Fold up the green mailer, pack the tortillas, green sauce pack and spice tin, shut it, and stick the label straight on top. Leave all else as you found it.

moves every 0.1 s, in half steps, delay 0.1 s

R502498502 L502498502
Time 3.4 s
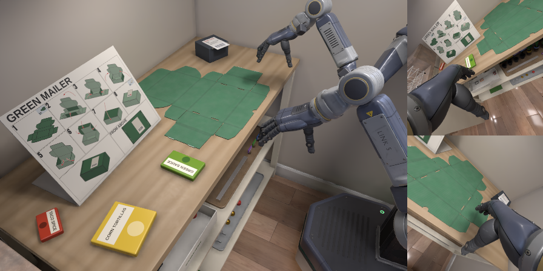C541 R563637508500600500409500542096t515488623i521606624m504606625r487607622l472604602e620638455 L550631391500600500591500458096t515512623i521394624m504394625r487393622l472396602e604629327

R502494502 L502494502
R502484500e500484500 L502482502e500484500
R504470499e502470500 L504468499e502470500
R504456501e500460500 L504456499e498460500
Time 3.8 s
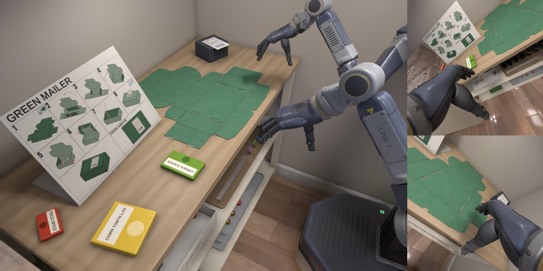C541 R563634508500600500409500542096t515488623i521606624m504606625r487607622l472604602e620636455 L550628391500600500591500458096t515512623i521394624m504394625r487393622l472396602e603627327

R504448501e494452501 L504448501e492452499
R502452502e496456501 L502452502e494454499
R502460502e500462500 L502460502e498462500
R502462502e500462500 L502462502e500464502
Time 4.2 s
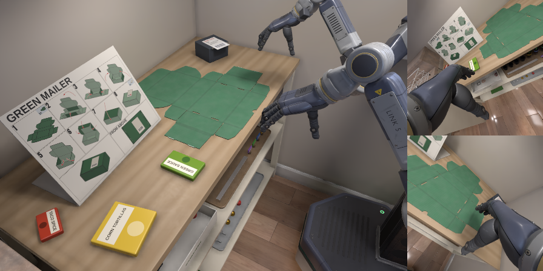C541 R563624508500600500409500542096t515488623i521606624m504606625r487607622l472604602e619626455 L550618391500600500591500458096t515512623i521394624m504394625r487393622l472396602e603617327

R502460502e500462500 L502460502e500462500
R502460502e500462500 L504460501e500462500
R504462501e502462500 L504462501e500464500
R504462499e502462500 L502460500e500462502
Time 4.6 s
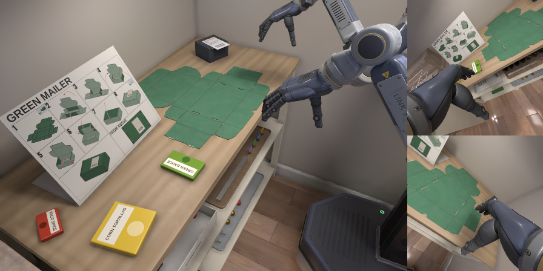C541 R563615508500600500409500542096t515488623i521606624m504606625r487607622l472604602e619617455 L550609391500600500591500458096t515512623i521394624m504394625r487393622l472396602e603609327

R502466500e504466499 L502464500e504466501
R502478502e506474499 L502478502e506476501
hold
hold
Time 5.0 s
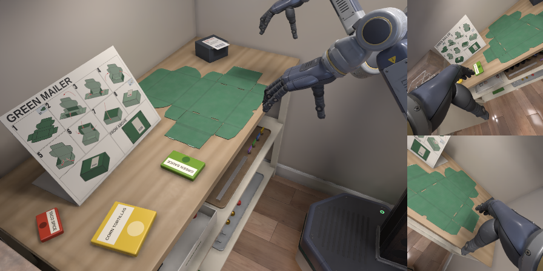C541 R563609508500600500409500542096t515488623i521606624m504606625r487607622l472604602e620610455 L550603391500600500591500458096t515512623i521394624m504394625r487393622l472396602e604601327

hold
hold
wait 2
L500496502500500502500
L493492507501500504500e488506510
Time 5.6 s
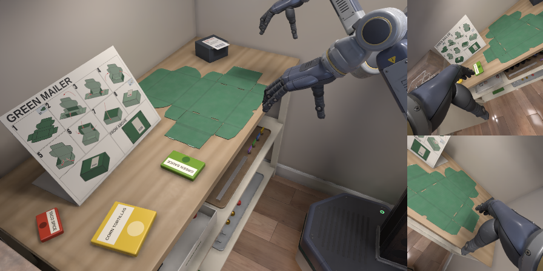C541 R563609508500600500409500542096t515488623i521606624m504606625r487607622l472604602e620610455 L550604391500600500591500458096t515512623i521394624m504394625r487393622l472396602e604601327

L486488513501502506500e475512519
L479486518502502510500e468516528
L471484523502502512500e463520533
L466480528502502512500e456522542
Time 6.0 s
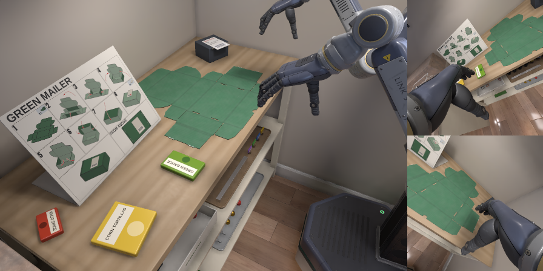C541 R563609508500600500409500542096t515488623i521606624m504606625r487607622l472604602e620610455 L546602393496600501590504457096t515512623i521394624m504394625r487393622l472396602e599604331

L465480532504500511500e452528553
L463482535504500511500e454532561
L464486539506498509500e455534569
L465492543507498507500e460534576
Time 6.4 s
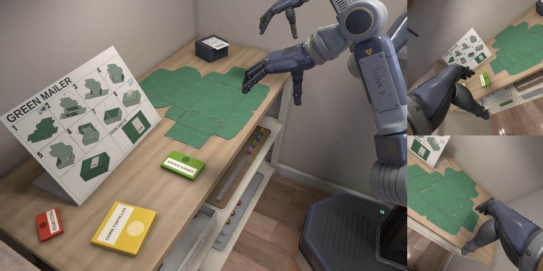C541 R563609508500600500409500542096t515488623i521606624m504606625r487607622l472604602e620610455 L537598400487599504589513457096t515512623i521394624m504394625r487393622l472396602e589610342

L467500544505498503500e465536583
L474508547504496499500e473534590
L480518548504494497500e483536590
L484528547501494494500e491536589
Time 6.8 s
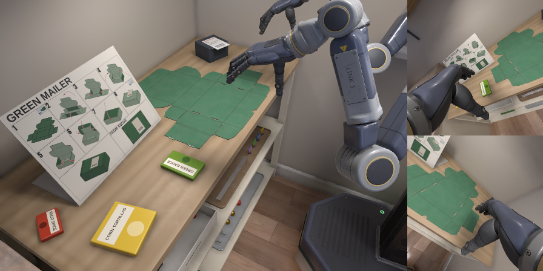C541 R563609508500600500409500542096t515488623i521606624m504606625r487607622l472604602e620610454 L529598410485599508590517459096t515512623i521394624m504394625r487393622l472396602e581617361

L492538548498496490500e501532587
L500544547498496486500e510530583
L505550544495496485500e515528577
L513554540493498485500e520526570
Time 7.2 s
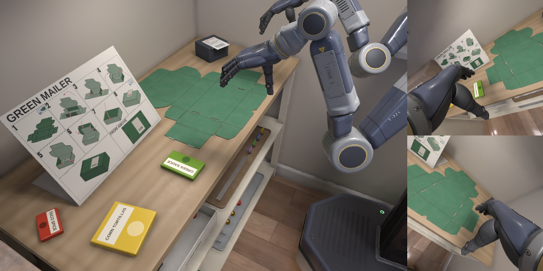C541 R563609508500600500409500542096t515488623i521606624m504606625r487607622l472604602e621610454 L527606420493599508592509463096t515512623i521394624m504394625r487393622l472396602e581624380

L518554535491498483500e525522561
L521550531489498486500e525518551
L523546527490500488500e523516543
L522542521492500487500e522514535
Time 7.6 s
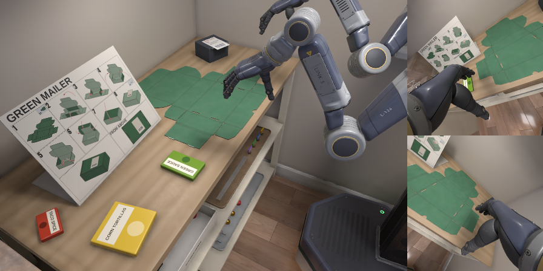C541 R563609508500600500409500542096t515488623i521606624m504606625r487607622l472604602e620610454 L530619428506600501593495464096t515512623i521394624m504394625r487393622l472396602e587630394

L519532515492500489500e519508527
L516522511493500493500e513506518
L511514506495500497500e508504511
L507506503
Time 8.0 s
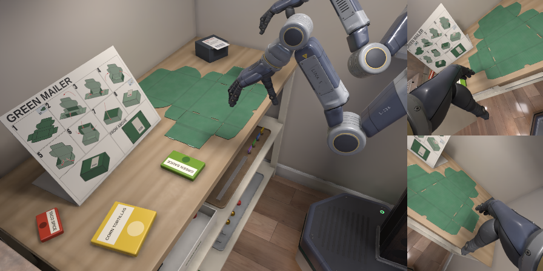C541 R563609508500600500409500542096t515488623i521606624m504606625r487607622l472604602e620610454 L534626431514599495592485465096t515512623i521394624m504394625r487393622l472396602e591632400

hold
hold
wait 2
L504496501
hold
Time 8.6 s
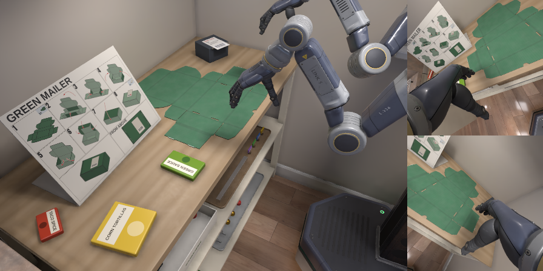C541 R563609508500600500409500542096t515488623i521606624m504606625r487607622l472604602e620610454 L535627432515599495592484465096t515512623i521394624m504394625r487393622l472396602e592633400

hold
hold
B501504499
B505515495
B509529489
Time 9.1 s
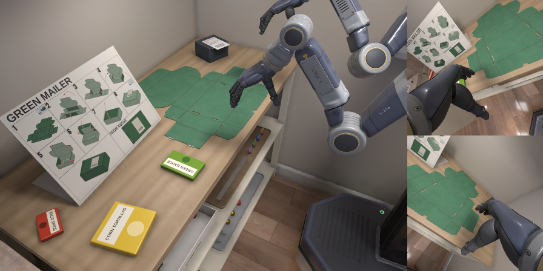C541 R563609508500600500409500542096t515488623i521606624m504606625r487607622l472604602e620610454 L535627432514599494592485465096t515512623i521394624m504394625r487393622l472396602e591633400

B513540485
B516548483
B517551482
B516549483
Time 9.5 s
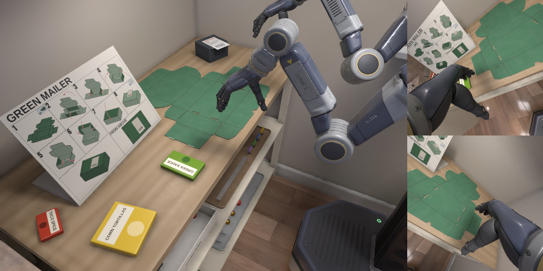C541 R555609500500600500411500546096t515488623i521606624m504606625r487607622l472604602e609610444 L523627425514599494591484461096t515512623i521394624m504394625r487393622l472396602e578633391

B514543485
B511533488
B506520492
hold
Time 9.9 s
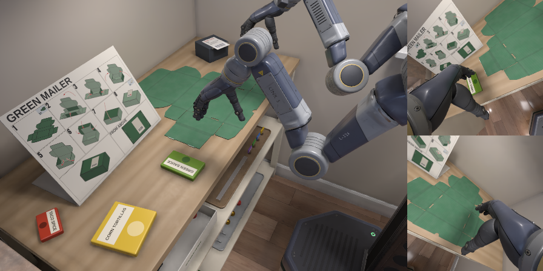C541 R543609490501600500414500550096t515488623i521606624m504606625r487607622l472604602e596610432 L508627417514599494589484457096t515512623i521394624m504394625r487393622l472396602e562633381

hold
hold
hold
hold
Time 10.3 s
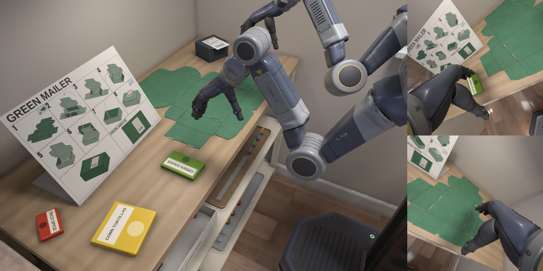C541 R544609491500600500414500551096t515488623i521606624m504606625r487607622l472604602e595610431 L509627417514599493589485456096t515512623i521394624m504394625r487393622l472396602e561633380

hold
hold
hold
hold
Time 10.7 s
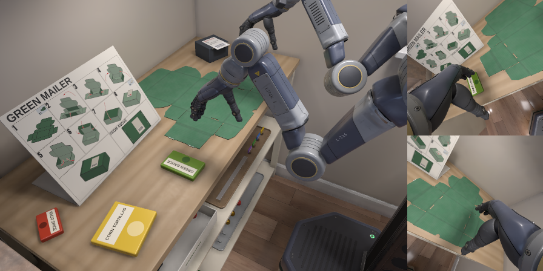C541 R543609490500600500414500551096t515488623i521606624m504606625r487607622l472604602e595610431 L507627416514599493589484456096t515512623i521394624m504394625r487393622l472396602e561633380

L504498501
hold
R501496502501500502500
R497486505501500504500
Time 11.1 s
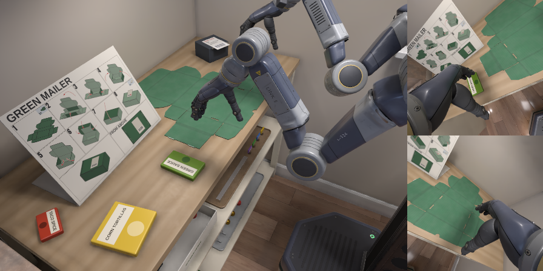C541 R543609490500600500414500551096t515488623i521606624m504606625r487607622l472604602e595610431 L508627417514599493589484456096t515512623i521394624m504394625r487393622l472396602e561633380

R492476508502500508500e493500519
R489466513503500512500e491504529
R486458518506500515500e490504534
R482448519507500519500e488502539
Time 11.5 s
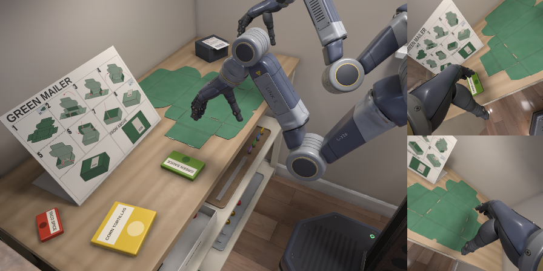C541 R541605492495600502414495551096t515488623i521606624m504606625r487607622l472604602e593610434 L508627417514599493589484456096t515512623i521394624m504394625r487393622l472396602e561633380

R482440519508500521500e488502547
R482434519508498523500e488500555
R482430519510496522500e490500563
R484430517512496522500e494500568
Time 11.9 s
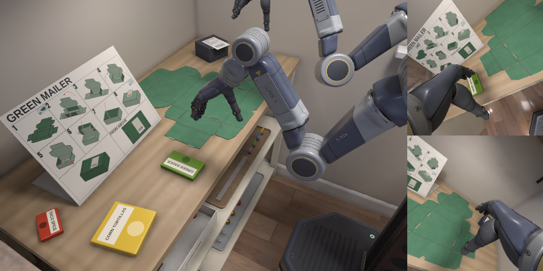C541 R536591497480598508416478549096t515488623i521606624m504606625r487607622l472604602e591610445 L508627417514599493589484456096t515512623i521394624m504394625r487393622l472396602e561633380

R487432514512494522500e497500573
R490436509513492519500e501500581
R491442506512492515500e507500587
R495454505511494511500e514498589
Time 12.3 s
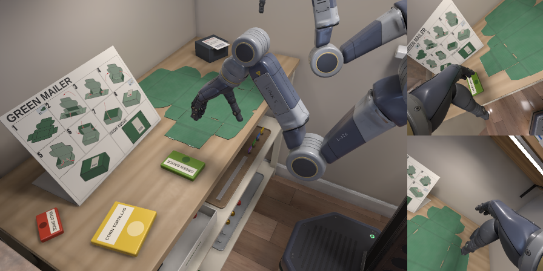C541 R531576500465592517418461542096t515488623i521606624m504606625r487607622l472604602e590610461 L508627417514599493589484456096t515512623i521394624m504394625r487393622l472396602e561633380

R499468504511494509500e523498591
R501482504510494506500e531498593
R503498503506494500500e540498593
R505514505503496497500e547496589
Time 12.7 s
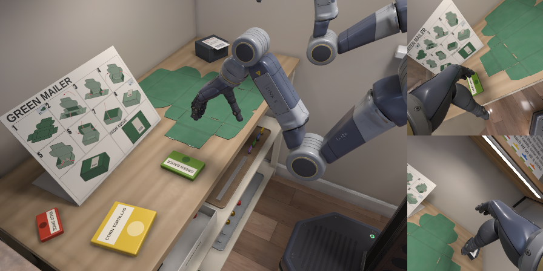C541 R530569501458588523419453535096t515488623i521606624m504606625r487607622l472604602e595609481 L508627417514599493589484456096t515512623i521394624m504394625r487393622l472396602e561633380

R510532508500498492500e554496585
R516550512496498486500e561494581
R521564515493500483500e565494573
R527576515490502480500e570494566
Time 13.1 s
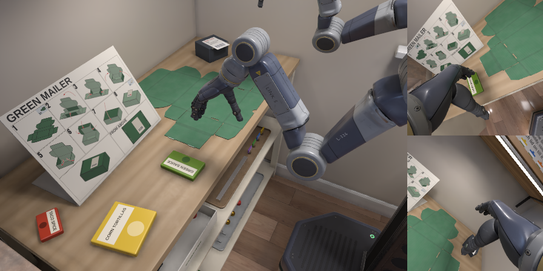C541 R532576503464590523416458533096t515488623i521606624m504606625r487607622l472604602e606608501 L508627417514599493589484456096t515512623i521394624m504394625r487393622l472396602e561633380

R534584518487504476500e570492558
R541588520485508475500e572492551
R547588520485510475500e570492543
R551586519483510476500e568492536
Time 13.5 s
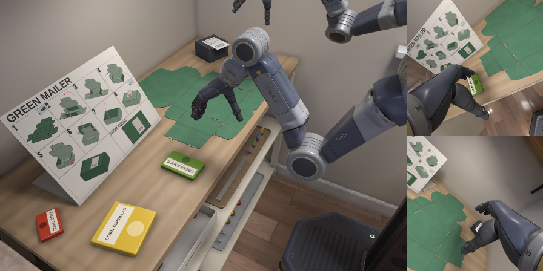C541 R539595507481597516411476539096t515488623i521606624m504606625r487607622l472604602e622606514 L508627417514599493589484456096t515512623i521394624m504394625r487393622l472396602e561633380

R554582514481510476500e564492528
R555576512484512478500e558492522
R553566511484512479500e550494517
R548556508485512483500e543494513
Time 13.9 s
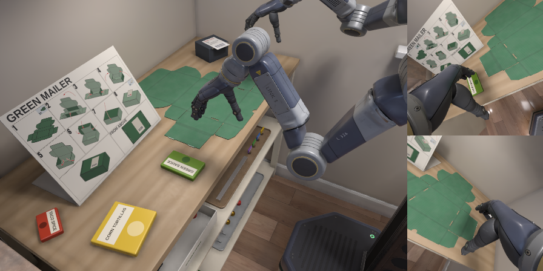C541 R552614511500600504413498549096t515488623i521606624m504606625r487607622l472604602e637605520 L508627417514599493589484456096t515512623i521394624m504394625r487393622l472396602e561633380

R541546506488510485500e536494509
R534536501491508488500e526494505
R525526500494506491500e518496504
R516514500497504495500e509498504
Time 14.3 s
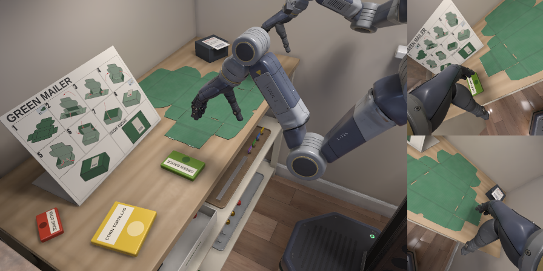C541 R561625512511599493417513555096t515488623i521606624m504606625r487607622l472604602e646604522 L508627417514599493589484456096t515512623i521394624m504394625r487393622l472396602e561632380

hold
hold
hold
hold
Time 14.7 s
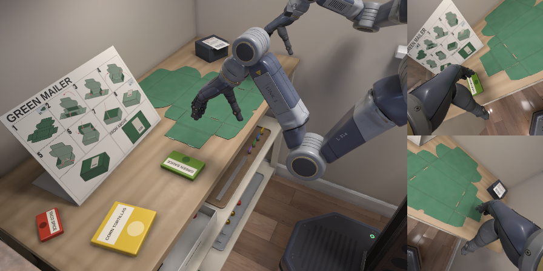C541 R563627512513599491419516556096t515488623i521606624m504606625r487607622l472604602e647604523 L508627417514599493589484456096t515512623i521394624m504394625r487393622l472396602e561633380

hold
hold
R503498495
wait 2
E499500
E486502
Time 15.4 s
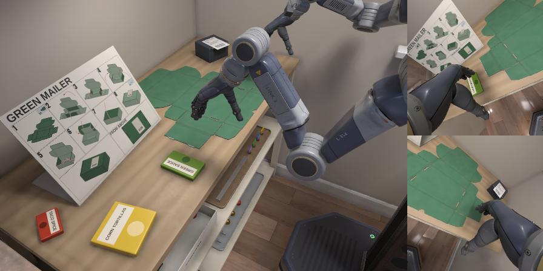C541 R563627511513599491419516556096t515488623i521606624m504606625r487607622l472604602e647604523 L508627417514599493589484456096t515512623i521394624m504394625r487393622l472396602e561633380

E460505
E433509
E421510
E432509
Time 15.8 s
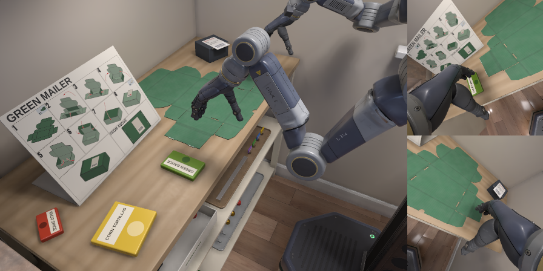C541 R563627511513599491419516556096t515488623i521606624m504606625r487607622l472604602e647604523 L508627417514599493589484456096t515512623i521394624m504394625r487393622l472396602e561633380

hold
hold
hold
hold
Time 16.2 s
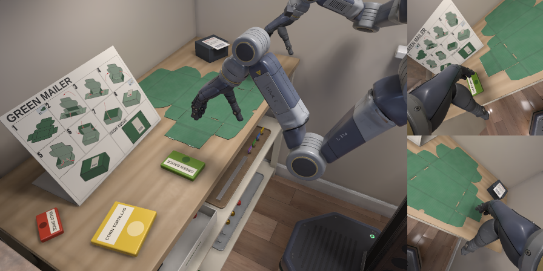C541 R564627511513599491419516556096t515488623i521606624m504606625r487607622l472604602e647604523 L508627417514599493589484456096t515512623i521394624m504394625r487393622l472396602e561633380

hold
hold
hold
R474526529t500506501i500494501m500493500r500493500l500495503 L498518544t500494501i500506501m500507500r500507500l500505503
R447552560t500512501i500488501m500488500r500488500l500491505 L493536588t500489501i500512501m500512500r500512500l500509505
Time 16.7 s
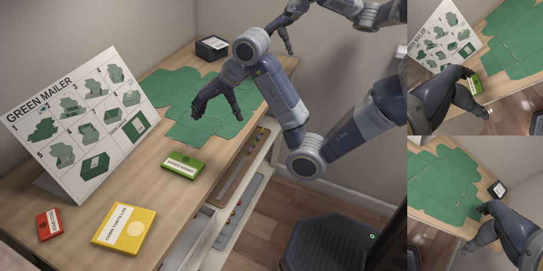C541 R563628512513599491419516556096t515488623i521605624m504606625r487606622l472604602e647604523 L508628418514599493589485456096t515512623i521395624m504394625r487393622l472396602e561633380

R437560570t500512501i500486501m500488500r500488500l500491504 L488542604t500488501i500514501m500512500r500512500l501509504
R436552568t500512500i500489500m500488500r500488500l501490504e463494498 L484542599t500487500i500511500m500512500r500512500l501510504
R435540564t500504500i500499500m500499500r500494500l501495502e456486498 L473538585t500496500i500501500m500501500r500506500l500505502
R433530560t500515500i500494500m500496500r500494500l500495502e445484494 L460534570t500485500i500506500m500504500r500506500l500505502
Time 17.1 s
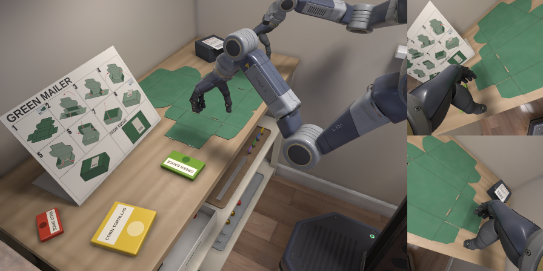C541 R548640528514599491419517556071t515503624i521589626m504590625r488590622l472592608e641604522 L504637440515599492588484456071t515496624i521411626m504410625r488410622l473408608e561631386

R430526557t500502500i500501500m500499500e436480491 L444530555t500498500i500499500m500501500l500503501
R430524557t500513500i500494500m500495500e430476487 L431528544t500487500i500506500m500505500
R430522557t500497500i500498500e423472480 L420526537t500503500i500502500
R434520555t500505500i500497500m500498500e417474469 L414524532t500494500i500503500
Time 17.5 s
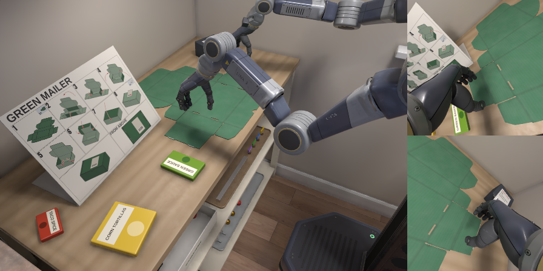C541 R533647541514599490419517556059t515513625i521586626m504588625r488586622l472589609e627600520 L491644452515599492588483456059t515487625i521414626m504412625r488413622l473412609e556624393

R455512536t500495500i500500499m500498500e437486470 L414522529t500505500i500500499m500502500
R481504514e467498480 L420520527m500501500
R495498504i500501500 L451512514i500499500
hold
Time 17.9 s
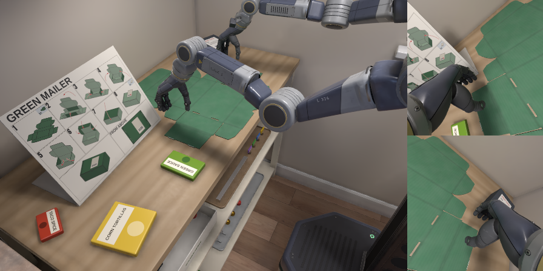C541 R524650548514599491419516556061t515510625i521585625m504586625r488586622l472589609e615597515 L473650459515599492588483456061t515490625i521415625m504414625r488414622l473412609e547611399

hold
hold
hold
hold
L500498497
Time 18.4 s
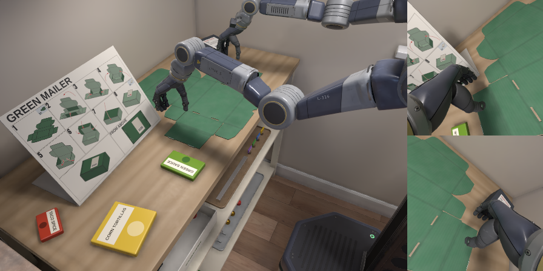C541 R525650548513599491419516556062t515509625i521586625m504586625r488586622l472589609e615597514 L472650459514599493589484456062t515491625i521414625m504414625r488414622l473412609e546609400

L499498496
hold
hold
hold
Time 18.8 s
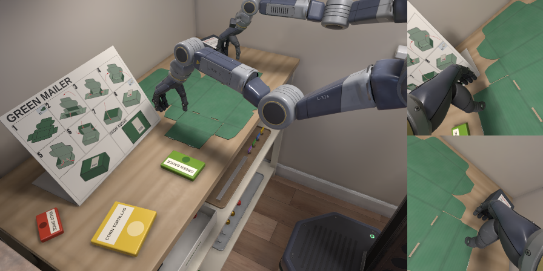C541 R524650548513599491419516556062t515509625i521586625m504586625r488586622l472589609e615597514 L472650459514599493589484456062t515491625i521414625m504414625r488414622l473412609e546609400

R503530498 L503528498
R505558496 L505558496
R506564495 L508566497
R506554495 L506556498
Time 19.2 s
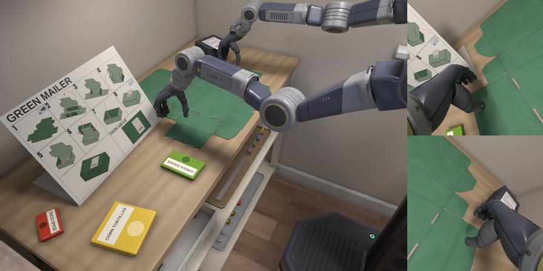C541 R525658548513599491419516556062t515509625i521586625m504586625r488586622l472589609e614599513 L472658459514599493589484456062t515491625i521414625m504414625r488414622l473412609e547611399

R511540494 L508540494
R514524492 L513524490
R517510490 L517510490
R520500487 L520502487
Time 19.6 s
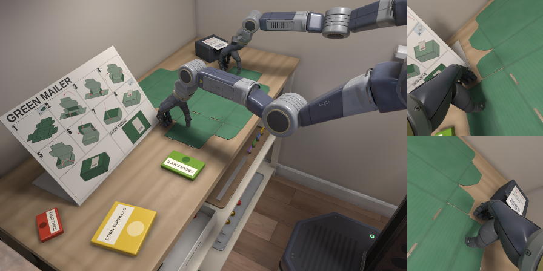C541 R527666547513599491419516556062t515509625i521586625m504586625r488586622l472589609e615604511 L474666458514599493589484456062t515491625i521414625m504414625r488414622l473412609e549614398

R525498486 L524498482
R529498486 L526498478
R537500480e538516511 L534500475
R546500475e548520511 L544500469
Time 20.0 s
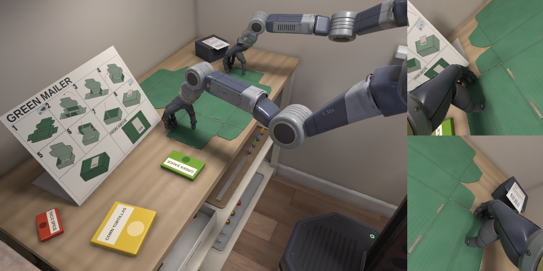C541 R532666545513599492419515556062t515509625i521586625m504586625r488586622l472589609e622608513 L479666454514599493589485456063t515491625i521414625m504414625r488414622l473412609e553621394

R554500469e555526504 L554500465m500501500
R559500466e557530500 L560500463
R561500462e556530495 L564500462m500502500
R560498463 L561500462
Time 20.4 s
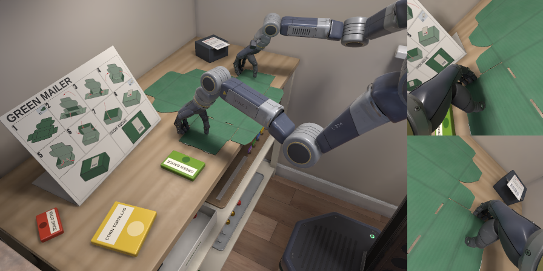C541 R544666538512599492419515556062t515509625i521586625m504586625r488586622l472589609e636614514 L491666447513599494589485456063t515491625i521414625m504414625r488414622l473412609e561631387

R555500466499498498500 L556500465
R550500470 L552500469
R539500476 L539500476m499500500
R527498482 L525498484m499500500
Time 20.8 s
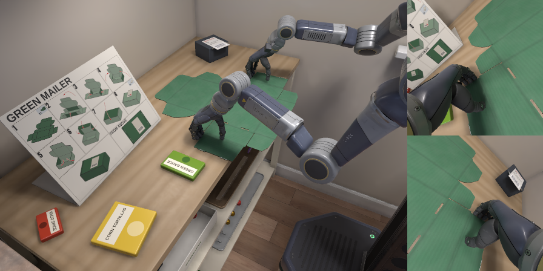C541 R556666531513599492418515555062t515509625i521586625m504586625r488586622l472589609e648620511 L503666440513599494589485456062t515491625i521414625m504415625r488414622l473412609e571638381

R511492494 L508494491m500499500
R501484504 L495484496m501500500
R496466508e492480519 L490466497
R496450505498502501500t500495500i500504500m500505500r500504500l500504499e491476522 L499452498500502500500t500505500i500496500m500495500r500496500l500496499
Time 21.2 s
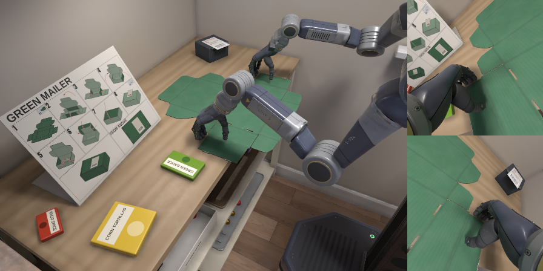C541 R558664531513599491418516555062t515509625i521586625m504586625r488586622l472589609e650621511 L504664438514599493589485456062t515491625i521414625m504414625r488414622l473412609e573639380

R495446504488508504500t500486500i500512500m500513500r500512500l500510496 L518452501501512504500t500512500i500489500m500488500r500489500l500490496
R491450502475516506500t500480499i500519499m500520500r500520500l501512495 L541464502500528510500
R486462505463526510500 L564484505499544516500
R482476509454536512500l500507496 L580502507502556519500
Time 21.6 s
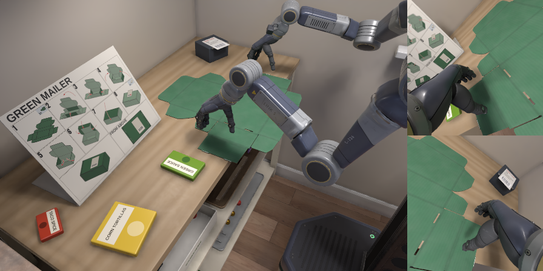C541 R556653531508597477423521560095t515492624i521603625m504602626r488603622l473599605e648617514 L510655439507599492582489443084t515502625i521404626m504403625r488403622l473405607e573639380

R478482511450538513500 L586508511501562522500
R478480511448538514500 L585508514501562522500
R481480512448538514500e486496501 L582506516501562522500
R482482513448538514500 L579506516501562522500
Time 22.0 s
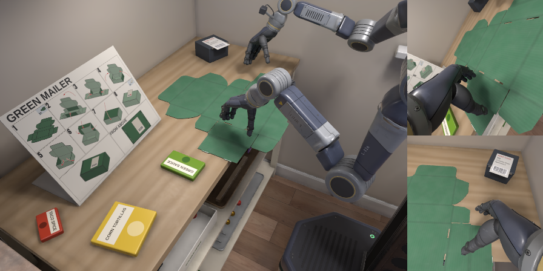C541 R550648533487580442439540569096t515488623i521604625m504606625r488607622l472604602e644617514 L528657442486599494547501412086t515503625i521403625m504403625r488403622l473404607e586644371

R481482514448538514500 L579504519503562520500
R480482513450538513500 L578504521503562520500
R481484514450538513500 L576504525501562522500
R484484515452538513500 L578502527501562522500
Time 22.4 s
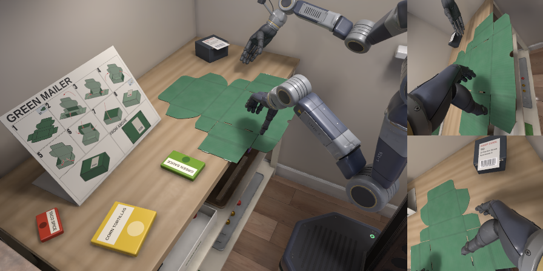C541 R544643536460549423454562564096t515488623i521604625m504606625r488607622l472604602e641617513 L545658448469595506500506400086t515503625i521403625m504403625r488403622l473404607e598645365

R488488511463528510500 L577500530501562522500
R494492505478518507500 L573500531500558520500
R498494501490510503500 L543500518501534512500
R500496500 L512500503501510504500
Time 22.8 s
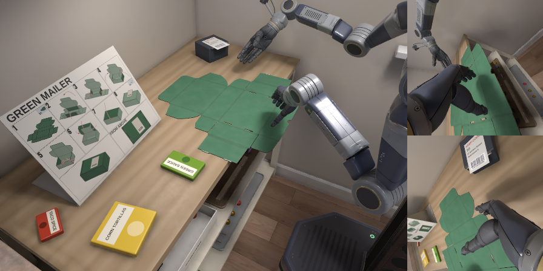C541 R541640538442527423461574555096t515488623i521604625m504606625r488607622l472604602e640620511 L560658455461589522457503410086t515503625i521403625m504403625r488403622l473404607e601645363

hold
L500498497
R498500497498500501500 L500502497
R478508504486510505500 L499520496
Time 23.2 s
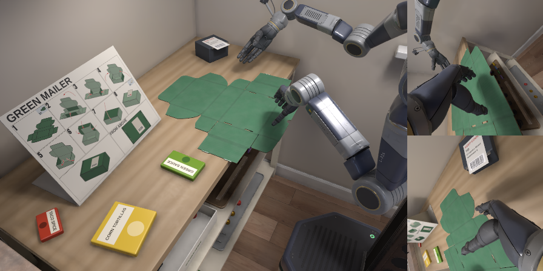C541 R541640538442526423461574555096t515488623i521604625m504606625r488607622l472604602e640620511 L561658455460589523455503411086t515503625i521403625m504403625r488403622l473404607e601645362

R458516511472522509500 L496538495
R450520513464526509500 L496542495500502500500
R448520514464528509500 L496540495
R448520514466528508500 L499532496
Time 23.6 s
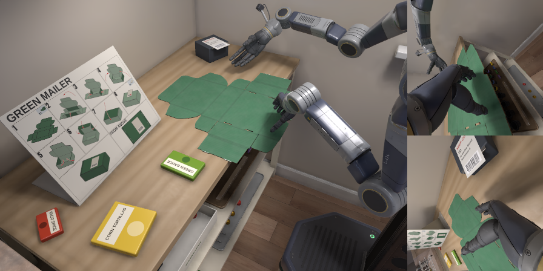C541 R531643541429506430464583543096t515488623i521604625m504606625r488607622l472604602e634620509 L560666455461589523455503411086t515503625i521403625m504403625r488403622l473404607e604645361

R451520512469526508500 L502524496
R455516504473522508500 L500522497
R456514495479518506500 L499522498
R460508483485512504500 L502514499
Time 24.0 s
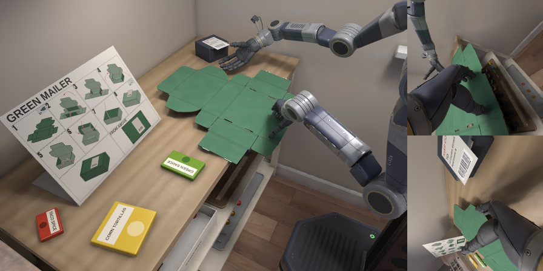C541 R520647544418486444465589530096t515488623i521604625m504606625r488607622l472604602e625618507 L560671455461589523455503411086t515503625i521403625m504403625r488403622l473404607e606645360

R463504470 L500506497
R465502464497502500500
R467500462 L499500498t501500500
R473500468e491498494 L499490498500500497500
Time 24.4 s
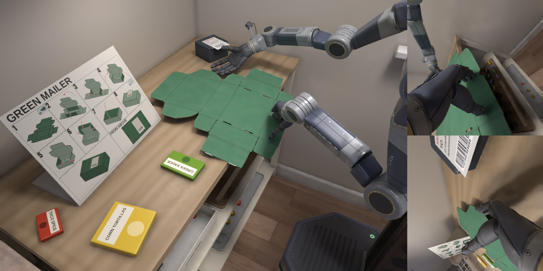C541 R511648539416482449465590526096t515488623i521604625m505606625r488607622l472604602e620617504 L560672455460589522455502411087t514504625i521403625m504403625r488403622l473404607e606645359

R480500477e493496498 L496478501
R492498489 L480468507499500496500
L467462512496500491500
L451462522493500488500
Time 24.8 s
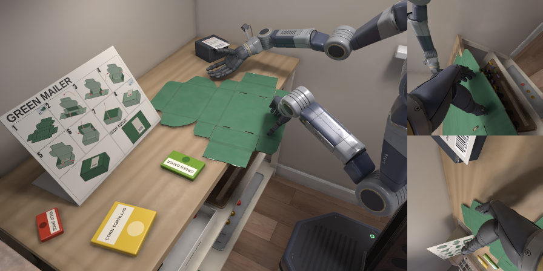C541 R507648535416482449465590526096t515488623i521604625m504606625r488607622l472604602e619618503 L557667456463591521455503411087t515504625i521403625m504403625r488403622l473404607e603645362

L440466530492500486500
L426474538491500484500
L420484543490500483500
L427494539492500483500
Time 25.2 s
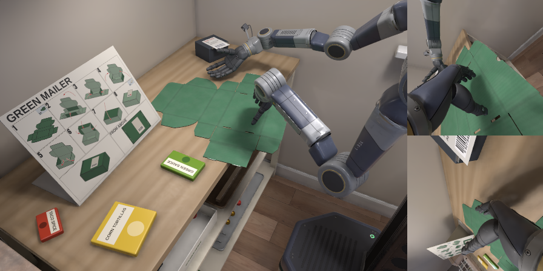C541 R507648535416482449465590526096t515488623i521604625m504606625r488607622l472604602e619618503 L542661463474595515455501411087t515504625i521403625m504403625r488403622l473404607e583643373

L438504531495500486500
L462518519497500492500
L483530508
L494538502
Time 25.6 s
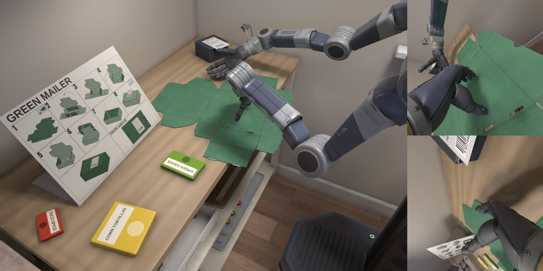C541 R507648535416482449465590526096t515488623i521604625m504606625r488607622l472604602e619618503 L531664470483598510455501411087t515504625i521403625m504403625r488403622l473404607e568636383

L497538500
L499524498
hold
Lt500497500
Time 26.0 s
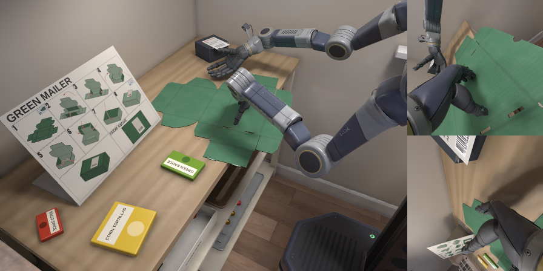C541 R508648535416482449465590526096t515488623i521604625m504606625r488607622l472604602e619618503 L531668470482598511455502410088t515506624i520403625m504403625r488403622l473404607e569636383

hold
hold
Lt499496501
R497500500
Lt499495501
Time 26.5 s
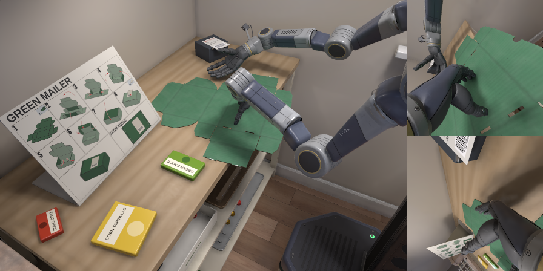C541 R508648535416482449465590526096t515488623i521604625m504606625r488607622l472604602e619618503 L531668470482598511455502410088t515506624i521403625m504403625r488403622l473404607e568636383

hold
Lt499495501
hold
Lt499494501
R499500498
R498500494 L500522493 B501498500
R497500490 L500522487t499493501 B502496500
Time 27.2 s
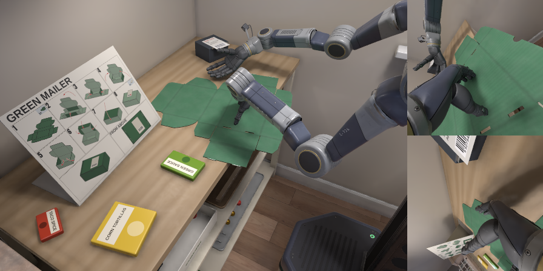C541 R508648535416482449465590526096t515488623i521604625m504606625r488607622l472604602e618617503 L530668470482598511456502410088t515505624i521402625m504403625r488403622l473404606e568636383

R499500488 L500522483 B503494500
R501502484 L497522480 B504493500
R500500480 L498522477t499493501 B505491500
R498500477 L497522472i501502501 B506490500
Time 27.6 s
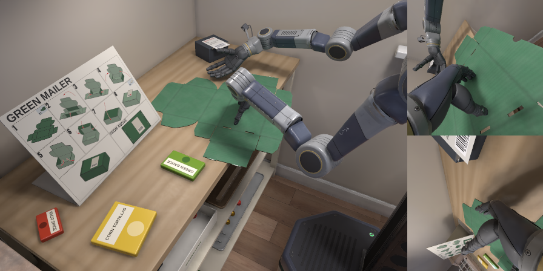C541 R507648534416482449465590526096t515488623i521604625m504606625r488607622l472604602e620620504 L530668470482598511456501410088t515505624i521402625m504403625r488403622l473404606e570637384

R498500474 L497522470 B507489500
R498502471 L498522467 B507488500
R497500470 L496522465 B507487500
R497500470 L496522465t498493501 B507487499
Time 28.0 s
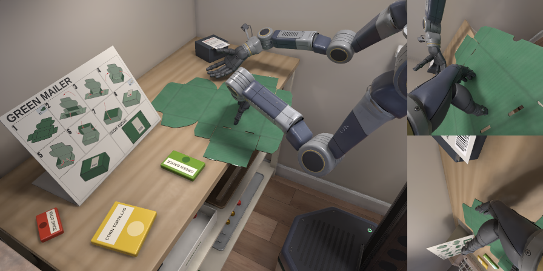C541 R507648534416483449465590526096t515488623i521604625m504606625r488607622l472604602e623624507 L530668470482598511456501410087t516504624i521402626m504403625r488403622l473404606e572638387

R499500468 L496522465i500503500 B507487499
R496500468 L496522465 B507487500
R497500470 L498522467i500504500 B507487500
R497500472 L496522468 B507488500
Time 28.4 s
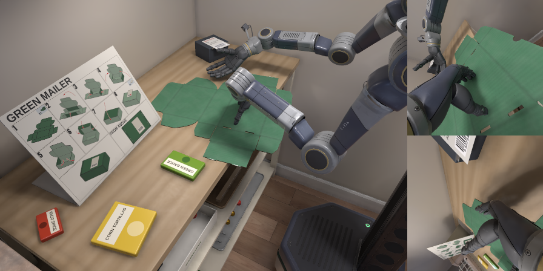C541 R507648534416483449465590526096t515488623i521604625m504606625r488607622l472604602e626627511 L530668470482598510456501410087t516504624i521401625m504403625r488403622l473404606e575640391

R498502474 L496522471i500504501 B506489500
R498500477 L495522474 B505491500
R497500480 L498522477t497492501i500505501 B505492500
R498500484 L496522481 B504494500
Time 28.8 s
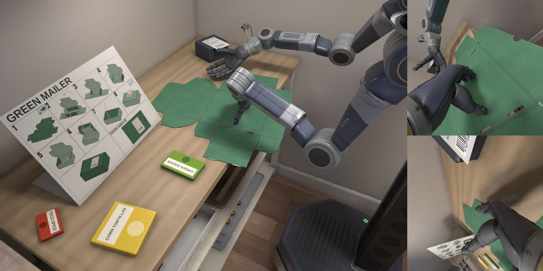C541 R507648535416482449465590526096t515488623i521604625m504606625r488607622l472604602e628630514 L530668470482598510456501410087t516504624i521402625m504403625r488403622l473404606e577641394

R496500488 L495522486i500505501 B502495500
L497522490 B501497500
R499500496 Lt496491501i499506501
hold
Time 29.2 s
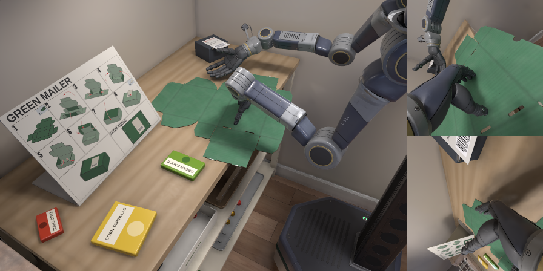C541 R507648535416482449465590526096t515488623i521604625m504606625r488607622l472604602e628631515 L530668470482598510456501410087t516504624i521402625m504403625r488403622l473403606e578642396

hold
Li500506502
hold
Li500507502
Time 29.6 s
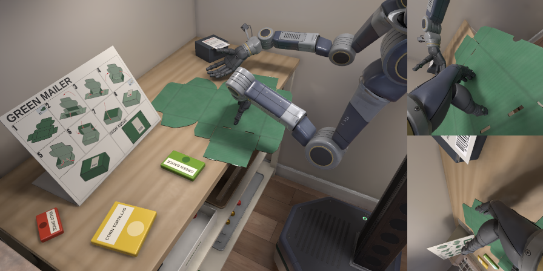C541 R507648534416482449465590526096t515488623i521604625m504606625r488607622l472604602e628631515 L530668470482598510456501410087t515504624i521402625m504403625r488403622l473403606e578642396

Li500507501
Lt496491501
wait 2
R492488479516478501500 L499500498500500500500i500508501
R484474459531458502500
R484466455535452504500 Lt500499500
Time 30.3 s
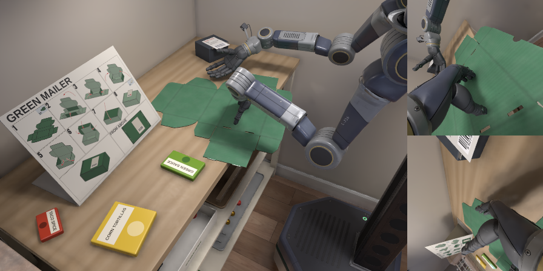C541 R507647532420485442463589528096t515488623i521604625m504606625r488607622l472604602e627630516 L530667470482598510456501410081t512499625i521404626m504403625r488403622l473403606e578642396

R495466456532454506500 Lt503506500i500502500
R517464462524460515500 Lt504508499i499501500
R540462470514466525500 Lt504507499
R557468480510468533500 Lt503505499i499500500
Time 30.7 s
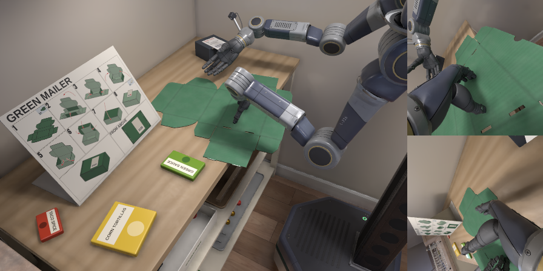C541 R506640522445497417447578532096t515488623i521604625m504606625r488607622l472604602e620623521 L530667470482598511456502410082t513501625i521407626m504403625r488403622l473403606e578642396

R562474483510466540500 Lt501502500i500499500
R560480487515464544500 L502502499t499500500
R558488487520464543500 Li501498500
R558492487526464541500 Lt499499500
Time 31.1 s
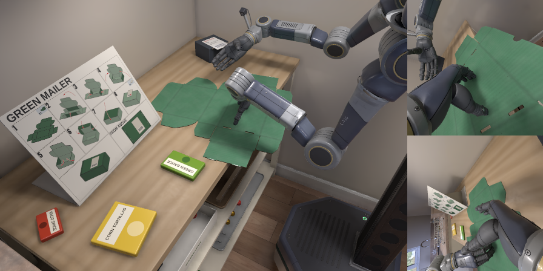C541 R520634518470493405420556522096t515488623i521604625m504606625r488607622l472604602e625626520 L530667470482598511456502410086t516505624i520406626m504403625r488403622l473403606e579642395

R555496486532466539500 Lt500499500i501497499
R555500486536468538500e511494514 Li501497499
R555504486539468536500 Li501497499
R549508486541468532500 Li500498500
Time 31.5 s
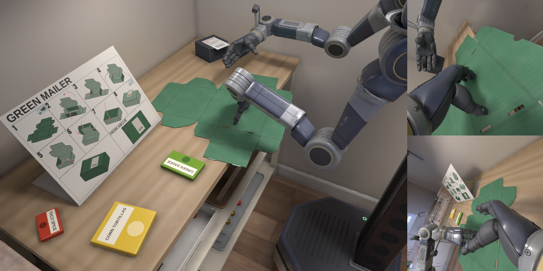C541 R533634515495511401404526508096t515488623i521604625m504606625r488607622l472604602e627626522 L530668470482598511456502410086t515504624i521404625m504403625r488403622l473403606e579642395

R542512483541468524500
R531510484533472518500
R519508488523480510500
R502504496504496499500
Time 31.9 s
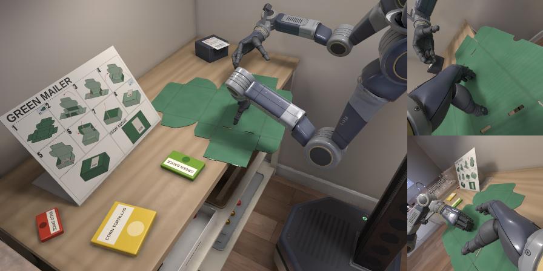C541 R543637513512540409401507489096t515488623i521604625m504606625r488607622l472604602e629625524 L530668470482598511456502410087t515504624i521402625m504403625r488403622l473403606e579641395

R485496504484510489500 Lt501499501
R470490510470522480500
R461488514464532475500 Lt501498500
R457488512460534473500 Lt501499500i500501500
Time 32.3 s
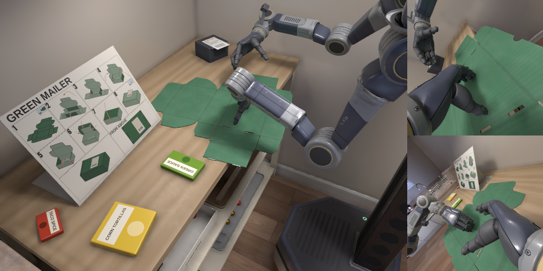C541 R540637513510531406401513494096t515488623i521604625m504606625r488607622l472604602e627624524 L530668470482598511456501410087t515504625i521402625m504403625r488403622l473403606e579641395

R454490512460534470500 Lt500495501i500503501m500501500
R451494512464534465500 Lt500492501i500505501m500503500
R450498510467536462500 Lt500493501m500502500
R447504510471538462500e499504496
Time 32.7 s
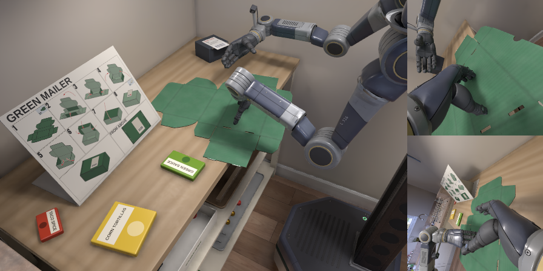C541 R529634516488502401408537512096t515488623i521604625m504606625r488607622l472604602e625625521 L530668470482598510456501410084t514502625i521403626m504404625r488403622l473403606e579641395

R444510509477536460500 L500498497t501497500i500502500
R440516513485536456500 L498478494500498500500t501499500i500501500
R435524514490536457500 L495458486500492497500t501501500i500499500m500499500
R441526512495530464500 L487466460501478494500t500505499i500497499m500498500
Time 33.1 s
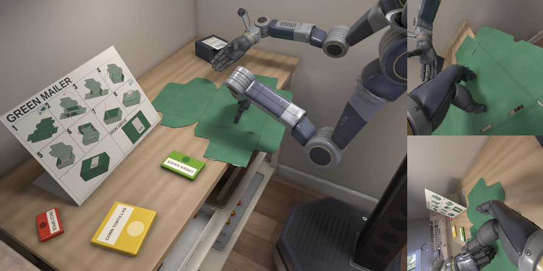C541 R515636520460493409430567526096t515488623i521604625m504606625r488607622l472604602e623624521 L530666470482598510456501410078t515498625i521406626m504405625r488403622l473403606e578641396

R454524509500520473500 L477484430500462490500t500505499
R475514504502510483500 L471498414502452486500
L469502408501446484500i500499500
L469504408499444486500
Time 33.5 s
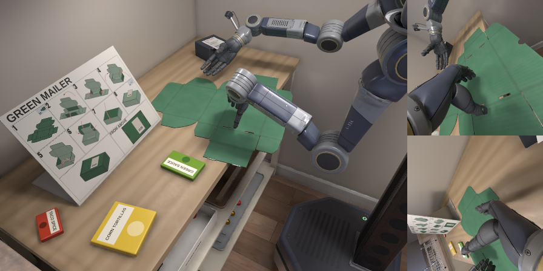C541 R504641522445502416451580534096t515488623i521604625m504606625r488607622l472604602e617620522 L525661456487599507481505402085t515503624i521403625m504403625r488403622l473403606e583643392

L468504411499446486500
L467502412499446486500
L468502417501446484500
L469504426499450486500
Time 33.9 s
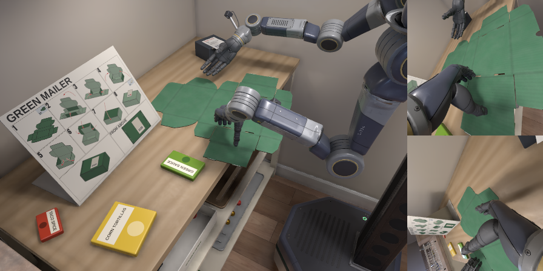C541 R504641522445502416451580534096t515488623i521604625m504606625r488607622l472604602e617620522 L518662436497600504525504403086t515504624i521403625m504403625r488403622l473403606e589644390

L472508436499456488500
L479520456498468491500
L488530477499484496500
L492536493500494500500
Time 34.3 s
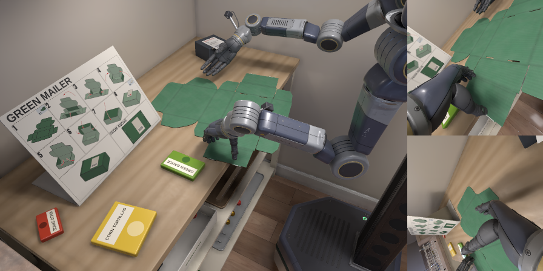C541 R504641522445502416451580535096t515488623i521604625m504606625r488607622l472604602e617620522 L512665422506600504555500417086t515504624i521403625m504403625r488403622l473403606e591644389

L497538500
L502534499
Lm498496501
Lt500498501
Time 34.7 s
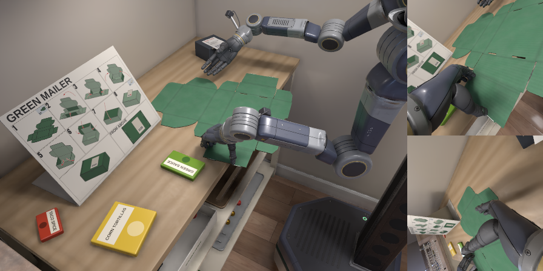C541 R505641522445502416451580534096t515488623i521604625m504606625r488607622l472604602e617619522 L511668422504600505558502418086t515505624i521403625m505406624r488403622l473403606e591644389

Lm498495502
Lt500496501m497493502
Lm497492503
hold
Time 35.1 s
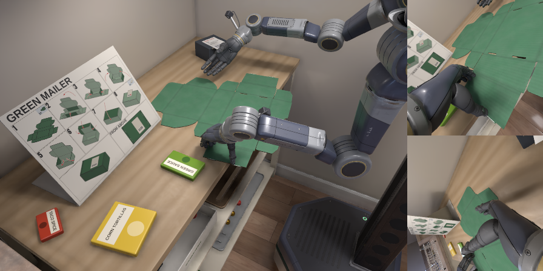C541 R504641522445502416451580534096t515488623i521604625m504606625r488607622l472604602e617619522 L510668422503600504557502418086t515506624i521403625m505407624r488403622l473403606e591644389

R495500496 Lt500495501m497491503
Lm496490502
R495500496
Lt501495501m496489502
Lt501495501m496488501
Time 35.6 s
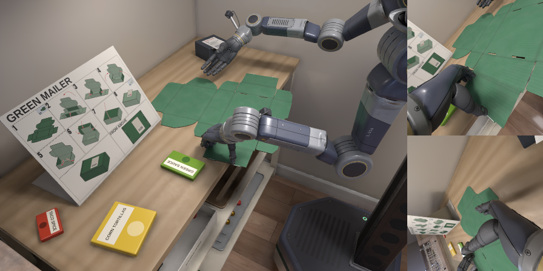C541 R504641522445502416451580534096t515488623i521604625m504606625r488607622l472604602e616619522 L511668422503600505557503418086t515505624i521403625m505406625r488403622l473403606e592645389

R514492492500494510500
R546476485499484526500 Lt501495501m496487501
R566470481503474538500
R566472481510466543500 Lm496488501
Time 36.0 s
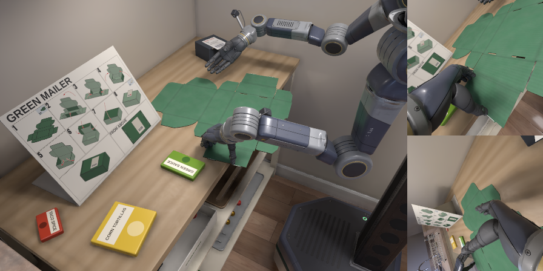C541 R512637520452495412438573530096t515488623i521604625m504606625r488607622l472604602e621623521 L511668422503600505557503418086t515504624i521403625m504404625r488403622l473403606e592645389

R560480483515462544500 Lm496488500
R554490485522460543500 Lt501495500
R552496486528462541500e506494515 Lm497489500
R552498486532464539500
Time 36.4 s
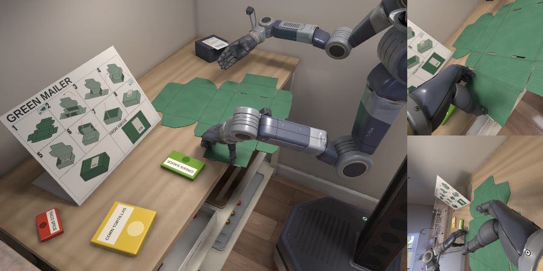C541 R527633516481498402411544516096t515488623i521604625m504606625r488607622l472604602e625626520 L511668422503600505557502418087t515504624i521403625m503401625r488403622l473403606e592645389

R550502487538466537500 Lm498491501
R548506484541468534500 Lt500494501
R544512482543468530500 Lm499492501
R536518481544464525500 Lt500494502m499493501
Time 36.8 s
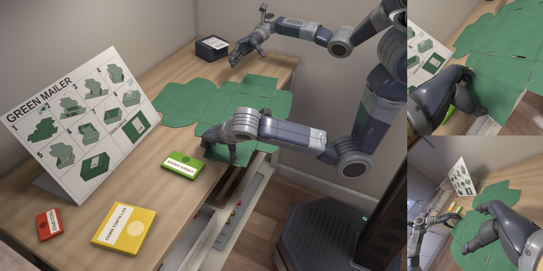C541 R540635513503525403401514501096t515488623i521604625m504606625r488607622l472604602e628626522 L511668422503600505558503418088t516504624i521403625m503400625r488403622l473403606e592645389

R526526481543460520500 Lm499494501
R517536480544458519500 Lm499495501
R508542481544458519500 Lt499494501
R500548487544460519500 Lm500496501
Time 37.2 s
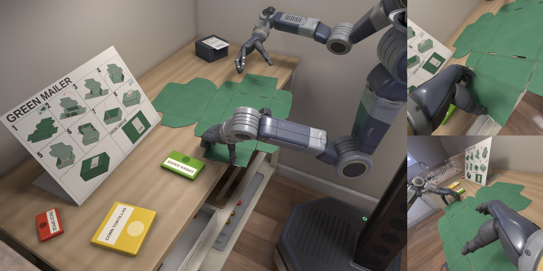C541 R547643510523557422404502473096t515488623i521604625m504606625r488607622l472604602e627624524 L510668422503600505558502418088t516504625i521403625m503400626r488403622l473403606e592645389

R494548492544462519500
R490544497547464520500 Lm500497501
R489536498548466521500e494488509
R492526499546468521500 Lm500498501
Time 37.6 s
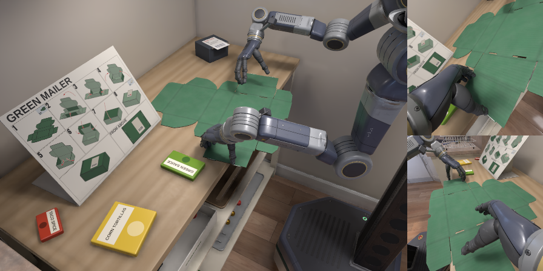C541 R547654510531584455415503447096t515488623i521604625m504606625r488607622l472604602e623620525 L510668422503600505558502419088t516504625i521403625m504400625r488403622l473403606e592645389

R494518499542470523500 Lt498493501
R499514496539470526500
R504510495533476520500 Lm500499501
R501506494521486514500 Lt497492500
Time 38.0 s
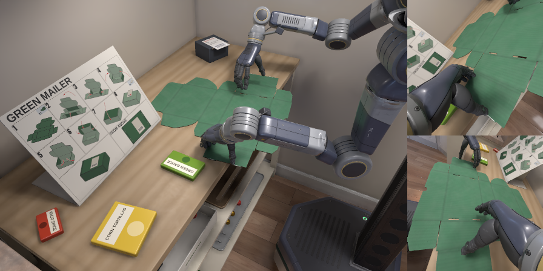C541 R546658511520597491429508430096t515488623i521604625m504606625r488607622l472604602e625621526 L510668422503600505558502419088t516505625i521403625m504400625r488403622l473403606e592645389

R499504496510494507500 Lm500500501
R498502497504498502500
Lt497491501m500501501
hold
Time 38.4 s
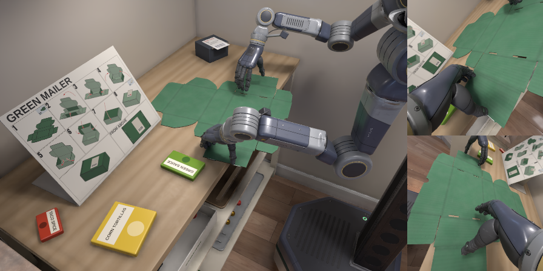C541 R546659511516599499432510427096t515488623i521604625m504606625r488607622l472604602e627622526 L510668422503600505558502419089t516505624i521403625m504400625r488403622l473403606e592645389

R496500498499500498500 Lm500502502
R496500498495502496500 Lt497490502m500503502
R497498500486512491500
R494492502470524480500 Lt496490502m500503502
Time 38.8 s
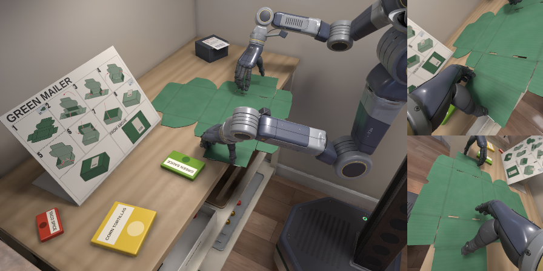C541 R546659511517598496431509428096t515488623i521604625m504606625r488607622l472604602e627622526 L510668422503600505558502419089t516505624i521403625m504400625r488403622l473403606e592645389

R494486502458530474500 Lt496489501m500504502
R496482501452532473500 Lt496489501
R500476497454534475500
R503468498455534476500 Lm500505502
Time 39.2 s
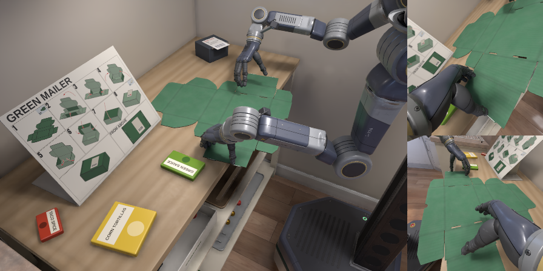C541 R546655511530586459417503444096t515488623i521604625m504606625r488607622l472604602e623620526 L510668422503600505558502419089t516505624i521403625m504401625r488403622l473403606e592645389

R504460499454536479500 Lt496488501m500505502
R501454502454538479500e522514499 Lm500506503
R495454506454538479500e522514499 Lt496487501
R485456514456540481500 Lm501506503
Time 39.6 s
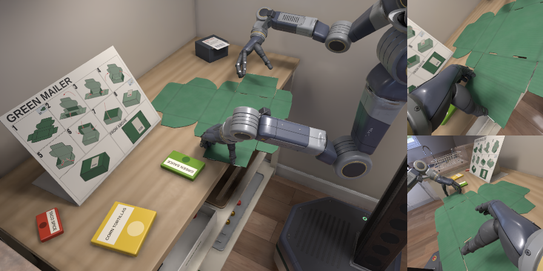C541 R547644510525561425405502469096t515488623i521604625m504606625r488607622l472604602e626622525 L510668422503600505558502419089t516505624i521403625m504401625r488403622l473403606e592645389

R475464516457540480500 Lm501507502
R466474518457540480500 Lt495487502
R458484514456538475500 Lt495486502m501508502
R450490513457532470500
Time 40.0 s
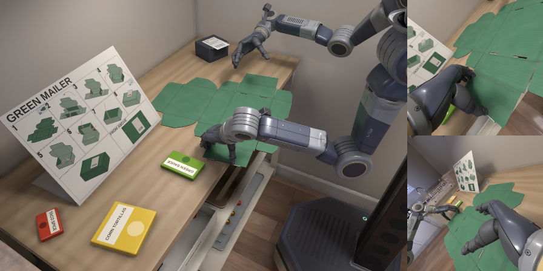C541 R541636513505529404401512498096t515488623i521604625m504606625r488607622l472604602e629626523 L510668422503600505558503419089t516505624i521403625m504401625r488403622l473403606e592645389

R444496509461530464500 L506532498
R442500509464532462500 L506528498m501509502
R445504514473530468500t500508501i500491501m500492500r500491500l500494503 L508514501498506494500
R451508524486524475500t500511501i500489501m500488500r500488500l500492505 L510492507498510494500t495486501
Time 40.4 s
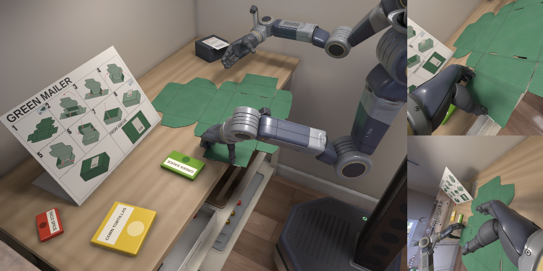C541 R528634516485500401409539514096t515488623i521604625m504606625r488607622l472604602e626626521 L510668422503600505558502419086t514503625i521403625m504401626r488403622l473403606e592645389

R461512534508514487500t500507501i500495500m500489500r500489500 L519482528497520500500t498491500
R472518543527504500500t500505500i500497499m500495500r500496500l500496502 L531480554497536510500t502505499m500504499
R484522552540498507500t500511500i500490500m500491500r500490500l500492503 L540486573499548516500t504511499m499496498
R494524555547496510500t500512500i500488500m500488500r500489500l500488503 L541492584499552516500t504511499m499494498
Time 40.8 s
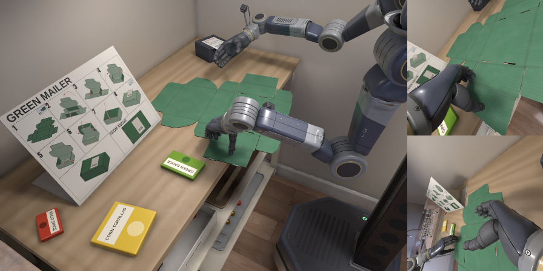C541 R519638525477511403413543525079t515499624i521594625m504594625r488594622l472595607e620620524 L515664430500600503541502409074t512495625i521403625m505410627r488403622l473403606e590645390

R504524555551496512500t500512500i500488500m500488500r500489500l500483502 L539494588499552516500m500494499
R515524554555494514500t500511500i500489500m500488500r500488500l500487500e514486522 L538496587499550516500
R525524544554494512500t500510500i500490500m500489500r500489500l500496500 L539496588499550516500
R535526526551496512500t500508500i500495500m500495500r500495500l500497500 L539496588499550516500
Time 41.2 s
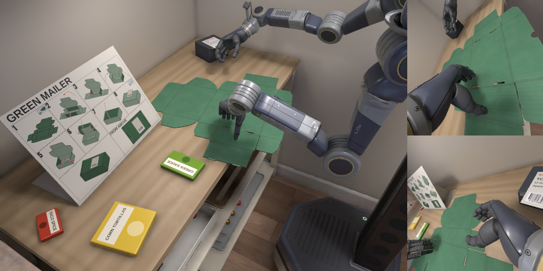C541 R521645538479547414409523535048t515515625i521578626m504578626r488578622l472577609e619615529 L522663450489599503502503400085t515503624i521403625m504403625r488403622l473403606e588644391

R542528503546496511500t500502500i500497500m500497500r500497500 L533502578500544513500
R544528485536496508500t500499500 L520512557500532510500
R532520479524496505500t500503499i500496499m500497499 L511524534500518507500
R515508486510498503500t500502500i500499500m500499500 L502536513
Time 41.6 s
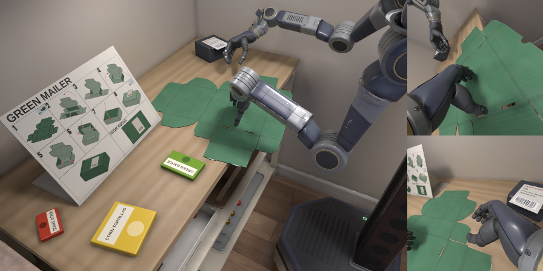C541 R529652539477569432407505536039t515519625i521573625m504573625r488574622l472575609e632623527 L528665466481598506472501404085t515503624i521403625m504403625r488403622l473403606e582643394

Rt500504500i500498500m500499500 L497532502503502500500
Rt500500501i500501500m500501500 L498520497
Ri500501500
Rt500499500
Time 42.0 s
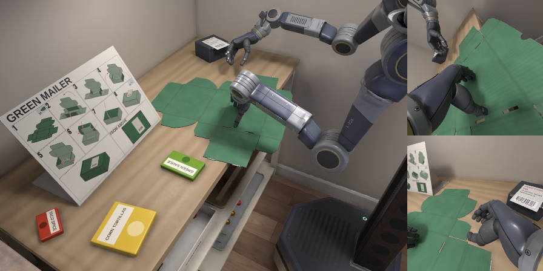C541 R531652538476571433407503536035t515521625i521572625m504572625r488574622l472575609e634625526 L528668467480598508470502405087t515505624i520403625m504403625r488403622l473403606e582643394

hold
Li501500500
Lt499498500
R500500500 Lt499497501
Li501500501
R500500500
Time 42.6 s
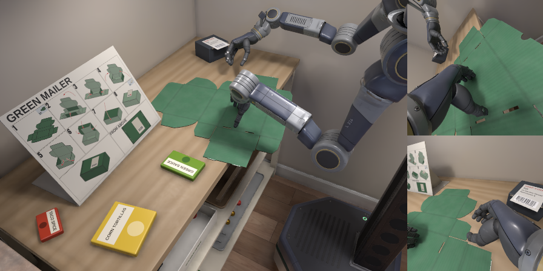C541 R530652538477571433407503536037t515521625i521572625m504573625r488574622l472575609e634625526 L528668467480598508471502404087t515505624i521403625m504403625r488403622l473403606e582643394

hold
Lt499497500
R500500497499502498500t500496500i500504500m500504500r500504500l500504500 L498520494499500498500
R505496496492508496500t500488500i500513500m500512500r500512500l500513500 L496518495t499496500
R509494496485512494500t500480500i500520500m500518501r500515501l500519498 L498514497i501500499
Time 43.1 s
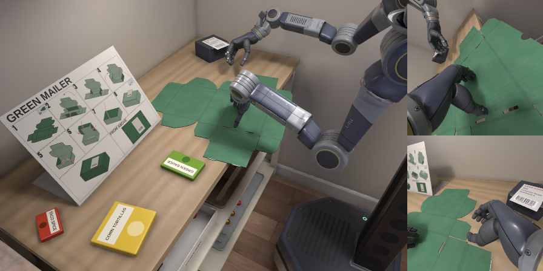C541 R531652538476570433407504537038t515520625i521573625m504574625r488574622l472576609e634626526 L528668467480598508471502404087t515504624i521403626m504403625r488403622l473403606e582643394

R512494496483516490500t500475500i500524500m500524500r500521500l500520494 L500512497
R513492498482516489500t500478498i500520498m500522499r500521499l501514494 L502510499500502500500t498496501
R512492496482516489500i500512498m500514499l500510495 L503508500500506500500
R512492496483516490500r500508499 L504508502500508500500
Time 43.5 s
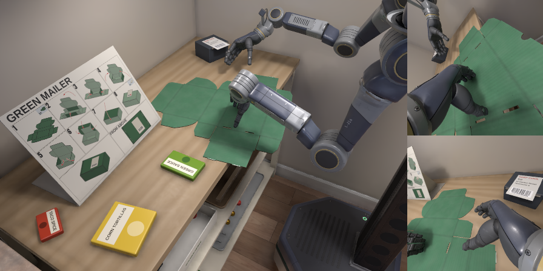C541 R533651538473563427412515546093t515493624i521601625m504600626r488599622l472600605e637627525 L528668467481598507470501405087t516505624i521403625m504403625r488403622l473403606e582643394

R510492497481516492500 L508508504500510500500
R512490499481516492500 L513508508500512500500
R512492499483516490500 L514508509499512498500i502499501
R512492499483516490500e511502502 L514508509499512498500i502498501
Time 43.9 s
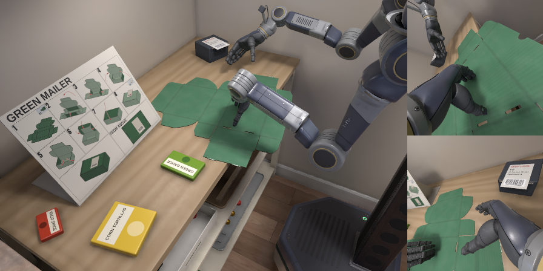C541 R535649537468555423420528553096t515488623i521606624m504606625r488606621l472605602e639629523 L529668469481598509464502407086t513504624i520404625m504403625r488403622l473403606e581642395

R512490499483516490500 L512508506499510498500t501496501
R512490499483516490500 L511508504499508498500
R510492500480516490500 L508508504499506498500t502496501
R510492500480516490500 L507504502t503495501
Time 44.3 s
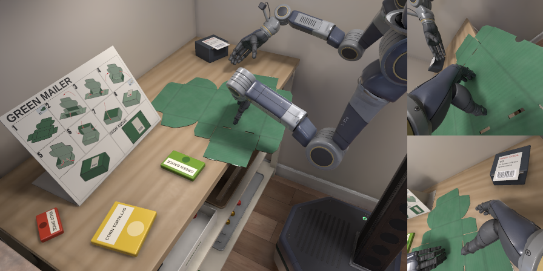C541 R537646537461547421430542558096t515488623i521606624m504606625r488607621l472605602e641630523 L530668471482598511457502410087t513504624i521402626m504403625r488403622l473403606e579642396

R510492500483516490500 L507484500498502501500i502499499
R510492500483516490500 L512462496500502503500t503495501
R510490500483516490500 L534458482505500506500t501501499i500500499
R510490500481516492500 L562470466507500512500t500503499i499501500
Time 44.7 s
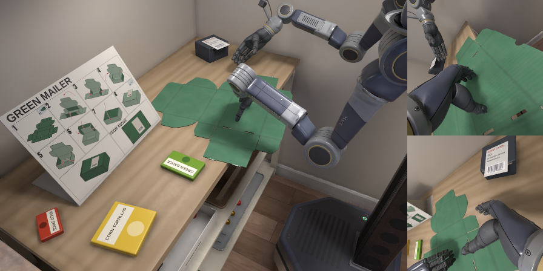C541 R539645538454538420442555560096t515488623i521606624m504606625r488607621l472605602e643631522 L532664471481598511455501410083t515500625i522402625m504403625r488403622l473403606e579642396

R510490500481516492500 L584484455510500517500
R510490500483516490500 L596494451513500520500
R511492502483516490500 L599496448513500520500
R510494503484516492500 L591496452510500520500t500501500
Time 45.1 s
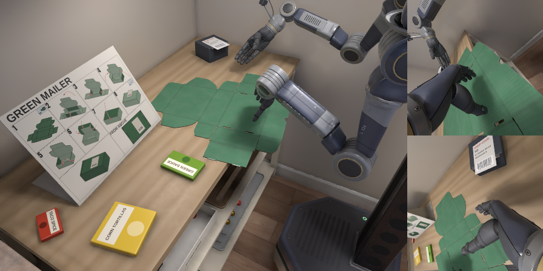C541 R540642538446530421454567558096t515488623i521606624m504606625r488607621l472605602e643632521 L549659463469593518455503411085t515503624i521403625m504403625r488403622l473403606e601645387

R506496501491510494500 L556498471
L520500490501500502500
L500502497500500500500
hold
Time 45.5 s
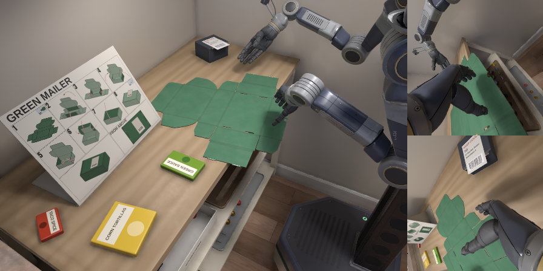C541 R542641539441527424461574555096t515488623i521606624m504606625r488607621l472605602e644632520 L561658456461589523455503411086t515504624i521403625m504403625r488403622l473403606e621642380

R500498497
hold
R505496496 L503500498
R505496496 L504500499
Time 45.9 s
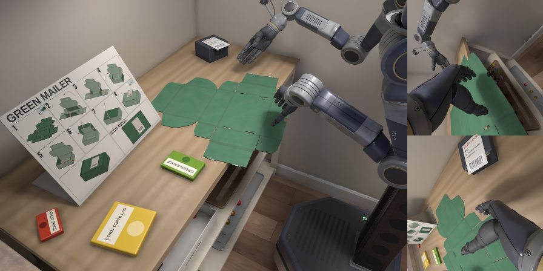C541 R541641539442527423461574555096t515488623i521606624m504606625r488607621l472605602e644632520 L561659456461589523455503411086t515504624i521403625m504403625r488403622l473403606e621642379

hold
L502500499
hold
hold
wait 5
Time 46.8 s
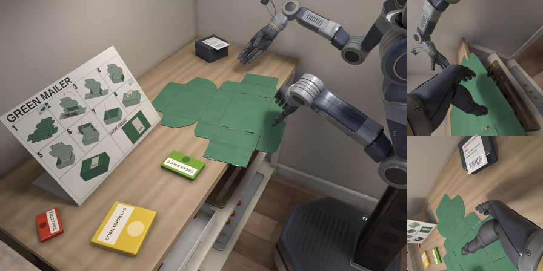C541 R542641539442527423461574555096t515488623i521606624m504606625r488607621l472605602e644633520 L561659456461589523455503411086t515504624i521403625m504403625r488403622l473403606e621642379

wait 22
B497506500
B490518501
B483530502
B479538502
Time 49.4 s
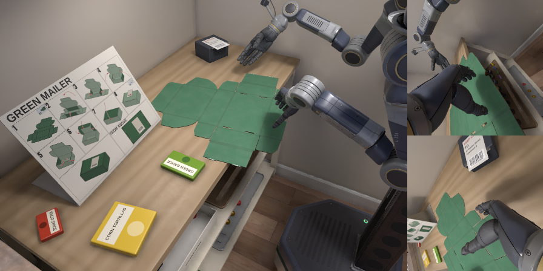C541 R541642534442526423461574555096t515488623i521606624m504606625r488607621l472605602e644633516 L561659452461589522455502411086t515504624i521403625m504403625r488403622l473403606e621642375

B479539502
B483532501
B490518500
hold
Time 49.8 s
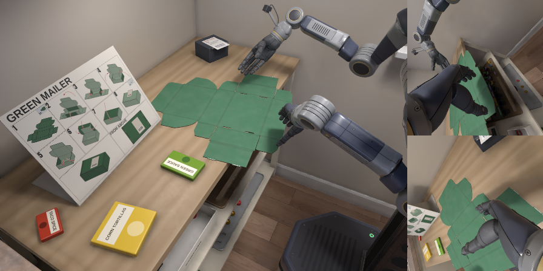C541 R540640512442528423461573556096t515488623i521606624m504606625r488607621l472605602e643633498 L560659431461589523456504410086t515504624i521403625m504403625r488403622l473403606e621642357

hold
hold
hold
hold
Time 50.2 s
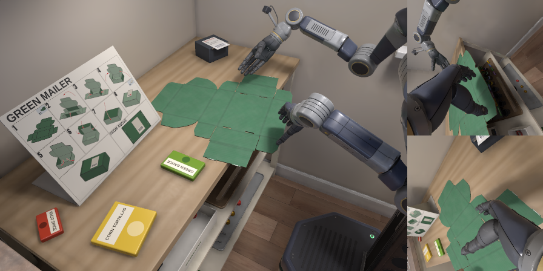C541 R540641516442527423461574555096t515488623i521606624m504606625r488607621l472605602e643632497 L560659434461589522456503410086t515504624i521403625m504403625r488403622l473403606e621642356

R500496490500500500500
hold
hold
hold
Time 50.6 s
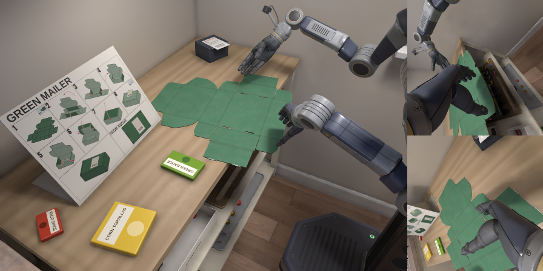C541 R540641514442527423461574555096t515488623i521606624m504606625r488607621l472605602e643633496 L560659432461589522456503410086t515504624i521403625m504403625r488403622l473403606e621642356

hold
hold
hold
hold
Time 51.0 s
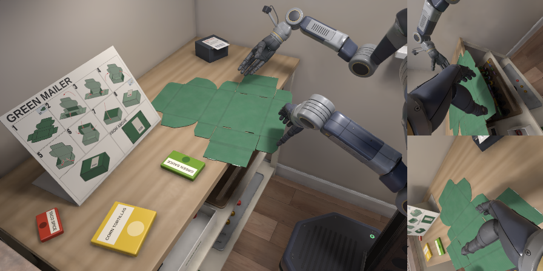C541 R540641514442527423461574555096t515488623i521606624m504606625r488607621l472605602e643633497 L560659432461589522456503410086t515504624i521403625m504403625r488403622l473403606e621642356

hold
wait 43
R496504505520484497500t500509501i500492501m500495500r500495500l500497502 L475490496500470490500t500495500i500505500m500504500r500504500l500504502
R494510512541466492500t500517501i500484501m500487500r500488500l501491505 L448482494500440480500t500488500i500511500m500511500r500511500l500505502
R494514515548460491500t500516501i500485501m500487500r500488500 L438478496501430477500t500491501i499504501m500503500r500506500
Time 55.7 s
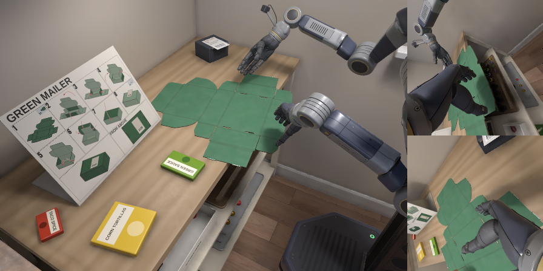C541 R540642515449536422457568559093t515493624i521600625m504603625r488603622l472603603e642631498 L557657432463591516471505404080t515501624i521406625m504405625r488405622l473406607e620642356

R494514515548460491500t500511500i500489500m500488500r500488500l500491504 L437480499502428476500t500498500i500502500m500502500l500502501
R494514512548460491500m500495500r500495500l500491503 L437480502503430478500t500498500i500502500m500501500r500503500l499503501
R495514514548462491500m500495500r500495500 L434482504502432479500t500484499i500510500m500506500
R496514515548462491500t500504500m500499500r500496500 L426490505501432477500t499499500i500501500m500503500
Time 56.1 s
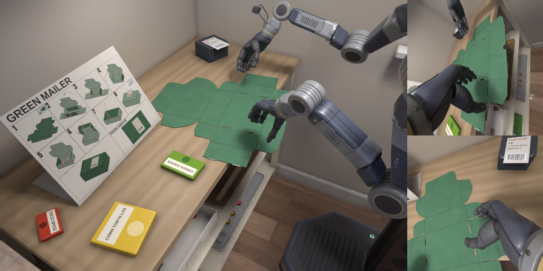C541 R539647519477567429441548565065t515507624i521586625m504590625r488590621l472590609e636623506 L542654432476597500525506403067t515493625i521412626m504410625r488412622l473411609e608645360

R499516516548460491500t500508500i500497500m500499500e487472522 L422496506502434479500t500495500i500503500m500503500
R498518514548460491500t500499500i500499500m500497500e489476518 L418504506500436480500t500506500i500498500
R498518517547462493500t500497500e490482513 L415510506500438480500
R500518517547462493500i500501500m500498500e492486509 L410514507501440482500
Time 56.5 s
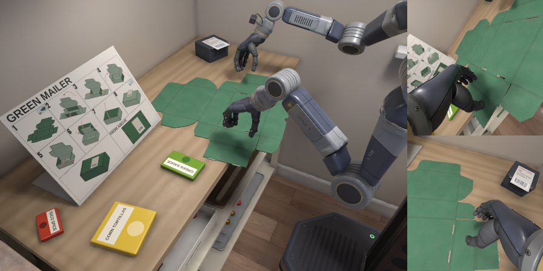C541 R539652524500590456424529558060t515511624i521584625m504587625r488587621l472588609e633618511 L525654433495599491569497428060t515489625i521415626m504414625r488414622l472412610e589645367

R500520517545464494500e496490505 L408518506503442483500
R502522513538470494500 L418520506502450486500
R504526509528478494500 L434522504502460489500
R504530505516488498500 L457526502501474492500
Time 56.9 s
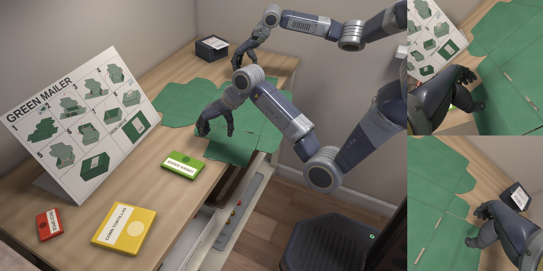C541 R540658529513598487412517545062t515508624i521585625m504586625r488586621l472588609e633616512 L506658435511599493592487462062t515491625i521414626m504414625r488414622l472412610e573639375

R506532501507494500500 L478530501502486496500
R508532497 L493530500
R508528497 L503530500
R512520493 L505520504
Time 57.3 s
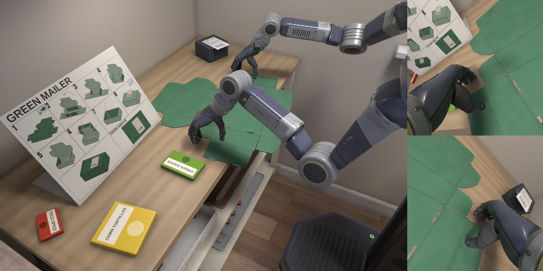C541 R541665530514599493410516541062t515508624i521585625m504586625r488586621l472588609e634618510 L501665435515599495594484471062t515491625i521414626m504414625r488414622l472412610e570638377

R518510491 L508512507500500500500
R522504493 L507506510
R525504497500502500500 L507506512499502498500i501500499
R524504499499506498500 L505504514499506498500
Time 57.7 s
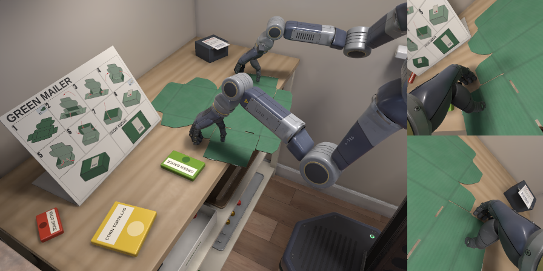C541 R544667529513599493410515542063t515508624i521586625m504586625r488586621l472588609e637621509 L502667437514599496595485471062t515491625i520415626m504414625r488414622l472412610e571638378

R526504501499508498500 L504504515499508498500
R530504500500508497500e520506500 L502504516499508498500i501499500
R533502501500508497500i500498500 L503504518500510500500
R531504502499510498500 L503504518502512499500i501498501
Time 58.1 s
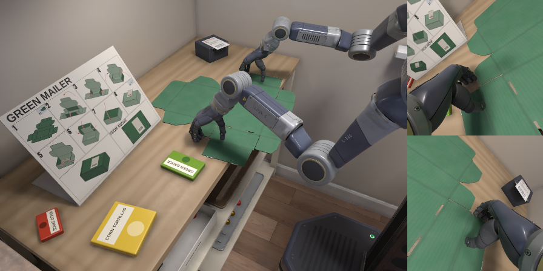C541 R550667529513599493413514547063t515508624i521586625m504586625r488586621l472588609e642623508 L502667440514599494593485467061t515492625i521416625m504415625r488414622l472412610e569637379

R530504500499510498500 L501502519500510497500m500498501
R529502499498510497500 L500504517499510498500i501498501
R527502500498508497500 L502504516499510498500i501497500
R523504501500506497500i500498501m499499501 L504504512499508498500
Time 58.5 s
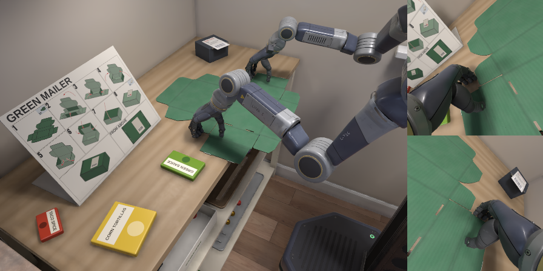C541 R556667530512599492416515553063t515508624i521586625m504586625r488586621l472588609e647626506 L501667444513599494590485460062t515492625i521416626m504415626r488414622l472412610e568636380

R517504500500506497500 L504504509499506498500
R512502499 L502504506
R508502501 L501502502500504497500
R501494504499502498500 L498494497
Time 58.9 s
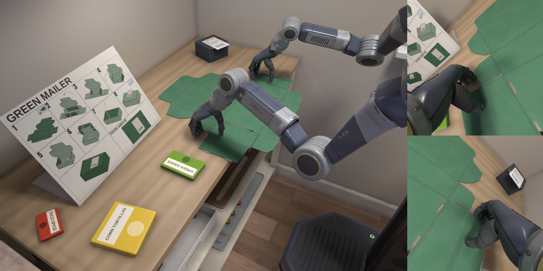C541 R558667530512599492418515555062t515508624i521585626m503585626r488586621l472588609e649627505 L501667446513599493589485457062t515492625i521414625m504415626r488414622l472412610e567635381

R496482508 L496482491m500498500
R495460506i499501499 L497460492m500499500
R497444502496504501500t500496500i500505499m501505499r500504500l500501500 L505446494501504502500t500505500i499496500m500496500r500496500l500495498
R494446502484512505500t500488500i500514499m501513499r500512500l500508497 L529454496500520507500t500512500i499490500m500489500r500489500l500490496
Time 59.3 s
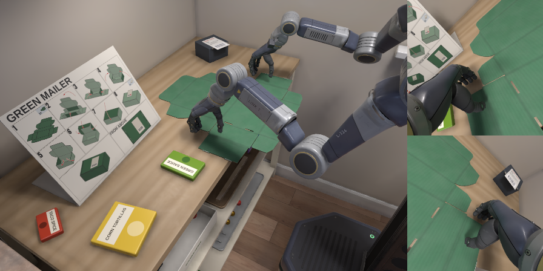C541 R557661532512599491419515556062t515508624i521585626m503585626r488587621l472588609e648625507 L501661445514599493588485456064t515492625i522413625m504413626r488414622l472412610e565635381

R490456503470522507500t500482500i500517500m500520500r500519500l500512495e480478520 L555474497500536513500
R485470506458530511500t500484499i500513500m500516500r500515500l500512495e479480515 L574494500500548517500
R481478511451536514500 L584504502501556519500r500498500l500499500
R480480513448538514500i500503499l500504498 L588506505501560522500
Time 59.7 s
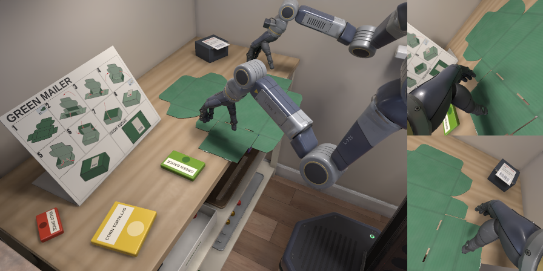C541 R554652532502593464429526565096t515490624i521603625m504605626r488606622l472601604e644621510 L513657445500600491572494431086t515503625i521403625m504403626r488403622l472403606e571638377

R481480511448538514500l500502499 L585508504501560522500l500499500
R481482511451538514500 L583508508501560519500
R482482513451538514500 L582506509501560519500
R482482516449538515500 L581504512501560522500
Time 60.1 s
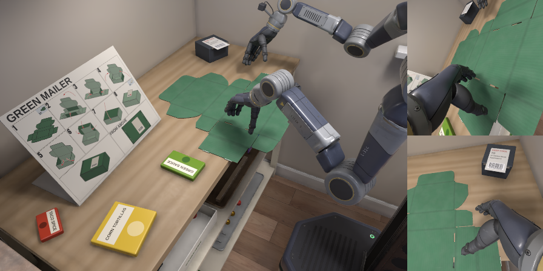C541 R548648534477571434445547569096t515488623i521605624m504606625r488607622l472604602e640620510 L531658447481598497533503406086t515504625i521403625m504402626r488402622l472403606e585644369

R482482516449538515500 L580504513501560522500
R484484515450538512500 L579504516501560522500l500499500
R485484514452536513500 L579502519501560522500
R490490510467524509500 L579500523501560522500
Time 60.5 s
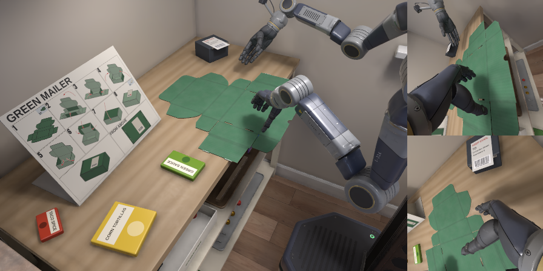C541 R543643538450538422458568560096t515488623i521606624m504606625r488607622l472604602e637621509 L549659452466593510486506401086t515504625i521403625m504402626r488402622l472402606e597645364

R495494504484512505500 L574500522501556519500
Re504498502 L544500512501534512500
R500498497500502500500 L514500502
hold
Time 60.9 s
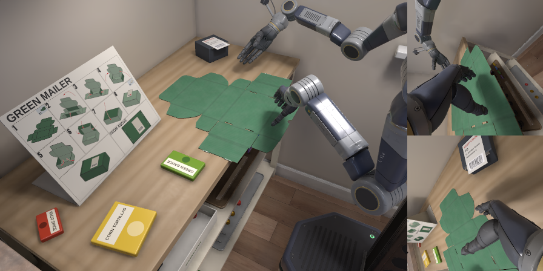C541 R542641539442526423461574555096t515488623i521606624m504606625r488607622l472604602e637622508 L561658456460589523455503411086t515504625i521403625m504402626r488402622l472402606e600645362

hold
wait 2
R500500497
L498498497
hold
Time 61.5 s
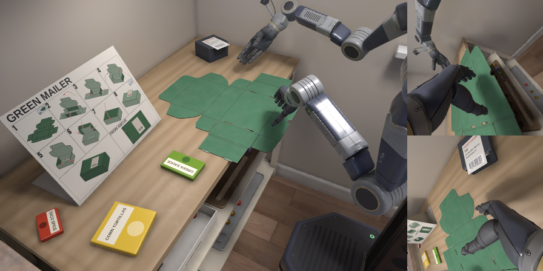C541 R541641539442527423461574555096t515488623i521606624m504606625r488607622l472604602e637622508 L561659456461589523455503411086t515504625i521403625m504402626r488402622l472402606e600645362

hold
L500500497
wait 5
R485506506485510504500 L500520497
R469512515472520509500 L502540496
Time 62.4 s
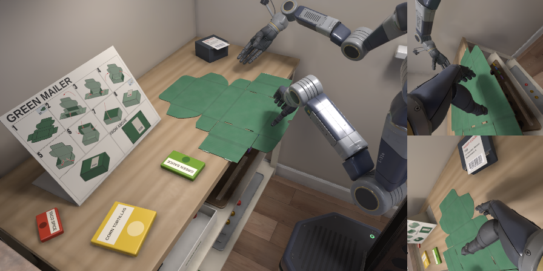C541 R541641539441525424461574555096t515488623i521606624m504606625r488607622l472604602e637622508 L560659456460589523455503411086t515504625i521403625m504402626r488402622l472402606e600645362

R461516519469524508500 L501544494
R463516520469526508500 L499538496500502500500
R464516519467526509500 L500530497
R467516519467524509500 L500522497
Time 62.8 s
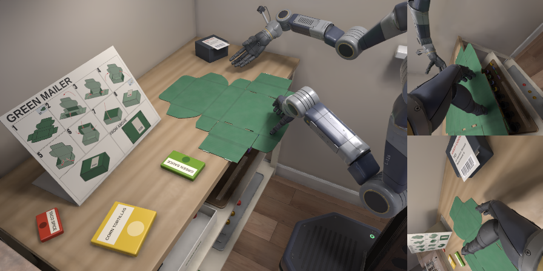C541 R532645544426502432465584541096t515488623i521606624m504606625r488607622l472604602e632620507 L560668456461589523454503411086t515504625i521403625m504402626r488402622l472402606e604645360

R464516519469524508500 L500522497
R468514517470524507500 L499520498
R482508509482516503500 L500512497
R496502501496506501500
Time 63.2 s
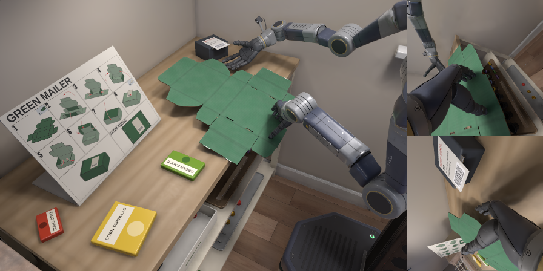C541 R524648549416483448465590527096t515488623i521606624m504606625r488607622l472604602e625617507 L560673456461589523454503411086t514504625i521403625m504402626r488402622l472402606e606645360

hold
L502500499
hold
R500498497 Lt501500500
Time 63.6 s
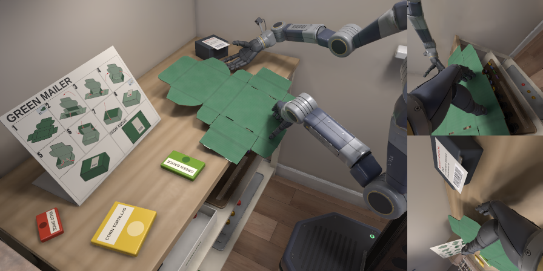C541 R524648549416483449465590527096t515488623i521606624m504606625r488607622l472604602e624617506 L560673456461589523454503411086t514504625i521403625m504402626r488402622l472402606e606645360

hold
Lt502500500
hold
hold
Lt501499500i501500500
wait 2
R492500489
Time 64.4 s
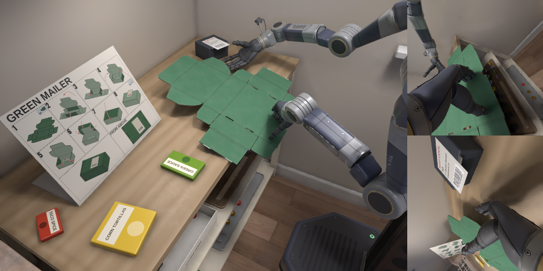C541 R524648549416483449466590527096t515488623i521606624m504606625r488607622l472604602e624617506 L560673456461589523454503411087t515504624i521403625m504402626r488402622l472402606e606645360

R475502476 Lt501499500
R465504466
R465502463
R467500462 Lt501499500
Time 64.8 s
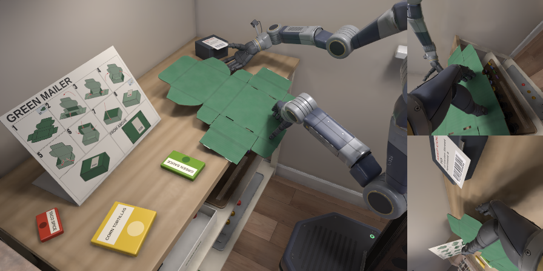C541 R518649545416483449465590527096t515488623i521606624m504606625r488607622l472604602e622618505 L560673456461589523454503411086t515504624i522403625m504402626r488402622l472402606e606645360

R467500462 Li499500500
R468498464 L500498497
R473496467 L500496497
R483498478 L499488498t500499500
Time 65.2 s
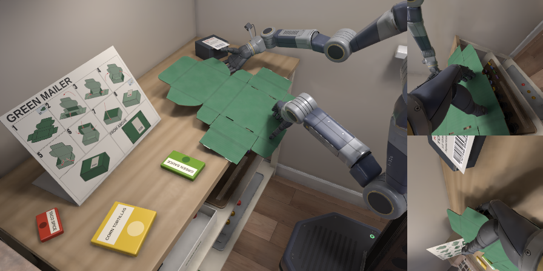C541 R511649537416483449465590527096t515488623i521606624m504606625r488607622l472604602e619619501 L560673456461589523454503411086t516503624i521403625m504402626r488402622l472402606e606645360

L496478501499500498500
R499498496 L486468505499500496500
R500496497 L471462511497500492500t499501500
L454464519494500489500
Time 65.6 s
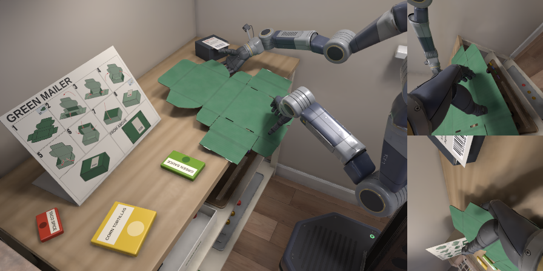C541 R509649535416483449466590527096t515488623i521606624m504606625r488607622l472604602e618620500 L558668457463590522454503411085t516502624i521403625m504402626r488402622l472402606e602645361

L443468527492500486500
L431474534491500484500e383476547
L421482541490500483500
L423492540491500484500
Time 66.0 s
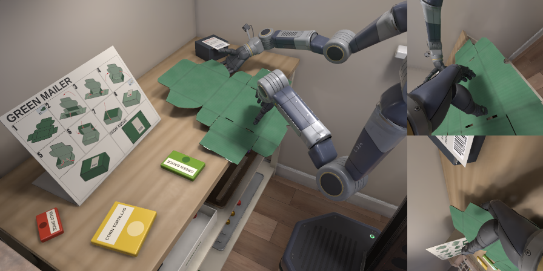C541 R509649535416483449466590527096t515488623i521606624m504606625r488607622l472604602e618620500 L544662464473595516455502411086t515504624i521403625m504402626r488402622l472402606e581643370

L437500536493500488500
L458512524496500491500
L478526511
L491536502
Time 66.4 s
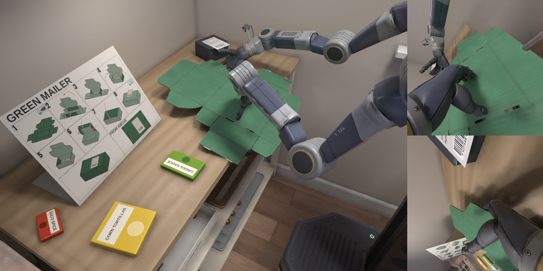C541 R509649535416483449466590527096t515488623i521606624m504606625r488607622l472604602e618620500 L532663471482598510455501411086t515504624i521403625m504402626r488402622l472402606e564635380

L497540500
L499532498
L499524496i501500500
hold
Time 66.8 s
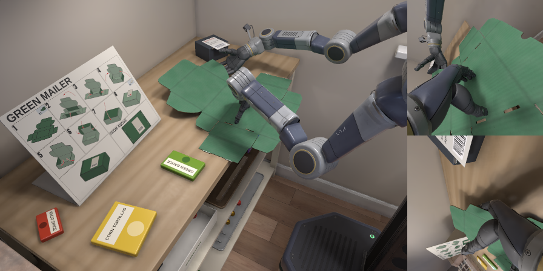C541 R509649535416483449465590527096t515488623i521606624m504606625r488607622l472605602e618620500 L531668471481598511455502411088t515505624i520403625m504402626r488402622l472402606e565635380

Lt501498501
L499522496499500498500
Lt500497501
hold
hold
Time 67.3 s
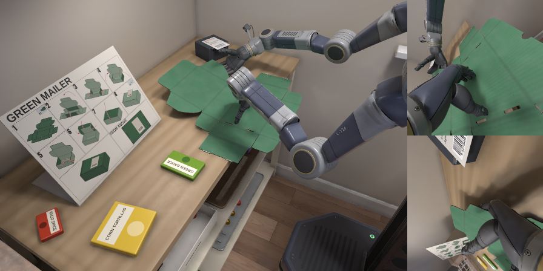C541 R509649535416483449465590527096t515488623i521606624m504606625r488607622l472605602e618620500 L531668472482598511455502411088t515505624i521403625m504402626r488402622l472402606e564634380

Lt500496501
Li501499500
R510486490514488499500
R527468480534470499500l499500500e523498518 Lt500496501
R541458475540464503500 Lt500496501
R547456473534464509500 Lt500496501
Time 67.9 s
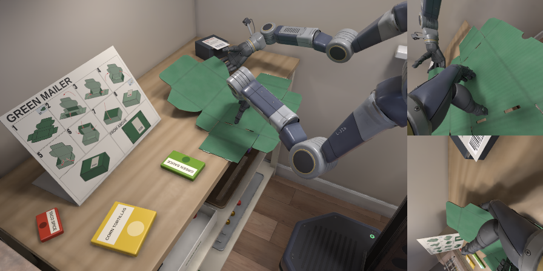C541 R513644532424492435460584536096t515488623i521607624m504606625r488607622l472604603e621620501 L531668471482598511456502410087t515505625i521403625m504402626r488402622l472402606e564634380

R553460471527468520500i500498501l500501499 Lt500497501i500501501
R559464472517470530500 Lt500493501i500503501m500501500
R560472473515468536500 Lt500490501i500505501m500502500
R558480474519464539500 Lt500486502i500507501m500503500
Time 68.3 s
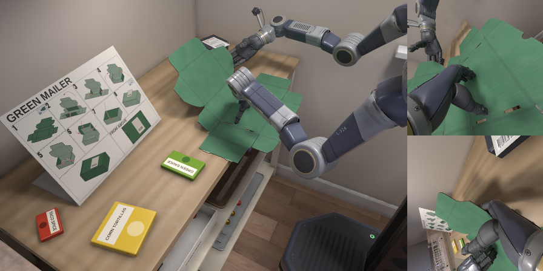C541 R527636525443494418437568538096t515488623i521606624m504608625r488607622l472602604e628624502 L531668472482598511455502411087t515505625i521403626m504403626r488402622l472402606e564634380

R555488474526462538500m500498500 Lt500486502
R552492476530462537500 Lt500488502i500506501
R552496476535464534500m499498500 L499524496
R551500478540466530500m499498501 Lt500490502i500505501m500499500
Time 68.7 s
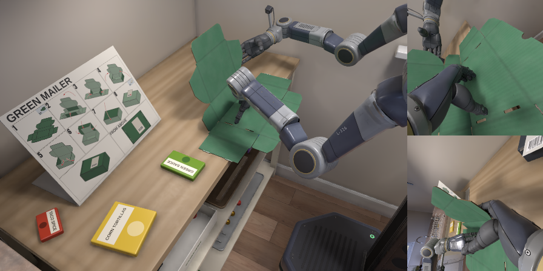C541 R540634520470500405412538528096t515488623i521606624m505607625r488607622l472601604e630624502 L531668471482598511455502411085t515504625i521403626m504405626r488402622l472402606e564634380

R548504477543468528500m499497501 Lt500490501
R547508475546468525500i499498501
R539512476544468519500e517498510 Lt500488501i500506501
R529516479540468513500 Lt500489502
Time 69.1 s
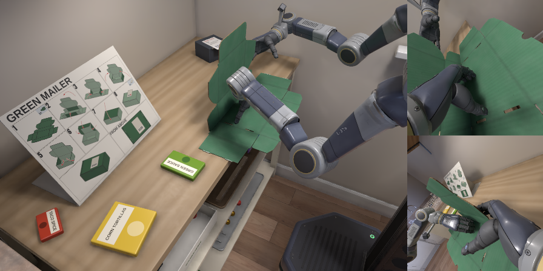C541 R552636515490529405402511514096t515488623i521606624m504606625r488607622l472601604e633625503 L531668471482598511455502411086t515504625i521403626m504404626r488402622l472402606e564634380

R519512486528476507500 Li500505501
Lt500491501i500505500
R488498504488506494500 Lt500490501
R468494514467522482500 Lt500489501i500506501m500501500
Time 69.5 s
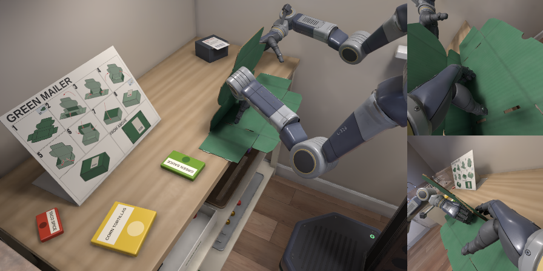C541 R555638513500543410400505502096t515488623i521604625m504605626r488607622l472601604e634624505 L531668471482598511455502411086t515504625i521403625m504404626r488402622l472402606e564634380

R457490519456532478500i500501500m500501500 Lt501490501i500505501
R455488521453534477500 Lt500492501i500504501m500500499
R454488522455536476500 Lt500493501i500503501m500499500
R452492523457536472500 Lt500495501i500502500
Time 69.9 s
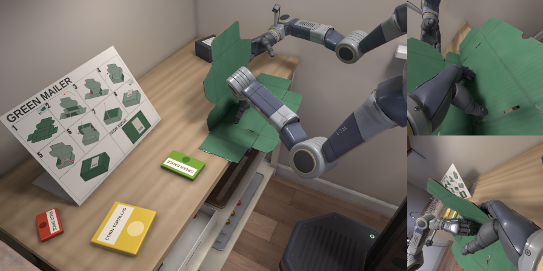C541 R546635517483513402405525520096t515488623i521606624m504606626r488607622l472602604e631623504 L531668471482598511455502411086t515505624i521403625m504405625r488402622l472402606e564634380

R448498521460536470500i501500500m501500499 Lt500496501
R445504520465536466500
R443510520470538463500 L498512494
R441516521476540461500 L498496494i500501501
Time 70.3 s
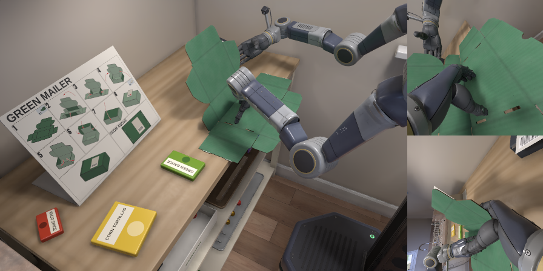C541 R533634522457493410423555533096t515488623i522606624m504606625r488607622l472602604e629624502 L531668472482598511455502411087t515505624i521403625m504404626r488402622l472402606e564634380

R439524522482536459500 L491482482500492497500
R438530524490530460500m499500501 L483470460501480494500t500501500i500499500m500499500
R453522517496522471500 L474476437500468490500t500502499
R479510505499512486500 L462490419499456486500
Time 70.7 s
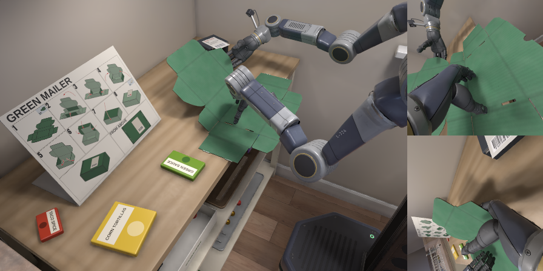C541 R518641529435499424452578541096t515488623i522606624m504607625r488607622l472602604e625622502 L528664466484598509465502406084t515502625i521403626m504403626r488402622l472402606e565635378

R494502499 L457498412500450483500
L457500412498448484500
L457498415498448484500
Ri499500500 L456498418498450484500
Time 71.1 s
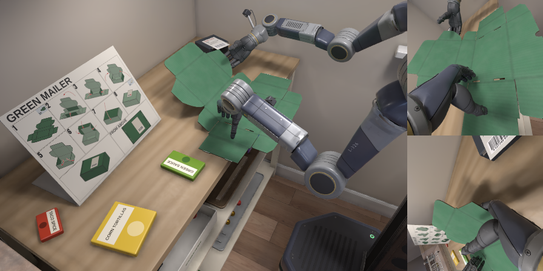C541 R517641529432502426457580542096t515488623i522606624m504607626r488607622l472602604e623620503 L519663446494600504504504400086t515503624i521402625m504403626r488402622l472402606e572640371

L458500424499452486500
L462504431498456487500
L470514450497468490500
L481524471498482494500
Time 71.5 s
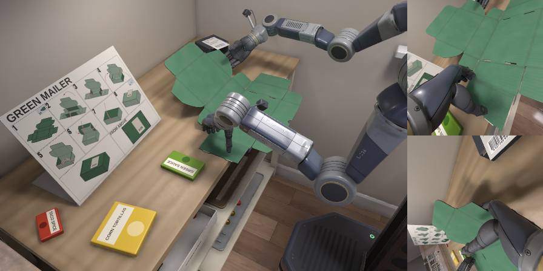C541 R517642529432502426457580542096t515488623i521606624m504607626r488607622l472602603e623620503 L510664430504600503538501408086t515503624i521402625m504403626r488402622l472402606e576641367

L489534488499492498500
L493540498
L499536498
L502534496m498496501
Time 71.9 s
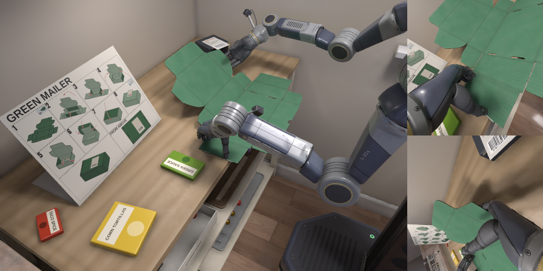C541 R517641529432502426456580542096t515488623i521606624m504607626r488607622l472602603e623620503 L508668429504600504544502410086t515504624i521402625m506406624r488402622l472402606e578642367

hold
Lm498495502
Lm497494502
Lt500497501m497493502
Lm497492502
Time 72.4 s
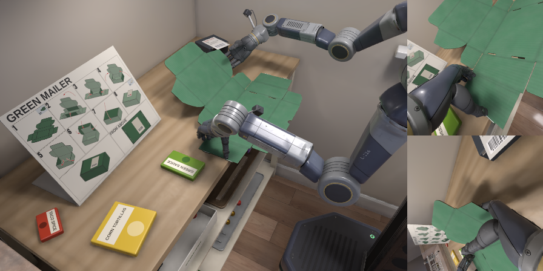C541 R517641529432502426456580542096t515488623i521606624m504607626r488607622l472603603e622620503 L507668429504600504544502410086t515505624i521402625m505407624r488402622l472402606e577642367

R494502499 Lt500496501m496491502
Lm496490502
Lm496490502
Lt501496501m496489502
Lm496488502
Lt501496501
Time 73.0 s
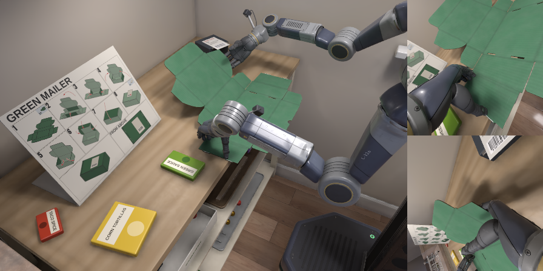C541 R517642529432502426456580542096t515488623i521606624m504607626r488607622l472603603e622619503 L508668429504600504543502410086t515504624i521402625m505406625r488402622l472402606e577642367

Ri501500500 Lm496487501
hold
Lm496487501
Lm496487501
R502498496501496502500
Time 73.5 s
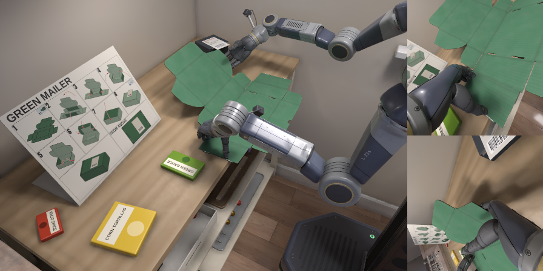C541 R517641529432502426456580542096t515488623i522606624m504607626r488607622l472603603e622619503 L508668429503600504543502410086t515504625i521402625m504404625r488402622l472402606e577642367

R530482483503486518500e529520496
R556468471506476535500i499500500e544536489
R563472471513468540500 Lm497489500
R558478474520464540500 Lm498489500
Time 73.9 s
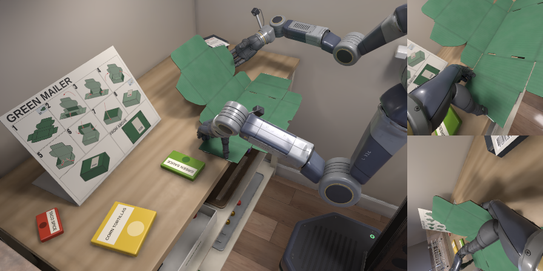C541 R526636525443494418438568538096t515488623i521606624m504606626r488607622l472603603e627624502 L508668429503600505544503410087t515504625i521402625m503402626r488402622l472402606e577642367

R552486476527462540500
R551494478533462538500 Lm499491500
R551498478538464534500i500499500
R548500477541466532500 Lm499493500
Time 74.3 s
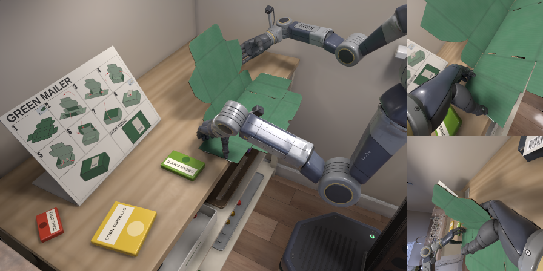C541 R540634519469501405412538529096t515488623i521607624m504607626r488607622l472603603e630624502 L507668429503600504544502410088t516504625i521402625m503400625r488402622l472402606e577642367

R547504475544466529500 Lt499496500
R544508475546466525500m501499500 Lm499494500
R538516474546464518500i500498501 Lm499495500
R528524474545462514500 Lm500496501
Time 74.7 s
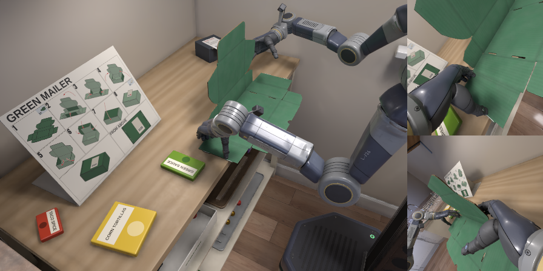C541 R552636514491530405401510512096t515488623i521607623m504607625r488607622l472603603e633625503 L507668429503600504544502410089t516504624i521402625m503399625r488402622l472402606e577642367

R518532474547460513500 Lm500497501
R509542476546458511500 Lt499495501m500498502
R502548483547460510500i500497500e490482513
R497550490548462511500m499499499e491486512 Lt498495501m500499502
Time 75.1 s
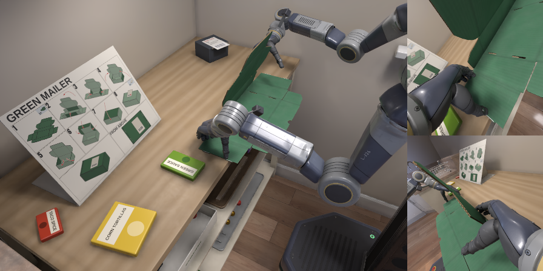C541 R557645510514562422401501484096t515488623i521606624m505607625r488607622l472603603e632623505 L507668429503600504544502410089t516505624i521402625m504399625r488402622l472402606e577642367

R492546496550462513500i500496501
R490540500550464513500i499493503m499500500 Lt498494501m500500501
R491530502550466513500i499491503
R494524499548468514500i499492502 Lt497494501m500501501
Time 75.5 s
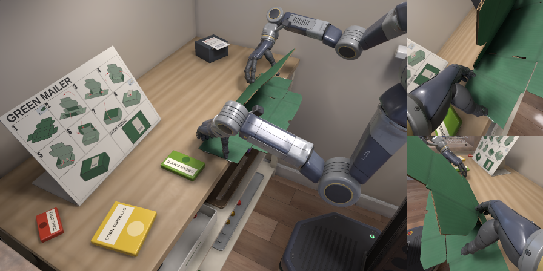C541 R556655511523587457410502457096t515488623i521604625m504606625r488607622l472603603e630620507 L507668429503600504544502410089t516505624i521402625m504400625r488402622l472402606e577642367

R499518496546470515500 Lt497493501
R504514495541474515500 Lm500502502
R505516494527482510500i499494501 Lm500503502
R505518494517490502500i500492502 Lt497493501
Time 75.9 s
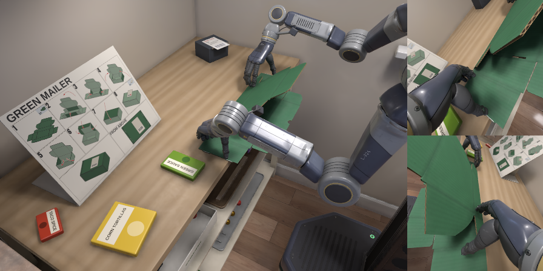C541 R556657513515598491420507441096t515488623i520603625m504606625r488607622l472603603e633623506 L507668429504600504544502410089t516504624i521402625m504399625r488402622l472402606e577642367

Ri501490502 Lm500504502
R502516496504498495500i502489503 L505534496498502494500m500505502
R502516496i503488503 Lt496492501
Ri503488503 Lm501506502
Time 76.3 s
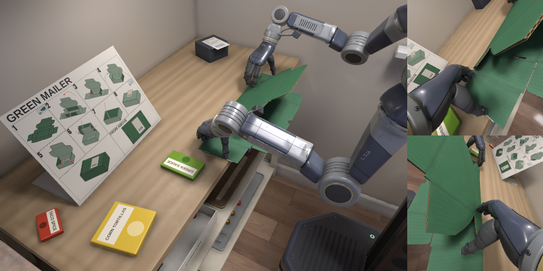C541 R556658512512599496421507439096t515488623i519603624m504606625r488607622l472603603e635624505 L507668429504600504545502411089t516505624i521402625m504400625r488402622l472402606e577642367

R503516498498502491500i503488503
R503512498492506489500i503488503 Lm501507502
R500508500476516481500i503488503
R497498502459528475500 Lt497491501m500508502
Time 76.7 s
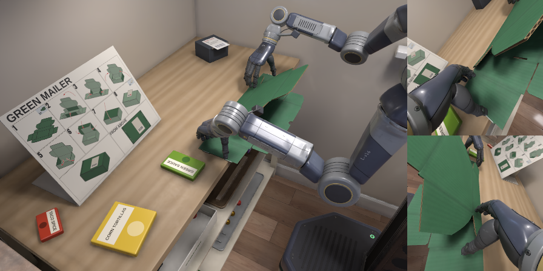C541 R556658512515598489419506442096t515488623i521599626m504606625r488607622l472603603e634624505 L507668429504600504545502411089t514505624i521402625m505400625r488402622l472402606e577642367

R498488501452532476500
R502478499450534480500 Lt498490502m499509502
R503468498448534484500i501498500 Lt498489502
R505460496449534485500i500501500
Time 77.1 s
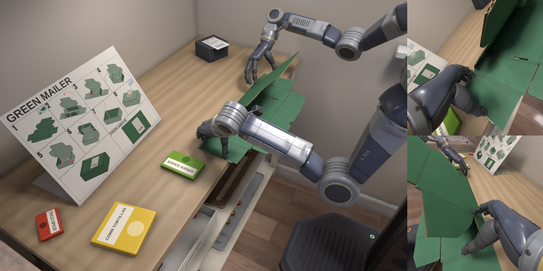C541 R556654511523584450408502462096t515488623i522592627m504606625r488607622l472603603e630621506 L507668429504600505544502410089t514506624i521402625m505401625r488402622l472402606e577642367

R503454500452536486500i500502499e516506501 Lt499488501m499509502
R501452504453538487500i500502499e519510499
R494454512453540487500i499500500 Lt499487501m499510502
R483460518453540487500 Lt499487502
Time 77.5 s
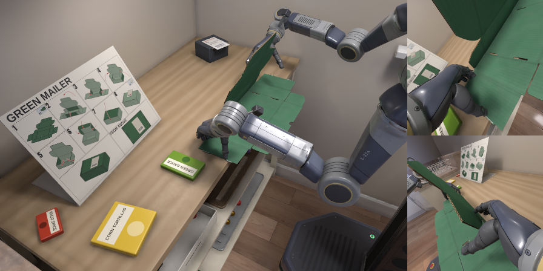C541 R557643511510557418401502489096t515488623i522595626m504606625r488607622l472603603e632622506 L507668429503600505544503410089t514506624i521402625m504401625r488402622l472402606e577642367

R473470520455540486500 Lt500486502m499511502
R465480521454538485500
R455488521453534480500i500508498 Lm499512502
R450492520454532475500i500510497 Lt500485502
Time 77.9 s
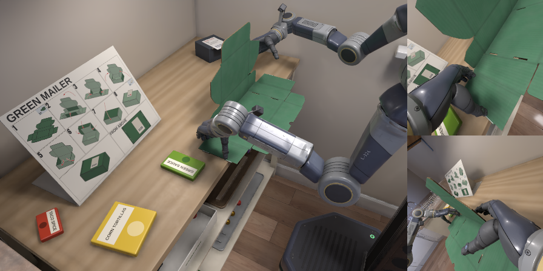C541 R550635515488524404402515516096t515488623i521595627m504606625r488607622l472603603e633624504 L507668429503600505544503410089t514506624i521402625m504401625r488402622l472402606e577642367

R446496518457532469500i500509498 L505530494
R447502519462532469500t500511502i500495500m500495500r500495500l500496502 L506520495t501484502m499513502
R452508526477526475500m500488500r500488500l500492504 L508502501496504495500
R462512536495518484500t500509501m500488500r500489500l500495502 L517484512497512500500
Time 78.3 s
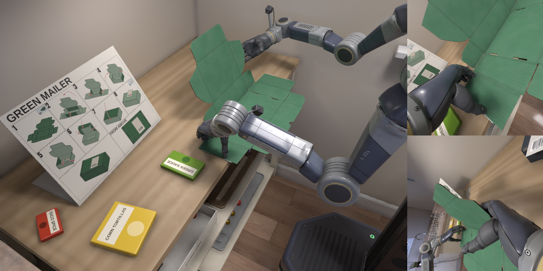C541 R538634521467499406414542529093t515493624i521599625m504603625r488603622l472600605e629624503 L507667429504600504544502410082t514499625i521402625m503402626r488402622l472402606e577642367

R475516546518508491500t500505500i500496500m500495500r500496500l500498501 L532480536499528506500t501500500
R488518551536502498500t500504500r500495500l500498501 L545482561500542513500t500510499m501496499
R499522553546498501500t500516501i500490501m500496500r500494500l500497501 L552490574501550514500t500512499m501491499
R508526554550494503500t500507500i500493500m500491500r500493500l500491502 L553496578502552516500t500509499m501491499
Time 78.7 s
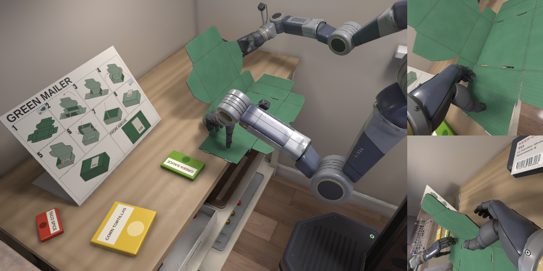C541 R532639532462516409418541541077t515502625i521594625m504595625r488593622l473593608e624616508 L514664439499600503520503402076t515497625i521402625m504410627r488402622l472402606e575641368

R516524553555494504500t500509500i500489500m500488500r500488500l500490501 L551496579502552516500m500495499
R528524544558494504500t500507499i500490499m500488500r500488500l500487500 L550494580502552516500
R537526527554494502500t500509500i500489500m500488500r500488500l500490500e544530499 L551496582502550516500
R540526507548496501500t500505500i500498500m500493500r500495500l500498500 L547498577502546516500m500499500
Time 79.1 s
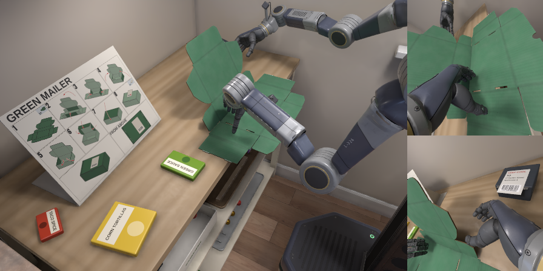C541 R536646544466551421415519549051t515514625i521580625m504581625r488580622l473579609e625611512 L525663458488599506479503402086t515503625i521402625m504403626r488402622l472402606e570639373

R541526485540496503500t501512498i500493499m500497499r500495500l500498500 L537508560501536512500
R536522471531496505500t500501500i500496500m500497500 L521520539502524506500
R521514477517498502500t500505499i500496500 L507532520502512503500
Rt501515497i500492499m500493500 L499536506
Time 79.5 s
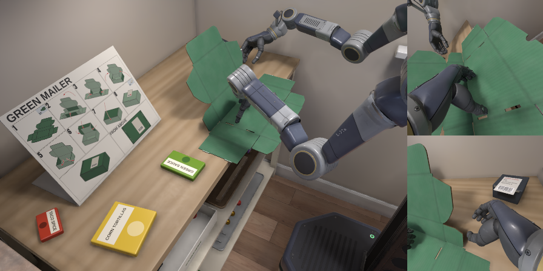C541 R545653542466570437414503550037t515522624i521573625m504574625r488573622l473576609e638624506 L531666470482598510456501410086t515503625i521402625m504403626r488402622l472402606e565635380

Rt500503500i500498500m500499500 L497524500
R499500498t499495501i500502500
Rt499490502i500504501 Lt500498500i501501500
hold
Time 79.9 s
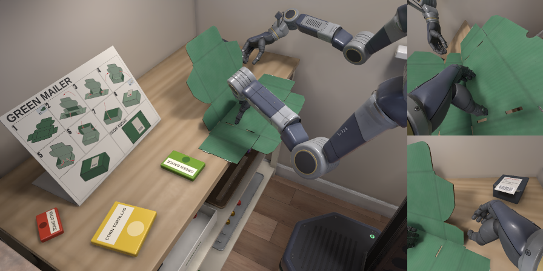C541 R545653541466571438414503550032t515525624i521571625m504572625r488573622l473575609e638625505 L531668471481598511456502410088t515505624i521403625m504403626r488402622l472402606e565635380

Lt500497500
hold
R512514486500502500500 Lt499496501
R528538467500504500500 Lt499495501
R524548455500504500500
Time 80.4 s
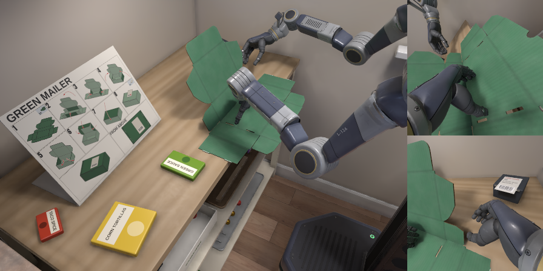C541 R546654540466571438414503551036t515521625i521572626m504573625r488573622l473575609e640626504 L531668471482598511456502410088t516506624i521403625m504403626r488402622l472402606e565635381

R504540455500504500500 Li500501501
R495526459 Lt499494501
R497510460
R513494460502500499500
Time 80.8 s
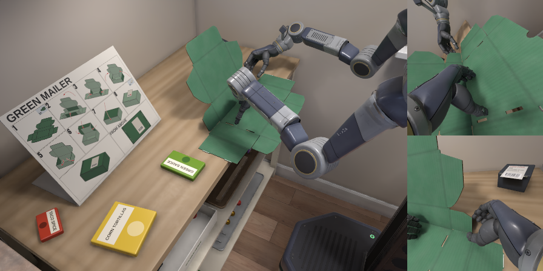C541 R548662531464571439415503553036t515521625i521572626m504573625r488573622l473575609e644634495 L531668471482598511456502410088t515505624i521402626m504403626r488402622l472402606e565635381

R530484460 Lt499494501
R534482455507500500500
R527484445512498499500 Lt498493501i500502500
R514490438516498498500
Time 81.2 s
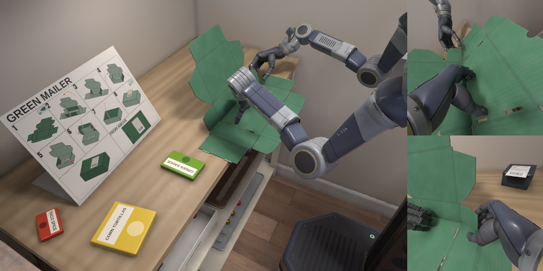C541 R554660522464573441416501554037t515521625i521574626m504573625r488573622l473575609e649639486 L531668471482598511456502410088t516505624i521402626m504403626r488402622l472402606e565635381

R501498434520498497500
R487502435528500494500i501498499 Lt498492501
R472504436533502491500
R461506444536502488500e501502484
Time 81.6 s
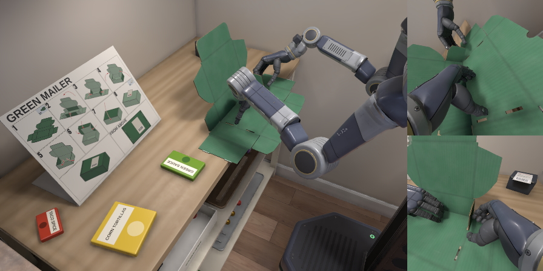C541 R555659508466582455416495553036t515521625i521573625m504573625r488573622l473575609e652643473 L531668471482598511456502410088t515505624i521402625m504403626r488402622l472402606e565635381

R452512456538502487500
R450516470533502491500 Lt498492502i500503501
R454518482524502492500i500501501 Li500504501
R465516493518502494500 Lt498491502
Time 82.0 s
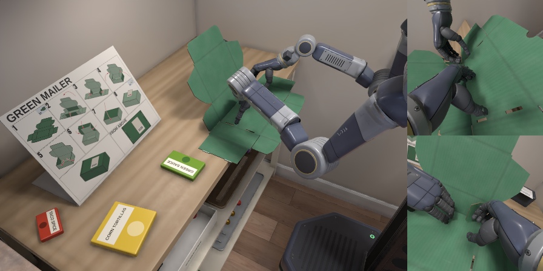C541 R546662499473594479416488553036t515521625i521571625m504573625r488573622l473575609e651643472 L531668471482598511456502410088t515505624i521402625m504403626r488402622l472402606e565635381

R474512499512502496500
R484504502 Lt498491501i500504500
R496496501
R506480505 Lt498491500
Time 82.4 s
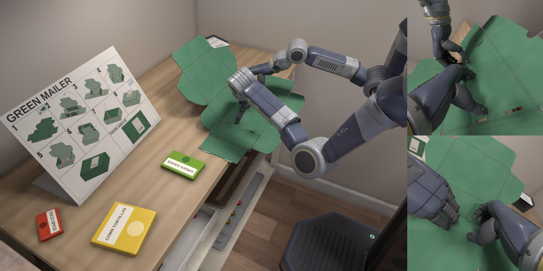C541 R540664499476596488416485552036t515521625i521572626m504572625r488573622l473575609e647642476 L531668471482598511456501410087t515504625i521402625m504403626r488402622l472402606e565635381

R513460508i499501500
R516446505 Li500505501
R518436501 Lt498490501
R520430497i500501500
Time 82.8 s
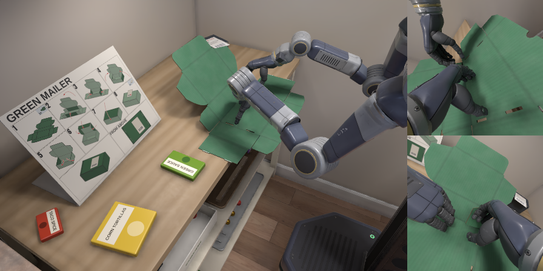C541 R542656500476596488416485553036t515521625i521572625m504573625r488573622l473575609e647642477 L531668471482598511456501410088t515505624i521402625m504403626r488402622l472402606e565635381

R519428496
R515448496 Lt498489502i500506502
R506478498
hold
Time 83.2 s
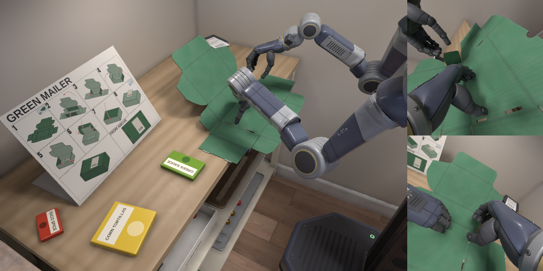C541 R547642499476596488416485553037t515521625i521573626m504573625r488573622l473575609e645640481 L531668471482598511456501410088t515505624i521402625m504403626r488402622l472402606e565635381

Li500506501
Lt498489501i500507501
hold
hold
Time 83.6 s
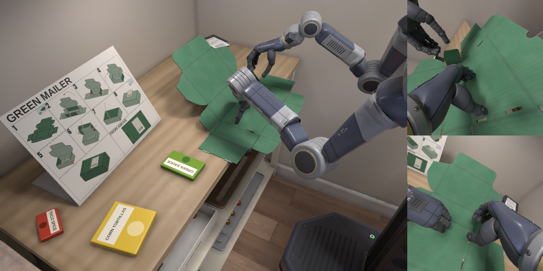C541 R547641499476596488416485552037t515521625i521573626m504573625r488573622l473575609e645640481 L531668471482598511456502410087t515505624i521402625m504403626r488402622l472402606e565635381

R500502503 Lt498488501
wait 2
Lt499488501
R500500500 Li500508501
Re490504487
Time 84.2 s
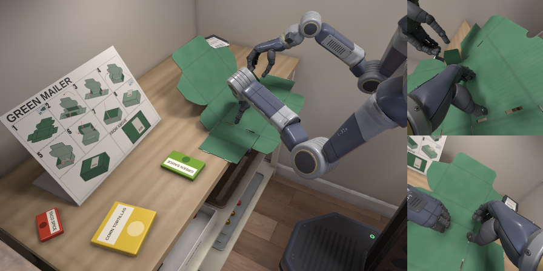C541 R547641500476596488416485552037t515521625i521573626m504573625r488573622l473575609e645640481 L531668471482598511456502410087t515504624i521402625m504403626r488402622l472402606e565635381

Re484508472
Re485508469 Lt499488502
Re484504472
Re485504474 Lt500487502
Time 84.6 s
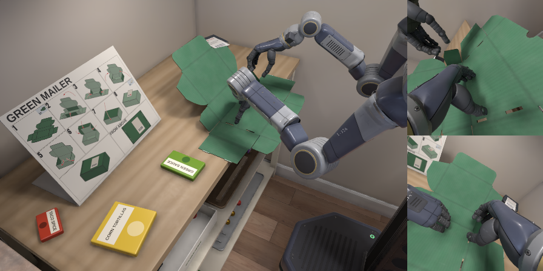C541 R547641500476596488416485552037t515521625i521573626m504573625r488573622l473575609e642642477 L531668471482598511456502410087t514504624i521402625m504403626r488402622l472402606e565635381

Re483504468 Li500508501
Re485502474
R519504499488508501500t500492500i500508500m500508500r500508500l500508500 Li500508501
R555506494466524508500t500483500i500516500m500517500r500514500l500513500 Lt500488501
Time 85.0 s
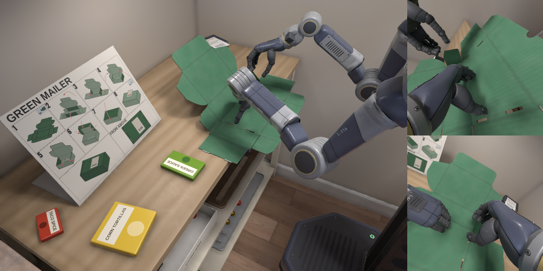C541 R547641500476596488416485552037t515521625i521573626m504573625r488573622l473575609e640643471 L531668471481598511456501410086t514504625i521402625m504403626r488402622l472402606e565635381

R578506492452534516500t500477500i500522500m500519501r500522500l500518498
R584506490448536516500t500475498i500521499m500523500r500521500l500518494 Lt500488501i500509501
R583506491445538516500t500482498i500514499m500518500r500519499
R581504492446538515500l499509496
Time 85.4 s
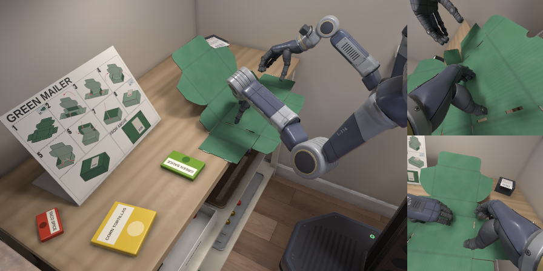C541 R562642497462586465431499573083t515497625i521596626m504595626r488596622l473595607e651645460 L531668471481598511456502410086t514504624i521402625m504403626r488402622l472402606e565635381

R577504493447536512500i500505499l500503498 Li500509502
R572504489446536510500l500502499
R565502484446536505500
R555502477447536499500l500500501 Lt501488501
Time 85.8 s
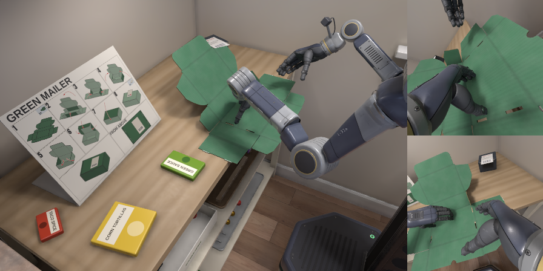C541 R578642494441562448454526585096t515487623i521606624m504606626r488607621l472603603e661644444 L531668471481598511456502410086t514504624i521403625m504403626r488402622l472402606e565635381

R545504469448536494500l500501500
R536506461447536489500
R528508457446534485500
R523510458447532482500
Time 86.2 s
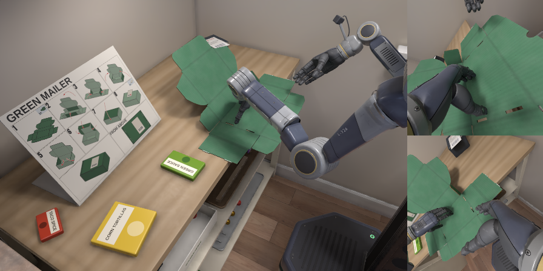C541 R589642487427542447479561577096t515487623i521606624m504606626r488607621l472604602e666641433 L531668471481598511456502410086t514503624i521403626m504403626r488402622l472402606e565635381

R517518463448530484500 Lt502488502
R509526466451526484500
R500536470453522487500 Li500509501
R491544472457518489500 Lt502489502
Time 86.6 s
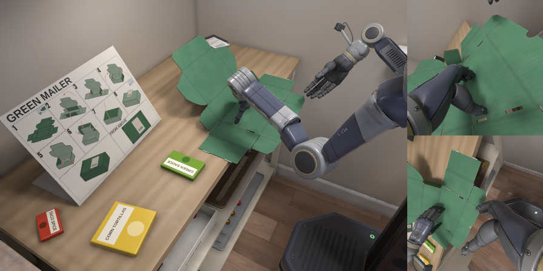C541 R593645478419531450504587548096t515487623i521606624m504606626r488607621l472605602e668639428 L531668471481598511456502410086t514503624i521403626m504403626r488402622l472402606e565635381

R485550474460514490500
R479556475462512493500
R472552479469510495500 Lt502489501
R464538485478508497500
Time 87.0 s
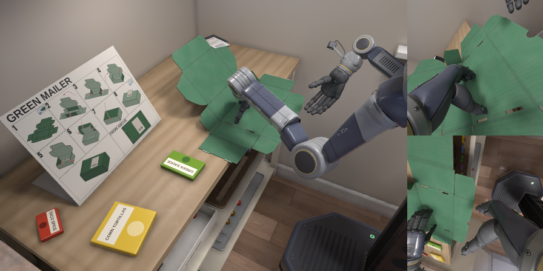C541 R590656472415521452514597517096t515487623i521606624m504606626r488607621l472605602e668638426 L531668471481598511456502410086t515503625i521403625m504403626r488402622l472402606e565635381

R453520490488504497500
R448504494 Lt502490501
R456482498500500497500e497514542
R474456499502500496500e495514541
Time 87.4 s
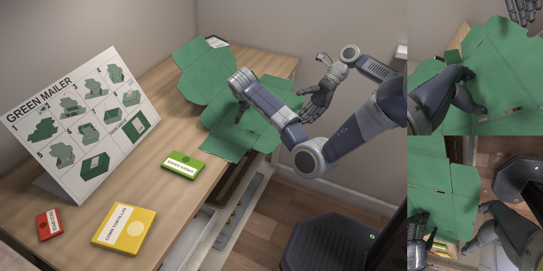C541 R580661470413518453517598506096t515487623i520607624m504606626r488607621l472605602e667640431 L531668471481598511456502410086t515503624i521403625m504403626r488402622l472402606e565635381

R481440501508502497500i502497501 Li502508501
R477440502514502499500 Li502507501
R471446501522498503500i502494502
R466454505531494505500i501494502
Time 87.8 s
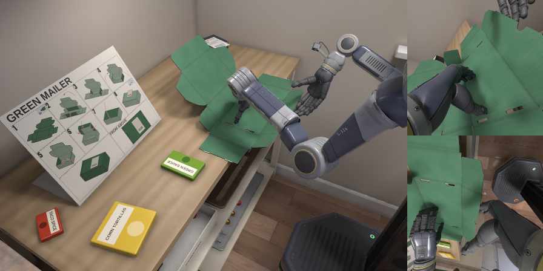C541 R575651470413523456520597511096t515487623i521609623m504606626r488607621l472605602e665643440 L531668471481598511456502410085t515503624i520404625m504403626r488402622l472402606e565635381

R460466507538490507500
R456480508544488509500i501494503 Lt503491502i502506501
R455498506552484509500i502493503
R456512505555480507500i503493503
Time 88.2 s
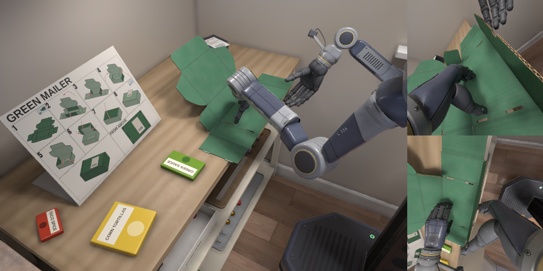C541 R568644471415531458515591538096t515488623i519608623m504606626r488607621l472605602e663644447 L531668471481598511456502410085t515503625i520404625m504403626r488402622l472402606e565635381

R464520505548482504500i504493502 Lt503492501
R474522505537486503500 Li503505501
R481522504528488501500 Lt503493501
R484524505523490501500i503501500 L502522493t503494501
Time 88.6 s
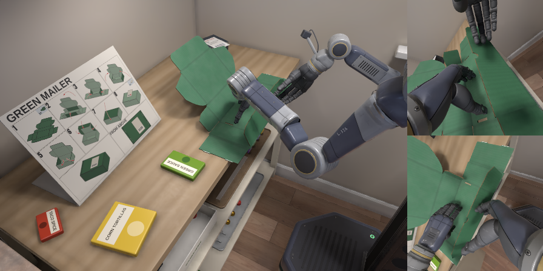C541 R560648472420544460506573568096t515488623i521600626m504606626r488607621l472605602e663645449 L531668471481598511456501410084t515502625i520404626m504403626r488402622l472402606e565635381

R485524504517492500500 Li503504501
R488522504513494500500i502502500
R490520503508494501500i500503499m501503500
R490518503506496501500i500505498m501505500 Lt503495501
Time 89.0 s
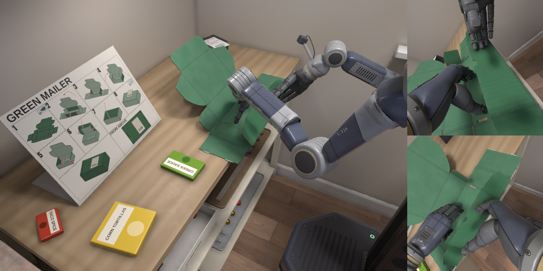C541 R558652473422550462502563578096t515487623i523598626m503602625r488607621l472605602e664644449 L531668471481597511456502410084t515502625i521404626m504403626r488402622l472402606e565635381

Ri500506498m501507499 Lt504496500i503503500
Ri499504499m501509499
Rm501510499r499503500
Ri498503500m501511499 Lt505497501i502503501
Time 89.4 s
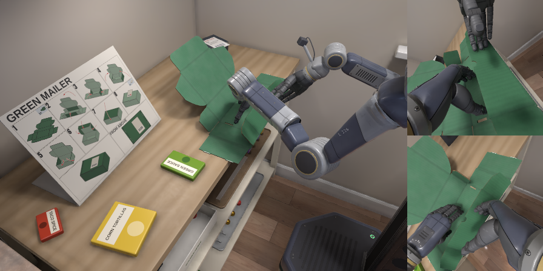C541 R558653473422551463502560580096t515488623i523597626m504601626r488605622l472605602e665644449 L531668471481597512456502410084t514502624i521404625m504403626r488402622l472402606e565635381

R496510501496498501500m502512499r499504500 Li502502501
R501502502493500500500i498504498m502513498
R511490502488502501500i498505498m501514498
R526478501487504502500i499505498 Lt506498501
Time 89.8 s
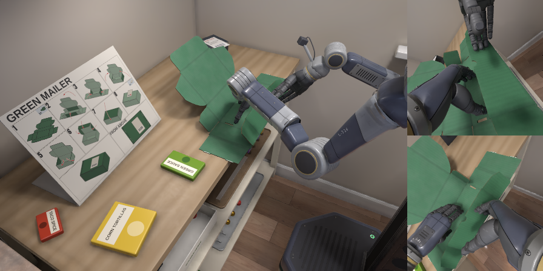C541 R558653473422551463502561579096t515488623i521599626m505603626r487608622l472605602e665644449 L531668471481597512456502410084t514502625i521404626m504403626r488402622l472402606e565635381

R536474495488504501500i500507498m500511498r500499500
R542478486i501507498m500506498 Lt505498500i501501500
R545486479497500500500m500499500
R544498475i502504498m499492501 Lt505498500i501500500
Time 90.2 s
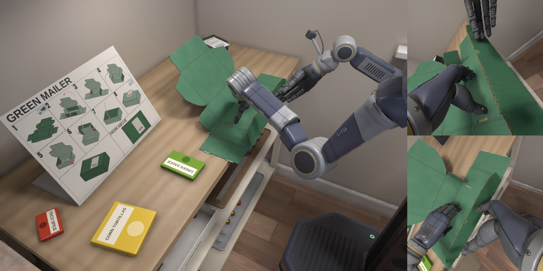C541 R565647471421547461504567574096t515487623i520603625m505616624r487608622l472605602e668643445 L531667471481598511456502410084t515503625i522405626m504403626r488402622l472402606e565635381

R543506478501496502500t500508502i501492501m499483502r500491500l500494503
R543512488509488506500t500512501i500488501m500482501r500488500l500491505
R542516503518476511500t500513501i500491500m500487500r500489500 Lt505499501i500499501
R541518519529462516500t500511500i500495498m500488500r500489500l500494503
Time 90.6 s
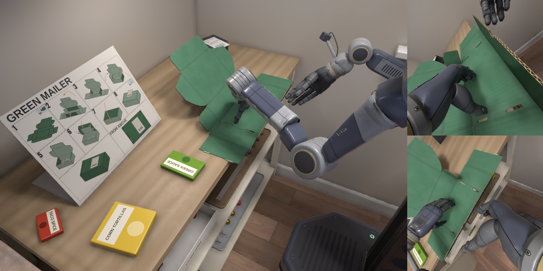C541 R575648467422547459499565576088t515495625i521596627m504599625r487599622l472599605e680637434 L531668471481598511456502410085t515503624i522404625m504403626r488402622l472402606e565635381

R541518532537454520500t500511500i500493499m500488500r500489500l500490503 Li500499500
R541520539541452522500t500511500i500489500m500488500r500489500l500489502
R539520543541452522500t500504500i500498500m500499500r500495500l500494501 Li501498499
R537520547541452522500t501514499i500493500m500497500r500496500l500496500 Lt505500500
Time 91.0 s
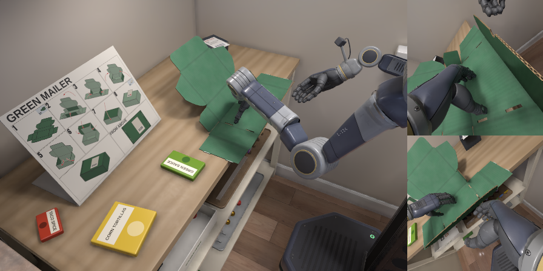C541 R585652473430549447465541584060t515509625i521585625m504584625r487585622l472587609e692630430 L531667471481598512455502411084t515502625i521404626m504403626r488402622l472402606e565635381

R536518548539452523500t500499500i500499500m500499500 Li501497499
R535516547539452523500t501510499i500492499m500495499
R525512537533464518500t500497500i500499500m500498500 Lt506501500
R509504516516482508500
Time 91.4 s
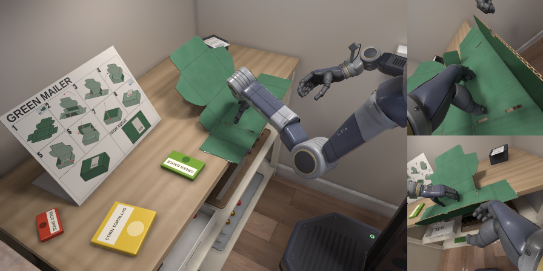C541 R594657483443555439431507572050t515515624i521580625m504581625r487582622l472583609e693631438 L531668471481598511455502410084t515503625i521404625m504403626r488402622l472402606e565635381

R501500502 Li500496500
R499500498500500500500
hold
Li501499499
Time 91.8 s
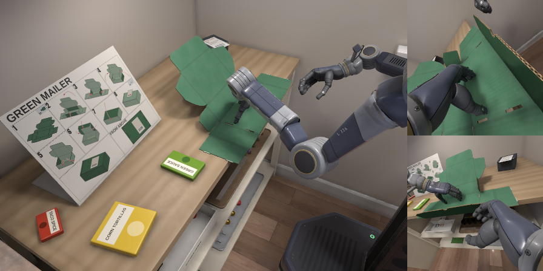C541 R595657485446557439425500566051t515514624i521580626m504580625r487581622l472583609e692633440 L531668471481598511455501411087t514503624i521401625m504403626r488402622l472402606e565635381

hold
hold
R500500497 Li501500500
Li501501500
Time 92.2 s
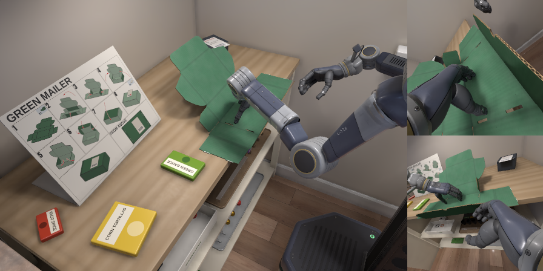C541 R595657485445557439425500566051t515514624i521580626m504580625r487581622l472583609e692633440 L531668471481598511455501410087t515504624i521401625m504403626r488402622l472402606e565635381

Li501501501
Lt507500500
Li501502501
R499502506500498500500
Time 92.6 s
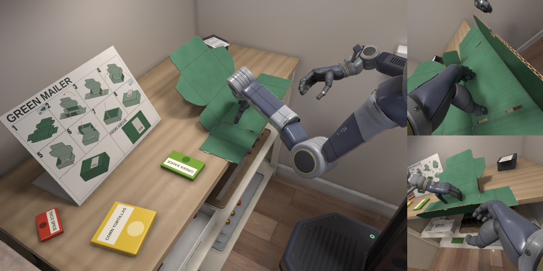C541 R595657485446557439425500566051t515514624i521580626m504580625r487581622l472583609e692633440 L531668471481598511455501411087t515504624i521401625m504403626r488402622l472402606e565635381

R501508532502486499500
R501512559502472499500 Li501503501
R494508556500476500500 L501524494
R487504540498484501500
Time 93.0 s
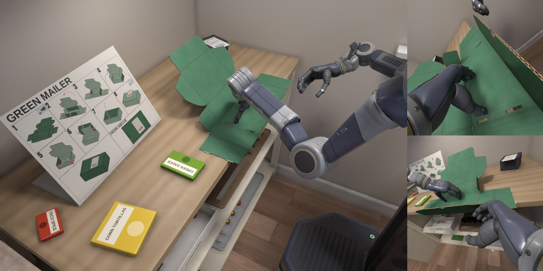C541 R596659492453558434419500558051t515514624i521580626m504580625r487581622l472583609e681639446 L531668471481597511455501411087t515504624i521401625m504403626r488402622l472402606e565635381

R488502534502490499500 Li500503500
R481502531500492500500e341514511
R464498532e331498518 L501526492
R448492534e370486529 Lt507498501
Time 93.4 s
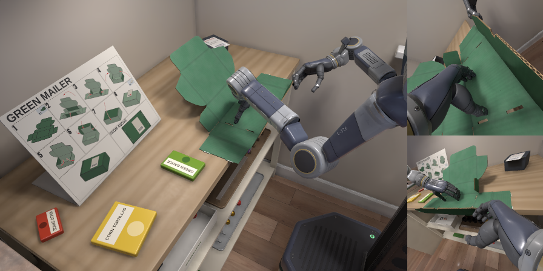C541 R593660500458557429414499550051t515514624i521580626m504580625r487581622l472583609e653645451 L531668472481598511455502411088t515505624i521402625m504403626r488402622l472402606e565634381

R439492525
R437492512 Lt507497501
R437494492 Li500504501
R439496475i500502500
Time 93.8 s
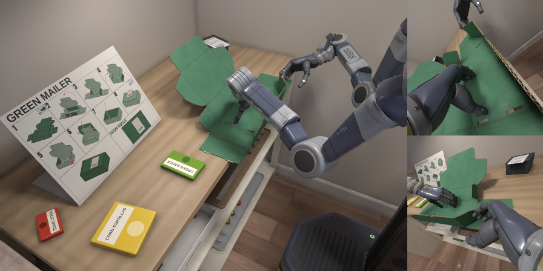C541 R581658505459557429413500550051t515514624i521579625m504580625r487581622l472583609e633642455 L531668472481598511455502411088t515505624i521402625m504403626r488402622l472402606e565634381

R447498462
R458498454t500505500i500495500m500495500r500494500l500495500 Lt506496501
R472500456i500495500r500490500
R483502463t499500500i500495500m500495500r500495500l500495500
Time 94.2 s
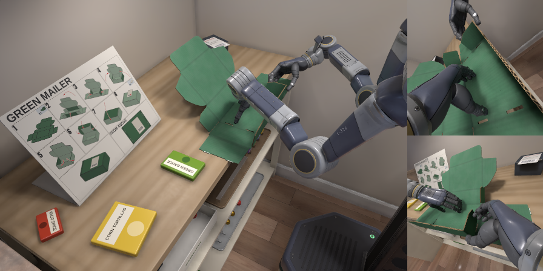C541 R569658498459557429413500550049t515514624i521579625m504579625r487580622l472582609e637643451 L531668472481598511455502411087t515505624i521402625m504403626r488402622l472402606e565634381

R488500474t500499500i500495500m500495500r500495500l500495500 Li500505501
R492502483t501502500i500499500m500499500r500496500l500494500
R493502488t501509499i500498499
R496502488t501510499i500497499m500499499r500497500l500496500 Lt507496501
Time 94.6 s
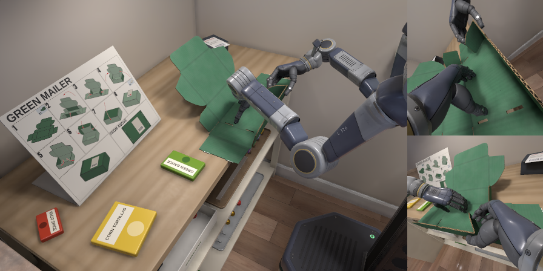C541 R566658492459557429413499550043t515515624i520573625m504573625r487571622l472574609e645645450 L531668472481598511455501411087t515504624i521402625m504403626r488402622l472402606e565634381

R498502487t501509499i500496499
R496500488t501507499i500494499m500497499r500498500l500498500 Lt507495501i500506501
R497500490t501508499i500494499l500498500
R498500491t502508499i500494499m500498500r500498500
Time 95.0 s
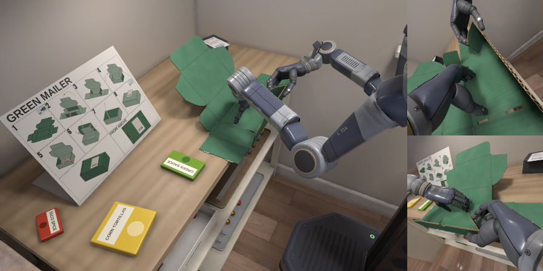C541 R566658489459557429413500550035t514521624i520570624m504572624r487568622l472570609e651645450 L531668472481598511455502411087t515504624i521402625m504403626r488402622l472402606e565634381

R500500490t502509499m500497500l500498500
R500500490t502510498i500495499m500497500r500498500l500498500
R500500493t502510498i500494499m500496500r500498500l500498500
R499500496t502510498i500493499m500496500r500497500l500497500 Li500507501
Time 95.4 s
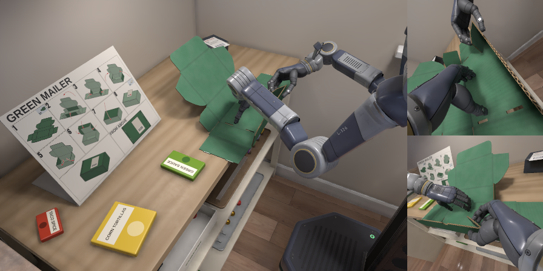C541 R566658487459557429413500550025t515527623i520566624m504568624r487566622l472568609e656645451 L531668472481598511455502411087t515504624i521402625m504403626r488402622l472402606e565634381

R499502496t502509498i500494499 Lt507494501
Rt502510498i500494499m500496499r500497500l500497500
Rt501510498i500494499r500497500l500497500 Li500507502
R497498500t501505499i500497499m500498500r500499500l500499500
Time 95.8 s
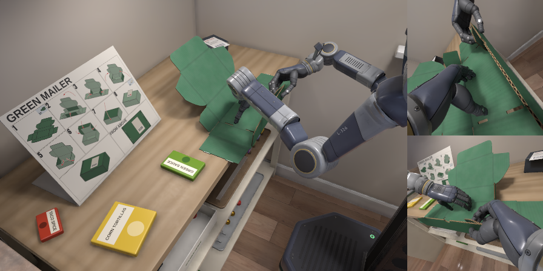C541 R566658487459557429413499550013t515534622i520560623m504564624r487563622l472565609e658645452 L531668472481598511455502411087t515505624i521402625m504403626r488402622l472402606e565634381

R497494502t500499500i500501500m500501501r500501500l500501500
R494490505t500495500i500504500m500504500r500503500l500503500
R493488508t501495500i500505500m500505500r500504500l500504500 Li500508501
R494484509t501501500i500499500m500500501r500499500l500499500e448498484
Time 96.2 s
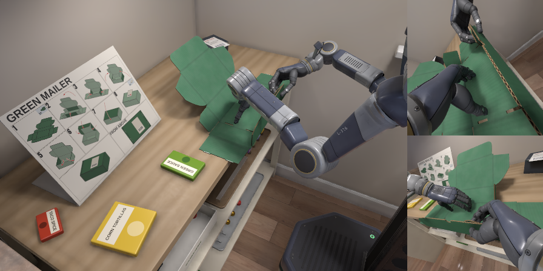C541 R566657487459557429413499550014t514533622i520560623m504564624r487563622l472565609e655645451 L531668472481598511455502411087t515504624i521402626m504403626r488402622l472402606e565634381

R494478509t501502499i500499500m500500501r500501500l500501500e441496484
R494468509t501497500i500507501m500507500r500508500l500508500e440494490
R496454515t501483501i500521501m500514500r500518500l500519500e436490498
R497446517t501473501i500525501m500520500r500523500l499521500 Lt507493502
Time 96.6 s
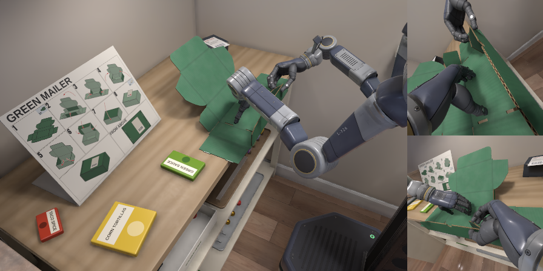C541 R565652490459557429413499550022t514528623i520563624m504567625r487566622l472568609e643644448 L531668472481598511455502411087t515504624i521402626m504403626r488402622l472402606e565634381

R498440517t500480501i500517501m500515501l500515499 Li500508501
R498444514t500492500r500508499l501506499
R499468508 Lt507493501
Rm500501500 Li500509501
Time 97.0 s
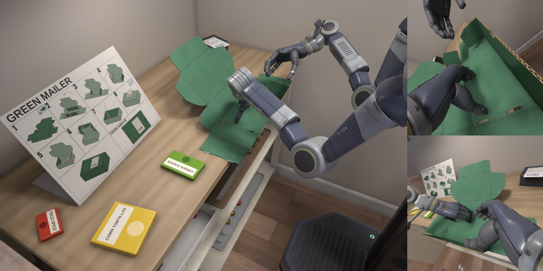C541 R564639493459557429413499550068t515504624i521588625m504587625r487589622l472589609e630641450 L531668472481598511455502411087t515504625i521402625m504403626r488402622l472402606e565634381

R499500498 Lt507494501
hold
hold
hold
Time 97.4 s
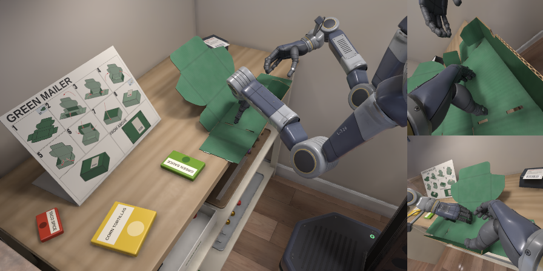C541 R564638494459557429413499550067t515505624i521588625m504588625r487589621l473590609e629641451 L531668472481598511455502411087t515505624i521402625m504403626r488402622l472402606e565634381

R500498500
R498498501
R498496504503500500500e500502507
R499492508504500499500e507504512
R497490512506502501500e510504517
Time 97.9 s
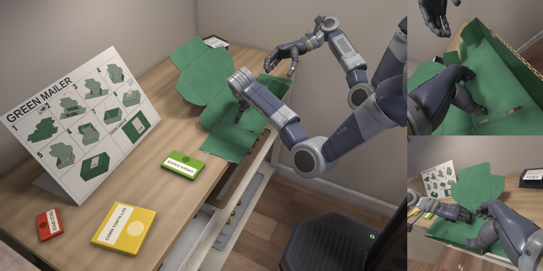C541 R564638494459558429413499550067t515505624i521588625m504588625r487589621l473590609e628641451 L531668472481598511455502411087t515505624i521402625m504403626r488402622l472402606e565634381

R497490512506502501500e513504518
R497490512506500501500e515506521
R498490511506500501500e519506523 Lt507493501i500510501
R498492511504502502500e525508521
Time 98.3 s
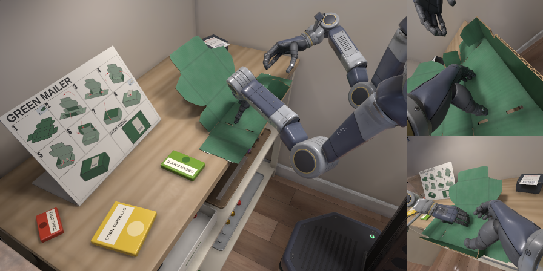C541 R564636497458561432414496550067t515505624i521588625m504588625r487589621l473590609e631642456 L531668472481598511455502411087t515505624i521402625m504403626r488402622l472402606e565634381

R499494508504502502500e527506520
R501498504e529506519
R500500500e530506517
R500504497e531506515
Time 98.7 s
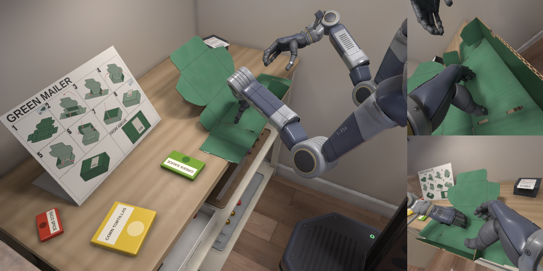C541 R564634500457562434414494551067t515505624i521588625m504588625r487589621l473590609e637643461 L531668472481598511455502411088t515505624i521403625m504403626r488402622l472402606e565634381

R502506493499500498500e530504510 Lt507492501i500510502
R502508489496498498500e528502507
R500510487e526502505
R500510487496500501500e526504501
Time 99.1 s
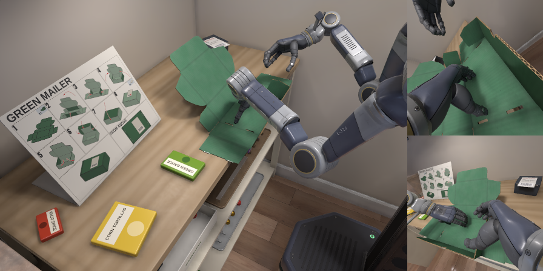C541 R564636498458562433414496550067t515505624i521588625m504588625r487589621l473590609e643644463 L531668472481598511455502411087t515505624i521402625m504403626r488402622l472402606e565634381

R499508486494500499500e522504499
R499506486494500499500e517502500 Lt507492502
R500506487494500499500e516500498 Lt507491502
R500506490496500501500e510500497
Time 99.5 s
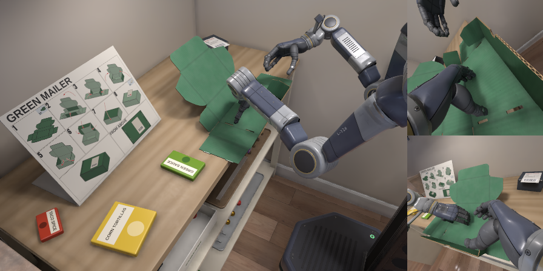C541 R564638495459559431413498550067t515505624i521588625m504588625r487589621l473590609e648645463 L531668472481598511455502411087t515505624i521402625m504403626r488402622l472402606e565635381

R498504491497500500500e506500498
Re504500499
Li500511502
R499500498498500501500
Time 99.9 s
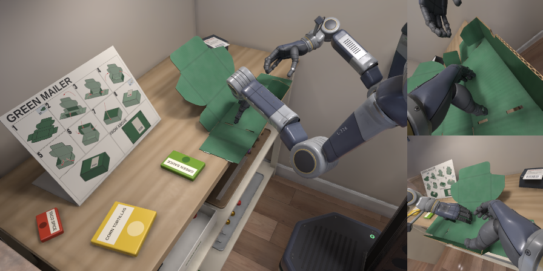C541 R564638494459558429413500550067t515505624i521588625m504588625r487589621l473590609e650645463 L531668472481598511455502411087t515504624i521402625m504403626r488402622l472402606e565634381

hold
hold
R538490511490516490500t500498501i500503500m500503500r500502500l500503499 Li499511501
R575482521480532483500t500489501i500511500m500511500r500510500l500508497
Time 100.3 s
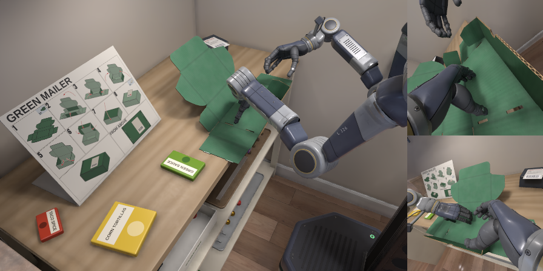C541 R564638494459557429413499550067t515505624i521588625m504588625r487589621l473590609e650645462 L531668472481598511455502411087t515504624i521403626m504403626r488402622l472402606e565634381

R586480526476538481500t500483499i501517499m500518500r501515500l499513494
R581484525475538479500 Li500511501
R567492523473540477500r500506500l499507496 Lt507491501
R553502518472542476500r500504500
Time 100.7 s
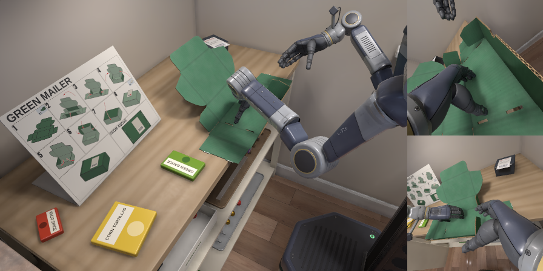C541 R581634499447551433431521570096t515490624i521605625m504605626r488603621l472602604e653645456 L531668472481598511455502411087t515505624i520403626m504403626r488402622l472402606e565634381

R538514511469544475500 Li501510501
R524524509468546474500
R509534508467548472500
R500542510467548472500
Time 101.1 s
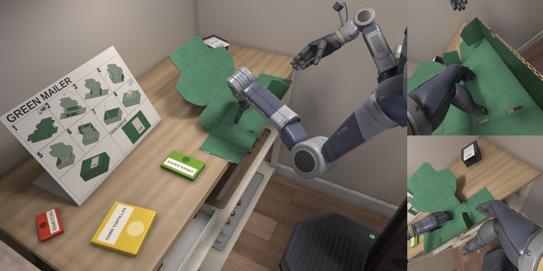C541 R590637503434548442465549580096t515488623i521605624m504606625r488607621l472602604e654645452 L531668472481598511455502411087t515505624i521403625m504403626r488402622l472402606e565634381

R497546512465546473500 Lt507490502
R493546518461546474500
R491546522458544477500
R491548522455544479500
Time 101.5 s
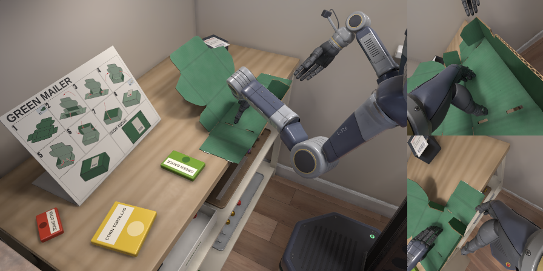C541 R590647506425548454505573568096t515488623i521605624m504606625r488607621l472602604e655645452 L531668472481597511455502410086t515504624i521403625m504403626r488402622l472402606e565634381

R489550526453542480500
R488550531455538483500
R482540533463532487500
R473528530473522490500 Li501509502
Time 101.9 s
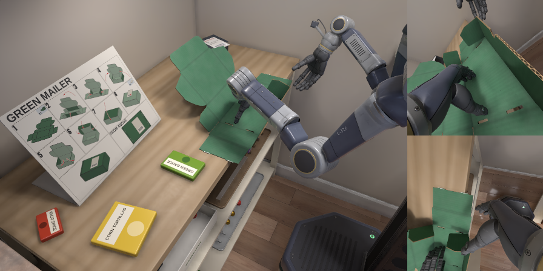C541 R587658513418544463533589532096t515488623i521605624m504606625r488607621l472602604e651645460 L531668472481598511455502410086t515504624i521403625m504403626r488402622l472402606e565634381

R465512526485512494500
R462494523
R474472515503498500500
R485456504507494502500
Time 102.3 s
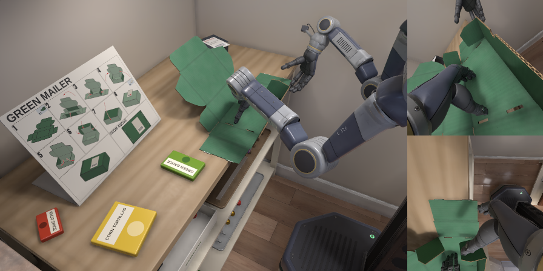C541 R580661519417544466541590516096t515488623i521607624m504606625r488607621l472602604e646644469 L530668472481597511456502410086t516504625i520404626m504403626r488402622l472402606e565634381

R492448489519482509500 Lt505491501
R493446478532470516500 Li503507501
R496450471538464521500 Lt504491501
R498456467541462522500i501497501 Li504506500
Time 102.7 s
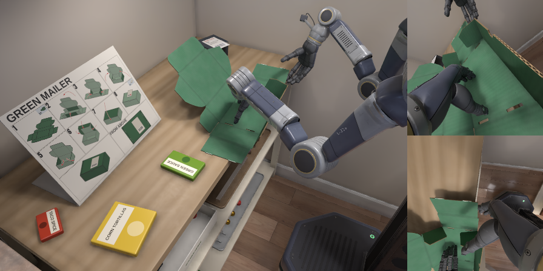C541 R578650518419544462533589532096t515488623i520607624m504606625r488607621l472602604e645643471 L530668472480597511456502410086t516504624i519405626m504403626r488402622l472402606e565634381

R502468466541460522500i502497501
R503476468539460523500 L506526491i504505501
R505482469538460524500i502498501
R507486470538460524500 Lt504491502i504504501
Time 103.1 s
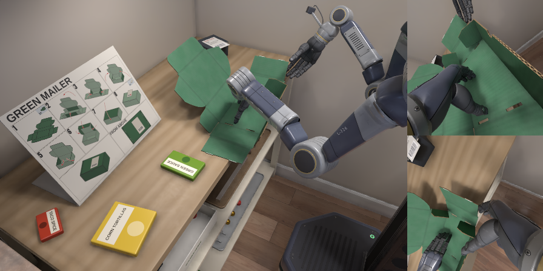C541 R579643511424544452505577563096t515488623i521606624m504606625r488607621l472602604e650645463 L530668472480597511456502410085t516504624i520405625m504403626r488402622l472402606e565634381

R507488470538460524500
R507490472537460523500 Lt503491502
R505492476535460524500 Lt503492501i503503501
R505494479533462525500
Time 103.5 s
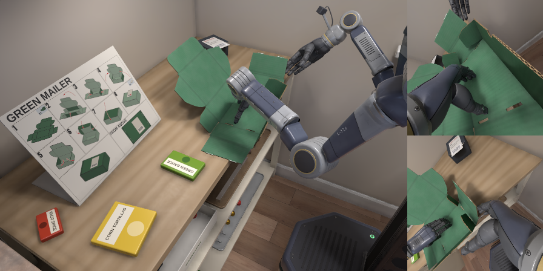C541 R581640504433547443471554579096t515488623i522606624m504606625r488607621l472602604e654645454 L530667472481597511457502410084t516503625i521405626m504403626r488402622l472402606e565634381

R502498479535462524500 Li503502501
R498500477535460524500 Lt502493501
R494502475533460525500i500499500 Li503502500
R491504474532462523500 Lt502494501i503501500
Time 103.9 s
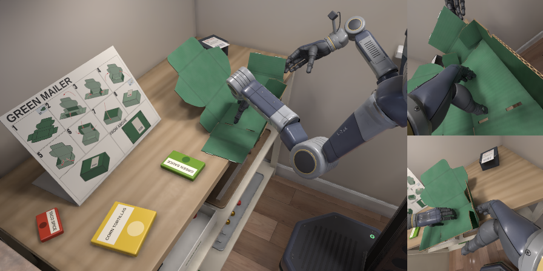C541 R582640499442551437439525576096t515488623i522605624m504606625r488607621l472602604e656645450 L530667471481597511457502410084t516503625i521405626m504403626r488402622l472402606e565634381

R491504482526470518500
R496502491517482513500i500502499 Li503501500
R508508507508496507500i500504499 Lt502495501
R521516525501506502500i501505498 Li503500500
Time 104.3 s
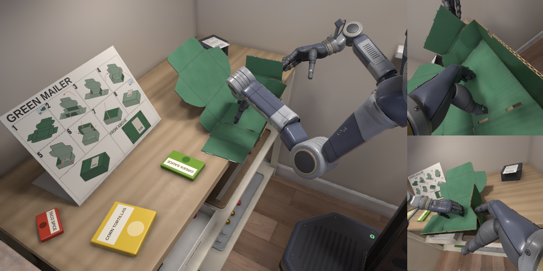C541 R580641495449556435422501563096t515488623i521601626m504606625r488607621l472602604e656645449 L530667471481597511457502410084t516503625i521404626m504403626r488402622l472402606e565634381

R532522536500510500500i501505498 L507522492t502495500
R541528542500512500500i500504499 L505516494
R551534535502510499500i500505498 L505494494t502496500i503500500
R555534521503504498500t500504501i500497500m500496500r500495500l500496502 L506470491t501493500i501505500m500504500r500504500l500501500
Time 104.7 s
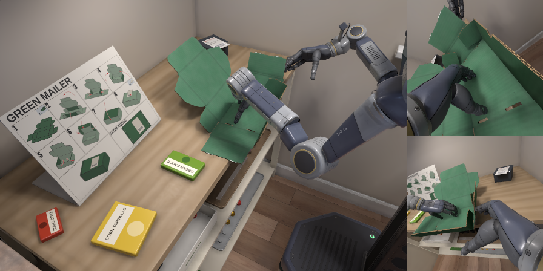C541 R587645503444556439426500568096t515488623i521604625m504606625r488607621l472602604e655645448 L530668471481598511457502410085t515503624i521404625m504403626r488402622l472402606e565635381

R553516498513502498500i500492502m500495500 L502452486t499489500i498512500m500511500r500511500l500507503
R549496476524502499500t500505501i500491502r500495500 L499448478t498488500i498512500m500511500r500511500l500506503e486494491
R537480460536498498500t500505501m500495500r500495500 L495438466t499489500i499512500m500512500r500511500l500512503
R523472453546494498500t500504500i500498500m500495500e507482435 L492430459500496497500t500490500i499512500m500512500r500512500l501515501
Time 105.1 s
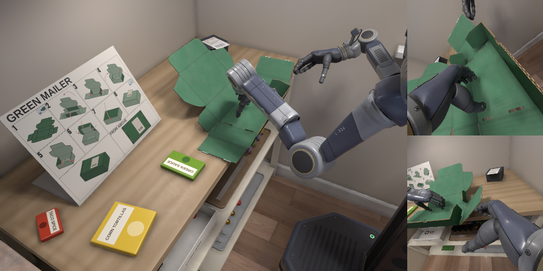C541 R598650504442562447428493570093t515492624i521599625m504602625r488602621l473596606e656644441 L531659469482598511456501410063t515491625i522414625m504412626r488412622l472407608e563634380

R505476464550484497500t500506501i500498500m500499500 L491440457503488490500t500492500i500507500m500512500r500512500l500511500
R491486477552472494500t500501500i500500499m500499500 L486458458504480485500t500498500i500505500m500506500r500505500l500505498
R480490487554466492500i500501500m500499500 L481478457505470476500t500498500i500503500m500504500r500504500l499501499
R474488492554464495500i500501500 L477492455508460467500t500496499i500504499m500502499l500503500
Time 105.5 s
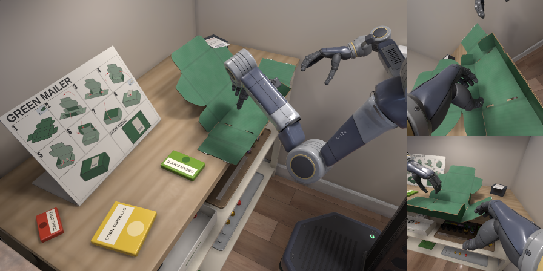C541 R600645497450580468420471553084t515498625i521596625m504599625r488598621l473596607e658641432 L528646459487598511464506407041t515481625i521425625m504425626r488425622l473422609e562634377

R471488491552462494500 L474502455510452463500t501483496i500509498m500506498
R471486491554462492500 L474508455509450461500t500497500i500502500m500502500
R468484491555462494500 L474510455509448461500t500504501i500497501m500499501
R466482491552462494500 L475510456510448460500t499508502
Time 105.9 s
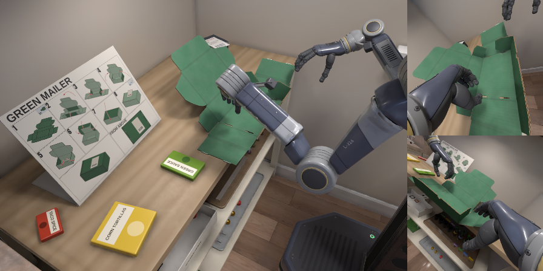C541 R594643496461592492408462513085t515497625i521597625m504597625r488598621l473596607e660643437 L523646450510598517502517402025t516471623i521432624m504430624r488427622l473425609e567637372

R458484491547460493500 L476510458510448460500
R448488491541456492500 L476508458510448460500
R437492489534450489500 L476506461509448461500
R428496491528446487500 L477506462509448461500
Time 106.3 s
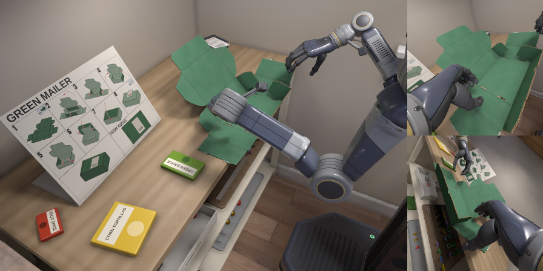C541 R584640495465593514409470470085t515497625i521597625m504597625r488598621l473596607e658645448 L518648441529590534546517413036t515478625i521427625m504428626r488427622l473425609e575641369

R418500491521444485500 L477506462510448460500
R410504487516444481500 L478506464510452463500
R412516485511450482500 L483502470507462470500
R418532486507460482500 L489500478505472479500
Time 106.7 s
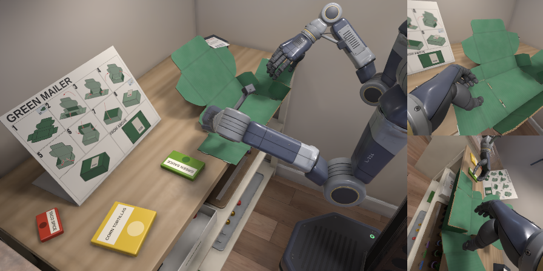C541 R566640493470594517429490431085t515497625i521597625m504597625r488598621l473596607e643643471 L513649434537576553579504439036t515479625i521427625m504428626r488427622l473425609e581643367

R429554488501476484500 L494500489502486489500
R440570490497490490500 L500500497500496497500
R454574495495498494500
R469570498494500495500
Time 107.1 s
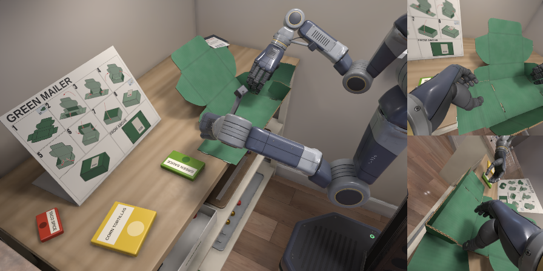C541 R549652491479597513444499417085t515497625i521597625m504597625r488598621l473596607e632638480 L511649431538571560587496450036t515479625i521427625m504428626r488427622l473425609e583643367

R482558499
R493550500500502500500
R498546501
R498540501
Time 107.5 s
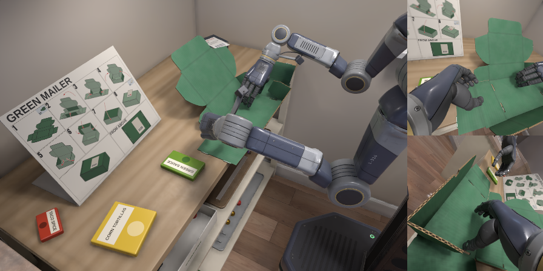C541 R544665490483598511445499417085t515497625i521597625m504597625r488598621l473596607e631638479 L511649431537571560587496450036t515479625i521427625m504428626r488427622l473425609e583643367

R501526502
hold
hold
hold
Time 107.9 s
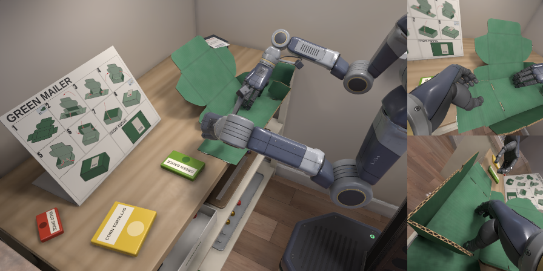C541 R544668490481598511444498417086t514496624i520597625m504597625r488598621l473596607e631638479 L512649431537571560587497450036t515479625i521427625m504428626r488427622l473425609e583643367

hold
hold
L500500503
Rt500501500 L499500506
hold
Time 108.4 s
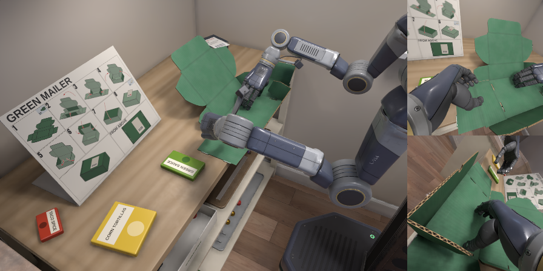C541 R544668490481598511444498417086t515496624i521597625m504597625r488598621l473596607e631638479 L512649431537571560587497450036t515479625i521427625m504428626r488427622l473425609e583643367

hold
hold
L471520519
R501524502t500502500 L447542536500502500500
R501522502i501500500 L439550542500504500500
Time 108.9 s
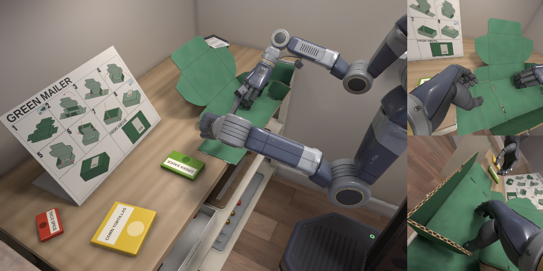C541 R544668490481598511444498417086t515496624i521597625m504597625r488598621l473596607e631638479 L509650433537571560587497450036t515479625i521427625m504428626r488427622l473425609e581643368

L441548541
R501520502 L451544541500502500500
L465542543
L486534545
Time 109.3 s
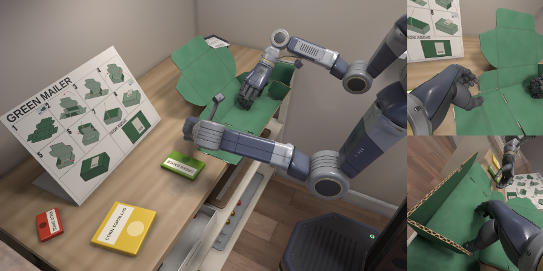C541 R544668491481598511444498417086t515496624i521597625m504597625r488598621l473596606e631638479 L497661442540570559585496448036t515479625i521427625m504427626r488427622l473425609e570639371

L508522541
L527504520
Ri500500501 L541490502l498499500
Rt500503501 L546478495498500501500l498500500
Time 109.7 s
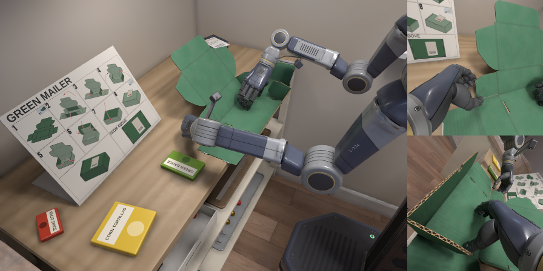C541 R544668491481598511444498417086t515496624i522597625m504597625r488598621l473596606e631638479 L497664449539571559585497448036t515479625i521427625m504427626r488427622l474425609e569638374

Ri499499500 L552470496498502507500
L556474506494502512500i500501500
Rt499502501 L558480517491500514500
Rt499503501 L555486531488500517500i500502500
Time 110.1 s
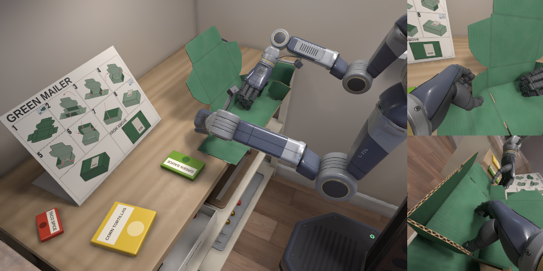C541 R544668491481598511444498417086t515496624i521597625m504597625r488598621l473596606e631638479 L508659448535574557585500448037t515479625i521426626m504427626r488427622l472425609e579642371

L553494541483500520500
L545502551478500524500
L536508558474498529500
L522518561474498529500
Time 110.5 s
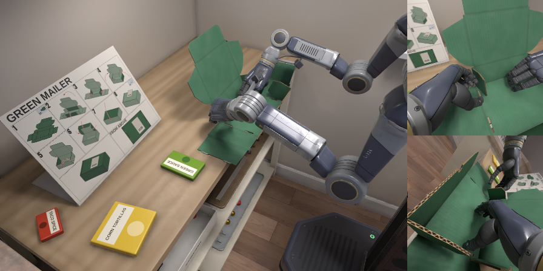C541 R544668490481598511444499417086t515496625i521597625m504597625r488598621l473596606e631638479 L519658456522586547585507448036t515479625i521428626m504427626r488427622l472425609e585644371

Rt500503500 L510524557476498525500i501500500
L502524546481498519500i501499500
L497522532487498512500
Ri500499501 L493516520490498507500i500499500
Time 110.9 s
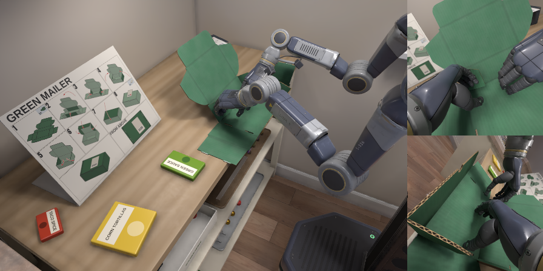C541 R544668491481598511444499417086t515496624i521598625m504597625r488598621l473596606e631638479 L521662467504595531584514448036t515479625i521429625m504428626r488427622l472425609e582642376

L494510512
L494496502498500501500m500499500
L495482496
L494466492
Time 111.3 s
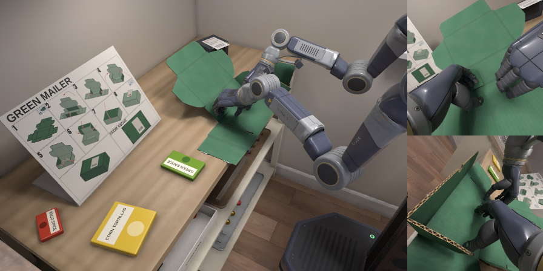C541 R544668491481598511444499417086t515497624i521598626m504597625r488598621l473596606e631638479 L520664470500596526584514448036t515479625i521428625m504428625r488427622l472425609e580641378

L495452486
L506442481i499499500
L516436478
L522434479i500499500
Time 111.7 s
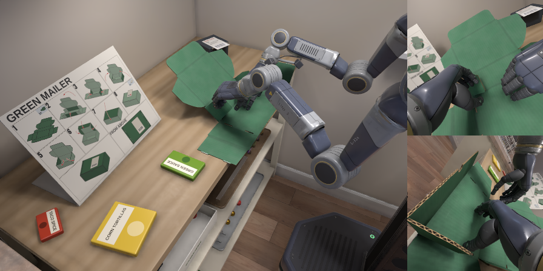C541 R544668491481598511444498417086t515497624i521598626m504597625r488598621l473596606e631638479 L520654467500596526584515448036t515479625i521428625m504427625r488427622l472425609e579641379

Ri500498500 L522438479
L515464486e487496500
Ri500498499 Le490498497
L498500501
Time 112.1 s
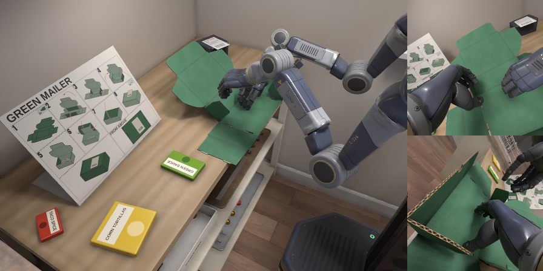C541 R544668491481598511444499417086t515496624i521598625m504597625r488598621l473596606e631638479 L524642463500596526584515448037t515479625i521427625m504427625r488427622l472425609e577640379

Ri500498500 L498500501
Rt499503500
Ri500498501
L500500500500502500500
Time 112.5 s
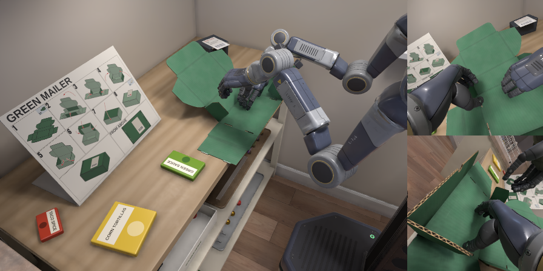C541 R544668491482598511444499417086t515496624i521598625m504597625r488598621l473596606e631638479 L524641463500596526584514448037t515479625i521427625m504427625r488427622l472425609e577640379

L493500500496522505500
L482502499492550513500
Rt499503501i500497501 L477502499490564517500
L479500498489568518500
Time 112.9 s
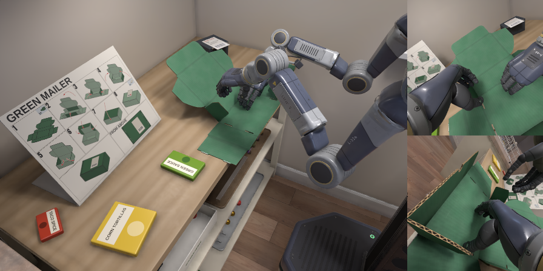C541 R544668491481598511444499417086t515496624i521598625m504597625r488598621l473596606e631638479 L522642463500597523572516432037t515479625i521427625m504427625r488427622l472425609e574640378

Rt499504501 L479500498489568518500
L479502498490568517500
L480502500490568517500
Ri500497501 L480500500490568517500
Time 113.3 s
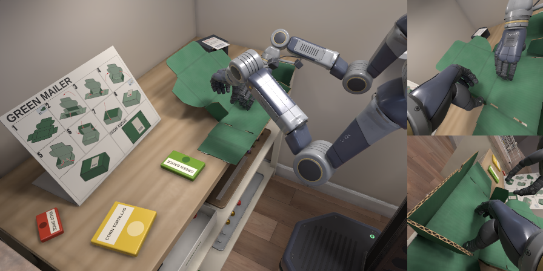C541 R544668491481598511444498417086t515496624i521597625m504597625r488598621l473596606e631638479 L518642462497599516526516405037t515479625i521427625m504427625r488427622l472425609e564635378

L480500497490566517500
L482502499490562517500t500497500i500502500m500503500r500503500l500503500
L484506499491556514500t500494500i500505500m500505500r500506500l500506500
L486508498492548513500m500505500
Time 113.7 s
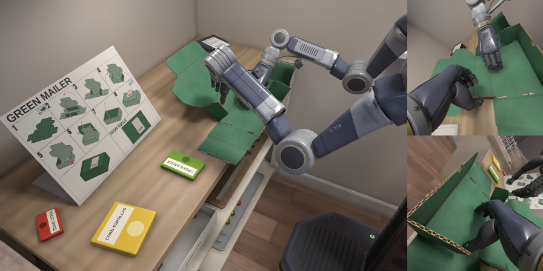C541 R544668491481598511444498417086t515496624i521597626m504597625r488598621l473596606e631638479 L513642462490599511474508404036t515478625i521428625m504428625r488428622l472425609e553627380

Rt499504501 L489510498494536509500t500495500i500505500m500505500r500506500l500505500
L491512502496524505500t500495500i500505500m500505500r500506500l500505500
L494516502498514504500t500495500i500505500m500505500r500506500l500505500
L497518502t500495500i500505500m500505500r500506500l500505500
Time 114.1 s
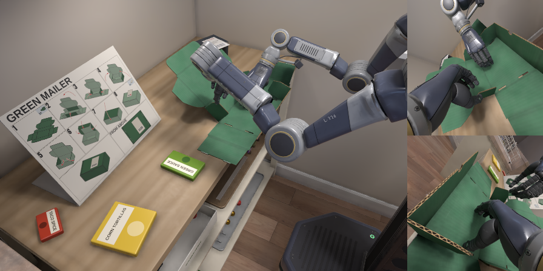C541 R544668491481598511444498417086t515496625i521597626m504597625r488598621l473596606e631638479 L510644461486599510447501415022t515471625i521434625m504435625r488436622l472432609e547620383

L498520501t500495500i500505500m500505500r500506500l500505500
L498522501500500500500t500495500i500505500m500505500r500506500l500505500
L497522502t500495500i500505500m500505500r500506500l500505500
L497520502t500495500i500505500m500506500r500506500l500505500
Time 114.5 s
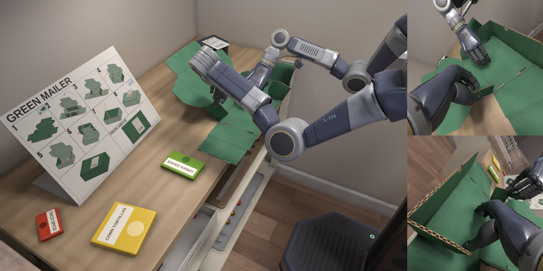C541 R544668491481598511444498417086t515496625i521597626m504597625r488598621l473596606e631638479 L510649462486598510445500416010t515465625i521440625m504441626r488443622l472439609e548621383

L498520501t500495500i500506500m500506500l500505500
L498520501t500494500i500506500m500505500l500505500
Rt499504500 Lt500494498i500502499m500501499r500502499l500505500
L499508498t502481492i499507496m500503497r501504498
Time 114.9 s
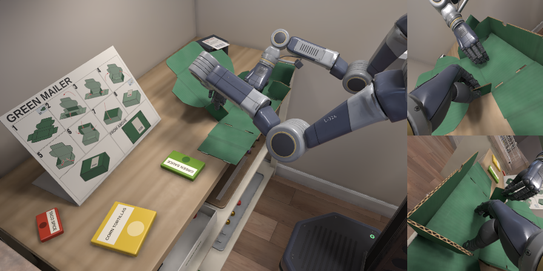C541 R544668491481598511444498417086t515496625i521597626m504597625r488598621l473596606e631638479 L509652462485598510445501416000t515462626i521447626m504447626r487448623l472445609e549622383

Lt504469485i499513493m501506496r501506497
Lt505466482i499516492m501508495
L505504496m501509496l500501500
Rt499505501 L512506493498498497500t504468483
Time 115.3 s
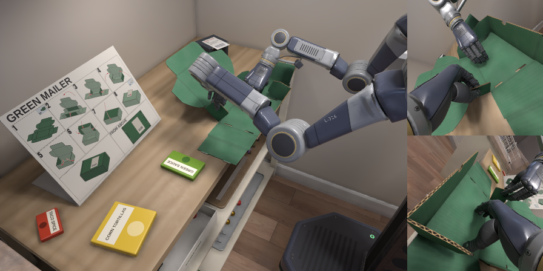C541 R544668491481598511444498417086t515496624i521597626m504597625r488598621l473596606e631638479 L509653462485598510445501417000t515459624i523447625m504447625r487448622l472449609e549622383

L522508486496498495500t504467483i493514493
L531512482495498494500m500507497r501505498
L535518479494498492500
L533524481494498492500
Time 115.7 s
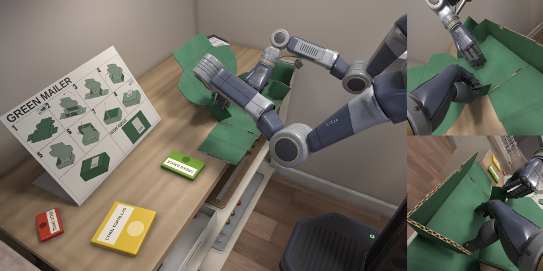C541 R544668491481598511444498417086t515496624i521598626m504597625r488598621l473596606e631638479 L513653460487599509446501416000t514460624i523447625m505448625r487448622l472449609e551625381

Ri499496500 L531528482494498492500
L527532483493496490500
Ri500496500 L518526487t508467483i498517492l501501499
R501520502t500505501
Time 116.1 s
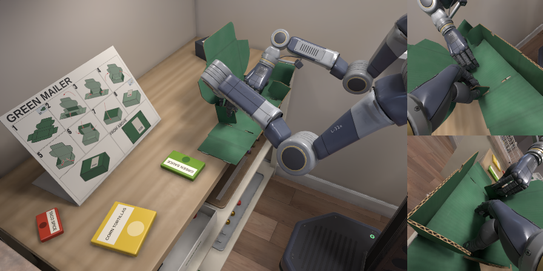C541 R544668490481598511444499417086t514496624i521598625m504597625r488598621l473596606e631638479 L520658456491599506447500415000t514459624i522447625m504447625r488448622l472449609e555629379

hold
hold
hold
Ri500495502 L499518496498500497500t507474488i503512495m500506497r500503499l499500500
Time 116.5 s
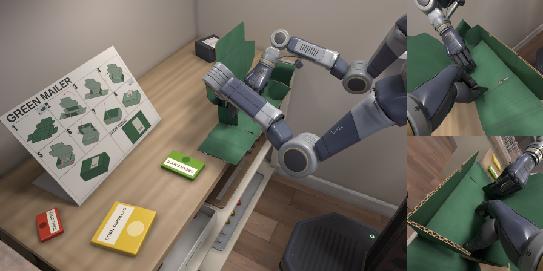C541 R544668491481598511444499417086t515496624i521598625m504597625r488598621l473596606e631638479 L521659456491599506447500415000t514459624i517447625m504447625r488448621l473449609e556629378

Rt500505501 L499530496t506480492i503509497m500504499
L499538496498500497500t505484494i502507497m500503499
Rt501504501 L496542495496502495500t504487495i500506497m500502499
Ri501495501 L496544495494502492500t500489496i500506498r500502499l499500500
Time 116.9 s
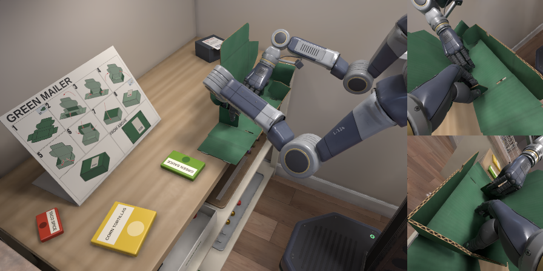C541 R544668490481598511444499417086t514497625i520598626m504597625r488598621l473596606e631638479 L522661456492599506445501416000t516459624i520446625m504447625r487449622l473449609e556630378

L496540498490500490500t499491497i500506499
Ri501498501m500499500r500495500l500498501 L494532499489498488500t499492497i500505498
Rt501507501i500497501m500498500 L494526499489498486500t500493498r501501500l498499501
Rt501508501i500496501 L493526500488498484500i500505498l496499501
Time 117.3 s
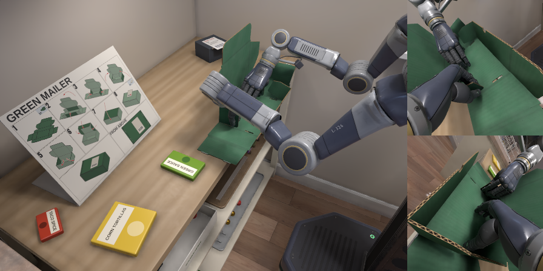C541 R544668490481598511444499417085t514497625i520597626m504597625r488597621l473596607e631638479 L522666456497600503444500417000t516459624i521445626m504446625r487448621l475449608e555629380

Rt501509501m500498500 L491524502487498482500i500504499m501502500
Rt501508501m500499500 L493522500488498484500t500493498l499501500
L494526499489498486500
Rt501506501i501496500 Ll498501500
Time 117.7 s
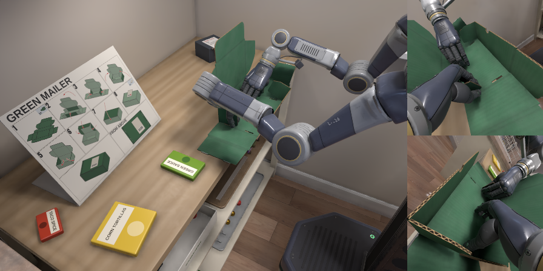C541 R544668491481598511444499417084t514497625i520598626m504595625r488593621l473595607e631638479 L522667456507600497444501417000t516460624i521446625m504447625r488448622l474449609e552624384

Rt501505501i501497500m500501500
hold
Rt501503501i501498501
L498526497494498495500
hold
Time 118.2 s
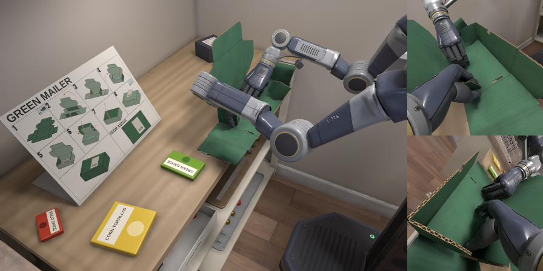C541 R544668491481598511444499417084t514497625i520598625m504596625r488593621l473595607e631638479 L522667456509599495444501417000t516460624i521446625m504447624r488448622l474450609e551623385

Rt501505501i501497501r500505500l499503498
Rt501509501i501495501m500499500 Lt500490497i499505499m500502500
Rt501510501r500498500l500499500 L498528497t501480491i499510496m500504498r500502499
R500514500r500496500 L498530497t503469485i499516493m500507497r500504498
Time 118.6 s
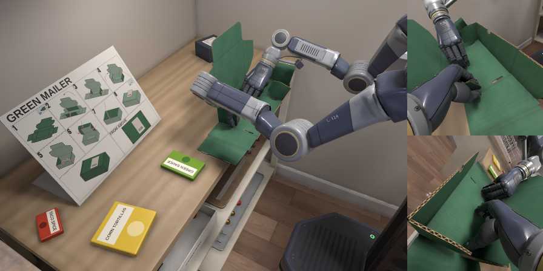C541 R544668491481598511444499417084t514498625i520598626m504596625r488597622l473595607e631638479 L522667456509599495444501417000t516460625i521446625m504447624r488448622l475450609e551623385

R504480495t501506501i501496501m500501500r500498500l499502499 Lt503467483i499517492m500508497l498501500
R507440490t501499500i501500500m500504500r500505500l499506498 L496532495
R506410488t501489499i500506499m500506500r500508500
R506412488i500506499l500507497e484484522 Ll498500500
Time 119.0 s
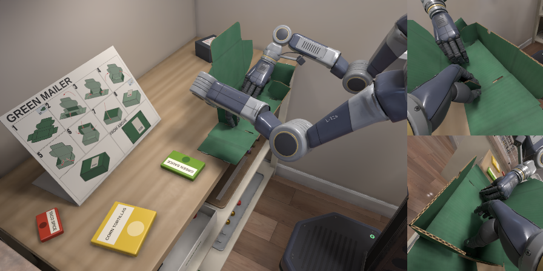C541 R545661489482598511444499417078t515503626i521595627m504596625r488595622l473592608e630638479 L522668456510599495444501417000t517459624i522447625m504448623r487449621l475450609e551623385

R501448494l499506497e493488525
Re504492522
Re509496518
R507486500498504501500t500495499i500505499m500506500r500506500l499506497
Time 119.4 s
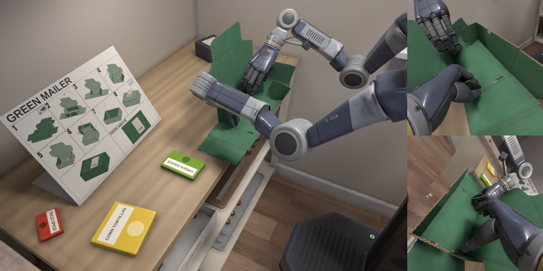C541 R546649488482598511444499417093t515493625i521601625m504601625r488601622l472599605e629636484 L522668456510599495444501417000t517459624i522447625m504448624r487449621l475450609e551623385

R528458497498512504500
R555452497497524510500t500496499m500504500l500505497
R583468501494538515500
R600484503491548519500
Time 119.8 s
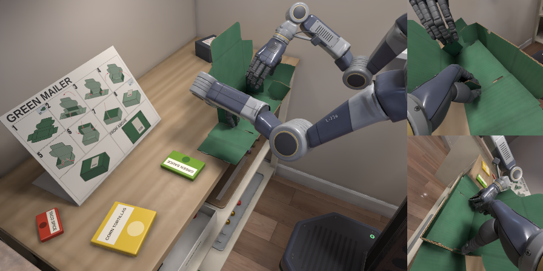C541 R553642487479597512436496423096t515489623i521606624m504606626r488607622l472604603e634638482 L522668456510599495444502417000t517459624i522447625m504448624r487449621l475450609e551623385

R603488501493552520500
R599492499491552519500
R592496499488552517500
R581500502482550513500
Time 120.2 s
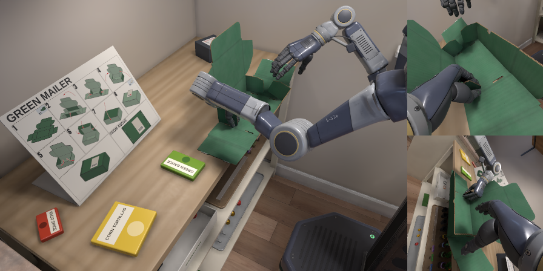C541 R576638488469594516414479453096t515488623i521606624m504606626r488607622l473602603e654646458 L522668456510599495444501417000t517459624i522447625m504448624r487449621l475450609e551623385

R571504505477548512500
R559512509468544511500e512470399
R548518514460540510500e492476429
R536520518453538507500e483484458
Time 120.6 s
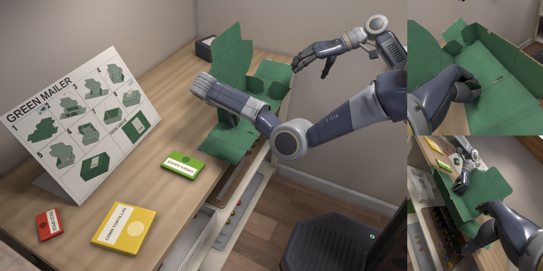C541 R593638488464592511407464492096t515488623i521606624m504606626r488607622l473602603e662641430 L522668456510599495444501417000t517459624i522447625m504448624r487449621l475450609e551623385

R527520520448536506500e481494481
R523520521446536508500e480498493
R521518519446536508500
R520516520446534508500
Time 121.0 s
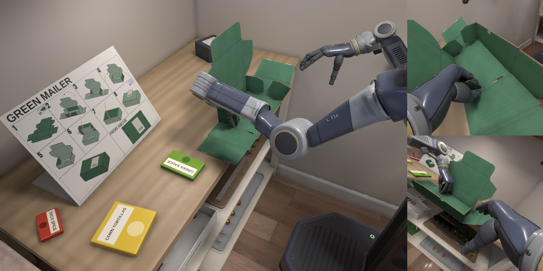C541 R600642491457589487413463534096t515488623i521606624m504606626r488607622l473602603e658638425 L522668456510599495444501417000t517459624i522447625m504448624r487449621l475450609e551623385

R517514523446534508500
R509514523447536509500
R501516524451536511500
R488522524455536513500
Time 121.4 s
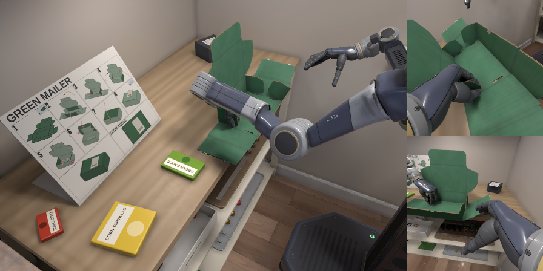C541 R604644495444575465430479568096t515488623i521606624m504606626r488607622l473602603e655639425 L522668456510599495444501417000t517459624i522447625m504448624r487449621l475450609e551623385

R477530522458538514500
R465536523464538515500
R453542525469538515500
R447544522473538517500
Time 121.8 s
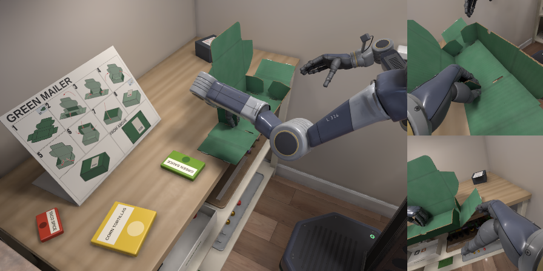C541 R599649500425555462454498589096t515488623i521606624m504606626r488607622l473602603e653637421 L522668456510599495444501417000t517459624i522447625m504448624r487449621l475450609e551623385

R444542522476538518500e487484472
R448532516484532519500t500502501i500499501m500498500r500498500l499501499
R455518503500520520500
R467504489515508521500i500498501e489486478
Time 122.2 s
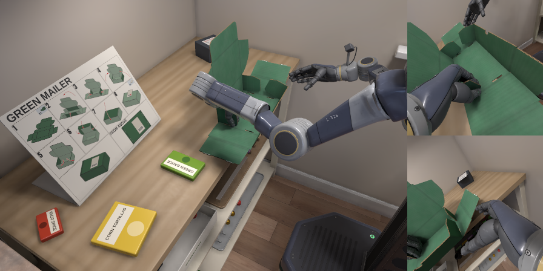C541 R588657505410537476479510597096t515488623i521606624m504606626r488607622l473602604e651634415 L521668456510599495445502417000t518458624i522446625m504448623r487450621l474450609e550623385

R476494481527498520500e484488482
R478488477533494521500i501500500
R476486478535494521500
R477486479534494519500t500499500
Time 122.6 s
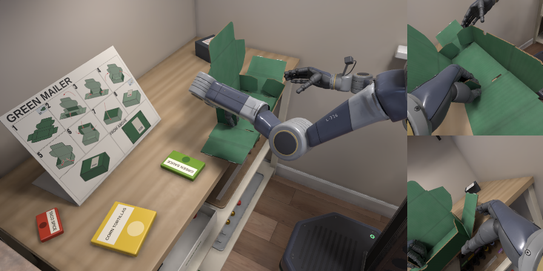C541 R582656502405525484480489597096t515490624i521604625m504605626r488605622l473600605e649631411 L521668456511599495445502417000t518458624i522446625m504449623r487451620l474450609e550623385

R477486482533492518500
R475486486532490516500t500506501i500495501m500496500r500495500l500499501
R473486487528486511500t500506501i500496500
R472488493525482507500i500497500m500496500r500495500
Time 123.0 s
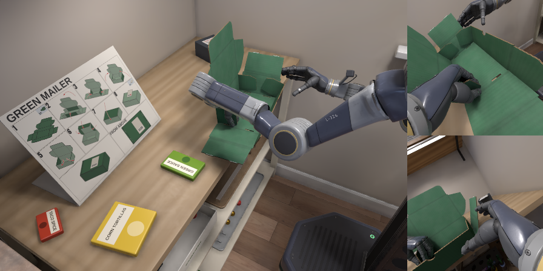C541 R577652498403515484479462590096t515490624i521601626m504604626r488604622l473600605e648632413 L521668457511599495445502417000t518458624i522446625m504449623r487451620l473450609e550623385

R469490495520478500500t500502501i500501500m499500500
R470492497516476495500t500506502i500499501m500499500r500496500l500498501
R472492496517474492500r500496500
R472490493520470490500
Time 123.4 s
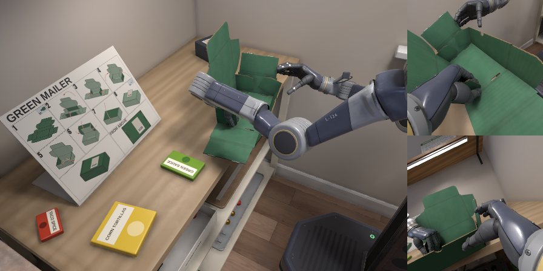C541 R572650496406517472467448579087t515497626i521596627m503601625r488598622l473598605e650637421 L521668457511599495445502416000t518458624i522445625m504449623r488452620l473450609e550622385

R473492490522468486500i500502499
R476492491524466485500
R476492488524464485500
R479494488518470487500
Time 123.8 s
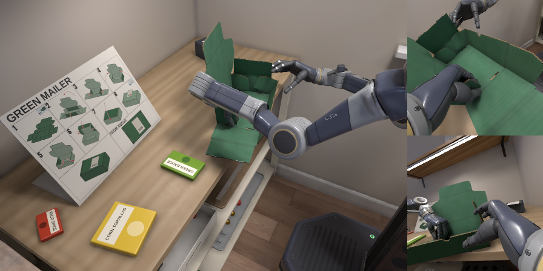C541 R568648494417532455446440559080t515500626i521589627m503602625r488596622l473597606e654642434 L521668457511599495445502416000t519458624i522445626m504450623r488452620l473450609e550622386

R486496491
R490498490503494498500 L506532488
hold
hold
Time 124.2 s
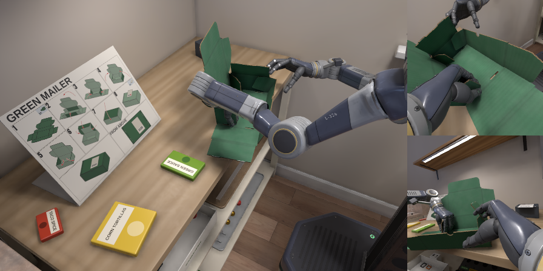C541 R566648493424540448436439547080t515500626i520587627m503603625r488596622l473597606e655644442 L521668457511599495445502416000t519458624i522445625m504450623r488452620l473450609e550622386

Rr500499500
hold
hold
L506526488
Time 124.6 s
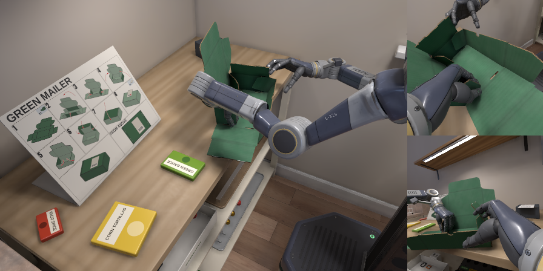C541 R566648493425540448436439546080t515500626i520587627m503603625r488595621l473597606e655644442 L521668457511599495445502416000t519458624i522445625m504450623r488452620l473450609e550622386

L506520488
R497500492 L506516488
R500500490 L507512490
R505500486
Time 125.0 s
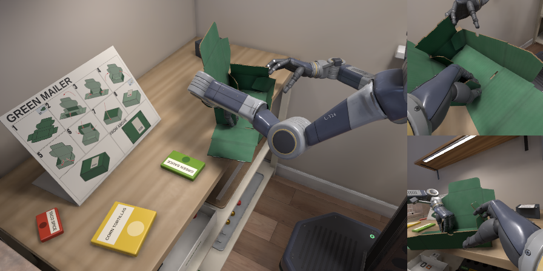C541 R566648493425540448435439546080t515500626i520587627m503603625r488595621l473597606e655644442 L520668457511599494445501416000t519458624i522445626m504450624r488452620l473450609e550622386

R510500483
R515500479
R519500476
R521500475
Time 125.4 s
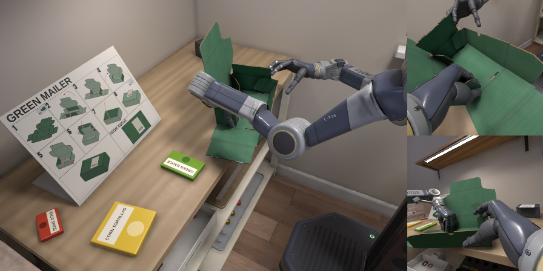C541 R568648490425540448435439546082t515500626i521589627m502605625r488596621l473597606e655643438 L521668456511599493445501417000t519458624i522445625m504450623r488452620l473450609e550623385

R521502475
R519502476
R518502477t500502500r500504500l499503499
R516502478t500503500i500501500m501494501
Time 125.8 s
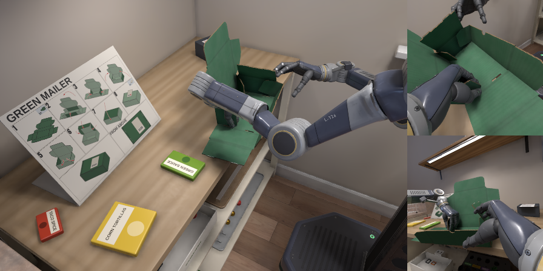C541 R572648486425540448435439546084t515500626i521594627m503605625r488595621l473597606e654641431 L521668455511599493445500417000t518458624i523446625m504450623r488452620l473450609e550623385

R514502482t500504500i500499500r500502500e490492480
R509500486t500504501m501494501
R506502491t500504500i500497500m501494500
R504502495 L503514498
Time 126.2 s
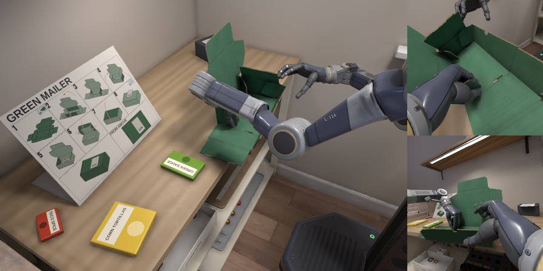C541 R575648482425540448435439546079t516504627i521594626m503603625r488598622l472598606e653640427 L521668456510599493444500417000t518458624i523446625m504450623r488452620l474450609e550623385

Ri500499500 L503518498
Rt499487498i500507499m501497501r500502500 L503524498
L503530498
Rm501496501 L503532498
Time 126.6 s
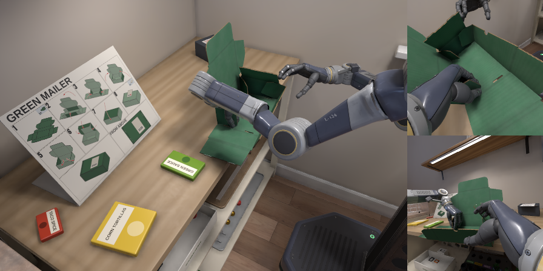C541 R576648482425540448435439546078t515505626i521594626m503602625r488598622l472598606e653639426 L521668456510599493444500417000t518458624i523446625m504450623r488452620l474450609e550622385

hold
Rm501495501
Rm501494501
R500502500
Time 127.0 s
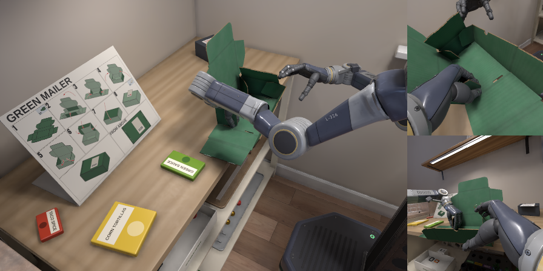C541 R576648482425540448435439546090t515495625i521599626m504602625r488600622l472598606e653640427 L521668456510599494444500417000t518458624i523446625m504450623r488452620l474450609e550622386

R515500504m501494500
R531500512m500497500r500499500
R538504534m500502500
R540510555
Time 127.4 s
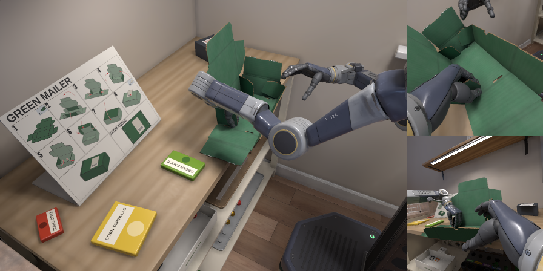C541 R580648482425540447435439546088t515495625i521599626m505596626r487600621l472598606e652640426 L521668456510599494444501417000t518458624i523446625m504450623r488452620l474450609e550622386

R540514560494502499500
R534516557490506497500t500497499i500503500m500504499r500503500l500503498
R528518544484514495500
R518518531476522495500r500502500
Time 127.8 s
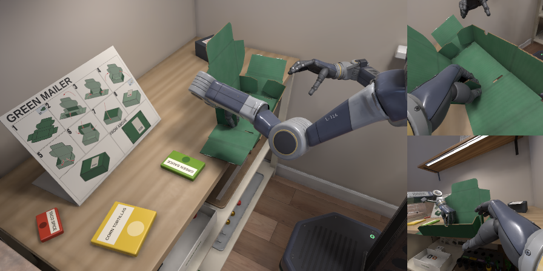C541 R589650494424539448436441549091t515494625i521600625m504599626r488600621l472599605e652643435 L521668456510599494444501417000t518458624i523446625m504450623r488452620l474450609e550622386

R509518518470528493500
R503516510463532490500
R499514508460534490500
R497512510460534490500
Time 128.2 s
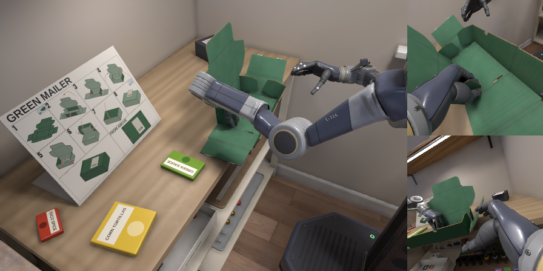C541 R592653499416532456446459573095t514492624i521602625m504602625r487602621l473598606e650641429 L521668456510599494444501417000t518458624i523446625m504450623r488452620l474450609e550622386

R497512512460534490500e478474449
R495512514463532490500
R494506509478520494500
hold
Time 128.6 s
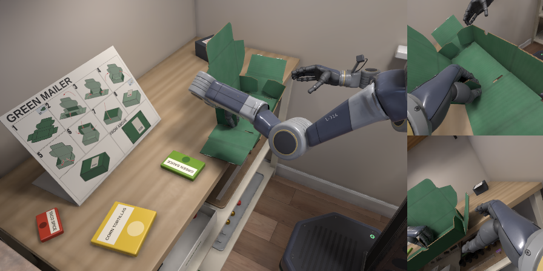C541 R591656502409527470466488593095t514492624i521602625m504602625r487602621l473598606e646635419 L521668456510599494444501417000t519458624i523446625m504450623r488452620l474450609e550622386

hold
hold
R498502501
R497504502
hold
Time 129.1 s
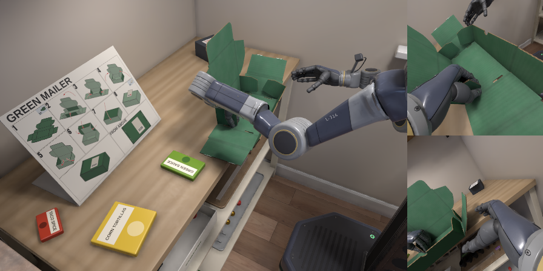C541 R591656502408527471468491594095t514492624i521602625m504602625r487602621l473598606e645634417 L521668456510599494444501417000t519458624i523446625m504450623r488452620l474450609e550622386

hold
hold
R469502518
R441500534501498502500t501497499i500503499m500503500r500503500l499506497
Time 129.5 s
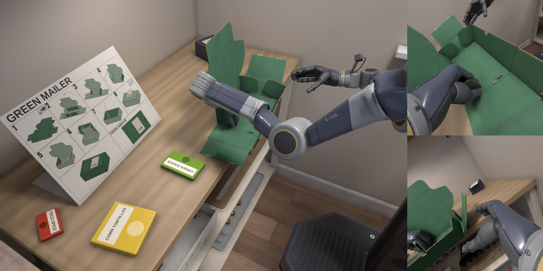C541 R590656503408527472468491594095t514492624i521602625m504602625r487602621l473598606e645635418 L521668456510599494444501417000t518458624i523446625m504450623r488452620l474450609e550622386

R439498528505496504500
R448496514510496507500
R459494495518498514500t500499500
R470492483524500519500
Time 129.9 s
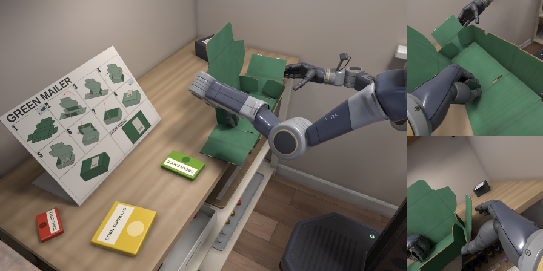C541 R578655507408524470466483592096t515489623i521605625m504605625r487605621l472604603e649638424 L521668456510599494444501417000t519458624i523446625m504450623r488452620l474450609e550622386

R475490476525500521500
R477490475524498519500t500507501i500494501m500495500r500495500l500497502
R476490481522494516500m500494500
R475490486521490512500t500504501m500499501r500495500l500496502
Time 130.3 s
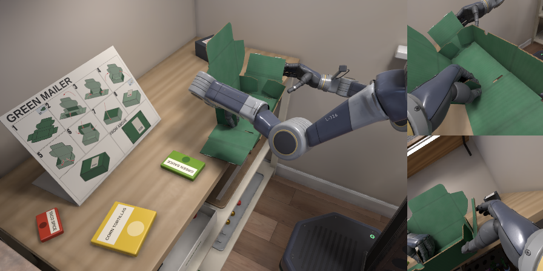C541 R572652502405516473469461587094t515493624i521601625m504602625r487602621l472602603e648638423 L521668456510599494444501417000t519458624i523446625m504450623r488452620l474450609e550622386

R473490490519486506500t500506501i500497500m500499500
R471490494517480500500t500500501i501500500r500499500
R471492494518476494500t500499500i500501500
R474494495520474493500
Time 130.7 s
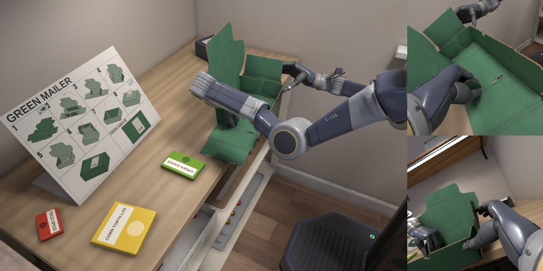C541 R567650500409517463460448575089t515495625i521598625m504600625r488599621l472599605e650641430 L521668456510599494444501417000t519458624i523446625m504450623r488452620l474450609e550622386

R475494493521470492500
R476494491522466489500
R477494489525466487500
R477494489523468488500t500502500i501500500
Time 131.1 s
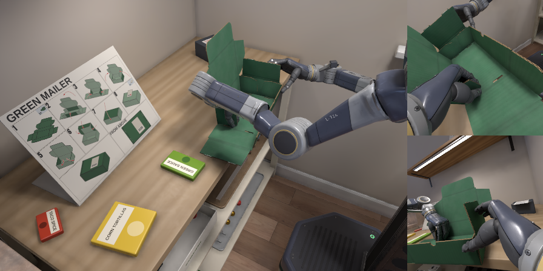C541 R563649497422532446440441553092t515493624i521599625m504600625r488599621l472599605e654645444 L521668456510599494444501417000t519458624i523446625m504450623r488452620l474450609e550622386

R484496492514480492500
hold
R496500498t500503501
Rt500504501
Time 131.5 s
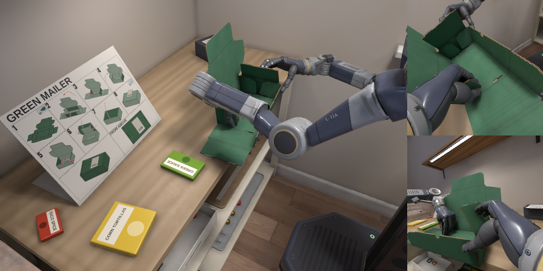C541 R561648495430540441431440540092t515493624i521599625m504600625r488599621l472599605e656645454 L521668456511599494445501417000t519458624i523446625m504450623r488452620l474450609e550622385

R496500498503500498500i501497500m500497500r500498500l500501500
R491502494516500485500t500509502i500497501r500494500l500496502
R486502488531500472500t500515502i500493501m500496500r500495500
R485502486539500466500t500519502i500492502m500496501
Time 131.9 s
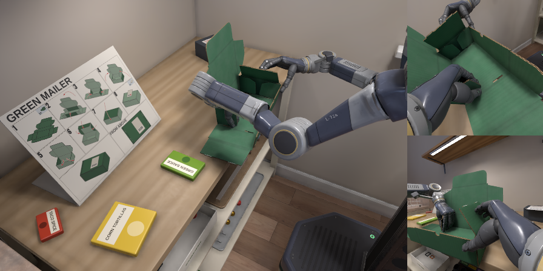C541 R560649495434551445426442534088t515495625i521598626m504598625r488595621l472598606e656645454 L521668456511599494445501417000t519458624i523446625m504450623r488452620l474450609e550622385

R484502485541500465500t501519501i500491501
R485502486542500466500t501521501i500491502m500496501
R488504487542500469500t501517500
R489504488543498471500i500495500m500495500r500497500l500497501
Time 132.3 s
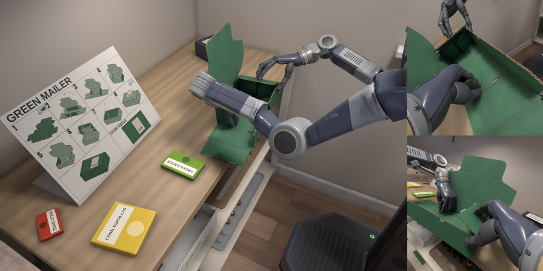C541 R559650493452581466412455517068t515509626i521590627m504595626r488594621l472595607e657645456 L521668456511599494445501417000t519458624i523446625m504450623r488452620l474450609e550622385

R491504492541496472500t500508499i500497499m500496499
R495506496535492477500t500501500i500502499m500499500r500501500l501500500
R498506501530488480500t499489500i500508500m500506500r500507500l500506498e501496542
R502506506524482482500t498481499i501510500m500509501r500509500l500508496
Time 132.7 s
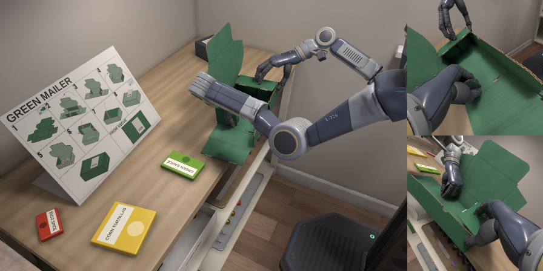C541 R559651492469595490405469502066t517511626i520590627m504593625r488593621l472594607e656645461 L521668456511599494445501417000t519458624i523446625m504450623r488452620l474450609e550622385

R504506509518478484500t499487498i501507498m500505500r500504500l500503499
R502506509516476488500t500491498i501508498m500505500r500504500l500504498
R498506511516476491500i500507498
R494506512518474494500i500505499
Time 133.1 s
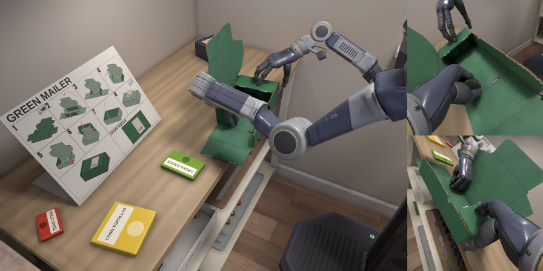C541 R560651494479598500404480482093t515494624i521602625m504602625r487601622l472600605e656643472 L521668456511599494445501417000t519458624i523446625m504450623r488452620l474450609e550622385

R490508513520472500500i500499500
R485510514521470502500
R484508515521470505500t500506501i500495501m500497500r500496500l500497502
R481510514523470511500t500513500i500487500m500488500r500488500l500491504
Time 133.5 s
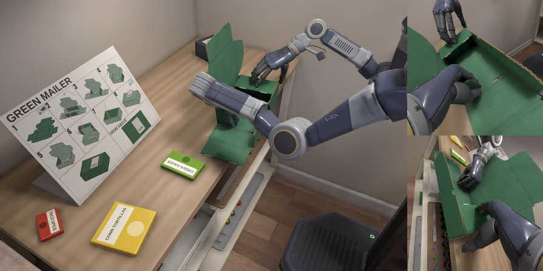C541 R558652497478597512410484459095t515492624i521603625m504603625r487602622l472601604e654641480 L521668456511599494445501417000t519458624i523446625m504450623r488452620l474450609e550622385

R478512514524472515500i500487500m500488500r500488500l500491504
R475512513521474519500t499500500i499495500m500499500r500496500l500497501
R474512512519472523500t500508500i499494501m500497500r500495500l500494502
R474512509519472523500t501521499i499488501m500492500r500494500l500494501e506500505
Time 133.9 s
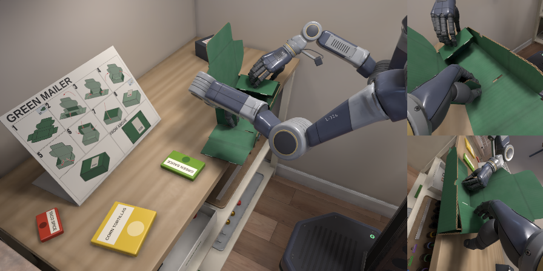C541 R552653500462590521424482437077t515502625i521593625m504594625r488591622l472593608e655641482 L521668456511599494445501417000t519458624i523446625m504450623r488452620l474450609e550622385

R474512509518472524500t502534496i500481500m500487499
R478512511515470524500t502532493i500480498m500488499r500496500l500496500
R481512511512470523500t501525493i500481497m500489498r500495500l500495500
R480512507509468523500t500518495m500490499r500489500l500489500
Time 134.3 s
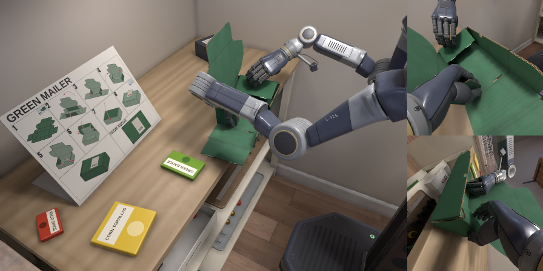C541 R548655502442579521444480420038t517525623i521577625m504580624r488584622l472585609e655640484 L521668456510599494445501417000t519458624i523446625m504450623r488452620l474450609e550623385

R478512501507468522500t499509498i500493499m500495500r500490500
R479514498505468521500t499503500i500499500m500500501r500493500l500494500
R479514498507470520500t499501500r500498500l500499500
R480514500507476520500t500502500m500501500r500502500l500502500
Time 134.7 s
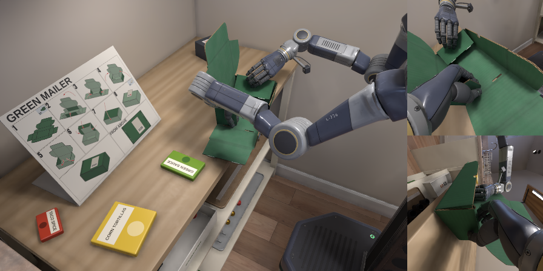C541 R544656503426567510468478408034t516524623i520573624m504574624r488573622l472575609e654638488 L521668456511599494445501416000t519458624i522446625m504450623r488452620l473450609e550622386

R484514499506482515500t501503499i500501500r500504500l500503500
R490514500504488512500m500498499r500502500
R492514499504494509500i500499500
R494516499504498509500l500501500
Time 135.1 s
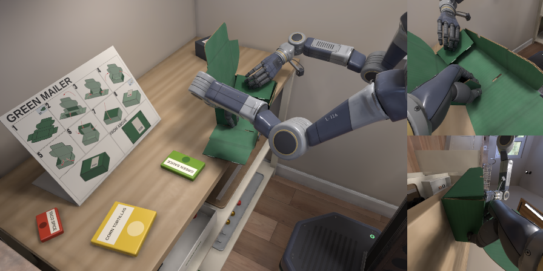C541 R542658504418557504481479404037t516522623i520576624m504573624r488576622l472578609e651637491 L521668456511599494445501416000t519458624i522445625m504450623r488452620l473450609e550622385

R496514498503498508500
R496512498t501506499
R496508498500500500500t502506499i501497500
Rt502507499
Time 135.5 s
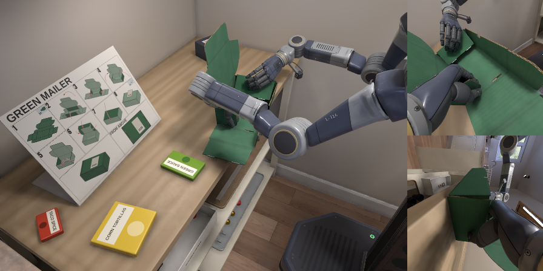C541 R542659504416554504483481403036t515523623i520575625m504573624r488576622l472579609e651637490 L521668456511599494445501416000t519458624i522445625m504450623r488452620l473450609e550622385

Rt503507499
Rt503508499i501496499
Rt503508499
R496508498499502488500t501500502i501500501m500502502r500495500l500494500
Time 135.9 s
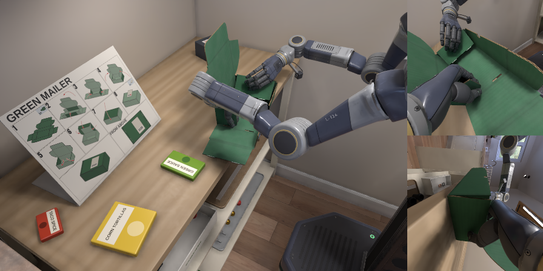C541 R542659504416554504483481403035t515524623i521575624m504573624r488576622l472579609e651637490 L521668456511599494445501416000t519458624i522445625m504450623r488452620l473450609e550622385

R495510496498508467500t501508500i500496500m500500501
R493510498499512451500t502516497i500491499m500497500e488474544
R494510499499512448500t502519495i500489498m500496499
R496512498499510448500t505521493i500489498m500496499
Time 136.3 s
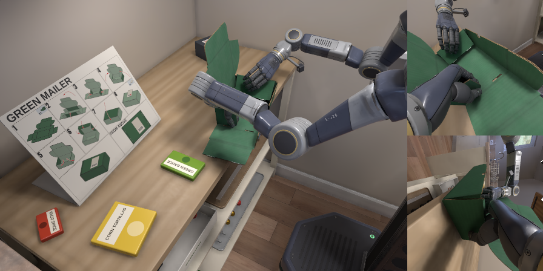C541 R542660505433573509473487405030t513527623i521572625m504572624r488571622l472573609e650634495 L521668456511599494445501417000t519458624i522445625m504450623r488452620l473450609e550622385

R496512495496508451500t506517495
R496514495497506455500t507516496i500491499m500496500r500496500l500496500
R498516494496504461500t507513497
R501516494496504468500t507521493i500488497m500496499
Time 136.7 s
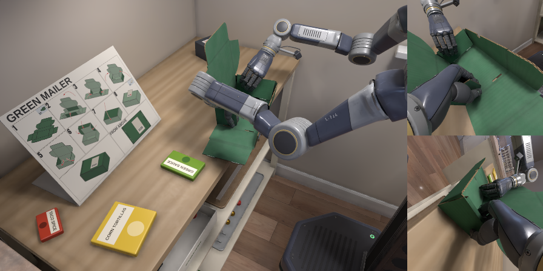C541 R543662506462592511464496407021t512532622i520568624m504568624r488569622l472571609e641626505 L521668456511599494445501417000t519458624i522445625m504450623r488452620l473450609e550622385

R502516496498504477500t508525491i500487497m500496499
R502516496498502484500t508527489i500485496m500494498r500498500l500498500
R504514495t508525490r500497500l500497500
R504514495t508525490i500485496m501493499r500497500l500497500
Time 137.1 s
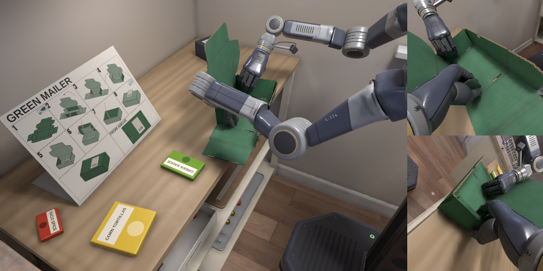C541 R543662506475596511462500408016t512535622i520566624m504566623r488566622l472568609e635621508 L521668456511599494445501417000t519458624i522445625m504450623r488452620l473450609e550622385

R505516496
Rt509525490r500495499
R505516496
R506516498
hold
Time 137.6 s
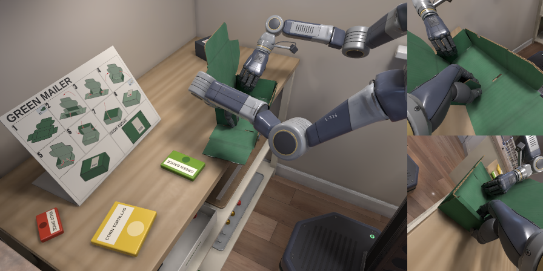C541 R543662507474596511462500407015t513536622i521566624m505565624r487564622l472566609e635621509 L521668456511599494445501417000t519458624i522445625m504450623r488452620l473450609e550622385

R504514499
R506512501
hold
R507508500
R506506501t510523490i499484495m500493497
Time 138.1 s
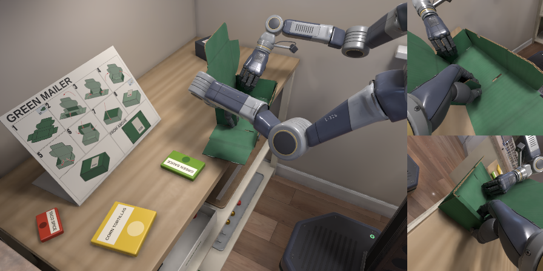C541 R543662507475596511462500407014t513536622i521566625m505565624r487564622l472566609e635620509 L521668456511599494445501417000t519458624i522445625m504450623r488452620l473450609e550623385

R506504501t510525489i499481494m500490497r501495498l500497500
R505502504
hold
R505500506
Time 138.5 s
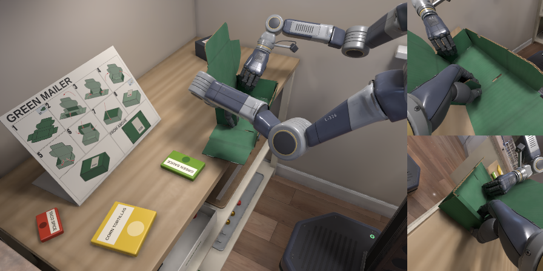C541 R544662507475596510463500407013t514537622i520566625m504565625r488564622l472563609e635620509 L521668456510599494444501417000t519458624i522445625m504450623r488452620l473450609e550623385

R506498508
hold
hold
R502498509494502502500m500489495
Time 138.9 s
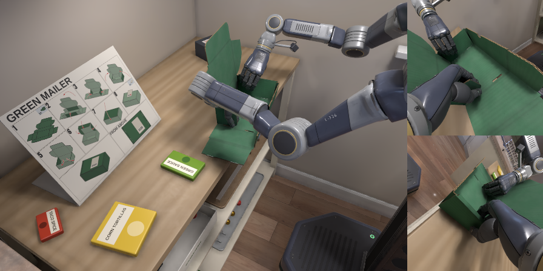C541 R544662507476596510463500407013t515538622i520566625m504565625r488564622l472563609e635620509 L521668456510599494444501417000t519458624i522445625m504450623r488452620l473450609e550623386

R502498509489502506500
R502498509489504506500
R502498509486504505500
R502498509486504505500
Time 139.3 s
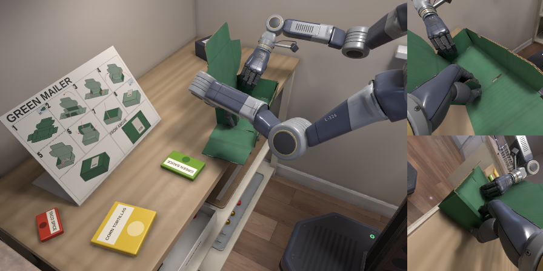C541 R544662507473596503463493407013t515538622i520566625m504565625r488564622l472563609e636621509 L521668456510599494444501417000t519458624i522445625m504450623r488452620l473450609e550623385

R503498508486504505500
R503498508486502505500r500495498l500498500
R502496509486502505500
R500496507489504506500
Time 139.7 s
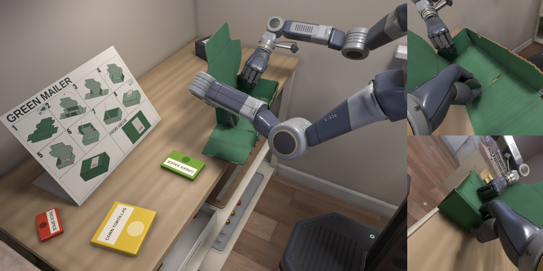C541 R544662507470595494464483408012t515538622i520566625m504565625r488565622l472563609e636622508 L521668456510599494444501417000t519458624i522446625m504450623r488452620l473450609e550623385

R502498506492504503500
hold
hold
hold
R504498502507504517500t508518493i500486496m500490496r500495499e531516492 L504532492497500500500t500473487i497515494m501504498
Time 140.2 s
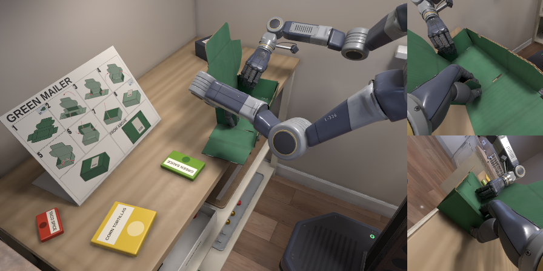C541 R544662507468594491464479409012t515538622i520565625m504565625r488565622l472564610e635622507 L521668456510599494444501417000t519458624i522445625m504450623r488452620l473450609e550623386

R507500500517504532500t508514495i500488496m500491496r500496499 L504530492498500504500t499477490i498513495m501503499
R508500497519504536500t508511496 L504530492499498506500t499479491i498511495m500502499r500499501
R508502497519506536500t507510497i500488497m500493497l501499500 L502530493499498506500t499481492i499511496
R506504495520504537500t506509497i500490497 L504530492499500506500t499482493i499510496m500502499
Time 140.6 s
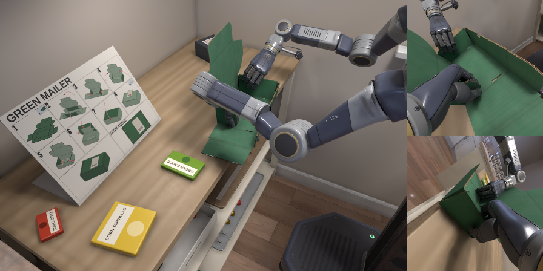C541 R545661507452588501467483407013t517537622i520565625m504564625r488564622l472562609e644628503 L521668456508600496444501417000t518459624i522445625m504449624r488452620l473450609e551624384

R506504495522504536500t505509497m500495498r500499500 L502530493499500506500t499484493i499509496
R505506496517504530500t503509497i500491497 L502530493499500506500t499484494i499509497
R503508498514502522500t502508498i500492498r500499500l499500500 L502530493499500506500t499485494m500502499
R502510499508502514500m500497499 Li499509497
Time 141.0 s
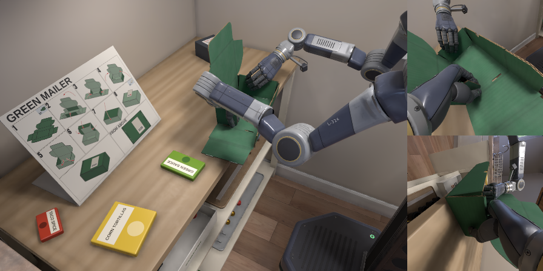C541 R545661507431571515468489406014t518535623i521565625m503563624r488562621l473562609e652636491 L521668456504600498444500417000t518458624i522445625m504449624r488451621l473450609e553625383

R502512499i500493498 Lt499486494
R500514500r500499500 L501530494496500501500
R500514500t502510497i500492498m501496499l500499500 Lt499486495
R500514500r500499500
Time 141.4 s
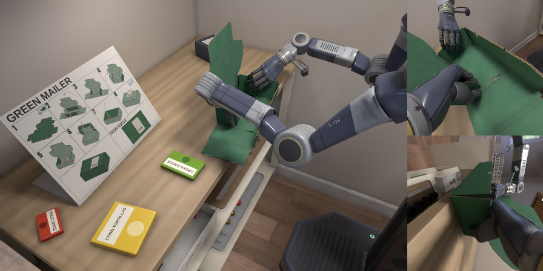C541 R545662507427566518468491406013t517535623i521564625m503563624r488561621l472562609e654638488 L521668456503600498445500417000t518459624i521445625m504449624r488451621l473450609e553626383

R500516500t502509497
R499518498
hold
R500520500
hold
R499522498t500510497i500494499m500498500r500499500
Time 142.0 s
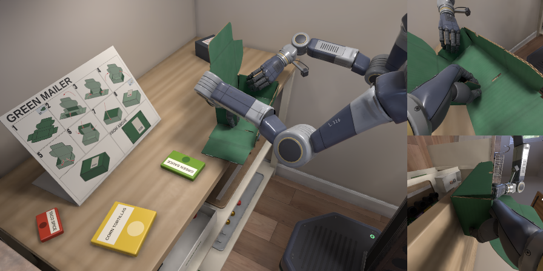C541 R545662506427566518468491406012t516535623i520564625m504562624r488561621l472561609e654638487 L521668456503600498445500417000t518459624i521445625m504449624r488451621l473450609e553626383

R497524500
R497524500
R497526500
R497528500
hold
R497528500
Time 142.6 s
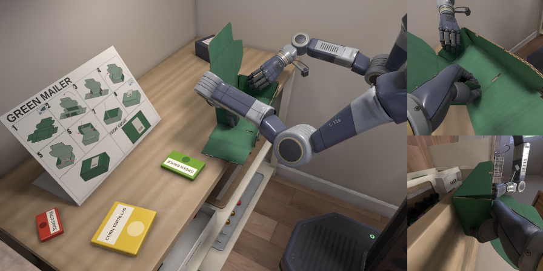C541 R545663506428567518467491406013t514536623i520564625m504563625r487561622l472561609e654638488 L521668456503600498445500417000t518459624i521445625m504449624r488451621l473450609e553626383

R497530500
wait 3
R497524500t504518493i500489496m500495498r500497499
R497520500t505527488i500484494m501493497r500496498l500499500
R497516500t506527488i500484494
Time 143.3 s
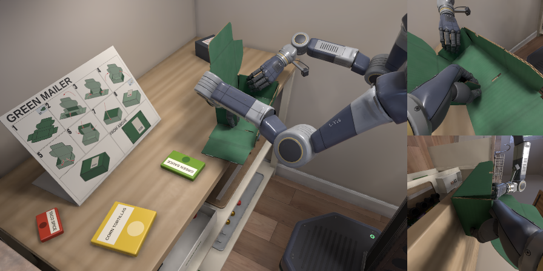C541 R545663506429568518467491406011t513536623i520563625m504562625r487560622l472561609e653638488 L521668456503600498445500417000t518459624i521445625m504449624r488451621l473450609e553626383

R497510500t505528487i500484494m501493497l500498499e506502498
R497508500r501497499l500499500
R497506500500496503500
hold
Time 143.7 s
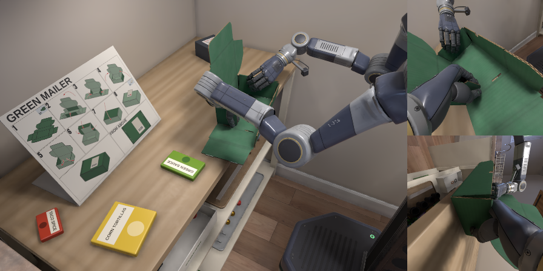C541 R545663507429568519467491406009t514537622i521562625m505561624r488560621l472560609e654638489 L521668456503600498445500417000t518459624i521445625m504449624r488451621l473450609e553626383

R497506500497496502500
R497506500496496501500
R497506500494496499500
R497504500494496499500
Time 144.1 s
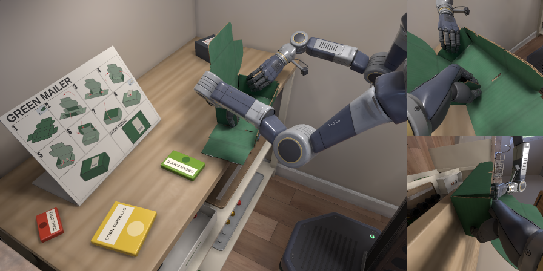C541 R545663507429569517468491406009t514538622i522562625m505561624r488560621l472560609e654637490 L521668456503600498445500417000t518459624i521445625m504449624r488451621l473450609e553626383

R497504500496496498500
R497504500496496498500
R497504500494498499500
R499504498493498498500
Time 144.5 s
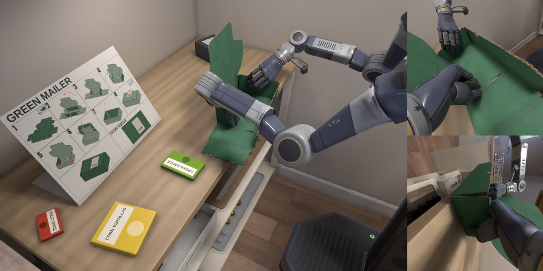C541 R545663507431570515470490405008t514538622i522562625m505561624r488560621l472560609e653636492 L521668456503600498445500417000t518459624i521445625m504449624r488451621l473450609e553626383

R499504498495498496500t504525488
R497504500495498496500
R497502500495498496500 L502530493
R497502500495498496500
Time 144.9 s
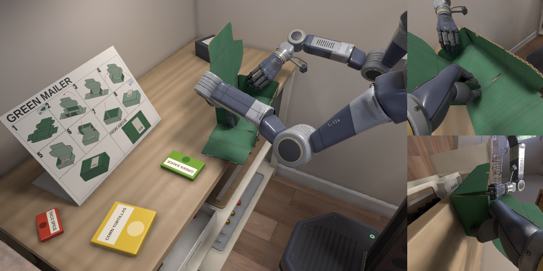C541 R545663507432572512471488405008t514539622i522562625m505561624r488560621l472560610e652635493 L521668456503600498445500417000t518459624i521445625m504449624r488451621l473450609e553626383

R497502500494500495500
R497502500493500490500
R497500500490498487500
R497500500489498486500
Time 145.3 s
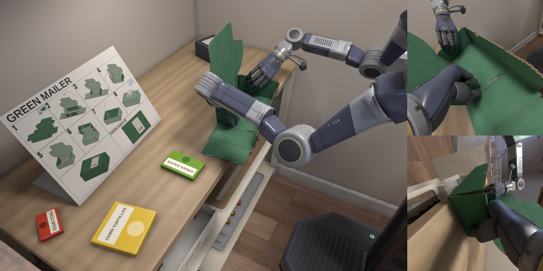C541 R545663507435576508471486405008t514539622i522562625m505561624r488560621l473561610e650634495 L521668456503600498445500417000t518459624i521445625m504449624r488451621l473450609e553626382

R498500501489498486500l501499499
R497498502489498486500
R497498502489500486500
R498498501493500490500
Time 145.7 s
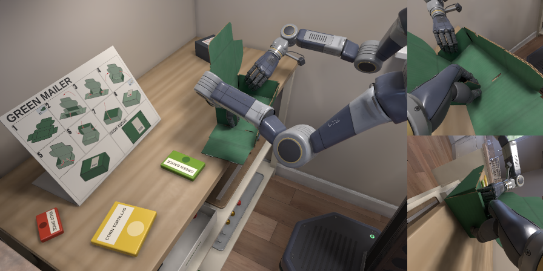C541 R545662507444583502471482406008t514539622i522562625m505561624r488561621l474561609e647631500 L521668456503600498445500417000t518459624i521445625m504449624r488451621l473450609e553626382

hold
hold
R497504500501504492500t504519492i499488496m500495498
R497506500501506484500t503515495i499490497m500496499r500497499l499499500
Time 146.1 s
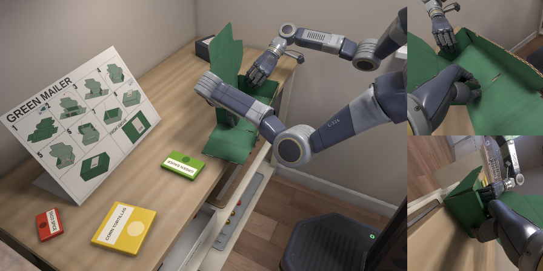C541 R545662507446584500470482406008t514539622i522562625m505561624r488561621l474562609e646629501 L521668456503600498445500417000t518459624i521445625m504449624r488451621l473450609e553626382

R497510500501504482500t503512496i499492497m500497499
R497514500501504482500t503510497i499493498r500498499
R499516498501504482500t503508497i499494498m500497499
R498520497502504479500t503507498m500498500r500498500
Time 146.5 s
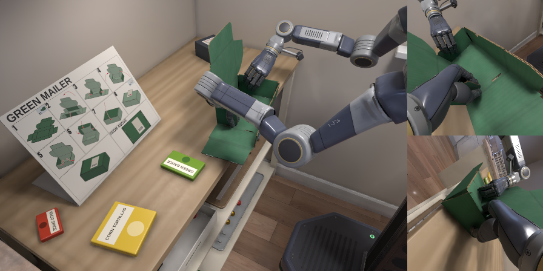C541 R545663507457590504465487407009t513538622i521562625m505562624r488561621l473561609e643627504 L521668456503600498445500417000t518459624i521445625m504449624r488451621l473450609e553626383

R498522497502504479500i500494498r500499500
R499522498503504480500t504507499i500495499
R499524498503504480500i500496499
R499520498501504482500t503507498
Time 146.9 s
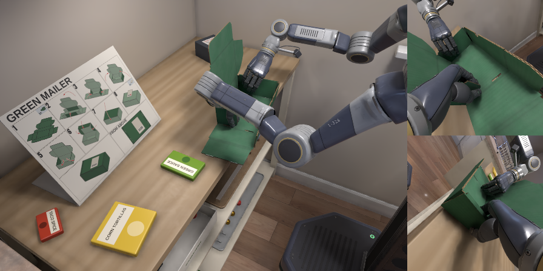C541 R545665507469595506461494408011t514536623i521562625m505562625r487562621l473561609e640624506 L521668456503600498445500417000t518459624i521445625m504449624r488451621l473450609e553626383

R499516498500504487500
R502514499
hold
hold
Rt503515495i500492498m500496499r500497499
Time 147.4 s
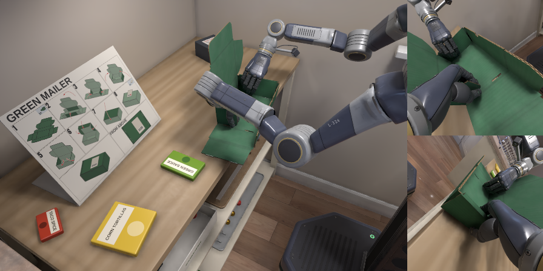C541 R545666506476597507459497409011t514536623i520562625m505562625r487562621l473561609e637623507 L521668456503600498445500417000t518459624i521445625m504449624r488451621l473450609e553626383

Rt504526489i500487495m500493497r500496499l500499500
R502512499499500498500t505528487i500486495m500492497
R502510499497498500500i500485495m500492497r501496499l500498500
R503510500494498502500
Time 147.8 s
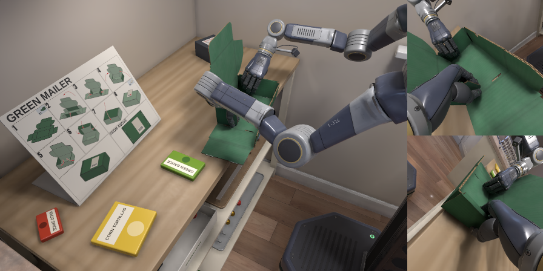C541 R545666507475597507459496409008t514538623i521561624m504561624r487561621l472561609e637623507 L521668456503600498445500417000t518459624i521445625m504449624r488451621l473450609e553626383

R501508502491500502500
R504508502491500502500l501497499
R504506502492500503500e504500502
R502506503491502502500
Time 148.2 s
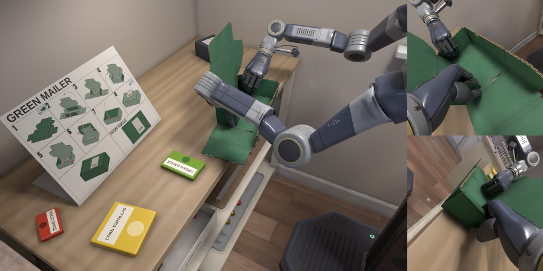C541 R545666507473596501460490409008t514538623i522561625m504562625r488562621l473561609e637623507 L521668456503600498445500417000t518459624i521445625m504449624r488451621l473450609e553626383

R504506505491502502500
hold
hold
Rm500491496r500494498l501496499
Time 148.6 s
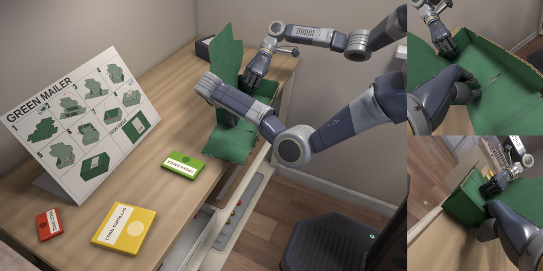C541 R545666507472596497460485410008t514539622i522561625m504562625r487562622l473563609e637623507 L521668456503600498445500417000t518459624i521445625m504449624r488451621l473450609e553626382

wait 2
R500504500506502495500t503519492i498488496m500493497 L502532493t499488495i499508497m500502499
R500502497516504491500t503515495i499491497r501495498l500497499 Lt499488496i499507498
R499502496520504490500t502512496i499492497m501495498 L502534493t498489496m500501500
R498502497519504489500t502510497i500494498r500497499l500499500 Ll499499500
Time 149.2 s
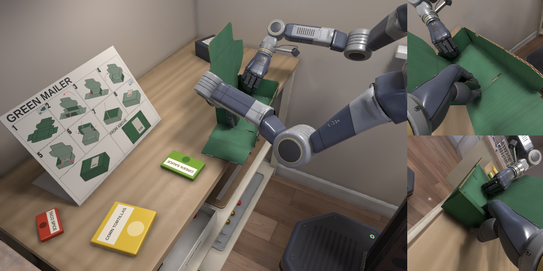C541 R546666507476597505458494409009t513538623i521561625m504562625r487562621l473561609e637622507 L521668456503600498444500417000t518459624i521445625m504449624r488451621l473450609e553626382

R498502497519504489500t502509497i500495498m500496498r500498499 L501536494t499490496i499506498
R498502497517504490500t502509497i500496499m500497499
R498502497511502494500t502508497r500499500
Ri500497499m500498499
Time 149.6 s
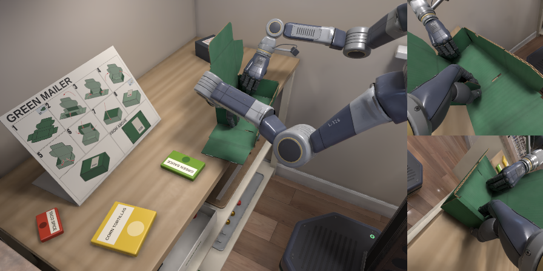C541 R545666506483597518456509411010t514536623i521561625m504561624r487561621l473561609e636621508 L521668456503600498444500417000t518459624i521445625m504449624r488451621l472449609e553626383

R498502501502500499500t501506498i500498499r500500501
Rt501505499i500499500m500499500
Rt501507498i500498500r500499500
R501502504t501514495i500493498m500496499r500497499
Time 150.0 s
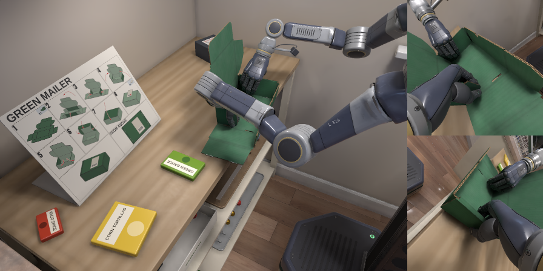C541 R545665506483597519456510411011t514535624i521562625m504562625r487561622l473561609e636621508 L521668456503600498444500417000t518460624i521445625m504449624r488451621l472449609e553626383

R503502508t503523491i499488496m500493498r500496498l500499500
R503502510t503526489i499486495m500492497r501495498
R504502512500500500500t504527487i499484494m501491496l500499500
R504500512498500501500m501490496l500499500
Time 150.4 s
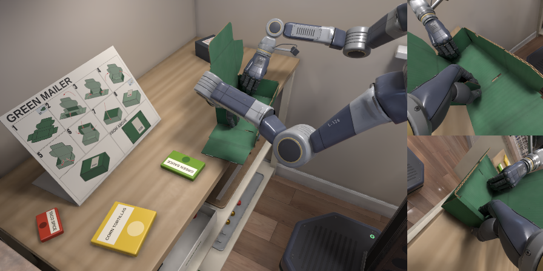C541 R546665507483597519457510410008t514539623i521562625m504562625r487561621l473560609e636621509 L521668456503600498444500417000t518459624i521445625m504449624r488451621l472449609e553626383

R504500512495500504500
R504500512495500506500l500498500
R504500512495500506500t503524488
R504498512495500506500
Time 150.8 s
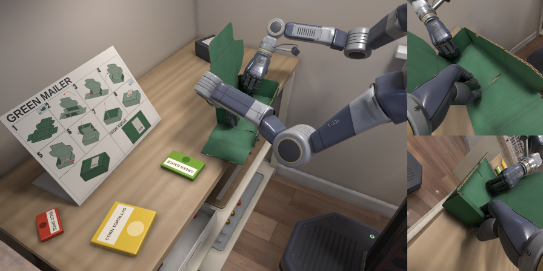C541 R546666507480597515458505409007t514540622i520562625m505562625r488562622l473560610e637622508 L521668456503600498444500417000t518459624i521445625m504449624r488451621l472449609e553626383

R501498512495500506500
R501498512495500506500
R502498513493500508500
R502498513493500508500
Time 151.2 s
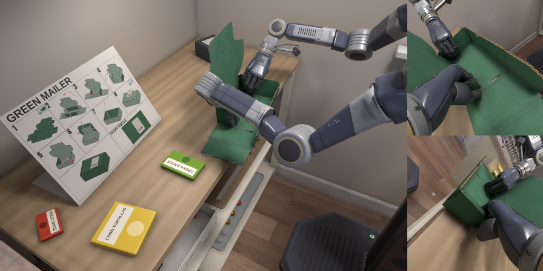C541 R546665507475596509460499408007t514540622i520562625m505562625r488562622l473561610e638623507 L521668456503600498444500417000t517459624i521445625m504449624r488451621l472449609e553626383

R501498512494500509500t502522489i500482493m500489495r500493497l501497499
R501496512494500509500
R502496513493500508500
R503496510493500508500
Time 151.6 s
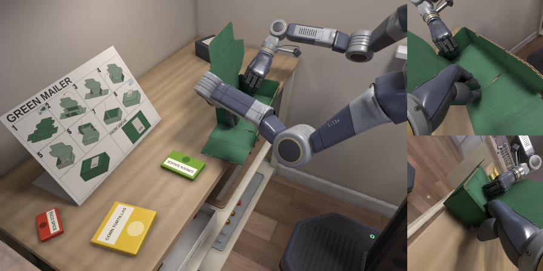C541 R546665507470595504462492408006t514541622i522562625m505562625r487562622l473562610e639624507 L521668456503600498444501417000t517459624i521445625m504449624r488451621l472449609e553626383

R503496510494500509500l502495498
hold
hold
Rt501520490l501496499
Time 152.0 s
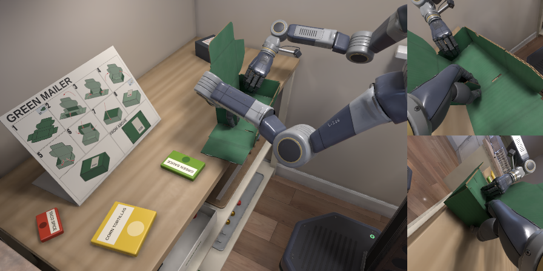C541 R547665507467594500464488408006t514542622i522562625m505562625r487562622l473562609e640624506 L522668456503600499444501417000t517459624i521445625m504449624r488451621l472449609e553626383

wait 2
R500496510504504512500t500516493i498486495m500490495e520506497
R502498509509504518500t500513495i498487496m500491496l502497499e532518489
R503496508509504523500t499510496r501494498e533524481
R503496508511504524500t499509497i499488496m500492496
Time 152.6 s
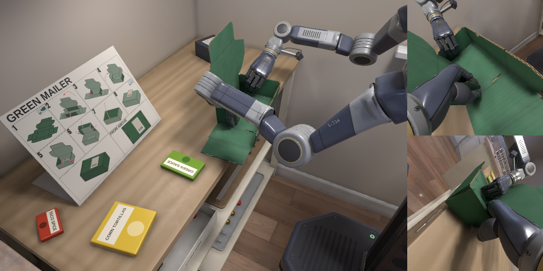C541 R547665507460592504464488407006t514541622i521562625m504562625r487562622l473563609e642626505 L521668456503600499444501417000t517459624i521445625m504449624r488451621l472449609e553626383

R502498509512502523500t499508497i500489496l501498499
R502498509511502522500t499508497i500490496
R502498509509504523500t499508497m500493497l500499500
R502498509508504521500t499507497i499491497l499500500
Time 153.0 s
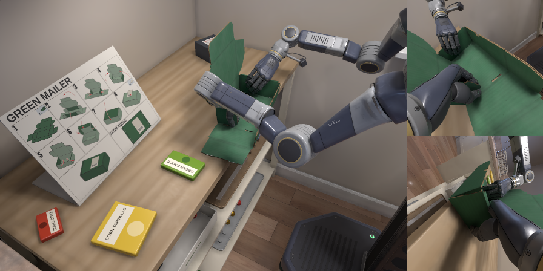C541 R547665507446584511466490407007t514540622i521562625m504562625r487562622l474562609e648631500 L521668456503600499444501417000t517459624i521445625m504449624r488451621l472449609e553626383

R500498510508502514500
R500504510
R500508510503502508500l500499500
R500510510t497507498
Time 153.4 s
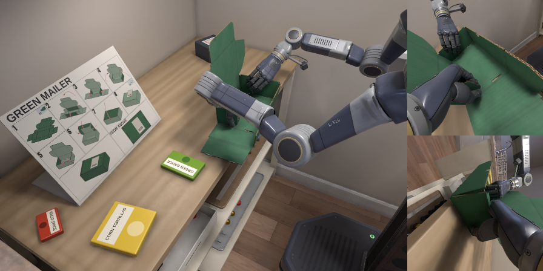C541 R547665507442580513466490407007t515540622i521562625m504562625r487561622l473562609e651633496 L522668456503600499444501417000t517459624i521445625m504448625r488451621l472449609e553626383

R500512510
R500516510
R500518510
R500520510t503510496i500492498m500496499r500497499l499500500
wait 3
Rt503517492i499487496m500493497l500498500
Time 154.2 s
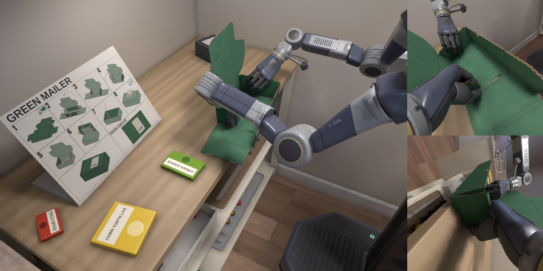C541 R547665507442580513465490407007t515541622i521563625m504562625r487562622l473563609e651633496 L522668456503600499444501417000t517459624i521445625m504448625r488451621l472449609e553626383

Rt504524488i499484494m501491496r501495498
Ri499483494
R500518510t504525487i499482493m500490496l500497499
R501514512m500490496
R501510512
R502506513
R504504515
R504502515502500506500
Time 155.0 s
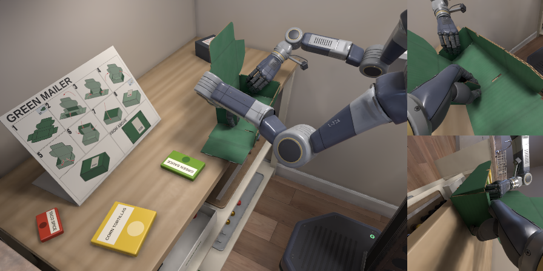C541 R547665508442581513465490407006t515542622i520562625m504562625r488562622l473562609e651633496 L522668456503600499444501417000t517459624i521445625m504448625r488451621l472449609e553626383

R504500515
R502500516499500506500
R502498516496500505500
R504498515495500504500
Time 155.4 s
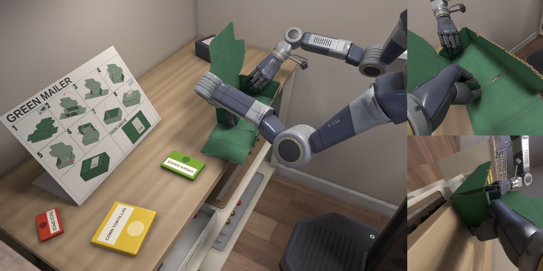C541 R547665508443581512466490406006t515542622i520562625m504562625r488562622l473562609e650633497 L521668456503600499444501417000t517459624i521445625m504448625r488451621l472449609e553626383

R504498515497500502500
R502498516498500504500
R504498515499500506500
R504500515503502508500
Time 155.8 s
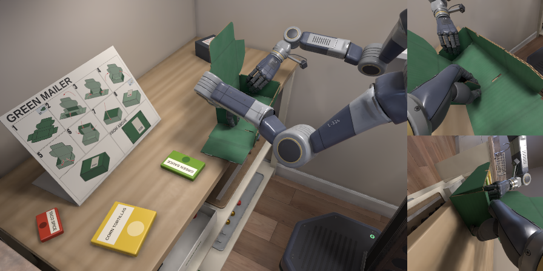C541 R547665508443582510467489406006t515542622i520562625m504562625r488562622l473562609e650632498 L521668456503600499444501417000t517459624i521445625m504448625r488451621l472449609e553626383

R504502515504502509500
R504504515504502512500
R504506515504502512500
R504510515
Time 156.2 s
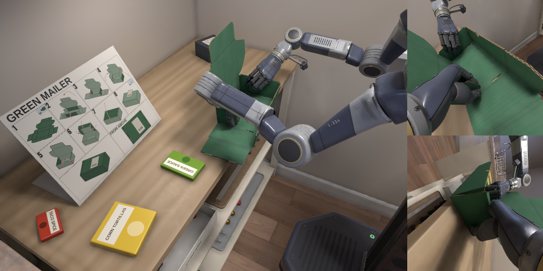C541 R547665508441580512467489406006t516542622i520562625m504562625r488562622l473562609e651633496 L521668456503600499444501417000t517459624i521445625m504448625r488451621l472449609e553626383

R504512515
R504516515
R502518516
R502520516
R504524515
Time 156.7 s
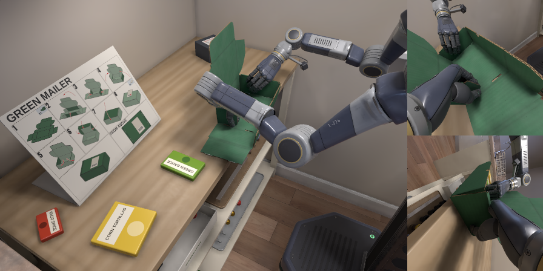C541 R547665508441580512466489406006t516542622i520562625m504562625r488562622l473562609e650633496 L521668456503600499444501417000t517459624i521445625m504448625r488451621l472449609e553626383

R504526515
R502530516506500511500
R502532516
R502534516
hold
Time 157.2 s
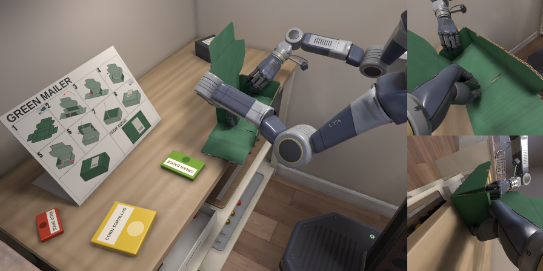C541 R547665508441580512466489407006t515542622i520562625m504562625r488562622l472563609e650633496 L522668456503600499444501417000t517459624i521445625m504448625r488451621l472449609e553626383

Lt499490497
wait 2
Rt503518492i500486495m500492497r500496499l500498500
Rt502514494i500488496m500493497r500497499l500499500
Rt502511496i500490497m500494498
Rt502509497i500491498m500495498
R501536514t501507498i500492498r500497499
R501536512t501506498i500492498
Rt501505498i500493498m500495499
R500538510m500496499r501498499
Rt501505498
R499538508i500494498
R499540508t501504498
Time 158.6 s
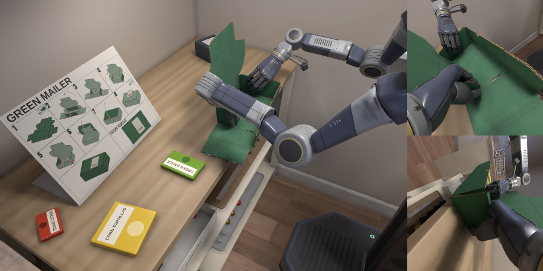C541 R547665508441580512466488407007t515540622i521563625m504563626r488563622l472563609e650633496 L522668456503600499445501417000t517459624i521444625m504448625r488451621l472449609e553626383

Rt501504499r500499500
hold
hold
Rr500498499
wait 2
R498532507 L500538493
R498526504 L500540493
R497518502e512510486
R496512501506500505500 L500542493
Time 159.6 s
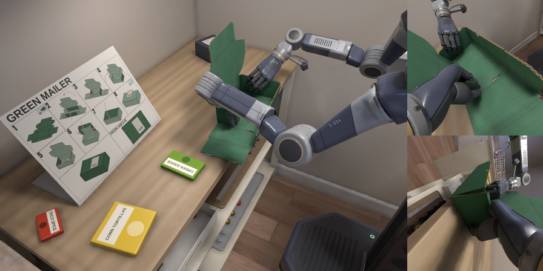C541 R547665507441580512466489407008t515540623i521563625m504562626r488563622l472563609e650634496 L521668456503600499445501417000t517459624i521445625m504448625r488451621l472449609e553626383

R494508499505502496500
R493506498504504485500
R492504496501506474500
R494504495499506468500
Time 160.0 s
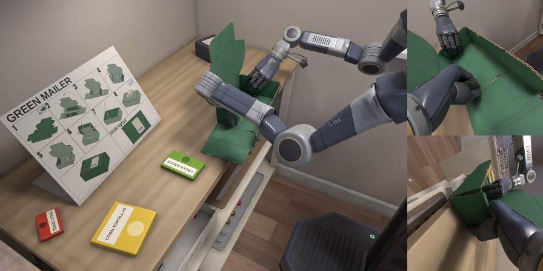C541 R547665507450585514463493407008t515539623i521562625m504562625r488562621l472562609e649632499 L521668456503600498444500417000t517459624i521445625m504448625r488451621l472449609e553626383

R494504495499506466500
R494506495499506466500
R496506495497506470500t502507498i500496499m500498499
R496508495497504472500
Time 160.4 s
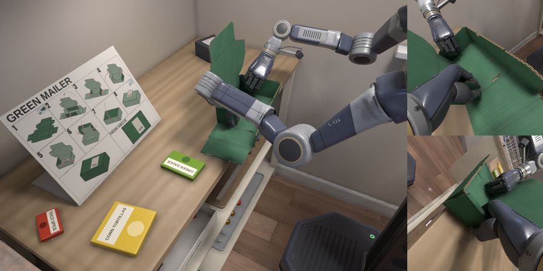C541 R547665507473595515458502409008t514538623i521561625m504561625r488561621l472562609e642625505 L521668456503600498444500417000t517459624i521445625m504448625r488451621l472449609e553626383

R496512495499502476500
R498514497499502478500
R498516497497500480500t504508497m501499500
R496516498499500481500
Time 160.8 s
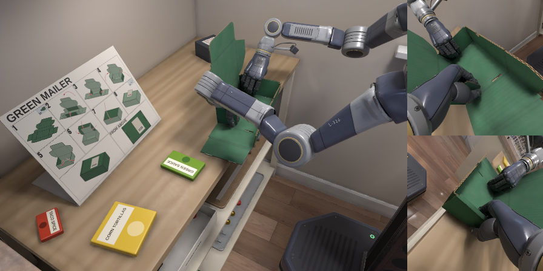C541 R547666506489598514457508410008t514538623i521561625m503561625r488561621l472562609e634620508 L521668456503600498444500417000t517459624i521445625m504448625r488451621l472449609e553626383

hold
hold
R501510502500500497500t503511497i499495499m500498500
R503510508t504521492i499490497m500495499r500498500l500499500
R506508511t506529486i499484494m500492497r500497499
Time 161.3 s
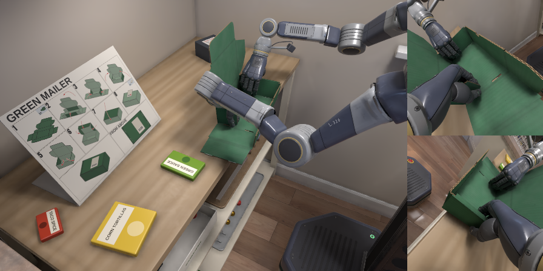C541 R547667507495599513458510410008t515538623i521561625m504561625r488561621l472562609e630618509 L521668456503600498444500417000t517459624i521445625m504448625r488451621l472449609e553626383

R508508514m500491496l500499500
R506508515498500501500i500482493m500489495r501495498l500499500
R506508515497500502500i500481493l500498500
R507508517494500502500
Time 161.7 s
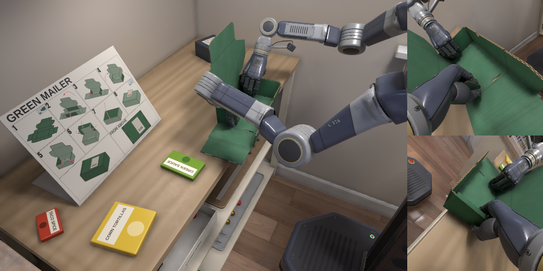C541 R547667507494599512459509409006t515542622i521563625m504563626r487562621l472561609e631618509 L521668456503600499444501417000t517459624i521445625m504448625r488451621l472449609e553626383

R507506517495500504500
R507506517495502504500
R506506518494502505500t505523488i498480492l500497499
R507504520495502504500
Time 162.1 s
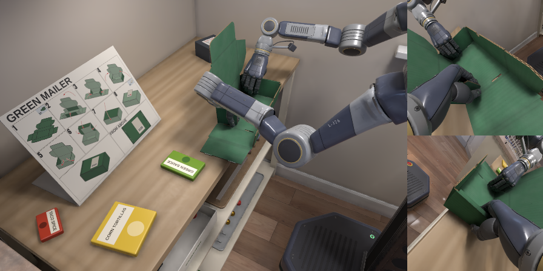C541 R548667508491599507459503409005t516543622i522563626m504563626r488562621l472561609e632619509 L521668456503600499444501417000t517459624i521444625m504448625r488451621l472449609e553626383

R508504521495502504500
R505504521495502506500
R505502521495502506500t503522489i498481493r500496499l501497500
R505502521495502504500e512496506
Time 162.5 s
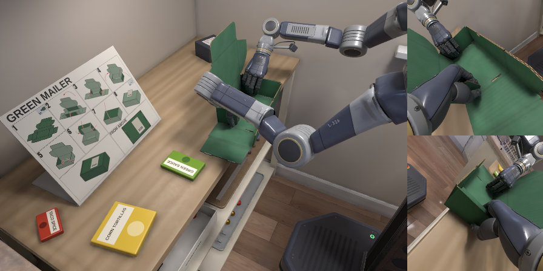C541 R548667508487599501461496408003t516545621i522563626m503563626r488562621l472561609e633620509 L521668457503600499444501417000t517458624i521444625m504448625r488451621l472449609e553626383

R505502521495504504500
R505500521496504505500
R504500522498504504500
hold
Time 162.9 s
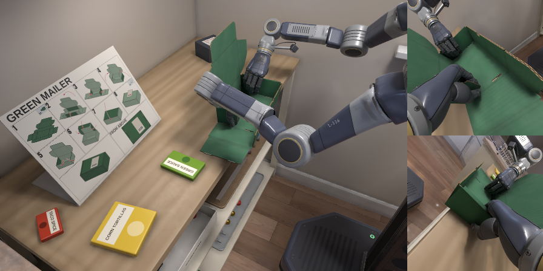C541 R549667509484599497462491408003t515546621i520564626m503564626r487564622l472563610e634620509 L521668457503600499444501417000t517458624i521444625m504448625r488451621l472449609e553626383

hold
hold
R506500518506504511500
R509498518510504520500
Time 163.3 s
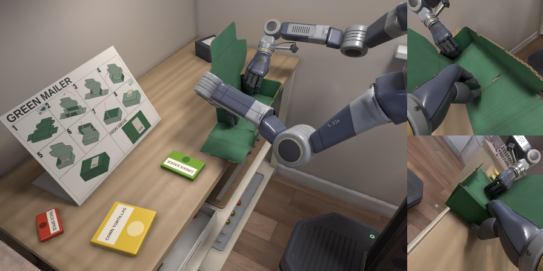C541 R549667509482598496462490408003t515546621i520564626m503564626r487564622l471564610e634620509 L521668457503600499444501417000t517458624i521444625m504448625r488451621l472449609e553626383

R509498518511504524500
R507498517511504524500
R507496517510506527500
R507496517510506527500
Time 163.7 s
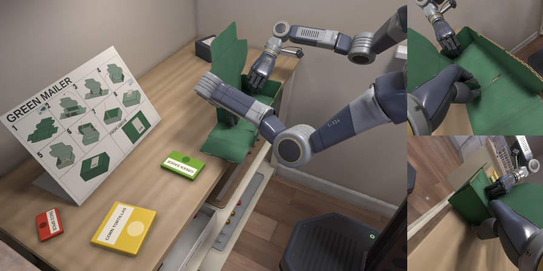C541 R550667509467594503464490407003t515546621i520565626m503564626r487564622l471564610e641625506 L521668457503600499444501417000t517458624i521444625m504447625r488451621l472449609e553626383

R506494518510504527500
R506494518511502529500
R508498517511502524500
R508502517508502521500
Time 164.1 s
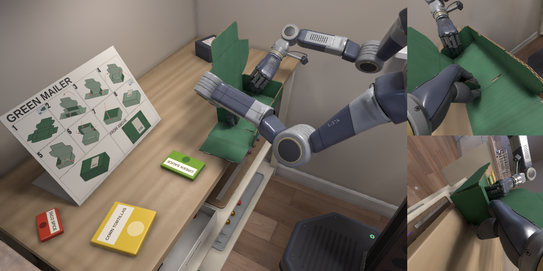C541 R550667509453588509465491407003t519546621i520564626m503563626r488563622l472563610e648631500 L522668457503600500444502417000t517458624i521444625m504447625r487450621l472449609e553626383

R506506518 L499544486
R505510516
R505514516
R505518516
R505520516
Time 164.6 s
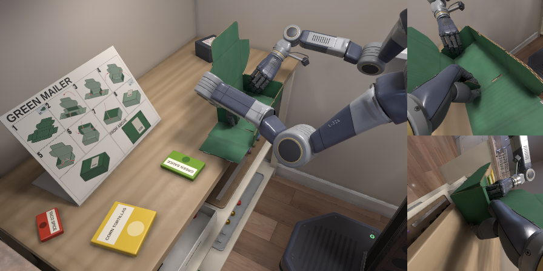C541 R550666509451587510464490407003t520545621i520564626m503563626r488563622l473563610e649632498 L522668457503600500444502417000t517458624i521444625m503447625r487450621l472449609e553626383

R505524516
R505528516
R505530516
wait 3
R503532518t499516492i500483494m501490496
R503534518t499512494i501485495m501491496r500496499
Rt498509496i501487496m501492497
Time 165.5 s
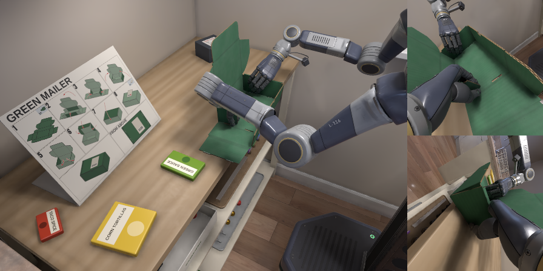C541 R550667508451587509464490407003t519545621i520563626m504563626r488563622l472563610e649632498 L522668457503600500444502417000t516458624i521444625m503447625r487450621l472449609e553626383

R505536516t498508496i500488496m500493497r500497499
Rt498506497i499489496
R504538515t497506498i499490497
R502538513t497505498m501494498
R501538512
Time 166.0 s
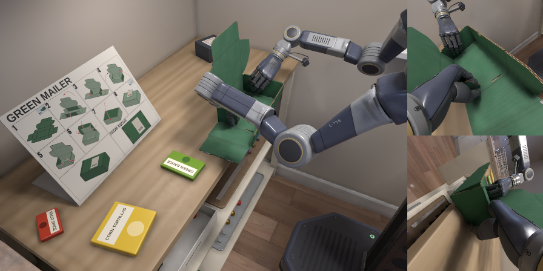C541 R550667508451587509464489408004t519544622i521563626m504563626r487563622l473563610e649632498 L522668457503600500444502417000t516458624i521444625m503447625r487450622l472449609e553626383

R502538509t498504498l500496499
R500538507i499491498
R499540506
R498540504
hold
R498540504t498505499
hold
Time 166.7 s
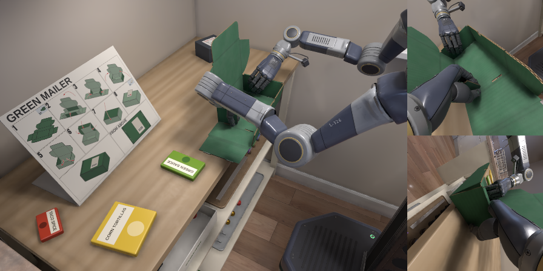C541 R550667508450586508464488408004t518542622i521562626m504562626r487562622l473562610e649632498 L522668457503600500444502417000t516458624i521444625m503447625r487450621l472449609e553626383

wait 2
L499536488493500500500t500493498i500505499m501502500r500501500
L498526491496500501500t500498500i500502500m500501500
L498518494t500501500i500499500m500499500r500499500l500499500
L499510496497500500500t500503500i500498500m500498500r500498500l500497500
L499502498500500500500t500504500i500497500m500497500r500496500l500496500
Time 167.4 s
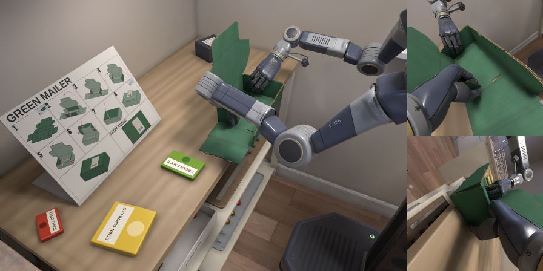C541 R550667508450586508464488407004t518542622i521562626m504561626r487562622l473562610e649632498 L522667457503600500444501417000t517459624i521443626m503446625r487449622l472449609e553626383

L501490502t500505500i500496500m500496500r500496500l500495500
L502474503t499514500i500488499m500488500r501488500l500486500
L502462503t499520500i500483500m500483500r500479500l500481501e491492494
L503458500500500500500t499525500i500479500m500481500r500476500l500477501
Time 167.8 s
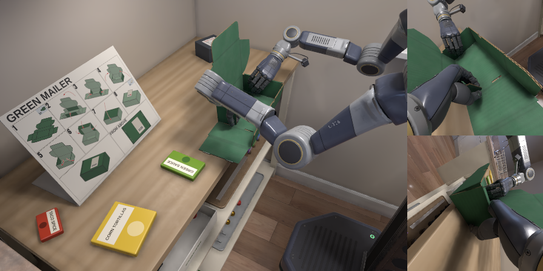C541 R550667508450586508464488407004t518542623i521562626m505561626r487561621l473561610e649632498 L522665457503600500445502417012t516466624i521437626m504440625r487442622l472441609e553626382

L503456500t499526500i500475500m500479501r500474500l498476499
L503454500t499527500i500473499m500477501r500478501l499475495
L504456499500498500500t500520499m500474499r500479500l500479493
L504462499500494497500t500514498m501481499r500486499l501487494
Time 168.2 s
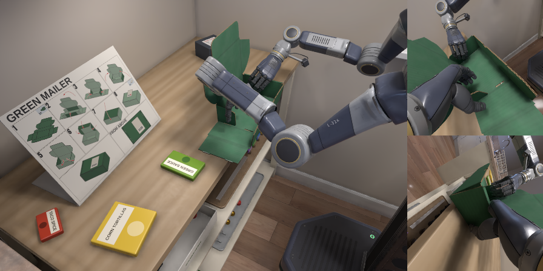C541 R550667508450586508464488407004t518542623i521562626m505561626r487561621l473561610e649632498 L523654456502600500444502417075t515498625i521406626m503412626r487410623l471409609e551624382

L504470499501490494500i500496499r500490499l501494496
L504476499501484494500
L506484498502478493500
L506492498504472492500i500499500
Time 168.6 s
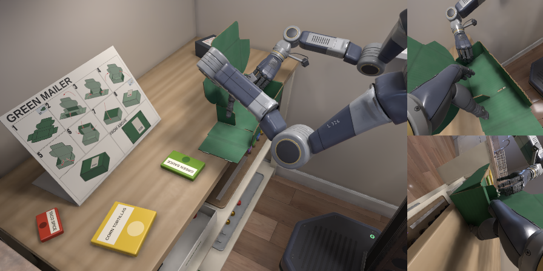C541 R550667508450586508464488407004t518542623i521562626m505561626r487561621l473561610e649632498 L524646455505600502451504413096t515512623i521395624m504394625r487394622l473398604e551625381

L506498498504466489500
L506500498506464488500
L506502498506462488500
L508504497504462489500
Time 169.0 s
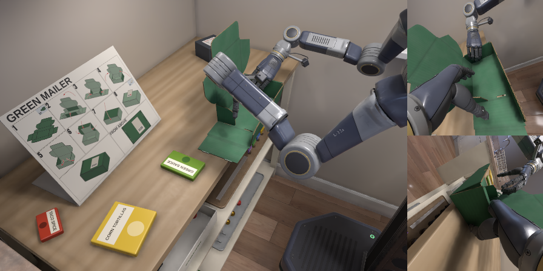C541 R550667508450586508464488408004t518542623i521561626m505561626r487561621l473561610e649632498 L526645455512599508475511404096t515512623i521394624m504394625r487394622l473399604e557630378

L508502497504464489500
L506502498504464489500
L506504498506462488500
L508504497506462488500
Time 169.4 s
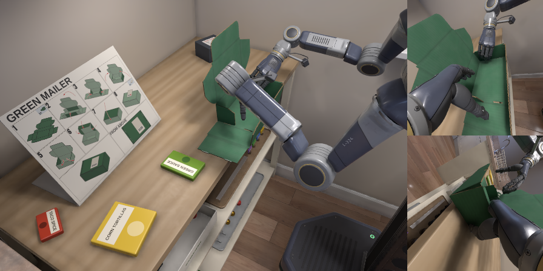C541 R550667508450586508464488408004t518542623i521561626m505561626r487561621l473561610e649632498 L528645454516597516505516401096t515512623i521394624m504394625r487394622l473399604e566636374

L508502497503462488500
L509502498503464488500
L509502498506464488500
L508504497506462488500
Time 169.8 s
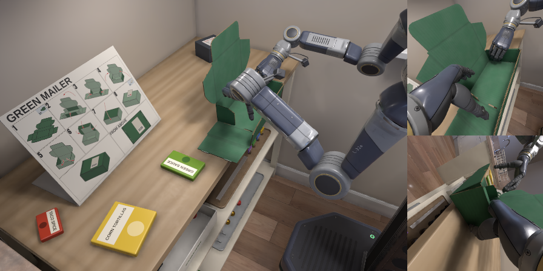C541 R550667508450586508464488408004t518542623i521561626m505561626r487561621l473561610e649632498 L530645453520595526535518408096t515512623i521394624m504394625r487394622l473399604e575641371

L508504497504462489500
L509502498504464489500
L509502498504464489500
L508504497504462489500
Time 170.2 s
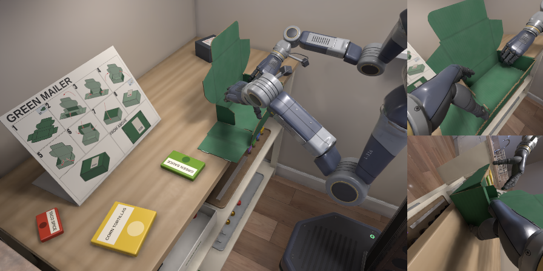C541 R550667508450586508464488408004t518542623i521561626m505561626r487561621l473561610e649632498 L532645452519592536562517423096t515512623i521394624m504394625r487394622l473399604e585644369

L509504498506462488500
R498540501 L509502498506462488500
L509502498504462489500
L509504498503464488500
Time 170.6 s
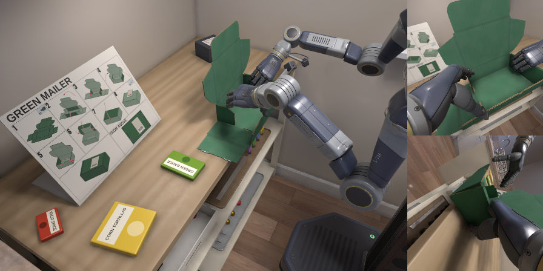C541 R550667508450586508464488408004t518542623i521561626m505561626r487561621l473561610e649632498 L534645451515588545583514446096t515512623i521394624m504394625r487394622l473399604e594645366

L507504500504466489500
L503502500502478493500
hold
hold
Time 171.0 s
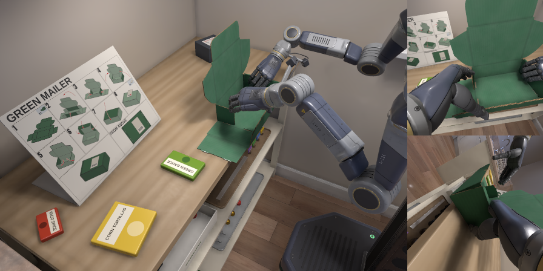C541 R550667508450586508464488408004t518542623i521561626m505561626r487561621l473561610e649632498 L535645450509586551594509467096t515512623i521394624m504394625r487394622l473399604e598645364

hold
hold
L498504504
L499506506
hold
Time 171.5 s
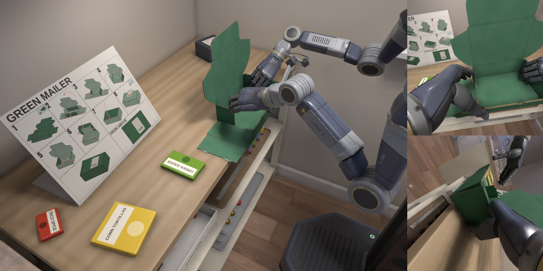C541 R550667508450586508464488408004t518542623i521561626m505561626r488561621l473561610e649632498 L535645450510586550594509467096t515512623i521394624m504394625r487394622l473399604e598645365

hold
hold
L495510504
L492518503
L491522502
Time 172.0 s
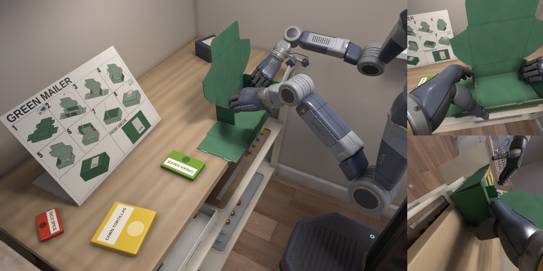C541 R550667508450586508464488408004t518542623i521561626m505561626r488561621l473561610e649632498 L535646450510586550594509467096t515512623i521394624m504394625r487394622l473399604e598645364

L492522503500502500500
L491520504
L492518503
L494516505
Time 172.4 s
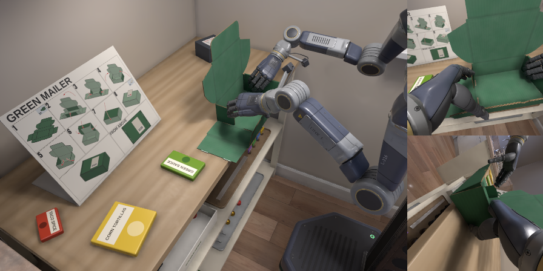C541 R550667508450586508464488408004t518542623i521561626m505561626r488561621l473561610e649632498 L534651451510586550594509466096t515512623i521394624m504394625r487394622l473399604e599645364

L495514506t500496501i500504501m500504500r500504500l499503502
L495510504t500495501i500505501m500505500
L495510504t500499500i500506501r500504499
Lt500501500i500505500m500505500r500504499
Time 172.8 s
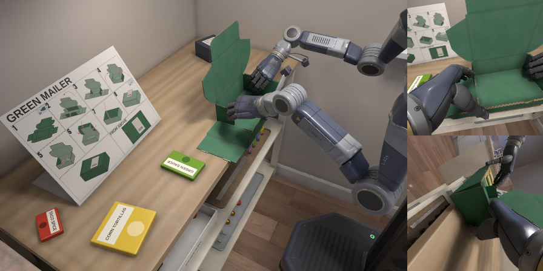C541 R550667508450586509464488408004t518541623i521561626m505561626r488561621l473561610e649632498 L533653451510586550594509466096t515511623i521398625m504397625r487397622l472401605e600645364

L496506505m500505500r500504500
L496504505t500491502i500501500m499500500r500505500l500502501
L496504505t500481504i500503501m499500500
L496504505t500474504i500508502m500502500
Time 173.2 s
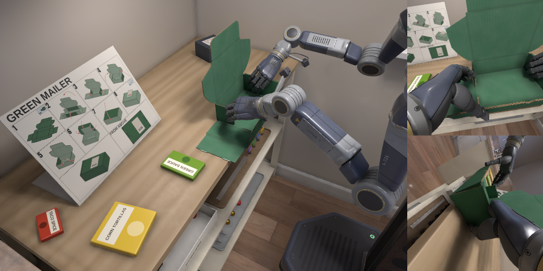C541 R550667508450586509463488408004t518541623i521561626m505561625r488561621l473560610e649632498 L532654451510586550594509466095t515512623i521403625m504401625r487402622l472402606e599645364

Lt500478502i500508501m500504500
L494502505t500483500i500506500m500504500r500502500l500501501
Lt500490500r500503500l500502501
R496540498508496511500 Lt500513498i500492499m500499500r500498500l500498499
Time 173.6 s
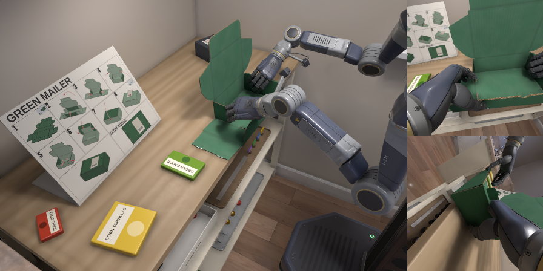C541 R550667509450586510462489408005t519540623i521560625m505559625r488560621l473559609e649632498 L533654451511586550594508466069t515492626i521412627m504404625r487405621l472404607e599645364

Lt500516497
Lt500516497
Lt500504499
R497502502500500500500 Lt500499501
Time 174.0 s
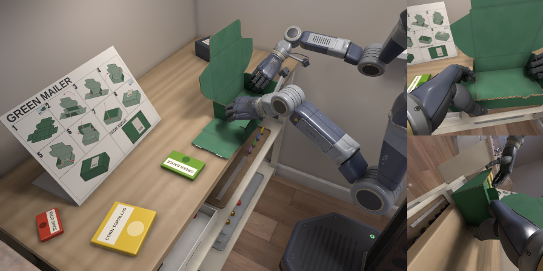C541 R550667509450586509463488408004t519540623i521560625m505559625r488560621l473559609e649633497 L532654452510586550594509466086t515505624i521404626m504404625r487403621l473404607e599645364

Lt500497501
hold
R505502496
hold
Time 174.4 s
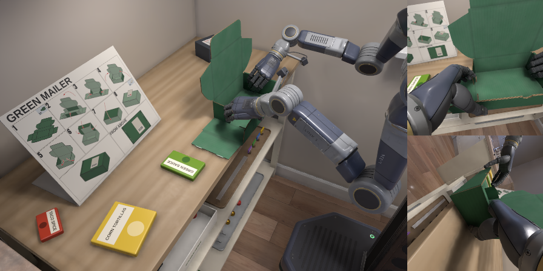C541 R549667510452587508462488408005t518540623i520560625m505559625r488560621l473559609e649632498 L531655452510586550594508466085t515504625i521404626m504403625r487403621l473404607e599646364

hold
L504500495
L505500494
L504500495502500499500
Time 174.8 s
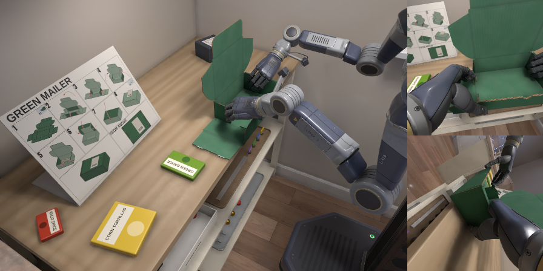C541 R549667509451587509462488408005t518540623i520560625m505559625r488560621l473559609e649632498 L532654452510586550594508466085t515503625i521404626m504403625r487403621l473404607e599645364

hold
hold
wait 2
L503500498
L505498496
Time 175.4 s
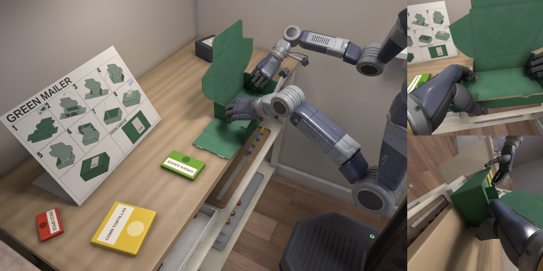C541 R549667509451587509462488408005t518540623i520560625m505559625r488560621l473559609e649632498 L532654451511585551594508466085t515503625i521404626m504403625r487403621l473404607e600645363

hold
hold
hold
R500502497t500504498i500497499m500499499 L506492491
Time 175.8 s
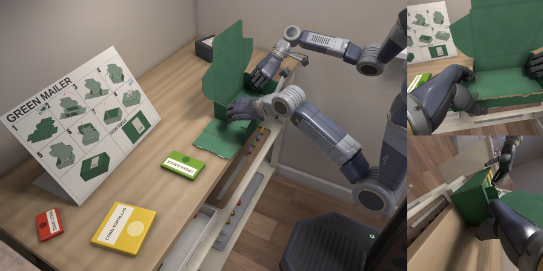C541 R549667509451587509462488408005t518540623i520560625m505559625r488560621l473559609e649632498 L533654451511585551594508466085t515503625i521404626m504403625r487403621l473404607e601645363

R500500497t500501500i500499500m500499500 L511484484
R502498499t500499500i500501500m500501500r500502500l500501500 L513482483
R502496499t500497500i500503500m500503500r500503500l500503500 L511482484t500496500i500503500m500504500r500505500l500504502
R502496499t499496500i500504500m500504500r500505500l500505500 L506478485t500489500i500511500m500512500r500513500l500511503
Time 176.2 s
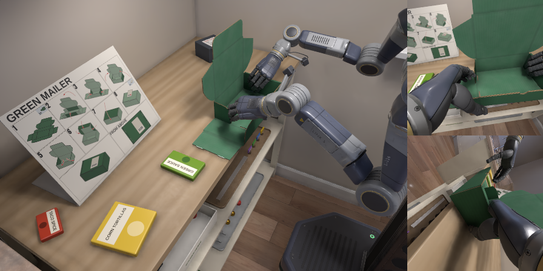C541 R549666509451587509462488408008t518538624i520562626m504560625r488561621l473560609e649632498 L535651448511586551594508466085t515503625i521404626m504404625r487403621l473404607e602645362

R500494497t499491500i500507500m500507500r500507500l500510500 L501474484t500489500m500512500r500513500l500512502
R502492496t498484501i500515499m500513500r500513500l500512500 L500474483502502499500t500490500i500510500m500511500r500506500l499504500
R503490498t498485501i500511500r500510501l500511500 L499476481502504496500t500497500i500503500m500505500r500505500l499500499
R505480496i500505500l500508500 L497482480505506494500t500497500i500504500m500503500l499501499
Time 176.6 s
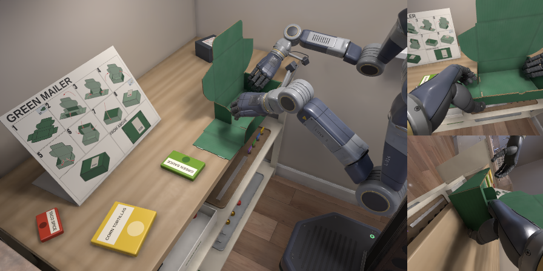C541 R550665509450586509463488408032t517526624i520573625m504571625r488572621l473572609e649633497 L535645445512585551594508466059t515491625i521416626m504418625r487416621l473416609e602645363

R506466495 L495490476511508492500t500497500l500502500
R509450496 L494496472516512488500m500501500
R511438492499502498500t499501500i501497500m500497500r500498500l500498500 L494498472519514486500t500495500i500502500m500502500
R504438482498504494500t500506499m500499500 L494500472519514486500t500499500i500501500m500501500
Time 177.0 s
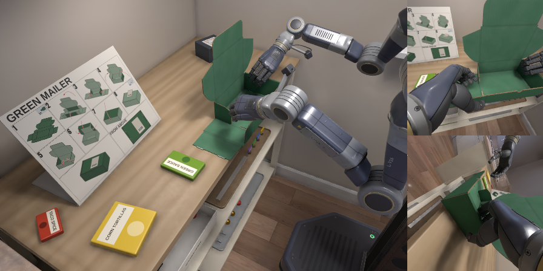C541 R551656509450586509462488408041t516519624i521575625m504575625r488575622l473577609e650632498 L534643440522579558591504459054t515488625i521419626m504419625r487419621l472417609e602645363

R495446469499508488500t500502500i500498500m500498500e491484522 L493500470519514486500
R480460453497514482500e478482521 L493500470518514487500
R469474441496520478500e461480519 L497500472518512487500
R462486431495522474500 L504502472516510488500
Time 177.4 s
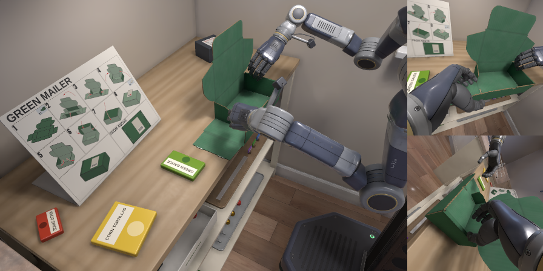C541 R549646501461591512453491412036t515522624i521573625m504573625r488573622l473575609e648629502 L533643434536567565587501450052t515487625i521420626m504420625r487419621l472417609e602645364

R462496429495522474500 L509506471511508492500
R473514433495516476500 L515508469508506494500
R485532439494508482500 L523510471506506495500
R496546444492504486500 L529514471
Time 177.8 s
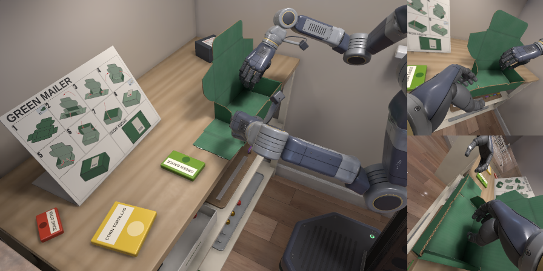C541 R542648486481597512441499419036t515522624i521573625m504573625r488573622l473575609e637625504 L535644428544558568584500445052t515487625i521420626m504420625r487419621l472417609e604645364

R501552447492502489500 L533514471
R503552453494500492500 L533514471
R505550459495500494500 L533514471
R508544467 L533514471
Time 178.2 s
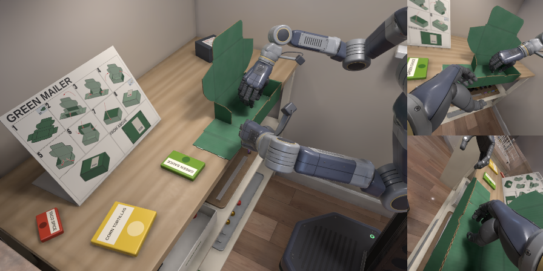C541 R542659475490599507440500420036t515522624i521573625m504573625r488573622l473575609e634628499 L542647421545558568583500445052t515487625i521420626m504420625r487419621l472417609e612644364

R515540476 L533514471
R520526480e522514489 L533514471
R524512482 L531514472
R525504484 L520508483
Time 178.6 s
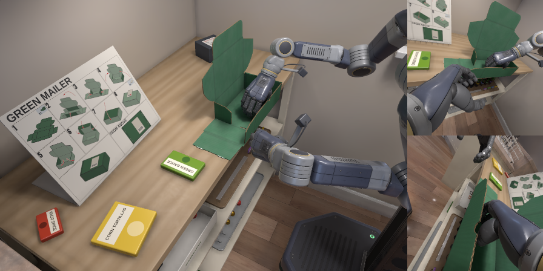C541 R545667469490599507440500420036t515522624i521573625m504573625r488573622l473575609e637632495 L549650415545558568583500445052t515487625i521420626m504420625r487419621l472417609e621643364

R527502483
R525502484
R520500490t500495500i500504500m500504500r500504500l500504500
R505494514t500494500i501506500m500505500r500505500l500505500
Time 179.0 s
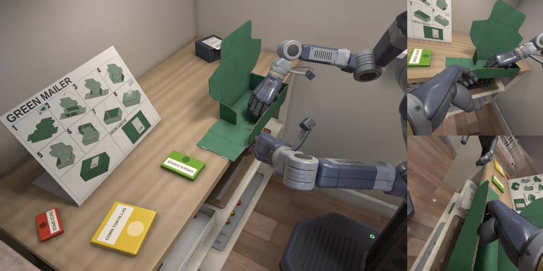C541 R550667466490599507440499420036t515521624i521573625m504573625r488574622l473575609e642635492 L551651414545558568583500445052t515487625i521420626m504420625r487419621l472417609e623642364

R488488541501500502500i501506500
R482488570505500506500i500502500
R484494586506500511500
R491502582506500511500
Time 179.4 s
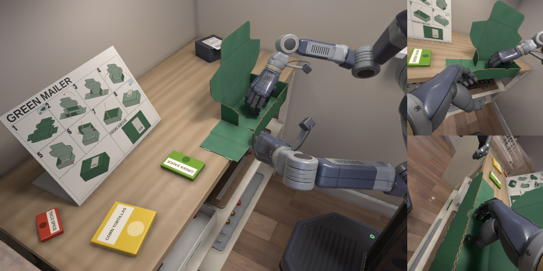C541 R548665478487599509440499420047t515516624i521579625m504578625r488578622l473580609e642633495 L551651414545558568583500444052t515487625i521420626m504420625r487419621l472417609e623642364

R492510566506500508500
R494524539504500505500
R495532516
R498532507i500499500
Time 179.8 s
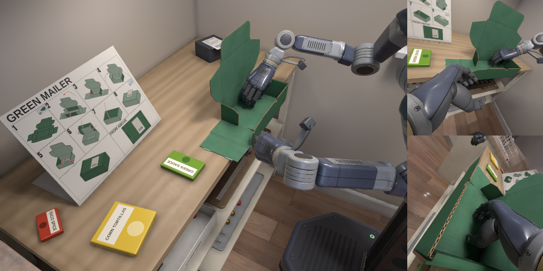C541 R546667490481598511440498420047t516517624i521579625m504578625r488578622l473580609e643632497 L551651414545558568583500444052t515487625i521420626m504420625r487419621l472417609e623642364

hold
Rt499499500 L496502505499500498500
Rt498500501
Rt498500501 L499504508
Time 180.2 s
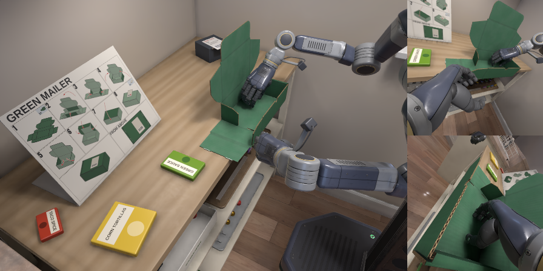C541 R546667490481598512440498420047t516516624i521578625m504578625r488578622l473580609e642632497 L551651413545558568583500445052t515487625i521420626m504420625r487419621l472417609e623642364

R499532506502500499500 L503522528500498500500
Ri500498500 L503542548
L494540552499498498500
R498532507t497499501 L477528547
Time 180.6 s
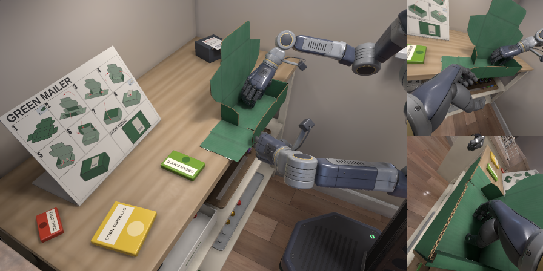C541 R546667490481597512440498420047t516516624i521578625m504578625r488578622l473580609e642632497 L552657420545557568584500445052t515487625i521420626m504420625r487419621l472417609e625641363

L457512539
L443500534
L444496539
Rt496499500i500497501 L452496550m500499500
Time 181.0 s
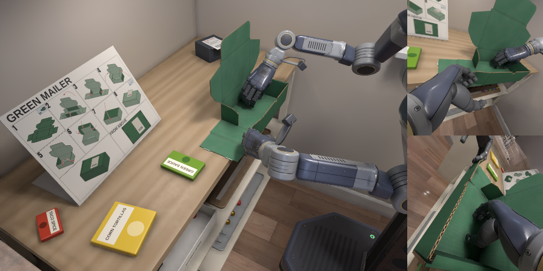C541 R546667489481597513439499420047t516516625i521578625m504578625r488578622l473580609e642632498 L543659428545557568584499445052t515487625i521420626m504421625r487419621l472417609e617644363

L467496559m500498500
Rt496499500 L482496566
L498498568i501498500
L514500566t500496500i501504500m500505500r500504500l500504500
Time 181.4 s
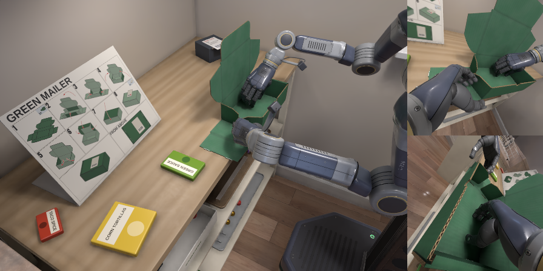C541 R546667489481597512440498420047t516515625i521577626m504578625r488578622l473580609e642632497 L537658441545557568584499445052t515487625i520422626m504419625r487419621l472417609e606645363

Rt495500500 L523502555t500490500i500505500r500505500l500505500
Ri500499500 L525502541t500495500i500506500m500505500r500505500l500505500
L519504529t500496500i500505500m500505500r500505500l500505500
L510504520t500499500i500501500m500501500r500507500l500507500
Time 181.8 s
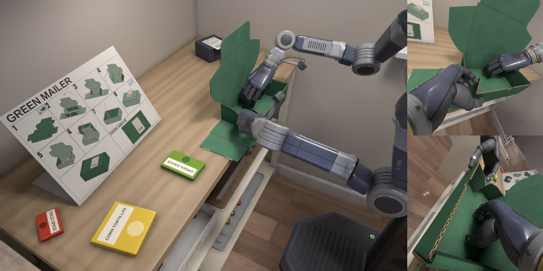C541 R546667489481597512440498420047t516516624i521577626m504578625r488578622l473580609e642632497 L543658451545558568584499446040t515481625i521427626m504425625r487424621l473422609e606645362

Rt495500500 L508504514t500493498i500503499m500501499r500506500
L507504512500500500500
L506504511t500493499i500504500m500502500r500503500l500503500
L506504511t501494499m500502500
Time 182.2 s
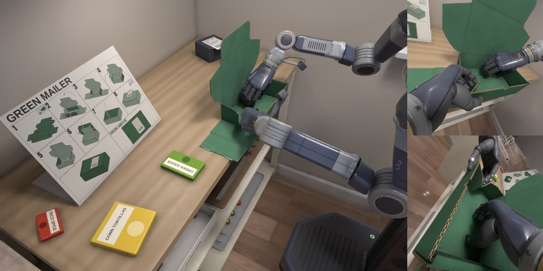C541 R546667489481597512440498420047t516516624i521578625m504578625r488578622l473580609e642632497 L545658453545557569584500446033t515476623i521430625m504427625r488431621l473429609e607645362

Ri501498500 L506504508t501493499i500503499m500502500r500502500
Rt494500500 L506502508t502492499i500505499m500503500r500502500l500502500
L505502506t501492499i500505499m500503500r500502500l500502500
L505502506t501492498i500505499r500502500l500502500
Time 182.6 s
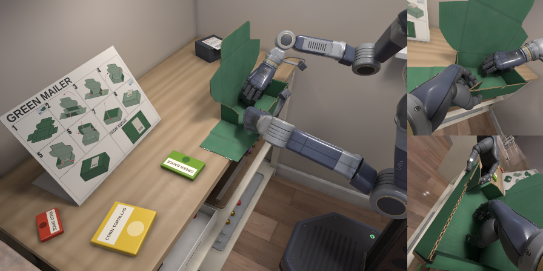C541 R546667489481597512439498421047t515516624i521578625m504578625r488578622l473580609e642632497 L547658454545557569584500446025t515471623i521434624m504430625r488434621l473431609e608645361

L502502506t501491498i500506499m500503499r500503500l500503500
Rt499500500i500499501 L502502506t502491498m500504499
L501502504t502490498i500505499l500502500
Rt501500500 Lt502490498i500505499m500503500r500502500l500502500
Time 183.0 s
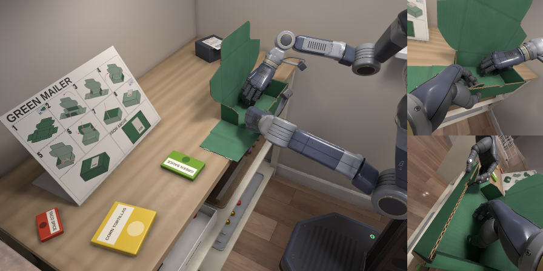C541 R546667489480597511440497420047t512516624i521577625m504578625r488578622l473580609e642632497 L548658454545557569584500446015t515467622i521439624m504434624r488437621l473434609e609645361

L496502505t502489497i500506499m500503500r500502500l500502500
Rt502500500 Lt502492498i500504499m500502500
L494498505t501498500i500499500m500499500r500499500l500499500
Rt503500501i500499501 L489494506t500503500i500497500m500497500r500498500l500498500
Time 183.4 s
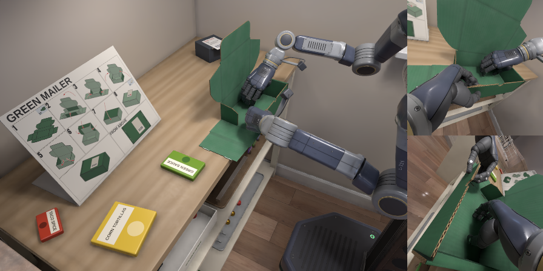C541 R545667490480597511440497420047t512516624i521578625m504578625r488578622l473580609e642632497 L548658454545557569584499446009t515463622i521442624m504437624r488439621l473436609e609645361

L486488505t500504500i500496500m500496500r500496500l500496500
Rt504500501 L485486504t501498499i500501500m500501500r500501500l500501500
L484480502t501498499i500501500m500499500r500499500l499500500
Rt505500500 L483470500t501501499i500495500m500495500r500495500l500495500
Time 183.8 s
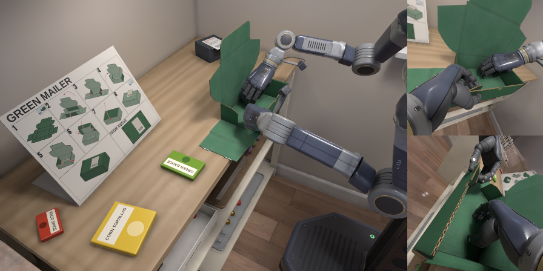C541 R545667490480597511440497420046t512516624i521578626m504578625r488578622l473580609e642632497 L547656455545557568584499446019t513470623i521439624m504435624r488437621l473434609e607645361

L482456499t502514501i500481501m500485501r500483500l499483500
Rt506499500 L479446495t503525500i500473501m500480501r500477500l499479500
L481442494t502523501i500480501m500486501l501485500
L482442496t500512500i500491500m500491500
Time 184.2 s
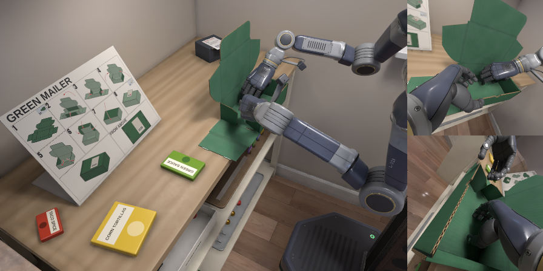C541 R545667490480597511440496420047t513516624i521578626m504578625r488578622l473580609e642632497 L543645454544557569584500446057t516489624i521417625m504417625r487417622l471415610e602645363

Rt506500501 L489464498t499502500r500497500l501498500
Rt507500501 L496490501t499498500l500498499
Ri499499500
L497502502
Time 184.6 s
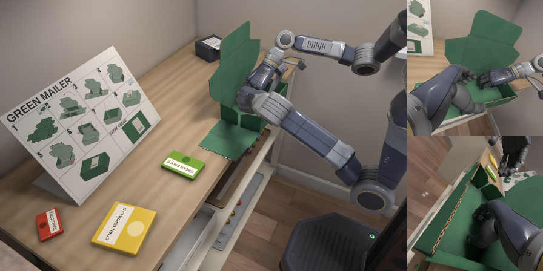C541 R545667490480597511440497420046t513516624i522578626m504578625r488578622l473580609e642632497 L541638453544557569584500446068t515495624i521412625m504412625r487412622l473412610e598645365

Rt508499501
Ri499498500
Rt509499501 L501496482498490491500t500508500i500492500m500493500r500492500l499491497
L507486442495476479500t500516500i500487501m500484501r500486500l499485494
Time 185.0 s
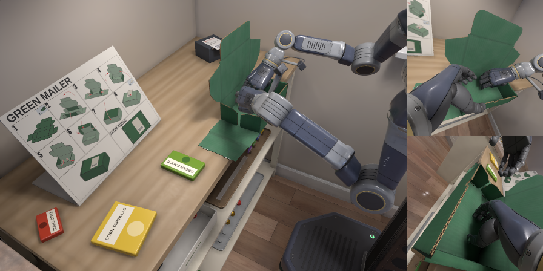C541 R545667490480597512440497420046t513516624i521578625m504578625r488578622l473580609e642632498 L541638453544557569585499447068t515495624i521412625m504411625r487411622l474413610e597645365

L509482418494466472500t500516499i500484499m500484500r500484500l499488495
Rt509499500 L507482415493462468500l499492496
L506490424492460466500l499495497
L504500438491458464500
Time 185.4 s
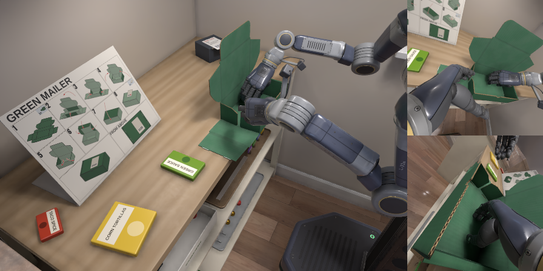C541 R545667490480597512440498420046t514516624i520578625m504578625r488578622l473580609e642631498 L543634435536551578593477471096t515512623i521395625m504394625r487394622l472398604e608645362

Ri500499501 L505510454490456463500
Rt509499501 L505522469490454460500
L501534482492452459500l500501501
L496542491491452457500l500500501
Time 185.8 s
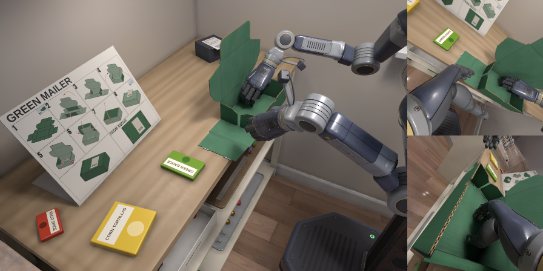C541 R545667490480597512440497420046t514516624i521577625m504578625r488578622l473580609e642632498 L544637426522548585586450506096t515512623i521395624m504394625r487394622l472396602e615644361

Rt510499500 L489546496492452456500
L483548498494452455500
L479550498497454452500
Rt510498501i500499500 L475550496500456450500l500498499
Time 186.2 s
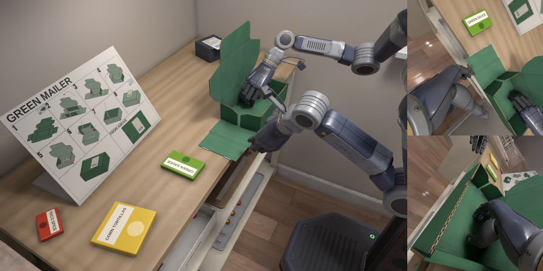C541 R545667490480597512441497420046t514516624i521577626m504578625r488578622l473580609e642632498 L541647424506547588556426536096t515512623i521395624m504394625r487394622l472397603e614644360

L470550497504458448500
L468550497505460449500
Ri500499500 L463544500505466456500
L457534509505476469500
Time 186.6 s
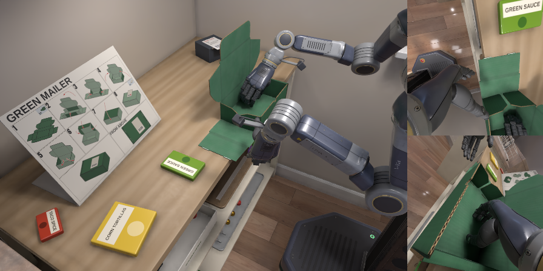C541 R545667490480597512440498420046t515516624i521577625m504578625r488578622l473580609e642631498 L534658423496544590510411544096t515512623i521395624m504394625r487394622l472396602e605645363

Rt510498501 L457516519501486482500
L459498525
Ri500499501 L469478523498502501500
L485460516500506507500
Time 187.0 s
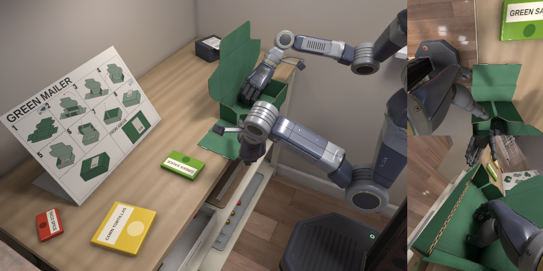C541 R545667490480597513440499420046t515516625i520578625m504578625r488578622l473580609e642631498 L525660427493544590496410544096t515512623i520394624m504394625r487394622l472396602e594645365

Ri501499501 L496450515500512517500
Rt509498500 L504448522500526530500i502501501
Ri502500500 L512452523500536540500
L521456519502538546500i503503501
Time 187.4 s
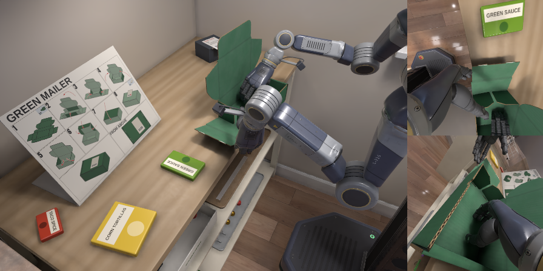C541 R544667491480597513439499420046t516516625i519577626m504578625r488578622l473580609e642631498 L525650430499544590516411543096t515512623i519392623m504394625r487394622l472396602e589644367

Ri503500500 L529464516503538548500i503504502
Rt508498500i503500500 L531474512503540548500i503504502
Ri503500500 L530482510502540546500t500499500i500507502m500501500r500507500l500505503
Rt507498500 L526486508503540545500t500492502i499509502m500503500r500508500l500506503
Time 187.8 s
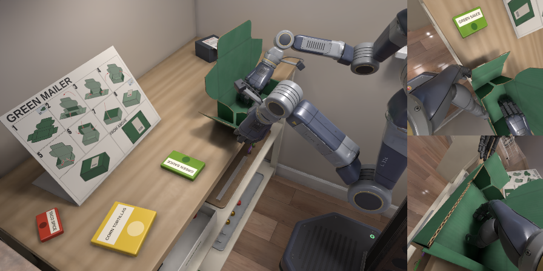C541 R544667491480597513439499420047t516516624i520578625m504578625r488578622l473580609e642631498 L531643433510544589556424532096t515512623i522394624m504394625r487394622l472396602e596645365

Rt507498501i503500501 L522490506505540544500t501482504i499512503m500506501l500505503
L518494507507540542500t501478504i499510502m500507501
L513496508507540542500t500490502i500504500m500503501r500501500
Rt506498501 L508498507505540541500t500512498i501488497m500499500r500497500l500498499
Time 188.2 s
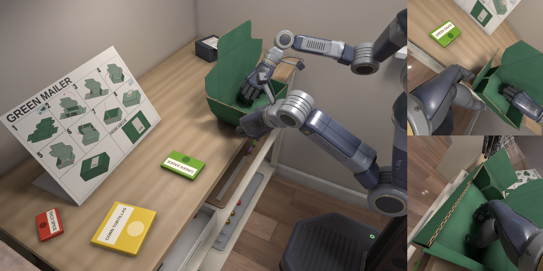C541 R544667491480597513439498421047t516516624i521578625m504578625r488578622l473580609e642631498 L536641434522546586585447507073t515493627i520410628m504401626r487401622l472401605e607645362

L503500508505540541500i501486496m500498499
Rt506497501 L502502509507540542500i501485495
Ri503499500 L497504510507540542500t500499499i500494498m500504500r500504500l500503501
L496504511508540541500i500496499m500505500
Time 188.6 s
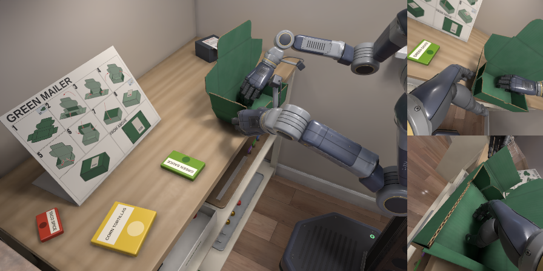C541 R544667491480597513439498421046t516516625i521578626m504578625r488578622l473580609e642631498 L537642435532551580594477477093t515507625i521399626m504399625r487399622l472400605e611645362

Rt505497500 L495506514509540543500t500499500i501499500m500501500l500502501
L494508515509540543500t500493501i501505501m500502500
L492508516509540543500t500483502i500511503m500505500
Ri502500501 L487506517511540542500t500474501i500514503m500507500
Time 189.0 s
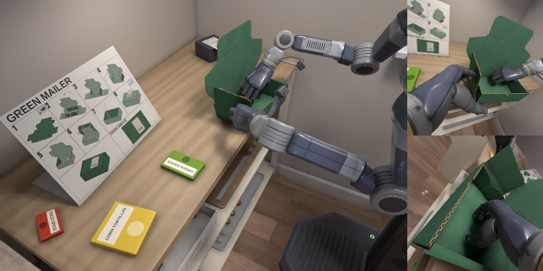C541 R544667491480597513439498421047t516515624i521577625m504578625r488578622l473580609e642631498 L536643438538557573585509448083t515500625i520400626m504403625r487403622l472402606e607645363

Rt505498501i502501501 L486506518510538540500t500481500i500511502m500506500
L485506521508538541500t500493499i500506500m500503500
L486506525509536543500t500521498i501491497m500496500r500501500l500501501
Rt505498501 L486506525509532543500i501489496e448494501
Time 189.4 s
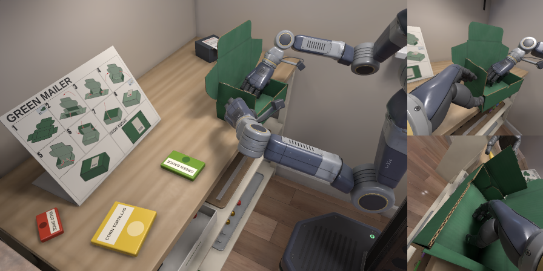C541 R544667491480597513439498421047t516516624i521577625m504578625r488578622l473580609e642632498 L532644442540564566558537428054t515480626i520413628m504410625r487403622l472403606e596645365

L488506524509530543500i501491496
L489508523511526544500
L492508526511524544500i501498499
Rt504498500 L492508526511520544500
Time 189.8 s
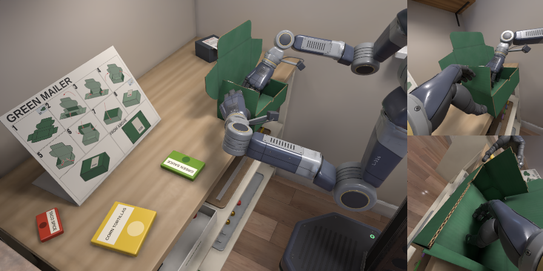C541 R544667491480597513439498421047t516516625i521577625m504578625r488578622l473580609e642631498 L529646447531571563525558423082t515501624i521403624m504405625r487404622l473405607e586644366

Ri502502500 L492508526511520544500
L493508528509520543500i501499500
L494510532509522543500t500495500i500507501m500505500r500504500l500503501
L492512536508524541500
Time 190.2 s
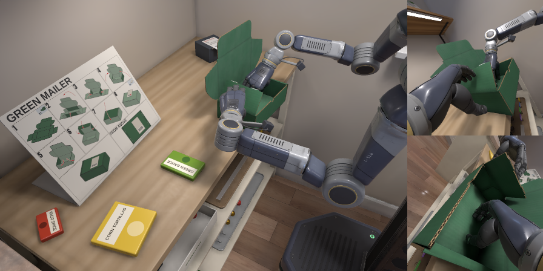C541 R544667491480597513439498421047t515516624i521577625m504578625r488578622l473580609e642631498 L526648452516574566492567427082t515501624i522403624m504405625r487404622l473405607e580642367

L493514538505522541500t500494500i499510501m500510500r500511500l500506502
Rt504498501 L495516536504518542500t500494500i499509501m500505500r500504500l499504500
L497518532502512543500t500495500m500505500r500504500l499502500
Ri502502501 L498518524499504546500t500499500i500502500m500501500r500503500
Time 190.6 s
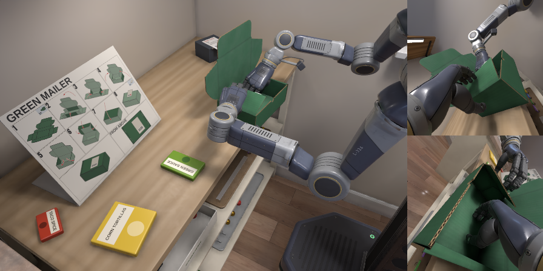C541 R544667491480597513439498421047t515516624i521578625m504578625r488578622l473580609e642631498 L524651460503574568459563434065t516493624i521413625m504414625r488412622l473416610e573640370

L500516517499498548500t500491500i500506500m500503500r500507500l499501499
L504518515499496548500t501479498i500512499m500506499l499500498
L502518513500498547500t502467494i500519498m500510498l499499498
Ri502501501 L499518508500502547500t501476495r500505500l499503498
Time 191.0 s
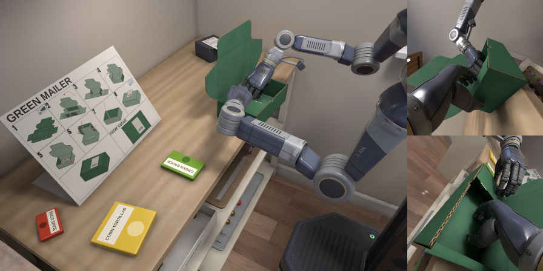C541 R545667491480597513439498421046t515516624i521578625m504578625r488578622l473580609e642631498 L524654464476570567440543433048t516482624i521420625m504420625r488419622l473419611e576641370

L499518508499506543500t500478495i500513498m500509499r500507500l499506499
L501518512501508534500t499480495i500512498m500508499r500510500l500509500
Ri503503501 L501516512501506524500t498488498i500509499m500504500
Rt504500501i503504501 L502516509503504515500t498496500i500504500m500500501
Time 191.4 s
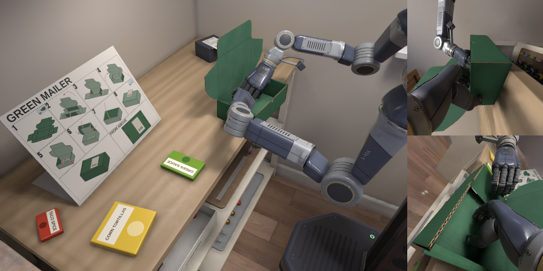C541 R544667491480597513439498421048t515514625i521576625m504578625r488578622l473580609e642631498 L522657463458560568428523435027t516472622i521429624m504431623r488428622l472426609e581643368

L500516507504502509500t499501501i500501501m500497502
Rt504501501i503504501 L499516506505500506500t500503501i500499500m500497501
Rt504500500i503504501 L501514504t501504501i501499500m500497501
Rt504500500 L500510503501500502500t502504500i501499500
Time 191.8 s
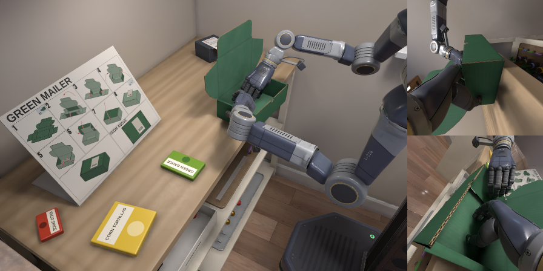C541 R545667491480597513439498421047t515516625i521577626m504578625r488578622l473580609e642631498 L522659464454554570425520436033t514476623i520428625m504428625r488430622l473428609e583643368

Lt501503500i501499500m500498500
Lt500503500
hold
L498502501498500497500t500499501i500499501m500502501r500498500l500498500
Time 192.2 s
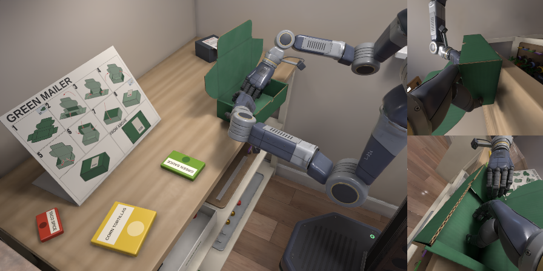C541 R545667491480597512439497421047t515516625i521578626m504578625r488578622l473580609e642632498 L522659464454553571425519437040t515480624i521425625m504426625r488430622l473428609e584643368

Ri503504500 L500504503483498488500t500496500i500501500m500501500r500500499l500501500
L498506507463494477500t501488498i500506499m500502499r500501500l500501500
L496506508455492473500t501486497i500509499m500503499r500501500
L498508507455490473500t501489498i500506500m500502500
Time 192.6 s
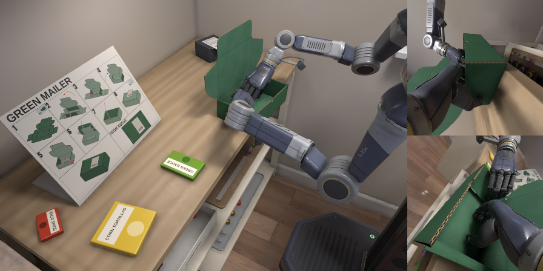C541 R545667491480597513439498421047t515516624i521578625m504578625r488578622l473580609e642631498 L522660464459570558429515431034t514476624i520426625m504428625r488430622l473428609e579642369

L498510507457492475500t503483496i500508499m500503500
L499514506459494475500t505481495i500509498m500503499
L501516504465494476500i500509498m500505499r500501500
L504518505469496478500t505484496i500508499m500505499r500504500l500504500
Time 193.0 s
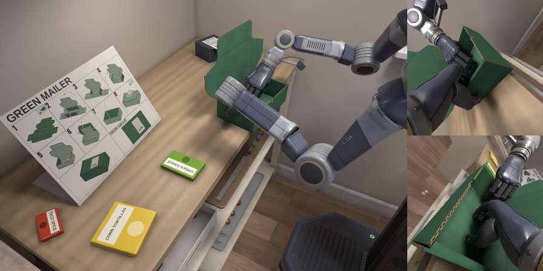C541 R545667491480597513439498421047t515515624i521577625m504578625r488578622l473580609e642631498 L521662464471591530436505423022t513469622i520433624m504432624r488430622l473428609e566636375

L505518504475498479500t506476491i500512497m500506498
L506522501479500481500t507475491i500513497m500505499
Ri503504501 L504526499484500485500t507473490i500514496m500506499r500503500l500503500
L506528498486500485500t505473490
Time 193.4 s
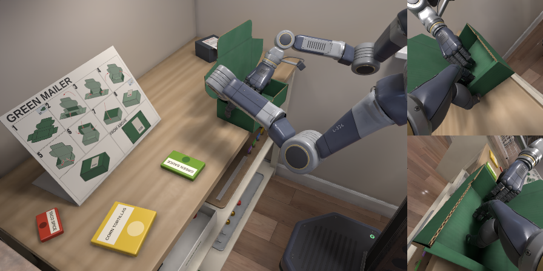C541 R545667491480597513439498421047t515516624i521578625m504578625r488578622l473580609e642631498 L521663464482597514438500422019t513468622i520434624m504434623r488434622l473432609e558630382

Rt503500500 L505530496489502488500m501506499
L505532496491502492500t506473489r500505499
L504532495492502493500
hold
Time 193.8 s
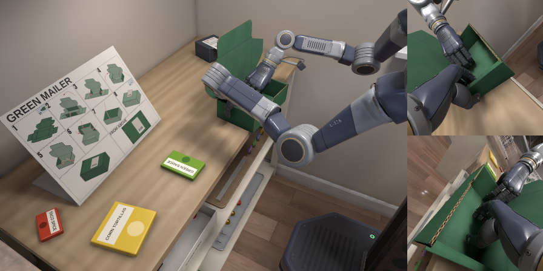C541 R545667491480597513439498421047t515516624i521578625m504578625r488578622l473580609e642631498 L520663464488599510438500421019t512468622i520434624m504434624r487435622l473434609e555627384

L504532492
Ri503503501 L503532490
hold
L503530490
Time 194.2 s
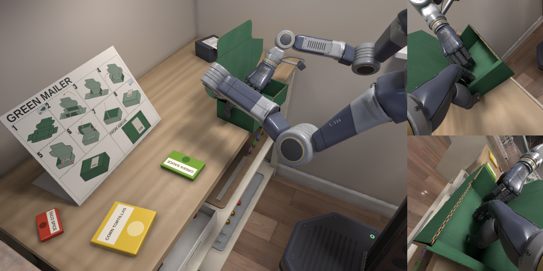C541 R545667491480597513439497421047t515516624i521578625m504578625r488578622l473580609e642632498 L520663464488599510438500422019t513467622i520433624m504434624r487435622l473434609e555627384

L503526490
L503524490
Rt504500501i503502501 L503522490495500496500
L502520489
L500518487
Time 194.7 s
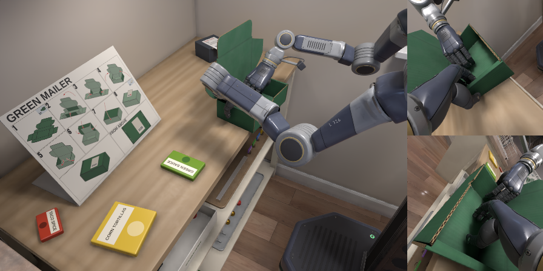C541 R545667491480597512439497421047t515516624i521578626m504578625r488578622l473580609e642632498 L520663463489599509438500422018t513466622i520433624m504434624r487435622l473434609e555627384

L500516487
L498516487
L496514485
Rt503499501
Lt505477490i500516495m500509497r501507498
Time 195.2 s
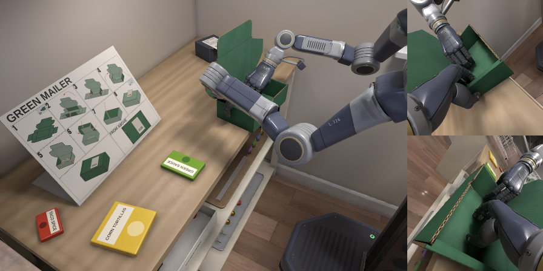C541 R545667491480597512439497421046t515517624i521579626m504578625r488578622l473580609e642632498 L520662463489599509438500422018t513465622i520432625m504432624r487434622l473434609e555627384

Ri502501500
hold
Rt503498500i502500500
Rt503497500 L498510487
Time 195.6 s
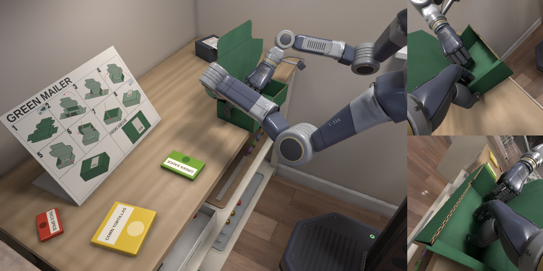C541 R545667491480597513439498421046t515517625i521579625m504578625r488578622l473580609e642632498 L520662463489599509437500422018t513465622i520432625m504432624r487434622l473434609e555627384

L498506487
L497502490
Ri502500501 L496498491499500498500
Ri502499501 L496496491502500496500
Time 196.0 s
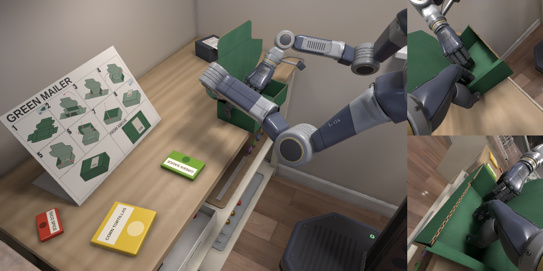C541 R545667491480597512439497420046t515517624i522579625m504578625r488578622l473580609e642632497 L520662462490599508437500422018t514465622i520432625m504433624r487435622l473434609e555627384

Rt504497501 L494496492506500495500t504475490i501518495m501510498r500506498l500502500
L495494494508500494500
Ri501498500 L494494495508500494500i500519495m500511497l500502500
Rt504496501 L495492494508500494500t503475489i499519494m500511496l500503500
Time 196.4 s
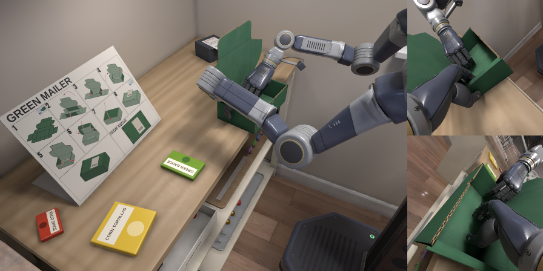C541 R545667490480597511440497420046t515517624i522579626m504578625r488578622l473580609e642632497 L520662461494599512437505422014t514463622i521434625m504435625r487436622l473436609e555627383

L496490495509502496500
Ri500497500 L496490498509502496500t503477489i500517494m500510497r501504499l500503500
L497488500509500496500t503478489i500514495
L497488500508500497500i499515495l500502500
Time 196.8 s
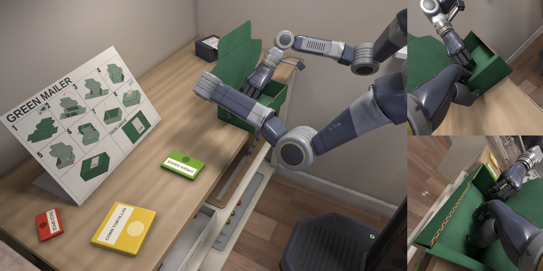C541 R545667490480597512440498420047t515516624i522578625m504578625r488578622l473580609e642632497 L519662460497598517437512424004t514459621i521440624m504440624r488439621l473439609e555627382

L499490498506500498500t502477489m501508497
Rt505496501i500497501 Li499516494l500503499
L497490500502500499500
Lt502476489m500509497l501503499
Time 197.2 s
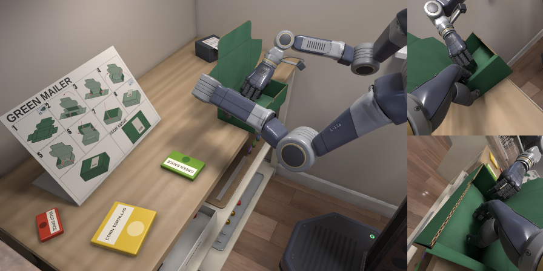C541 R545667490480597512440497420046t514517624i521578625m504578625r488578622l473580609e642632497 L519662460499598520437515424004t514459622i520440625m504440625r488439621l472439609e555628382

hold
Ri500497500
Lt502475487i499517493m501510495l501502499
Rt506495500 L498490501t502476489m501510496
L501494502502496509500t501481491i500514495m500509496r500501500e503506488
R507530502 L507496502500494517500t500484493i501513496m500508497l501500500
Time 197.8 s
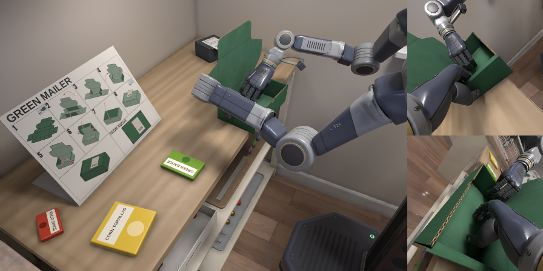C541 R545667490480597512440497420046t514516624i521578626m504578625r488578622l473580609e642632497 L519662460499598520436515424004t514459622i520440625m505440625r488439621l473439609e555627382

R507528502i500497500 L510500500501492522500t500485494i501511496m500507497
R507526502t507496501 L513504500502492523500t499487495i500509497m500506498
L512504499511496524500t499488495i499508497l499500500
Ri501497500 L510502497521502525500t500487495
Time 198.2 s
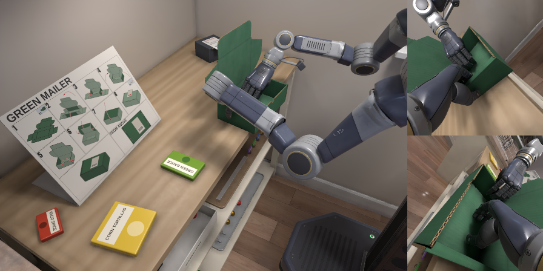C541 R545667490480597511440497420047t514516624i521578625m504578625r488578622l473580609e642632497 L520662460483597520439505421005t513461623i521441625m504441625r488439621l474439609e560632378

L510502497526504528500i500506498
L509502498529504529500
L509502498529506529500
L507502500527506527500
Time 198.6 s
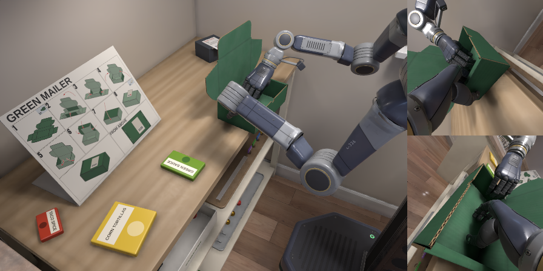C541 R545667490480597512440498420047t514516624i521578625m504578625r488578622l473580609e642631497 L520662460464586537437507423005t512461623i521442625m503441625r488440621l473439609e571639372

L507502500521504522500
Rt507497500 L506504501517502517500
L506506501515502514500
L506508501510502510500
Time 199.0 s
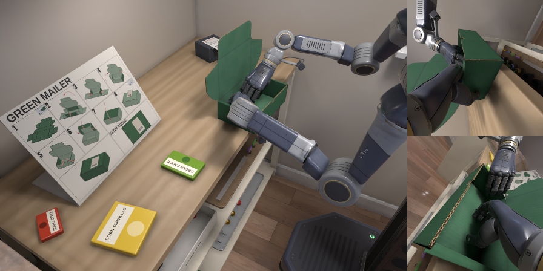C541 R545667490480597512440498420047t514516624i521578625m504578625r488578622l473580609e642631497 L521662460452571551434509426005t513462623i521442625m503442625r488440621l473439609e581643368

Rt507497501 L504510502
L504512502t501487495i499505498
Rt507497501 L505516504
L505520504
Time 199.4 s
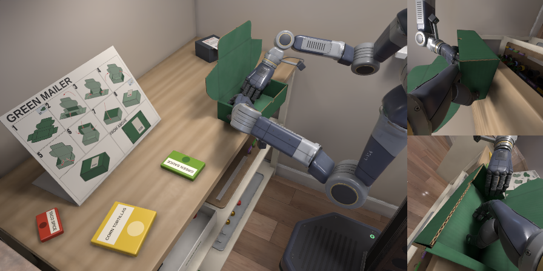C541 R545667490480597512440497420047t514516624i521578625m504578625r488578622l473580609e642631497 L521662460449567555433510426005t512462623i521442624m503442625r488440621l473439609e584643367

L504522502
Ri500496500 L504526502t502487496i500504499
hold
L505526504500502503500t505487496i500506498m501504498
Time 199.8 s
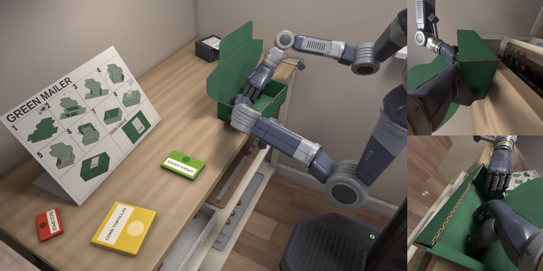C541 R545667490480597512440497420047t514516624i521578625m504578625r488578622l473580609e642631498 L521663460450567555433510426005t511462623i521442624m503442625r488440621l473439609e583643367

hold
Ri500495501
hold
hold
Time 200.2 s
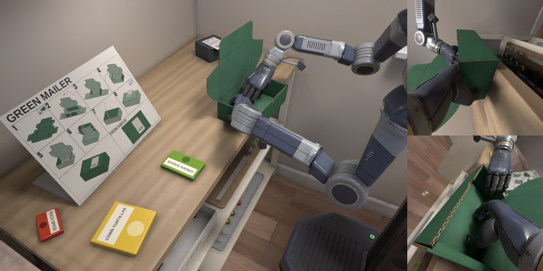C541 R545667490480597512440497420047t514516624i521578625m504578625r488578622l473580609e642631498 L521663460449567555433510426005t511462623i521442624m504441625r488440621l473438609e584643367

L504522502t504489497i500505499m500503499
L504520502t502495499i500502500m500501500
Ri501496499 Lt500501500i500499500m500499500r500499500l500499500
L504516505t500502500i500498500m500498500r500498500l500498500
Rt507498501 L502514503t500503500i500497500m500497500r500496500l500496500
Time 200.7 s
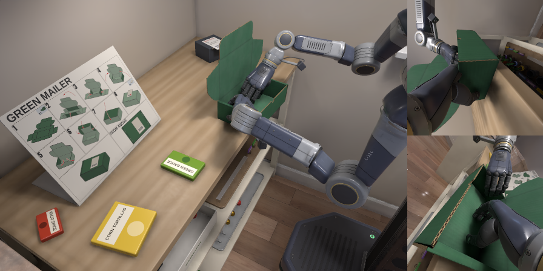C541 R545667490480597512440497420047t515516624i520578626m504578625r488578622l473580609e642632497 L521663460450567555433510426008t511463624i521441625m504441626r488439621l473438609e584643367

Ri501495499 L504512502t500503500i500496500m500496500r500495500l500495500
L504508502t502512500i500489500m500490500r500490500l500490500
Ri501495500 L503502500t503516501i500486501m500487500r500489500l500488500
Ri501495500 L504488499i500490501
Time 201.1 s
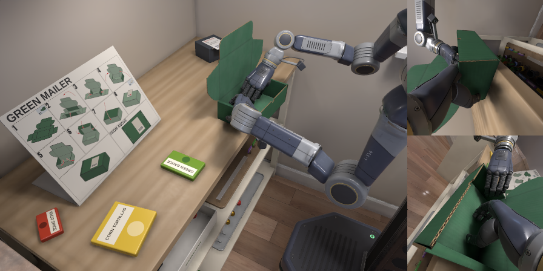C541 R545667490480597513440498420046t515516624i521578625m504578625r488578622l473580609e642631498 L521662460450567555433510427024t512471624i521433625m504433626r488431621l472429609e583643367

L508470497501500502500t502507500
L510450493
L508440491500498497500t501502500i500498500m500499500r500498501l500499500
Rt505497500 L504438492499492488500t500506500i500494499m500495499r500494501l500494500
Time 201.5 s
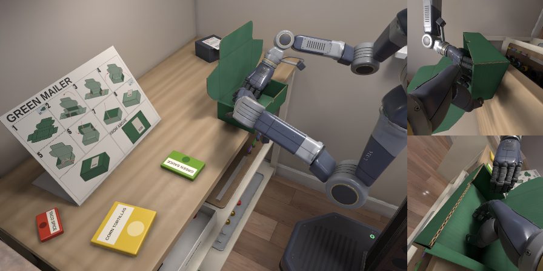C541 R545667490480597513440498420046t515516625i521578625m504578625r488578622l473580609e642631498 L522654459449566555433510427041t515481624i521426626m504425626r488425621l473423609e584643367

L501444494499486478500t500505500
L494454495502480466500i500496500m500496500
L488464497502472456500
L483472497502468449500
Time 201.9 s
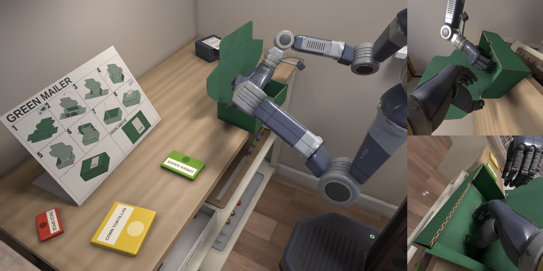C541 R545667490480597512440498420047t515516624i521577625m504578625r488578622l473580609e642631498 L522643457458576549447523419052t515486624i521419625m504420625r488419622l472417609e579642368

L479476495501466444500
Rt504498501 L475480493500464443500
L475484493500464443500
Ri500496501 L477484492501464444500
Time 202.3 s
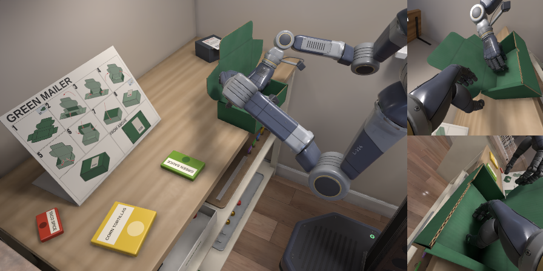C541 R545667490480597512440498420047t515516624i521577625m504578625r488578622l473580609e642631498 L518638455481589541484539409052t515486624i521419625m504420625r488419622l472417609e573640371

L476486491501464444500
L474490489501464444500
Ri500497500 L475492486501466444500
L476494485501466444500
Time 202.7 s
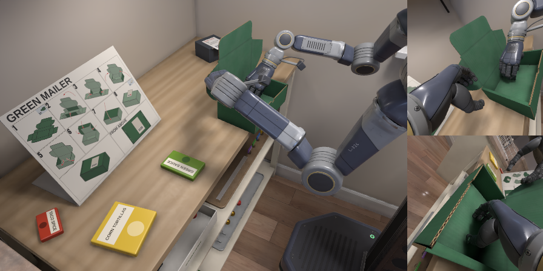C541 R545667490480597512440497420046t515516625i521577626m504578625r488578622l473580609e642631497 L513635452510591541526538411052t515486624i521419625m504420625r488419622l473417609e569638373

L475496483501464444500
L480500483498464444500
L480500483500464446500
Rt504498500 L478502487500468450500
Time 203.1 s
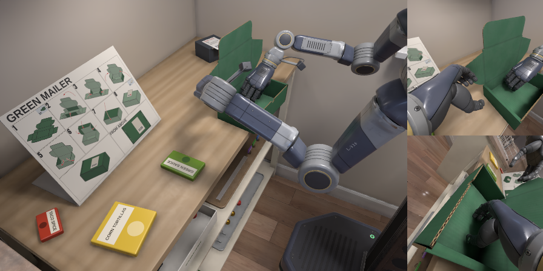C541 R545667490480597512440498420046t515516625i521577626m504578625r488578622l473580609e642631497 L509634448535580548562518423052t515486624i521419625m504420625r488419622l473417609e566636374

Ri501498499 L476502495501472454500
L469502508501478464500
Rt504498501i501498500 L458502521499484476500
L447502536499490486500
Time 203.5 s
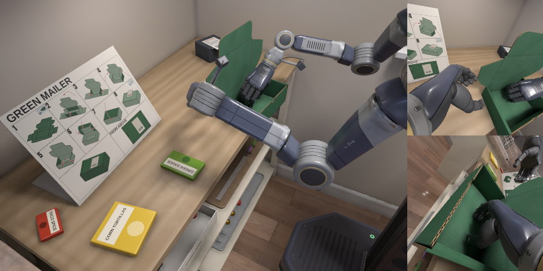C541 R545667490480597512440498420046t515516624i521578625m504578625r488578622l473580609e642631497 L503634448548566557578497437052t515486624i521419625m504420625r488419622l473417609e563634375

L441502548500494493500
L443502554502498496500
L452502556506498495500
L479504555517498490500
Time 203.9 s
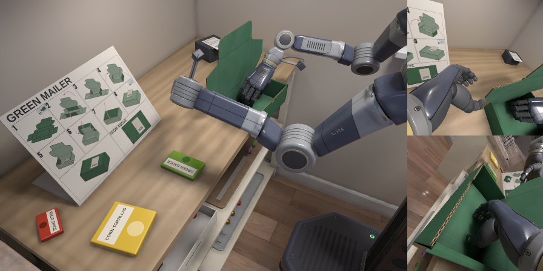C541 R545667490480597512440498420046t515516624i521578625m504578625r488578622l473580609e642631498 L490634459551562559579492440052t515486624i521419625m504420625r488419622l473417609e553626381

L507508547525496484500
L529508516519496489500
L539504486510498493500t500503500i500498500m500497500r500497500l500498500
L547502475
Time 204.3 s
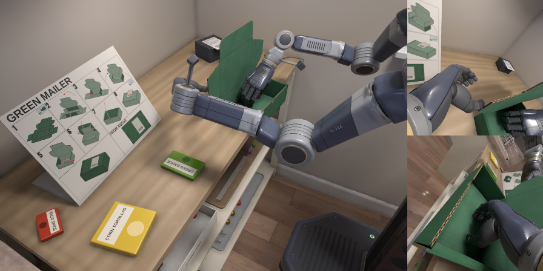C541 R545667490481597512440498420046t515516624i521578625m504578625r488578622l473580609e642631498 L493635465555548568580492440052t514486624i521419625m504420625r488419622l473417609e554625385

Rt503497500 L552504479t501503500i500499500m500499500r500499500l500499500
L556506488
L554508500
L550506510t502504501
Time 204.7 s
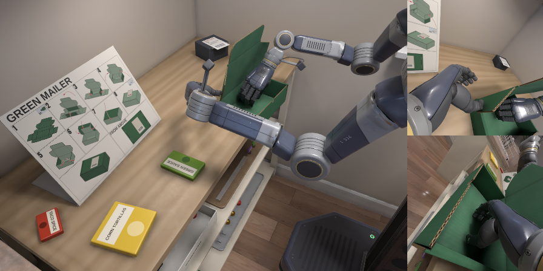C541 R545667490480597512440498420047t515516624i521577625m504578625r488578622l473580609e642631497 L504636461555547569580492441053t514486624i521418625m504418625r488417622l473415609e563633381

Rt503498501 L545504521t502502501r500502500l500502500
Ri500498501 L536500528i500502500m500502500
L530500530t502503500
L524500532t502503500m500501500e504504499
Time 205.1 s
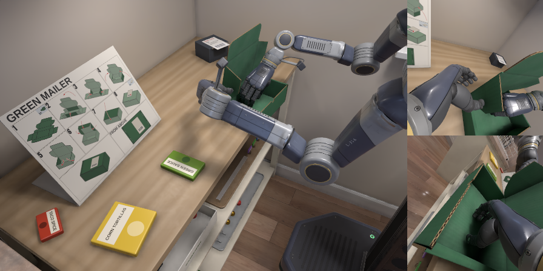C541 R545667490480597512440498420046t515516624i521577625m504578625r488578622l473580609e642632497 L512636465556547569580492440052t515486625i521419626m504419625r488419622l473417609e569637380

Ri501499500 L518498534t501497500i500504500m500504500r499504500l500504500
L511496529t500489500i500511500m500511500r499511500l500511500
L509496526t501491499i500504499m500502499r500506500l500506500
L507498522t502479496i499510498m500505498r500505499l500505500
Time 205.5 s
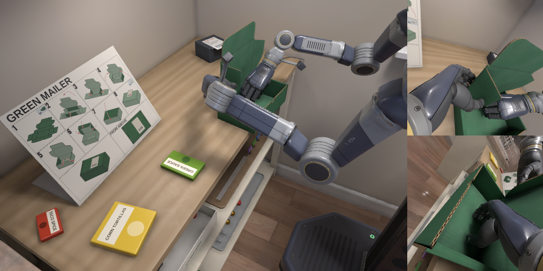C541 R545667490480597512440498420046t515516624i521577625m504578625r488578622l473580609e642632498 L516635471556547568580492440041t515482625i521426626m504426625r487426622l473425609e570637381

L506498518t501489498i500503499m500501499
L505498516t500496499i500502500l500504500
L505498516i500503500m500502501r500502500l500504500
L502498516t501499500r500501500
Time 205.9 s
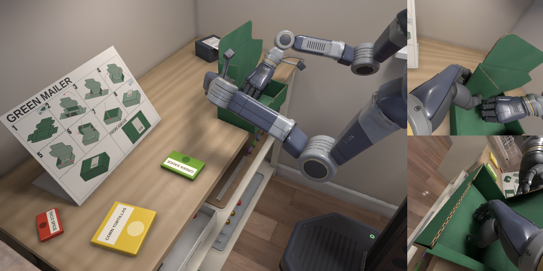C541 R545667490480597512440498420046t515516624i521577625m504578625r488578622l473580609e642632498 L517635475556547568580492440029t514472623i521430624m504428624r487428621l473428609e569637382

L501498514t501499500i500501500l500502500
L501500512t501498501i500501501m500502500l500502500
L500500510
L500500510t501497500i500502500m500502500l500502500
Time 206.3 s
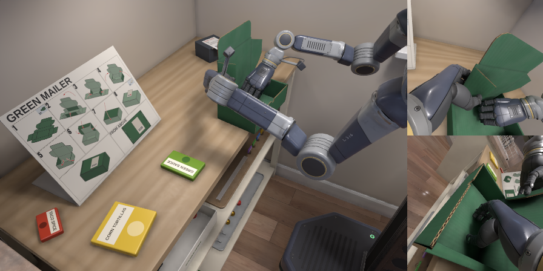C541 R545667490480597512440498420046t515516624i521577625m504578625r488578622l473580609e642632498 L517634477556547568580492440027t514472623i521432625m504430625r487429621l473431609e569636383

L500500510t501496500i500503500m500503500l500503500
hold
Lt501496499i500503499m500503499l500503500
R501500502500500500500 Lt501494499i500504499m500503500r500501500l500503500
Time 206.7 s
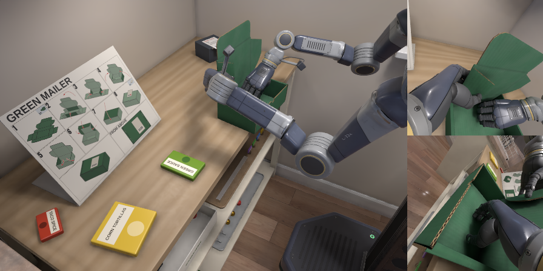C541 R545667490480597512440498420046t515516624i521577625m504578625r488578622l473580609e642632498 L517634478556547568580492440021t514470623i521435625m504433625r487429621l473434609e568635384

Lt501493499i500504499m500503500
Rt501498500i501500500 Lt501493498i500504499m500502500
Rt499500500i500501500 Lt501492498i500504499m500503499r500501500l499502500
Ri499501500 Lt501492498i500505499
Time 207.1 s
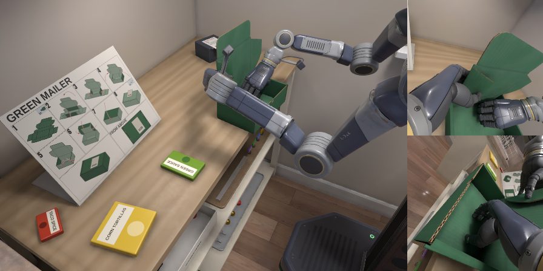C541 R545667491481597512440498420047t517515625i522577626m504578625r488578622l473580609e642632498 L517635479556547568580492440014t515466623i521438624m504436625r487430621l473437609e568636384

Rt499500500 Lt501492498i500506499m500503500r500501500l500502500
R500504497t499500500 Lt500492498i500506499m500503500r500501500
R502514496498500497500 L502498496501500502500t500492497i500506498m500503499r500502500l501502499
R506522495 L504498495t500492497i500507498m500504499l500501500
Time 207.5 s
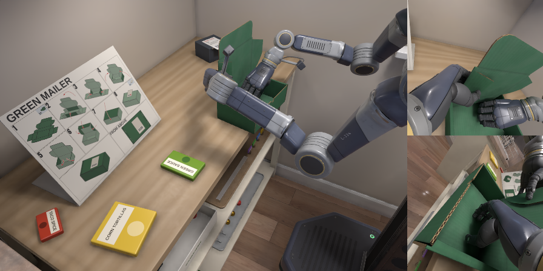C541 R545667491481597512440498420048t516515625i521577626m504578625r488578622l473580609e642632497 L517634479556547568580492440007t515461622i521441624m504439624r487431621l473438609e568636384

R505524496498500497500t499501500 Lt501491497
Ri501501500 Lt501493498i500505499m500503499r500501500
Ri502501500 L498498497t500498499i500501499m500500499r500499500
L498498494t500501500i500498500m500498500r500498500l500499500
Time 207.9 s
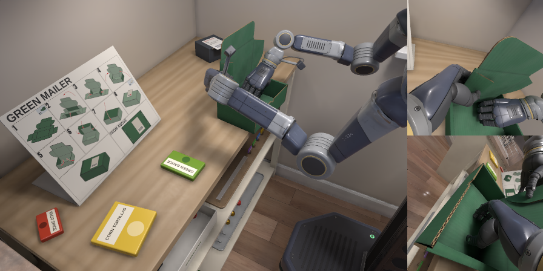C541 R545667490482598512439498421048t514515624i520577625m504578625r488578622l473580609e642632498 L517634478556547569580493440006t515462622i521441624m504440624r487433621l472438609e569636383

Rt501502500 L497498490t500502500i500497500m500497500r500497500l500498500
Ri502501500 L496498488t500503500i500496500m500496500r500496500l500498500
L494498489500500500500t500504500i500496500m500496500r500495500l500495499
Ri503500501 L494498489t501505500i500495500m500496500r500496500l501495499
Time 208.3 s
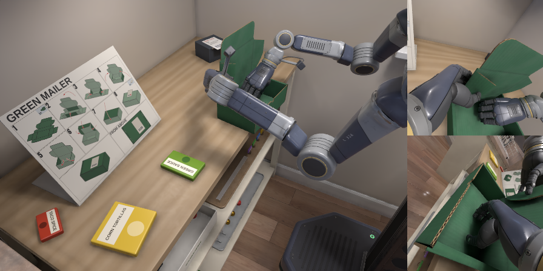C541 R545667491482598512439498421048t514515624i520578625m504578625r488578622l473580609e642632498 L517634476556547569580493440016t514467623i521437624m504435624r487429621l472435610e569636383

R505522496 L494498485t501516501i499485501m500489501r500489500l501485499
Rt501502500 L491496477t501527500i499475500m500481501r500485501l499479500
Rt501503501 L485490466t501530499i500480500r500484500l500483500
L480486460i500491500m500489500r500492500l500492500
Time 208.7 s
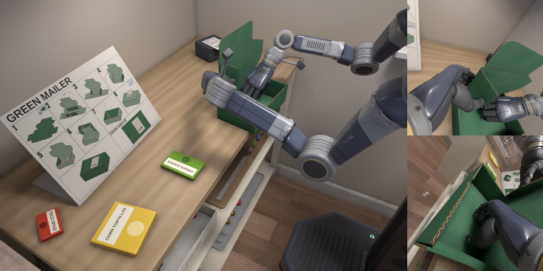C541 R545667491481598511439498421048t515515624i521578625m504578625r488578622l473580609e642632497 L515633472555547569580493440056t515489624i521416625m504419626r487415622l472415609e569636382

L477486452t500503500r500499500
Rt502503500 L477488452t500495501
L485492474t500493501m500499500l500499500
L495496494
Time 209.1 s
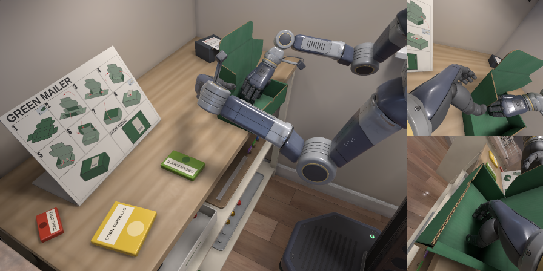C541 R545667491482598512439498421047t514515625i521578625m504578625r488578622l473580609e642632498 L510630462555547569580493440070t515497624i521412625m504413625r487411622l473411609e567636379

Ll500499500
Ll500499500
Rt502504500
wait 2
Rt503504500 L498500501
Ri501500500
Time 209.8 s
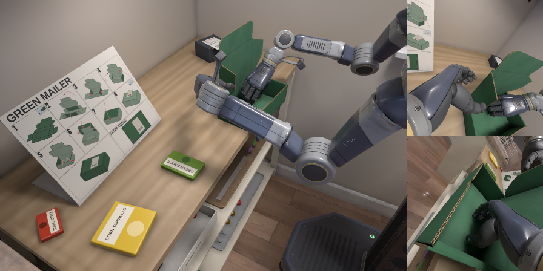C541 R545667491481598511439498421047t515515624i521578625m504578625r488578622l473580609e642632498 L510630462556547569580493440068t515494624i521412625m504412625r487411622l473410609e566636379

hold
hold
L534506475500500503500t500493500i500505500m500505500r500504500l500504500
R505520496 L565510454499502508500t500486500i500512500m500512500r500511500l500511500
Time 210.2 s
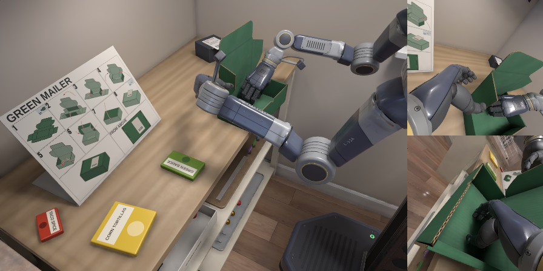C541 R545667491482598512439498421047t515516624i521578625m504578625r488578622l473580609e642632498 L511630461555547569580494440067t515494624i521412625m504412626r487411622l473411609e566636379

R509504496i501500501 L563510458493508525500i500512500m500512500r500511500
R513480498 L546510471488516544500t500499500i500503500m500503500
R518444501 L537510480486518555500t500492499i500504499m500502499r500506500l499504499
R524414505t499504500i499495500m500496500r500495500l500497500 L535510484485520561500t500499500i500504500m500504500l499502500
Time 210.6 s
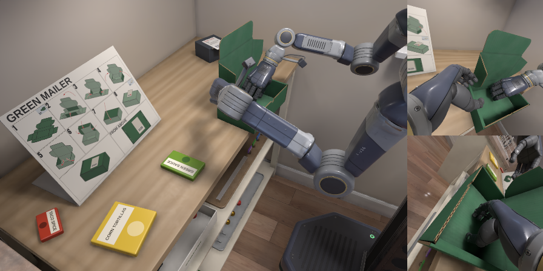C541 R547664491483598511439498420044t517519624i522578626m504578625r488578622l473580609e642632498 L522633453546564561575509434046t515484624i521422625m504423626r487423622l473422609e577641374

R525414507494508499500t498502500i499494499m500495500l500496500e503480525 L535510484484520562500t500497500l500502500
R523426511488516497500t498500500i499497499m499500500l500496500 L533510483484520562500t500494500i500503500m500502500l500501500
R521444515481526494500t499505499i499496499m499500500 L532510486484520562500t501481496i500509498m500504498
R520460517475536493500t499499500i499500500 L532510486485518561500t500499500i500502500m500501500
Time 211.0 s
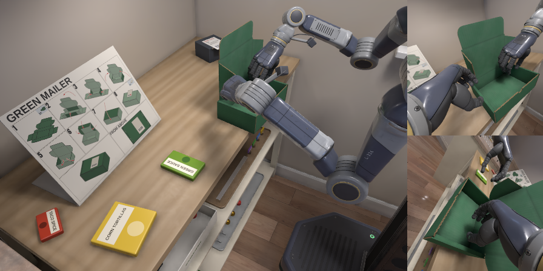C541 R552646493484599506433494426038t515521624i521573625m504575625r488574622l473576609e644628502 L528636449518587547554531422034t515476624i521428625m504427625r487427622l473425609e585643370

R521474522470544493500t500503500i500498500m500498500 L532510486485518561500t499506501i500498500
R522482526464550492500t500498500i500501500m500498500 L532510486484520562500i500495501
R523486528462554493500t500499500 L531510495483524557500m500499500
R525490527464554492500 L527512503484528552500
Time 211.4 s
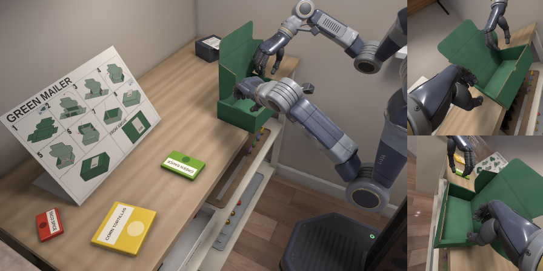C541 R557641498489598486411484458035t515522624i521572625m504573625r488573622l473576609e648631499 L534639446481591536524540411035t515478624i521428625m504428625r487427622l473425609e596645365

R526492528463554490500 L521514515483534548500
R527492530463554490500e524518475 L516516528481540541500
R529492529463554490500e523518471 L509518546478546531500
R532494526464554492500e518518464 L506520558476552525500
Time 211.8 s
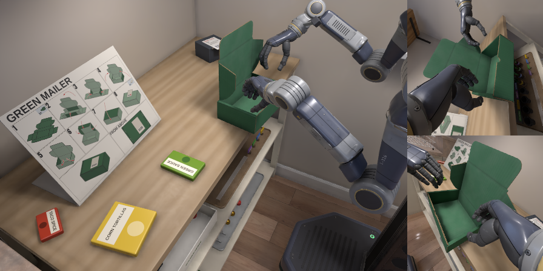C541 R562639504484592463401484504036t515522624i521573625m504573625r488573622l473576609e653636493 L537642451459586532485528405036t515478624i521427625m504427625r487427622l473425609e599645364

R535496527464554492500 L502524563474552522500
R535496527461552491500t500495500i500505500m500505500r500505500l500504500 L498530564476546518500
R531494529462548493500t500492500i500508500m500507500r500507500l500507500 L488546558486532511500
R522494536465542496500i500506500 L477560549492518503500
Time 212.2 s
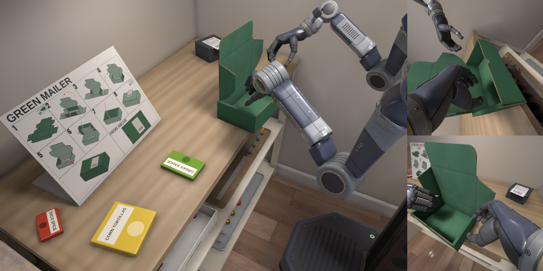C541 R569637510471579447411498546041t515519624i521576625m504576625r488576622l473578609e657640484 L536648465458585531449506414036t515478624i521427625m504427625r487427622l473425609e581643373

R499492556470528503500 L476564535
R472490570477512509500 L481560521500500500500
R450492570487504510500 L488552511
R438496561494502505500 L494544505
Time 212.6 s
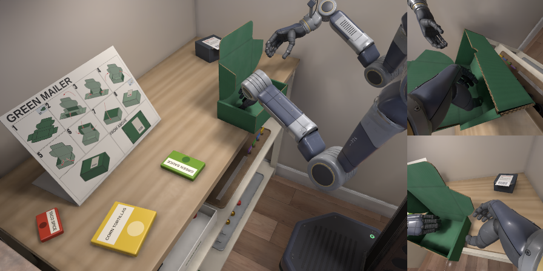C541 R566635523458566437420507560051t515514624i521580625m504580625r488580622l473582609e656638488 L532662473459586531444503417036t515478624i521427625m504427625r487427622l473425609e576641377

R431496551e468460564 L497536500
R429498542500500503500 L499526496
R431502524492502509500 L501520494
R438506504482502516500 Li501499501
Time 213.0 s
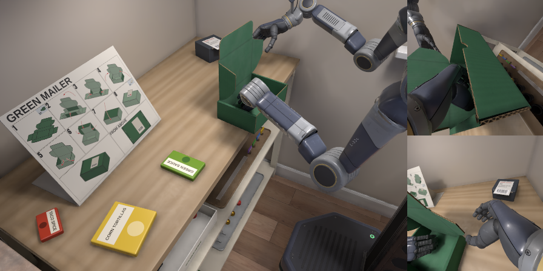C541 R551634534457562435420507560051t515514624i521580625m504580625r488580622l473582609e649630501 L531667474458585532444504417036t514478624i520428625m504427625r487427622l473425609e577641376

R465508483480502517500 Lt501501500i502499501
R495506469484504515500t500497500i500503500m500503500r500503500l499503500
R519504459490502507500
R533504453497500502500t500498500i500502500m500502500r500502500l500501500 L498518494t502500500i503498501
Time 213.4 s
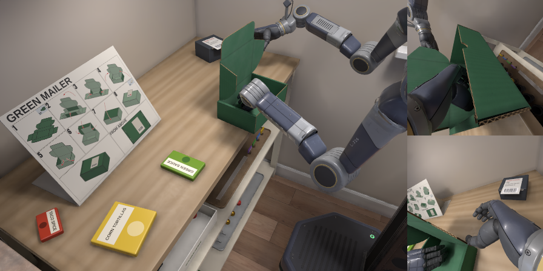C541 R545635529449547428421507561054t515513624i521581625m504581625r487582622l473584609e645631499 L531667474459585533444505417036t514479624i520429625m504427625r487427622l473425609e578641376

R529506449
R518506447t501497500 Lt502500501
R506504448
R495502449t502496501i500498500m501498500r500498500l500498500 Li502497501
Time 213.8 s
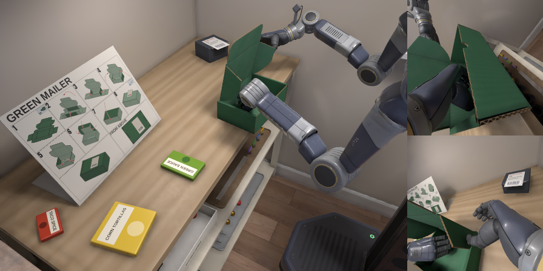C541 R551636519448547428421507561052t514516624i521582625m503582625r487583622l473585609e649637489 L531667474459585533444505417036t515479624i521428625m504427625r487427622l473425609e577641376

R487502455t502495501
R481500461
R476498468 Lt501502500i502498501
R474496475t501503500i500496500m500496500r500496500l500497500
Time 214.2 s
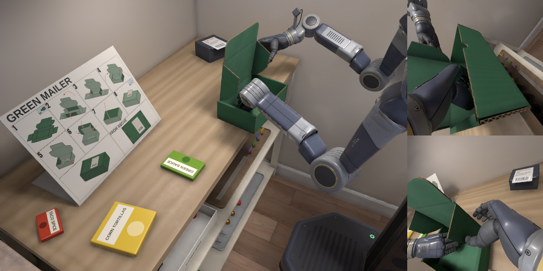C541 R548636511449547428420507560054t515512625i521581625m504581625r488581622l473583609e650640484 L531667474458585533445505417036t515478625i521428625m504427625r487427622l473425609e577641376

R476496478t500511500i500489500m500489500r500489500l500490500
R480494483t500512500r500495500e499498506 Lt501502500
R482496486t501505499i500498500m500499500r500495500l500495500 Li502497501
R484496489t501506499i500501500m500501500r500498499
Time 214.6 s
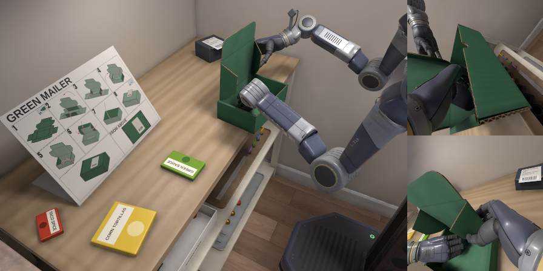C541 R543636507449547428420507560038t514519625i521571625m504572625r487574622l473573609e649640485 L531667474459585533444505417036t515478624i521428625m504427625r487427622l473425609e577641376

R486498491t501508498i500497499m500497499l500497500 Lt501502500
R487498492m500497499r500499500l500496500
R488498494t501504500 L501520494494500499500
R488498494t501504500i500497500m500498500l500497500
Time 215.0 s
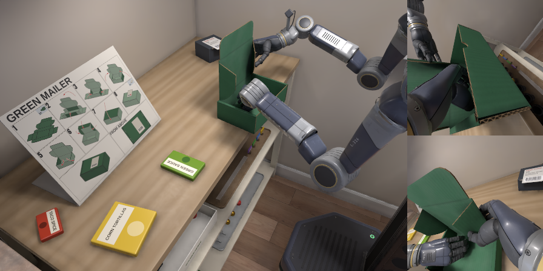C541 R540635505449547428420507560031t514525623i521570624m504571625r487572622l473570609e648639485 L531667474459585533444505417037t515479624i521428625m504427625r487427622l473425609e577641376

R489498496t502504500r500499500 Li503496501
R490498497t502504499i500497500m500498500l500498500
R490498497t501504499i500497500m500498500r500499500l500498500
R492498496t501504500m500498500r500498500l500498500
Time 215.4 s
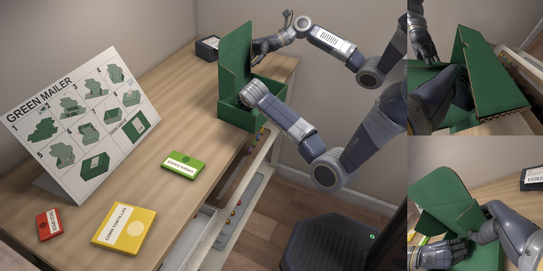C541 R538635504449547428420507560025t514528623i521567624m504569625r487571622l473568609e647639486 L531667474459585533444505417037t515479624i521428625m504427625r487427622l473425609e577641376

R493500498t501505500i500497500m500498500
Rt502506499i500496500m500497500l500498500
R496500498t502508498i500495499m500496499r500498499l500497500
Rt502508498i500495499m500496500l500497500
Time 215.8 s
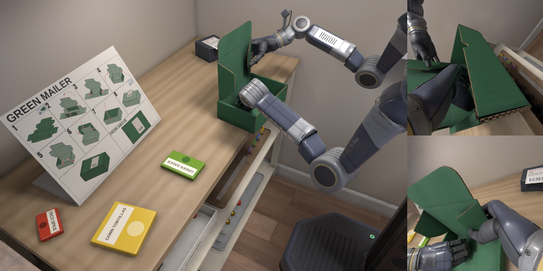C541 R537635504449547428420507560018t515532623i521564625m504566625r488569622l473565610e646638487 L531667474459585533444505417037t515480624i521428625m504427625r487427622l473425609e577641376

Rt501509498i500494499m500497500l500497500 Lt500500501i502497501
Rt501505499i500496499l500499500
R503498500t500500499i500500499m500501500l500501500
R504498502t500496500i500503500m500503499r500501500l500502500
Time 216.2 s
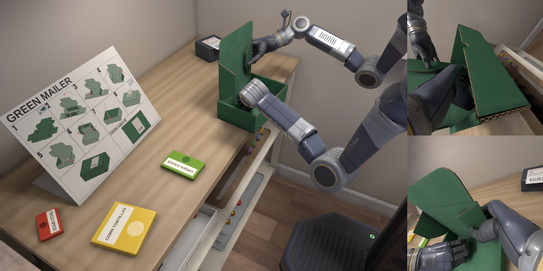C541 R537635504449547428420507560010t515536622i521561624m505562624r488568621l473563610e646638487 L531667474459585533445505417037t515479625i521427625m504427625r487427622l473425609e577641376

R506498505t500495501i500504501m500504500r500503500l500504500
R509498506t500496501i500504501m500505500r500505500l500505500
R509498506t500496500i500504500m500505500r500505500l500505500 Lt500501499
R508498507t500497500i500504500m500503500l500506500
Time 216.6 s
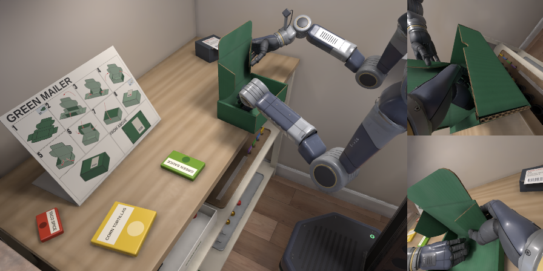C541 R538634505449547428420507560023t515529623i521566625m504568624r488572621l473568610e646638487 L531667474459585533445505417037t515479625i521427625m504427625r487427622l473425609e577641376

R513496510t500486501i500512500m500510501r500510501l500514500
R519494516t501475500i500519500m500517501r500516501l500520499 Li502497501
R527490523t501474499i500516500m500516501r500513500 Lt500499500
R534486529t501480498i500509500l500508499
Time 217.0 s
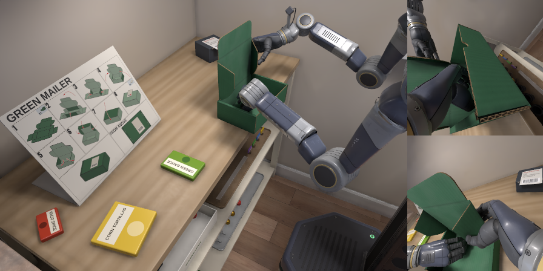C541 R542633508449547428421507560058t515509624i521582625m504582625r487586622l473586609e647639487 L531667474459585533444505417038t515480624i521427625m504427625r487427622l473425609e577641376

R539484536t500496500r500501500
R538486534t500506501
R524492522t500508501
hold
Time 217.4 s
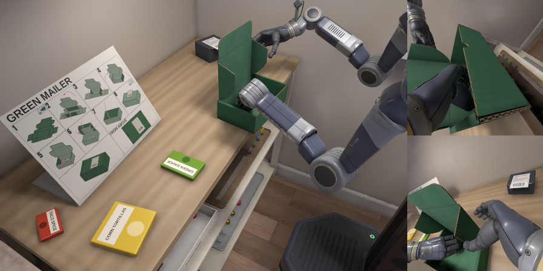C541 R550630516449547428421507561071t515502624i521587625m504588625r487589622l473591609e649638488 L531667474459585533444505417036t515479624i521428625m504427625r487427622l473425609e577641376

hold
hold
hold
hold
R500498497
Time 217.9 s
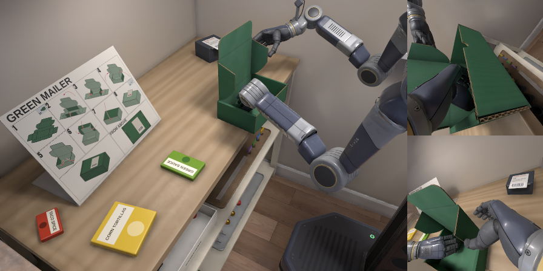C541 R550630516449547428420507560068t515505624i521587625m504588625r487589622l473591609e649638489 L531667474459585533444505417036t515479624i521428625m504427625r487427622l473425609e577641376

hold
hold
hold
R525496507t500504501i500498501m500499500r500498500l500497501 L503510510494504502500
R548492514t500509501i500495501m500498500 L502500523492508506500
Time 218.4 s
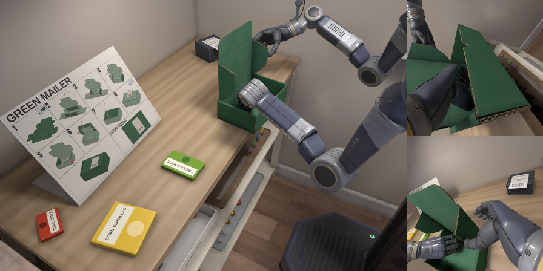C541 R550630516449547428420507560068t515505624i521587625m504588625r487589622l473591609e650638489 L531667474459585533444505417036t515479624i521428625m504427625r487427622l473425609e577641376

R553490518t500503500i500498500m500499500r500498500 L497494530494508505500
R552490516t500505500i500498500m500499500 L490490530495506504500i500495501
R543492511t500497500i500502500e517498500 L480490527498504504500
R528492504i500501500 L471494524i499502499
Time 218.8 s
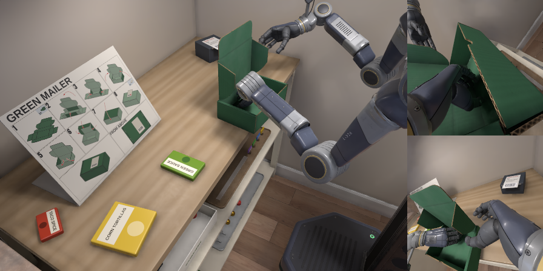C541 R561628520449547428421507561060t515511624i521584626m504586625r487586622l473588610e653639487 L530666480459585532440500420038t515479624i523425626m504427625r487427622l473425609e572638381

R514496499 L466496525i499503499
R504498499 L463498525
L465498523
L467498522
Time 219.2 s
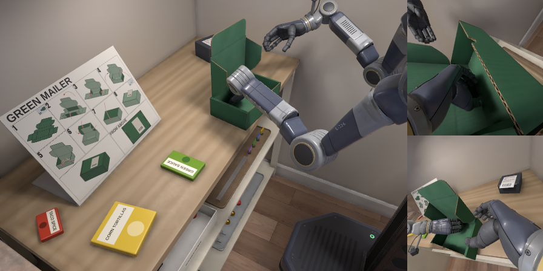C541 R565628520449547428421507560062t515508625i521585626m504586625r487586622l473588610e655638487 L522665486458585532439500421037t515479624i521427626m504427625r487427622l473425609e566633387

L477492512
L490484497
L511470472
L529458451
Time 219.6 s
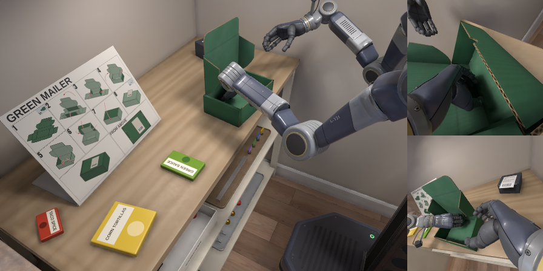C541 R565628521449547428420507560062t515508625i521585626m504586625r487586622l473588610e655638487 L517664489458585532439500421037t515479624i521427626m504427625r487427622l473425609e562629390

L533446443
L533436443
L531428445
L526430448
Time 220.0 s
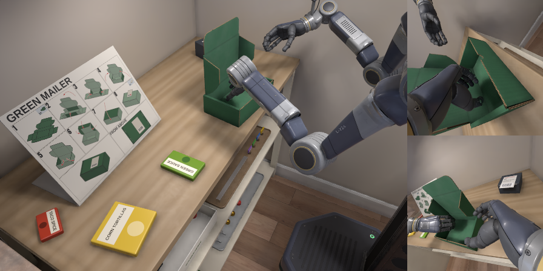C541 R565628520449547428420507560062t515508625i521585626m504586625r487586622l473588610e655638487 L524652478458585533439500421037t515479624i521427626m504427625r487427622l473425609e566634383

L516456468
hold
hold
hold
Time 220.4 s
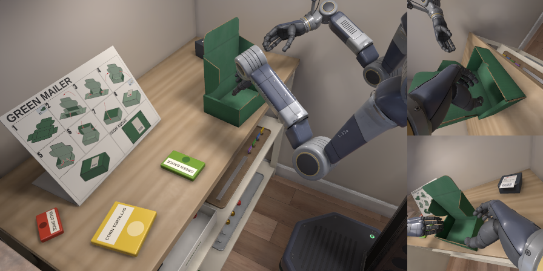C541 R565628520449547428420507560062t515508625i521585626m504586625r487586622l473588610e655638487 L527642471458585532439500421037t515479624i521427626m504427625r487427622l473425609e567635381

hold
L502498496
R502498496
R504496495 L500498497
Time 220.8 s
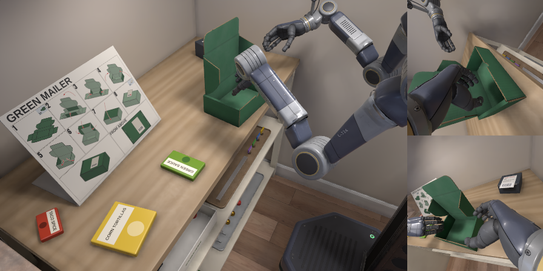C541 R565628521449547428420507560062t515508625i521585626m504586625r487586622l473588610e655638487 L527642471458585532439500421037t515479624i521427626m504427625r487427622l473425609e566635381

hold
hold
hold
R511502477525488494500
R521504455550474488500
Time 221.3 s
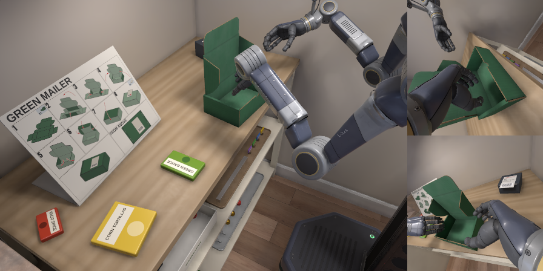C541 R565627520449547428421507560062t515508625i521585626m504586625r487586622l473588610e655639487 L527642471458585532439500421037t515479624i521427626m504427625r487427622l473425609e566635381

R524502445558470487500
R524502445558470487500
R526506444558470487500
R526508441558470487500
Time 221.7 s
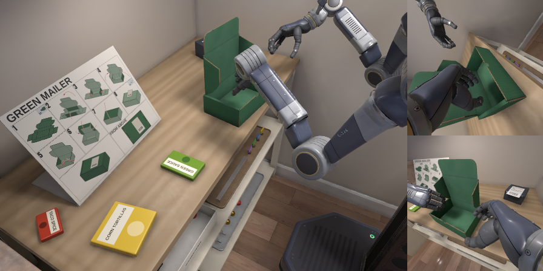C541 R571630510469578445410494542062t515508625i521585626m504586625r487586622l473588610e656639486 L527642471458585532439500421037t515479624i521427626m504427625r487427622l473425609e566635381

R526508438558468487500e509506488
R528510434556468486500e510506483
R530512433556470486500e506510471
R530510436552472489500
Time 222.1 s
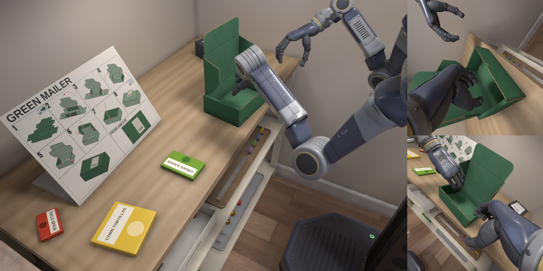C541 R578633498487597480402490515062t515508625i521585626m504586625r487586622l473588610e658641482 L527642471458585532439500421037t515479624i521427626m504427625r487427622l473425609e566635381

R519504461530482493500
R506500488510494497500
R502502499
hold
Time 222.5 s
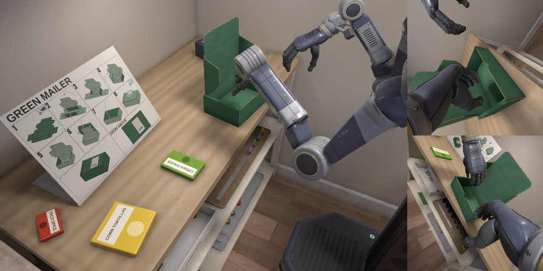C541 R582634491494600504400494500062t515508625i521585626m504586625r487586622l473588610e658642476 L527642471458585532439500421037t515479624i521427626m504427625r487427622l473425609e566635381

hold
E501500
E517497
E545493
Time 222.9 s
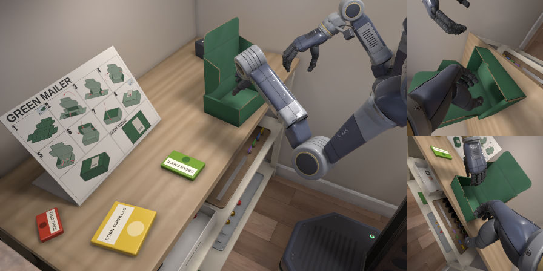C541 R582634491494600504400494500062t515508625i521585626m504586625r487586622l473588610e658643475 L527642471458585532439500421037t515479624i521427626m504427625r487427622l473425609e566635381

E579488
E608483
E626481
E630480
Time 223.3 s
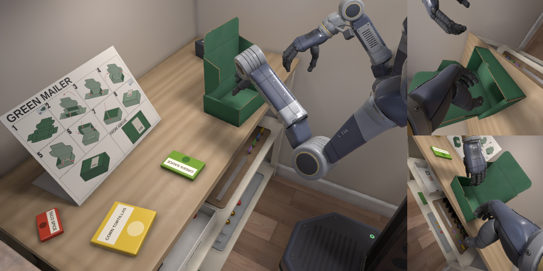C541 R582634491494600504400494500062t515508625i521585626m504586625r487586622l473588610e658643476 L527642471458585532439500421037t515479624i521427626m504427625r487427622l473425609e566635381

E618482
E592486
E557491
hold
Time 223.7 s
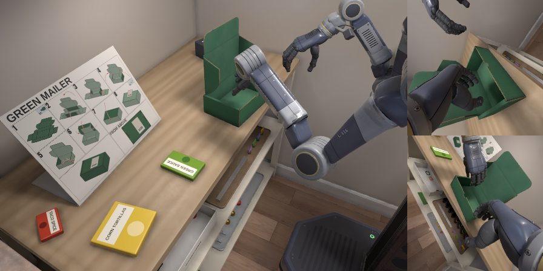C541 R582634491494600504400494500062t515508625i521585626m504586625r487586622l473588610e658643476 L527642471458585532439500421037t515479624i521427626m504427625r487427622l473425609e566635381

hold
hold
hold
hold
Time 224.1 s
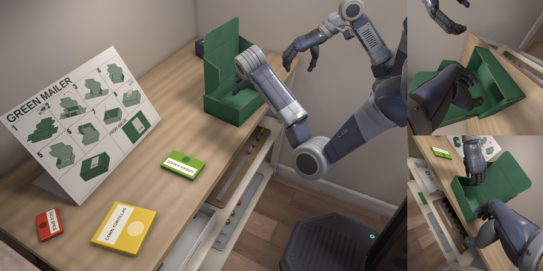C541 R582634491494600504400494500062t515508625i521585626m504586625r487586622l473588610e658643476 L527642471458585532439500421037t515479624i521427626m504427625r487427622l473425609e566635381

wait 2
Lt500506501i500492500m500497500
Lt499523501i500474497m500484500r500491500l499497500
Lt500543493i500461492m500464495r500476498l498485498
Lt499546484i499458485m500452486r500457490l497468490
Lt499532484r501458486l497460480
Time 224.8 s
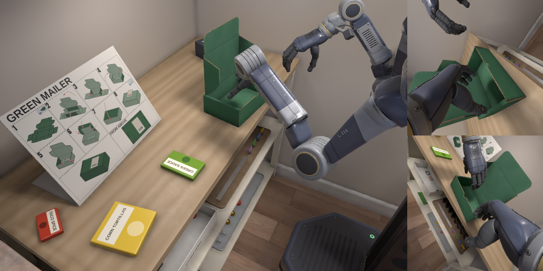C541 R582634491494600504400494500062t515508625i521585626m504586625r487586622l473588610e658643476 L527642471458585532439500421096t515511623i521395621m504401623r487409621l471415608e566635381

Lt498517488i500483489r500468485l497468478
Lt501506494m500491494l500483485
Lt502503497r500494495l501493492
L500500494500498500500t502501498
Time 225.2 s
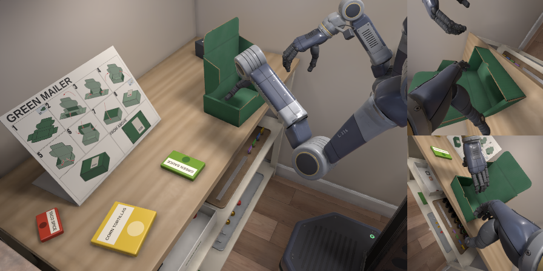C541 R582634491494600504400494500062t515508625i521585626m504586625r487586622l473588610e658643476 L527642471458585532439500421096t514536607i521371607m504372610r487370605l469376585e566635381

L490504456501486498500
L475508412501470496500
L468510391502460494500
L469512389502456494500
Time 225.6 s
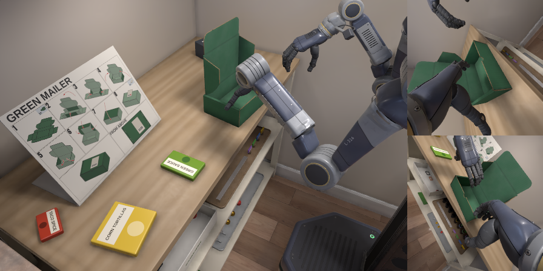C541 R582634491494600504400494500062t515508625i521585626m504586625r487586622l473588610e658643476 L523644458455586526452502412096t515536606i521371607m504370609r488369604l469375583e571639376

L464512392502452494500
L458510397502448494500
L449510402500446494500
L436510409500448494500
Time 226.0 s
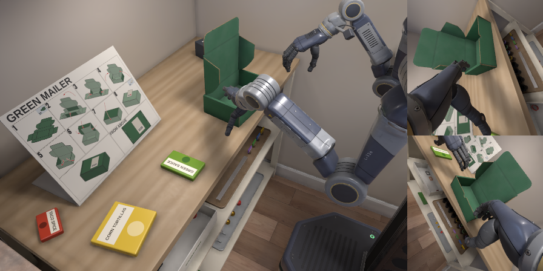C541 R582634491494600504400494500062t515508625i521585626m504586625r487586622l473588610e658643476 L514646434453587510488505401096t515536606i521371607m504370609r488369604l469375583e584643368

L427508413502448494500
L422508416502448494500
L421508418502448494500
L421506418500446494500
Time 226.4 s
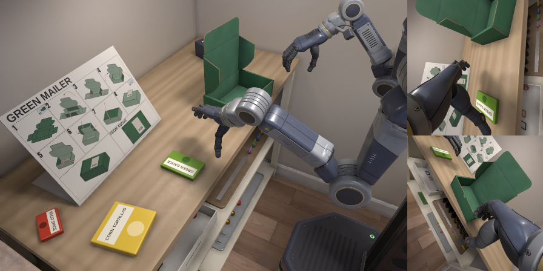C541 R582634491494600504400494500062t515508625i521585626m504586625r487586622l473588610e658643476 L498649414457590493529506404096t515536606i521371607m504370609r488369604l469375583e584644367

L421506418500446494500
L421506418502446494500
L420506417501446496500
L420506417501448496500
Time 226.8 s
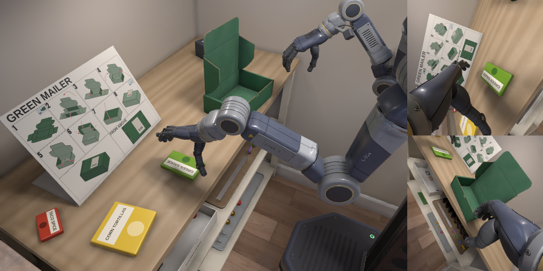C541 R582634491494600504400494500062t515508625i521585626m504586625r487586622l473588610e658643476 L480651395469592478566504425096t515536606i521371607m504370608r488369604l469375583e577641368

L420506417502450494500
L420506417501454496500
L422506416501462498500
L422506416501470498500
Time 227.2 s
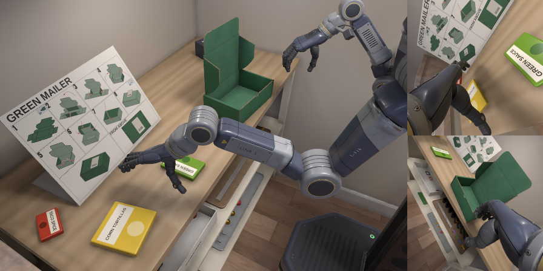C541 R582634491494600504400494500062t515508625i521585626m504586625r487586622l473588610e658643475 L462653376483594469589501454096t515536606i521371607m504370608r488369604l469375583e564636369

L420506415501476498500
L425506421500482500500
L454504450499490502500
L486500484
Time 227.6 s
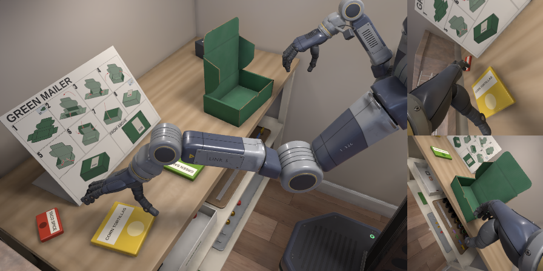C541 R582634491494600504400494500062t515508625i521585626m504586625r487586622l473588610e658643475 L446655358490594468595500470096t515536606i521371607m504370608r488369604l469375583e550626366

L500496500
hold
hold
hold
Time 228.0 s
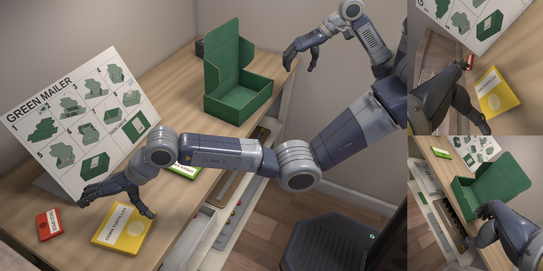C541 R582634491494600504400494500062t515508625i521585626m504586625r487586622l473588610e658643475 L445654357490594468596500470096t515536606i521371607m504370609r488369604l469375583e549625365

hold
L504498499
hold
hold
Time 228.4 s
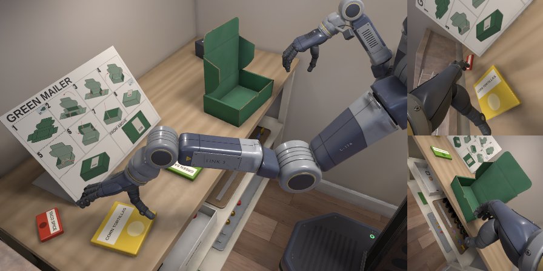C541 R582634491494600504400494500062t515508625i521585626m504586625r487586622l473588610e658643475 L445655357490594467595500470096t515536606i521371607m504370608r488369604l469375583e549625365

hold
L506534493499500496500
L512568489498498491500
L509568490
L503548497
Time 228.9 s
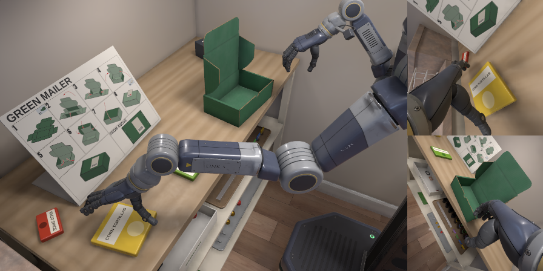C541 R582634491494600504400494500062t515508625i521585626m504586625r487586622l473588610e658643475 L446662356493594467596497471096t515536606i521371607m504370608r488369604l469375583e550626365

L504526499
L504506501498500499500
L502498501
Lt500496504i500504504m500505504r500504504l501504505
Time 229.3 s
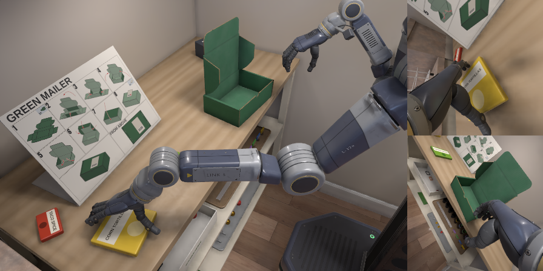C541 R582634491494600504400494500062t515508625i521585626m504586625r487586622l473588610e658643475 L447669355494594466596496471096t515536606i521371607m504370608r488369604l469375583e551627365

Lt500495505r500505505
L502500501i500504504m500505504l501504505
Lt500497503i500505504m500505504r500505504l501505505
Lt500498502i500505504m500505504r500505504l501505505
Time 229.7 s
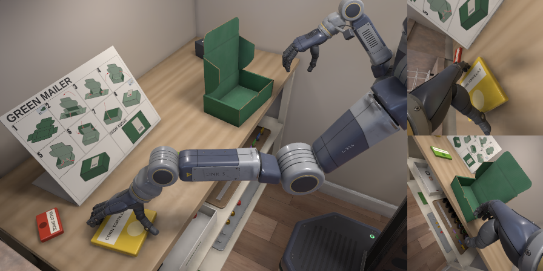C541 R582634491494600504400494500062t515508625i521585626m504586625r487586622l473588610e658643475 L446670355494594466596496471096t515532610i521374611m504375612r488374609l470379588e551627365

Lt500497502i500506504m500505504r500505504l501504504
Lt500497502i500501500m500505504r500505504l501503503
Lt500497502i500499499m500505504r500505504l500504504
Lt500497502m500505504r500505504l500505504
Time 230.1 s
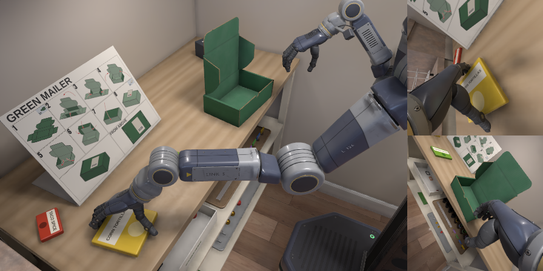C541 R582634491494600504400494500062t515508625i521585626m504586625r487586622l473588610e658643475 L446670356494594466596496471096t515529613i521380615m504381618r488380614l472384593e551627365

Lt500497502m500500499r500506504l500505504
Lt500496503r500507504l500505503
Lt500496502m500498498r500507504l500505503
Lt500496502i500501500m500501500r500500499l500498498
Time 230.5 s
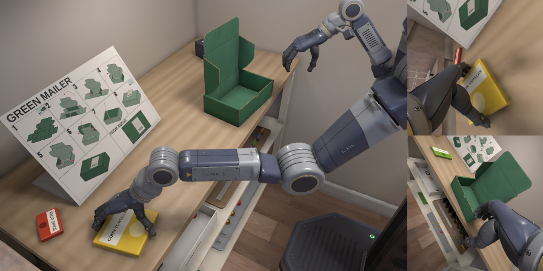C541 R582634491494600504400494500062t515508625i521585626m504586625r487586622l473588610e658643475 L446670355494594466596496471096t515525616i521378613m504383618r488386618l472391599e551627365

Lt500493503i500504502m500504502
L502498499t500487505i500507503m500505502l500496498
Lt500485505i500507504m500505502r500502500
Lt500486504i500506503m500506502r500504501l500501501
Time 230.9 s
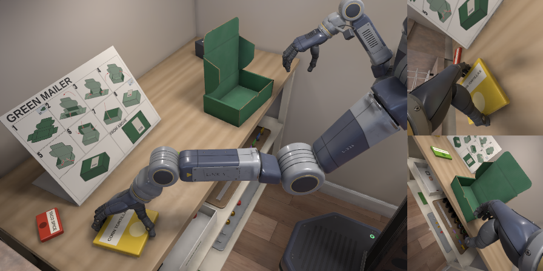C541 R582634491494600504400494500062t515508625i521585626m504586625r487586622l473588610e658643475 L447670355494594466596495471096t515521618i521382615m504384619r487384617l472388597e551627365

Lt500486505m500507503
Ll500502501
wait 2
E492501
E470504
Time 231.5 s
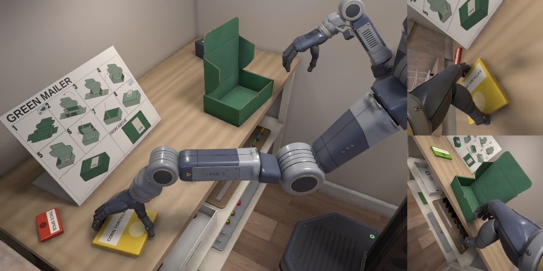C541 R582634491494600504400494500062t515508625i521585626m504586625r487586622l473588610e658643475 L446669355494594466596495471096t516521618i521383616m504384620r487385617l472390598e551627365

E439509
E406513
E381517
E368518
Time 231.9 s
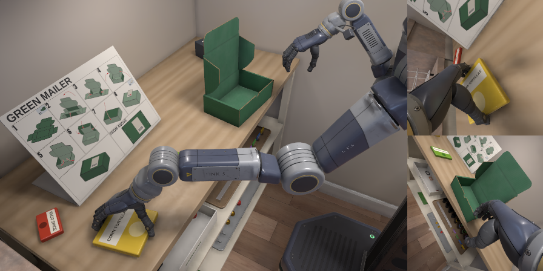C541 R582634491494600504400494500062t515508625i521585626m504586625r487586622l473588610e658643475 L446669355494594466596495471096t516521618i521383616m504384620r487385617l472390598e551627365

E370518
Lt499486504m501506501r501504502 E386516
E415512
E450507
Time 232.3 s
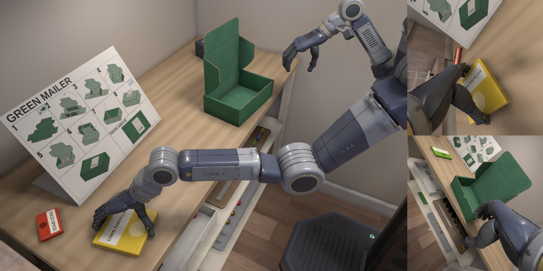C541 R582634491494600504400494500062t515508625i521585626m504586625r487586622l473588610e658643475 L446669355494594466596495471096t516520618i521383616m504384620r487385617l472390598e551627365

Lr500506502
hold
hold
hold
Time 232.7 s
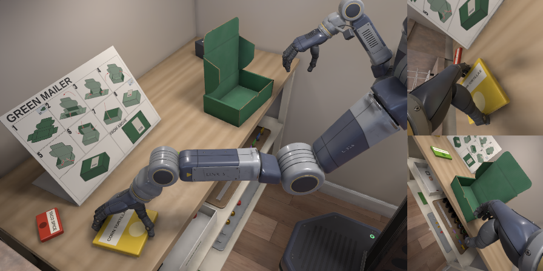C541 R582634491494600504400494500062t515508625i521585626m504586625r487586622l473588610e658643475 L446669355494594466596496471096t516520618i521383616m504384620r487385617l472390598e551627365

hold
hold
L503478500
L504458502
R503498500 L505448506501502502500
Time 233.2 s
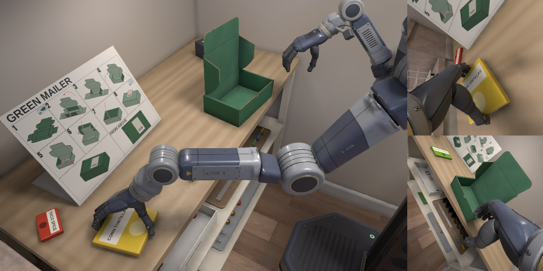C541 R582634491494600504400494500062t515508625i521585626m504586625r487586622l473588610e658643475 L447667355494594466596495471096t516520618i521383616m504384620r487385617l472390598e551627365

L513450513501506502500
L527456527500514500500
L542466546500520500500
L558474561500528500500
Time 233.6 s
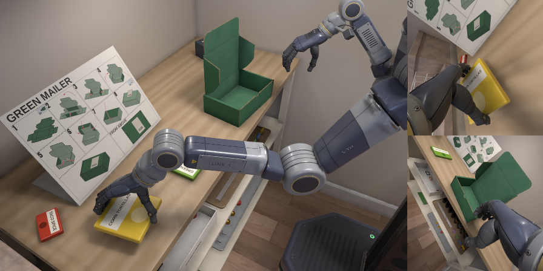C541 R582634491494600504400494500062t515508625i521585626m504586625r487586622l473588610e658642476 L451657360491594467593496464096t516520618i521383616m504384620r487385617l472390598e552628365

L569478575500536500500t497486504i500504502m500505501r501506502
L575480583502540499500
L577482585502542499500
L577484585502546499500
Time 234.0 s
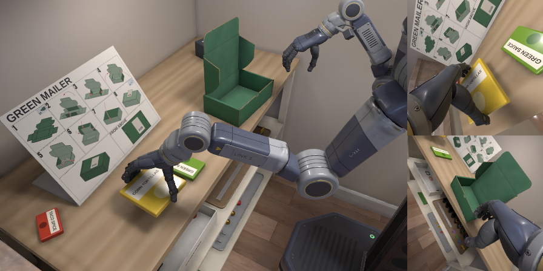C541 R582634491494600504400494500062t515508625i521585626m504586625r487586622l473588610e658642476 L465653377482594471580497440096t515520618i521383616m504384620r488385617l472390598e562635367

L577484585502548499500
L577482585502548499500
L578482583502548499500
L578484583503550500500
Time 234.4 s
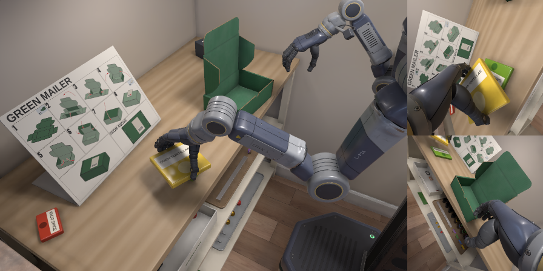C541 R582634491494600504400494500062t515508625i521585626m504586625r487586622l473588610e658642476 L482650396473594480553497415096t515520618i521383616m504384620r488385617l472390598e570639368

L575484583503550500500t498486504i500503501r501507503
L575482583502550499500
L577484585502548499500
L575484583502548499500r500509503
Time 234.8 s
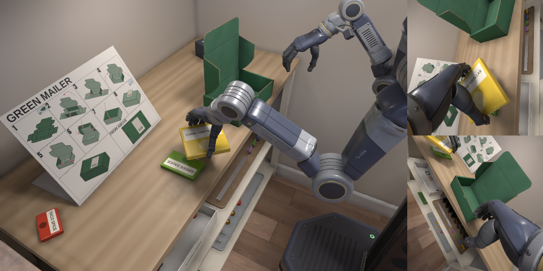C541 R582634491494600504400494500062t515508625i521585626m504586625r487586622l473588610e658642476 L498646415467594493517498402096t515520618i521383616m504384620r488385617l472390598e574640369

L575482583502548499500
L574482581503546500500
L574484581503546500500
L574482581502544499500
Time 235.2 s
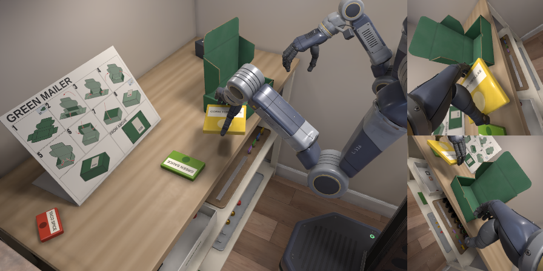C541 R582634491494600504400494500062t515508625i521585626m504586625r487586622l473588610e658642476 L515643434467594506481499402096t515520618i521383616m504384620r487386618l472390598e573640372

L574482581500540500500
L574484581500538500500
L571484581502536499500
L561488582503530500500
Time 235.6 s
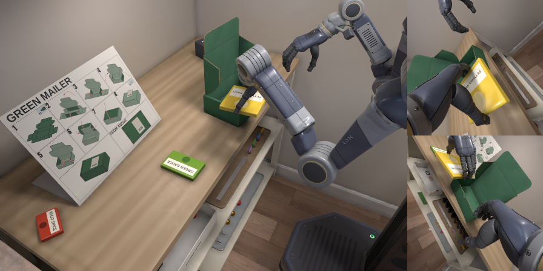C541 R582634491494600504400494500062t515508625i521585626m504586625r487586622l473588610e658642476 L531640454470594515451499413096t515520618i521383616m504384620r487386618l472390598e569637378

L544498583503524500500
L513516585502516499500
L484528588502508499500
L467530583
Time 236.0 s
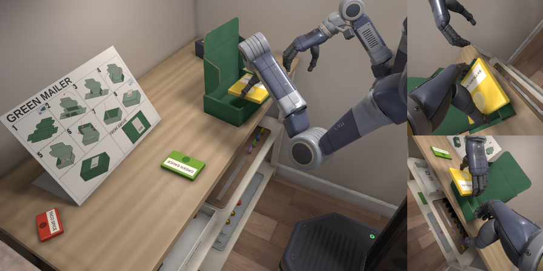C541 R582634491494600504400494500062t515508625i521585626m504586625r487586622l473588610e658642476 L538642473474594520438499422096t515520618i521383616m504384620r487386618l472390598e565633387

L463528572
L467528555
L473532540
L484544521
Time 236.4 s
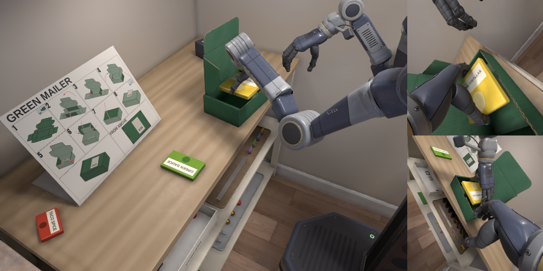C541 R582634491494600504400494500062t515508625i521585626m504586625r487586622l473588610e658642476 L531649489474594520437500422096t515520618i521383616m504384620r487386618l472390598e560625396

L492556506
L496562498
L499560496
L500548497
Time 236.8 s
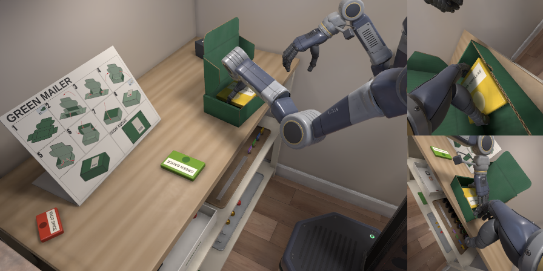C541 R582634491494600504400494500062t515508625i521585626m504586625r487586622l473588610e658642476 L529662491474594521438500422096t515520618i521383616m504384620r487386618l472390598e561626397

L500534497
L500518497
hold
hold
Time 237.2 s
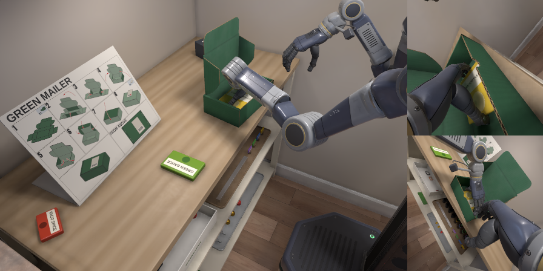C541 R582634491494600504400494500062t515508625i521585626m504586625r487586622l473588610e658642476 L529668491473594521438500422096t515520618i521383616m504384620r487385618l472390598e563627397

hold
L500500497t499490504i500502501m500504501r501507503
Lt500497501i500501500m500501500r500502501
Lt499500500i500499500m500499500r500499499l500499499
Lt505502498i500497498m500498498r500498498l500498498
L500500497t501503498i500496497m500497497r500497498l500496497
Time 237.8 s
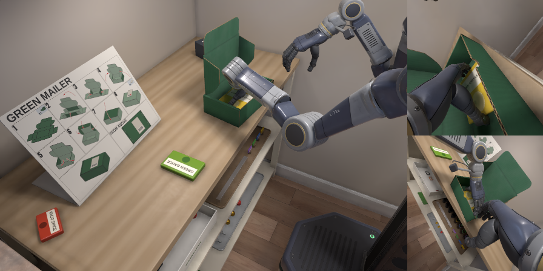C541 R582634491494600504400494500062t515508625i521585626m504586625r487586622l473588610e658642476 L529668491473594521438499422096t515521618i521382615m504383620r487384617l472390598e563627397

Lt499504497i500496496m500496496r500496497l500495497
Lt497507495i500494495m500492494r500493494l499491492
Lt499506496i500496498m500494496r500493494l499492493
Lt500505497i500499501r500494496
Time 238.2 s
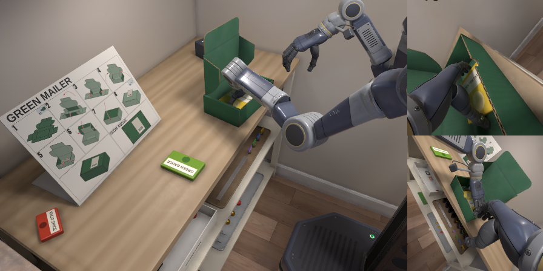C541 R582634491494600504400494500062t515508625i521585626m504586625r487586622l473588610e658642476 L529669491474594521438500422096t515529613i521376610m504376614r487378612l471382591e563627396

Lr500497498
Li500501501
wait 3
L502496499
L503488497
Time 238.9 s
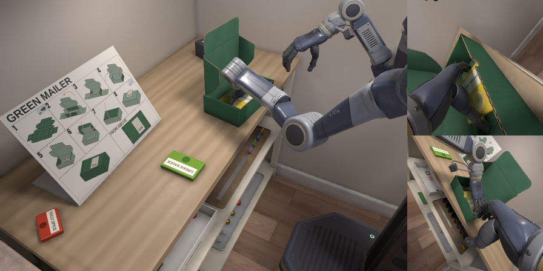C541 R582634491494600504400494500062t515508625i521585626m504586625r487586622l473588610e658642476 L529669491474594521438500422096t515532612i521376612m504375613r487374609l471380589e563627396

L502474496
L502452496
L502432496
L506424492
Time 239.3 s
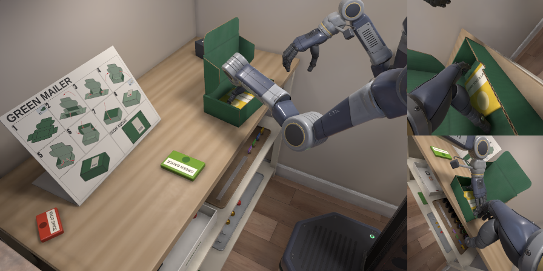C541 R582634491494600504400494500062t515508625i521585626m504586625r487586622l473588610e658642476 L529663490474594521438500422096t515532612i521376612m504375613r487374609l471380589e562627396

L510428484
L519436466
L528446449
L537456431
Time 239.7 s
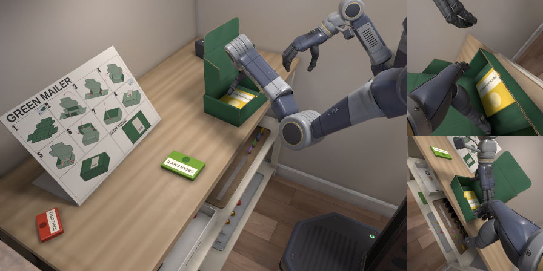C541 R582634491494600504400494500062t515508625i521585626m504586625r487586622l473588610e658642476 L531647487473594521438500422096t515532612i521376612m504375613r487374609l471380589e560626395

L540464426e513528459
L526478450
hold
hold
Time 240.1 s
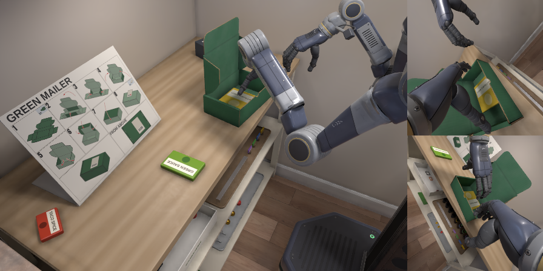C541 R582634491494600504400494500062t515508625i521585626m504586625r487586622l473588610e658643476 L538639473473594522438500422096t515532612i521376612m504375613r487374609l471380589e563631388

L502500499
L503500497
hold
Lt500498501i500502502m500501501
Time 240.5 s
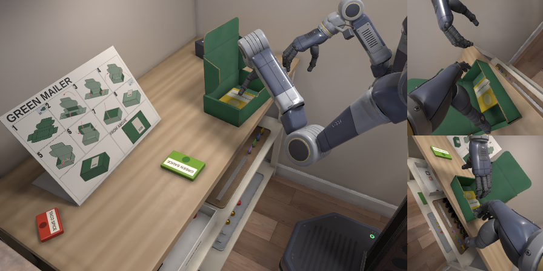C541 R582634491494600504400494500062t515508625i521585626m504586625r487586622l473588610e658643476 L538639473474594521438500422096t515532612i521376612m504375613r487374609l471380589e563631388

Lt501493505i500508507m500505504r500503503l499500500
Lt502487509i500514510m500512509r500509507l500504504
Lt499484509i500515509m500516510r500514510l500509509
Lt500487507i500511506m500513508r500510507l501512510
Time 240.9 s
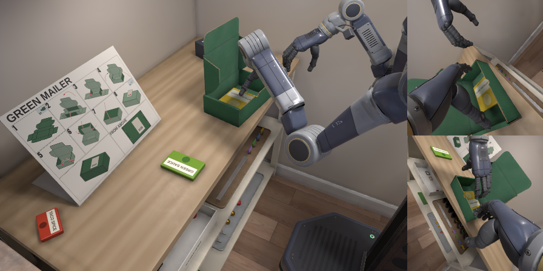C541 R582634491494600504400494500062t515508625i521585626m504586625r487586622l473588610e658643476 L539639473474594521438500422096t516525617i521383618m504380617r487377612l471381591e563631388

Lt500493503m500508504r500511506
Lt500497501l501506504
Ll500503502
Lt499500500l500502501
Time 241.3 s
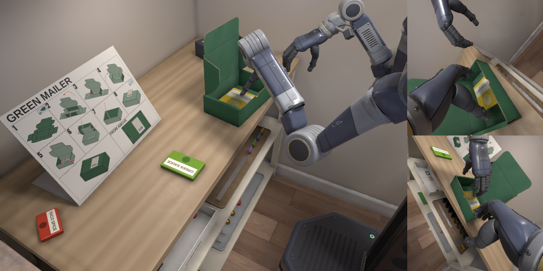C541 R582634491494600504400494500062t515508625i521585626m504586625r487586622l473588610e658643476 L539639473474594521438500422096t516512623i521394624m504393625r487392621l472394601e563631388

L491498486
L465494451500498500500
L444492419500496500500
L436492405500494500500l500501501
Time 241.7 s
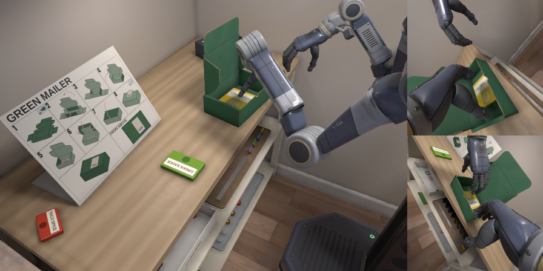C541 R582634491494600504400494500062t515508625i521585626m504586625r487586622l473588610e658643476 L535639469473594521438500421096t515513623i521394624m504394625r487393622l472396602e563632386

L436494405500494500500
L434496409500494500500l500500501
L432502414500494500500
L426514419498494501500
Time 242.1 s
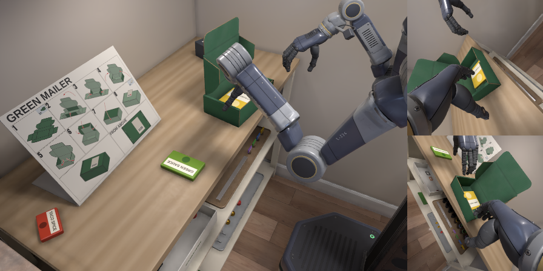C541 R582634491494600504400494500062t515508625i521585626m504586625r487586622l473588610e658643476 L520638448473594520442501419096t515512623i521394624m504394625r487393622l472396603e561633378

L424526423498494501500
L424532425500494500500
L422532427500494500500
L421532428498494501500
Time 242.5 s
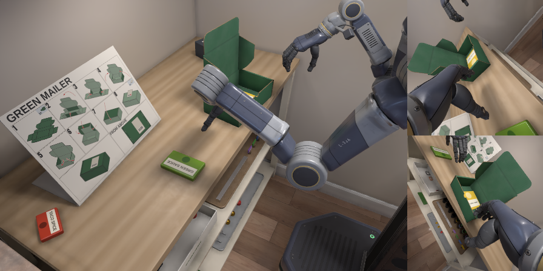C541 R582634491494600504400494500062t515508625i521585626m504586625r487586622l473588610e658643476 L503643431472594519445501416096t515512623i521394624m504394625r487393622l472397603e558632371

L422534427498494501500
L423534428
L434528438498496501500
L464514465
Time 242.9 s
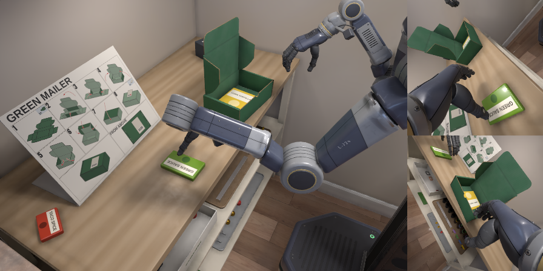C541 R582634491494600504400494500062t515508625i521585626m504586625r487586622l473588610e658643476 L485651415471594518448501414096t515512623i521394624m504394625r487393622l472397603e551627366

hold
L503498500
hold
hold
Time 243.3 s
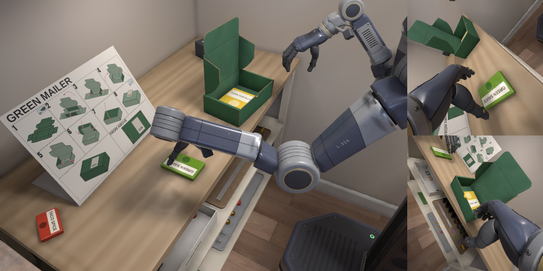C541 R582634491494600504400494500062t515508625i521585626m504586625r487586622l473588610e658643476 L480653410471594517450500414096t515512623i521394624m504394625r487393622l472397603e549625365

L500536497
L501568494t500491501i500508501m500504500r500504500l500504502
L502566496t500490501m500505500r500505500
L502548499t500492501i500507501m500505500r500505500l500505502
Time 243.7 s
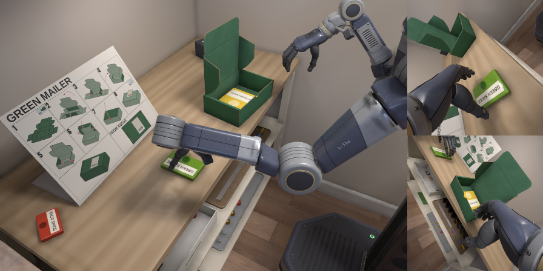C541 R582634491494600504400494500062t515508625i521585626m504586625r487586622l473588610e658643476 L480661410471594517450500414096t515510623i521396625m504395625r487395622l472399604e550627365

L504526499t500493500i500506500m500505500r500505500l500505502
Lt500493500m500505500r500505500l499505502
L502498499t500494500i500504500m500505500r500505500l499506502
Li500505500m500505500r500505500l499505501
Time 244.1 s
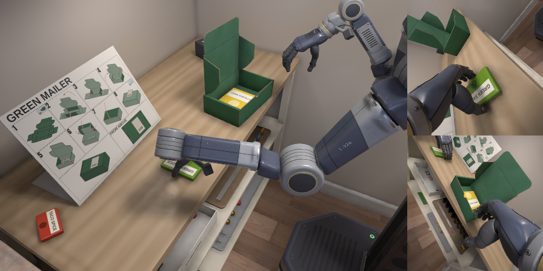C541 R582634491494600504400494500062t515508625i521585626m504586625r487586622l473588610e658643476 L480668409471594517450500414080t515499624i521406625m504402625r488402622l473409609e552628365

Lt500499500i500505500m500505500r500505500l500502500
Li500501500m500505500r500505500l499499499
Li500499500m500505500r500505500l499497498
Lm500505500r500505500l499497498
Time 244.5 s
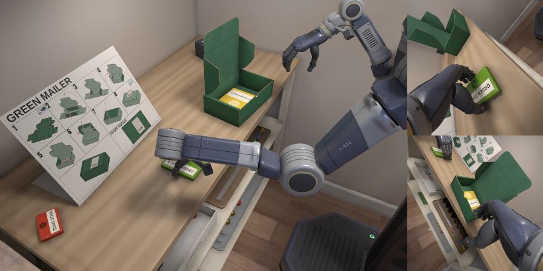C541 R582634491494600504400494500062t515508625i521585626m504586625r487586622l473588610e658643476 L480668409471594517450500414074t515497624i521409625m504408625r488408622l474418611e552628365

Lt500496500i500502500m500501500r500505500l499495498
Lt500490501i500505501m500501500
Lt500485501i500508501m500502500
L502498499t500485500m500504500
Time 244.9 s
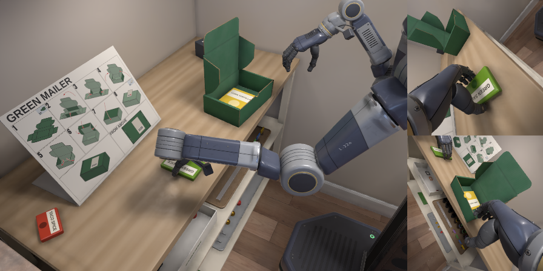C541 R582634491494600504400494500062t515508625i521585626m504586625r487586622l473588610e658643476 L480668409470594517450500414072t515496624i521409625m504409625r488414622l473417611e552628365

Li500508500
Lt500487500
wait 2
L503468500
L504440502
L516434513
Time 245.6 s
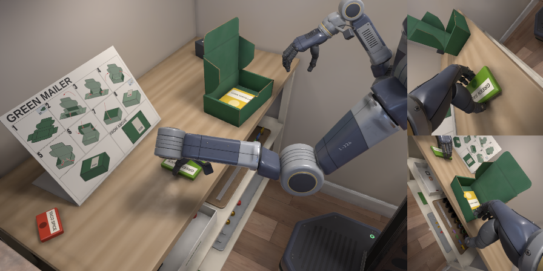C541 R582634491494600504400494500062t515508625i521585626m504586625r487586622l473588610e658643476 L480665409471594517450500414071t515494625i521409625m504409625r488415622l473416611e551627365

L534444526502502499500
L557456544502504499500
L571464558500506500500
L580470566500506500500
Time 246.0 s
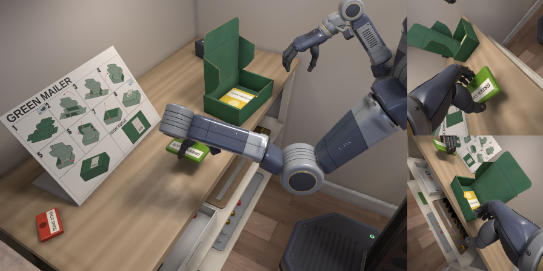C541 R582634491494600504400494500062t515508625i521585626m504586625r487586622l473588610e658643476 L487653415471594518449500414071t515494625i521409625m504409625r488415622l473416611e553629367

L583470569500504500500
L584472568500506500500
L584472568500506500500
L581472568502506499500
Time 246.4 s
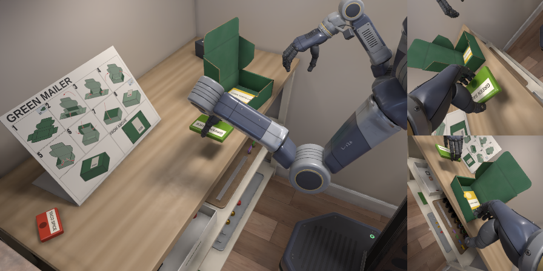C541 R582634491494600504400494500062t515508625i521585626m504586625r487586622l473588610e658643476 L505646430471594519445500417071t515494625i521409625m504409625r488415622l473416611e561634371

L581470568502506499500
L581470568500506500500
L581472568500504500500
L572480573502504499500
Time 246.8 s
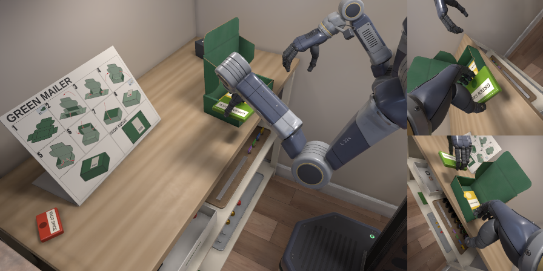C541 R582634491494600504400494500062t515508625i521585626m504586625r487586622l473588610e658643476 L523640446472594520441499419071t515494625i521409625m504409625r488415622l473416611e564635376

L558488577502504499500
L536502585500504500500
L515516591500504500500
L498526592
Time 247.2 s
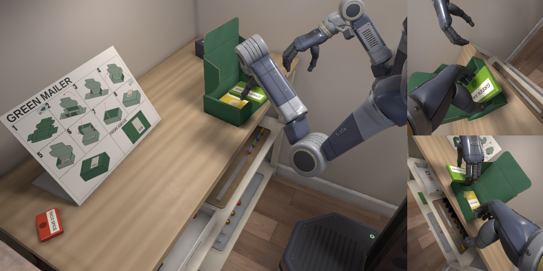C541 R582634491494600504400494500062t515508625i521585626m504586625r487586622l473588610e658643476 L535638464473594520439499421071t515494625i521409625m504409625r488415622l473416610e564633384

L486528587503502500500
L477524573
L473522558
L476532537
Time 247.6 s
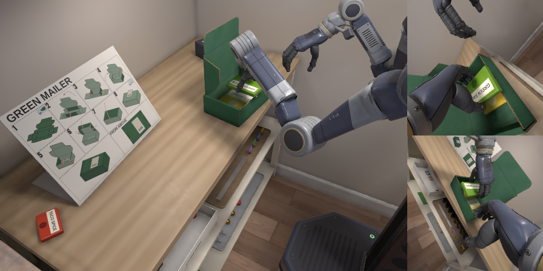C541 R582634491494600504400494500062t515508625i521585626m504586625r487586622l473588610e658643476 L533644484474594520438500422071t515494625i521409625m504409625r488415622l473415610e560627394

L484544518
L492554506
L497556500
L500548497
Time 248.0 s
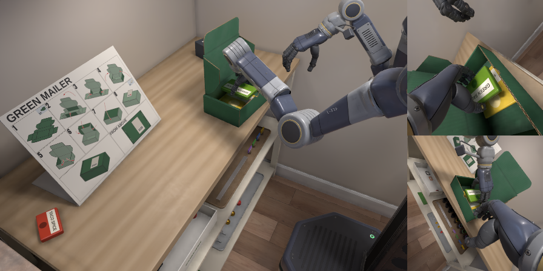C541 R582634491494600504400494500062t515508625i521585626m504586625r487586622l473588610e658643476 L529654490474594521438500422071t515494625i521409625m504409625r488415622l473415610e560625397

L502534496
L502516496t501487499i499508500
hold
hold
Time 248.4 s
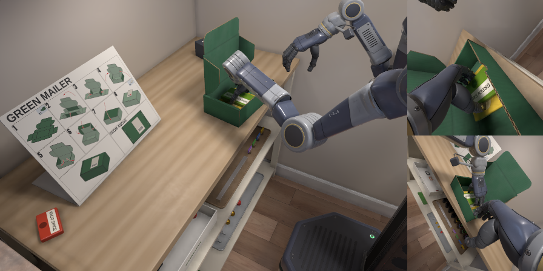C541 R582634491494600504400494500062t515508625i521585626m504586625r487586622l473588610e658643476 L529662490473594521438500422071t515494625i521409625m504409625r488415622l473415610e562627396

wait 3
L500498497
hold
hold
Lt500491500i500507501m500504500l499497499
Lt500497500i500502500m500501500l500499500
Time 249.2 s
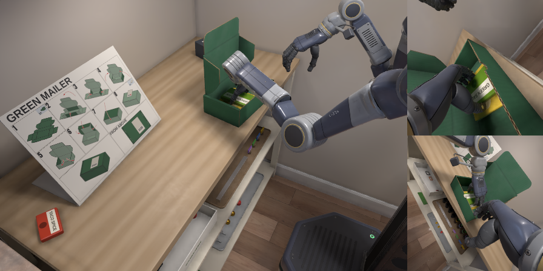C541 R582634491494600504400494500062t515508625i521585626m504586625r487586622l473588610e658643476 L529662490473594521438500422071t516494624i521409625m504409625r488415622l473414610e562627396

Lt500501500i500499500m500499500r500499500
Lt500502500i500498500m500498500r500497500l500498499
Lt500503500i500497500m500496500r500496500l500497499
Lt500504500i500496500m500495500r500495500l500496499
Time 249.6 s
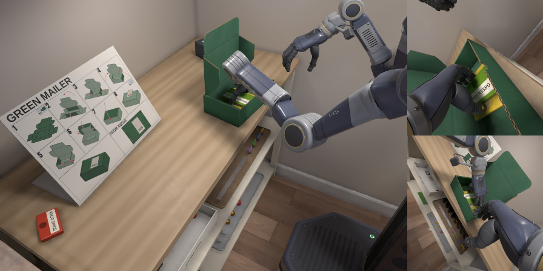C541 R582634491494600504400494500062t515508625i521585626m504586625r487586622l473588610e658643476 L529662490473594521438500422075t516497624i521407625m504407625r488413622l473414610e562627396

Lt500510500i500494500m500492500r500487500l499490496
Li500494500m500495500r500489500l499490496
Lt499505500i500497500
Ll499494497
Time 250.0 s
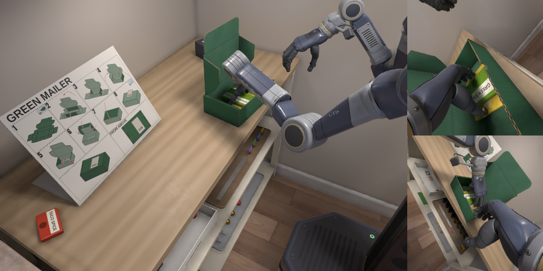C541 R582634491494600504400494500062t515508625i521585626m504586625r487586622l473588610e658643476 L529662490473594521438500422092t516506624i521400625m504399626r488400622l473404607e562627396

hold
Ll500498499
hold
hold
hold
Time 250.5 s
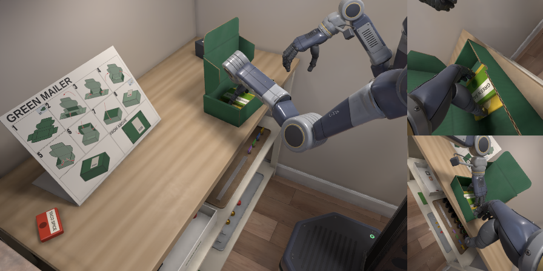C541 R582634491494600504400494500062t515508625i521585626m504586625r487586622l473588610e658643476 L529662490473594521438500422092t515507624i521400625m504399626r488400622l472401605e562627396

L500496497
L502490496
L502464496
L503438495
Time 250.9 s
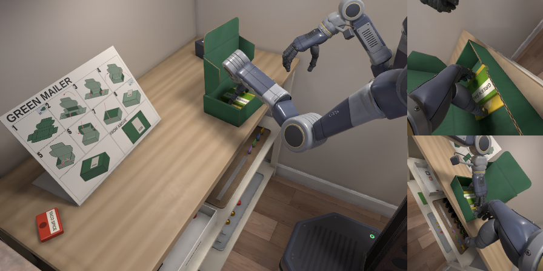C541 R582634491494600504400494500062t515508625i521585626m504586625r487586622l473588610e658643476 L529661489474594521438500422092t515507624i521400625m504399626r488400622l472400605e562627396

L507430489
L510434481
L519442464
L529452448
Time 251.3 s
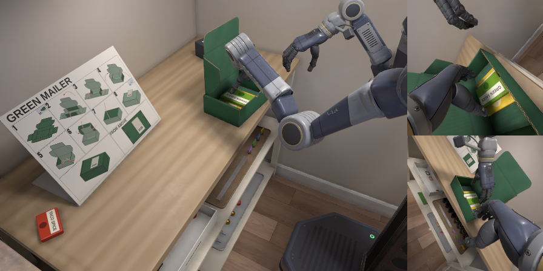C541 R582634491494600504400494500062t515508625i521585626m504586625r487586622l473588610e658643476 L531646487473594522438500422092t515507624i521400625m504399626r488400622l472400605e560626396

L537460434
L537466428
L526480453
L510494484
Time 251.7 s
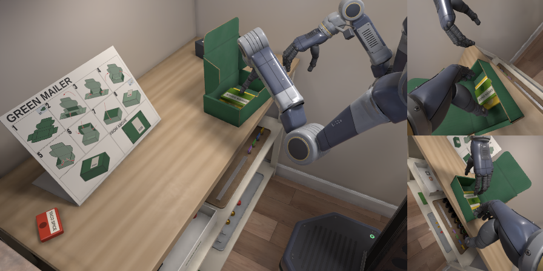C541 R582634491494600504400494500062t515508625i521585626m504586625r487586622l473588610e658643476 L538637473473594522438500422092t515507624i521400625m504399626r488400622l472400605e563631389

hold
hold
hold
hold
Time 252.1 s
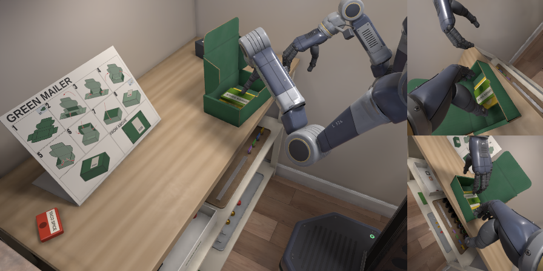C541 R582634491494600504400494500062t515508625i521585626m504586625r487586622l473588610e658643476 L539637472473594521438500422092t515507624i521400625m504399626r488400622l472400605e563631388

L497496456501478494500
L493494413501454486500
L493494400502444483500
L494494401502444483500
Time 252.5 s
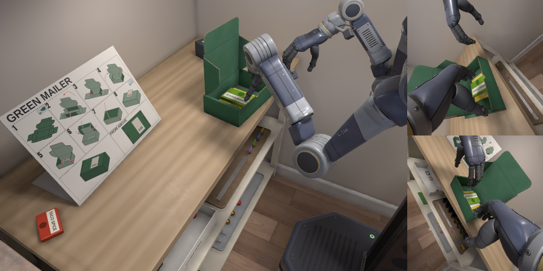C541 R582634491494600504400494500062t515508625i521585626m504586625r487586622l473588610e658643476 L538637460476596516457505410092t515507624i521400625m504399626r488400622l472400605e567636383

L494494404500444484500
L492494408500444484500
L492496411500446484500
L492496408500448484500
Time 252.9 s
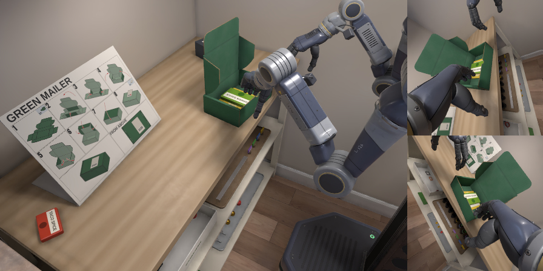C541 R582634491494600504400494500062t515508625i521585626m504586625r487586622l473588610e658643476 L536636439482598509500509400092t515507624i521400625m504399626r488400622l472400605e579642374

L493494405501450486500
L493494403500454487500
L493496400500458487500
L494496407500462487500
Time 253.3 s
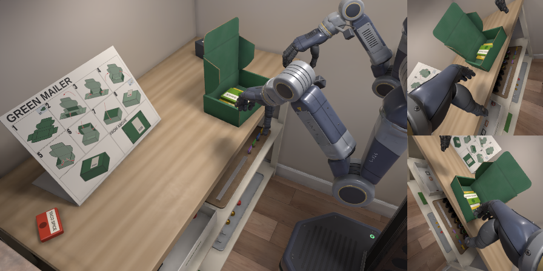C541 R582634491494600504400494500062t515508625i521585626m504586625r487586622l473588610e658643476 L535635418490599505537508407092t515507624i521400625m504399626r488400622l472400605e588644368

L497498443499478493500
hold
L500500497
hold
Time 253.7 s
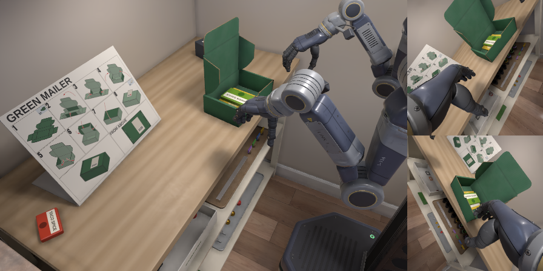C541 R582634491494600504400494500062t515508625i521585626m504586625r487586622l473588610e658643476 L534634408494600504549507413092t515507624i521400625m504399626r488400622l472400605e591645367

hold
L502498499
B502503500
B508511500
L499500498500498500500 B516522499
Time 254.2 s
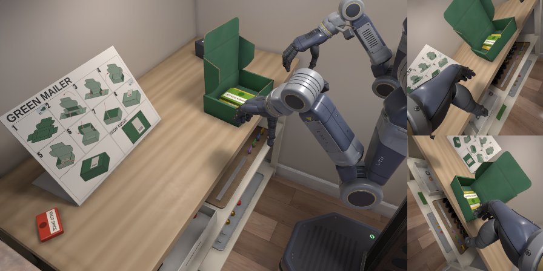C541 R582634491494600504400494500062t515508625i521585626m504586625r487586622l473588610e658643476 L534634408494600504549506413092t515507624i521400625m504399626r488400622l472400605e590645367

B524533499
B530541499
B533546499
B533546499
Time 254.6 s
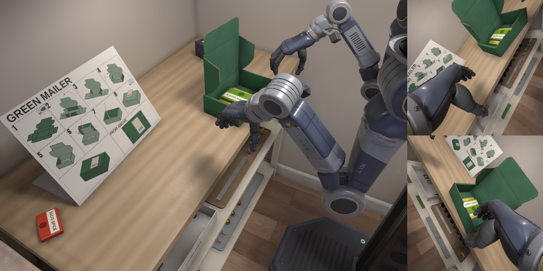C541 R567634484494600504400494500062t515508625i521585626m504586625r487586622l473588610e643642469 L518634402494600503550506413092t515507624i521400625m504399626r488400622l472400605e575645360

B532543499
B528538499
B521530499
B513519499
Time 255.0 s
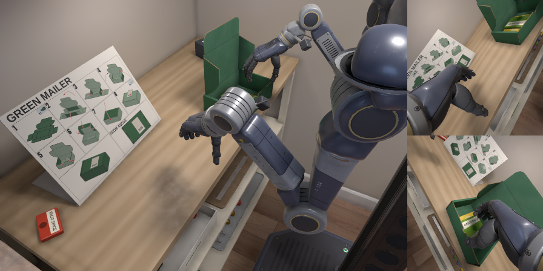C541 R544634474494600504400494500062t515508625i521585626m504586625r487586622l473588610e621643460 L496634392494600504549506413092t515507624i521400625m504399626r488400622l472400605e553645351

hold
hold
hold
hold
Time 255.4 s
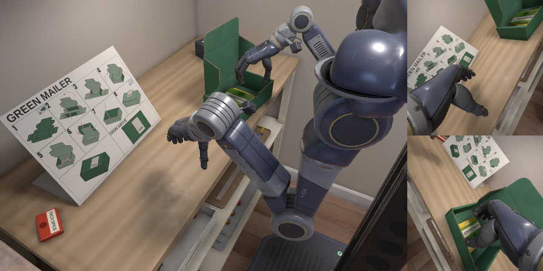C541 R539634472494600504400494501062t515508625i521585626m504586625r487586622l473588610e616643457 L491634390494600504549506413092t515507624i521400625m504399626r488400622l472400605e547645348

hold
hold
hold
hold
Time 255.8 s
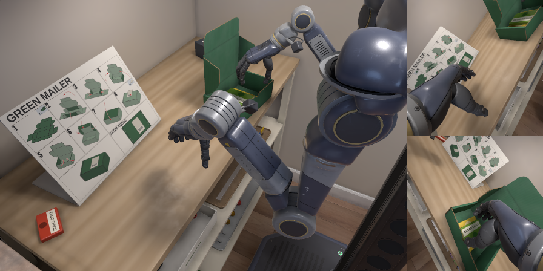C541 R539634472494600504400494501062t515508625i521585626m504586625r487586622l473588610e616642457 L491634390494600504549506413092t515507624i521400625m504399626r488400622l472400605e547645349

hold
hold
E502500
E518497
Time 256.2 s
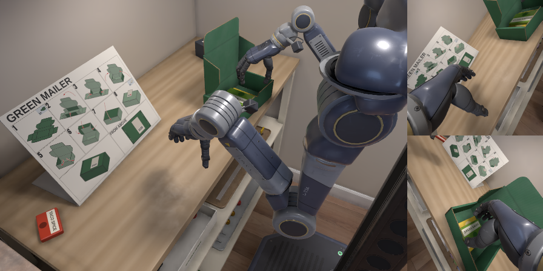C541 R540634472494600504400494501062t515508625i521585626m504586625r487586622l473588610e616643457 L491634390494600504549506413092t515507624i521400625m504399626r488400622l472400605e547645348

E547492
E581487
E609482
E624479
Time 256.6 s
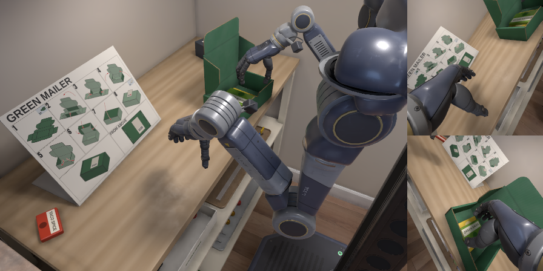C541 R539634472494600504400494501062t515508625i521585626m504586625r487586622l473588610e616643457 L491634390494600504549506413092t515507624i521400625m504399626r488400622l472400605e547645348

E624479
E607482
E576488
hold
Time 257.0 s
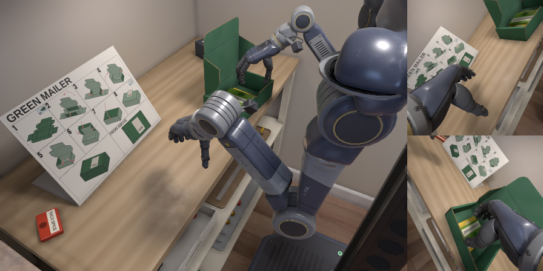C541 R539634472494600504400494501062t515508625i521585626m504586625r487586622l473588610e616643457 L491634390494600504549506413092t515507624i521400625m504399626r488400622l472400605e547645348

hold
hold
hold
hold
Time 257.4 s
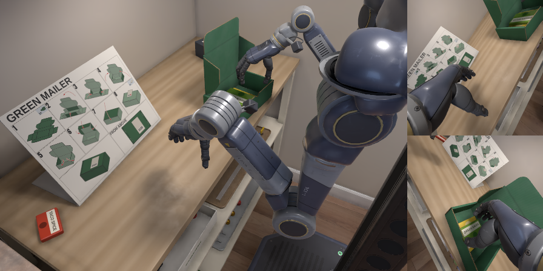C541 R539634472494600504400494501062t515508625i521585626m504586625r487586622l473588610e616643457 L491634390494600504549506413092t515507624i521400625m504399626r488400622l472400605e547645348

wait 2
L460506482497500504500t500506499i500494499m500494500r500494500l500495497
L418512465495500507500
L403514459495498507500r500495500
L403514459493498507500l499498499
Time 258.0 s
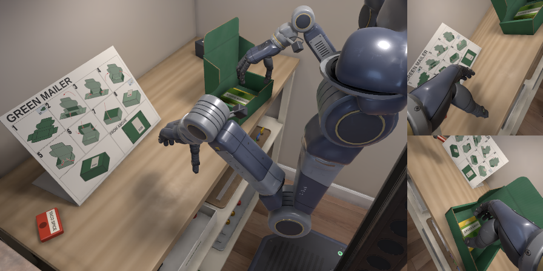C541 R540634472494600504400494501062t515508625i521585626m504586625r487586622l473588610e616643457 L482636387492600502549505413096t515511623i521395624m504395626r487395622l473398603e543644349

L407514459493500509500
L407512459495500509500
L407512459493498509500
L407514459492498511500
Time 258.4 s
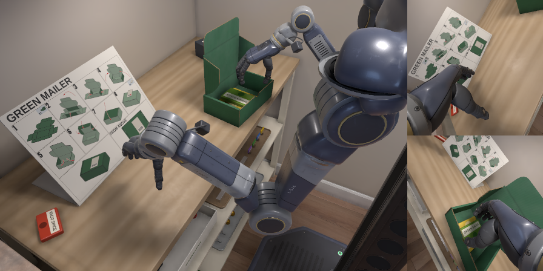C541 R539634472494600504400494501062t515508625i521585626m504586625r487586622l473588610e616643457 L460639377487599497549504413096t515512623i521394624m504394626r487393622l472396602e531641349

L407514459492498511500
L407512459492498511500
L407512461493500509500
L407514461493500509500
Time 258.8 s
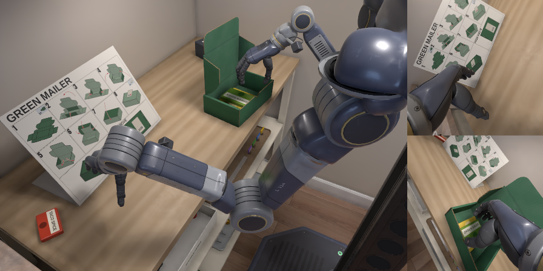C541 R539634472494600504400494501062t515508625i521585626m504586625r487586622l473588610e616643457 L438642368480598491550502413096t515512623i521394624m504394626r487393622l472396602e521636348

L408514464494498511500
L408516468494498511500
L408522478495500509500
L408528492495500507500
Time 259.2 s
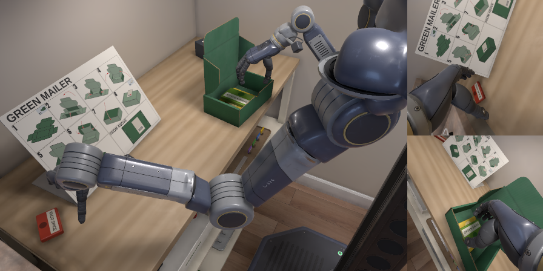C541 R539634472494600504400494501062t515508625i521585626m504586625r487586622l473588610e616643457 L417646360474596486550501414096t515512623i521394624m504394626r487393622l472396602e509628345

L410532506
L416534517497500506500
L447522514
L485506508
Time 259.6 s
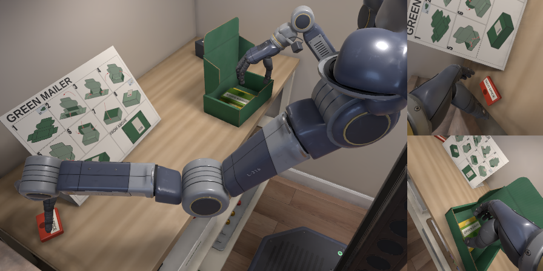C541 R539634472494600504400494501062t515508625i521585626m504586625r487586622l473588610e616643457 L396654360472595483550500414096t515512623i521394624m504394626r487393622l472396602e497615345

hold
hold
hold
hold
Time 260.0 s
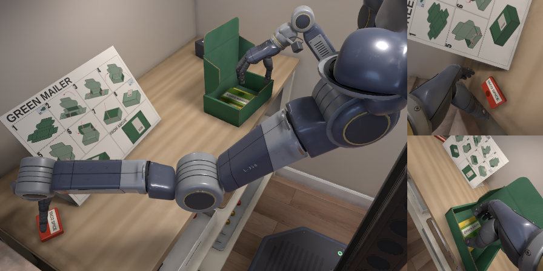C541 R539634472494600504400494501062t515508625i521585626m504586625r487586622l473588610e616643457 L394654361471594483550500414096t515512623i521394624m504394626r487393622l472396602e495613346

hold
L502498502
L504498503
hold
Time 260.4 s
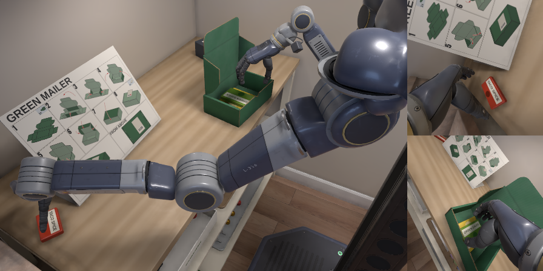C541 R539634472494600504400494501062t515508625i521585626m504586625r487586622l473588610e616643457 L394655361471594483550500414096t515512623i521394624m504394626r487393622l472396602e495613346

hold
hold
hold
hold
hold
hold
hold
L502498500
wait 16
L503532496
L503566494t500490502i500508502m500504500r500504500l500503502
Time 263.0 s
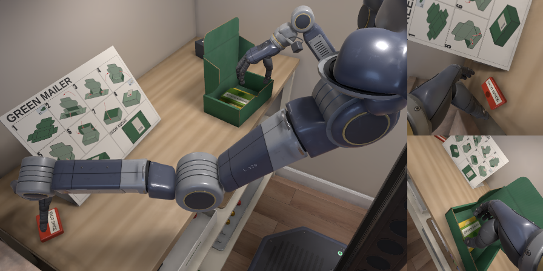C541 R539634472494600504400494501062t515508625i521585626m504586625r487586622l473588610e616643457 L394655361471594483550500414096t515512623i521394624m504394626r487393622l472396602e495613346

L503568496i500509502m500505500r500505500
L502550498t500491501i500507501r500504500l500504502
L502524498t500499500i500504500m500504500r500504500l500504502
L504508499t500502500i500503500m500504500r500504500
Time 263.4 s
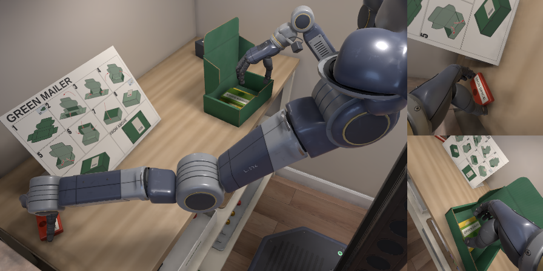C541 R539634472494600504400494501062t515508625i521585626m504586625r487586622l473588610e616643457 L394668360471594483550500414088t515503625i521402626m504398626r488398622l472399604e496614346

Li501505500m500504500r500504500l500501500
Li501506500m500505500r500504500l500501500
Li501506500m500504500r500504500l500499500
Li501508501m500505500r500504500l500506503
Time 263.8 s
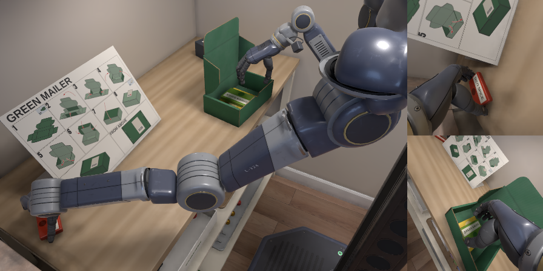C541 R539634472494600504400494501062t515508625i521585626m504586625r487586622l473588610e616643457 L393668361470594484550501414088t515505624i520402625m504403626r488403622l472402605e496614346

Li501509501m500505500r500504500l501515504
Lm500505500r500505500l500502501
Lm500499500r500505500l500502501
L507504497i501508501r500505500l500506500
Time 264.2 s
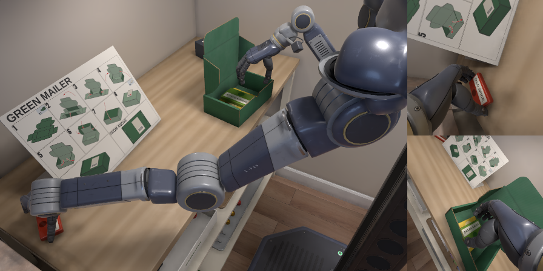C541 R539634472494600504400494501062t515508625i521585626m504586625r487586622l473588610e616643457 L393668361470594484550502414085t515506624i520404624m504407626r488408622l472412609e496614346

Lr500505500l501507501
L505502497i501508501r500505500l500504500
L505500497r500505500l500504500
L507490497t500498501i501503501r500498500l500498500
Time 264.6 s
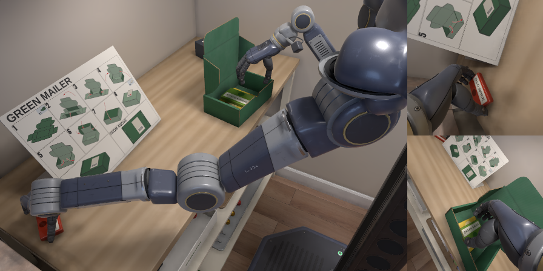C541 R539634472494600504400494501062t515508625i521585626m504586625r487586622l473588610e616643457 L393668361470594484550502414085t515506624i520407625m504406626r488415622l473416609e496614346

L509476495t500492502i500504501m500501500l500494500
L509462495t500486502i500505500m500503500
L509456495t500485502i499508500
L509454495i500509500m500504500
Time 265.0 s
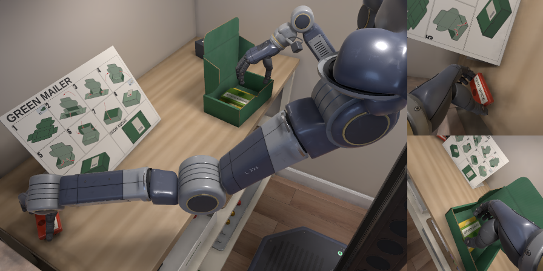C541 R539634472494600504400494501062t515508625i521585626m504586625r487586622l473588610e616643457 L395664360470594483550500414082t515504625i521407625m504406626r488413622l473411609e497615345

L509458495t501489501i499510501
L507476495
hold
L502498500
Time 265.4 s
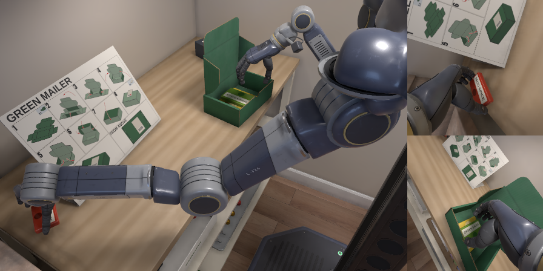C541 R539634472494600504400494501062t515508625i521585626m504586625r487586622l473588610e616643457 L396656359470594483550500414081t515503625i521407625m504406626r488413622l473411609e497616345

hold
L510494502500502500500
L546480505500510500500
L584464509500518500500
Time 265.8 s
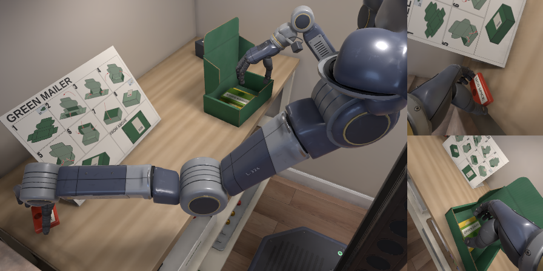C541 R539634472494600504400494501062t515508625i521585626m504586625r487586622l473588610e616643457 L396656359471594483550500413081t516503625i520408625m504407626r488413622l473411609e498616345

L602458510500520500500
L604458510500522500500
L602460510500522498500
L601460512500522498500
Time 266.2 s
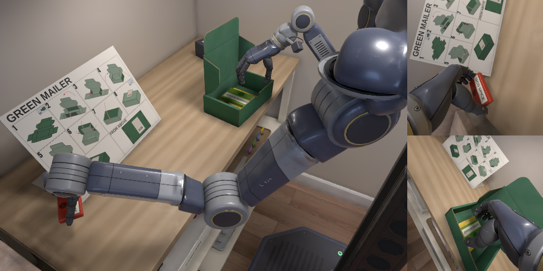C541 R539634472494600504400494501062t515508625i521585626m504586625r487586622l473588610e616643457 L416648361467594488537501407081t516503625i520408625m504407626r488413622l473411609e509628344

L601460512498524498500
L601460512498524498500
L601466517500524498500t499488502m501503500
L599474525500524498500
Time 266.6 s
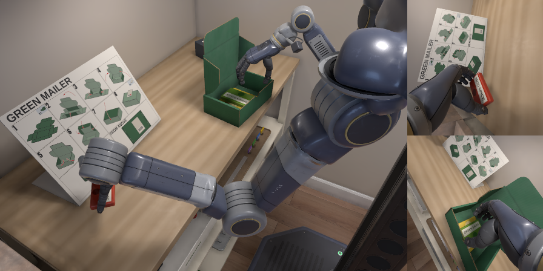C541 R539634472494600504400494501062t515508625i521585626m504586625r487586622l473588610e616643457 L438639364466594493520500402081t516503625i520408625m504407626r488413622l473411609e518635344

L597482537500524498500
L594490547500524498500
L593496553500524498500
L592498557500522498500
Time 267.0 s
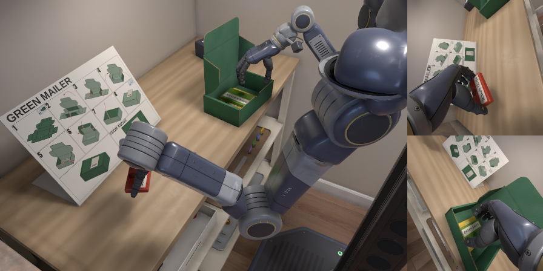C541 R539634472494600504400494501062t515508625i521585626m504586625r487586622l473588610e616643457 L459635372465594499502500400081t515503625i521408625m504406626r488413622l473411609e527639345

L592498557500518498500
L592498557500516498500
L592500557500514498500
L585500552500512498500
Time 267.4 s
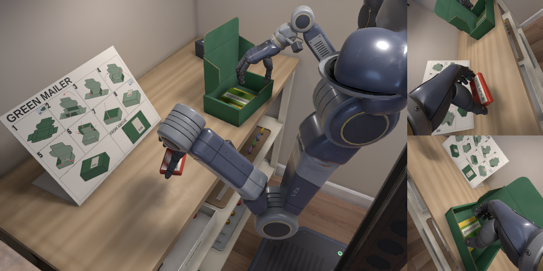C541 R539634472494600504400494501062t515508625i521585626m504586625r487586622l473588610e616643457 L480635385466594504487500401081t515503625i521408625m504406626r488413622l473411609e537643347

L552498530502508500500t501488501i500509500
L519498509
L502500500
L498500498500500498500
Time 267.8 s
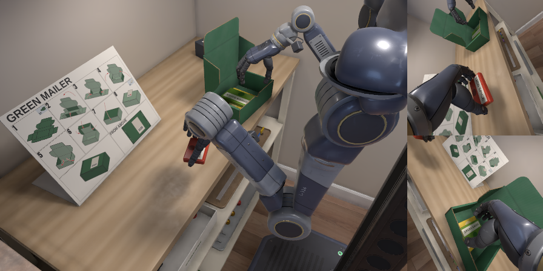C541 R540634472494600504400494501062t515508625i521585626m504586625r487586622l473588610e616643457 L492635392466594506481500402081t515503625i521408625m504406626r488413622l473411609e544644348

hold
hold
hold
hold
hold
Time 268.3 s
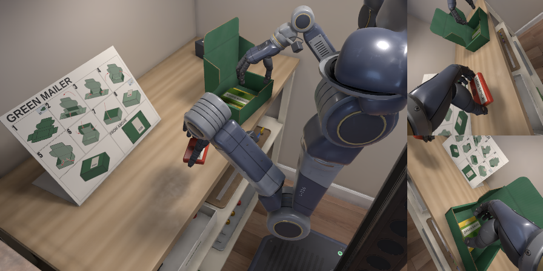C541 R539634472494600504400494501062t515508625i521585626m504586625r487586622l473588610e616643457 L491635392467594506481500402081t515503625i521408625m504406626r488413622l473411609e544644348

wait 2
R502496498 L502496498
R502484498e500484502 L502484498e500484500
R502468500e500466500 L500468498e500466498
R502454500e499456506 L500454498e496458499
R502446498e497454518 L502446498t502489502i499509501e488456502
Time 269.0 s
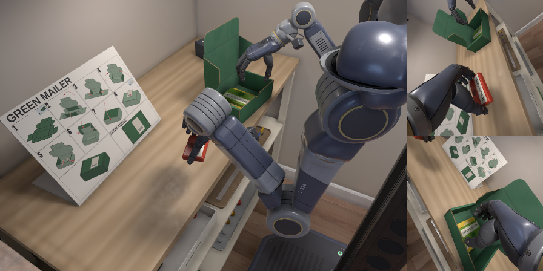C541 R539630472494600504400494501062t515508625i521585626m504586625r487586622l473588610e616639458 L491631392467594506481500402081t515503625i521408625m504406626r488413622l473411609e544641348

R500450498e498456514 L502450498e491458503
R500458498e500458502 L502458498e500460500
R502460498e500460500 L502460498e500460500
R502462498e500462498 L502460498e500460500
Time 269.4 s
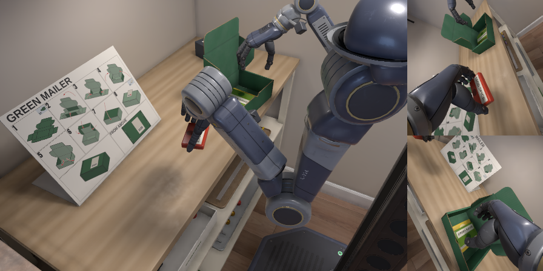C541 R539620472494600504400494501062t515508625i521585626m504586625r487586622l473588610e616629460 L491620392467594506481500402081t517503625i521407625m504407626r488413622l473411609e542631348

R502464498e501462492 L502464498t499489501e504462499
R502474498e501468480 L502476498e514464498
Re500484484 L502490498e512482498
hold
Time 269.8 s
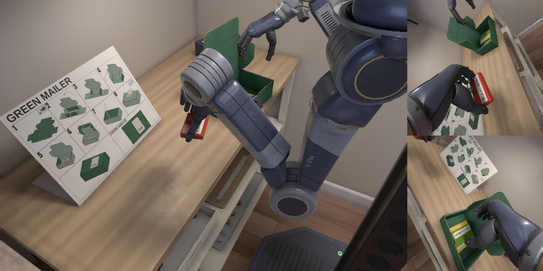C541 R539612472494600504400494501062t515508625i521585626m504586625r487586622l473588610e616621458 L491613392467594506481500402081t516503625i521408625m504406626r488413622l473411609e544623348

L500498500
hold
hold
B500499499
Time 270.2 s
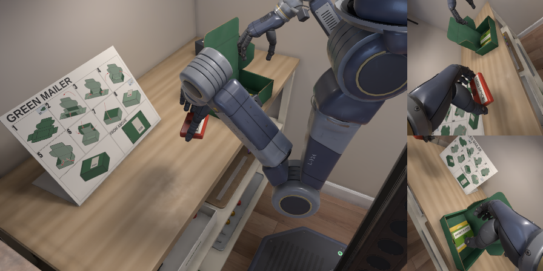C541 R539612472494600504400494501062t515508625i521585626m504586625r487586622l473588610e616620457 L491613392467594506481500402081t516503625i521408625m504407626r488413622l473411609e544622347

R502498498 B499491495
B498477489
B496464482
B495454476
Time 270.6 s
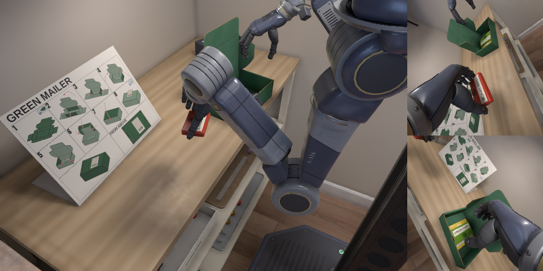C541 R542612475494600505400494502062t515508625i521585626m504586625r487586622l473588610e620620460 L493613396467594508480501402081t516503625i521408625m504407626r488413622l473411609e546622352

B494449473
B494448473
B495453476
B496463480
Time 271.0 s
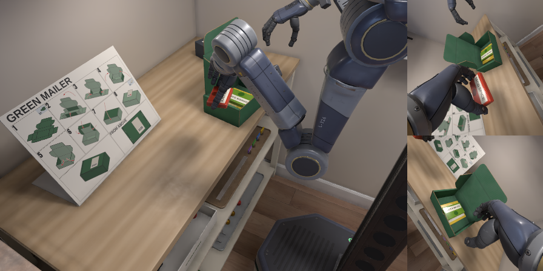C541 R566612500494600504401494510062t515508625i521585626m504586625r487586622l473588610e640620476 L510613424467594509472500404081t516503625i521408625m504407626r488413622l473411609e558622374

B497476486
B499489494
hold
hold
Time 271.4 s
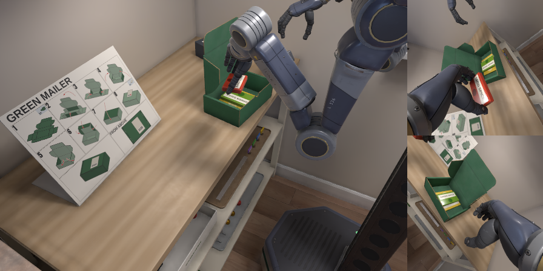C541 R578612510494600504401493515062t515508625i521585626m504586625r487586622l473588610e651620484 L519612437468594511468500405081t516503625i521408625m504407626r488413622l473411609e564622385

hold
hold
hold
hold
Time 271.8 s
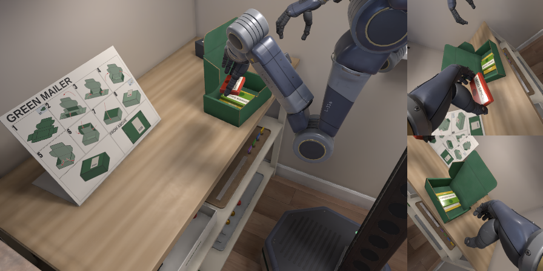C541 R576612509495600505401494514062t515508625i521585626m504586625r487586622l473588610e651620484 L518613436468594511468500405081t516503625i521408625m504407626r488413622l473411609e564622385

hold
hold
E499500
E485506
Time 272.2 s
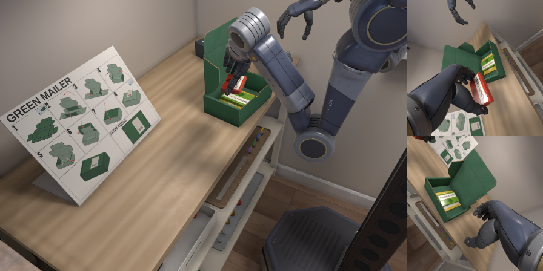C541 R577612510494600505401494514062t515508625i521585626m504586625r487586622l473588610e651620484 L518613436468594511468500405081t516503625i521408625m504407626r488413622l473411609e564622385

E456518
E423532
E396543
E385547
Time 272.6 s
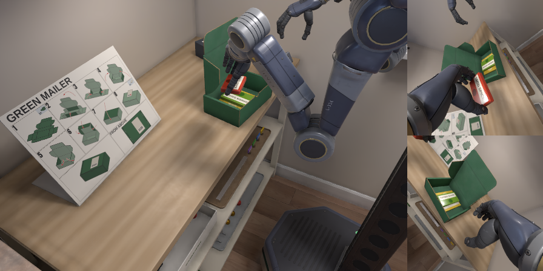C541 R577612510494600505401494514062t515508625i521585626m504586625r487586622l473588610e651620484 L518613436468594511468500405081t516503625i521408625m504407626r488413622l473411609e564622385

E392544
E417534
hold
hold
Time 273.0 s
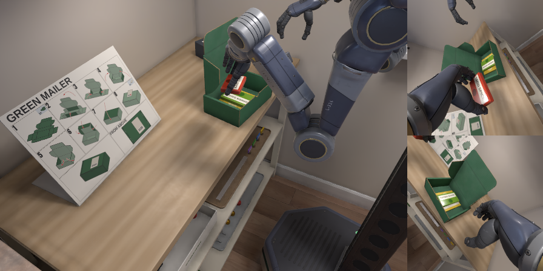C541 R577612510494600505401494514062t515508625i521585626m504586625r487586622l473588610e651620484 L518613436468594511468500405081t516503625i521408625m504407626r488413622l473411609e564622385

hold
hold
hold
hold
hold
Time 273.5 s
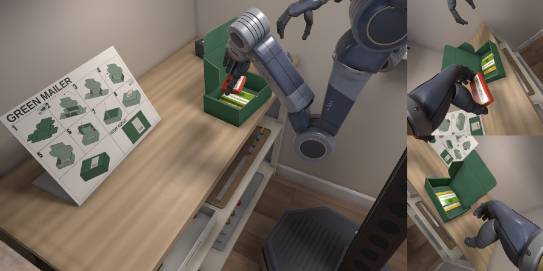C541 R577612510494600505401494514062t515508625i521585626m504586625r487586622l473588610e651620484 L518613436468594511468500405081t516503625i521408625m504407626r488413622l473411609e564622385

L520526538500508500500
L537554576500518500500
L539564589500522500500
L535564590501522502500
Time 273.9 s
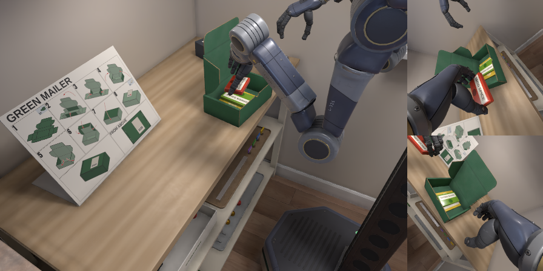C541 R577612509494600505401494514062t515508625i521585626m504586625r487586622l473588610e651620484 L523620447469594513460500408081t516503625i521408625m504407626r488413622l473411609e568623385

L534566589501522502500
L533564587501520502500
L531564588501518502500
L530562587503518500500
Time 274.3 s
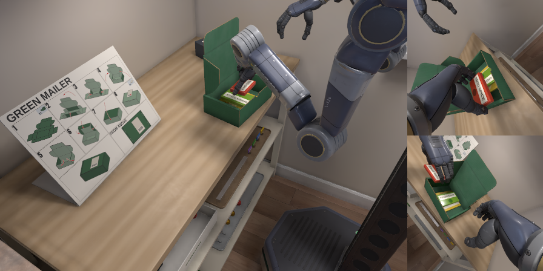C541 R577612510494600505401494514062t515508625i521585626m504586625r487586622l473588610e651620484 L530635468471594518446499416081t516503625i521408625m504407626r488413622l473411609e568623385

L518552581503516500500
L504542574500510500500
L491534562
L482532548503502500500
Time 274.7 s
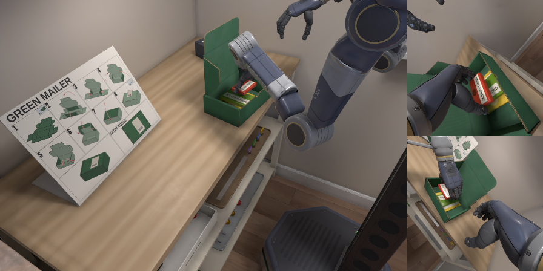C541 R577612510494600505401494514062t515508625i521585626m504586625r487586622l473588610e651620484 L532646485473594520438499421081t516503625i521408625m504407626r488413622l473411609e561621391

L486542527
L495552509
L500546500
L502534499t499489501i500508500
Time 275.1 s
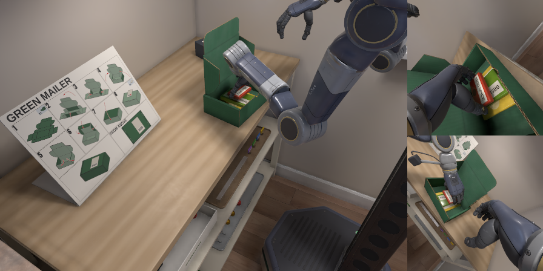C541 R577612510494600505401494514062t515508625i521585626m504586625r487586622l473588610e651620484 L530656491473594521438500422081t516503625i521408625m504407626r488413622l473411609e558620395

L502518499
L500506497
L500504497
hold
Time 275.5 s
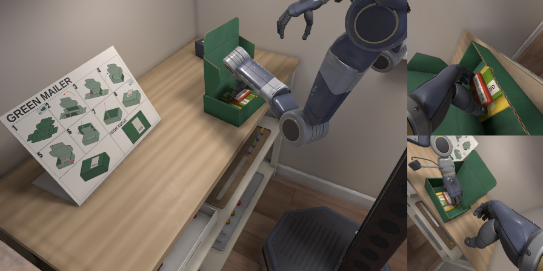C541 R577612509494600505401494514062t515508625i521585626m504586625r487586622l473588610e651620484 L530659491473594522438501422081t515503625i521408625m504407626r488413622l473411609e559620394

L502498499500500500500
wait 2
L500500497
L502498499
hold
Lt501489502
hold
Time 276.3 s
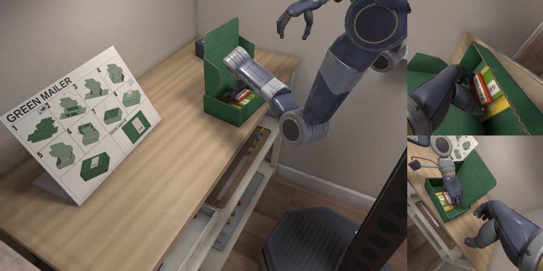C541 R577612510494600505401494514062t515508625i521585626m504586625r487586622l473588610e651620484 L530659491473594522438501422081t515503625i521408625m505407626r488413622l473411609e559620394

hold
Lt500495501i500504500m500501500
Lt499500500i500499500m500499500
Lt500501500i500498500m500498500r500498500l500498499
Lt500503500i500497500m500497500r500496500l500497499
Lt500503499i500497500m500496500r500495500l500496498
Lt500506499i500489500m500490500r500487500l499488495
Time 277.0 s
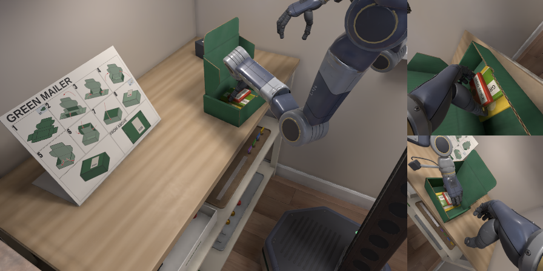C541 R577612510494600505401494514062t515508625i521585626m504586625r487586622l473588610e651620484 L530659491473594522438501422087t515507625i521405625m505404626r488410622l473410609e559620394

Li500491500
Lr500491500
Li500499500r500494500l499495497
hold
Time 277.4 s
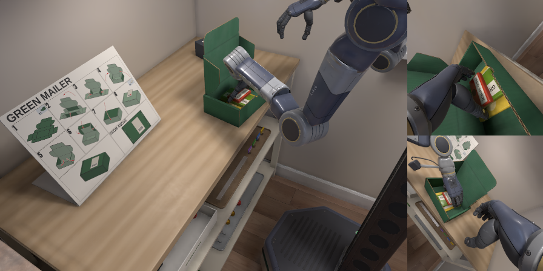C541 R577612510494600505401494514062t515508625i521585626m504586625r487586622l473588610e651620484 L530659491473594522438501422096t515512623i521395624m504395626r488397622l472399604e559620394

Ll500497498
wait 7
L500494497
L502486496
L502466493
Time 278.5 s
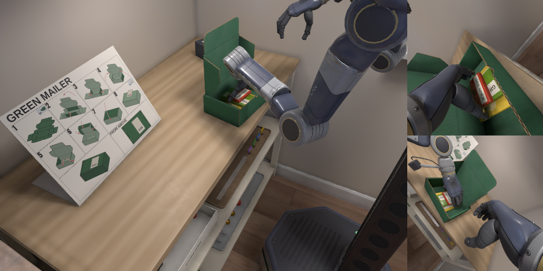C541 R577612510494600505401494514062t515508625i521585626m504586625r487586622l473588610e651620484 L530659491473594522438501422096t515512623i521395624m504395626r488394622l473399604e559620394

L507442489
L515434475498500501500
L524442454
L536452437
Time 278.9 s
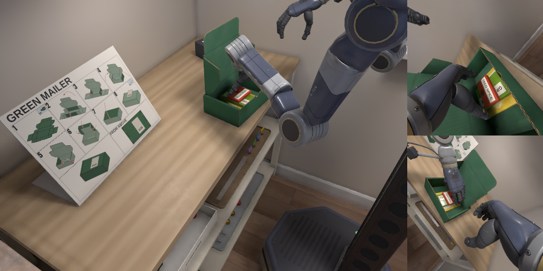C541 R577612510494600505401494514062t515508625i521585626m504586625r487586622l473588610e651620484 L531648488473594522438500422096t515512623i521395624m504395626r488394622l473399604e559620393

L542458422
L535472438
L516490472
hold
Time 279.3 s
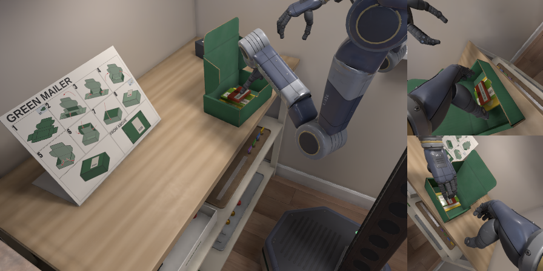C541 R577612509494600505401494514062t515508625i521585626m504586625r487586622l473588610e651620484 L539639474472594522438500421096t515512623i521395624m504395626r488394622l473399604e569623386

hold
hold
hold
hold
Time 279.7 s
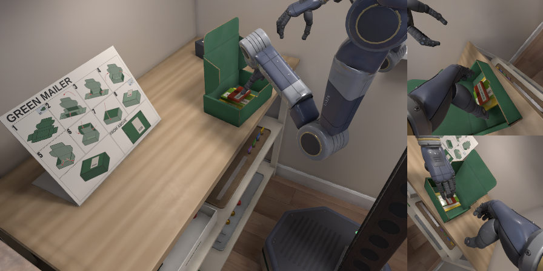C541 R577612510494600505401494514062t515508625i521585626m504586625r487586622l473588610e651620484 L539639474473594521438500421096t515512623i521395624m504395626r488394622l473399604e569623386

L502498496
hold
hold
R498502501497502503500t500498500i500502500m500502500r500502500l499502499 L500494500500496497500t500497501l499499500
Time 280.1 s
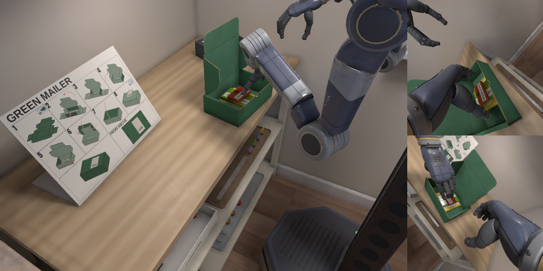C541 R577612510494600505401494514062t515508625i521585626m504586625r487586622l473588610e651620484 L539639474473594521438500422096t515512623i521395624m504395626r488394622l473399604e569623385

R486510509480512514500t500490500i500511500m500510500r500510500l499508497 L491462505503480482500t500486501i500508501m500508500r500509500l499509504
R471520516465524526500t500482499i500517500m500518500r500518500l500511496 L481428508506462467500t500484501i500511501m500511500r500511500l500510505
R465528521456530531500t500483498i500514499m500517500l500512495 L476416509507452461500t500488500i500513500m500511500r500511499
R467532522454530532500i500507499r500508499l500509495 L475414507507452461500t500489500i500511500m499511500r500511500l500510502
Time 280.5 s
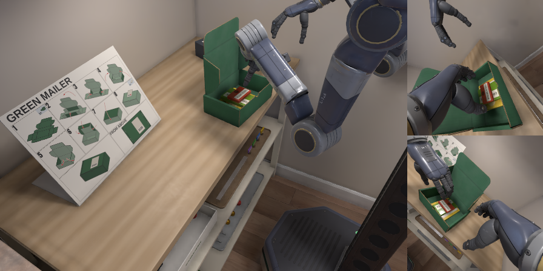C541 R572615512481597487405485529091t515494625i521600626m504600626r487600622l472597606e650622478 L537628475485597520456511411079t515498625i521405626m505404626r488403622l472408608e565622388

R470536520455530534500i500504499r500504500 L474412506507452461500t500487500i500512500m499512500r500512500l500511501
R471540518457530533500r500503500l499504498 L474408506508452460500t500494500i500512500m500512500r500512500
R471544518456530531500 L468408508507452461500t500496500i500504500m500510500r500510500
R469546515456530531500 L460410512506454464500t500498500i500505500m500505500r500505500
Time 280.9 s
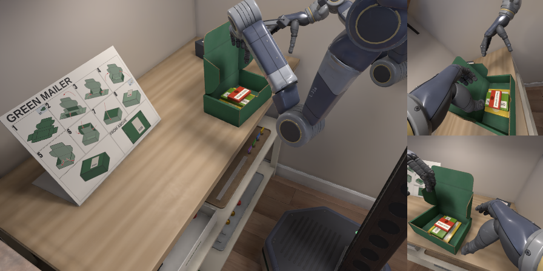C541 R564623516452580463420478556096t515488623i521605624m504606626r487607622l472603603e646623464 L531609477507597524497524403053t515487625i521420625m504418626r488418622l473421610e557620395

R467550514457530533500 L448418522506456464500t500497500i500503500m500503500r500503500
R466554512457530533500 L437426531506458464500t500498500i500502500
R465558511456530531500 L430436537506460467500t501492499i500505499m500503499
R462560508456530531500 L425450541506460469500t500499500i500501500m500500499
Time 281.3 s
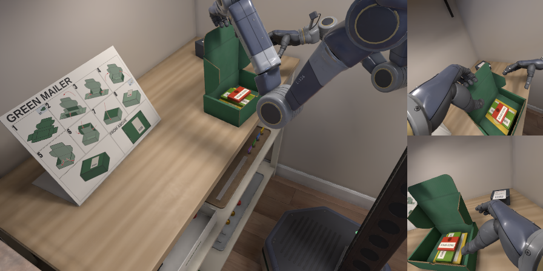C541 R555634519426549454441484579096t515488623i521606624m504606626r487607622l472605602e643623454 L519591483524591533536524410047t515484625i521423625m504423626r488422622l473420610e546613405

R463560502460528530500 L420474545506462469500i500499500
R465558498466522525500e497500500 L417498547507462471500m500499500
R470548491479514515500 L423530545507460471500
R478536489492508506500 L432556537506462472500t500501500
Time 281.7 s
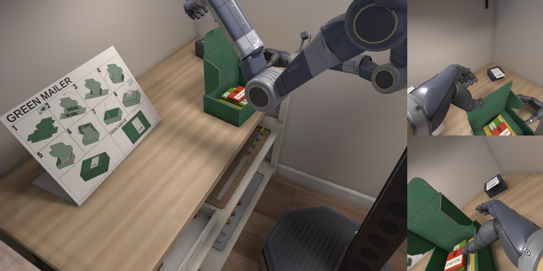C541 R546646520411519459458499591096t515488623i521606624m504606626r487607622l472605602e642622452 L501587494534582546565515426046t515483624i521423625m504423625r488422622l473420610e539605413

R488524489498502501500 L458574521503474482500
R498516494 L482576507504486492500
R499512496 L497548500
R499512496 L502516499
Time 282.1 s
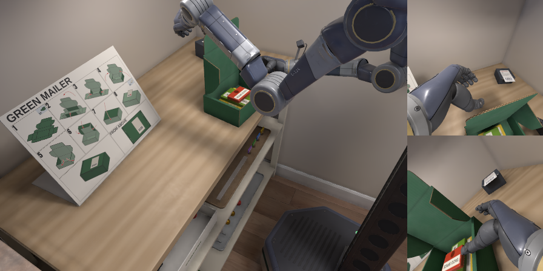C541 R543652519410517461460500592096t517488623i521606624m504606626r487607622l472605602e643623454 L493602499536576554578507438046t515484624i521422625m504423625r488422622l473420610e542608412

R500508497
Rt494500500
Rt492501500
Rt490501500
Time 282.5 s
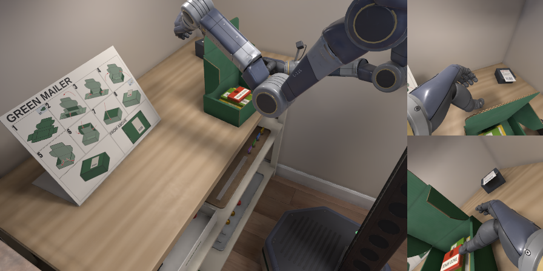C541 R543653519410517461460501592096t521486623i521606624m504606626r487607622l472605602e644623455 L493602499536576554578508438046t515484624i521422625m504423625r488422622l473420610e543609411

Rt490503500
Rt489503500
Rt488503500
L499498498
R502504496t487503500
L500500500
Rt486504499
Rt485504499
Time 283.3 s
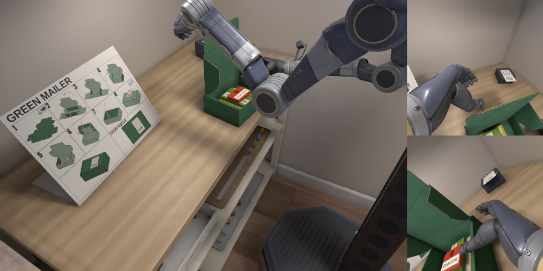C541 R543652519410517460460502592096t519486623i521606624m504606626r487607622l472605602e644623455 L493602499535576554578508438046t515484624i521422625m504423625r488422622l473420610e543609411

Rt485504499 L510498497498500501500
Rt487503499 L530496489498500504500
Rt488503499 L544496482498500507500
L549500478498498510500
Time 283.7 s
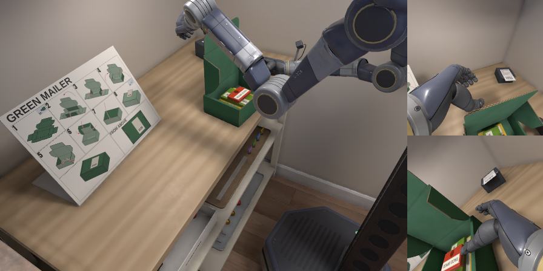C541 R543652519410518460460502592096t517487623i521606624m504606626r487607622l472605602e644623455 L496602498534577553578508438046t515484624i521422625m504423625r488422622l473420610e545610410

Rt490504500 L551502477495498512500
Rt488504500 L555504476492498512500
Rt493503500 L557508474490500510500
Rt493503500 L558512473490500513500
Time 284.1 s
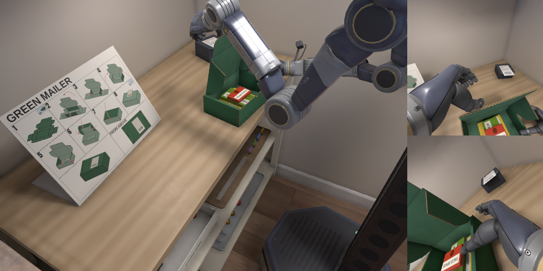C541 R543653518410518461460502592096t517488623i521606624m504606626r487607622l472605602e644623455 L507602493526582551578513439046t515483624i521422625m504423625r488422622l473420610e552615406

Rt493503500 L561518476491498515500
Rt494503500 L565522478493496516500
Rt495503500 L566526480492498519500
L564530481492498519500t500502500
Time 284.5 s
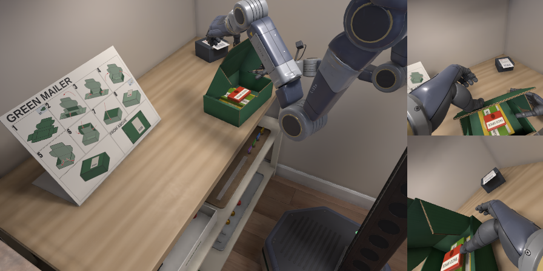C541 R543653519410518461460502592096t520489623i521606624m504606626r487607622l472605602e644623455 L519607487516587546578518439045t515483624i521422625m504423625r488422622l473420610e561620398

Rt494502500 L556530483493496516500
L544528484490496513500
Rt493502500 L531526487489498512500
Rt492502500 L524526491488498510500t501505500
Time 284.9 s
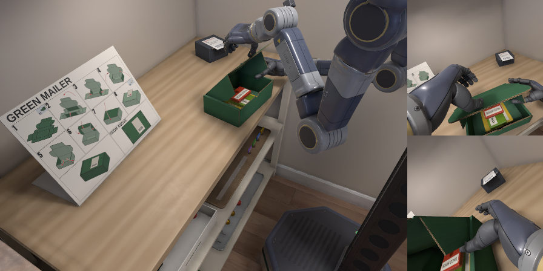C541 R543653519410517461460501592096t521491623i521606624m504606626r487607622l472605602e644623455 L531613483503591540577524440043t514480624i521422625m504423625r488422622l473420610e570623390

L518530493488496507500t501508500
L515536496488496507500t501510501
L509540498489498506500t501513501
L504542499491498505500t500514502
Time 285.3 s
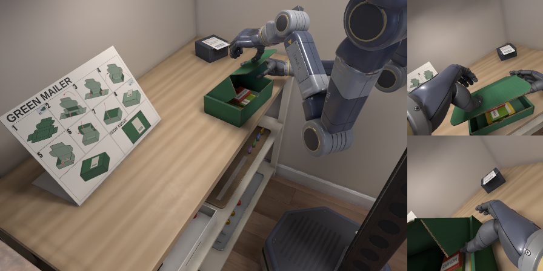C541 R543653518410518461460501592096t520491623i521606624m504606626r487607622l472605602e644623455 L534617481495594533576525440039t515477623i521422625m504423625r488422622l473420610e572623388

Rt493503500 L501540502t500515502
L497536503497500503500t500515502
L493532504
L489528506t499503500
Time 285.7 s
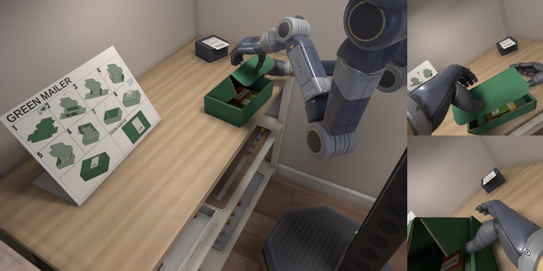C541 R543653519410518461460501592096t520492623i521606624m504606626r487607622l472605602e644623455 L534624481492595529576524440052t516490625i521422625m504423625r488422622l473420610e573623385

L486524509t499499500
L485522507t499496500
L484518508t499494500
Rt492501500 L485516510t499493500
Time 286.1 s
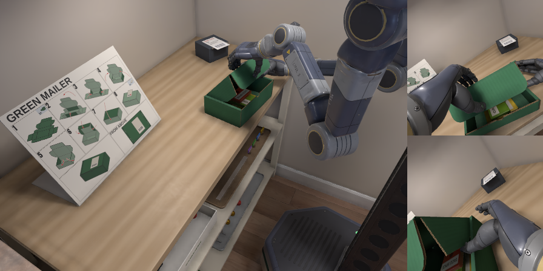C541 R543653519410518461460501592096t520492623i521606624m504606626r487607622l472605602e644623455 L532629483492596528576524439055t516493625i521422625m504423625r488422622l473420610e574623385

L486512509t499494500i500504500m500502500r500505500l500505500
Lt500494500
Lm500501500r500504500
Lr500501500
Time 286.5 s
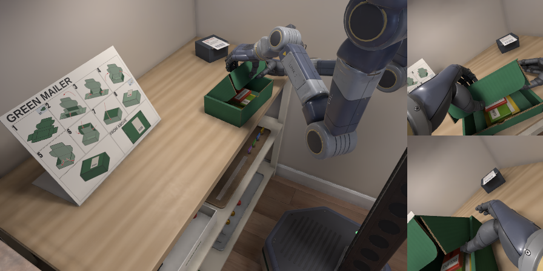C541 R543653519410517461460501592096t520492623i521606624m504606626r487607622l472605602e644623455 L531631485492596528576524439049t515489625i521425625m504424625r488425622l473424610e573623386

Lr500501500
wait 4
L499504498501498502500
L499504498504498505500
L500504497505498506500
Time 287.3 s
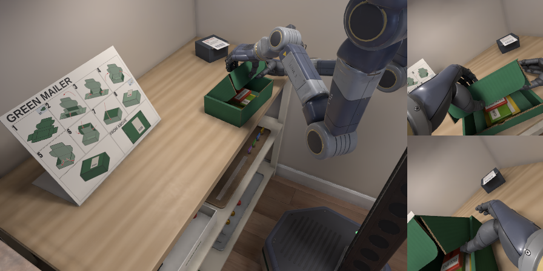C541 R543653519410517461460501592096t520492623i521606624m504606626r487607622l472605602e644623455 L531631485491595529576525440049t516488625i521426625m504424625r488426622l473425610e573623385

Rt491502500 L500504497505498506500t500493499i500504499m500503500r500502499l500502500
L500504497504498505500i500505499m500505500l500505500
R500502497 L500504497504498505500i500506500
R504498502 L500502497504498505500i500505500
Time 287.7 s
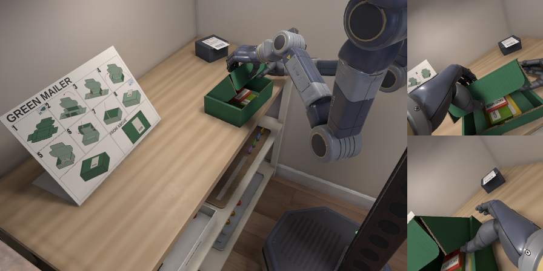C541 R543653519410517461460501592096t520492623i521606624m504606626r487607622l472605602e644623455 L531632484487594532575531442045t516486624i521426625m504425625r488426621l473427610e575623382

R512494508
R522490518 L499502498501498502500
R533486527 L500504497501498502500
R539484532 L505510493505498506500
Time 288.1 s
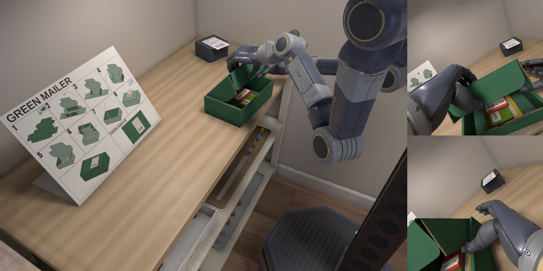C541 R545652520410518461460501592096t516491623i521606624m504606626r487607622l472605602e643623455 L531631484484593534575534443044t516486624i521427626m504426625r488426621l473430610e576623381

R542486533t497503500 L510518490510498512500
R528490518 L514526486514498520500
Rt502496500 L516532482517498524500
Rt503495500 L518534480518500522500
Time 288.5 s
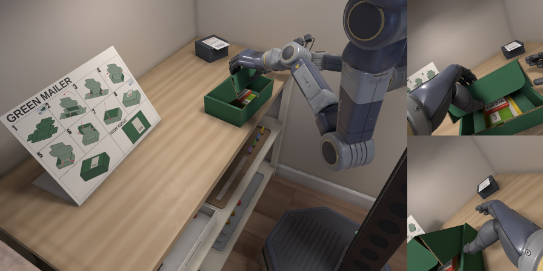C541 R552649526410518461460500592096t512493623i521606624m504606626r487607622l472605602e643623455 L533634483475588540572544446044t516486624i521428626m504427625r488427621l473430610e580623374

L516532485515500519500
L514528486514500517500
Rt501499500 L513526487513500515500t500496500i500503499m500502499
L512522490509500511500t500499500i500501500m500501500r500501500
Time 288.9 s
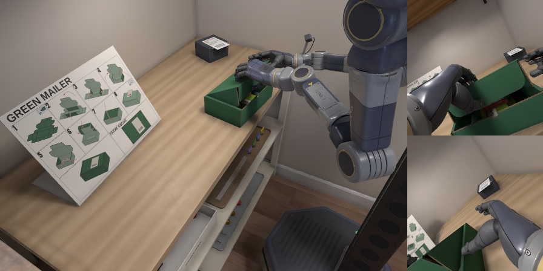C541 R552649526410518461460500592096t515488623i521606624m504606626r487607622l472605602e643623455 L536640481462578550563561452044t516486624i521428626m504426626r488427621l473430610e586621365

L511518491t500501500i500499500m500499500r500499500l500499500
L509510492496500495500t500502500i500498500m500498500r500498500l500497500
L509502492491500489500t500502500i500498500m500498500r500497500l500496500
L506500492489498483500t500502500i500497500m500498500r500497500l500495500
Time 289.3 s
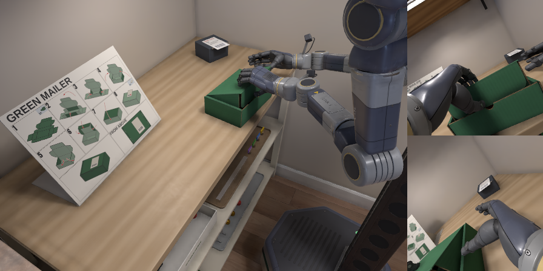C541 R552649526410518461460500592096t515488623i521606624m504606626r487607622l472605602e643623455 L538644479460575552561564454051t515490624i521424626m504423626r488424621l473429610e587620362

L506500492486498480500i500494499m500496499r500495500l500489500
L509498492484500480500i500494499m500497499r500495500
L509498492484500480500t500501500i499493500m500495499r500493500l500491499
L511502491484500477500i500496500m500496499r500494500l500496500
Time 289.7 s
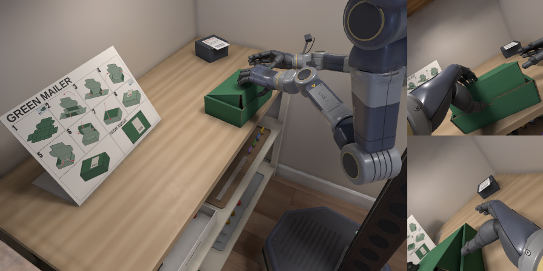C541 R552649526410518461460500592096t515488623i521606624m504606626r487607622l472605602e643623455 L540644477471585543569550448060t515491624i521418625m504416626r488417622l473418610e587621364

L512508490484500477500i500499500r500496500l500497500
L514512491484500477500l500498500
L514514491484500477500m500504500
L511514491488500482500m500505500r500502500
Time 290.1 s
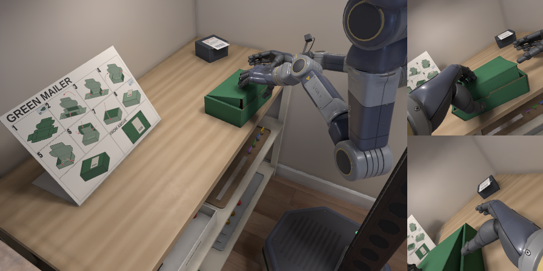C541 R552649526410518461460500592096t515488623i521606624m504606626r487607622l472605602e643623455 L543646475486594532576531443066t515492624i521414625m504409625r488411622l473412609e584622367

L509516492490500488500m500506500r500503500
L508516494492500491500m500506500
L506516495494500492500m500506500
L502514496496500495500
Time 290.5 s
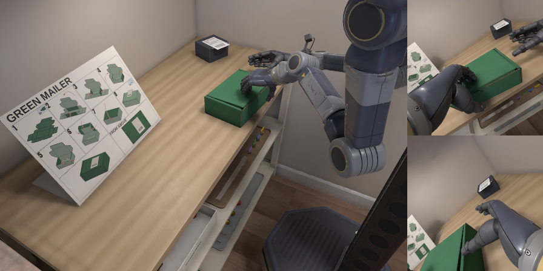C541 R552649526410518461460500592096t515488623i521606624m504606626r487607622l472605602e643623455 L545649474496597524578518441064t515492624i521414625m504413625r488413622l473412609e583622370

L502510496497500497500
L502494496
L502478496m500502501
L500448500m500500501
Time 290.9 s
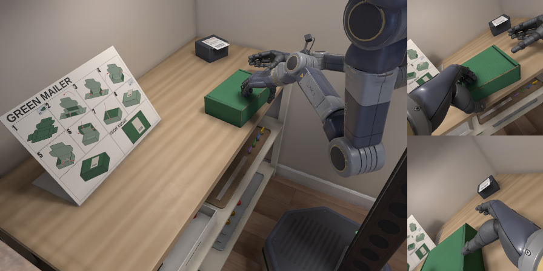C541 R552649526410518461460500592096t515488623i521606624m504606626r487607622l472605602e643623455 L546650473499598522579514440062t515492624i521414625m504416625r488414622l473412609e583622370

L500430500m500498500
L502454499m500498500
L502484499
Lm500499500
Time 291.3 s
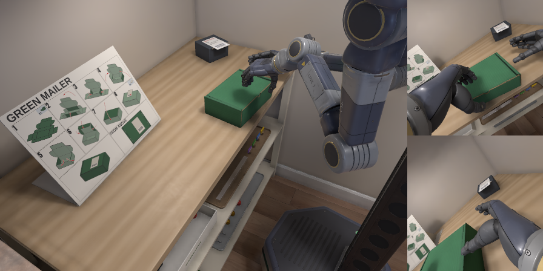C541 R552649526410518461460500592096t515488623i521606624m504606626r487607622l472605602e643623455 L545640473499598522579514440063t515492624i521414625m504415625r488414622l473412609e580623374

hold
R503496497503498497500 L498496494500502500500
R511478491520488486500 L476476468494514502500
R520458484537476475500 L455456439491526505500
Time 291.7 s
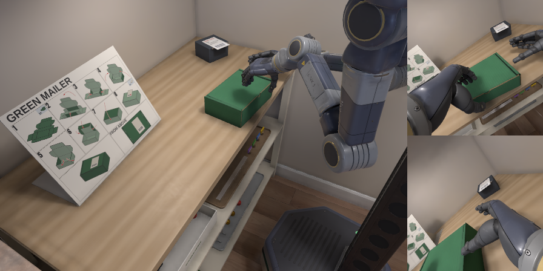C541 R552649526410519460460500591096t515488623i521606624m504606626r487607622l472605602e643623455 L545639473499598522579514440063t515492624i521414625m504415625r488414622l473412609e580623374

R526450481543472470500 L448448427489532506500
R526450481544470469500 L446448425489532509500
R526450481544470469500 L445448426489530509500
R526450481544470469500 L446448428488530507500
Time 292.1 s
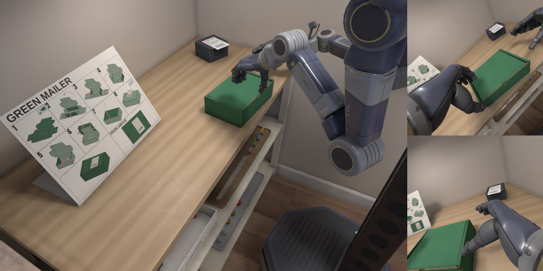C541 R558640522426550454440484579096t515488623i521606624m504606626r487607622l472605602e643623455 L534629458499599515563512423063t515492624i521415625m504414625r488414622l473412609e584623373

R525450480544470469500 L446446428489530506500
R525450477544472469500 L447448429489528506500
R527448473544472469500 L456458440491522505500
R528446472544470469500 L466468453493516504500
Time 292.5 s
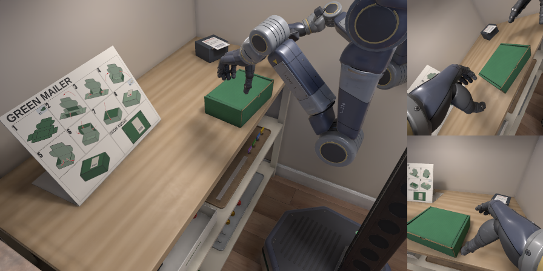C541 R564630518452580464420478556096t515488623i521606624m504606626r487607622l472605602e645623460 L522617442496600508543509410063t515492624i521415625m504414625r488414622l473412609e576623384

R530446473543470467500 L483482473494510502500
R531448472541470469500e524494576
R531448472543470470500
R530452473541474471500
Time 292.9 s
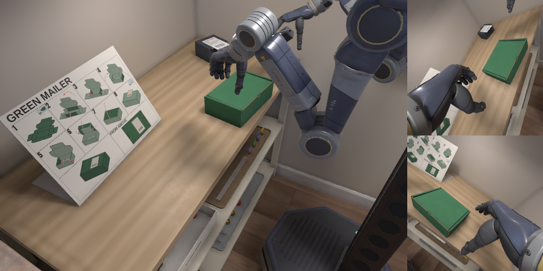C541 R572619513480597487406485529096t515488623i521606624m504606626r487607622l472605602e649623472 L517613435494600504536506407063t515492624i521415625m504414625r488414622l473412609e569623388

R518470480524484483500
R506490492
R500498497499498498500
hold
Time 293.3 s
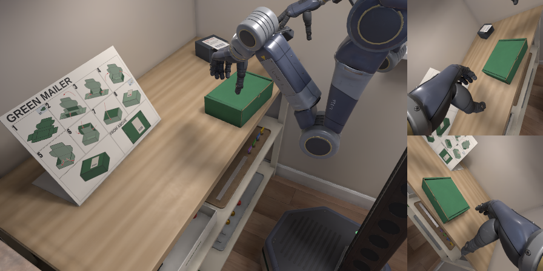C541 R576613510494600505401494515096t515488623i521606624m504606626r487607622l472605602e651621484 L517613436494600504536506407063t515492624i521415625m504414625r488414622l473412609e569623388

hold
hold
hold
B500504495
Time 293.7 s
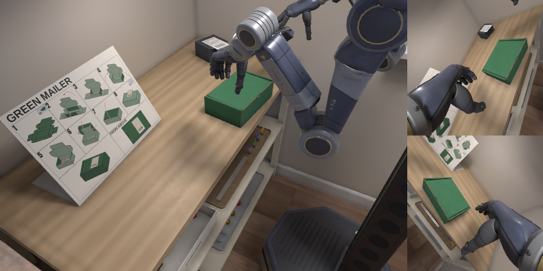C541 R576613510495600504401494515096t515488623i521606624m504606626r487607622l472605602e650620485 L517613436494600504536506407063t515492624i521415625m504414625r488414622l473412609e569623388

R502500499 B501516482
B503530467
B504538458
B504536460
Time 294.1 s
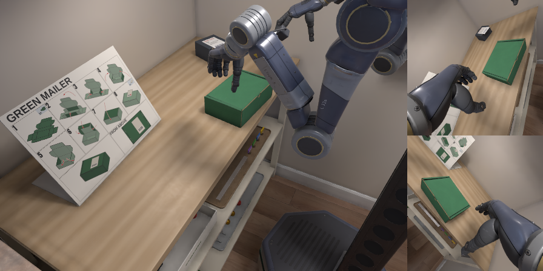C541 R578613508495600504403494522096t515488623i521606624m504606626r487607622l472605602e650620478 L514612438494600504529506405063t515492624i521415625m504414625r488414622l473412609e563623386

B502525473
B501510489
hold
hold
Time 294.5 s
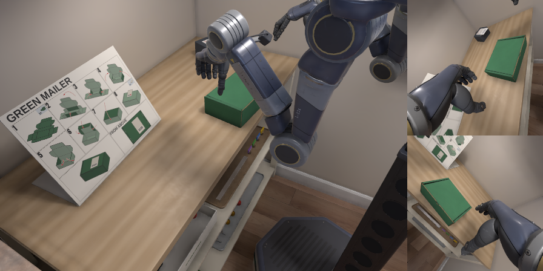C541 R576612502496600505404494528096t515488623i521606624m504606626r487607622l472605602e647620468 L507613437496600505523506403063t515492624i521415625m504414625r488414622l473412609e553623384

hold
hold
hold
hold
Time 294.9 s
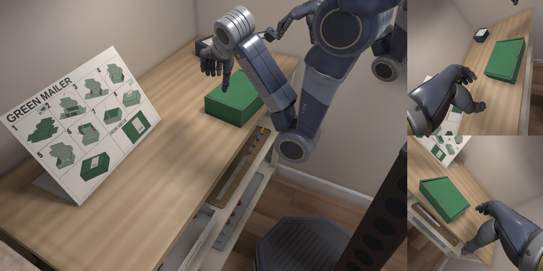C541 R578613504495600505404494528096t515488623i521606624m504606626r487607622l472605602e648620468 L509613438495600505523506403063t515492624i521415625m504414625r488414622l473412609e553623384

hold
hold
hold
hold
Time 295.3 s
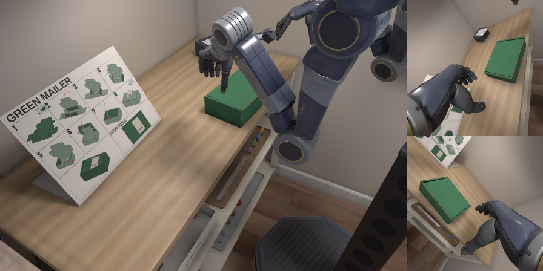C541 R577613504495600505404494528096t515488623i521606624m504606626r487607622l472605602e648620468 L509613438495600505523506403063t515492624i521415625m504414625r488414622l473412609e553623384

Ri499500500m500490500r500496501
Ri497500500m500467493r500476499l501487505
Ri495500499m501443467r501442480l505457504
Rm502452452r502441455l507438480
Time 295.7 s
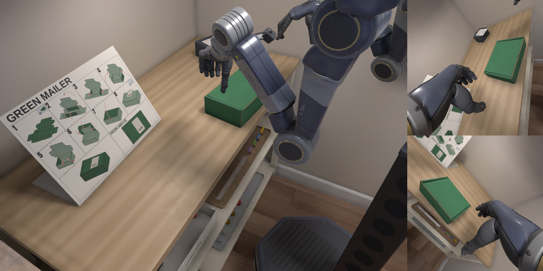C541 R577613503495600505404494528090t515488623i519605624m504581622r487589622l473595606e648620468 L509613438495600505523506403063t515492624i521415625m504414625r488414622l473412609e553623384

Rm502476461r503464451l505452456
Ri499501500l502480460
Rm500499494l501499477
Rr500500497l501500495
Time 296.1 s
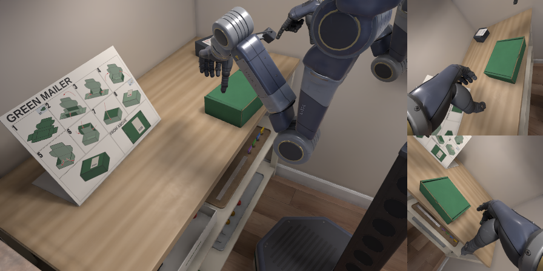C541 R577613504495600505404494528072t515488623i516606623m506544576r490539571l478538566e648620468 L509613438495600505523506403063t515492624i521415625m504414625r488414622l473412609e553623384

Rr500501496l501501496
R496504504507492498500t500506502i500493502r500501496
R480516522525476491500t500512502i500488502
R467526535539462484500t500511501i500489501
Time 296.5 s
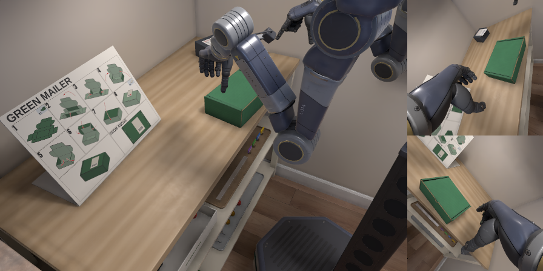C541 R576614505496599510403494523067t515491624i515602625m506543574r490540567l479539560e648620469 L509613438495600505523506403063t515492624i521415625m504414625r488414622l473412609e553623384

R465530538543456483500t500511500i500488500
R466530540543456483500t499509500i499489500
R469530539545456484500t499510500i499488500
R472530537545456484500t500511500i500489500e512488525
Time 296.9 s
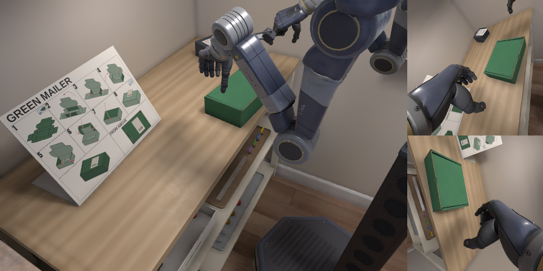C541 R568620516502591541401506490044t515505625i515585626m506543574r490540566l479539560e649618476 L509613438495600505523506403063t515492624i521415625m504414625r488414622l473412609e553623384

R472528534545456484500t500509500i500489500e514486526
R473528535545456484500t500509500i500490500e512486522
R475528536543456483500t500509500i500494500e512488519
R476528535543454483500t500505500i500498500e512486519
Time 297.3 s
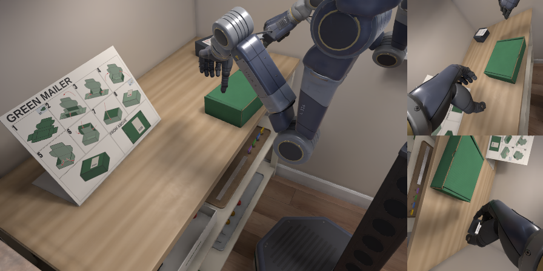C541 R562626525494572569411528463026t515517625i515572626m506543574r490540566l479539560e651615481 L509613438495600505523506403063t515492624i521415625m504414625r488414622l473412609e553623384

R477528533545454484500t501505498i501491498m500500499r500500499l500500499e515484522
R479530535545456484500t500502500i500498500m500501500r500500499l500499500
R479530538543456483500t500504499i500496499
R479528538543456483500t501511498i501491498m500500498r500501498l500500498
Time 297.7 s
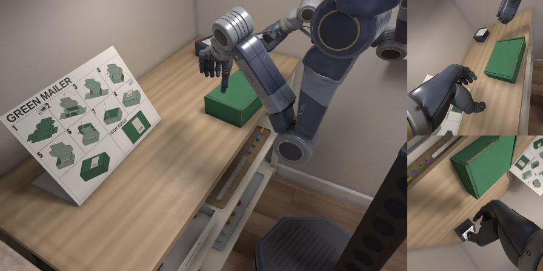C541 R555632534475548584433554449018t515523624i515567625m506544574r490540566l479539559e655611486 L509613438495600505523506403063t515492624i521415625m504414625r488414622l473412609e553623384

R479528538543456483500t500501500i500502500m500500501r500500501l500501500
R480528539543456483500i499505501m500500501r500500501l500500501
R479528540543454483500l500500501
R478528542543454483500
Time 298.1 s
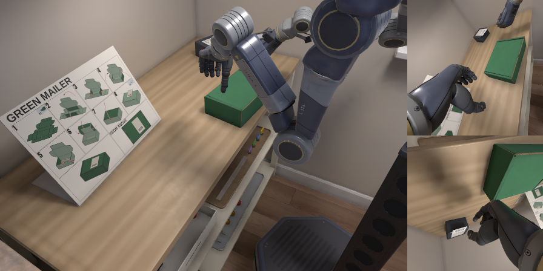C541 R549638543451524584459578453016t515525624i515568625m506544574r490540566l479539560e657605495 L509613438495600505523506403063t515492624i521415625m504414625r488414622l473412609e553623384

R478530545543456483500
R472534551543456483500
R466538561543456483500
R460542570540456483500
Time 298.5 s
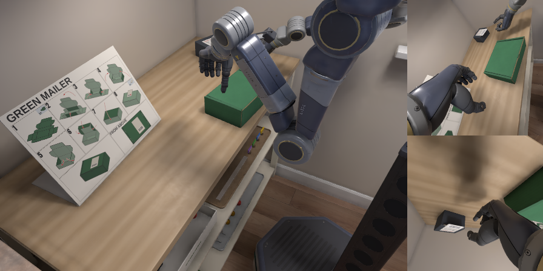C541 R542645554426507567484595474017t515524624i515569625m506544574r490540566l478539559e654594506 L509613438495600505523506403063t515492624i521415625m504414625r488414622l473412609e553623384

R458544572538458483500
R460536572535464486500
R475514545522480493500
R492496512507494498500
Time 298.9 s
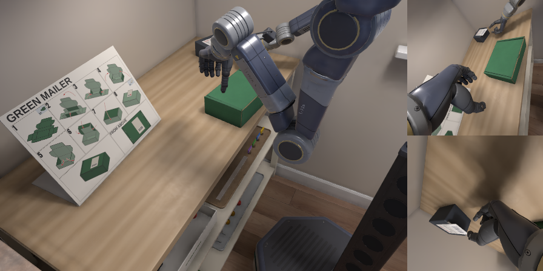C541 R533654570410500544500600499017t515524624i515569625m506544574r490540566l478539559e632578518 L508613438495600505523506403063t515492624i521415625m504414625r488414622l473412609e553623384

hold
hold
hold
hold
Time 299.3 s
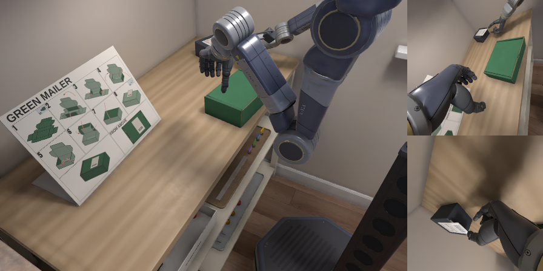C541 R533653570410500543500600500017t515524624i515569625m506544574r490540566l478539559e630576519 L509613438495600505523506403063t515492624i521415625m504414625r488414622l473412609e553623384

R497502497 L499500499
hold
hold
hold
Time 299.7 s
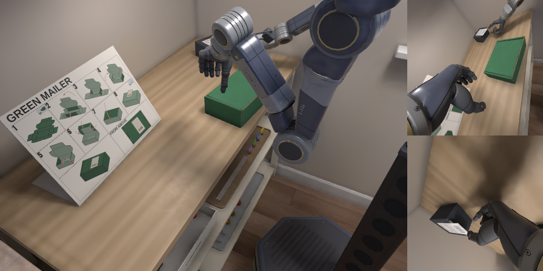C541 R532654570410500543500600500017t515524624i515569625m506544574r490540566l478539559e629576519 L508613438495600505523506403063t515492624i521415625m504414625r488414622l473412609e553623384

R476502511
R451502523500502500500
R447496522
R460496517t500504500i500496500
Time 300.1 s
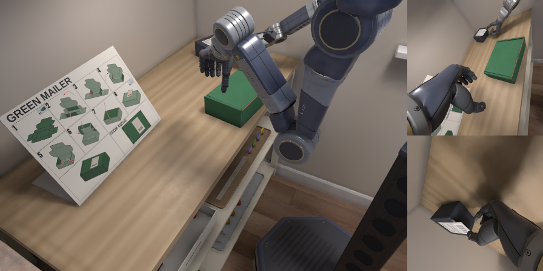C541 R525654573410500544500600500017t515524624i515569625m506544574r490540566l478539559e619575517 L509613438495600505523506403063t515492624i521415625m504414625r488414622l473412609e553623384

R472496512t500505500i500495500
R482498505t500505500i500495500
R494498500t500504500i500495500
R501498499t500504500i500495500
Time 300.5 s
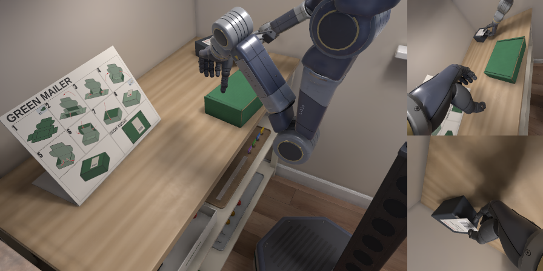C541 R519654576410500544500600500010t515529624i515564625m506544574r490540566l478539559e607575512 L509613438495600505523506403063t515492624i521415625m504414625r488414622l473412609e553623384

Rt500504500i501495500
Rt500504500i501495500
Rt500504500i501495500
Rt500504500i500495500
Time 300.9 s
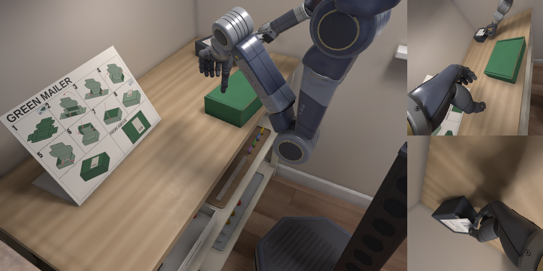C541 R519654576410500544500600500002t515534624i516558626m506544574r490540566l478539559e606576512 L509613438495600505523506403063t515492624i521415625m504414625r488414622l473412609e553623384

Rt500504500i500495500
Rt500499500i501495500
Rt500504498i501496498m500500499
Rt500508497i501493497m500500497r500500497l500500498
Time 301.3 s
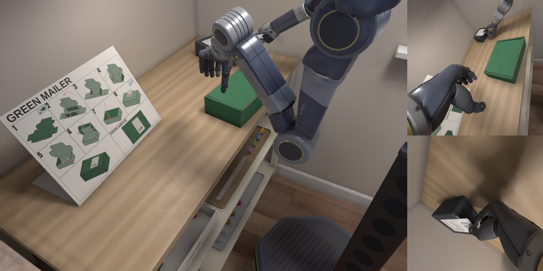C541 R519654576410500544500600500000t515535625i517552626m506544574r490540566l478539559e606576512 L509613438495600505523506403063t515492624i521415625m504414625r488414622l473412609e553623384

R503496497t501511496i501492496l501500497
R504496496m500500497r500500497
Rt501510497m500500497r500500497l501501497
Rm500500497r500500497
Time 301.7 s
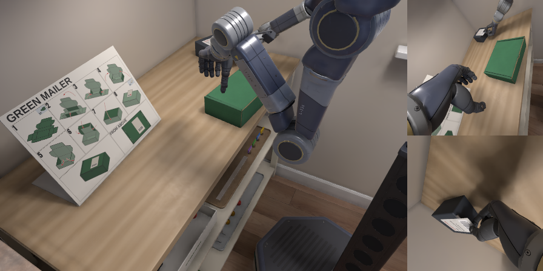C541 R519654576410500544500600500000t515538623i517550624m506544571r490540563l479539557e606575512 L508613438495600505523506403063t515492624i521415625m504414625r488414622l473412609e553623384

Rm500500497r500500497l500500498
Rm500500497r500500497l500500498
R505492494m500500497l500500498e512500505
R509480490i501492497m500500497r500501498l500501498e528488517
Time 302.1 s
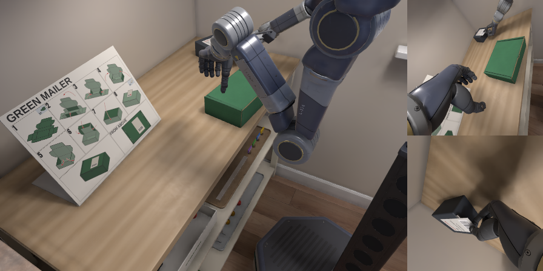C541 R519654576410500544500600500000t515539623i517550624m506544567r490540559l479540554e606575513 L508613438495600505523506403063t515492624i521415625m504414625r488414622l473412609e553623384

R512470487m500500497r500501498l500501498e535476524
R515464484m500501498
R519460482
R526456472499498499500m500501499r499501499l500501499
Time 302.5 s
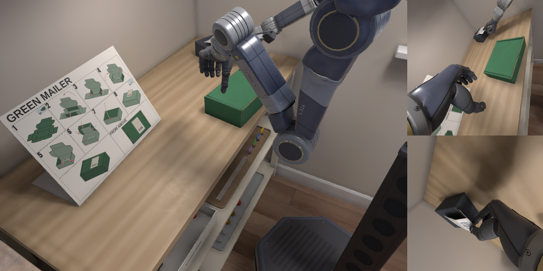C541 R522647574410500544500600500000t515539623i517550624m506545563r490541557l478541551e615570518 L509613438495600505523506403063t515492624i521415625m504414625r488414622l473412609e553623384

R529462451497496497500
R525474420494494495500
R521482397493492490500r500502499
R520488387493490490500
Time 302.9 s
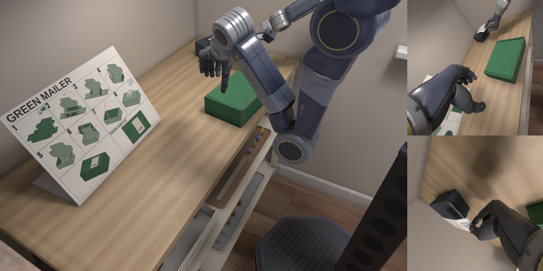C541 R527640560409505541504600496000t515539623i517550624m506545563r490542556l478542551e628564522 L509613438495600505523506403063t515492624i521415625m504414625r488414622l473412609e553623384

R518490386490490491500e526484505
R517490388488490489500e516480504
R517492388488488489500
R517492388488488489500
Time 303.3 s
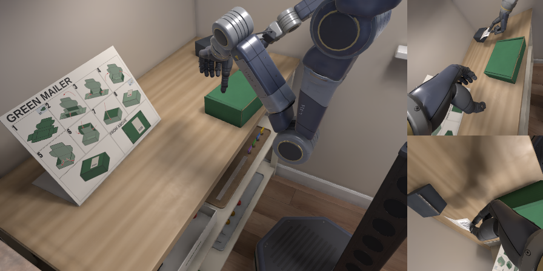C541 R531638535407515533512599489000t515539623i517550624m506545563r490543555l478542550e636559524 L509613438495600505523506403063t515492624i521415625m504414625r488414622l473412609e553623384

R518492386490490488500
R518492386490490488500
R517490388490490491500
R517492388491490492500
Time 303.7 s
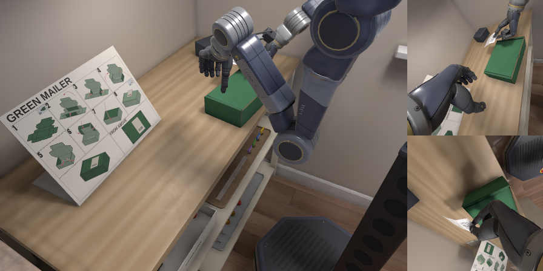C541 R535637510406526524522596483000t515539623i517550624m506545563r490543555l478542550e635555524 L509613438495600505523506403063t515492624i521415625m504414625r488414622l473412609e553623384

R518492386493492493500
R520492387494494495500e480538492
R515494413496496496500e481532494
R507496460e487512496
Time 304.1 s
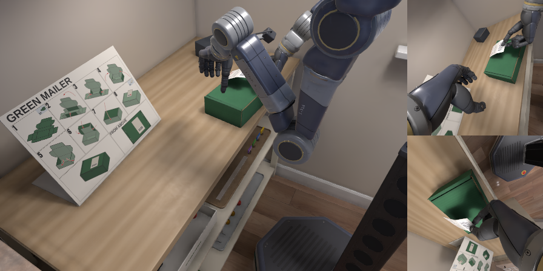C541 R539636485407532517528594479000t515539623i517550624m506545563r490543555l478542550e631560523 L509613438495600505523506403063t515492624i521415625m504414625r488414622l473412609e553623384

Re496502499
hold
hold
hold
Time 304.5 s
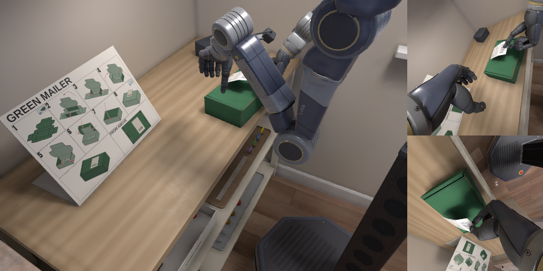C541 R539636483407532517529593479000t515539623i517550624m506545563r490543555l478542550e630562523 L509613438495600505523506403063t515492624i521415625m504414625r488414622l473412609e553623384

Rt500507498i502491496
hold
hold
R499518499500504511500 L509516544499520499500t500491500i500509500m500508500r500508500l500508500
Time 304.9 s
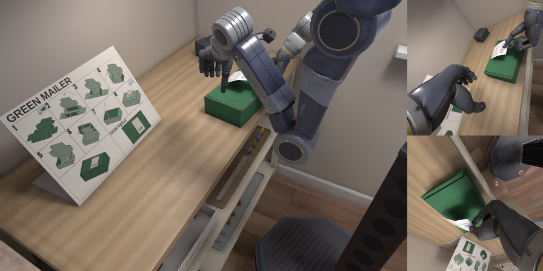C541 R539635483407532516528593479000t515539624i518550624m506545563r490543555l478542550e630562523 L509613438495600505523506403063t515492624i521415625m504414625r488414622l473412609e553623384

R498534496501508523500 L519532588496540496500t500487500i500513500m500512500r500512500l500511500
R501532496501506517500 L521538604496548496500t500493500i500507500m500508500r500508500l499506499
R504522498499502507500 L523538605496548496500t500492499i500503499m500502499r500506500l499505500
R503512497500500503500 L521538604496548496500t500499500i500502500m500503500l500502500
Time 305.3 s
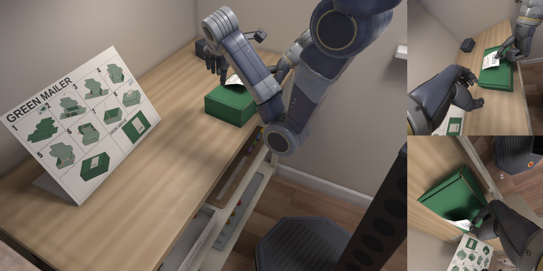C541 R539641483405522520517596478000t515539624i518550624m506545563r490543555l478542550e636575520 L512620457499600502494502400043t515482624i521425625m504425625r488424622l473421609e548622389

L521536604498550496500t500498500l500503500
L523536602498546496500t500491499i500505500m500503500
L524538601498540496500t500499500i500501500m500501500
L524540595500534497500t500494499i500503499m500502499
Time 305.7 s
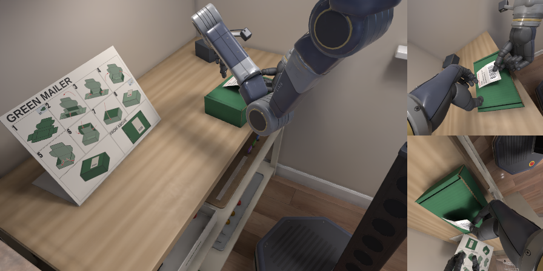C541 R539642482404521520516596478000t515539624i518550624m506545563r490543555l478542550e638577519 L517628480503600498459500409033t515476624i521429625m504427625r488427622l472425609e539616402

L525542583500528497500t500504500i500499500m500500501
L522548550501518499500t500503501m500500501
L516554518501508501500i500498501
R500498497499500499500t501508497 L510548501
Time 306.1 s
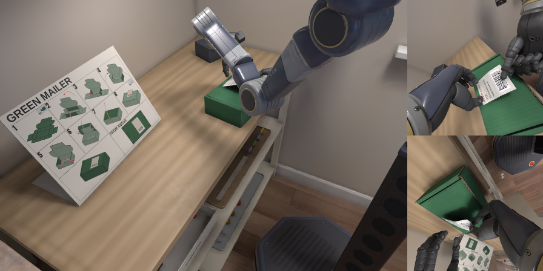C541 R539642483404521520516596478000t515539624i518550624m506545563r490543555l478542550e638577519 L522639495504600496443499418036t515478624i521428625m504428626r488427622l472425609e535610412

R500496497497500494500 L504534496
R497496500493500490500 L501526496
R497498500489500485500 L500520497
R496496502488500483500 L501516499
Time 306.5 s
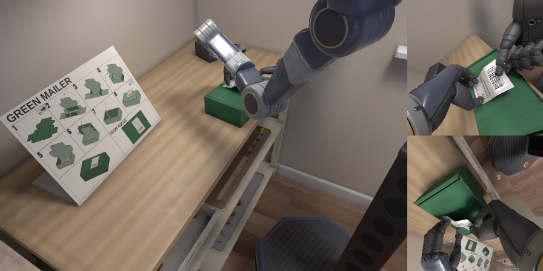C541 R539642483406527519522594474000t515539623i518550624m506545563r490543555l478542550e635573520 L523647495504600496443499418037t515479625i521427626m504428626r488427622l472425609e537611411

R496494502487500482500 L501516499
R497496500487500482500 L501516496
R499496499488500483500 L501518496m500499500
R497496500491500489500 L500520494
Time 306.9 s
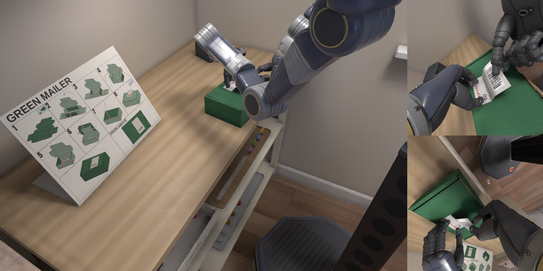C541 R538642483410541516534587465000t515539623i518550624m506545563r490543555l478542550e625559523 L523649495504600498443500418036t515479625i521427626m504429625r488427622l472425609e537612410

R497498500495500493500 L500524494m500498501
Lm499498501
R497500500499498499500 Lt499499500
Lm499497502
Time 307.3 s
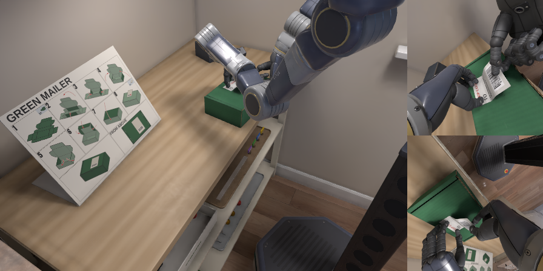C541 R538642483412546514538584462000t515539623i518550624m506545563r490543555l478542550e621552522 L523649495503600498443500418037t515480624i521428625m504429624r488427622l472425609e537612410

hold
R499500499
Lm499496502
Rt501506498i501494497
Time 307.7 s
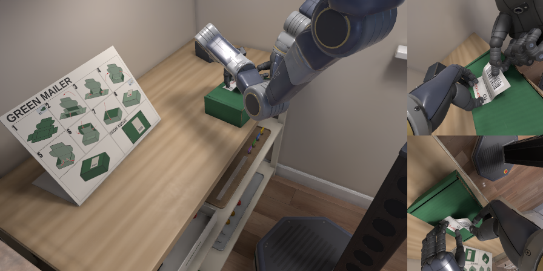C541 R538642483412546514538584462000t515539623i518550624m506545563r490543555l478542550e620552522 L523649495503600498443500418037t515480624i521428625m504429624r488427622l472425609e537612410

R499498499t500502499i500498499 Lt499498500m499495502
Rt500499500i500501500
R499496499t500498500i500502500 Lm500495503
Rt500497500i500503500
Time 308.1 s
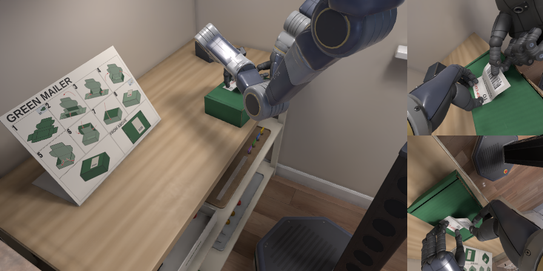C541 R538641483412546514538584462000t516538623i518551624m506545563r490543555l478542550e620551522 L523649495503600498443500418037t515479624i521428625m504429624r488427622l472425609e537612410

R499498499t500496500i500503500 Lm500494503
R501498499t500499500i499503500
R505496494
R511496491 Lt499498500m499493503
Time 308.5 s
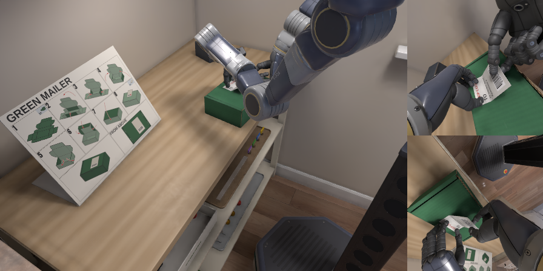C541 R538641483412546514538584462000t515535623i517555625m506545563r490543555l478542550e621551522 L523649495503600498443500418037t515479624i521427626m504429625r488427622l472425609e537612410

R516494485
R519494482 Lt499497500
R522494479i501495498 Lm499493503
R523492478i501493498 Lt497497500m499493503
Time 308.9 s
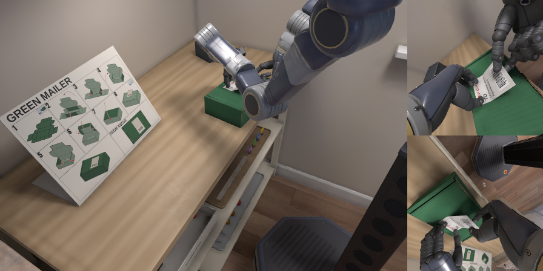C541 R540641482412546514538585463002t516536623i517560626m506545563r490543555l478542550e622552523 L522649495504600498443500418037t516479624i521427626m504428625r488427622l472425609e537612410

R529492478i501491497 Lm499493503
R532494480500500500500i500491497 Lt496499500
R541498488504502504500i500493497 Lt497501500
R554498495507500510500i500494498 Lt497502500
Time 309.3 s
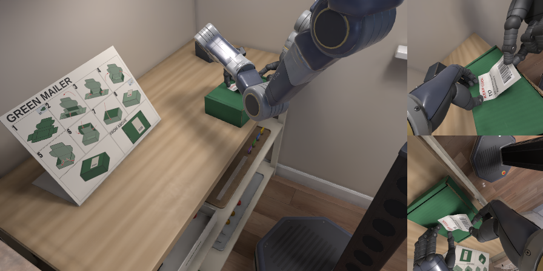C541 R546639478412545515537585463000t516536623i517555624m506545563r490543555l478542550e626554523 L522649495503600498443500418034t516476624i521427626m504427626r488427622l472425609e537612410

R567496504511500515500 Lt499502500
R574496511513500518500i500499500 Lt500502500
R576494524514500521500i500501500e640534469
R577492538514502521500i500502500e652516453 Lt500502501
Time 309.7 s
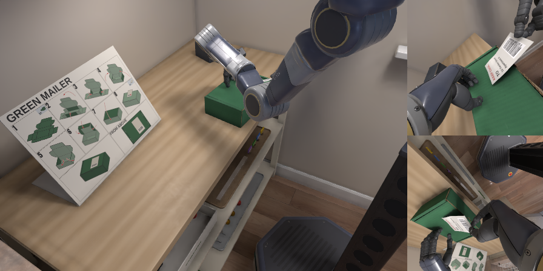C541 R561638480407533518527592471000t515536623i518550623m506545563r490543555l478542550e647563522 L523649495504600499443501418035t514478624i521427626m504428625r488427622l472425609e537612410

R577492549515500519500i500502501e652492439
R572492555515500519500i500503501e637480428 Lt501503501
R545496536509500511500e584486447 Lm500492503
R515500511i500502501e522496482 Lm500491503
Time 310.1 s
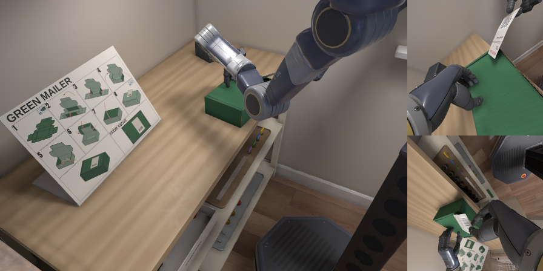C541 R577636491404517521513597480000t515536623i518553624m506545563r490543555l478542550e680562509 L523649495503600499443501418035t514477624i521427626m504428625r488427622l472425609e537611410

hold
Ri500501500 Lt501504501
hold
hold
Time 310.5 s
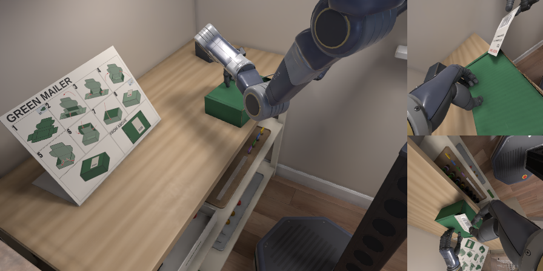C541 R578636491404517521513597481000t516536623i518554624m506545563r490543555l478542550e683561507 L523649495504600499443501418035t515477624i521427626m504428625r488427622l472425609e537612410

Lt501505500m499491503
R497500500
Lt501506500m499490504
R497500500
Ri499500501 Lt502505501
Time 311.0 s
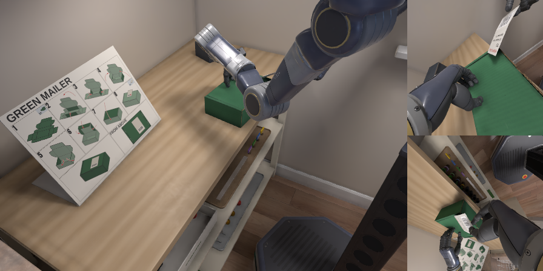C541 R577636491404517521513597481000t516536623i518555624m506545563r490543555l478542550e683561507 L523649496503600499443501418035t515478624i521427626m504429625r488427622l472425609e537612410

Lm500489504
Rt500502501i498505501m500498512r500497511l501497509 L500514492
L501500493m500488504
Rt499503501 L498482496t500501500
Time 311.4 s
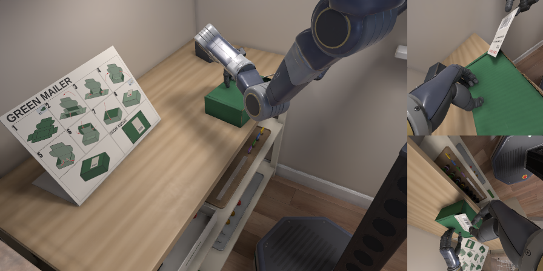C541 R577636491404517521513597481000t516536624i517556625m506544565r490542558l478541553e683561508 L522649495503600499443501418039t516481625i521427626m504428625r488427622l472425609e537612410

Rt500504500 L497466500t499497500
Rt500505500 L494452503m500503499
Rt500502499i500498499 L494448503m500509497
Rt500504498i501494498m500500498r500500498l500500499 L493450502m500509497
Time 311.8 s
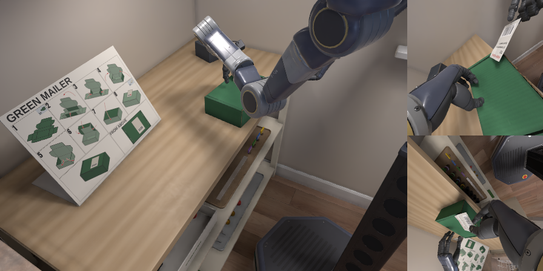C541 R577636492404517521513597481000t515540624i516560625m506543575r490540566l479539559e683561507 L522642496504600497443500418043t516480625i521427626m504418629r488427622l472425609e536610412

Rt500506497i501492497m500500497r500500497l501500497 L493454502
Ri501494498m500500497r500500497 L493468502
R499498499t500501500i500498500m500500497r500500497l501501497
R494492497m500500497r500500497 L500498497
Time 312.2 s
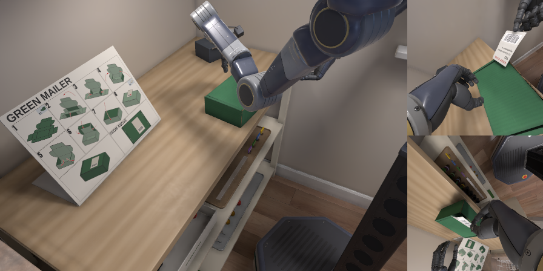C541 R577636491404517521513597481000t515544623i516555624m506543572r490540563l479539557e683561507 L520633497504600497443500418038t516480625i521427626m504427626r488427622l472425609e533607415

R490486496t501502500m500500497r500500497l500500498
R489482498t501503499m500500497r500500497l500500498
R489482498t501504499i501497499m500500497r500501498
R489482498m500500497l500501499
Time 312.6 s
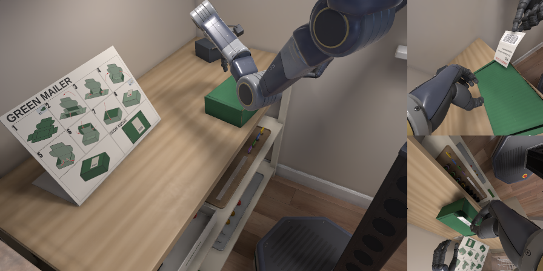C541 R575633492404517521513597481000t515543623i516555624m506544568r490540560l479540554e681560509 L520633497504600497443499418038t516480625i521427626m504427626r488427622l472425609e533607415

R489482498m500501498r500501499l500501499
R490486496i500496499m500501498r500501499
R494494497501500501500r500501499l500501499
Rt500504499r499501499
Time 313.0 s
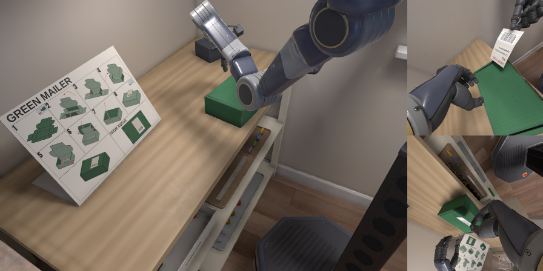C541 R573630492404517521513597481000t516544623i517555624m507545565r490541559l479541553e677557512 L520633497504600497443499418038t516480625i521427626m504427626r488427622l472425609e533607415

Rt501505498
Ri501495498r500501499
Rt501505498m500500499l500500499
hold
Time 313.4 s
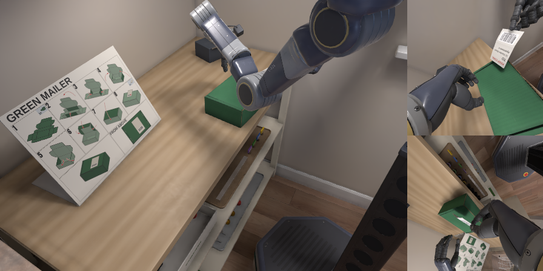C541 R573630492404516521512597481000t515544623i516555625m507545564r490542558l478541552e678557512 L520633497504600497443499418038t516480625i521427626m504427626r488427622l472425609e533607415

R501500496t501506498r500500499 L498500496
Rm500500499
hold
Ri501494498
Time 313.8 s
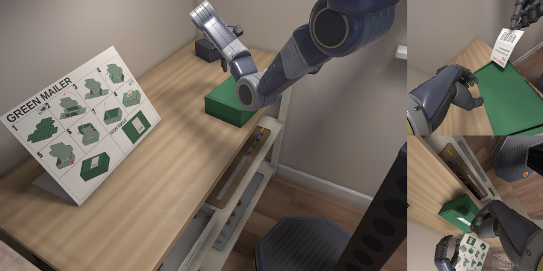C541 R573630492404516521512597481000t515544623i517555624m507545564r490543557l478541551e678558512 L520633497504600497443499418038t516480625i521427626m504427626r488427622l472425609e533607415

R500498497
R497498497
R480500492501504499500
R464502486501508499500
R455502483503510500500
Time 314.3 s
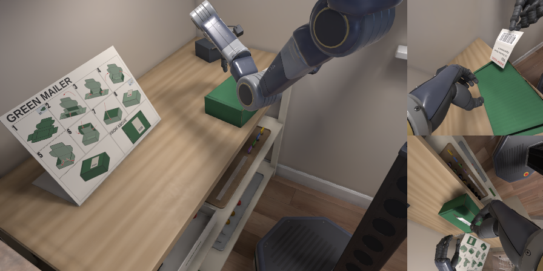C541 R571630491404517522513597481000t515544623i517555624m507545563r490543557l478541551e675559513 L520633497504600497443499418038t516480625i521427626m504427626r488427622l472425609e533607415

R454502485504510498500
R457500485504510498500
R458500483503510500500e445552504
R458502483501510499500e443550499
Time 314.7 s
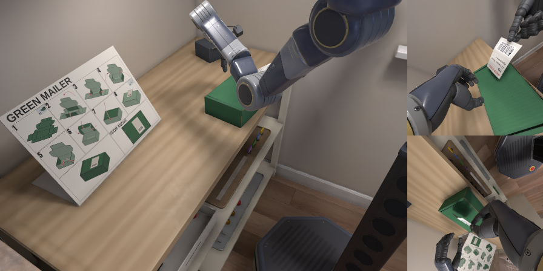C541 R561630489406517529512598483000t515544623i517555624m507545563r490543557l478541551e663570516 L520633497504600497443499418038t516480625i521427626m504427626r488427622l472425609e533607415

R457502485503510497500e439546498
R456502486504510498500
R457502485503510500500
R457502485503510500500
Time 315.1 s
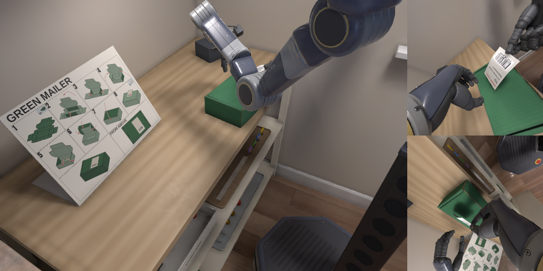C541 R551631486409517537512598484000t515544623i517555624m507545563r490543557l478541551e650581516 L520633497504600497443499418038t516480625i521427626m504427626r488427622l472425609e533607415

R457502485503510500500
R457502485503510500500
R460500485504510498500
R477500490
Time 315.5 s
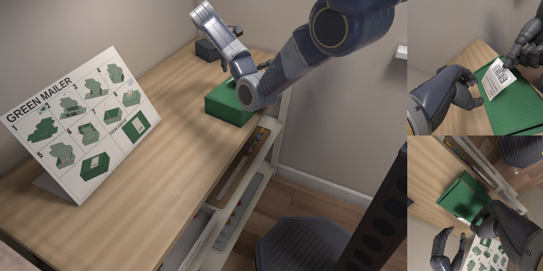C541 R541632484412517544511598485000t515544623i517555624m507545563r490543557l478541551e637589513 L520633497504600497443499418038t516480625i521427626m504427626r488427622l472425609e533607415

hold
hold
hold
hold
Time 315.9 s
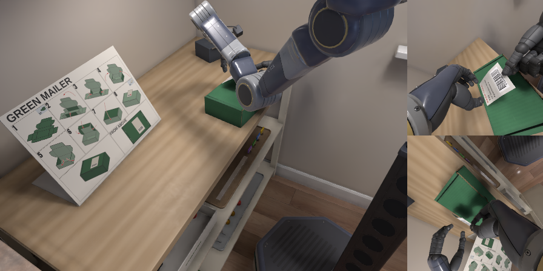C541 R538632483413517547512598486000t515544623i517555624m507545563r490543557l478541551e632591511 L520633496504600497443500418038t516480625i521427626m504427626r488427622l472425609e533607415

R499508499
R499518499497498500500
R503522497496498499500
R506520497496498496500
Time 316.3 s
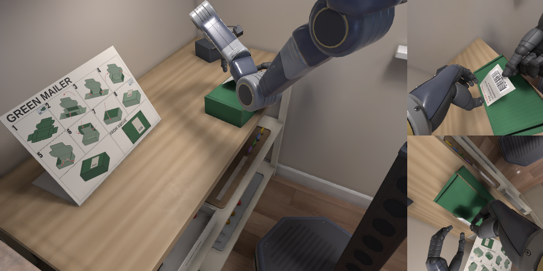C541 R538634483413517546512598485000t515544623i517555624m507545563r490543557l478541551e633591511 L520633496504600497443500418038t516480625i521427626m504427626r488427622l472425609e533607415

R504518496494498492500
R505518494492500488500 L503500497
R505516494492500488500 L505516494
R505516494491500489500 L508534491
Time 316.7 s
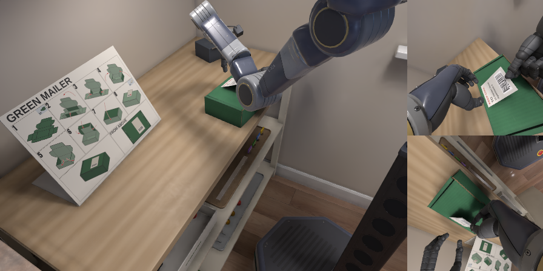C541 R539639482414525544517596480000t515544623i517555624m507545563r490543557l478541551e633591511 L520633496504600497443500418038t516480625i521427626m504427626r488427622l472425609e533607415

R504516496493500490500 L511542491
R504514496493500490500 L512540492
R504514496493500490500 L510528493
R503512497494500492500 L505516494
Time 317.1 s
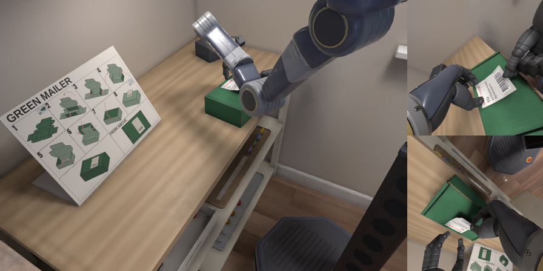C541 R540643481416534543525593474000t515544623i517555624m507545563r490543557l478541551e631590512 L522642495504600497443499418038t515480625i521427626m504427626r488427622l472425609e536610412

R503508497
hold
L501498499
R501498499t502505498
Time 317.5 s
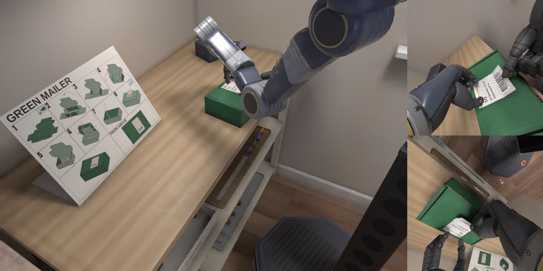C541 R541645481418538542529592472000t515544623i517555624m507545563r490543557l478541551e631589512 L523644495504600497443500418038t515480625i521427626m504427626r488427622l472425609e537611411

hold
hold
L499516499
L497530500
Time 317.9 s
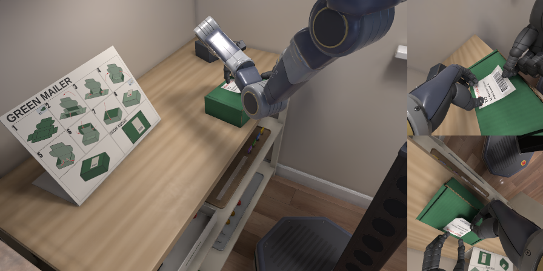C541 R541645481418538542529592472000t516543623i517555624m507545563r490543557l478541551e631589512 L523644495504600497443500418038t515480625i521427626m504427626r488427622l472425609e537611411

L497530500
L500522500
L500520497
L501526496t499499500
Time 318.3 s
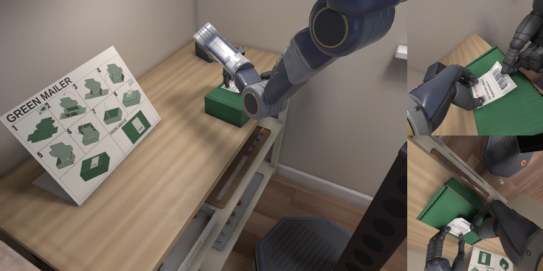C541 R541645481418538542528592472000t516543623i517555624m507545563r490543557l478541551e631589512 L522649495504600497443500418038t516480625i521427626m504428625r488427622l472425609e537611410

hold
Lt499498499
Lt498497499
Lm500498502
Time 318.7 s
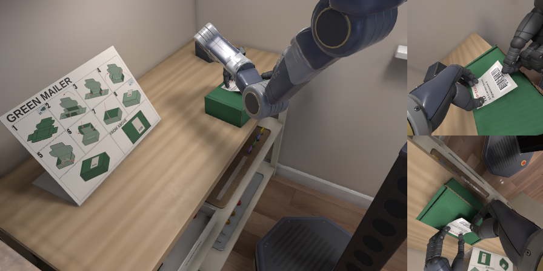C541 R541645481418538542528592472000t516543623i517555624m507545563r490543557l478541551e631589512 L522649495503600498443500418038t516481625i521428625m504429624r488427622l472425609e537611411

Lt499497500
Lt499494500i500503500m500499501
Lt500490499i500505499m500500501
hold
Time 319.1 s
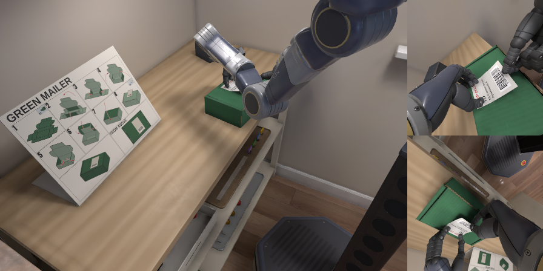C541 R541645481418538542528592472000t516543623i517555624m507545563r490543557l478541551e631589512 L522649496503600498443500418038t516481624i521428625m504429624r488427622l472425609e537611411

Rt501504499i500496499 Lt500492499i500502500
Rt500501500i500499500
R497500500t500499500i500501500 Lt499494499i500498500
Rt500498500i500502500 Lt499495500
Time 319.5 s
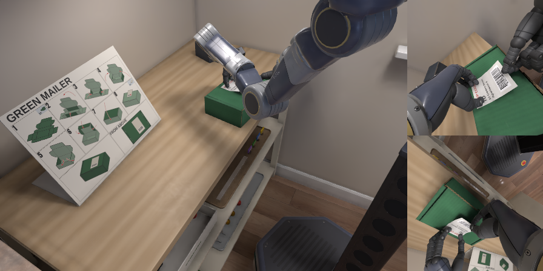C541 R541645481418538542528592472000t516543624i516555625m507545563r490543557l478541551e631589512 L522649496503600498443500418035t516480624i521432625m504428624r488427622l472425609e537611411

Rt500497500i500504500 Lt499497500i500498500
Rt500497500
Lt499496500
Ri499502500
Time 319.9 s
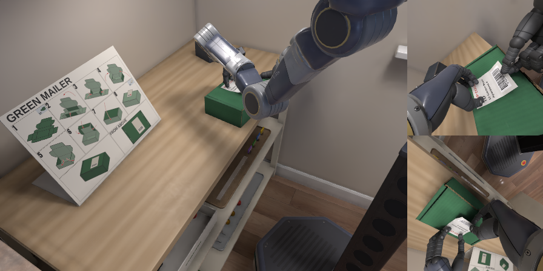C541 R541645481418538542528592472000t516540624i517558624m507545563r490543557l478541551e631589512 L522649496503600498443500418035t516480624i521430625m504429624r488427622l472425609e537611411

hold
hold
L501522493
R497502500i500501500 L501508493
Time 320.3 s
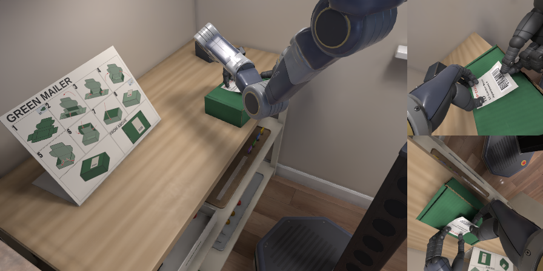C541 R541645481418538542528592472000t516539623i516559624m507545563r490543557l478541551e631589512 L522649496503600498443500418035t516480624i521430625m504429624r488427622l472425609e537611411

L502494491t499497500
L514484485t500499500i500499500m500500501
L525478479t500502500i500498500m500499500
L533484473m500499500
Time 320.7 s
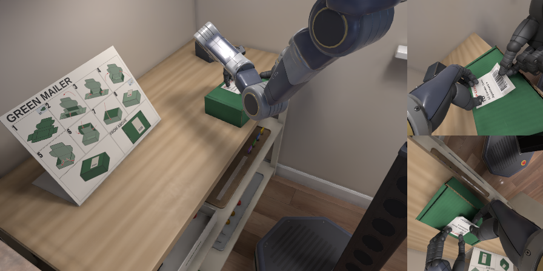C541 R540645482418539541529591472000t516539623i516559624m507545563r490543557l478541551e630590512 L523648495504600497443499418033t515476624i521430625m504429625r488427622l472425609e537612410

L523494481t500502500
hold
hold
hold
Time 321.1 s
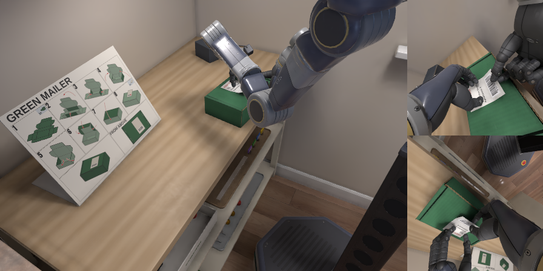C541 R540645481418538542528592472000t516539623i516560624m507545563r490543557l478541551e631589512 L528646491504600497443500418036t515479624i521428625m504428625r488427622l472425609e540614407

Ri500500501 L510506493
R501498499 L518514487
Ri500499500 L515520489
L504520496
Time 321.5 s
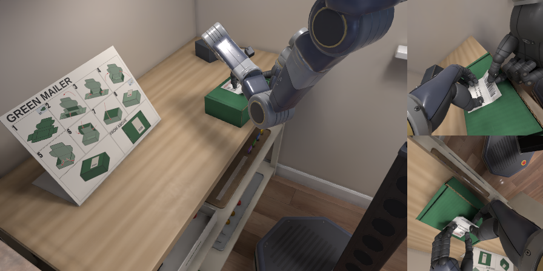C541 R540645482418539542529592472000t516539623i516560625m507545563r490543557l478541551e631589512 L529647490504600497443500418036t515479624i521428625m504428625r488427622l472425609e541615405

L499520499
L499522499
Ri500498499 L498522496
Ri500497499 Lm499498502
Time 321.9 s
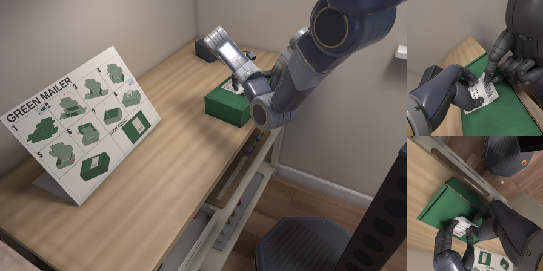C541 R540645481418538542528592472000t516539623i516560625m507545563r490543557l478541551e630589512 L530649490504600498443500418036t516480624i521428625m505429624r488427622l472425609e541615405

Lm499497502
Rt500496500i500499500m500500502r500498502l500499502
Rt500495501i500501501m500499507r500499504l500499503 Lt499498501
Rt500495501i500502501m500500506l501497504 Lm499496503
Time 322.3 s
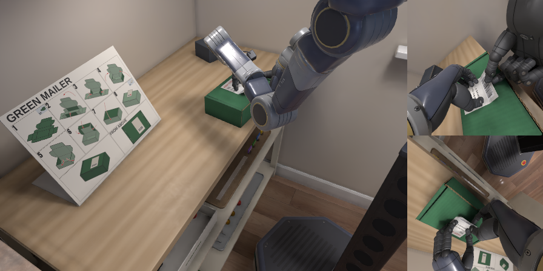C541 R540645481418538542528592472000t516538623i516558624m507545563r490542557l478541552e630589512 L530649490503600498443500418036t515480624i521428625m504429624r488427622l472425609e541615405

Ri499502501m500500503r500498504l501499505
Rm500499504r500499505
Rr500499505l500501503 Lm499495503
Rt499499500m500499504r500500502l500500502
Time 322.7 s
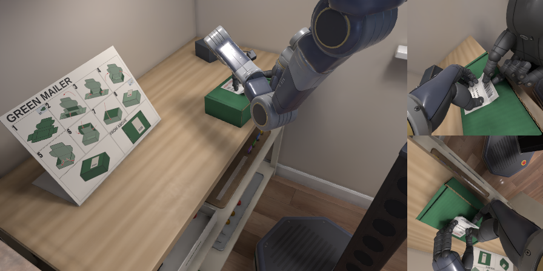C541 R540645481418538542528592472003t516534624i515561626m507544570r490540563l479539557e630589512 L530649490503600498443500418036t515479625i521428625m504429625r488427622l472425609e541615405

R499500501r500500501
R499500504m499501502r500500501 Lm499494502
Lt499498499
Lm499493502
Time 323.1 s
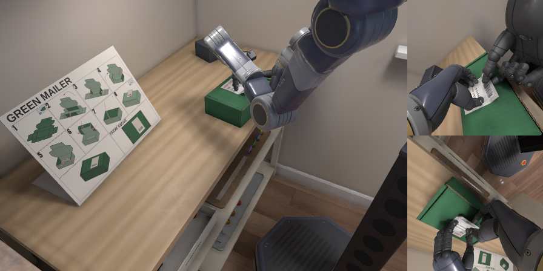C541 R540645482418538542528592472004t515533624i515561626m507543574r490540566l478539559e631589512 L530649490503600498443500418036t515479625i521428625m504429625r488427622l472425609e541615405

Lm499493503
hold
R503500497
R505498494
R508496494 Lm499492504
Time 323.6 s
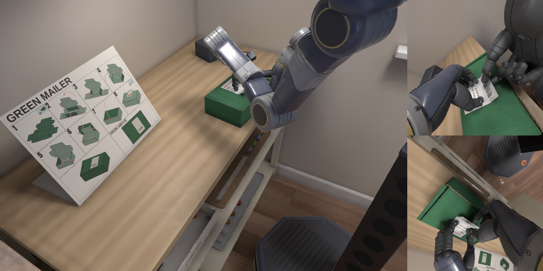C541 R540645481418538542528592472004t515533624i515561626m506544574r490540566l478539559e631589512 L530649490503600498443500418036t515479624i521428625m504429624r488427622l472425609e541616404

R511496494
R510494493
R510494493 Lt498498500
R507496495 Lm499491504
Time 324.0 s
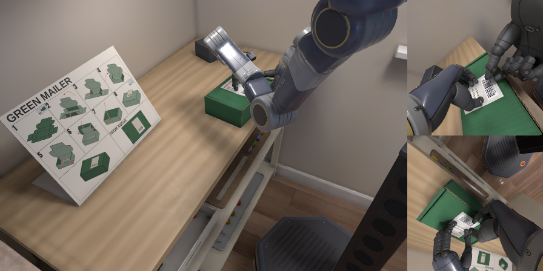C541 R543644480418538542528592472004t515533624i515561626m506544574r490540566l478539559e632589512 L530649490504600498443501418036t515479624i521428625m504429625r488427622l472425609e542616404

hold
hold
Lm499490504
hold
R510492495
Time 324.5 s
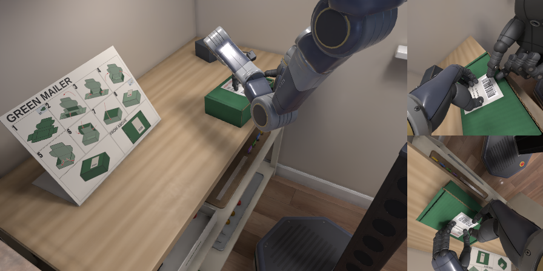C541 R544643479418538542528592472004t515533624i515561626m506544574r490540566l478539559e632589512 L530649490504600499443501418036t515479624i521428625m504428625r488427622l472425609e542616404

R525474488
R538460486t500492500i499508500 L501512496m499489504
R545456490t500484500i499516500 L503494494
R551456498t500477500i499523500 L515486487t500500501
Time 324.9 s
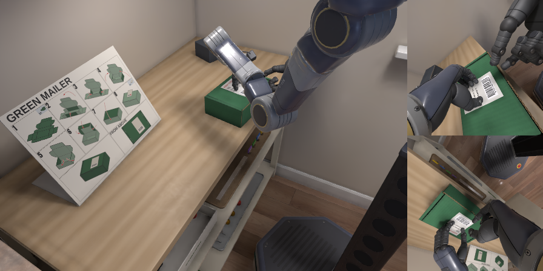C541 R550637477418538541529592472010t515529624i515565626m506544575r490540566l478539559e635588513 L530649489504600498443500418035t514478624i521428625m503427626r488427622l472425609e542616404

R558456502i500517500 L534486475t501501500m500494502
R564454502 L543492469m501506498
R565454503 L536502473t501501500m501509497
R555460505e557468506 L522510482
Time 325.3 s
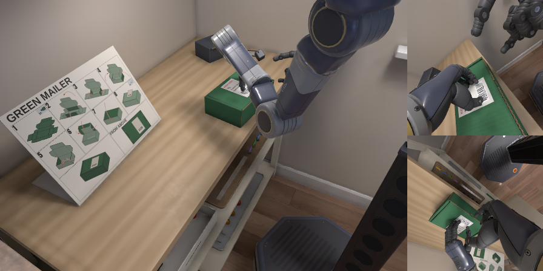C541 R563627478417538541528592472040t515509624i515585626m506544575r490540566l478539559e645582516 L537647485504600497443500418038t514478624i521428625m504422628r488427622l472425609e545618400

R543470507e548476498 L508518491
R526482505e530482500 L500522497m500501499
R510492501e510492498 L499522499
L497522497
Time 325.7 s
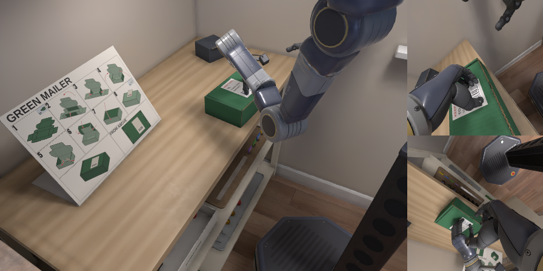C541 R572621479417538541528592472041t514508624i515585626m506544575r490540566l478539559e655575517 L539649484504600498443500418037t515479625i521428625m504428624r488427622l472425609e547619397

hold
Lm500499501
L497522494t500499500
Lm499499502
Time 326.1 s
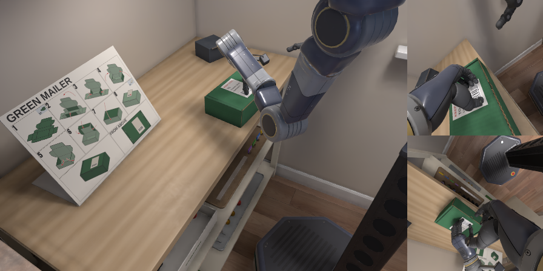C541 R572621479418538542528592472041t514508624i515585626m506544575r490540566l478539559e656575517 L539650484503600497443500418037t515480624i521428625m505428624r488427622l472425609e547619398

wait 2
L494504497
L487486502t500498500m499498502
L468482517t500499500m499498502
L455486532t500501500m501500500
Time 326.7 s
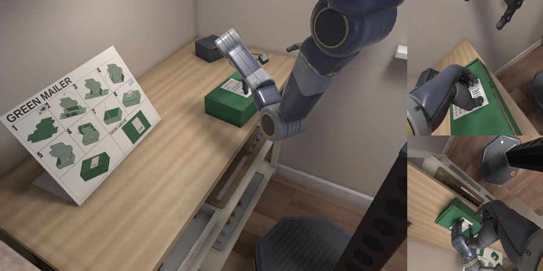C541 R571621479418539542528592472041t514508624i515585626m506544575r490540566l478539559e656576517 L537649484504600497443499418036t515479624i521428625m504427626r488427622l472425609e546619399

L446492538t500501500m501501499
L446496538
L459504527
L475514515
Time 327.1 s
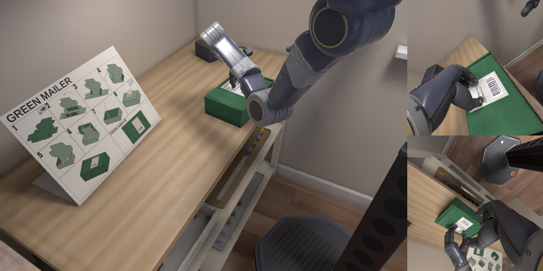C541 R571621479418538542528592472041t514508624i515585626m506544575r490540566l478539559e656575517 L526647492504600496443499418037t515479624i521428625m504427625r488427622l472425609e539613408

L489520506
L499520499
L501520496
L501522496
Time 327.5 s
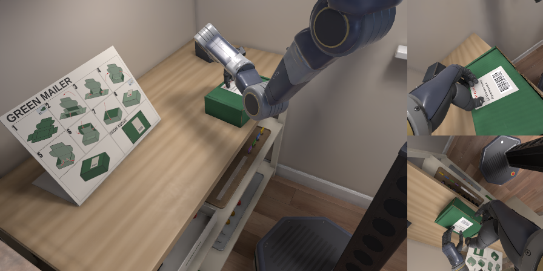C541 R572621479418538542528592472041t514508624i515585626m506544575r490540566l478539559e656575517 L523649495504600498443500418036t515479624i521428625m505429624r488427622l472425609e537611410

L498516496t500499500
L500508494m499497502
L498488493
L500466489t499505500i500494500m499491502r500495500l500495500
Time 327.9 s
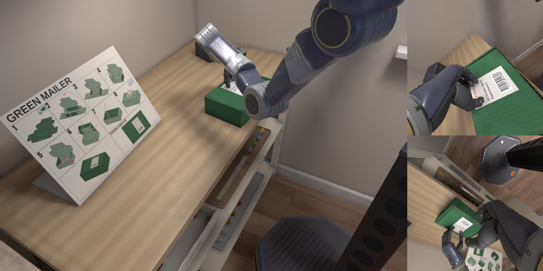C541 R571621479418538542528592472041t514508624i515585626m506544575r490540566l478539559e656575517 L523649495504600497443500418036t515479624i521428625m504429624r488427622l472425609e537611410

L498446479501498499500t500514500i500486500m500485500r500487500l500487500
L497444462500494500500t500520500i500480500m500483499r500481500l500484499
L492456438500488500500m500487499r500485500
L487468417500484500500
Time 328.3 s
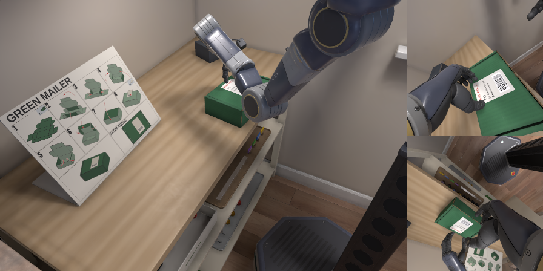C541 R571621479418539542529592472041t514508624i515585626m506544575r490540566l478539559e656575517 L522639491504600497445500417063t515491624i521414625m504413626r487414622l472411609e537612408

L484476406499480499500l500497499
L483478403499478499500
L483478400499478499500
L483480400499478499500
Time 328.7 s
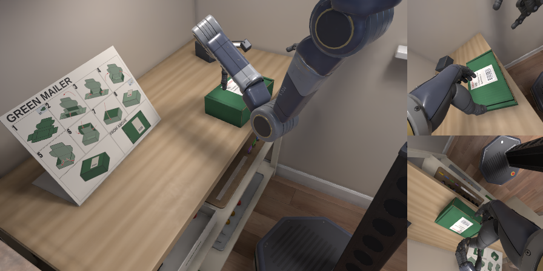C541 R571621479418539542529592472041t514508624i515585626m506544575r490540566l478539559e656575517 L519633471505600498458500409078t515500624i521407625m504407625r487406622l472406607e542619396

L485480402499478501500
L486480409499480501500
L491488442499488499500
hold
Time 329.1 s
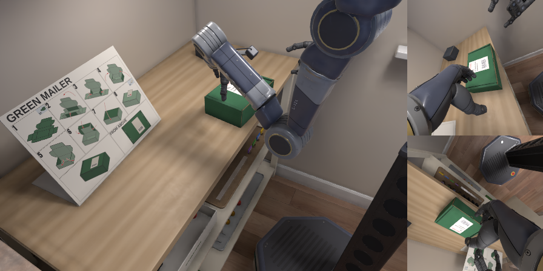C541 R571621479418538542528592472041t514508624i515585626m506544575r490540566l478539559e656575517 L515629450504600499474500404078t515500624i521407625m503407625r487406622l472405607e550622386

hold
hold
hold
hold
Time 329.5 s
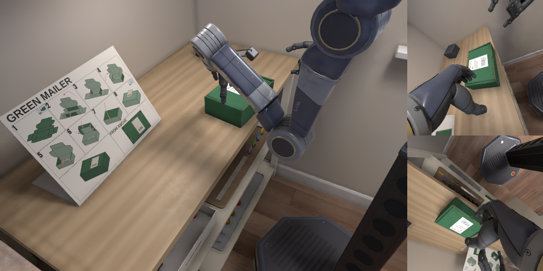C541 R571621479418539542529592472041t514508624i515585626m506544575r490540566l478539559e656575517 L515628448505600499475500403078t515500624i521407625m503407625r487406622l472405607e550622386

hold
L501498499
L501498499
hold
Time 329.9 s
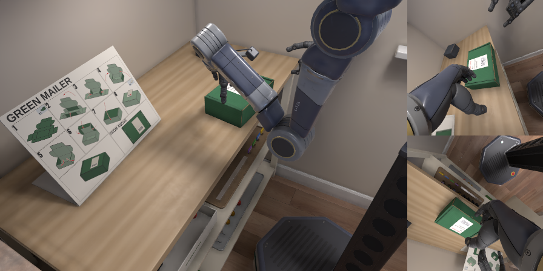C541 R571621479418538542528592472041t514508624i515585626m506544575r490540566l478539559e656575517 L515628448505600499475500403078t515500624i521407625m503407625r487406622l472405607e550622386

hold
hold
hold
hold
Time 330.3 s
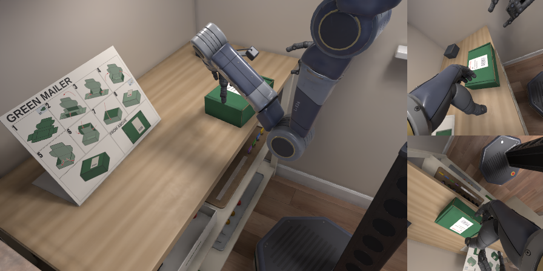C541 R571621479418539542529592472041t514508624i515585626m506544575r490540566l478539559e656575517 L515628448505600499475500403078t515500624i521407625m503407625r487406622l472405607e550622386

hold
hold
hold
hold
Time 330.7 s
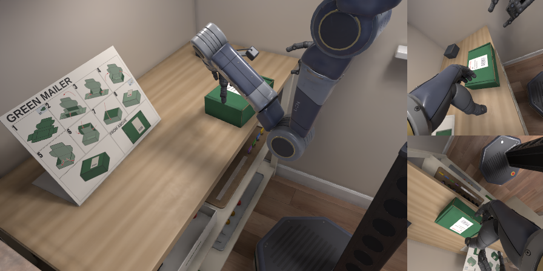C541 R571621479418538542529592472041t514508624i515585626m506544575r490540566l478539559e656575517 L515628448505600499475500403078t515500624i521407625m503407625r487406622l472405607e550622386

done
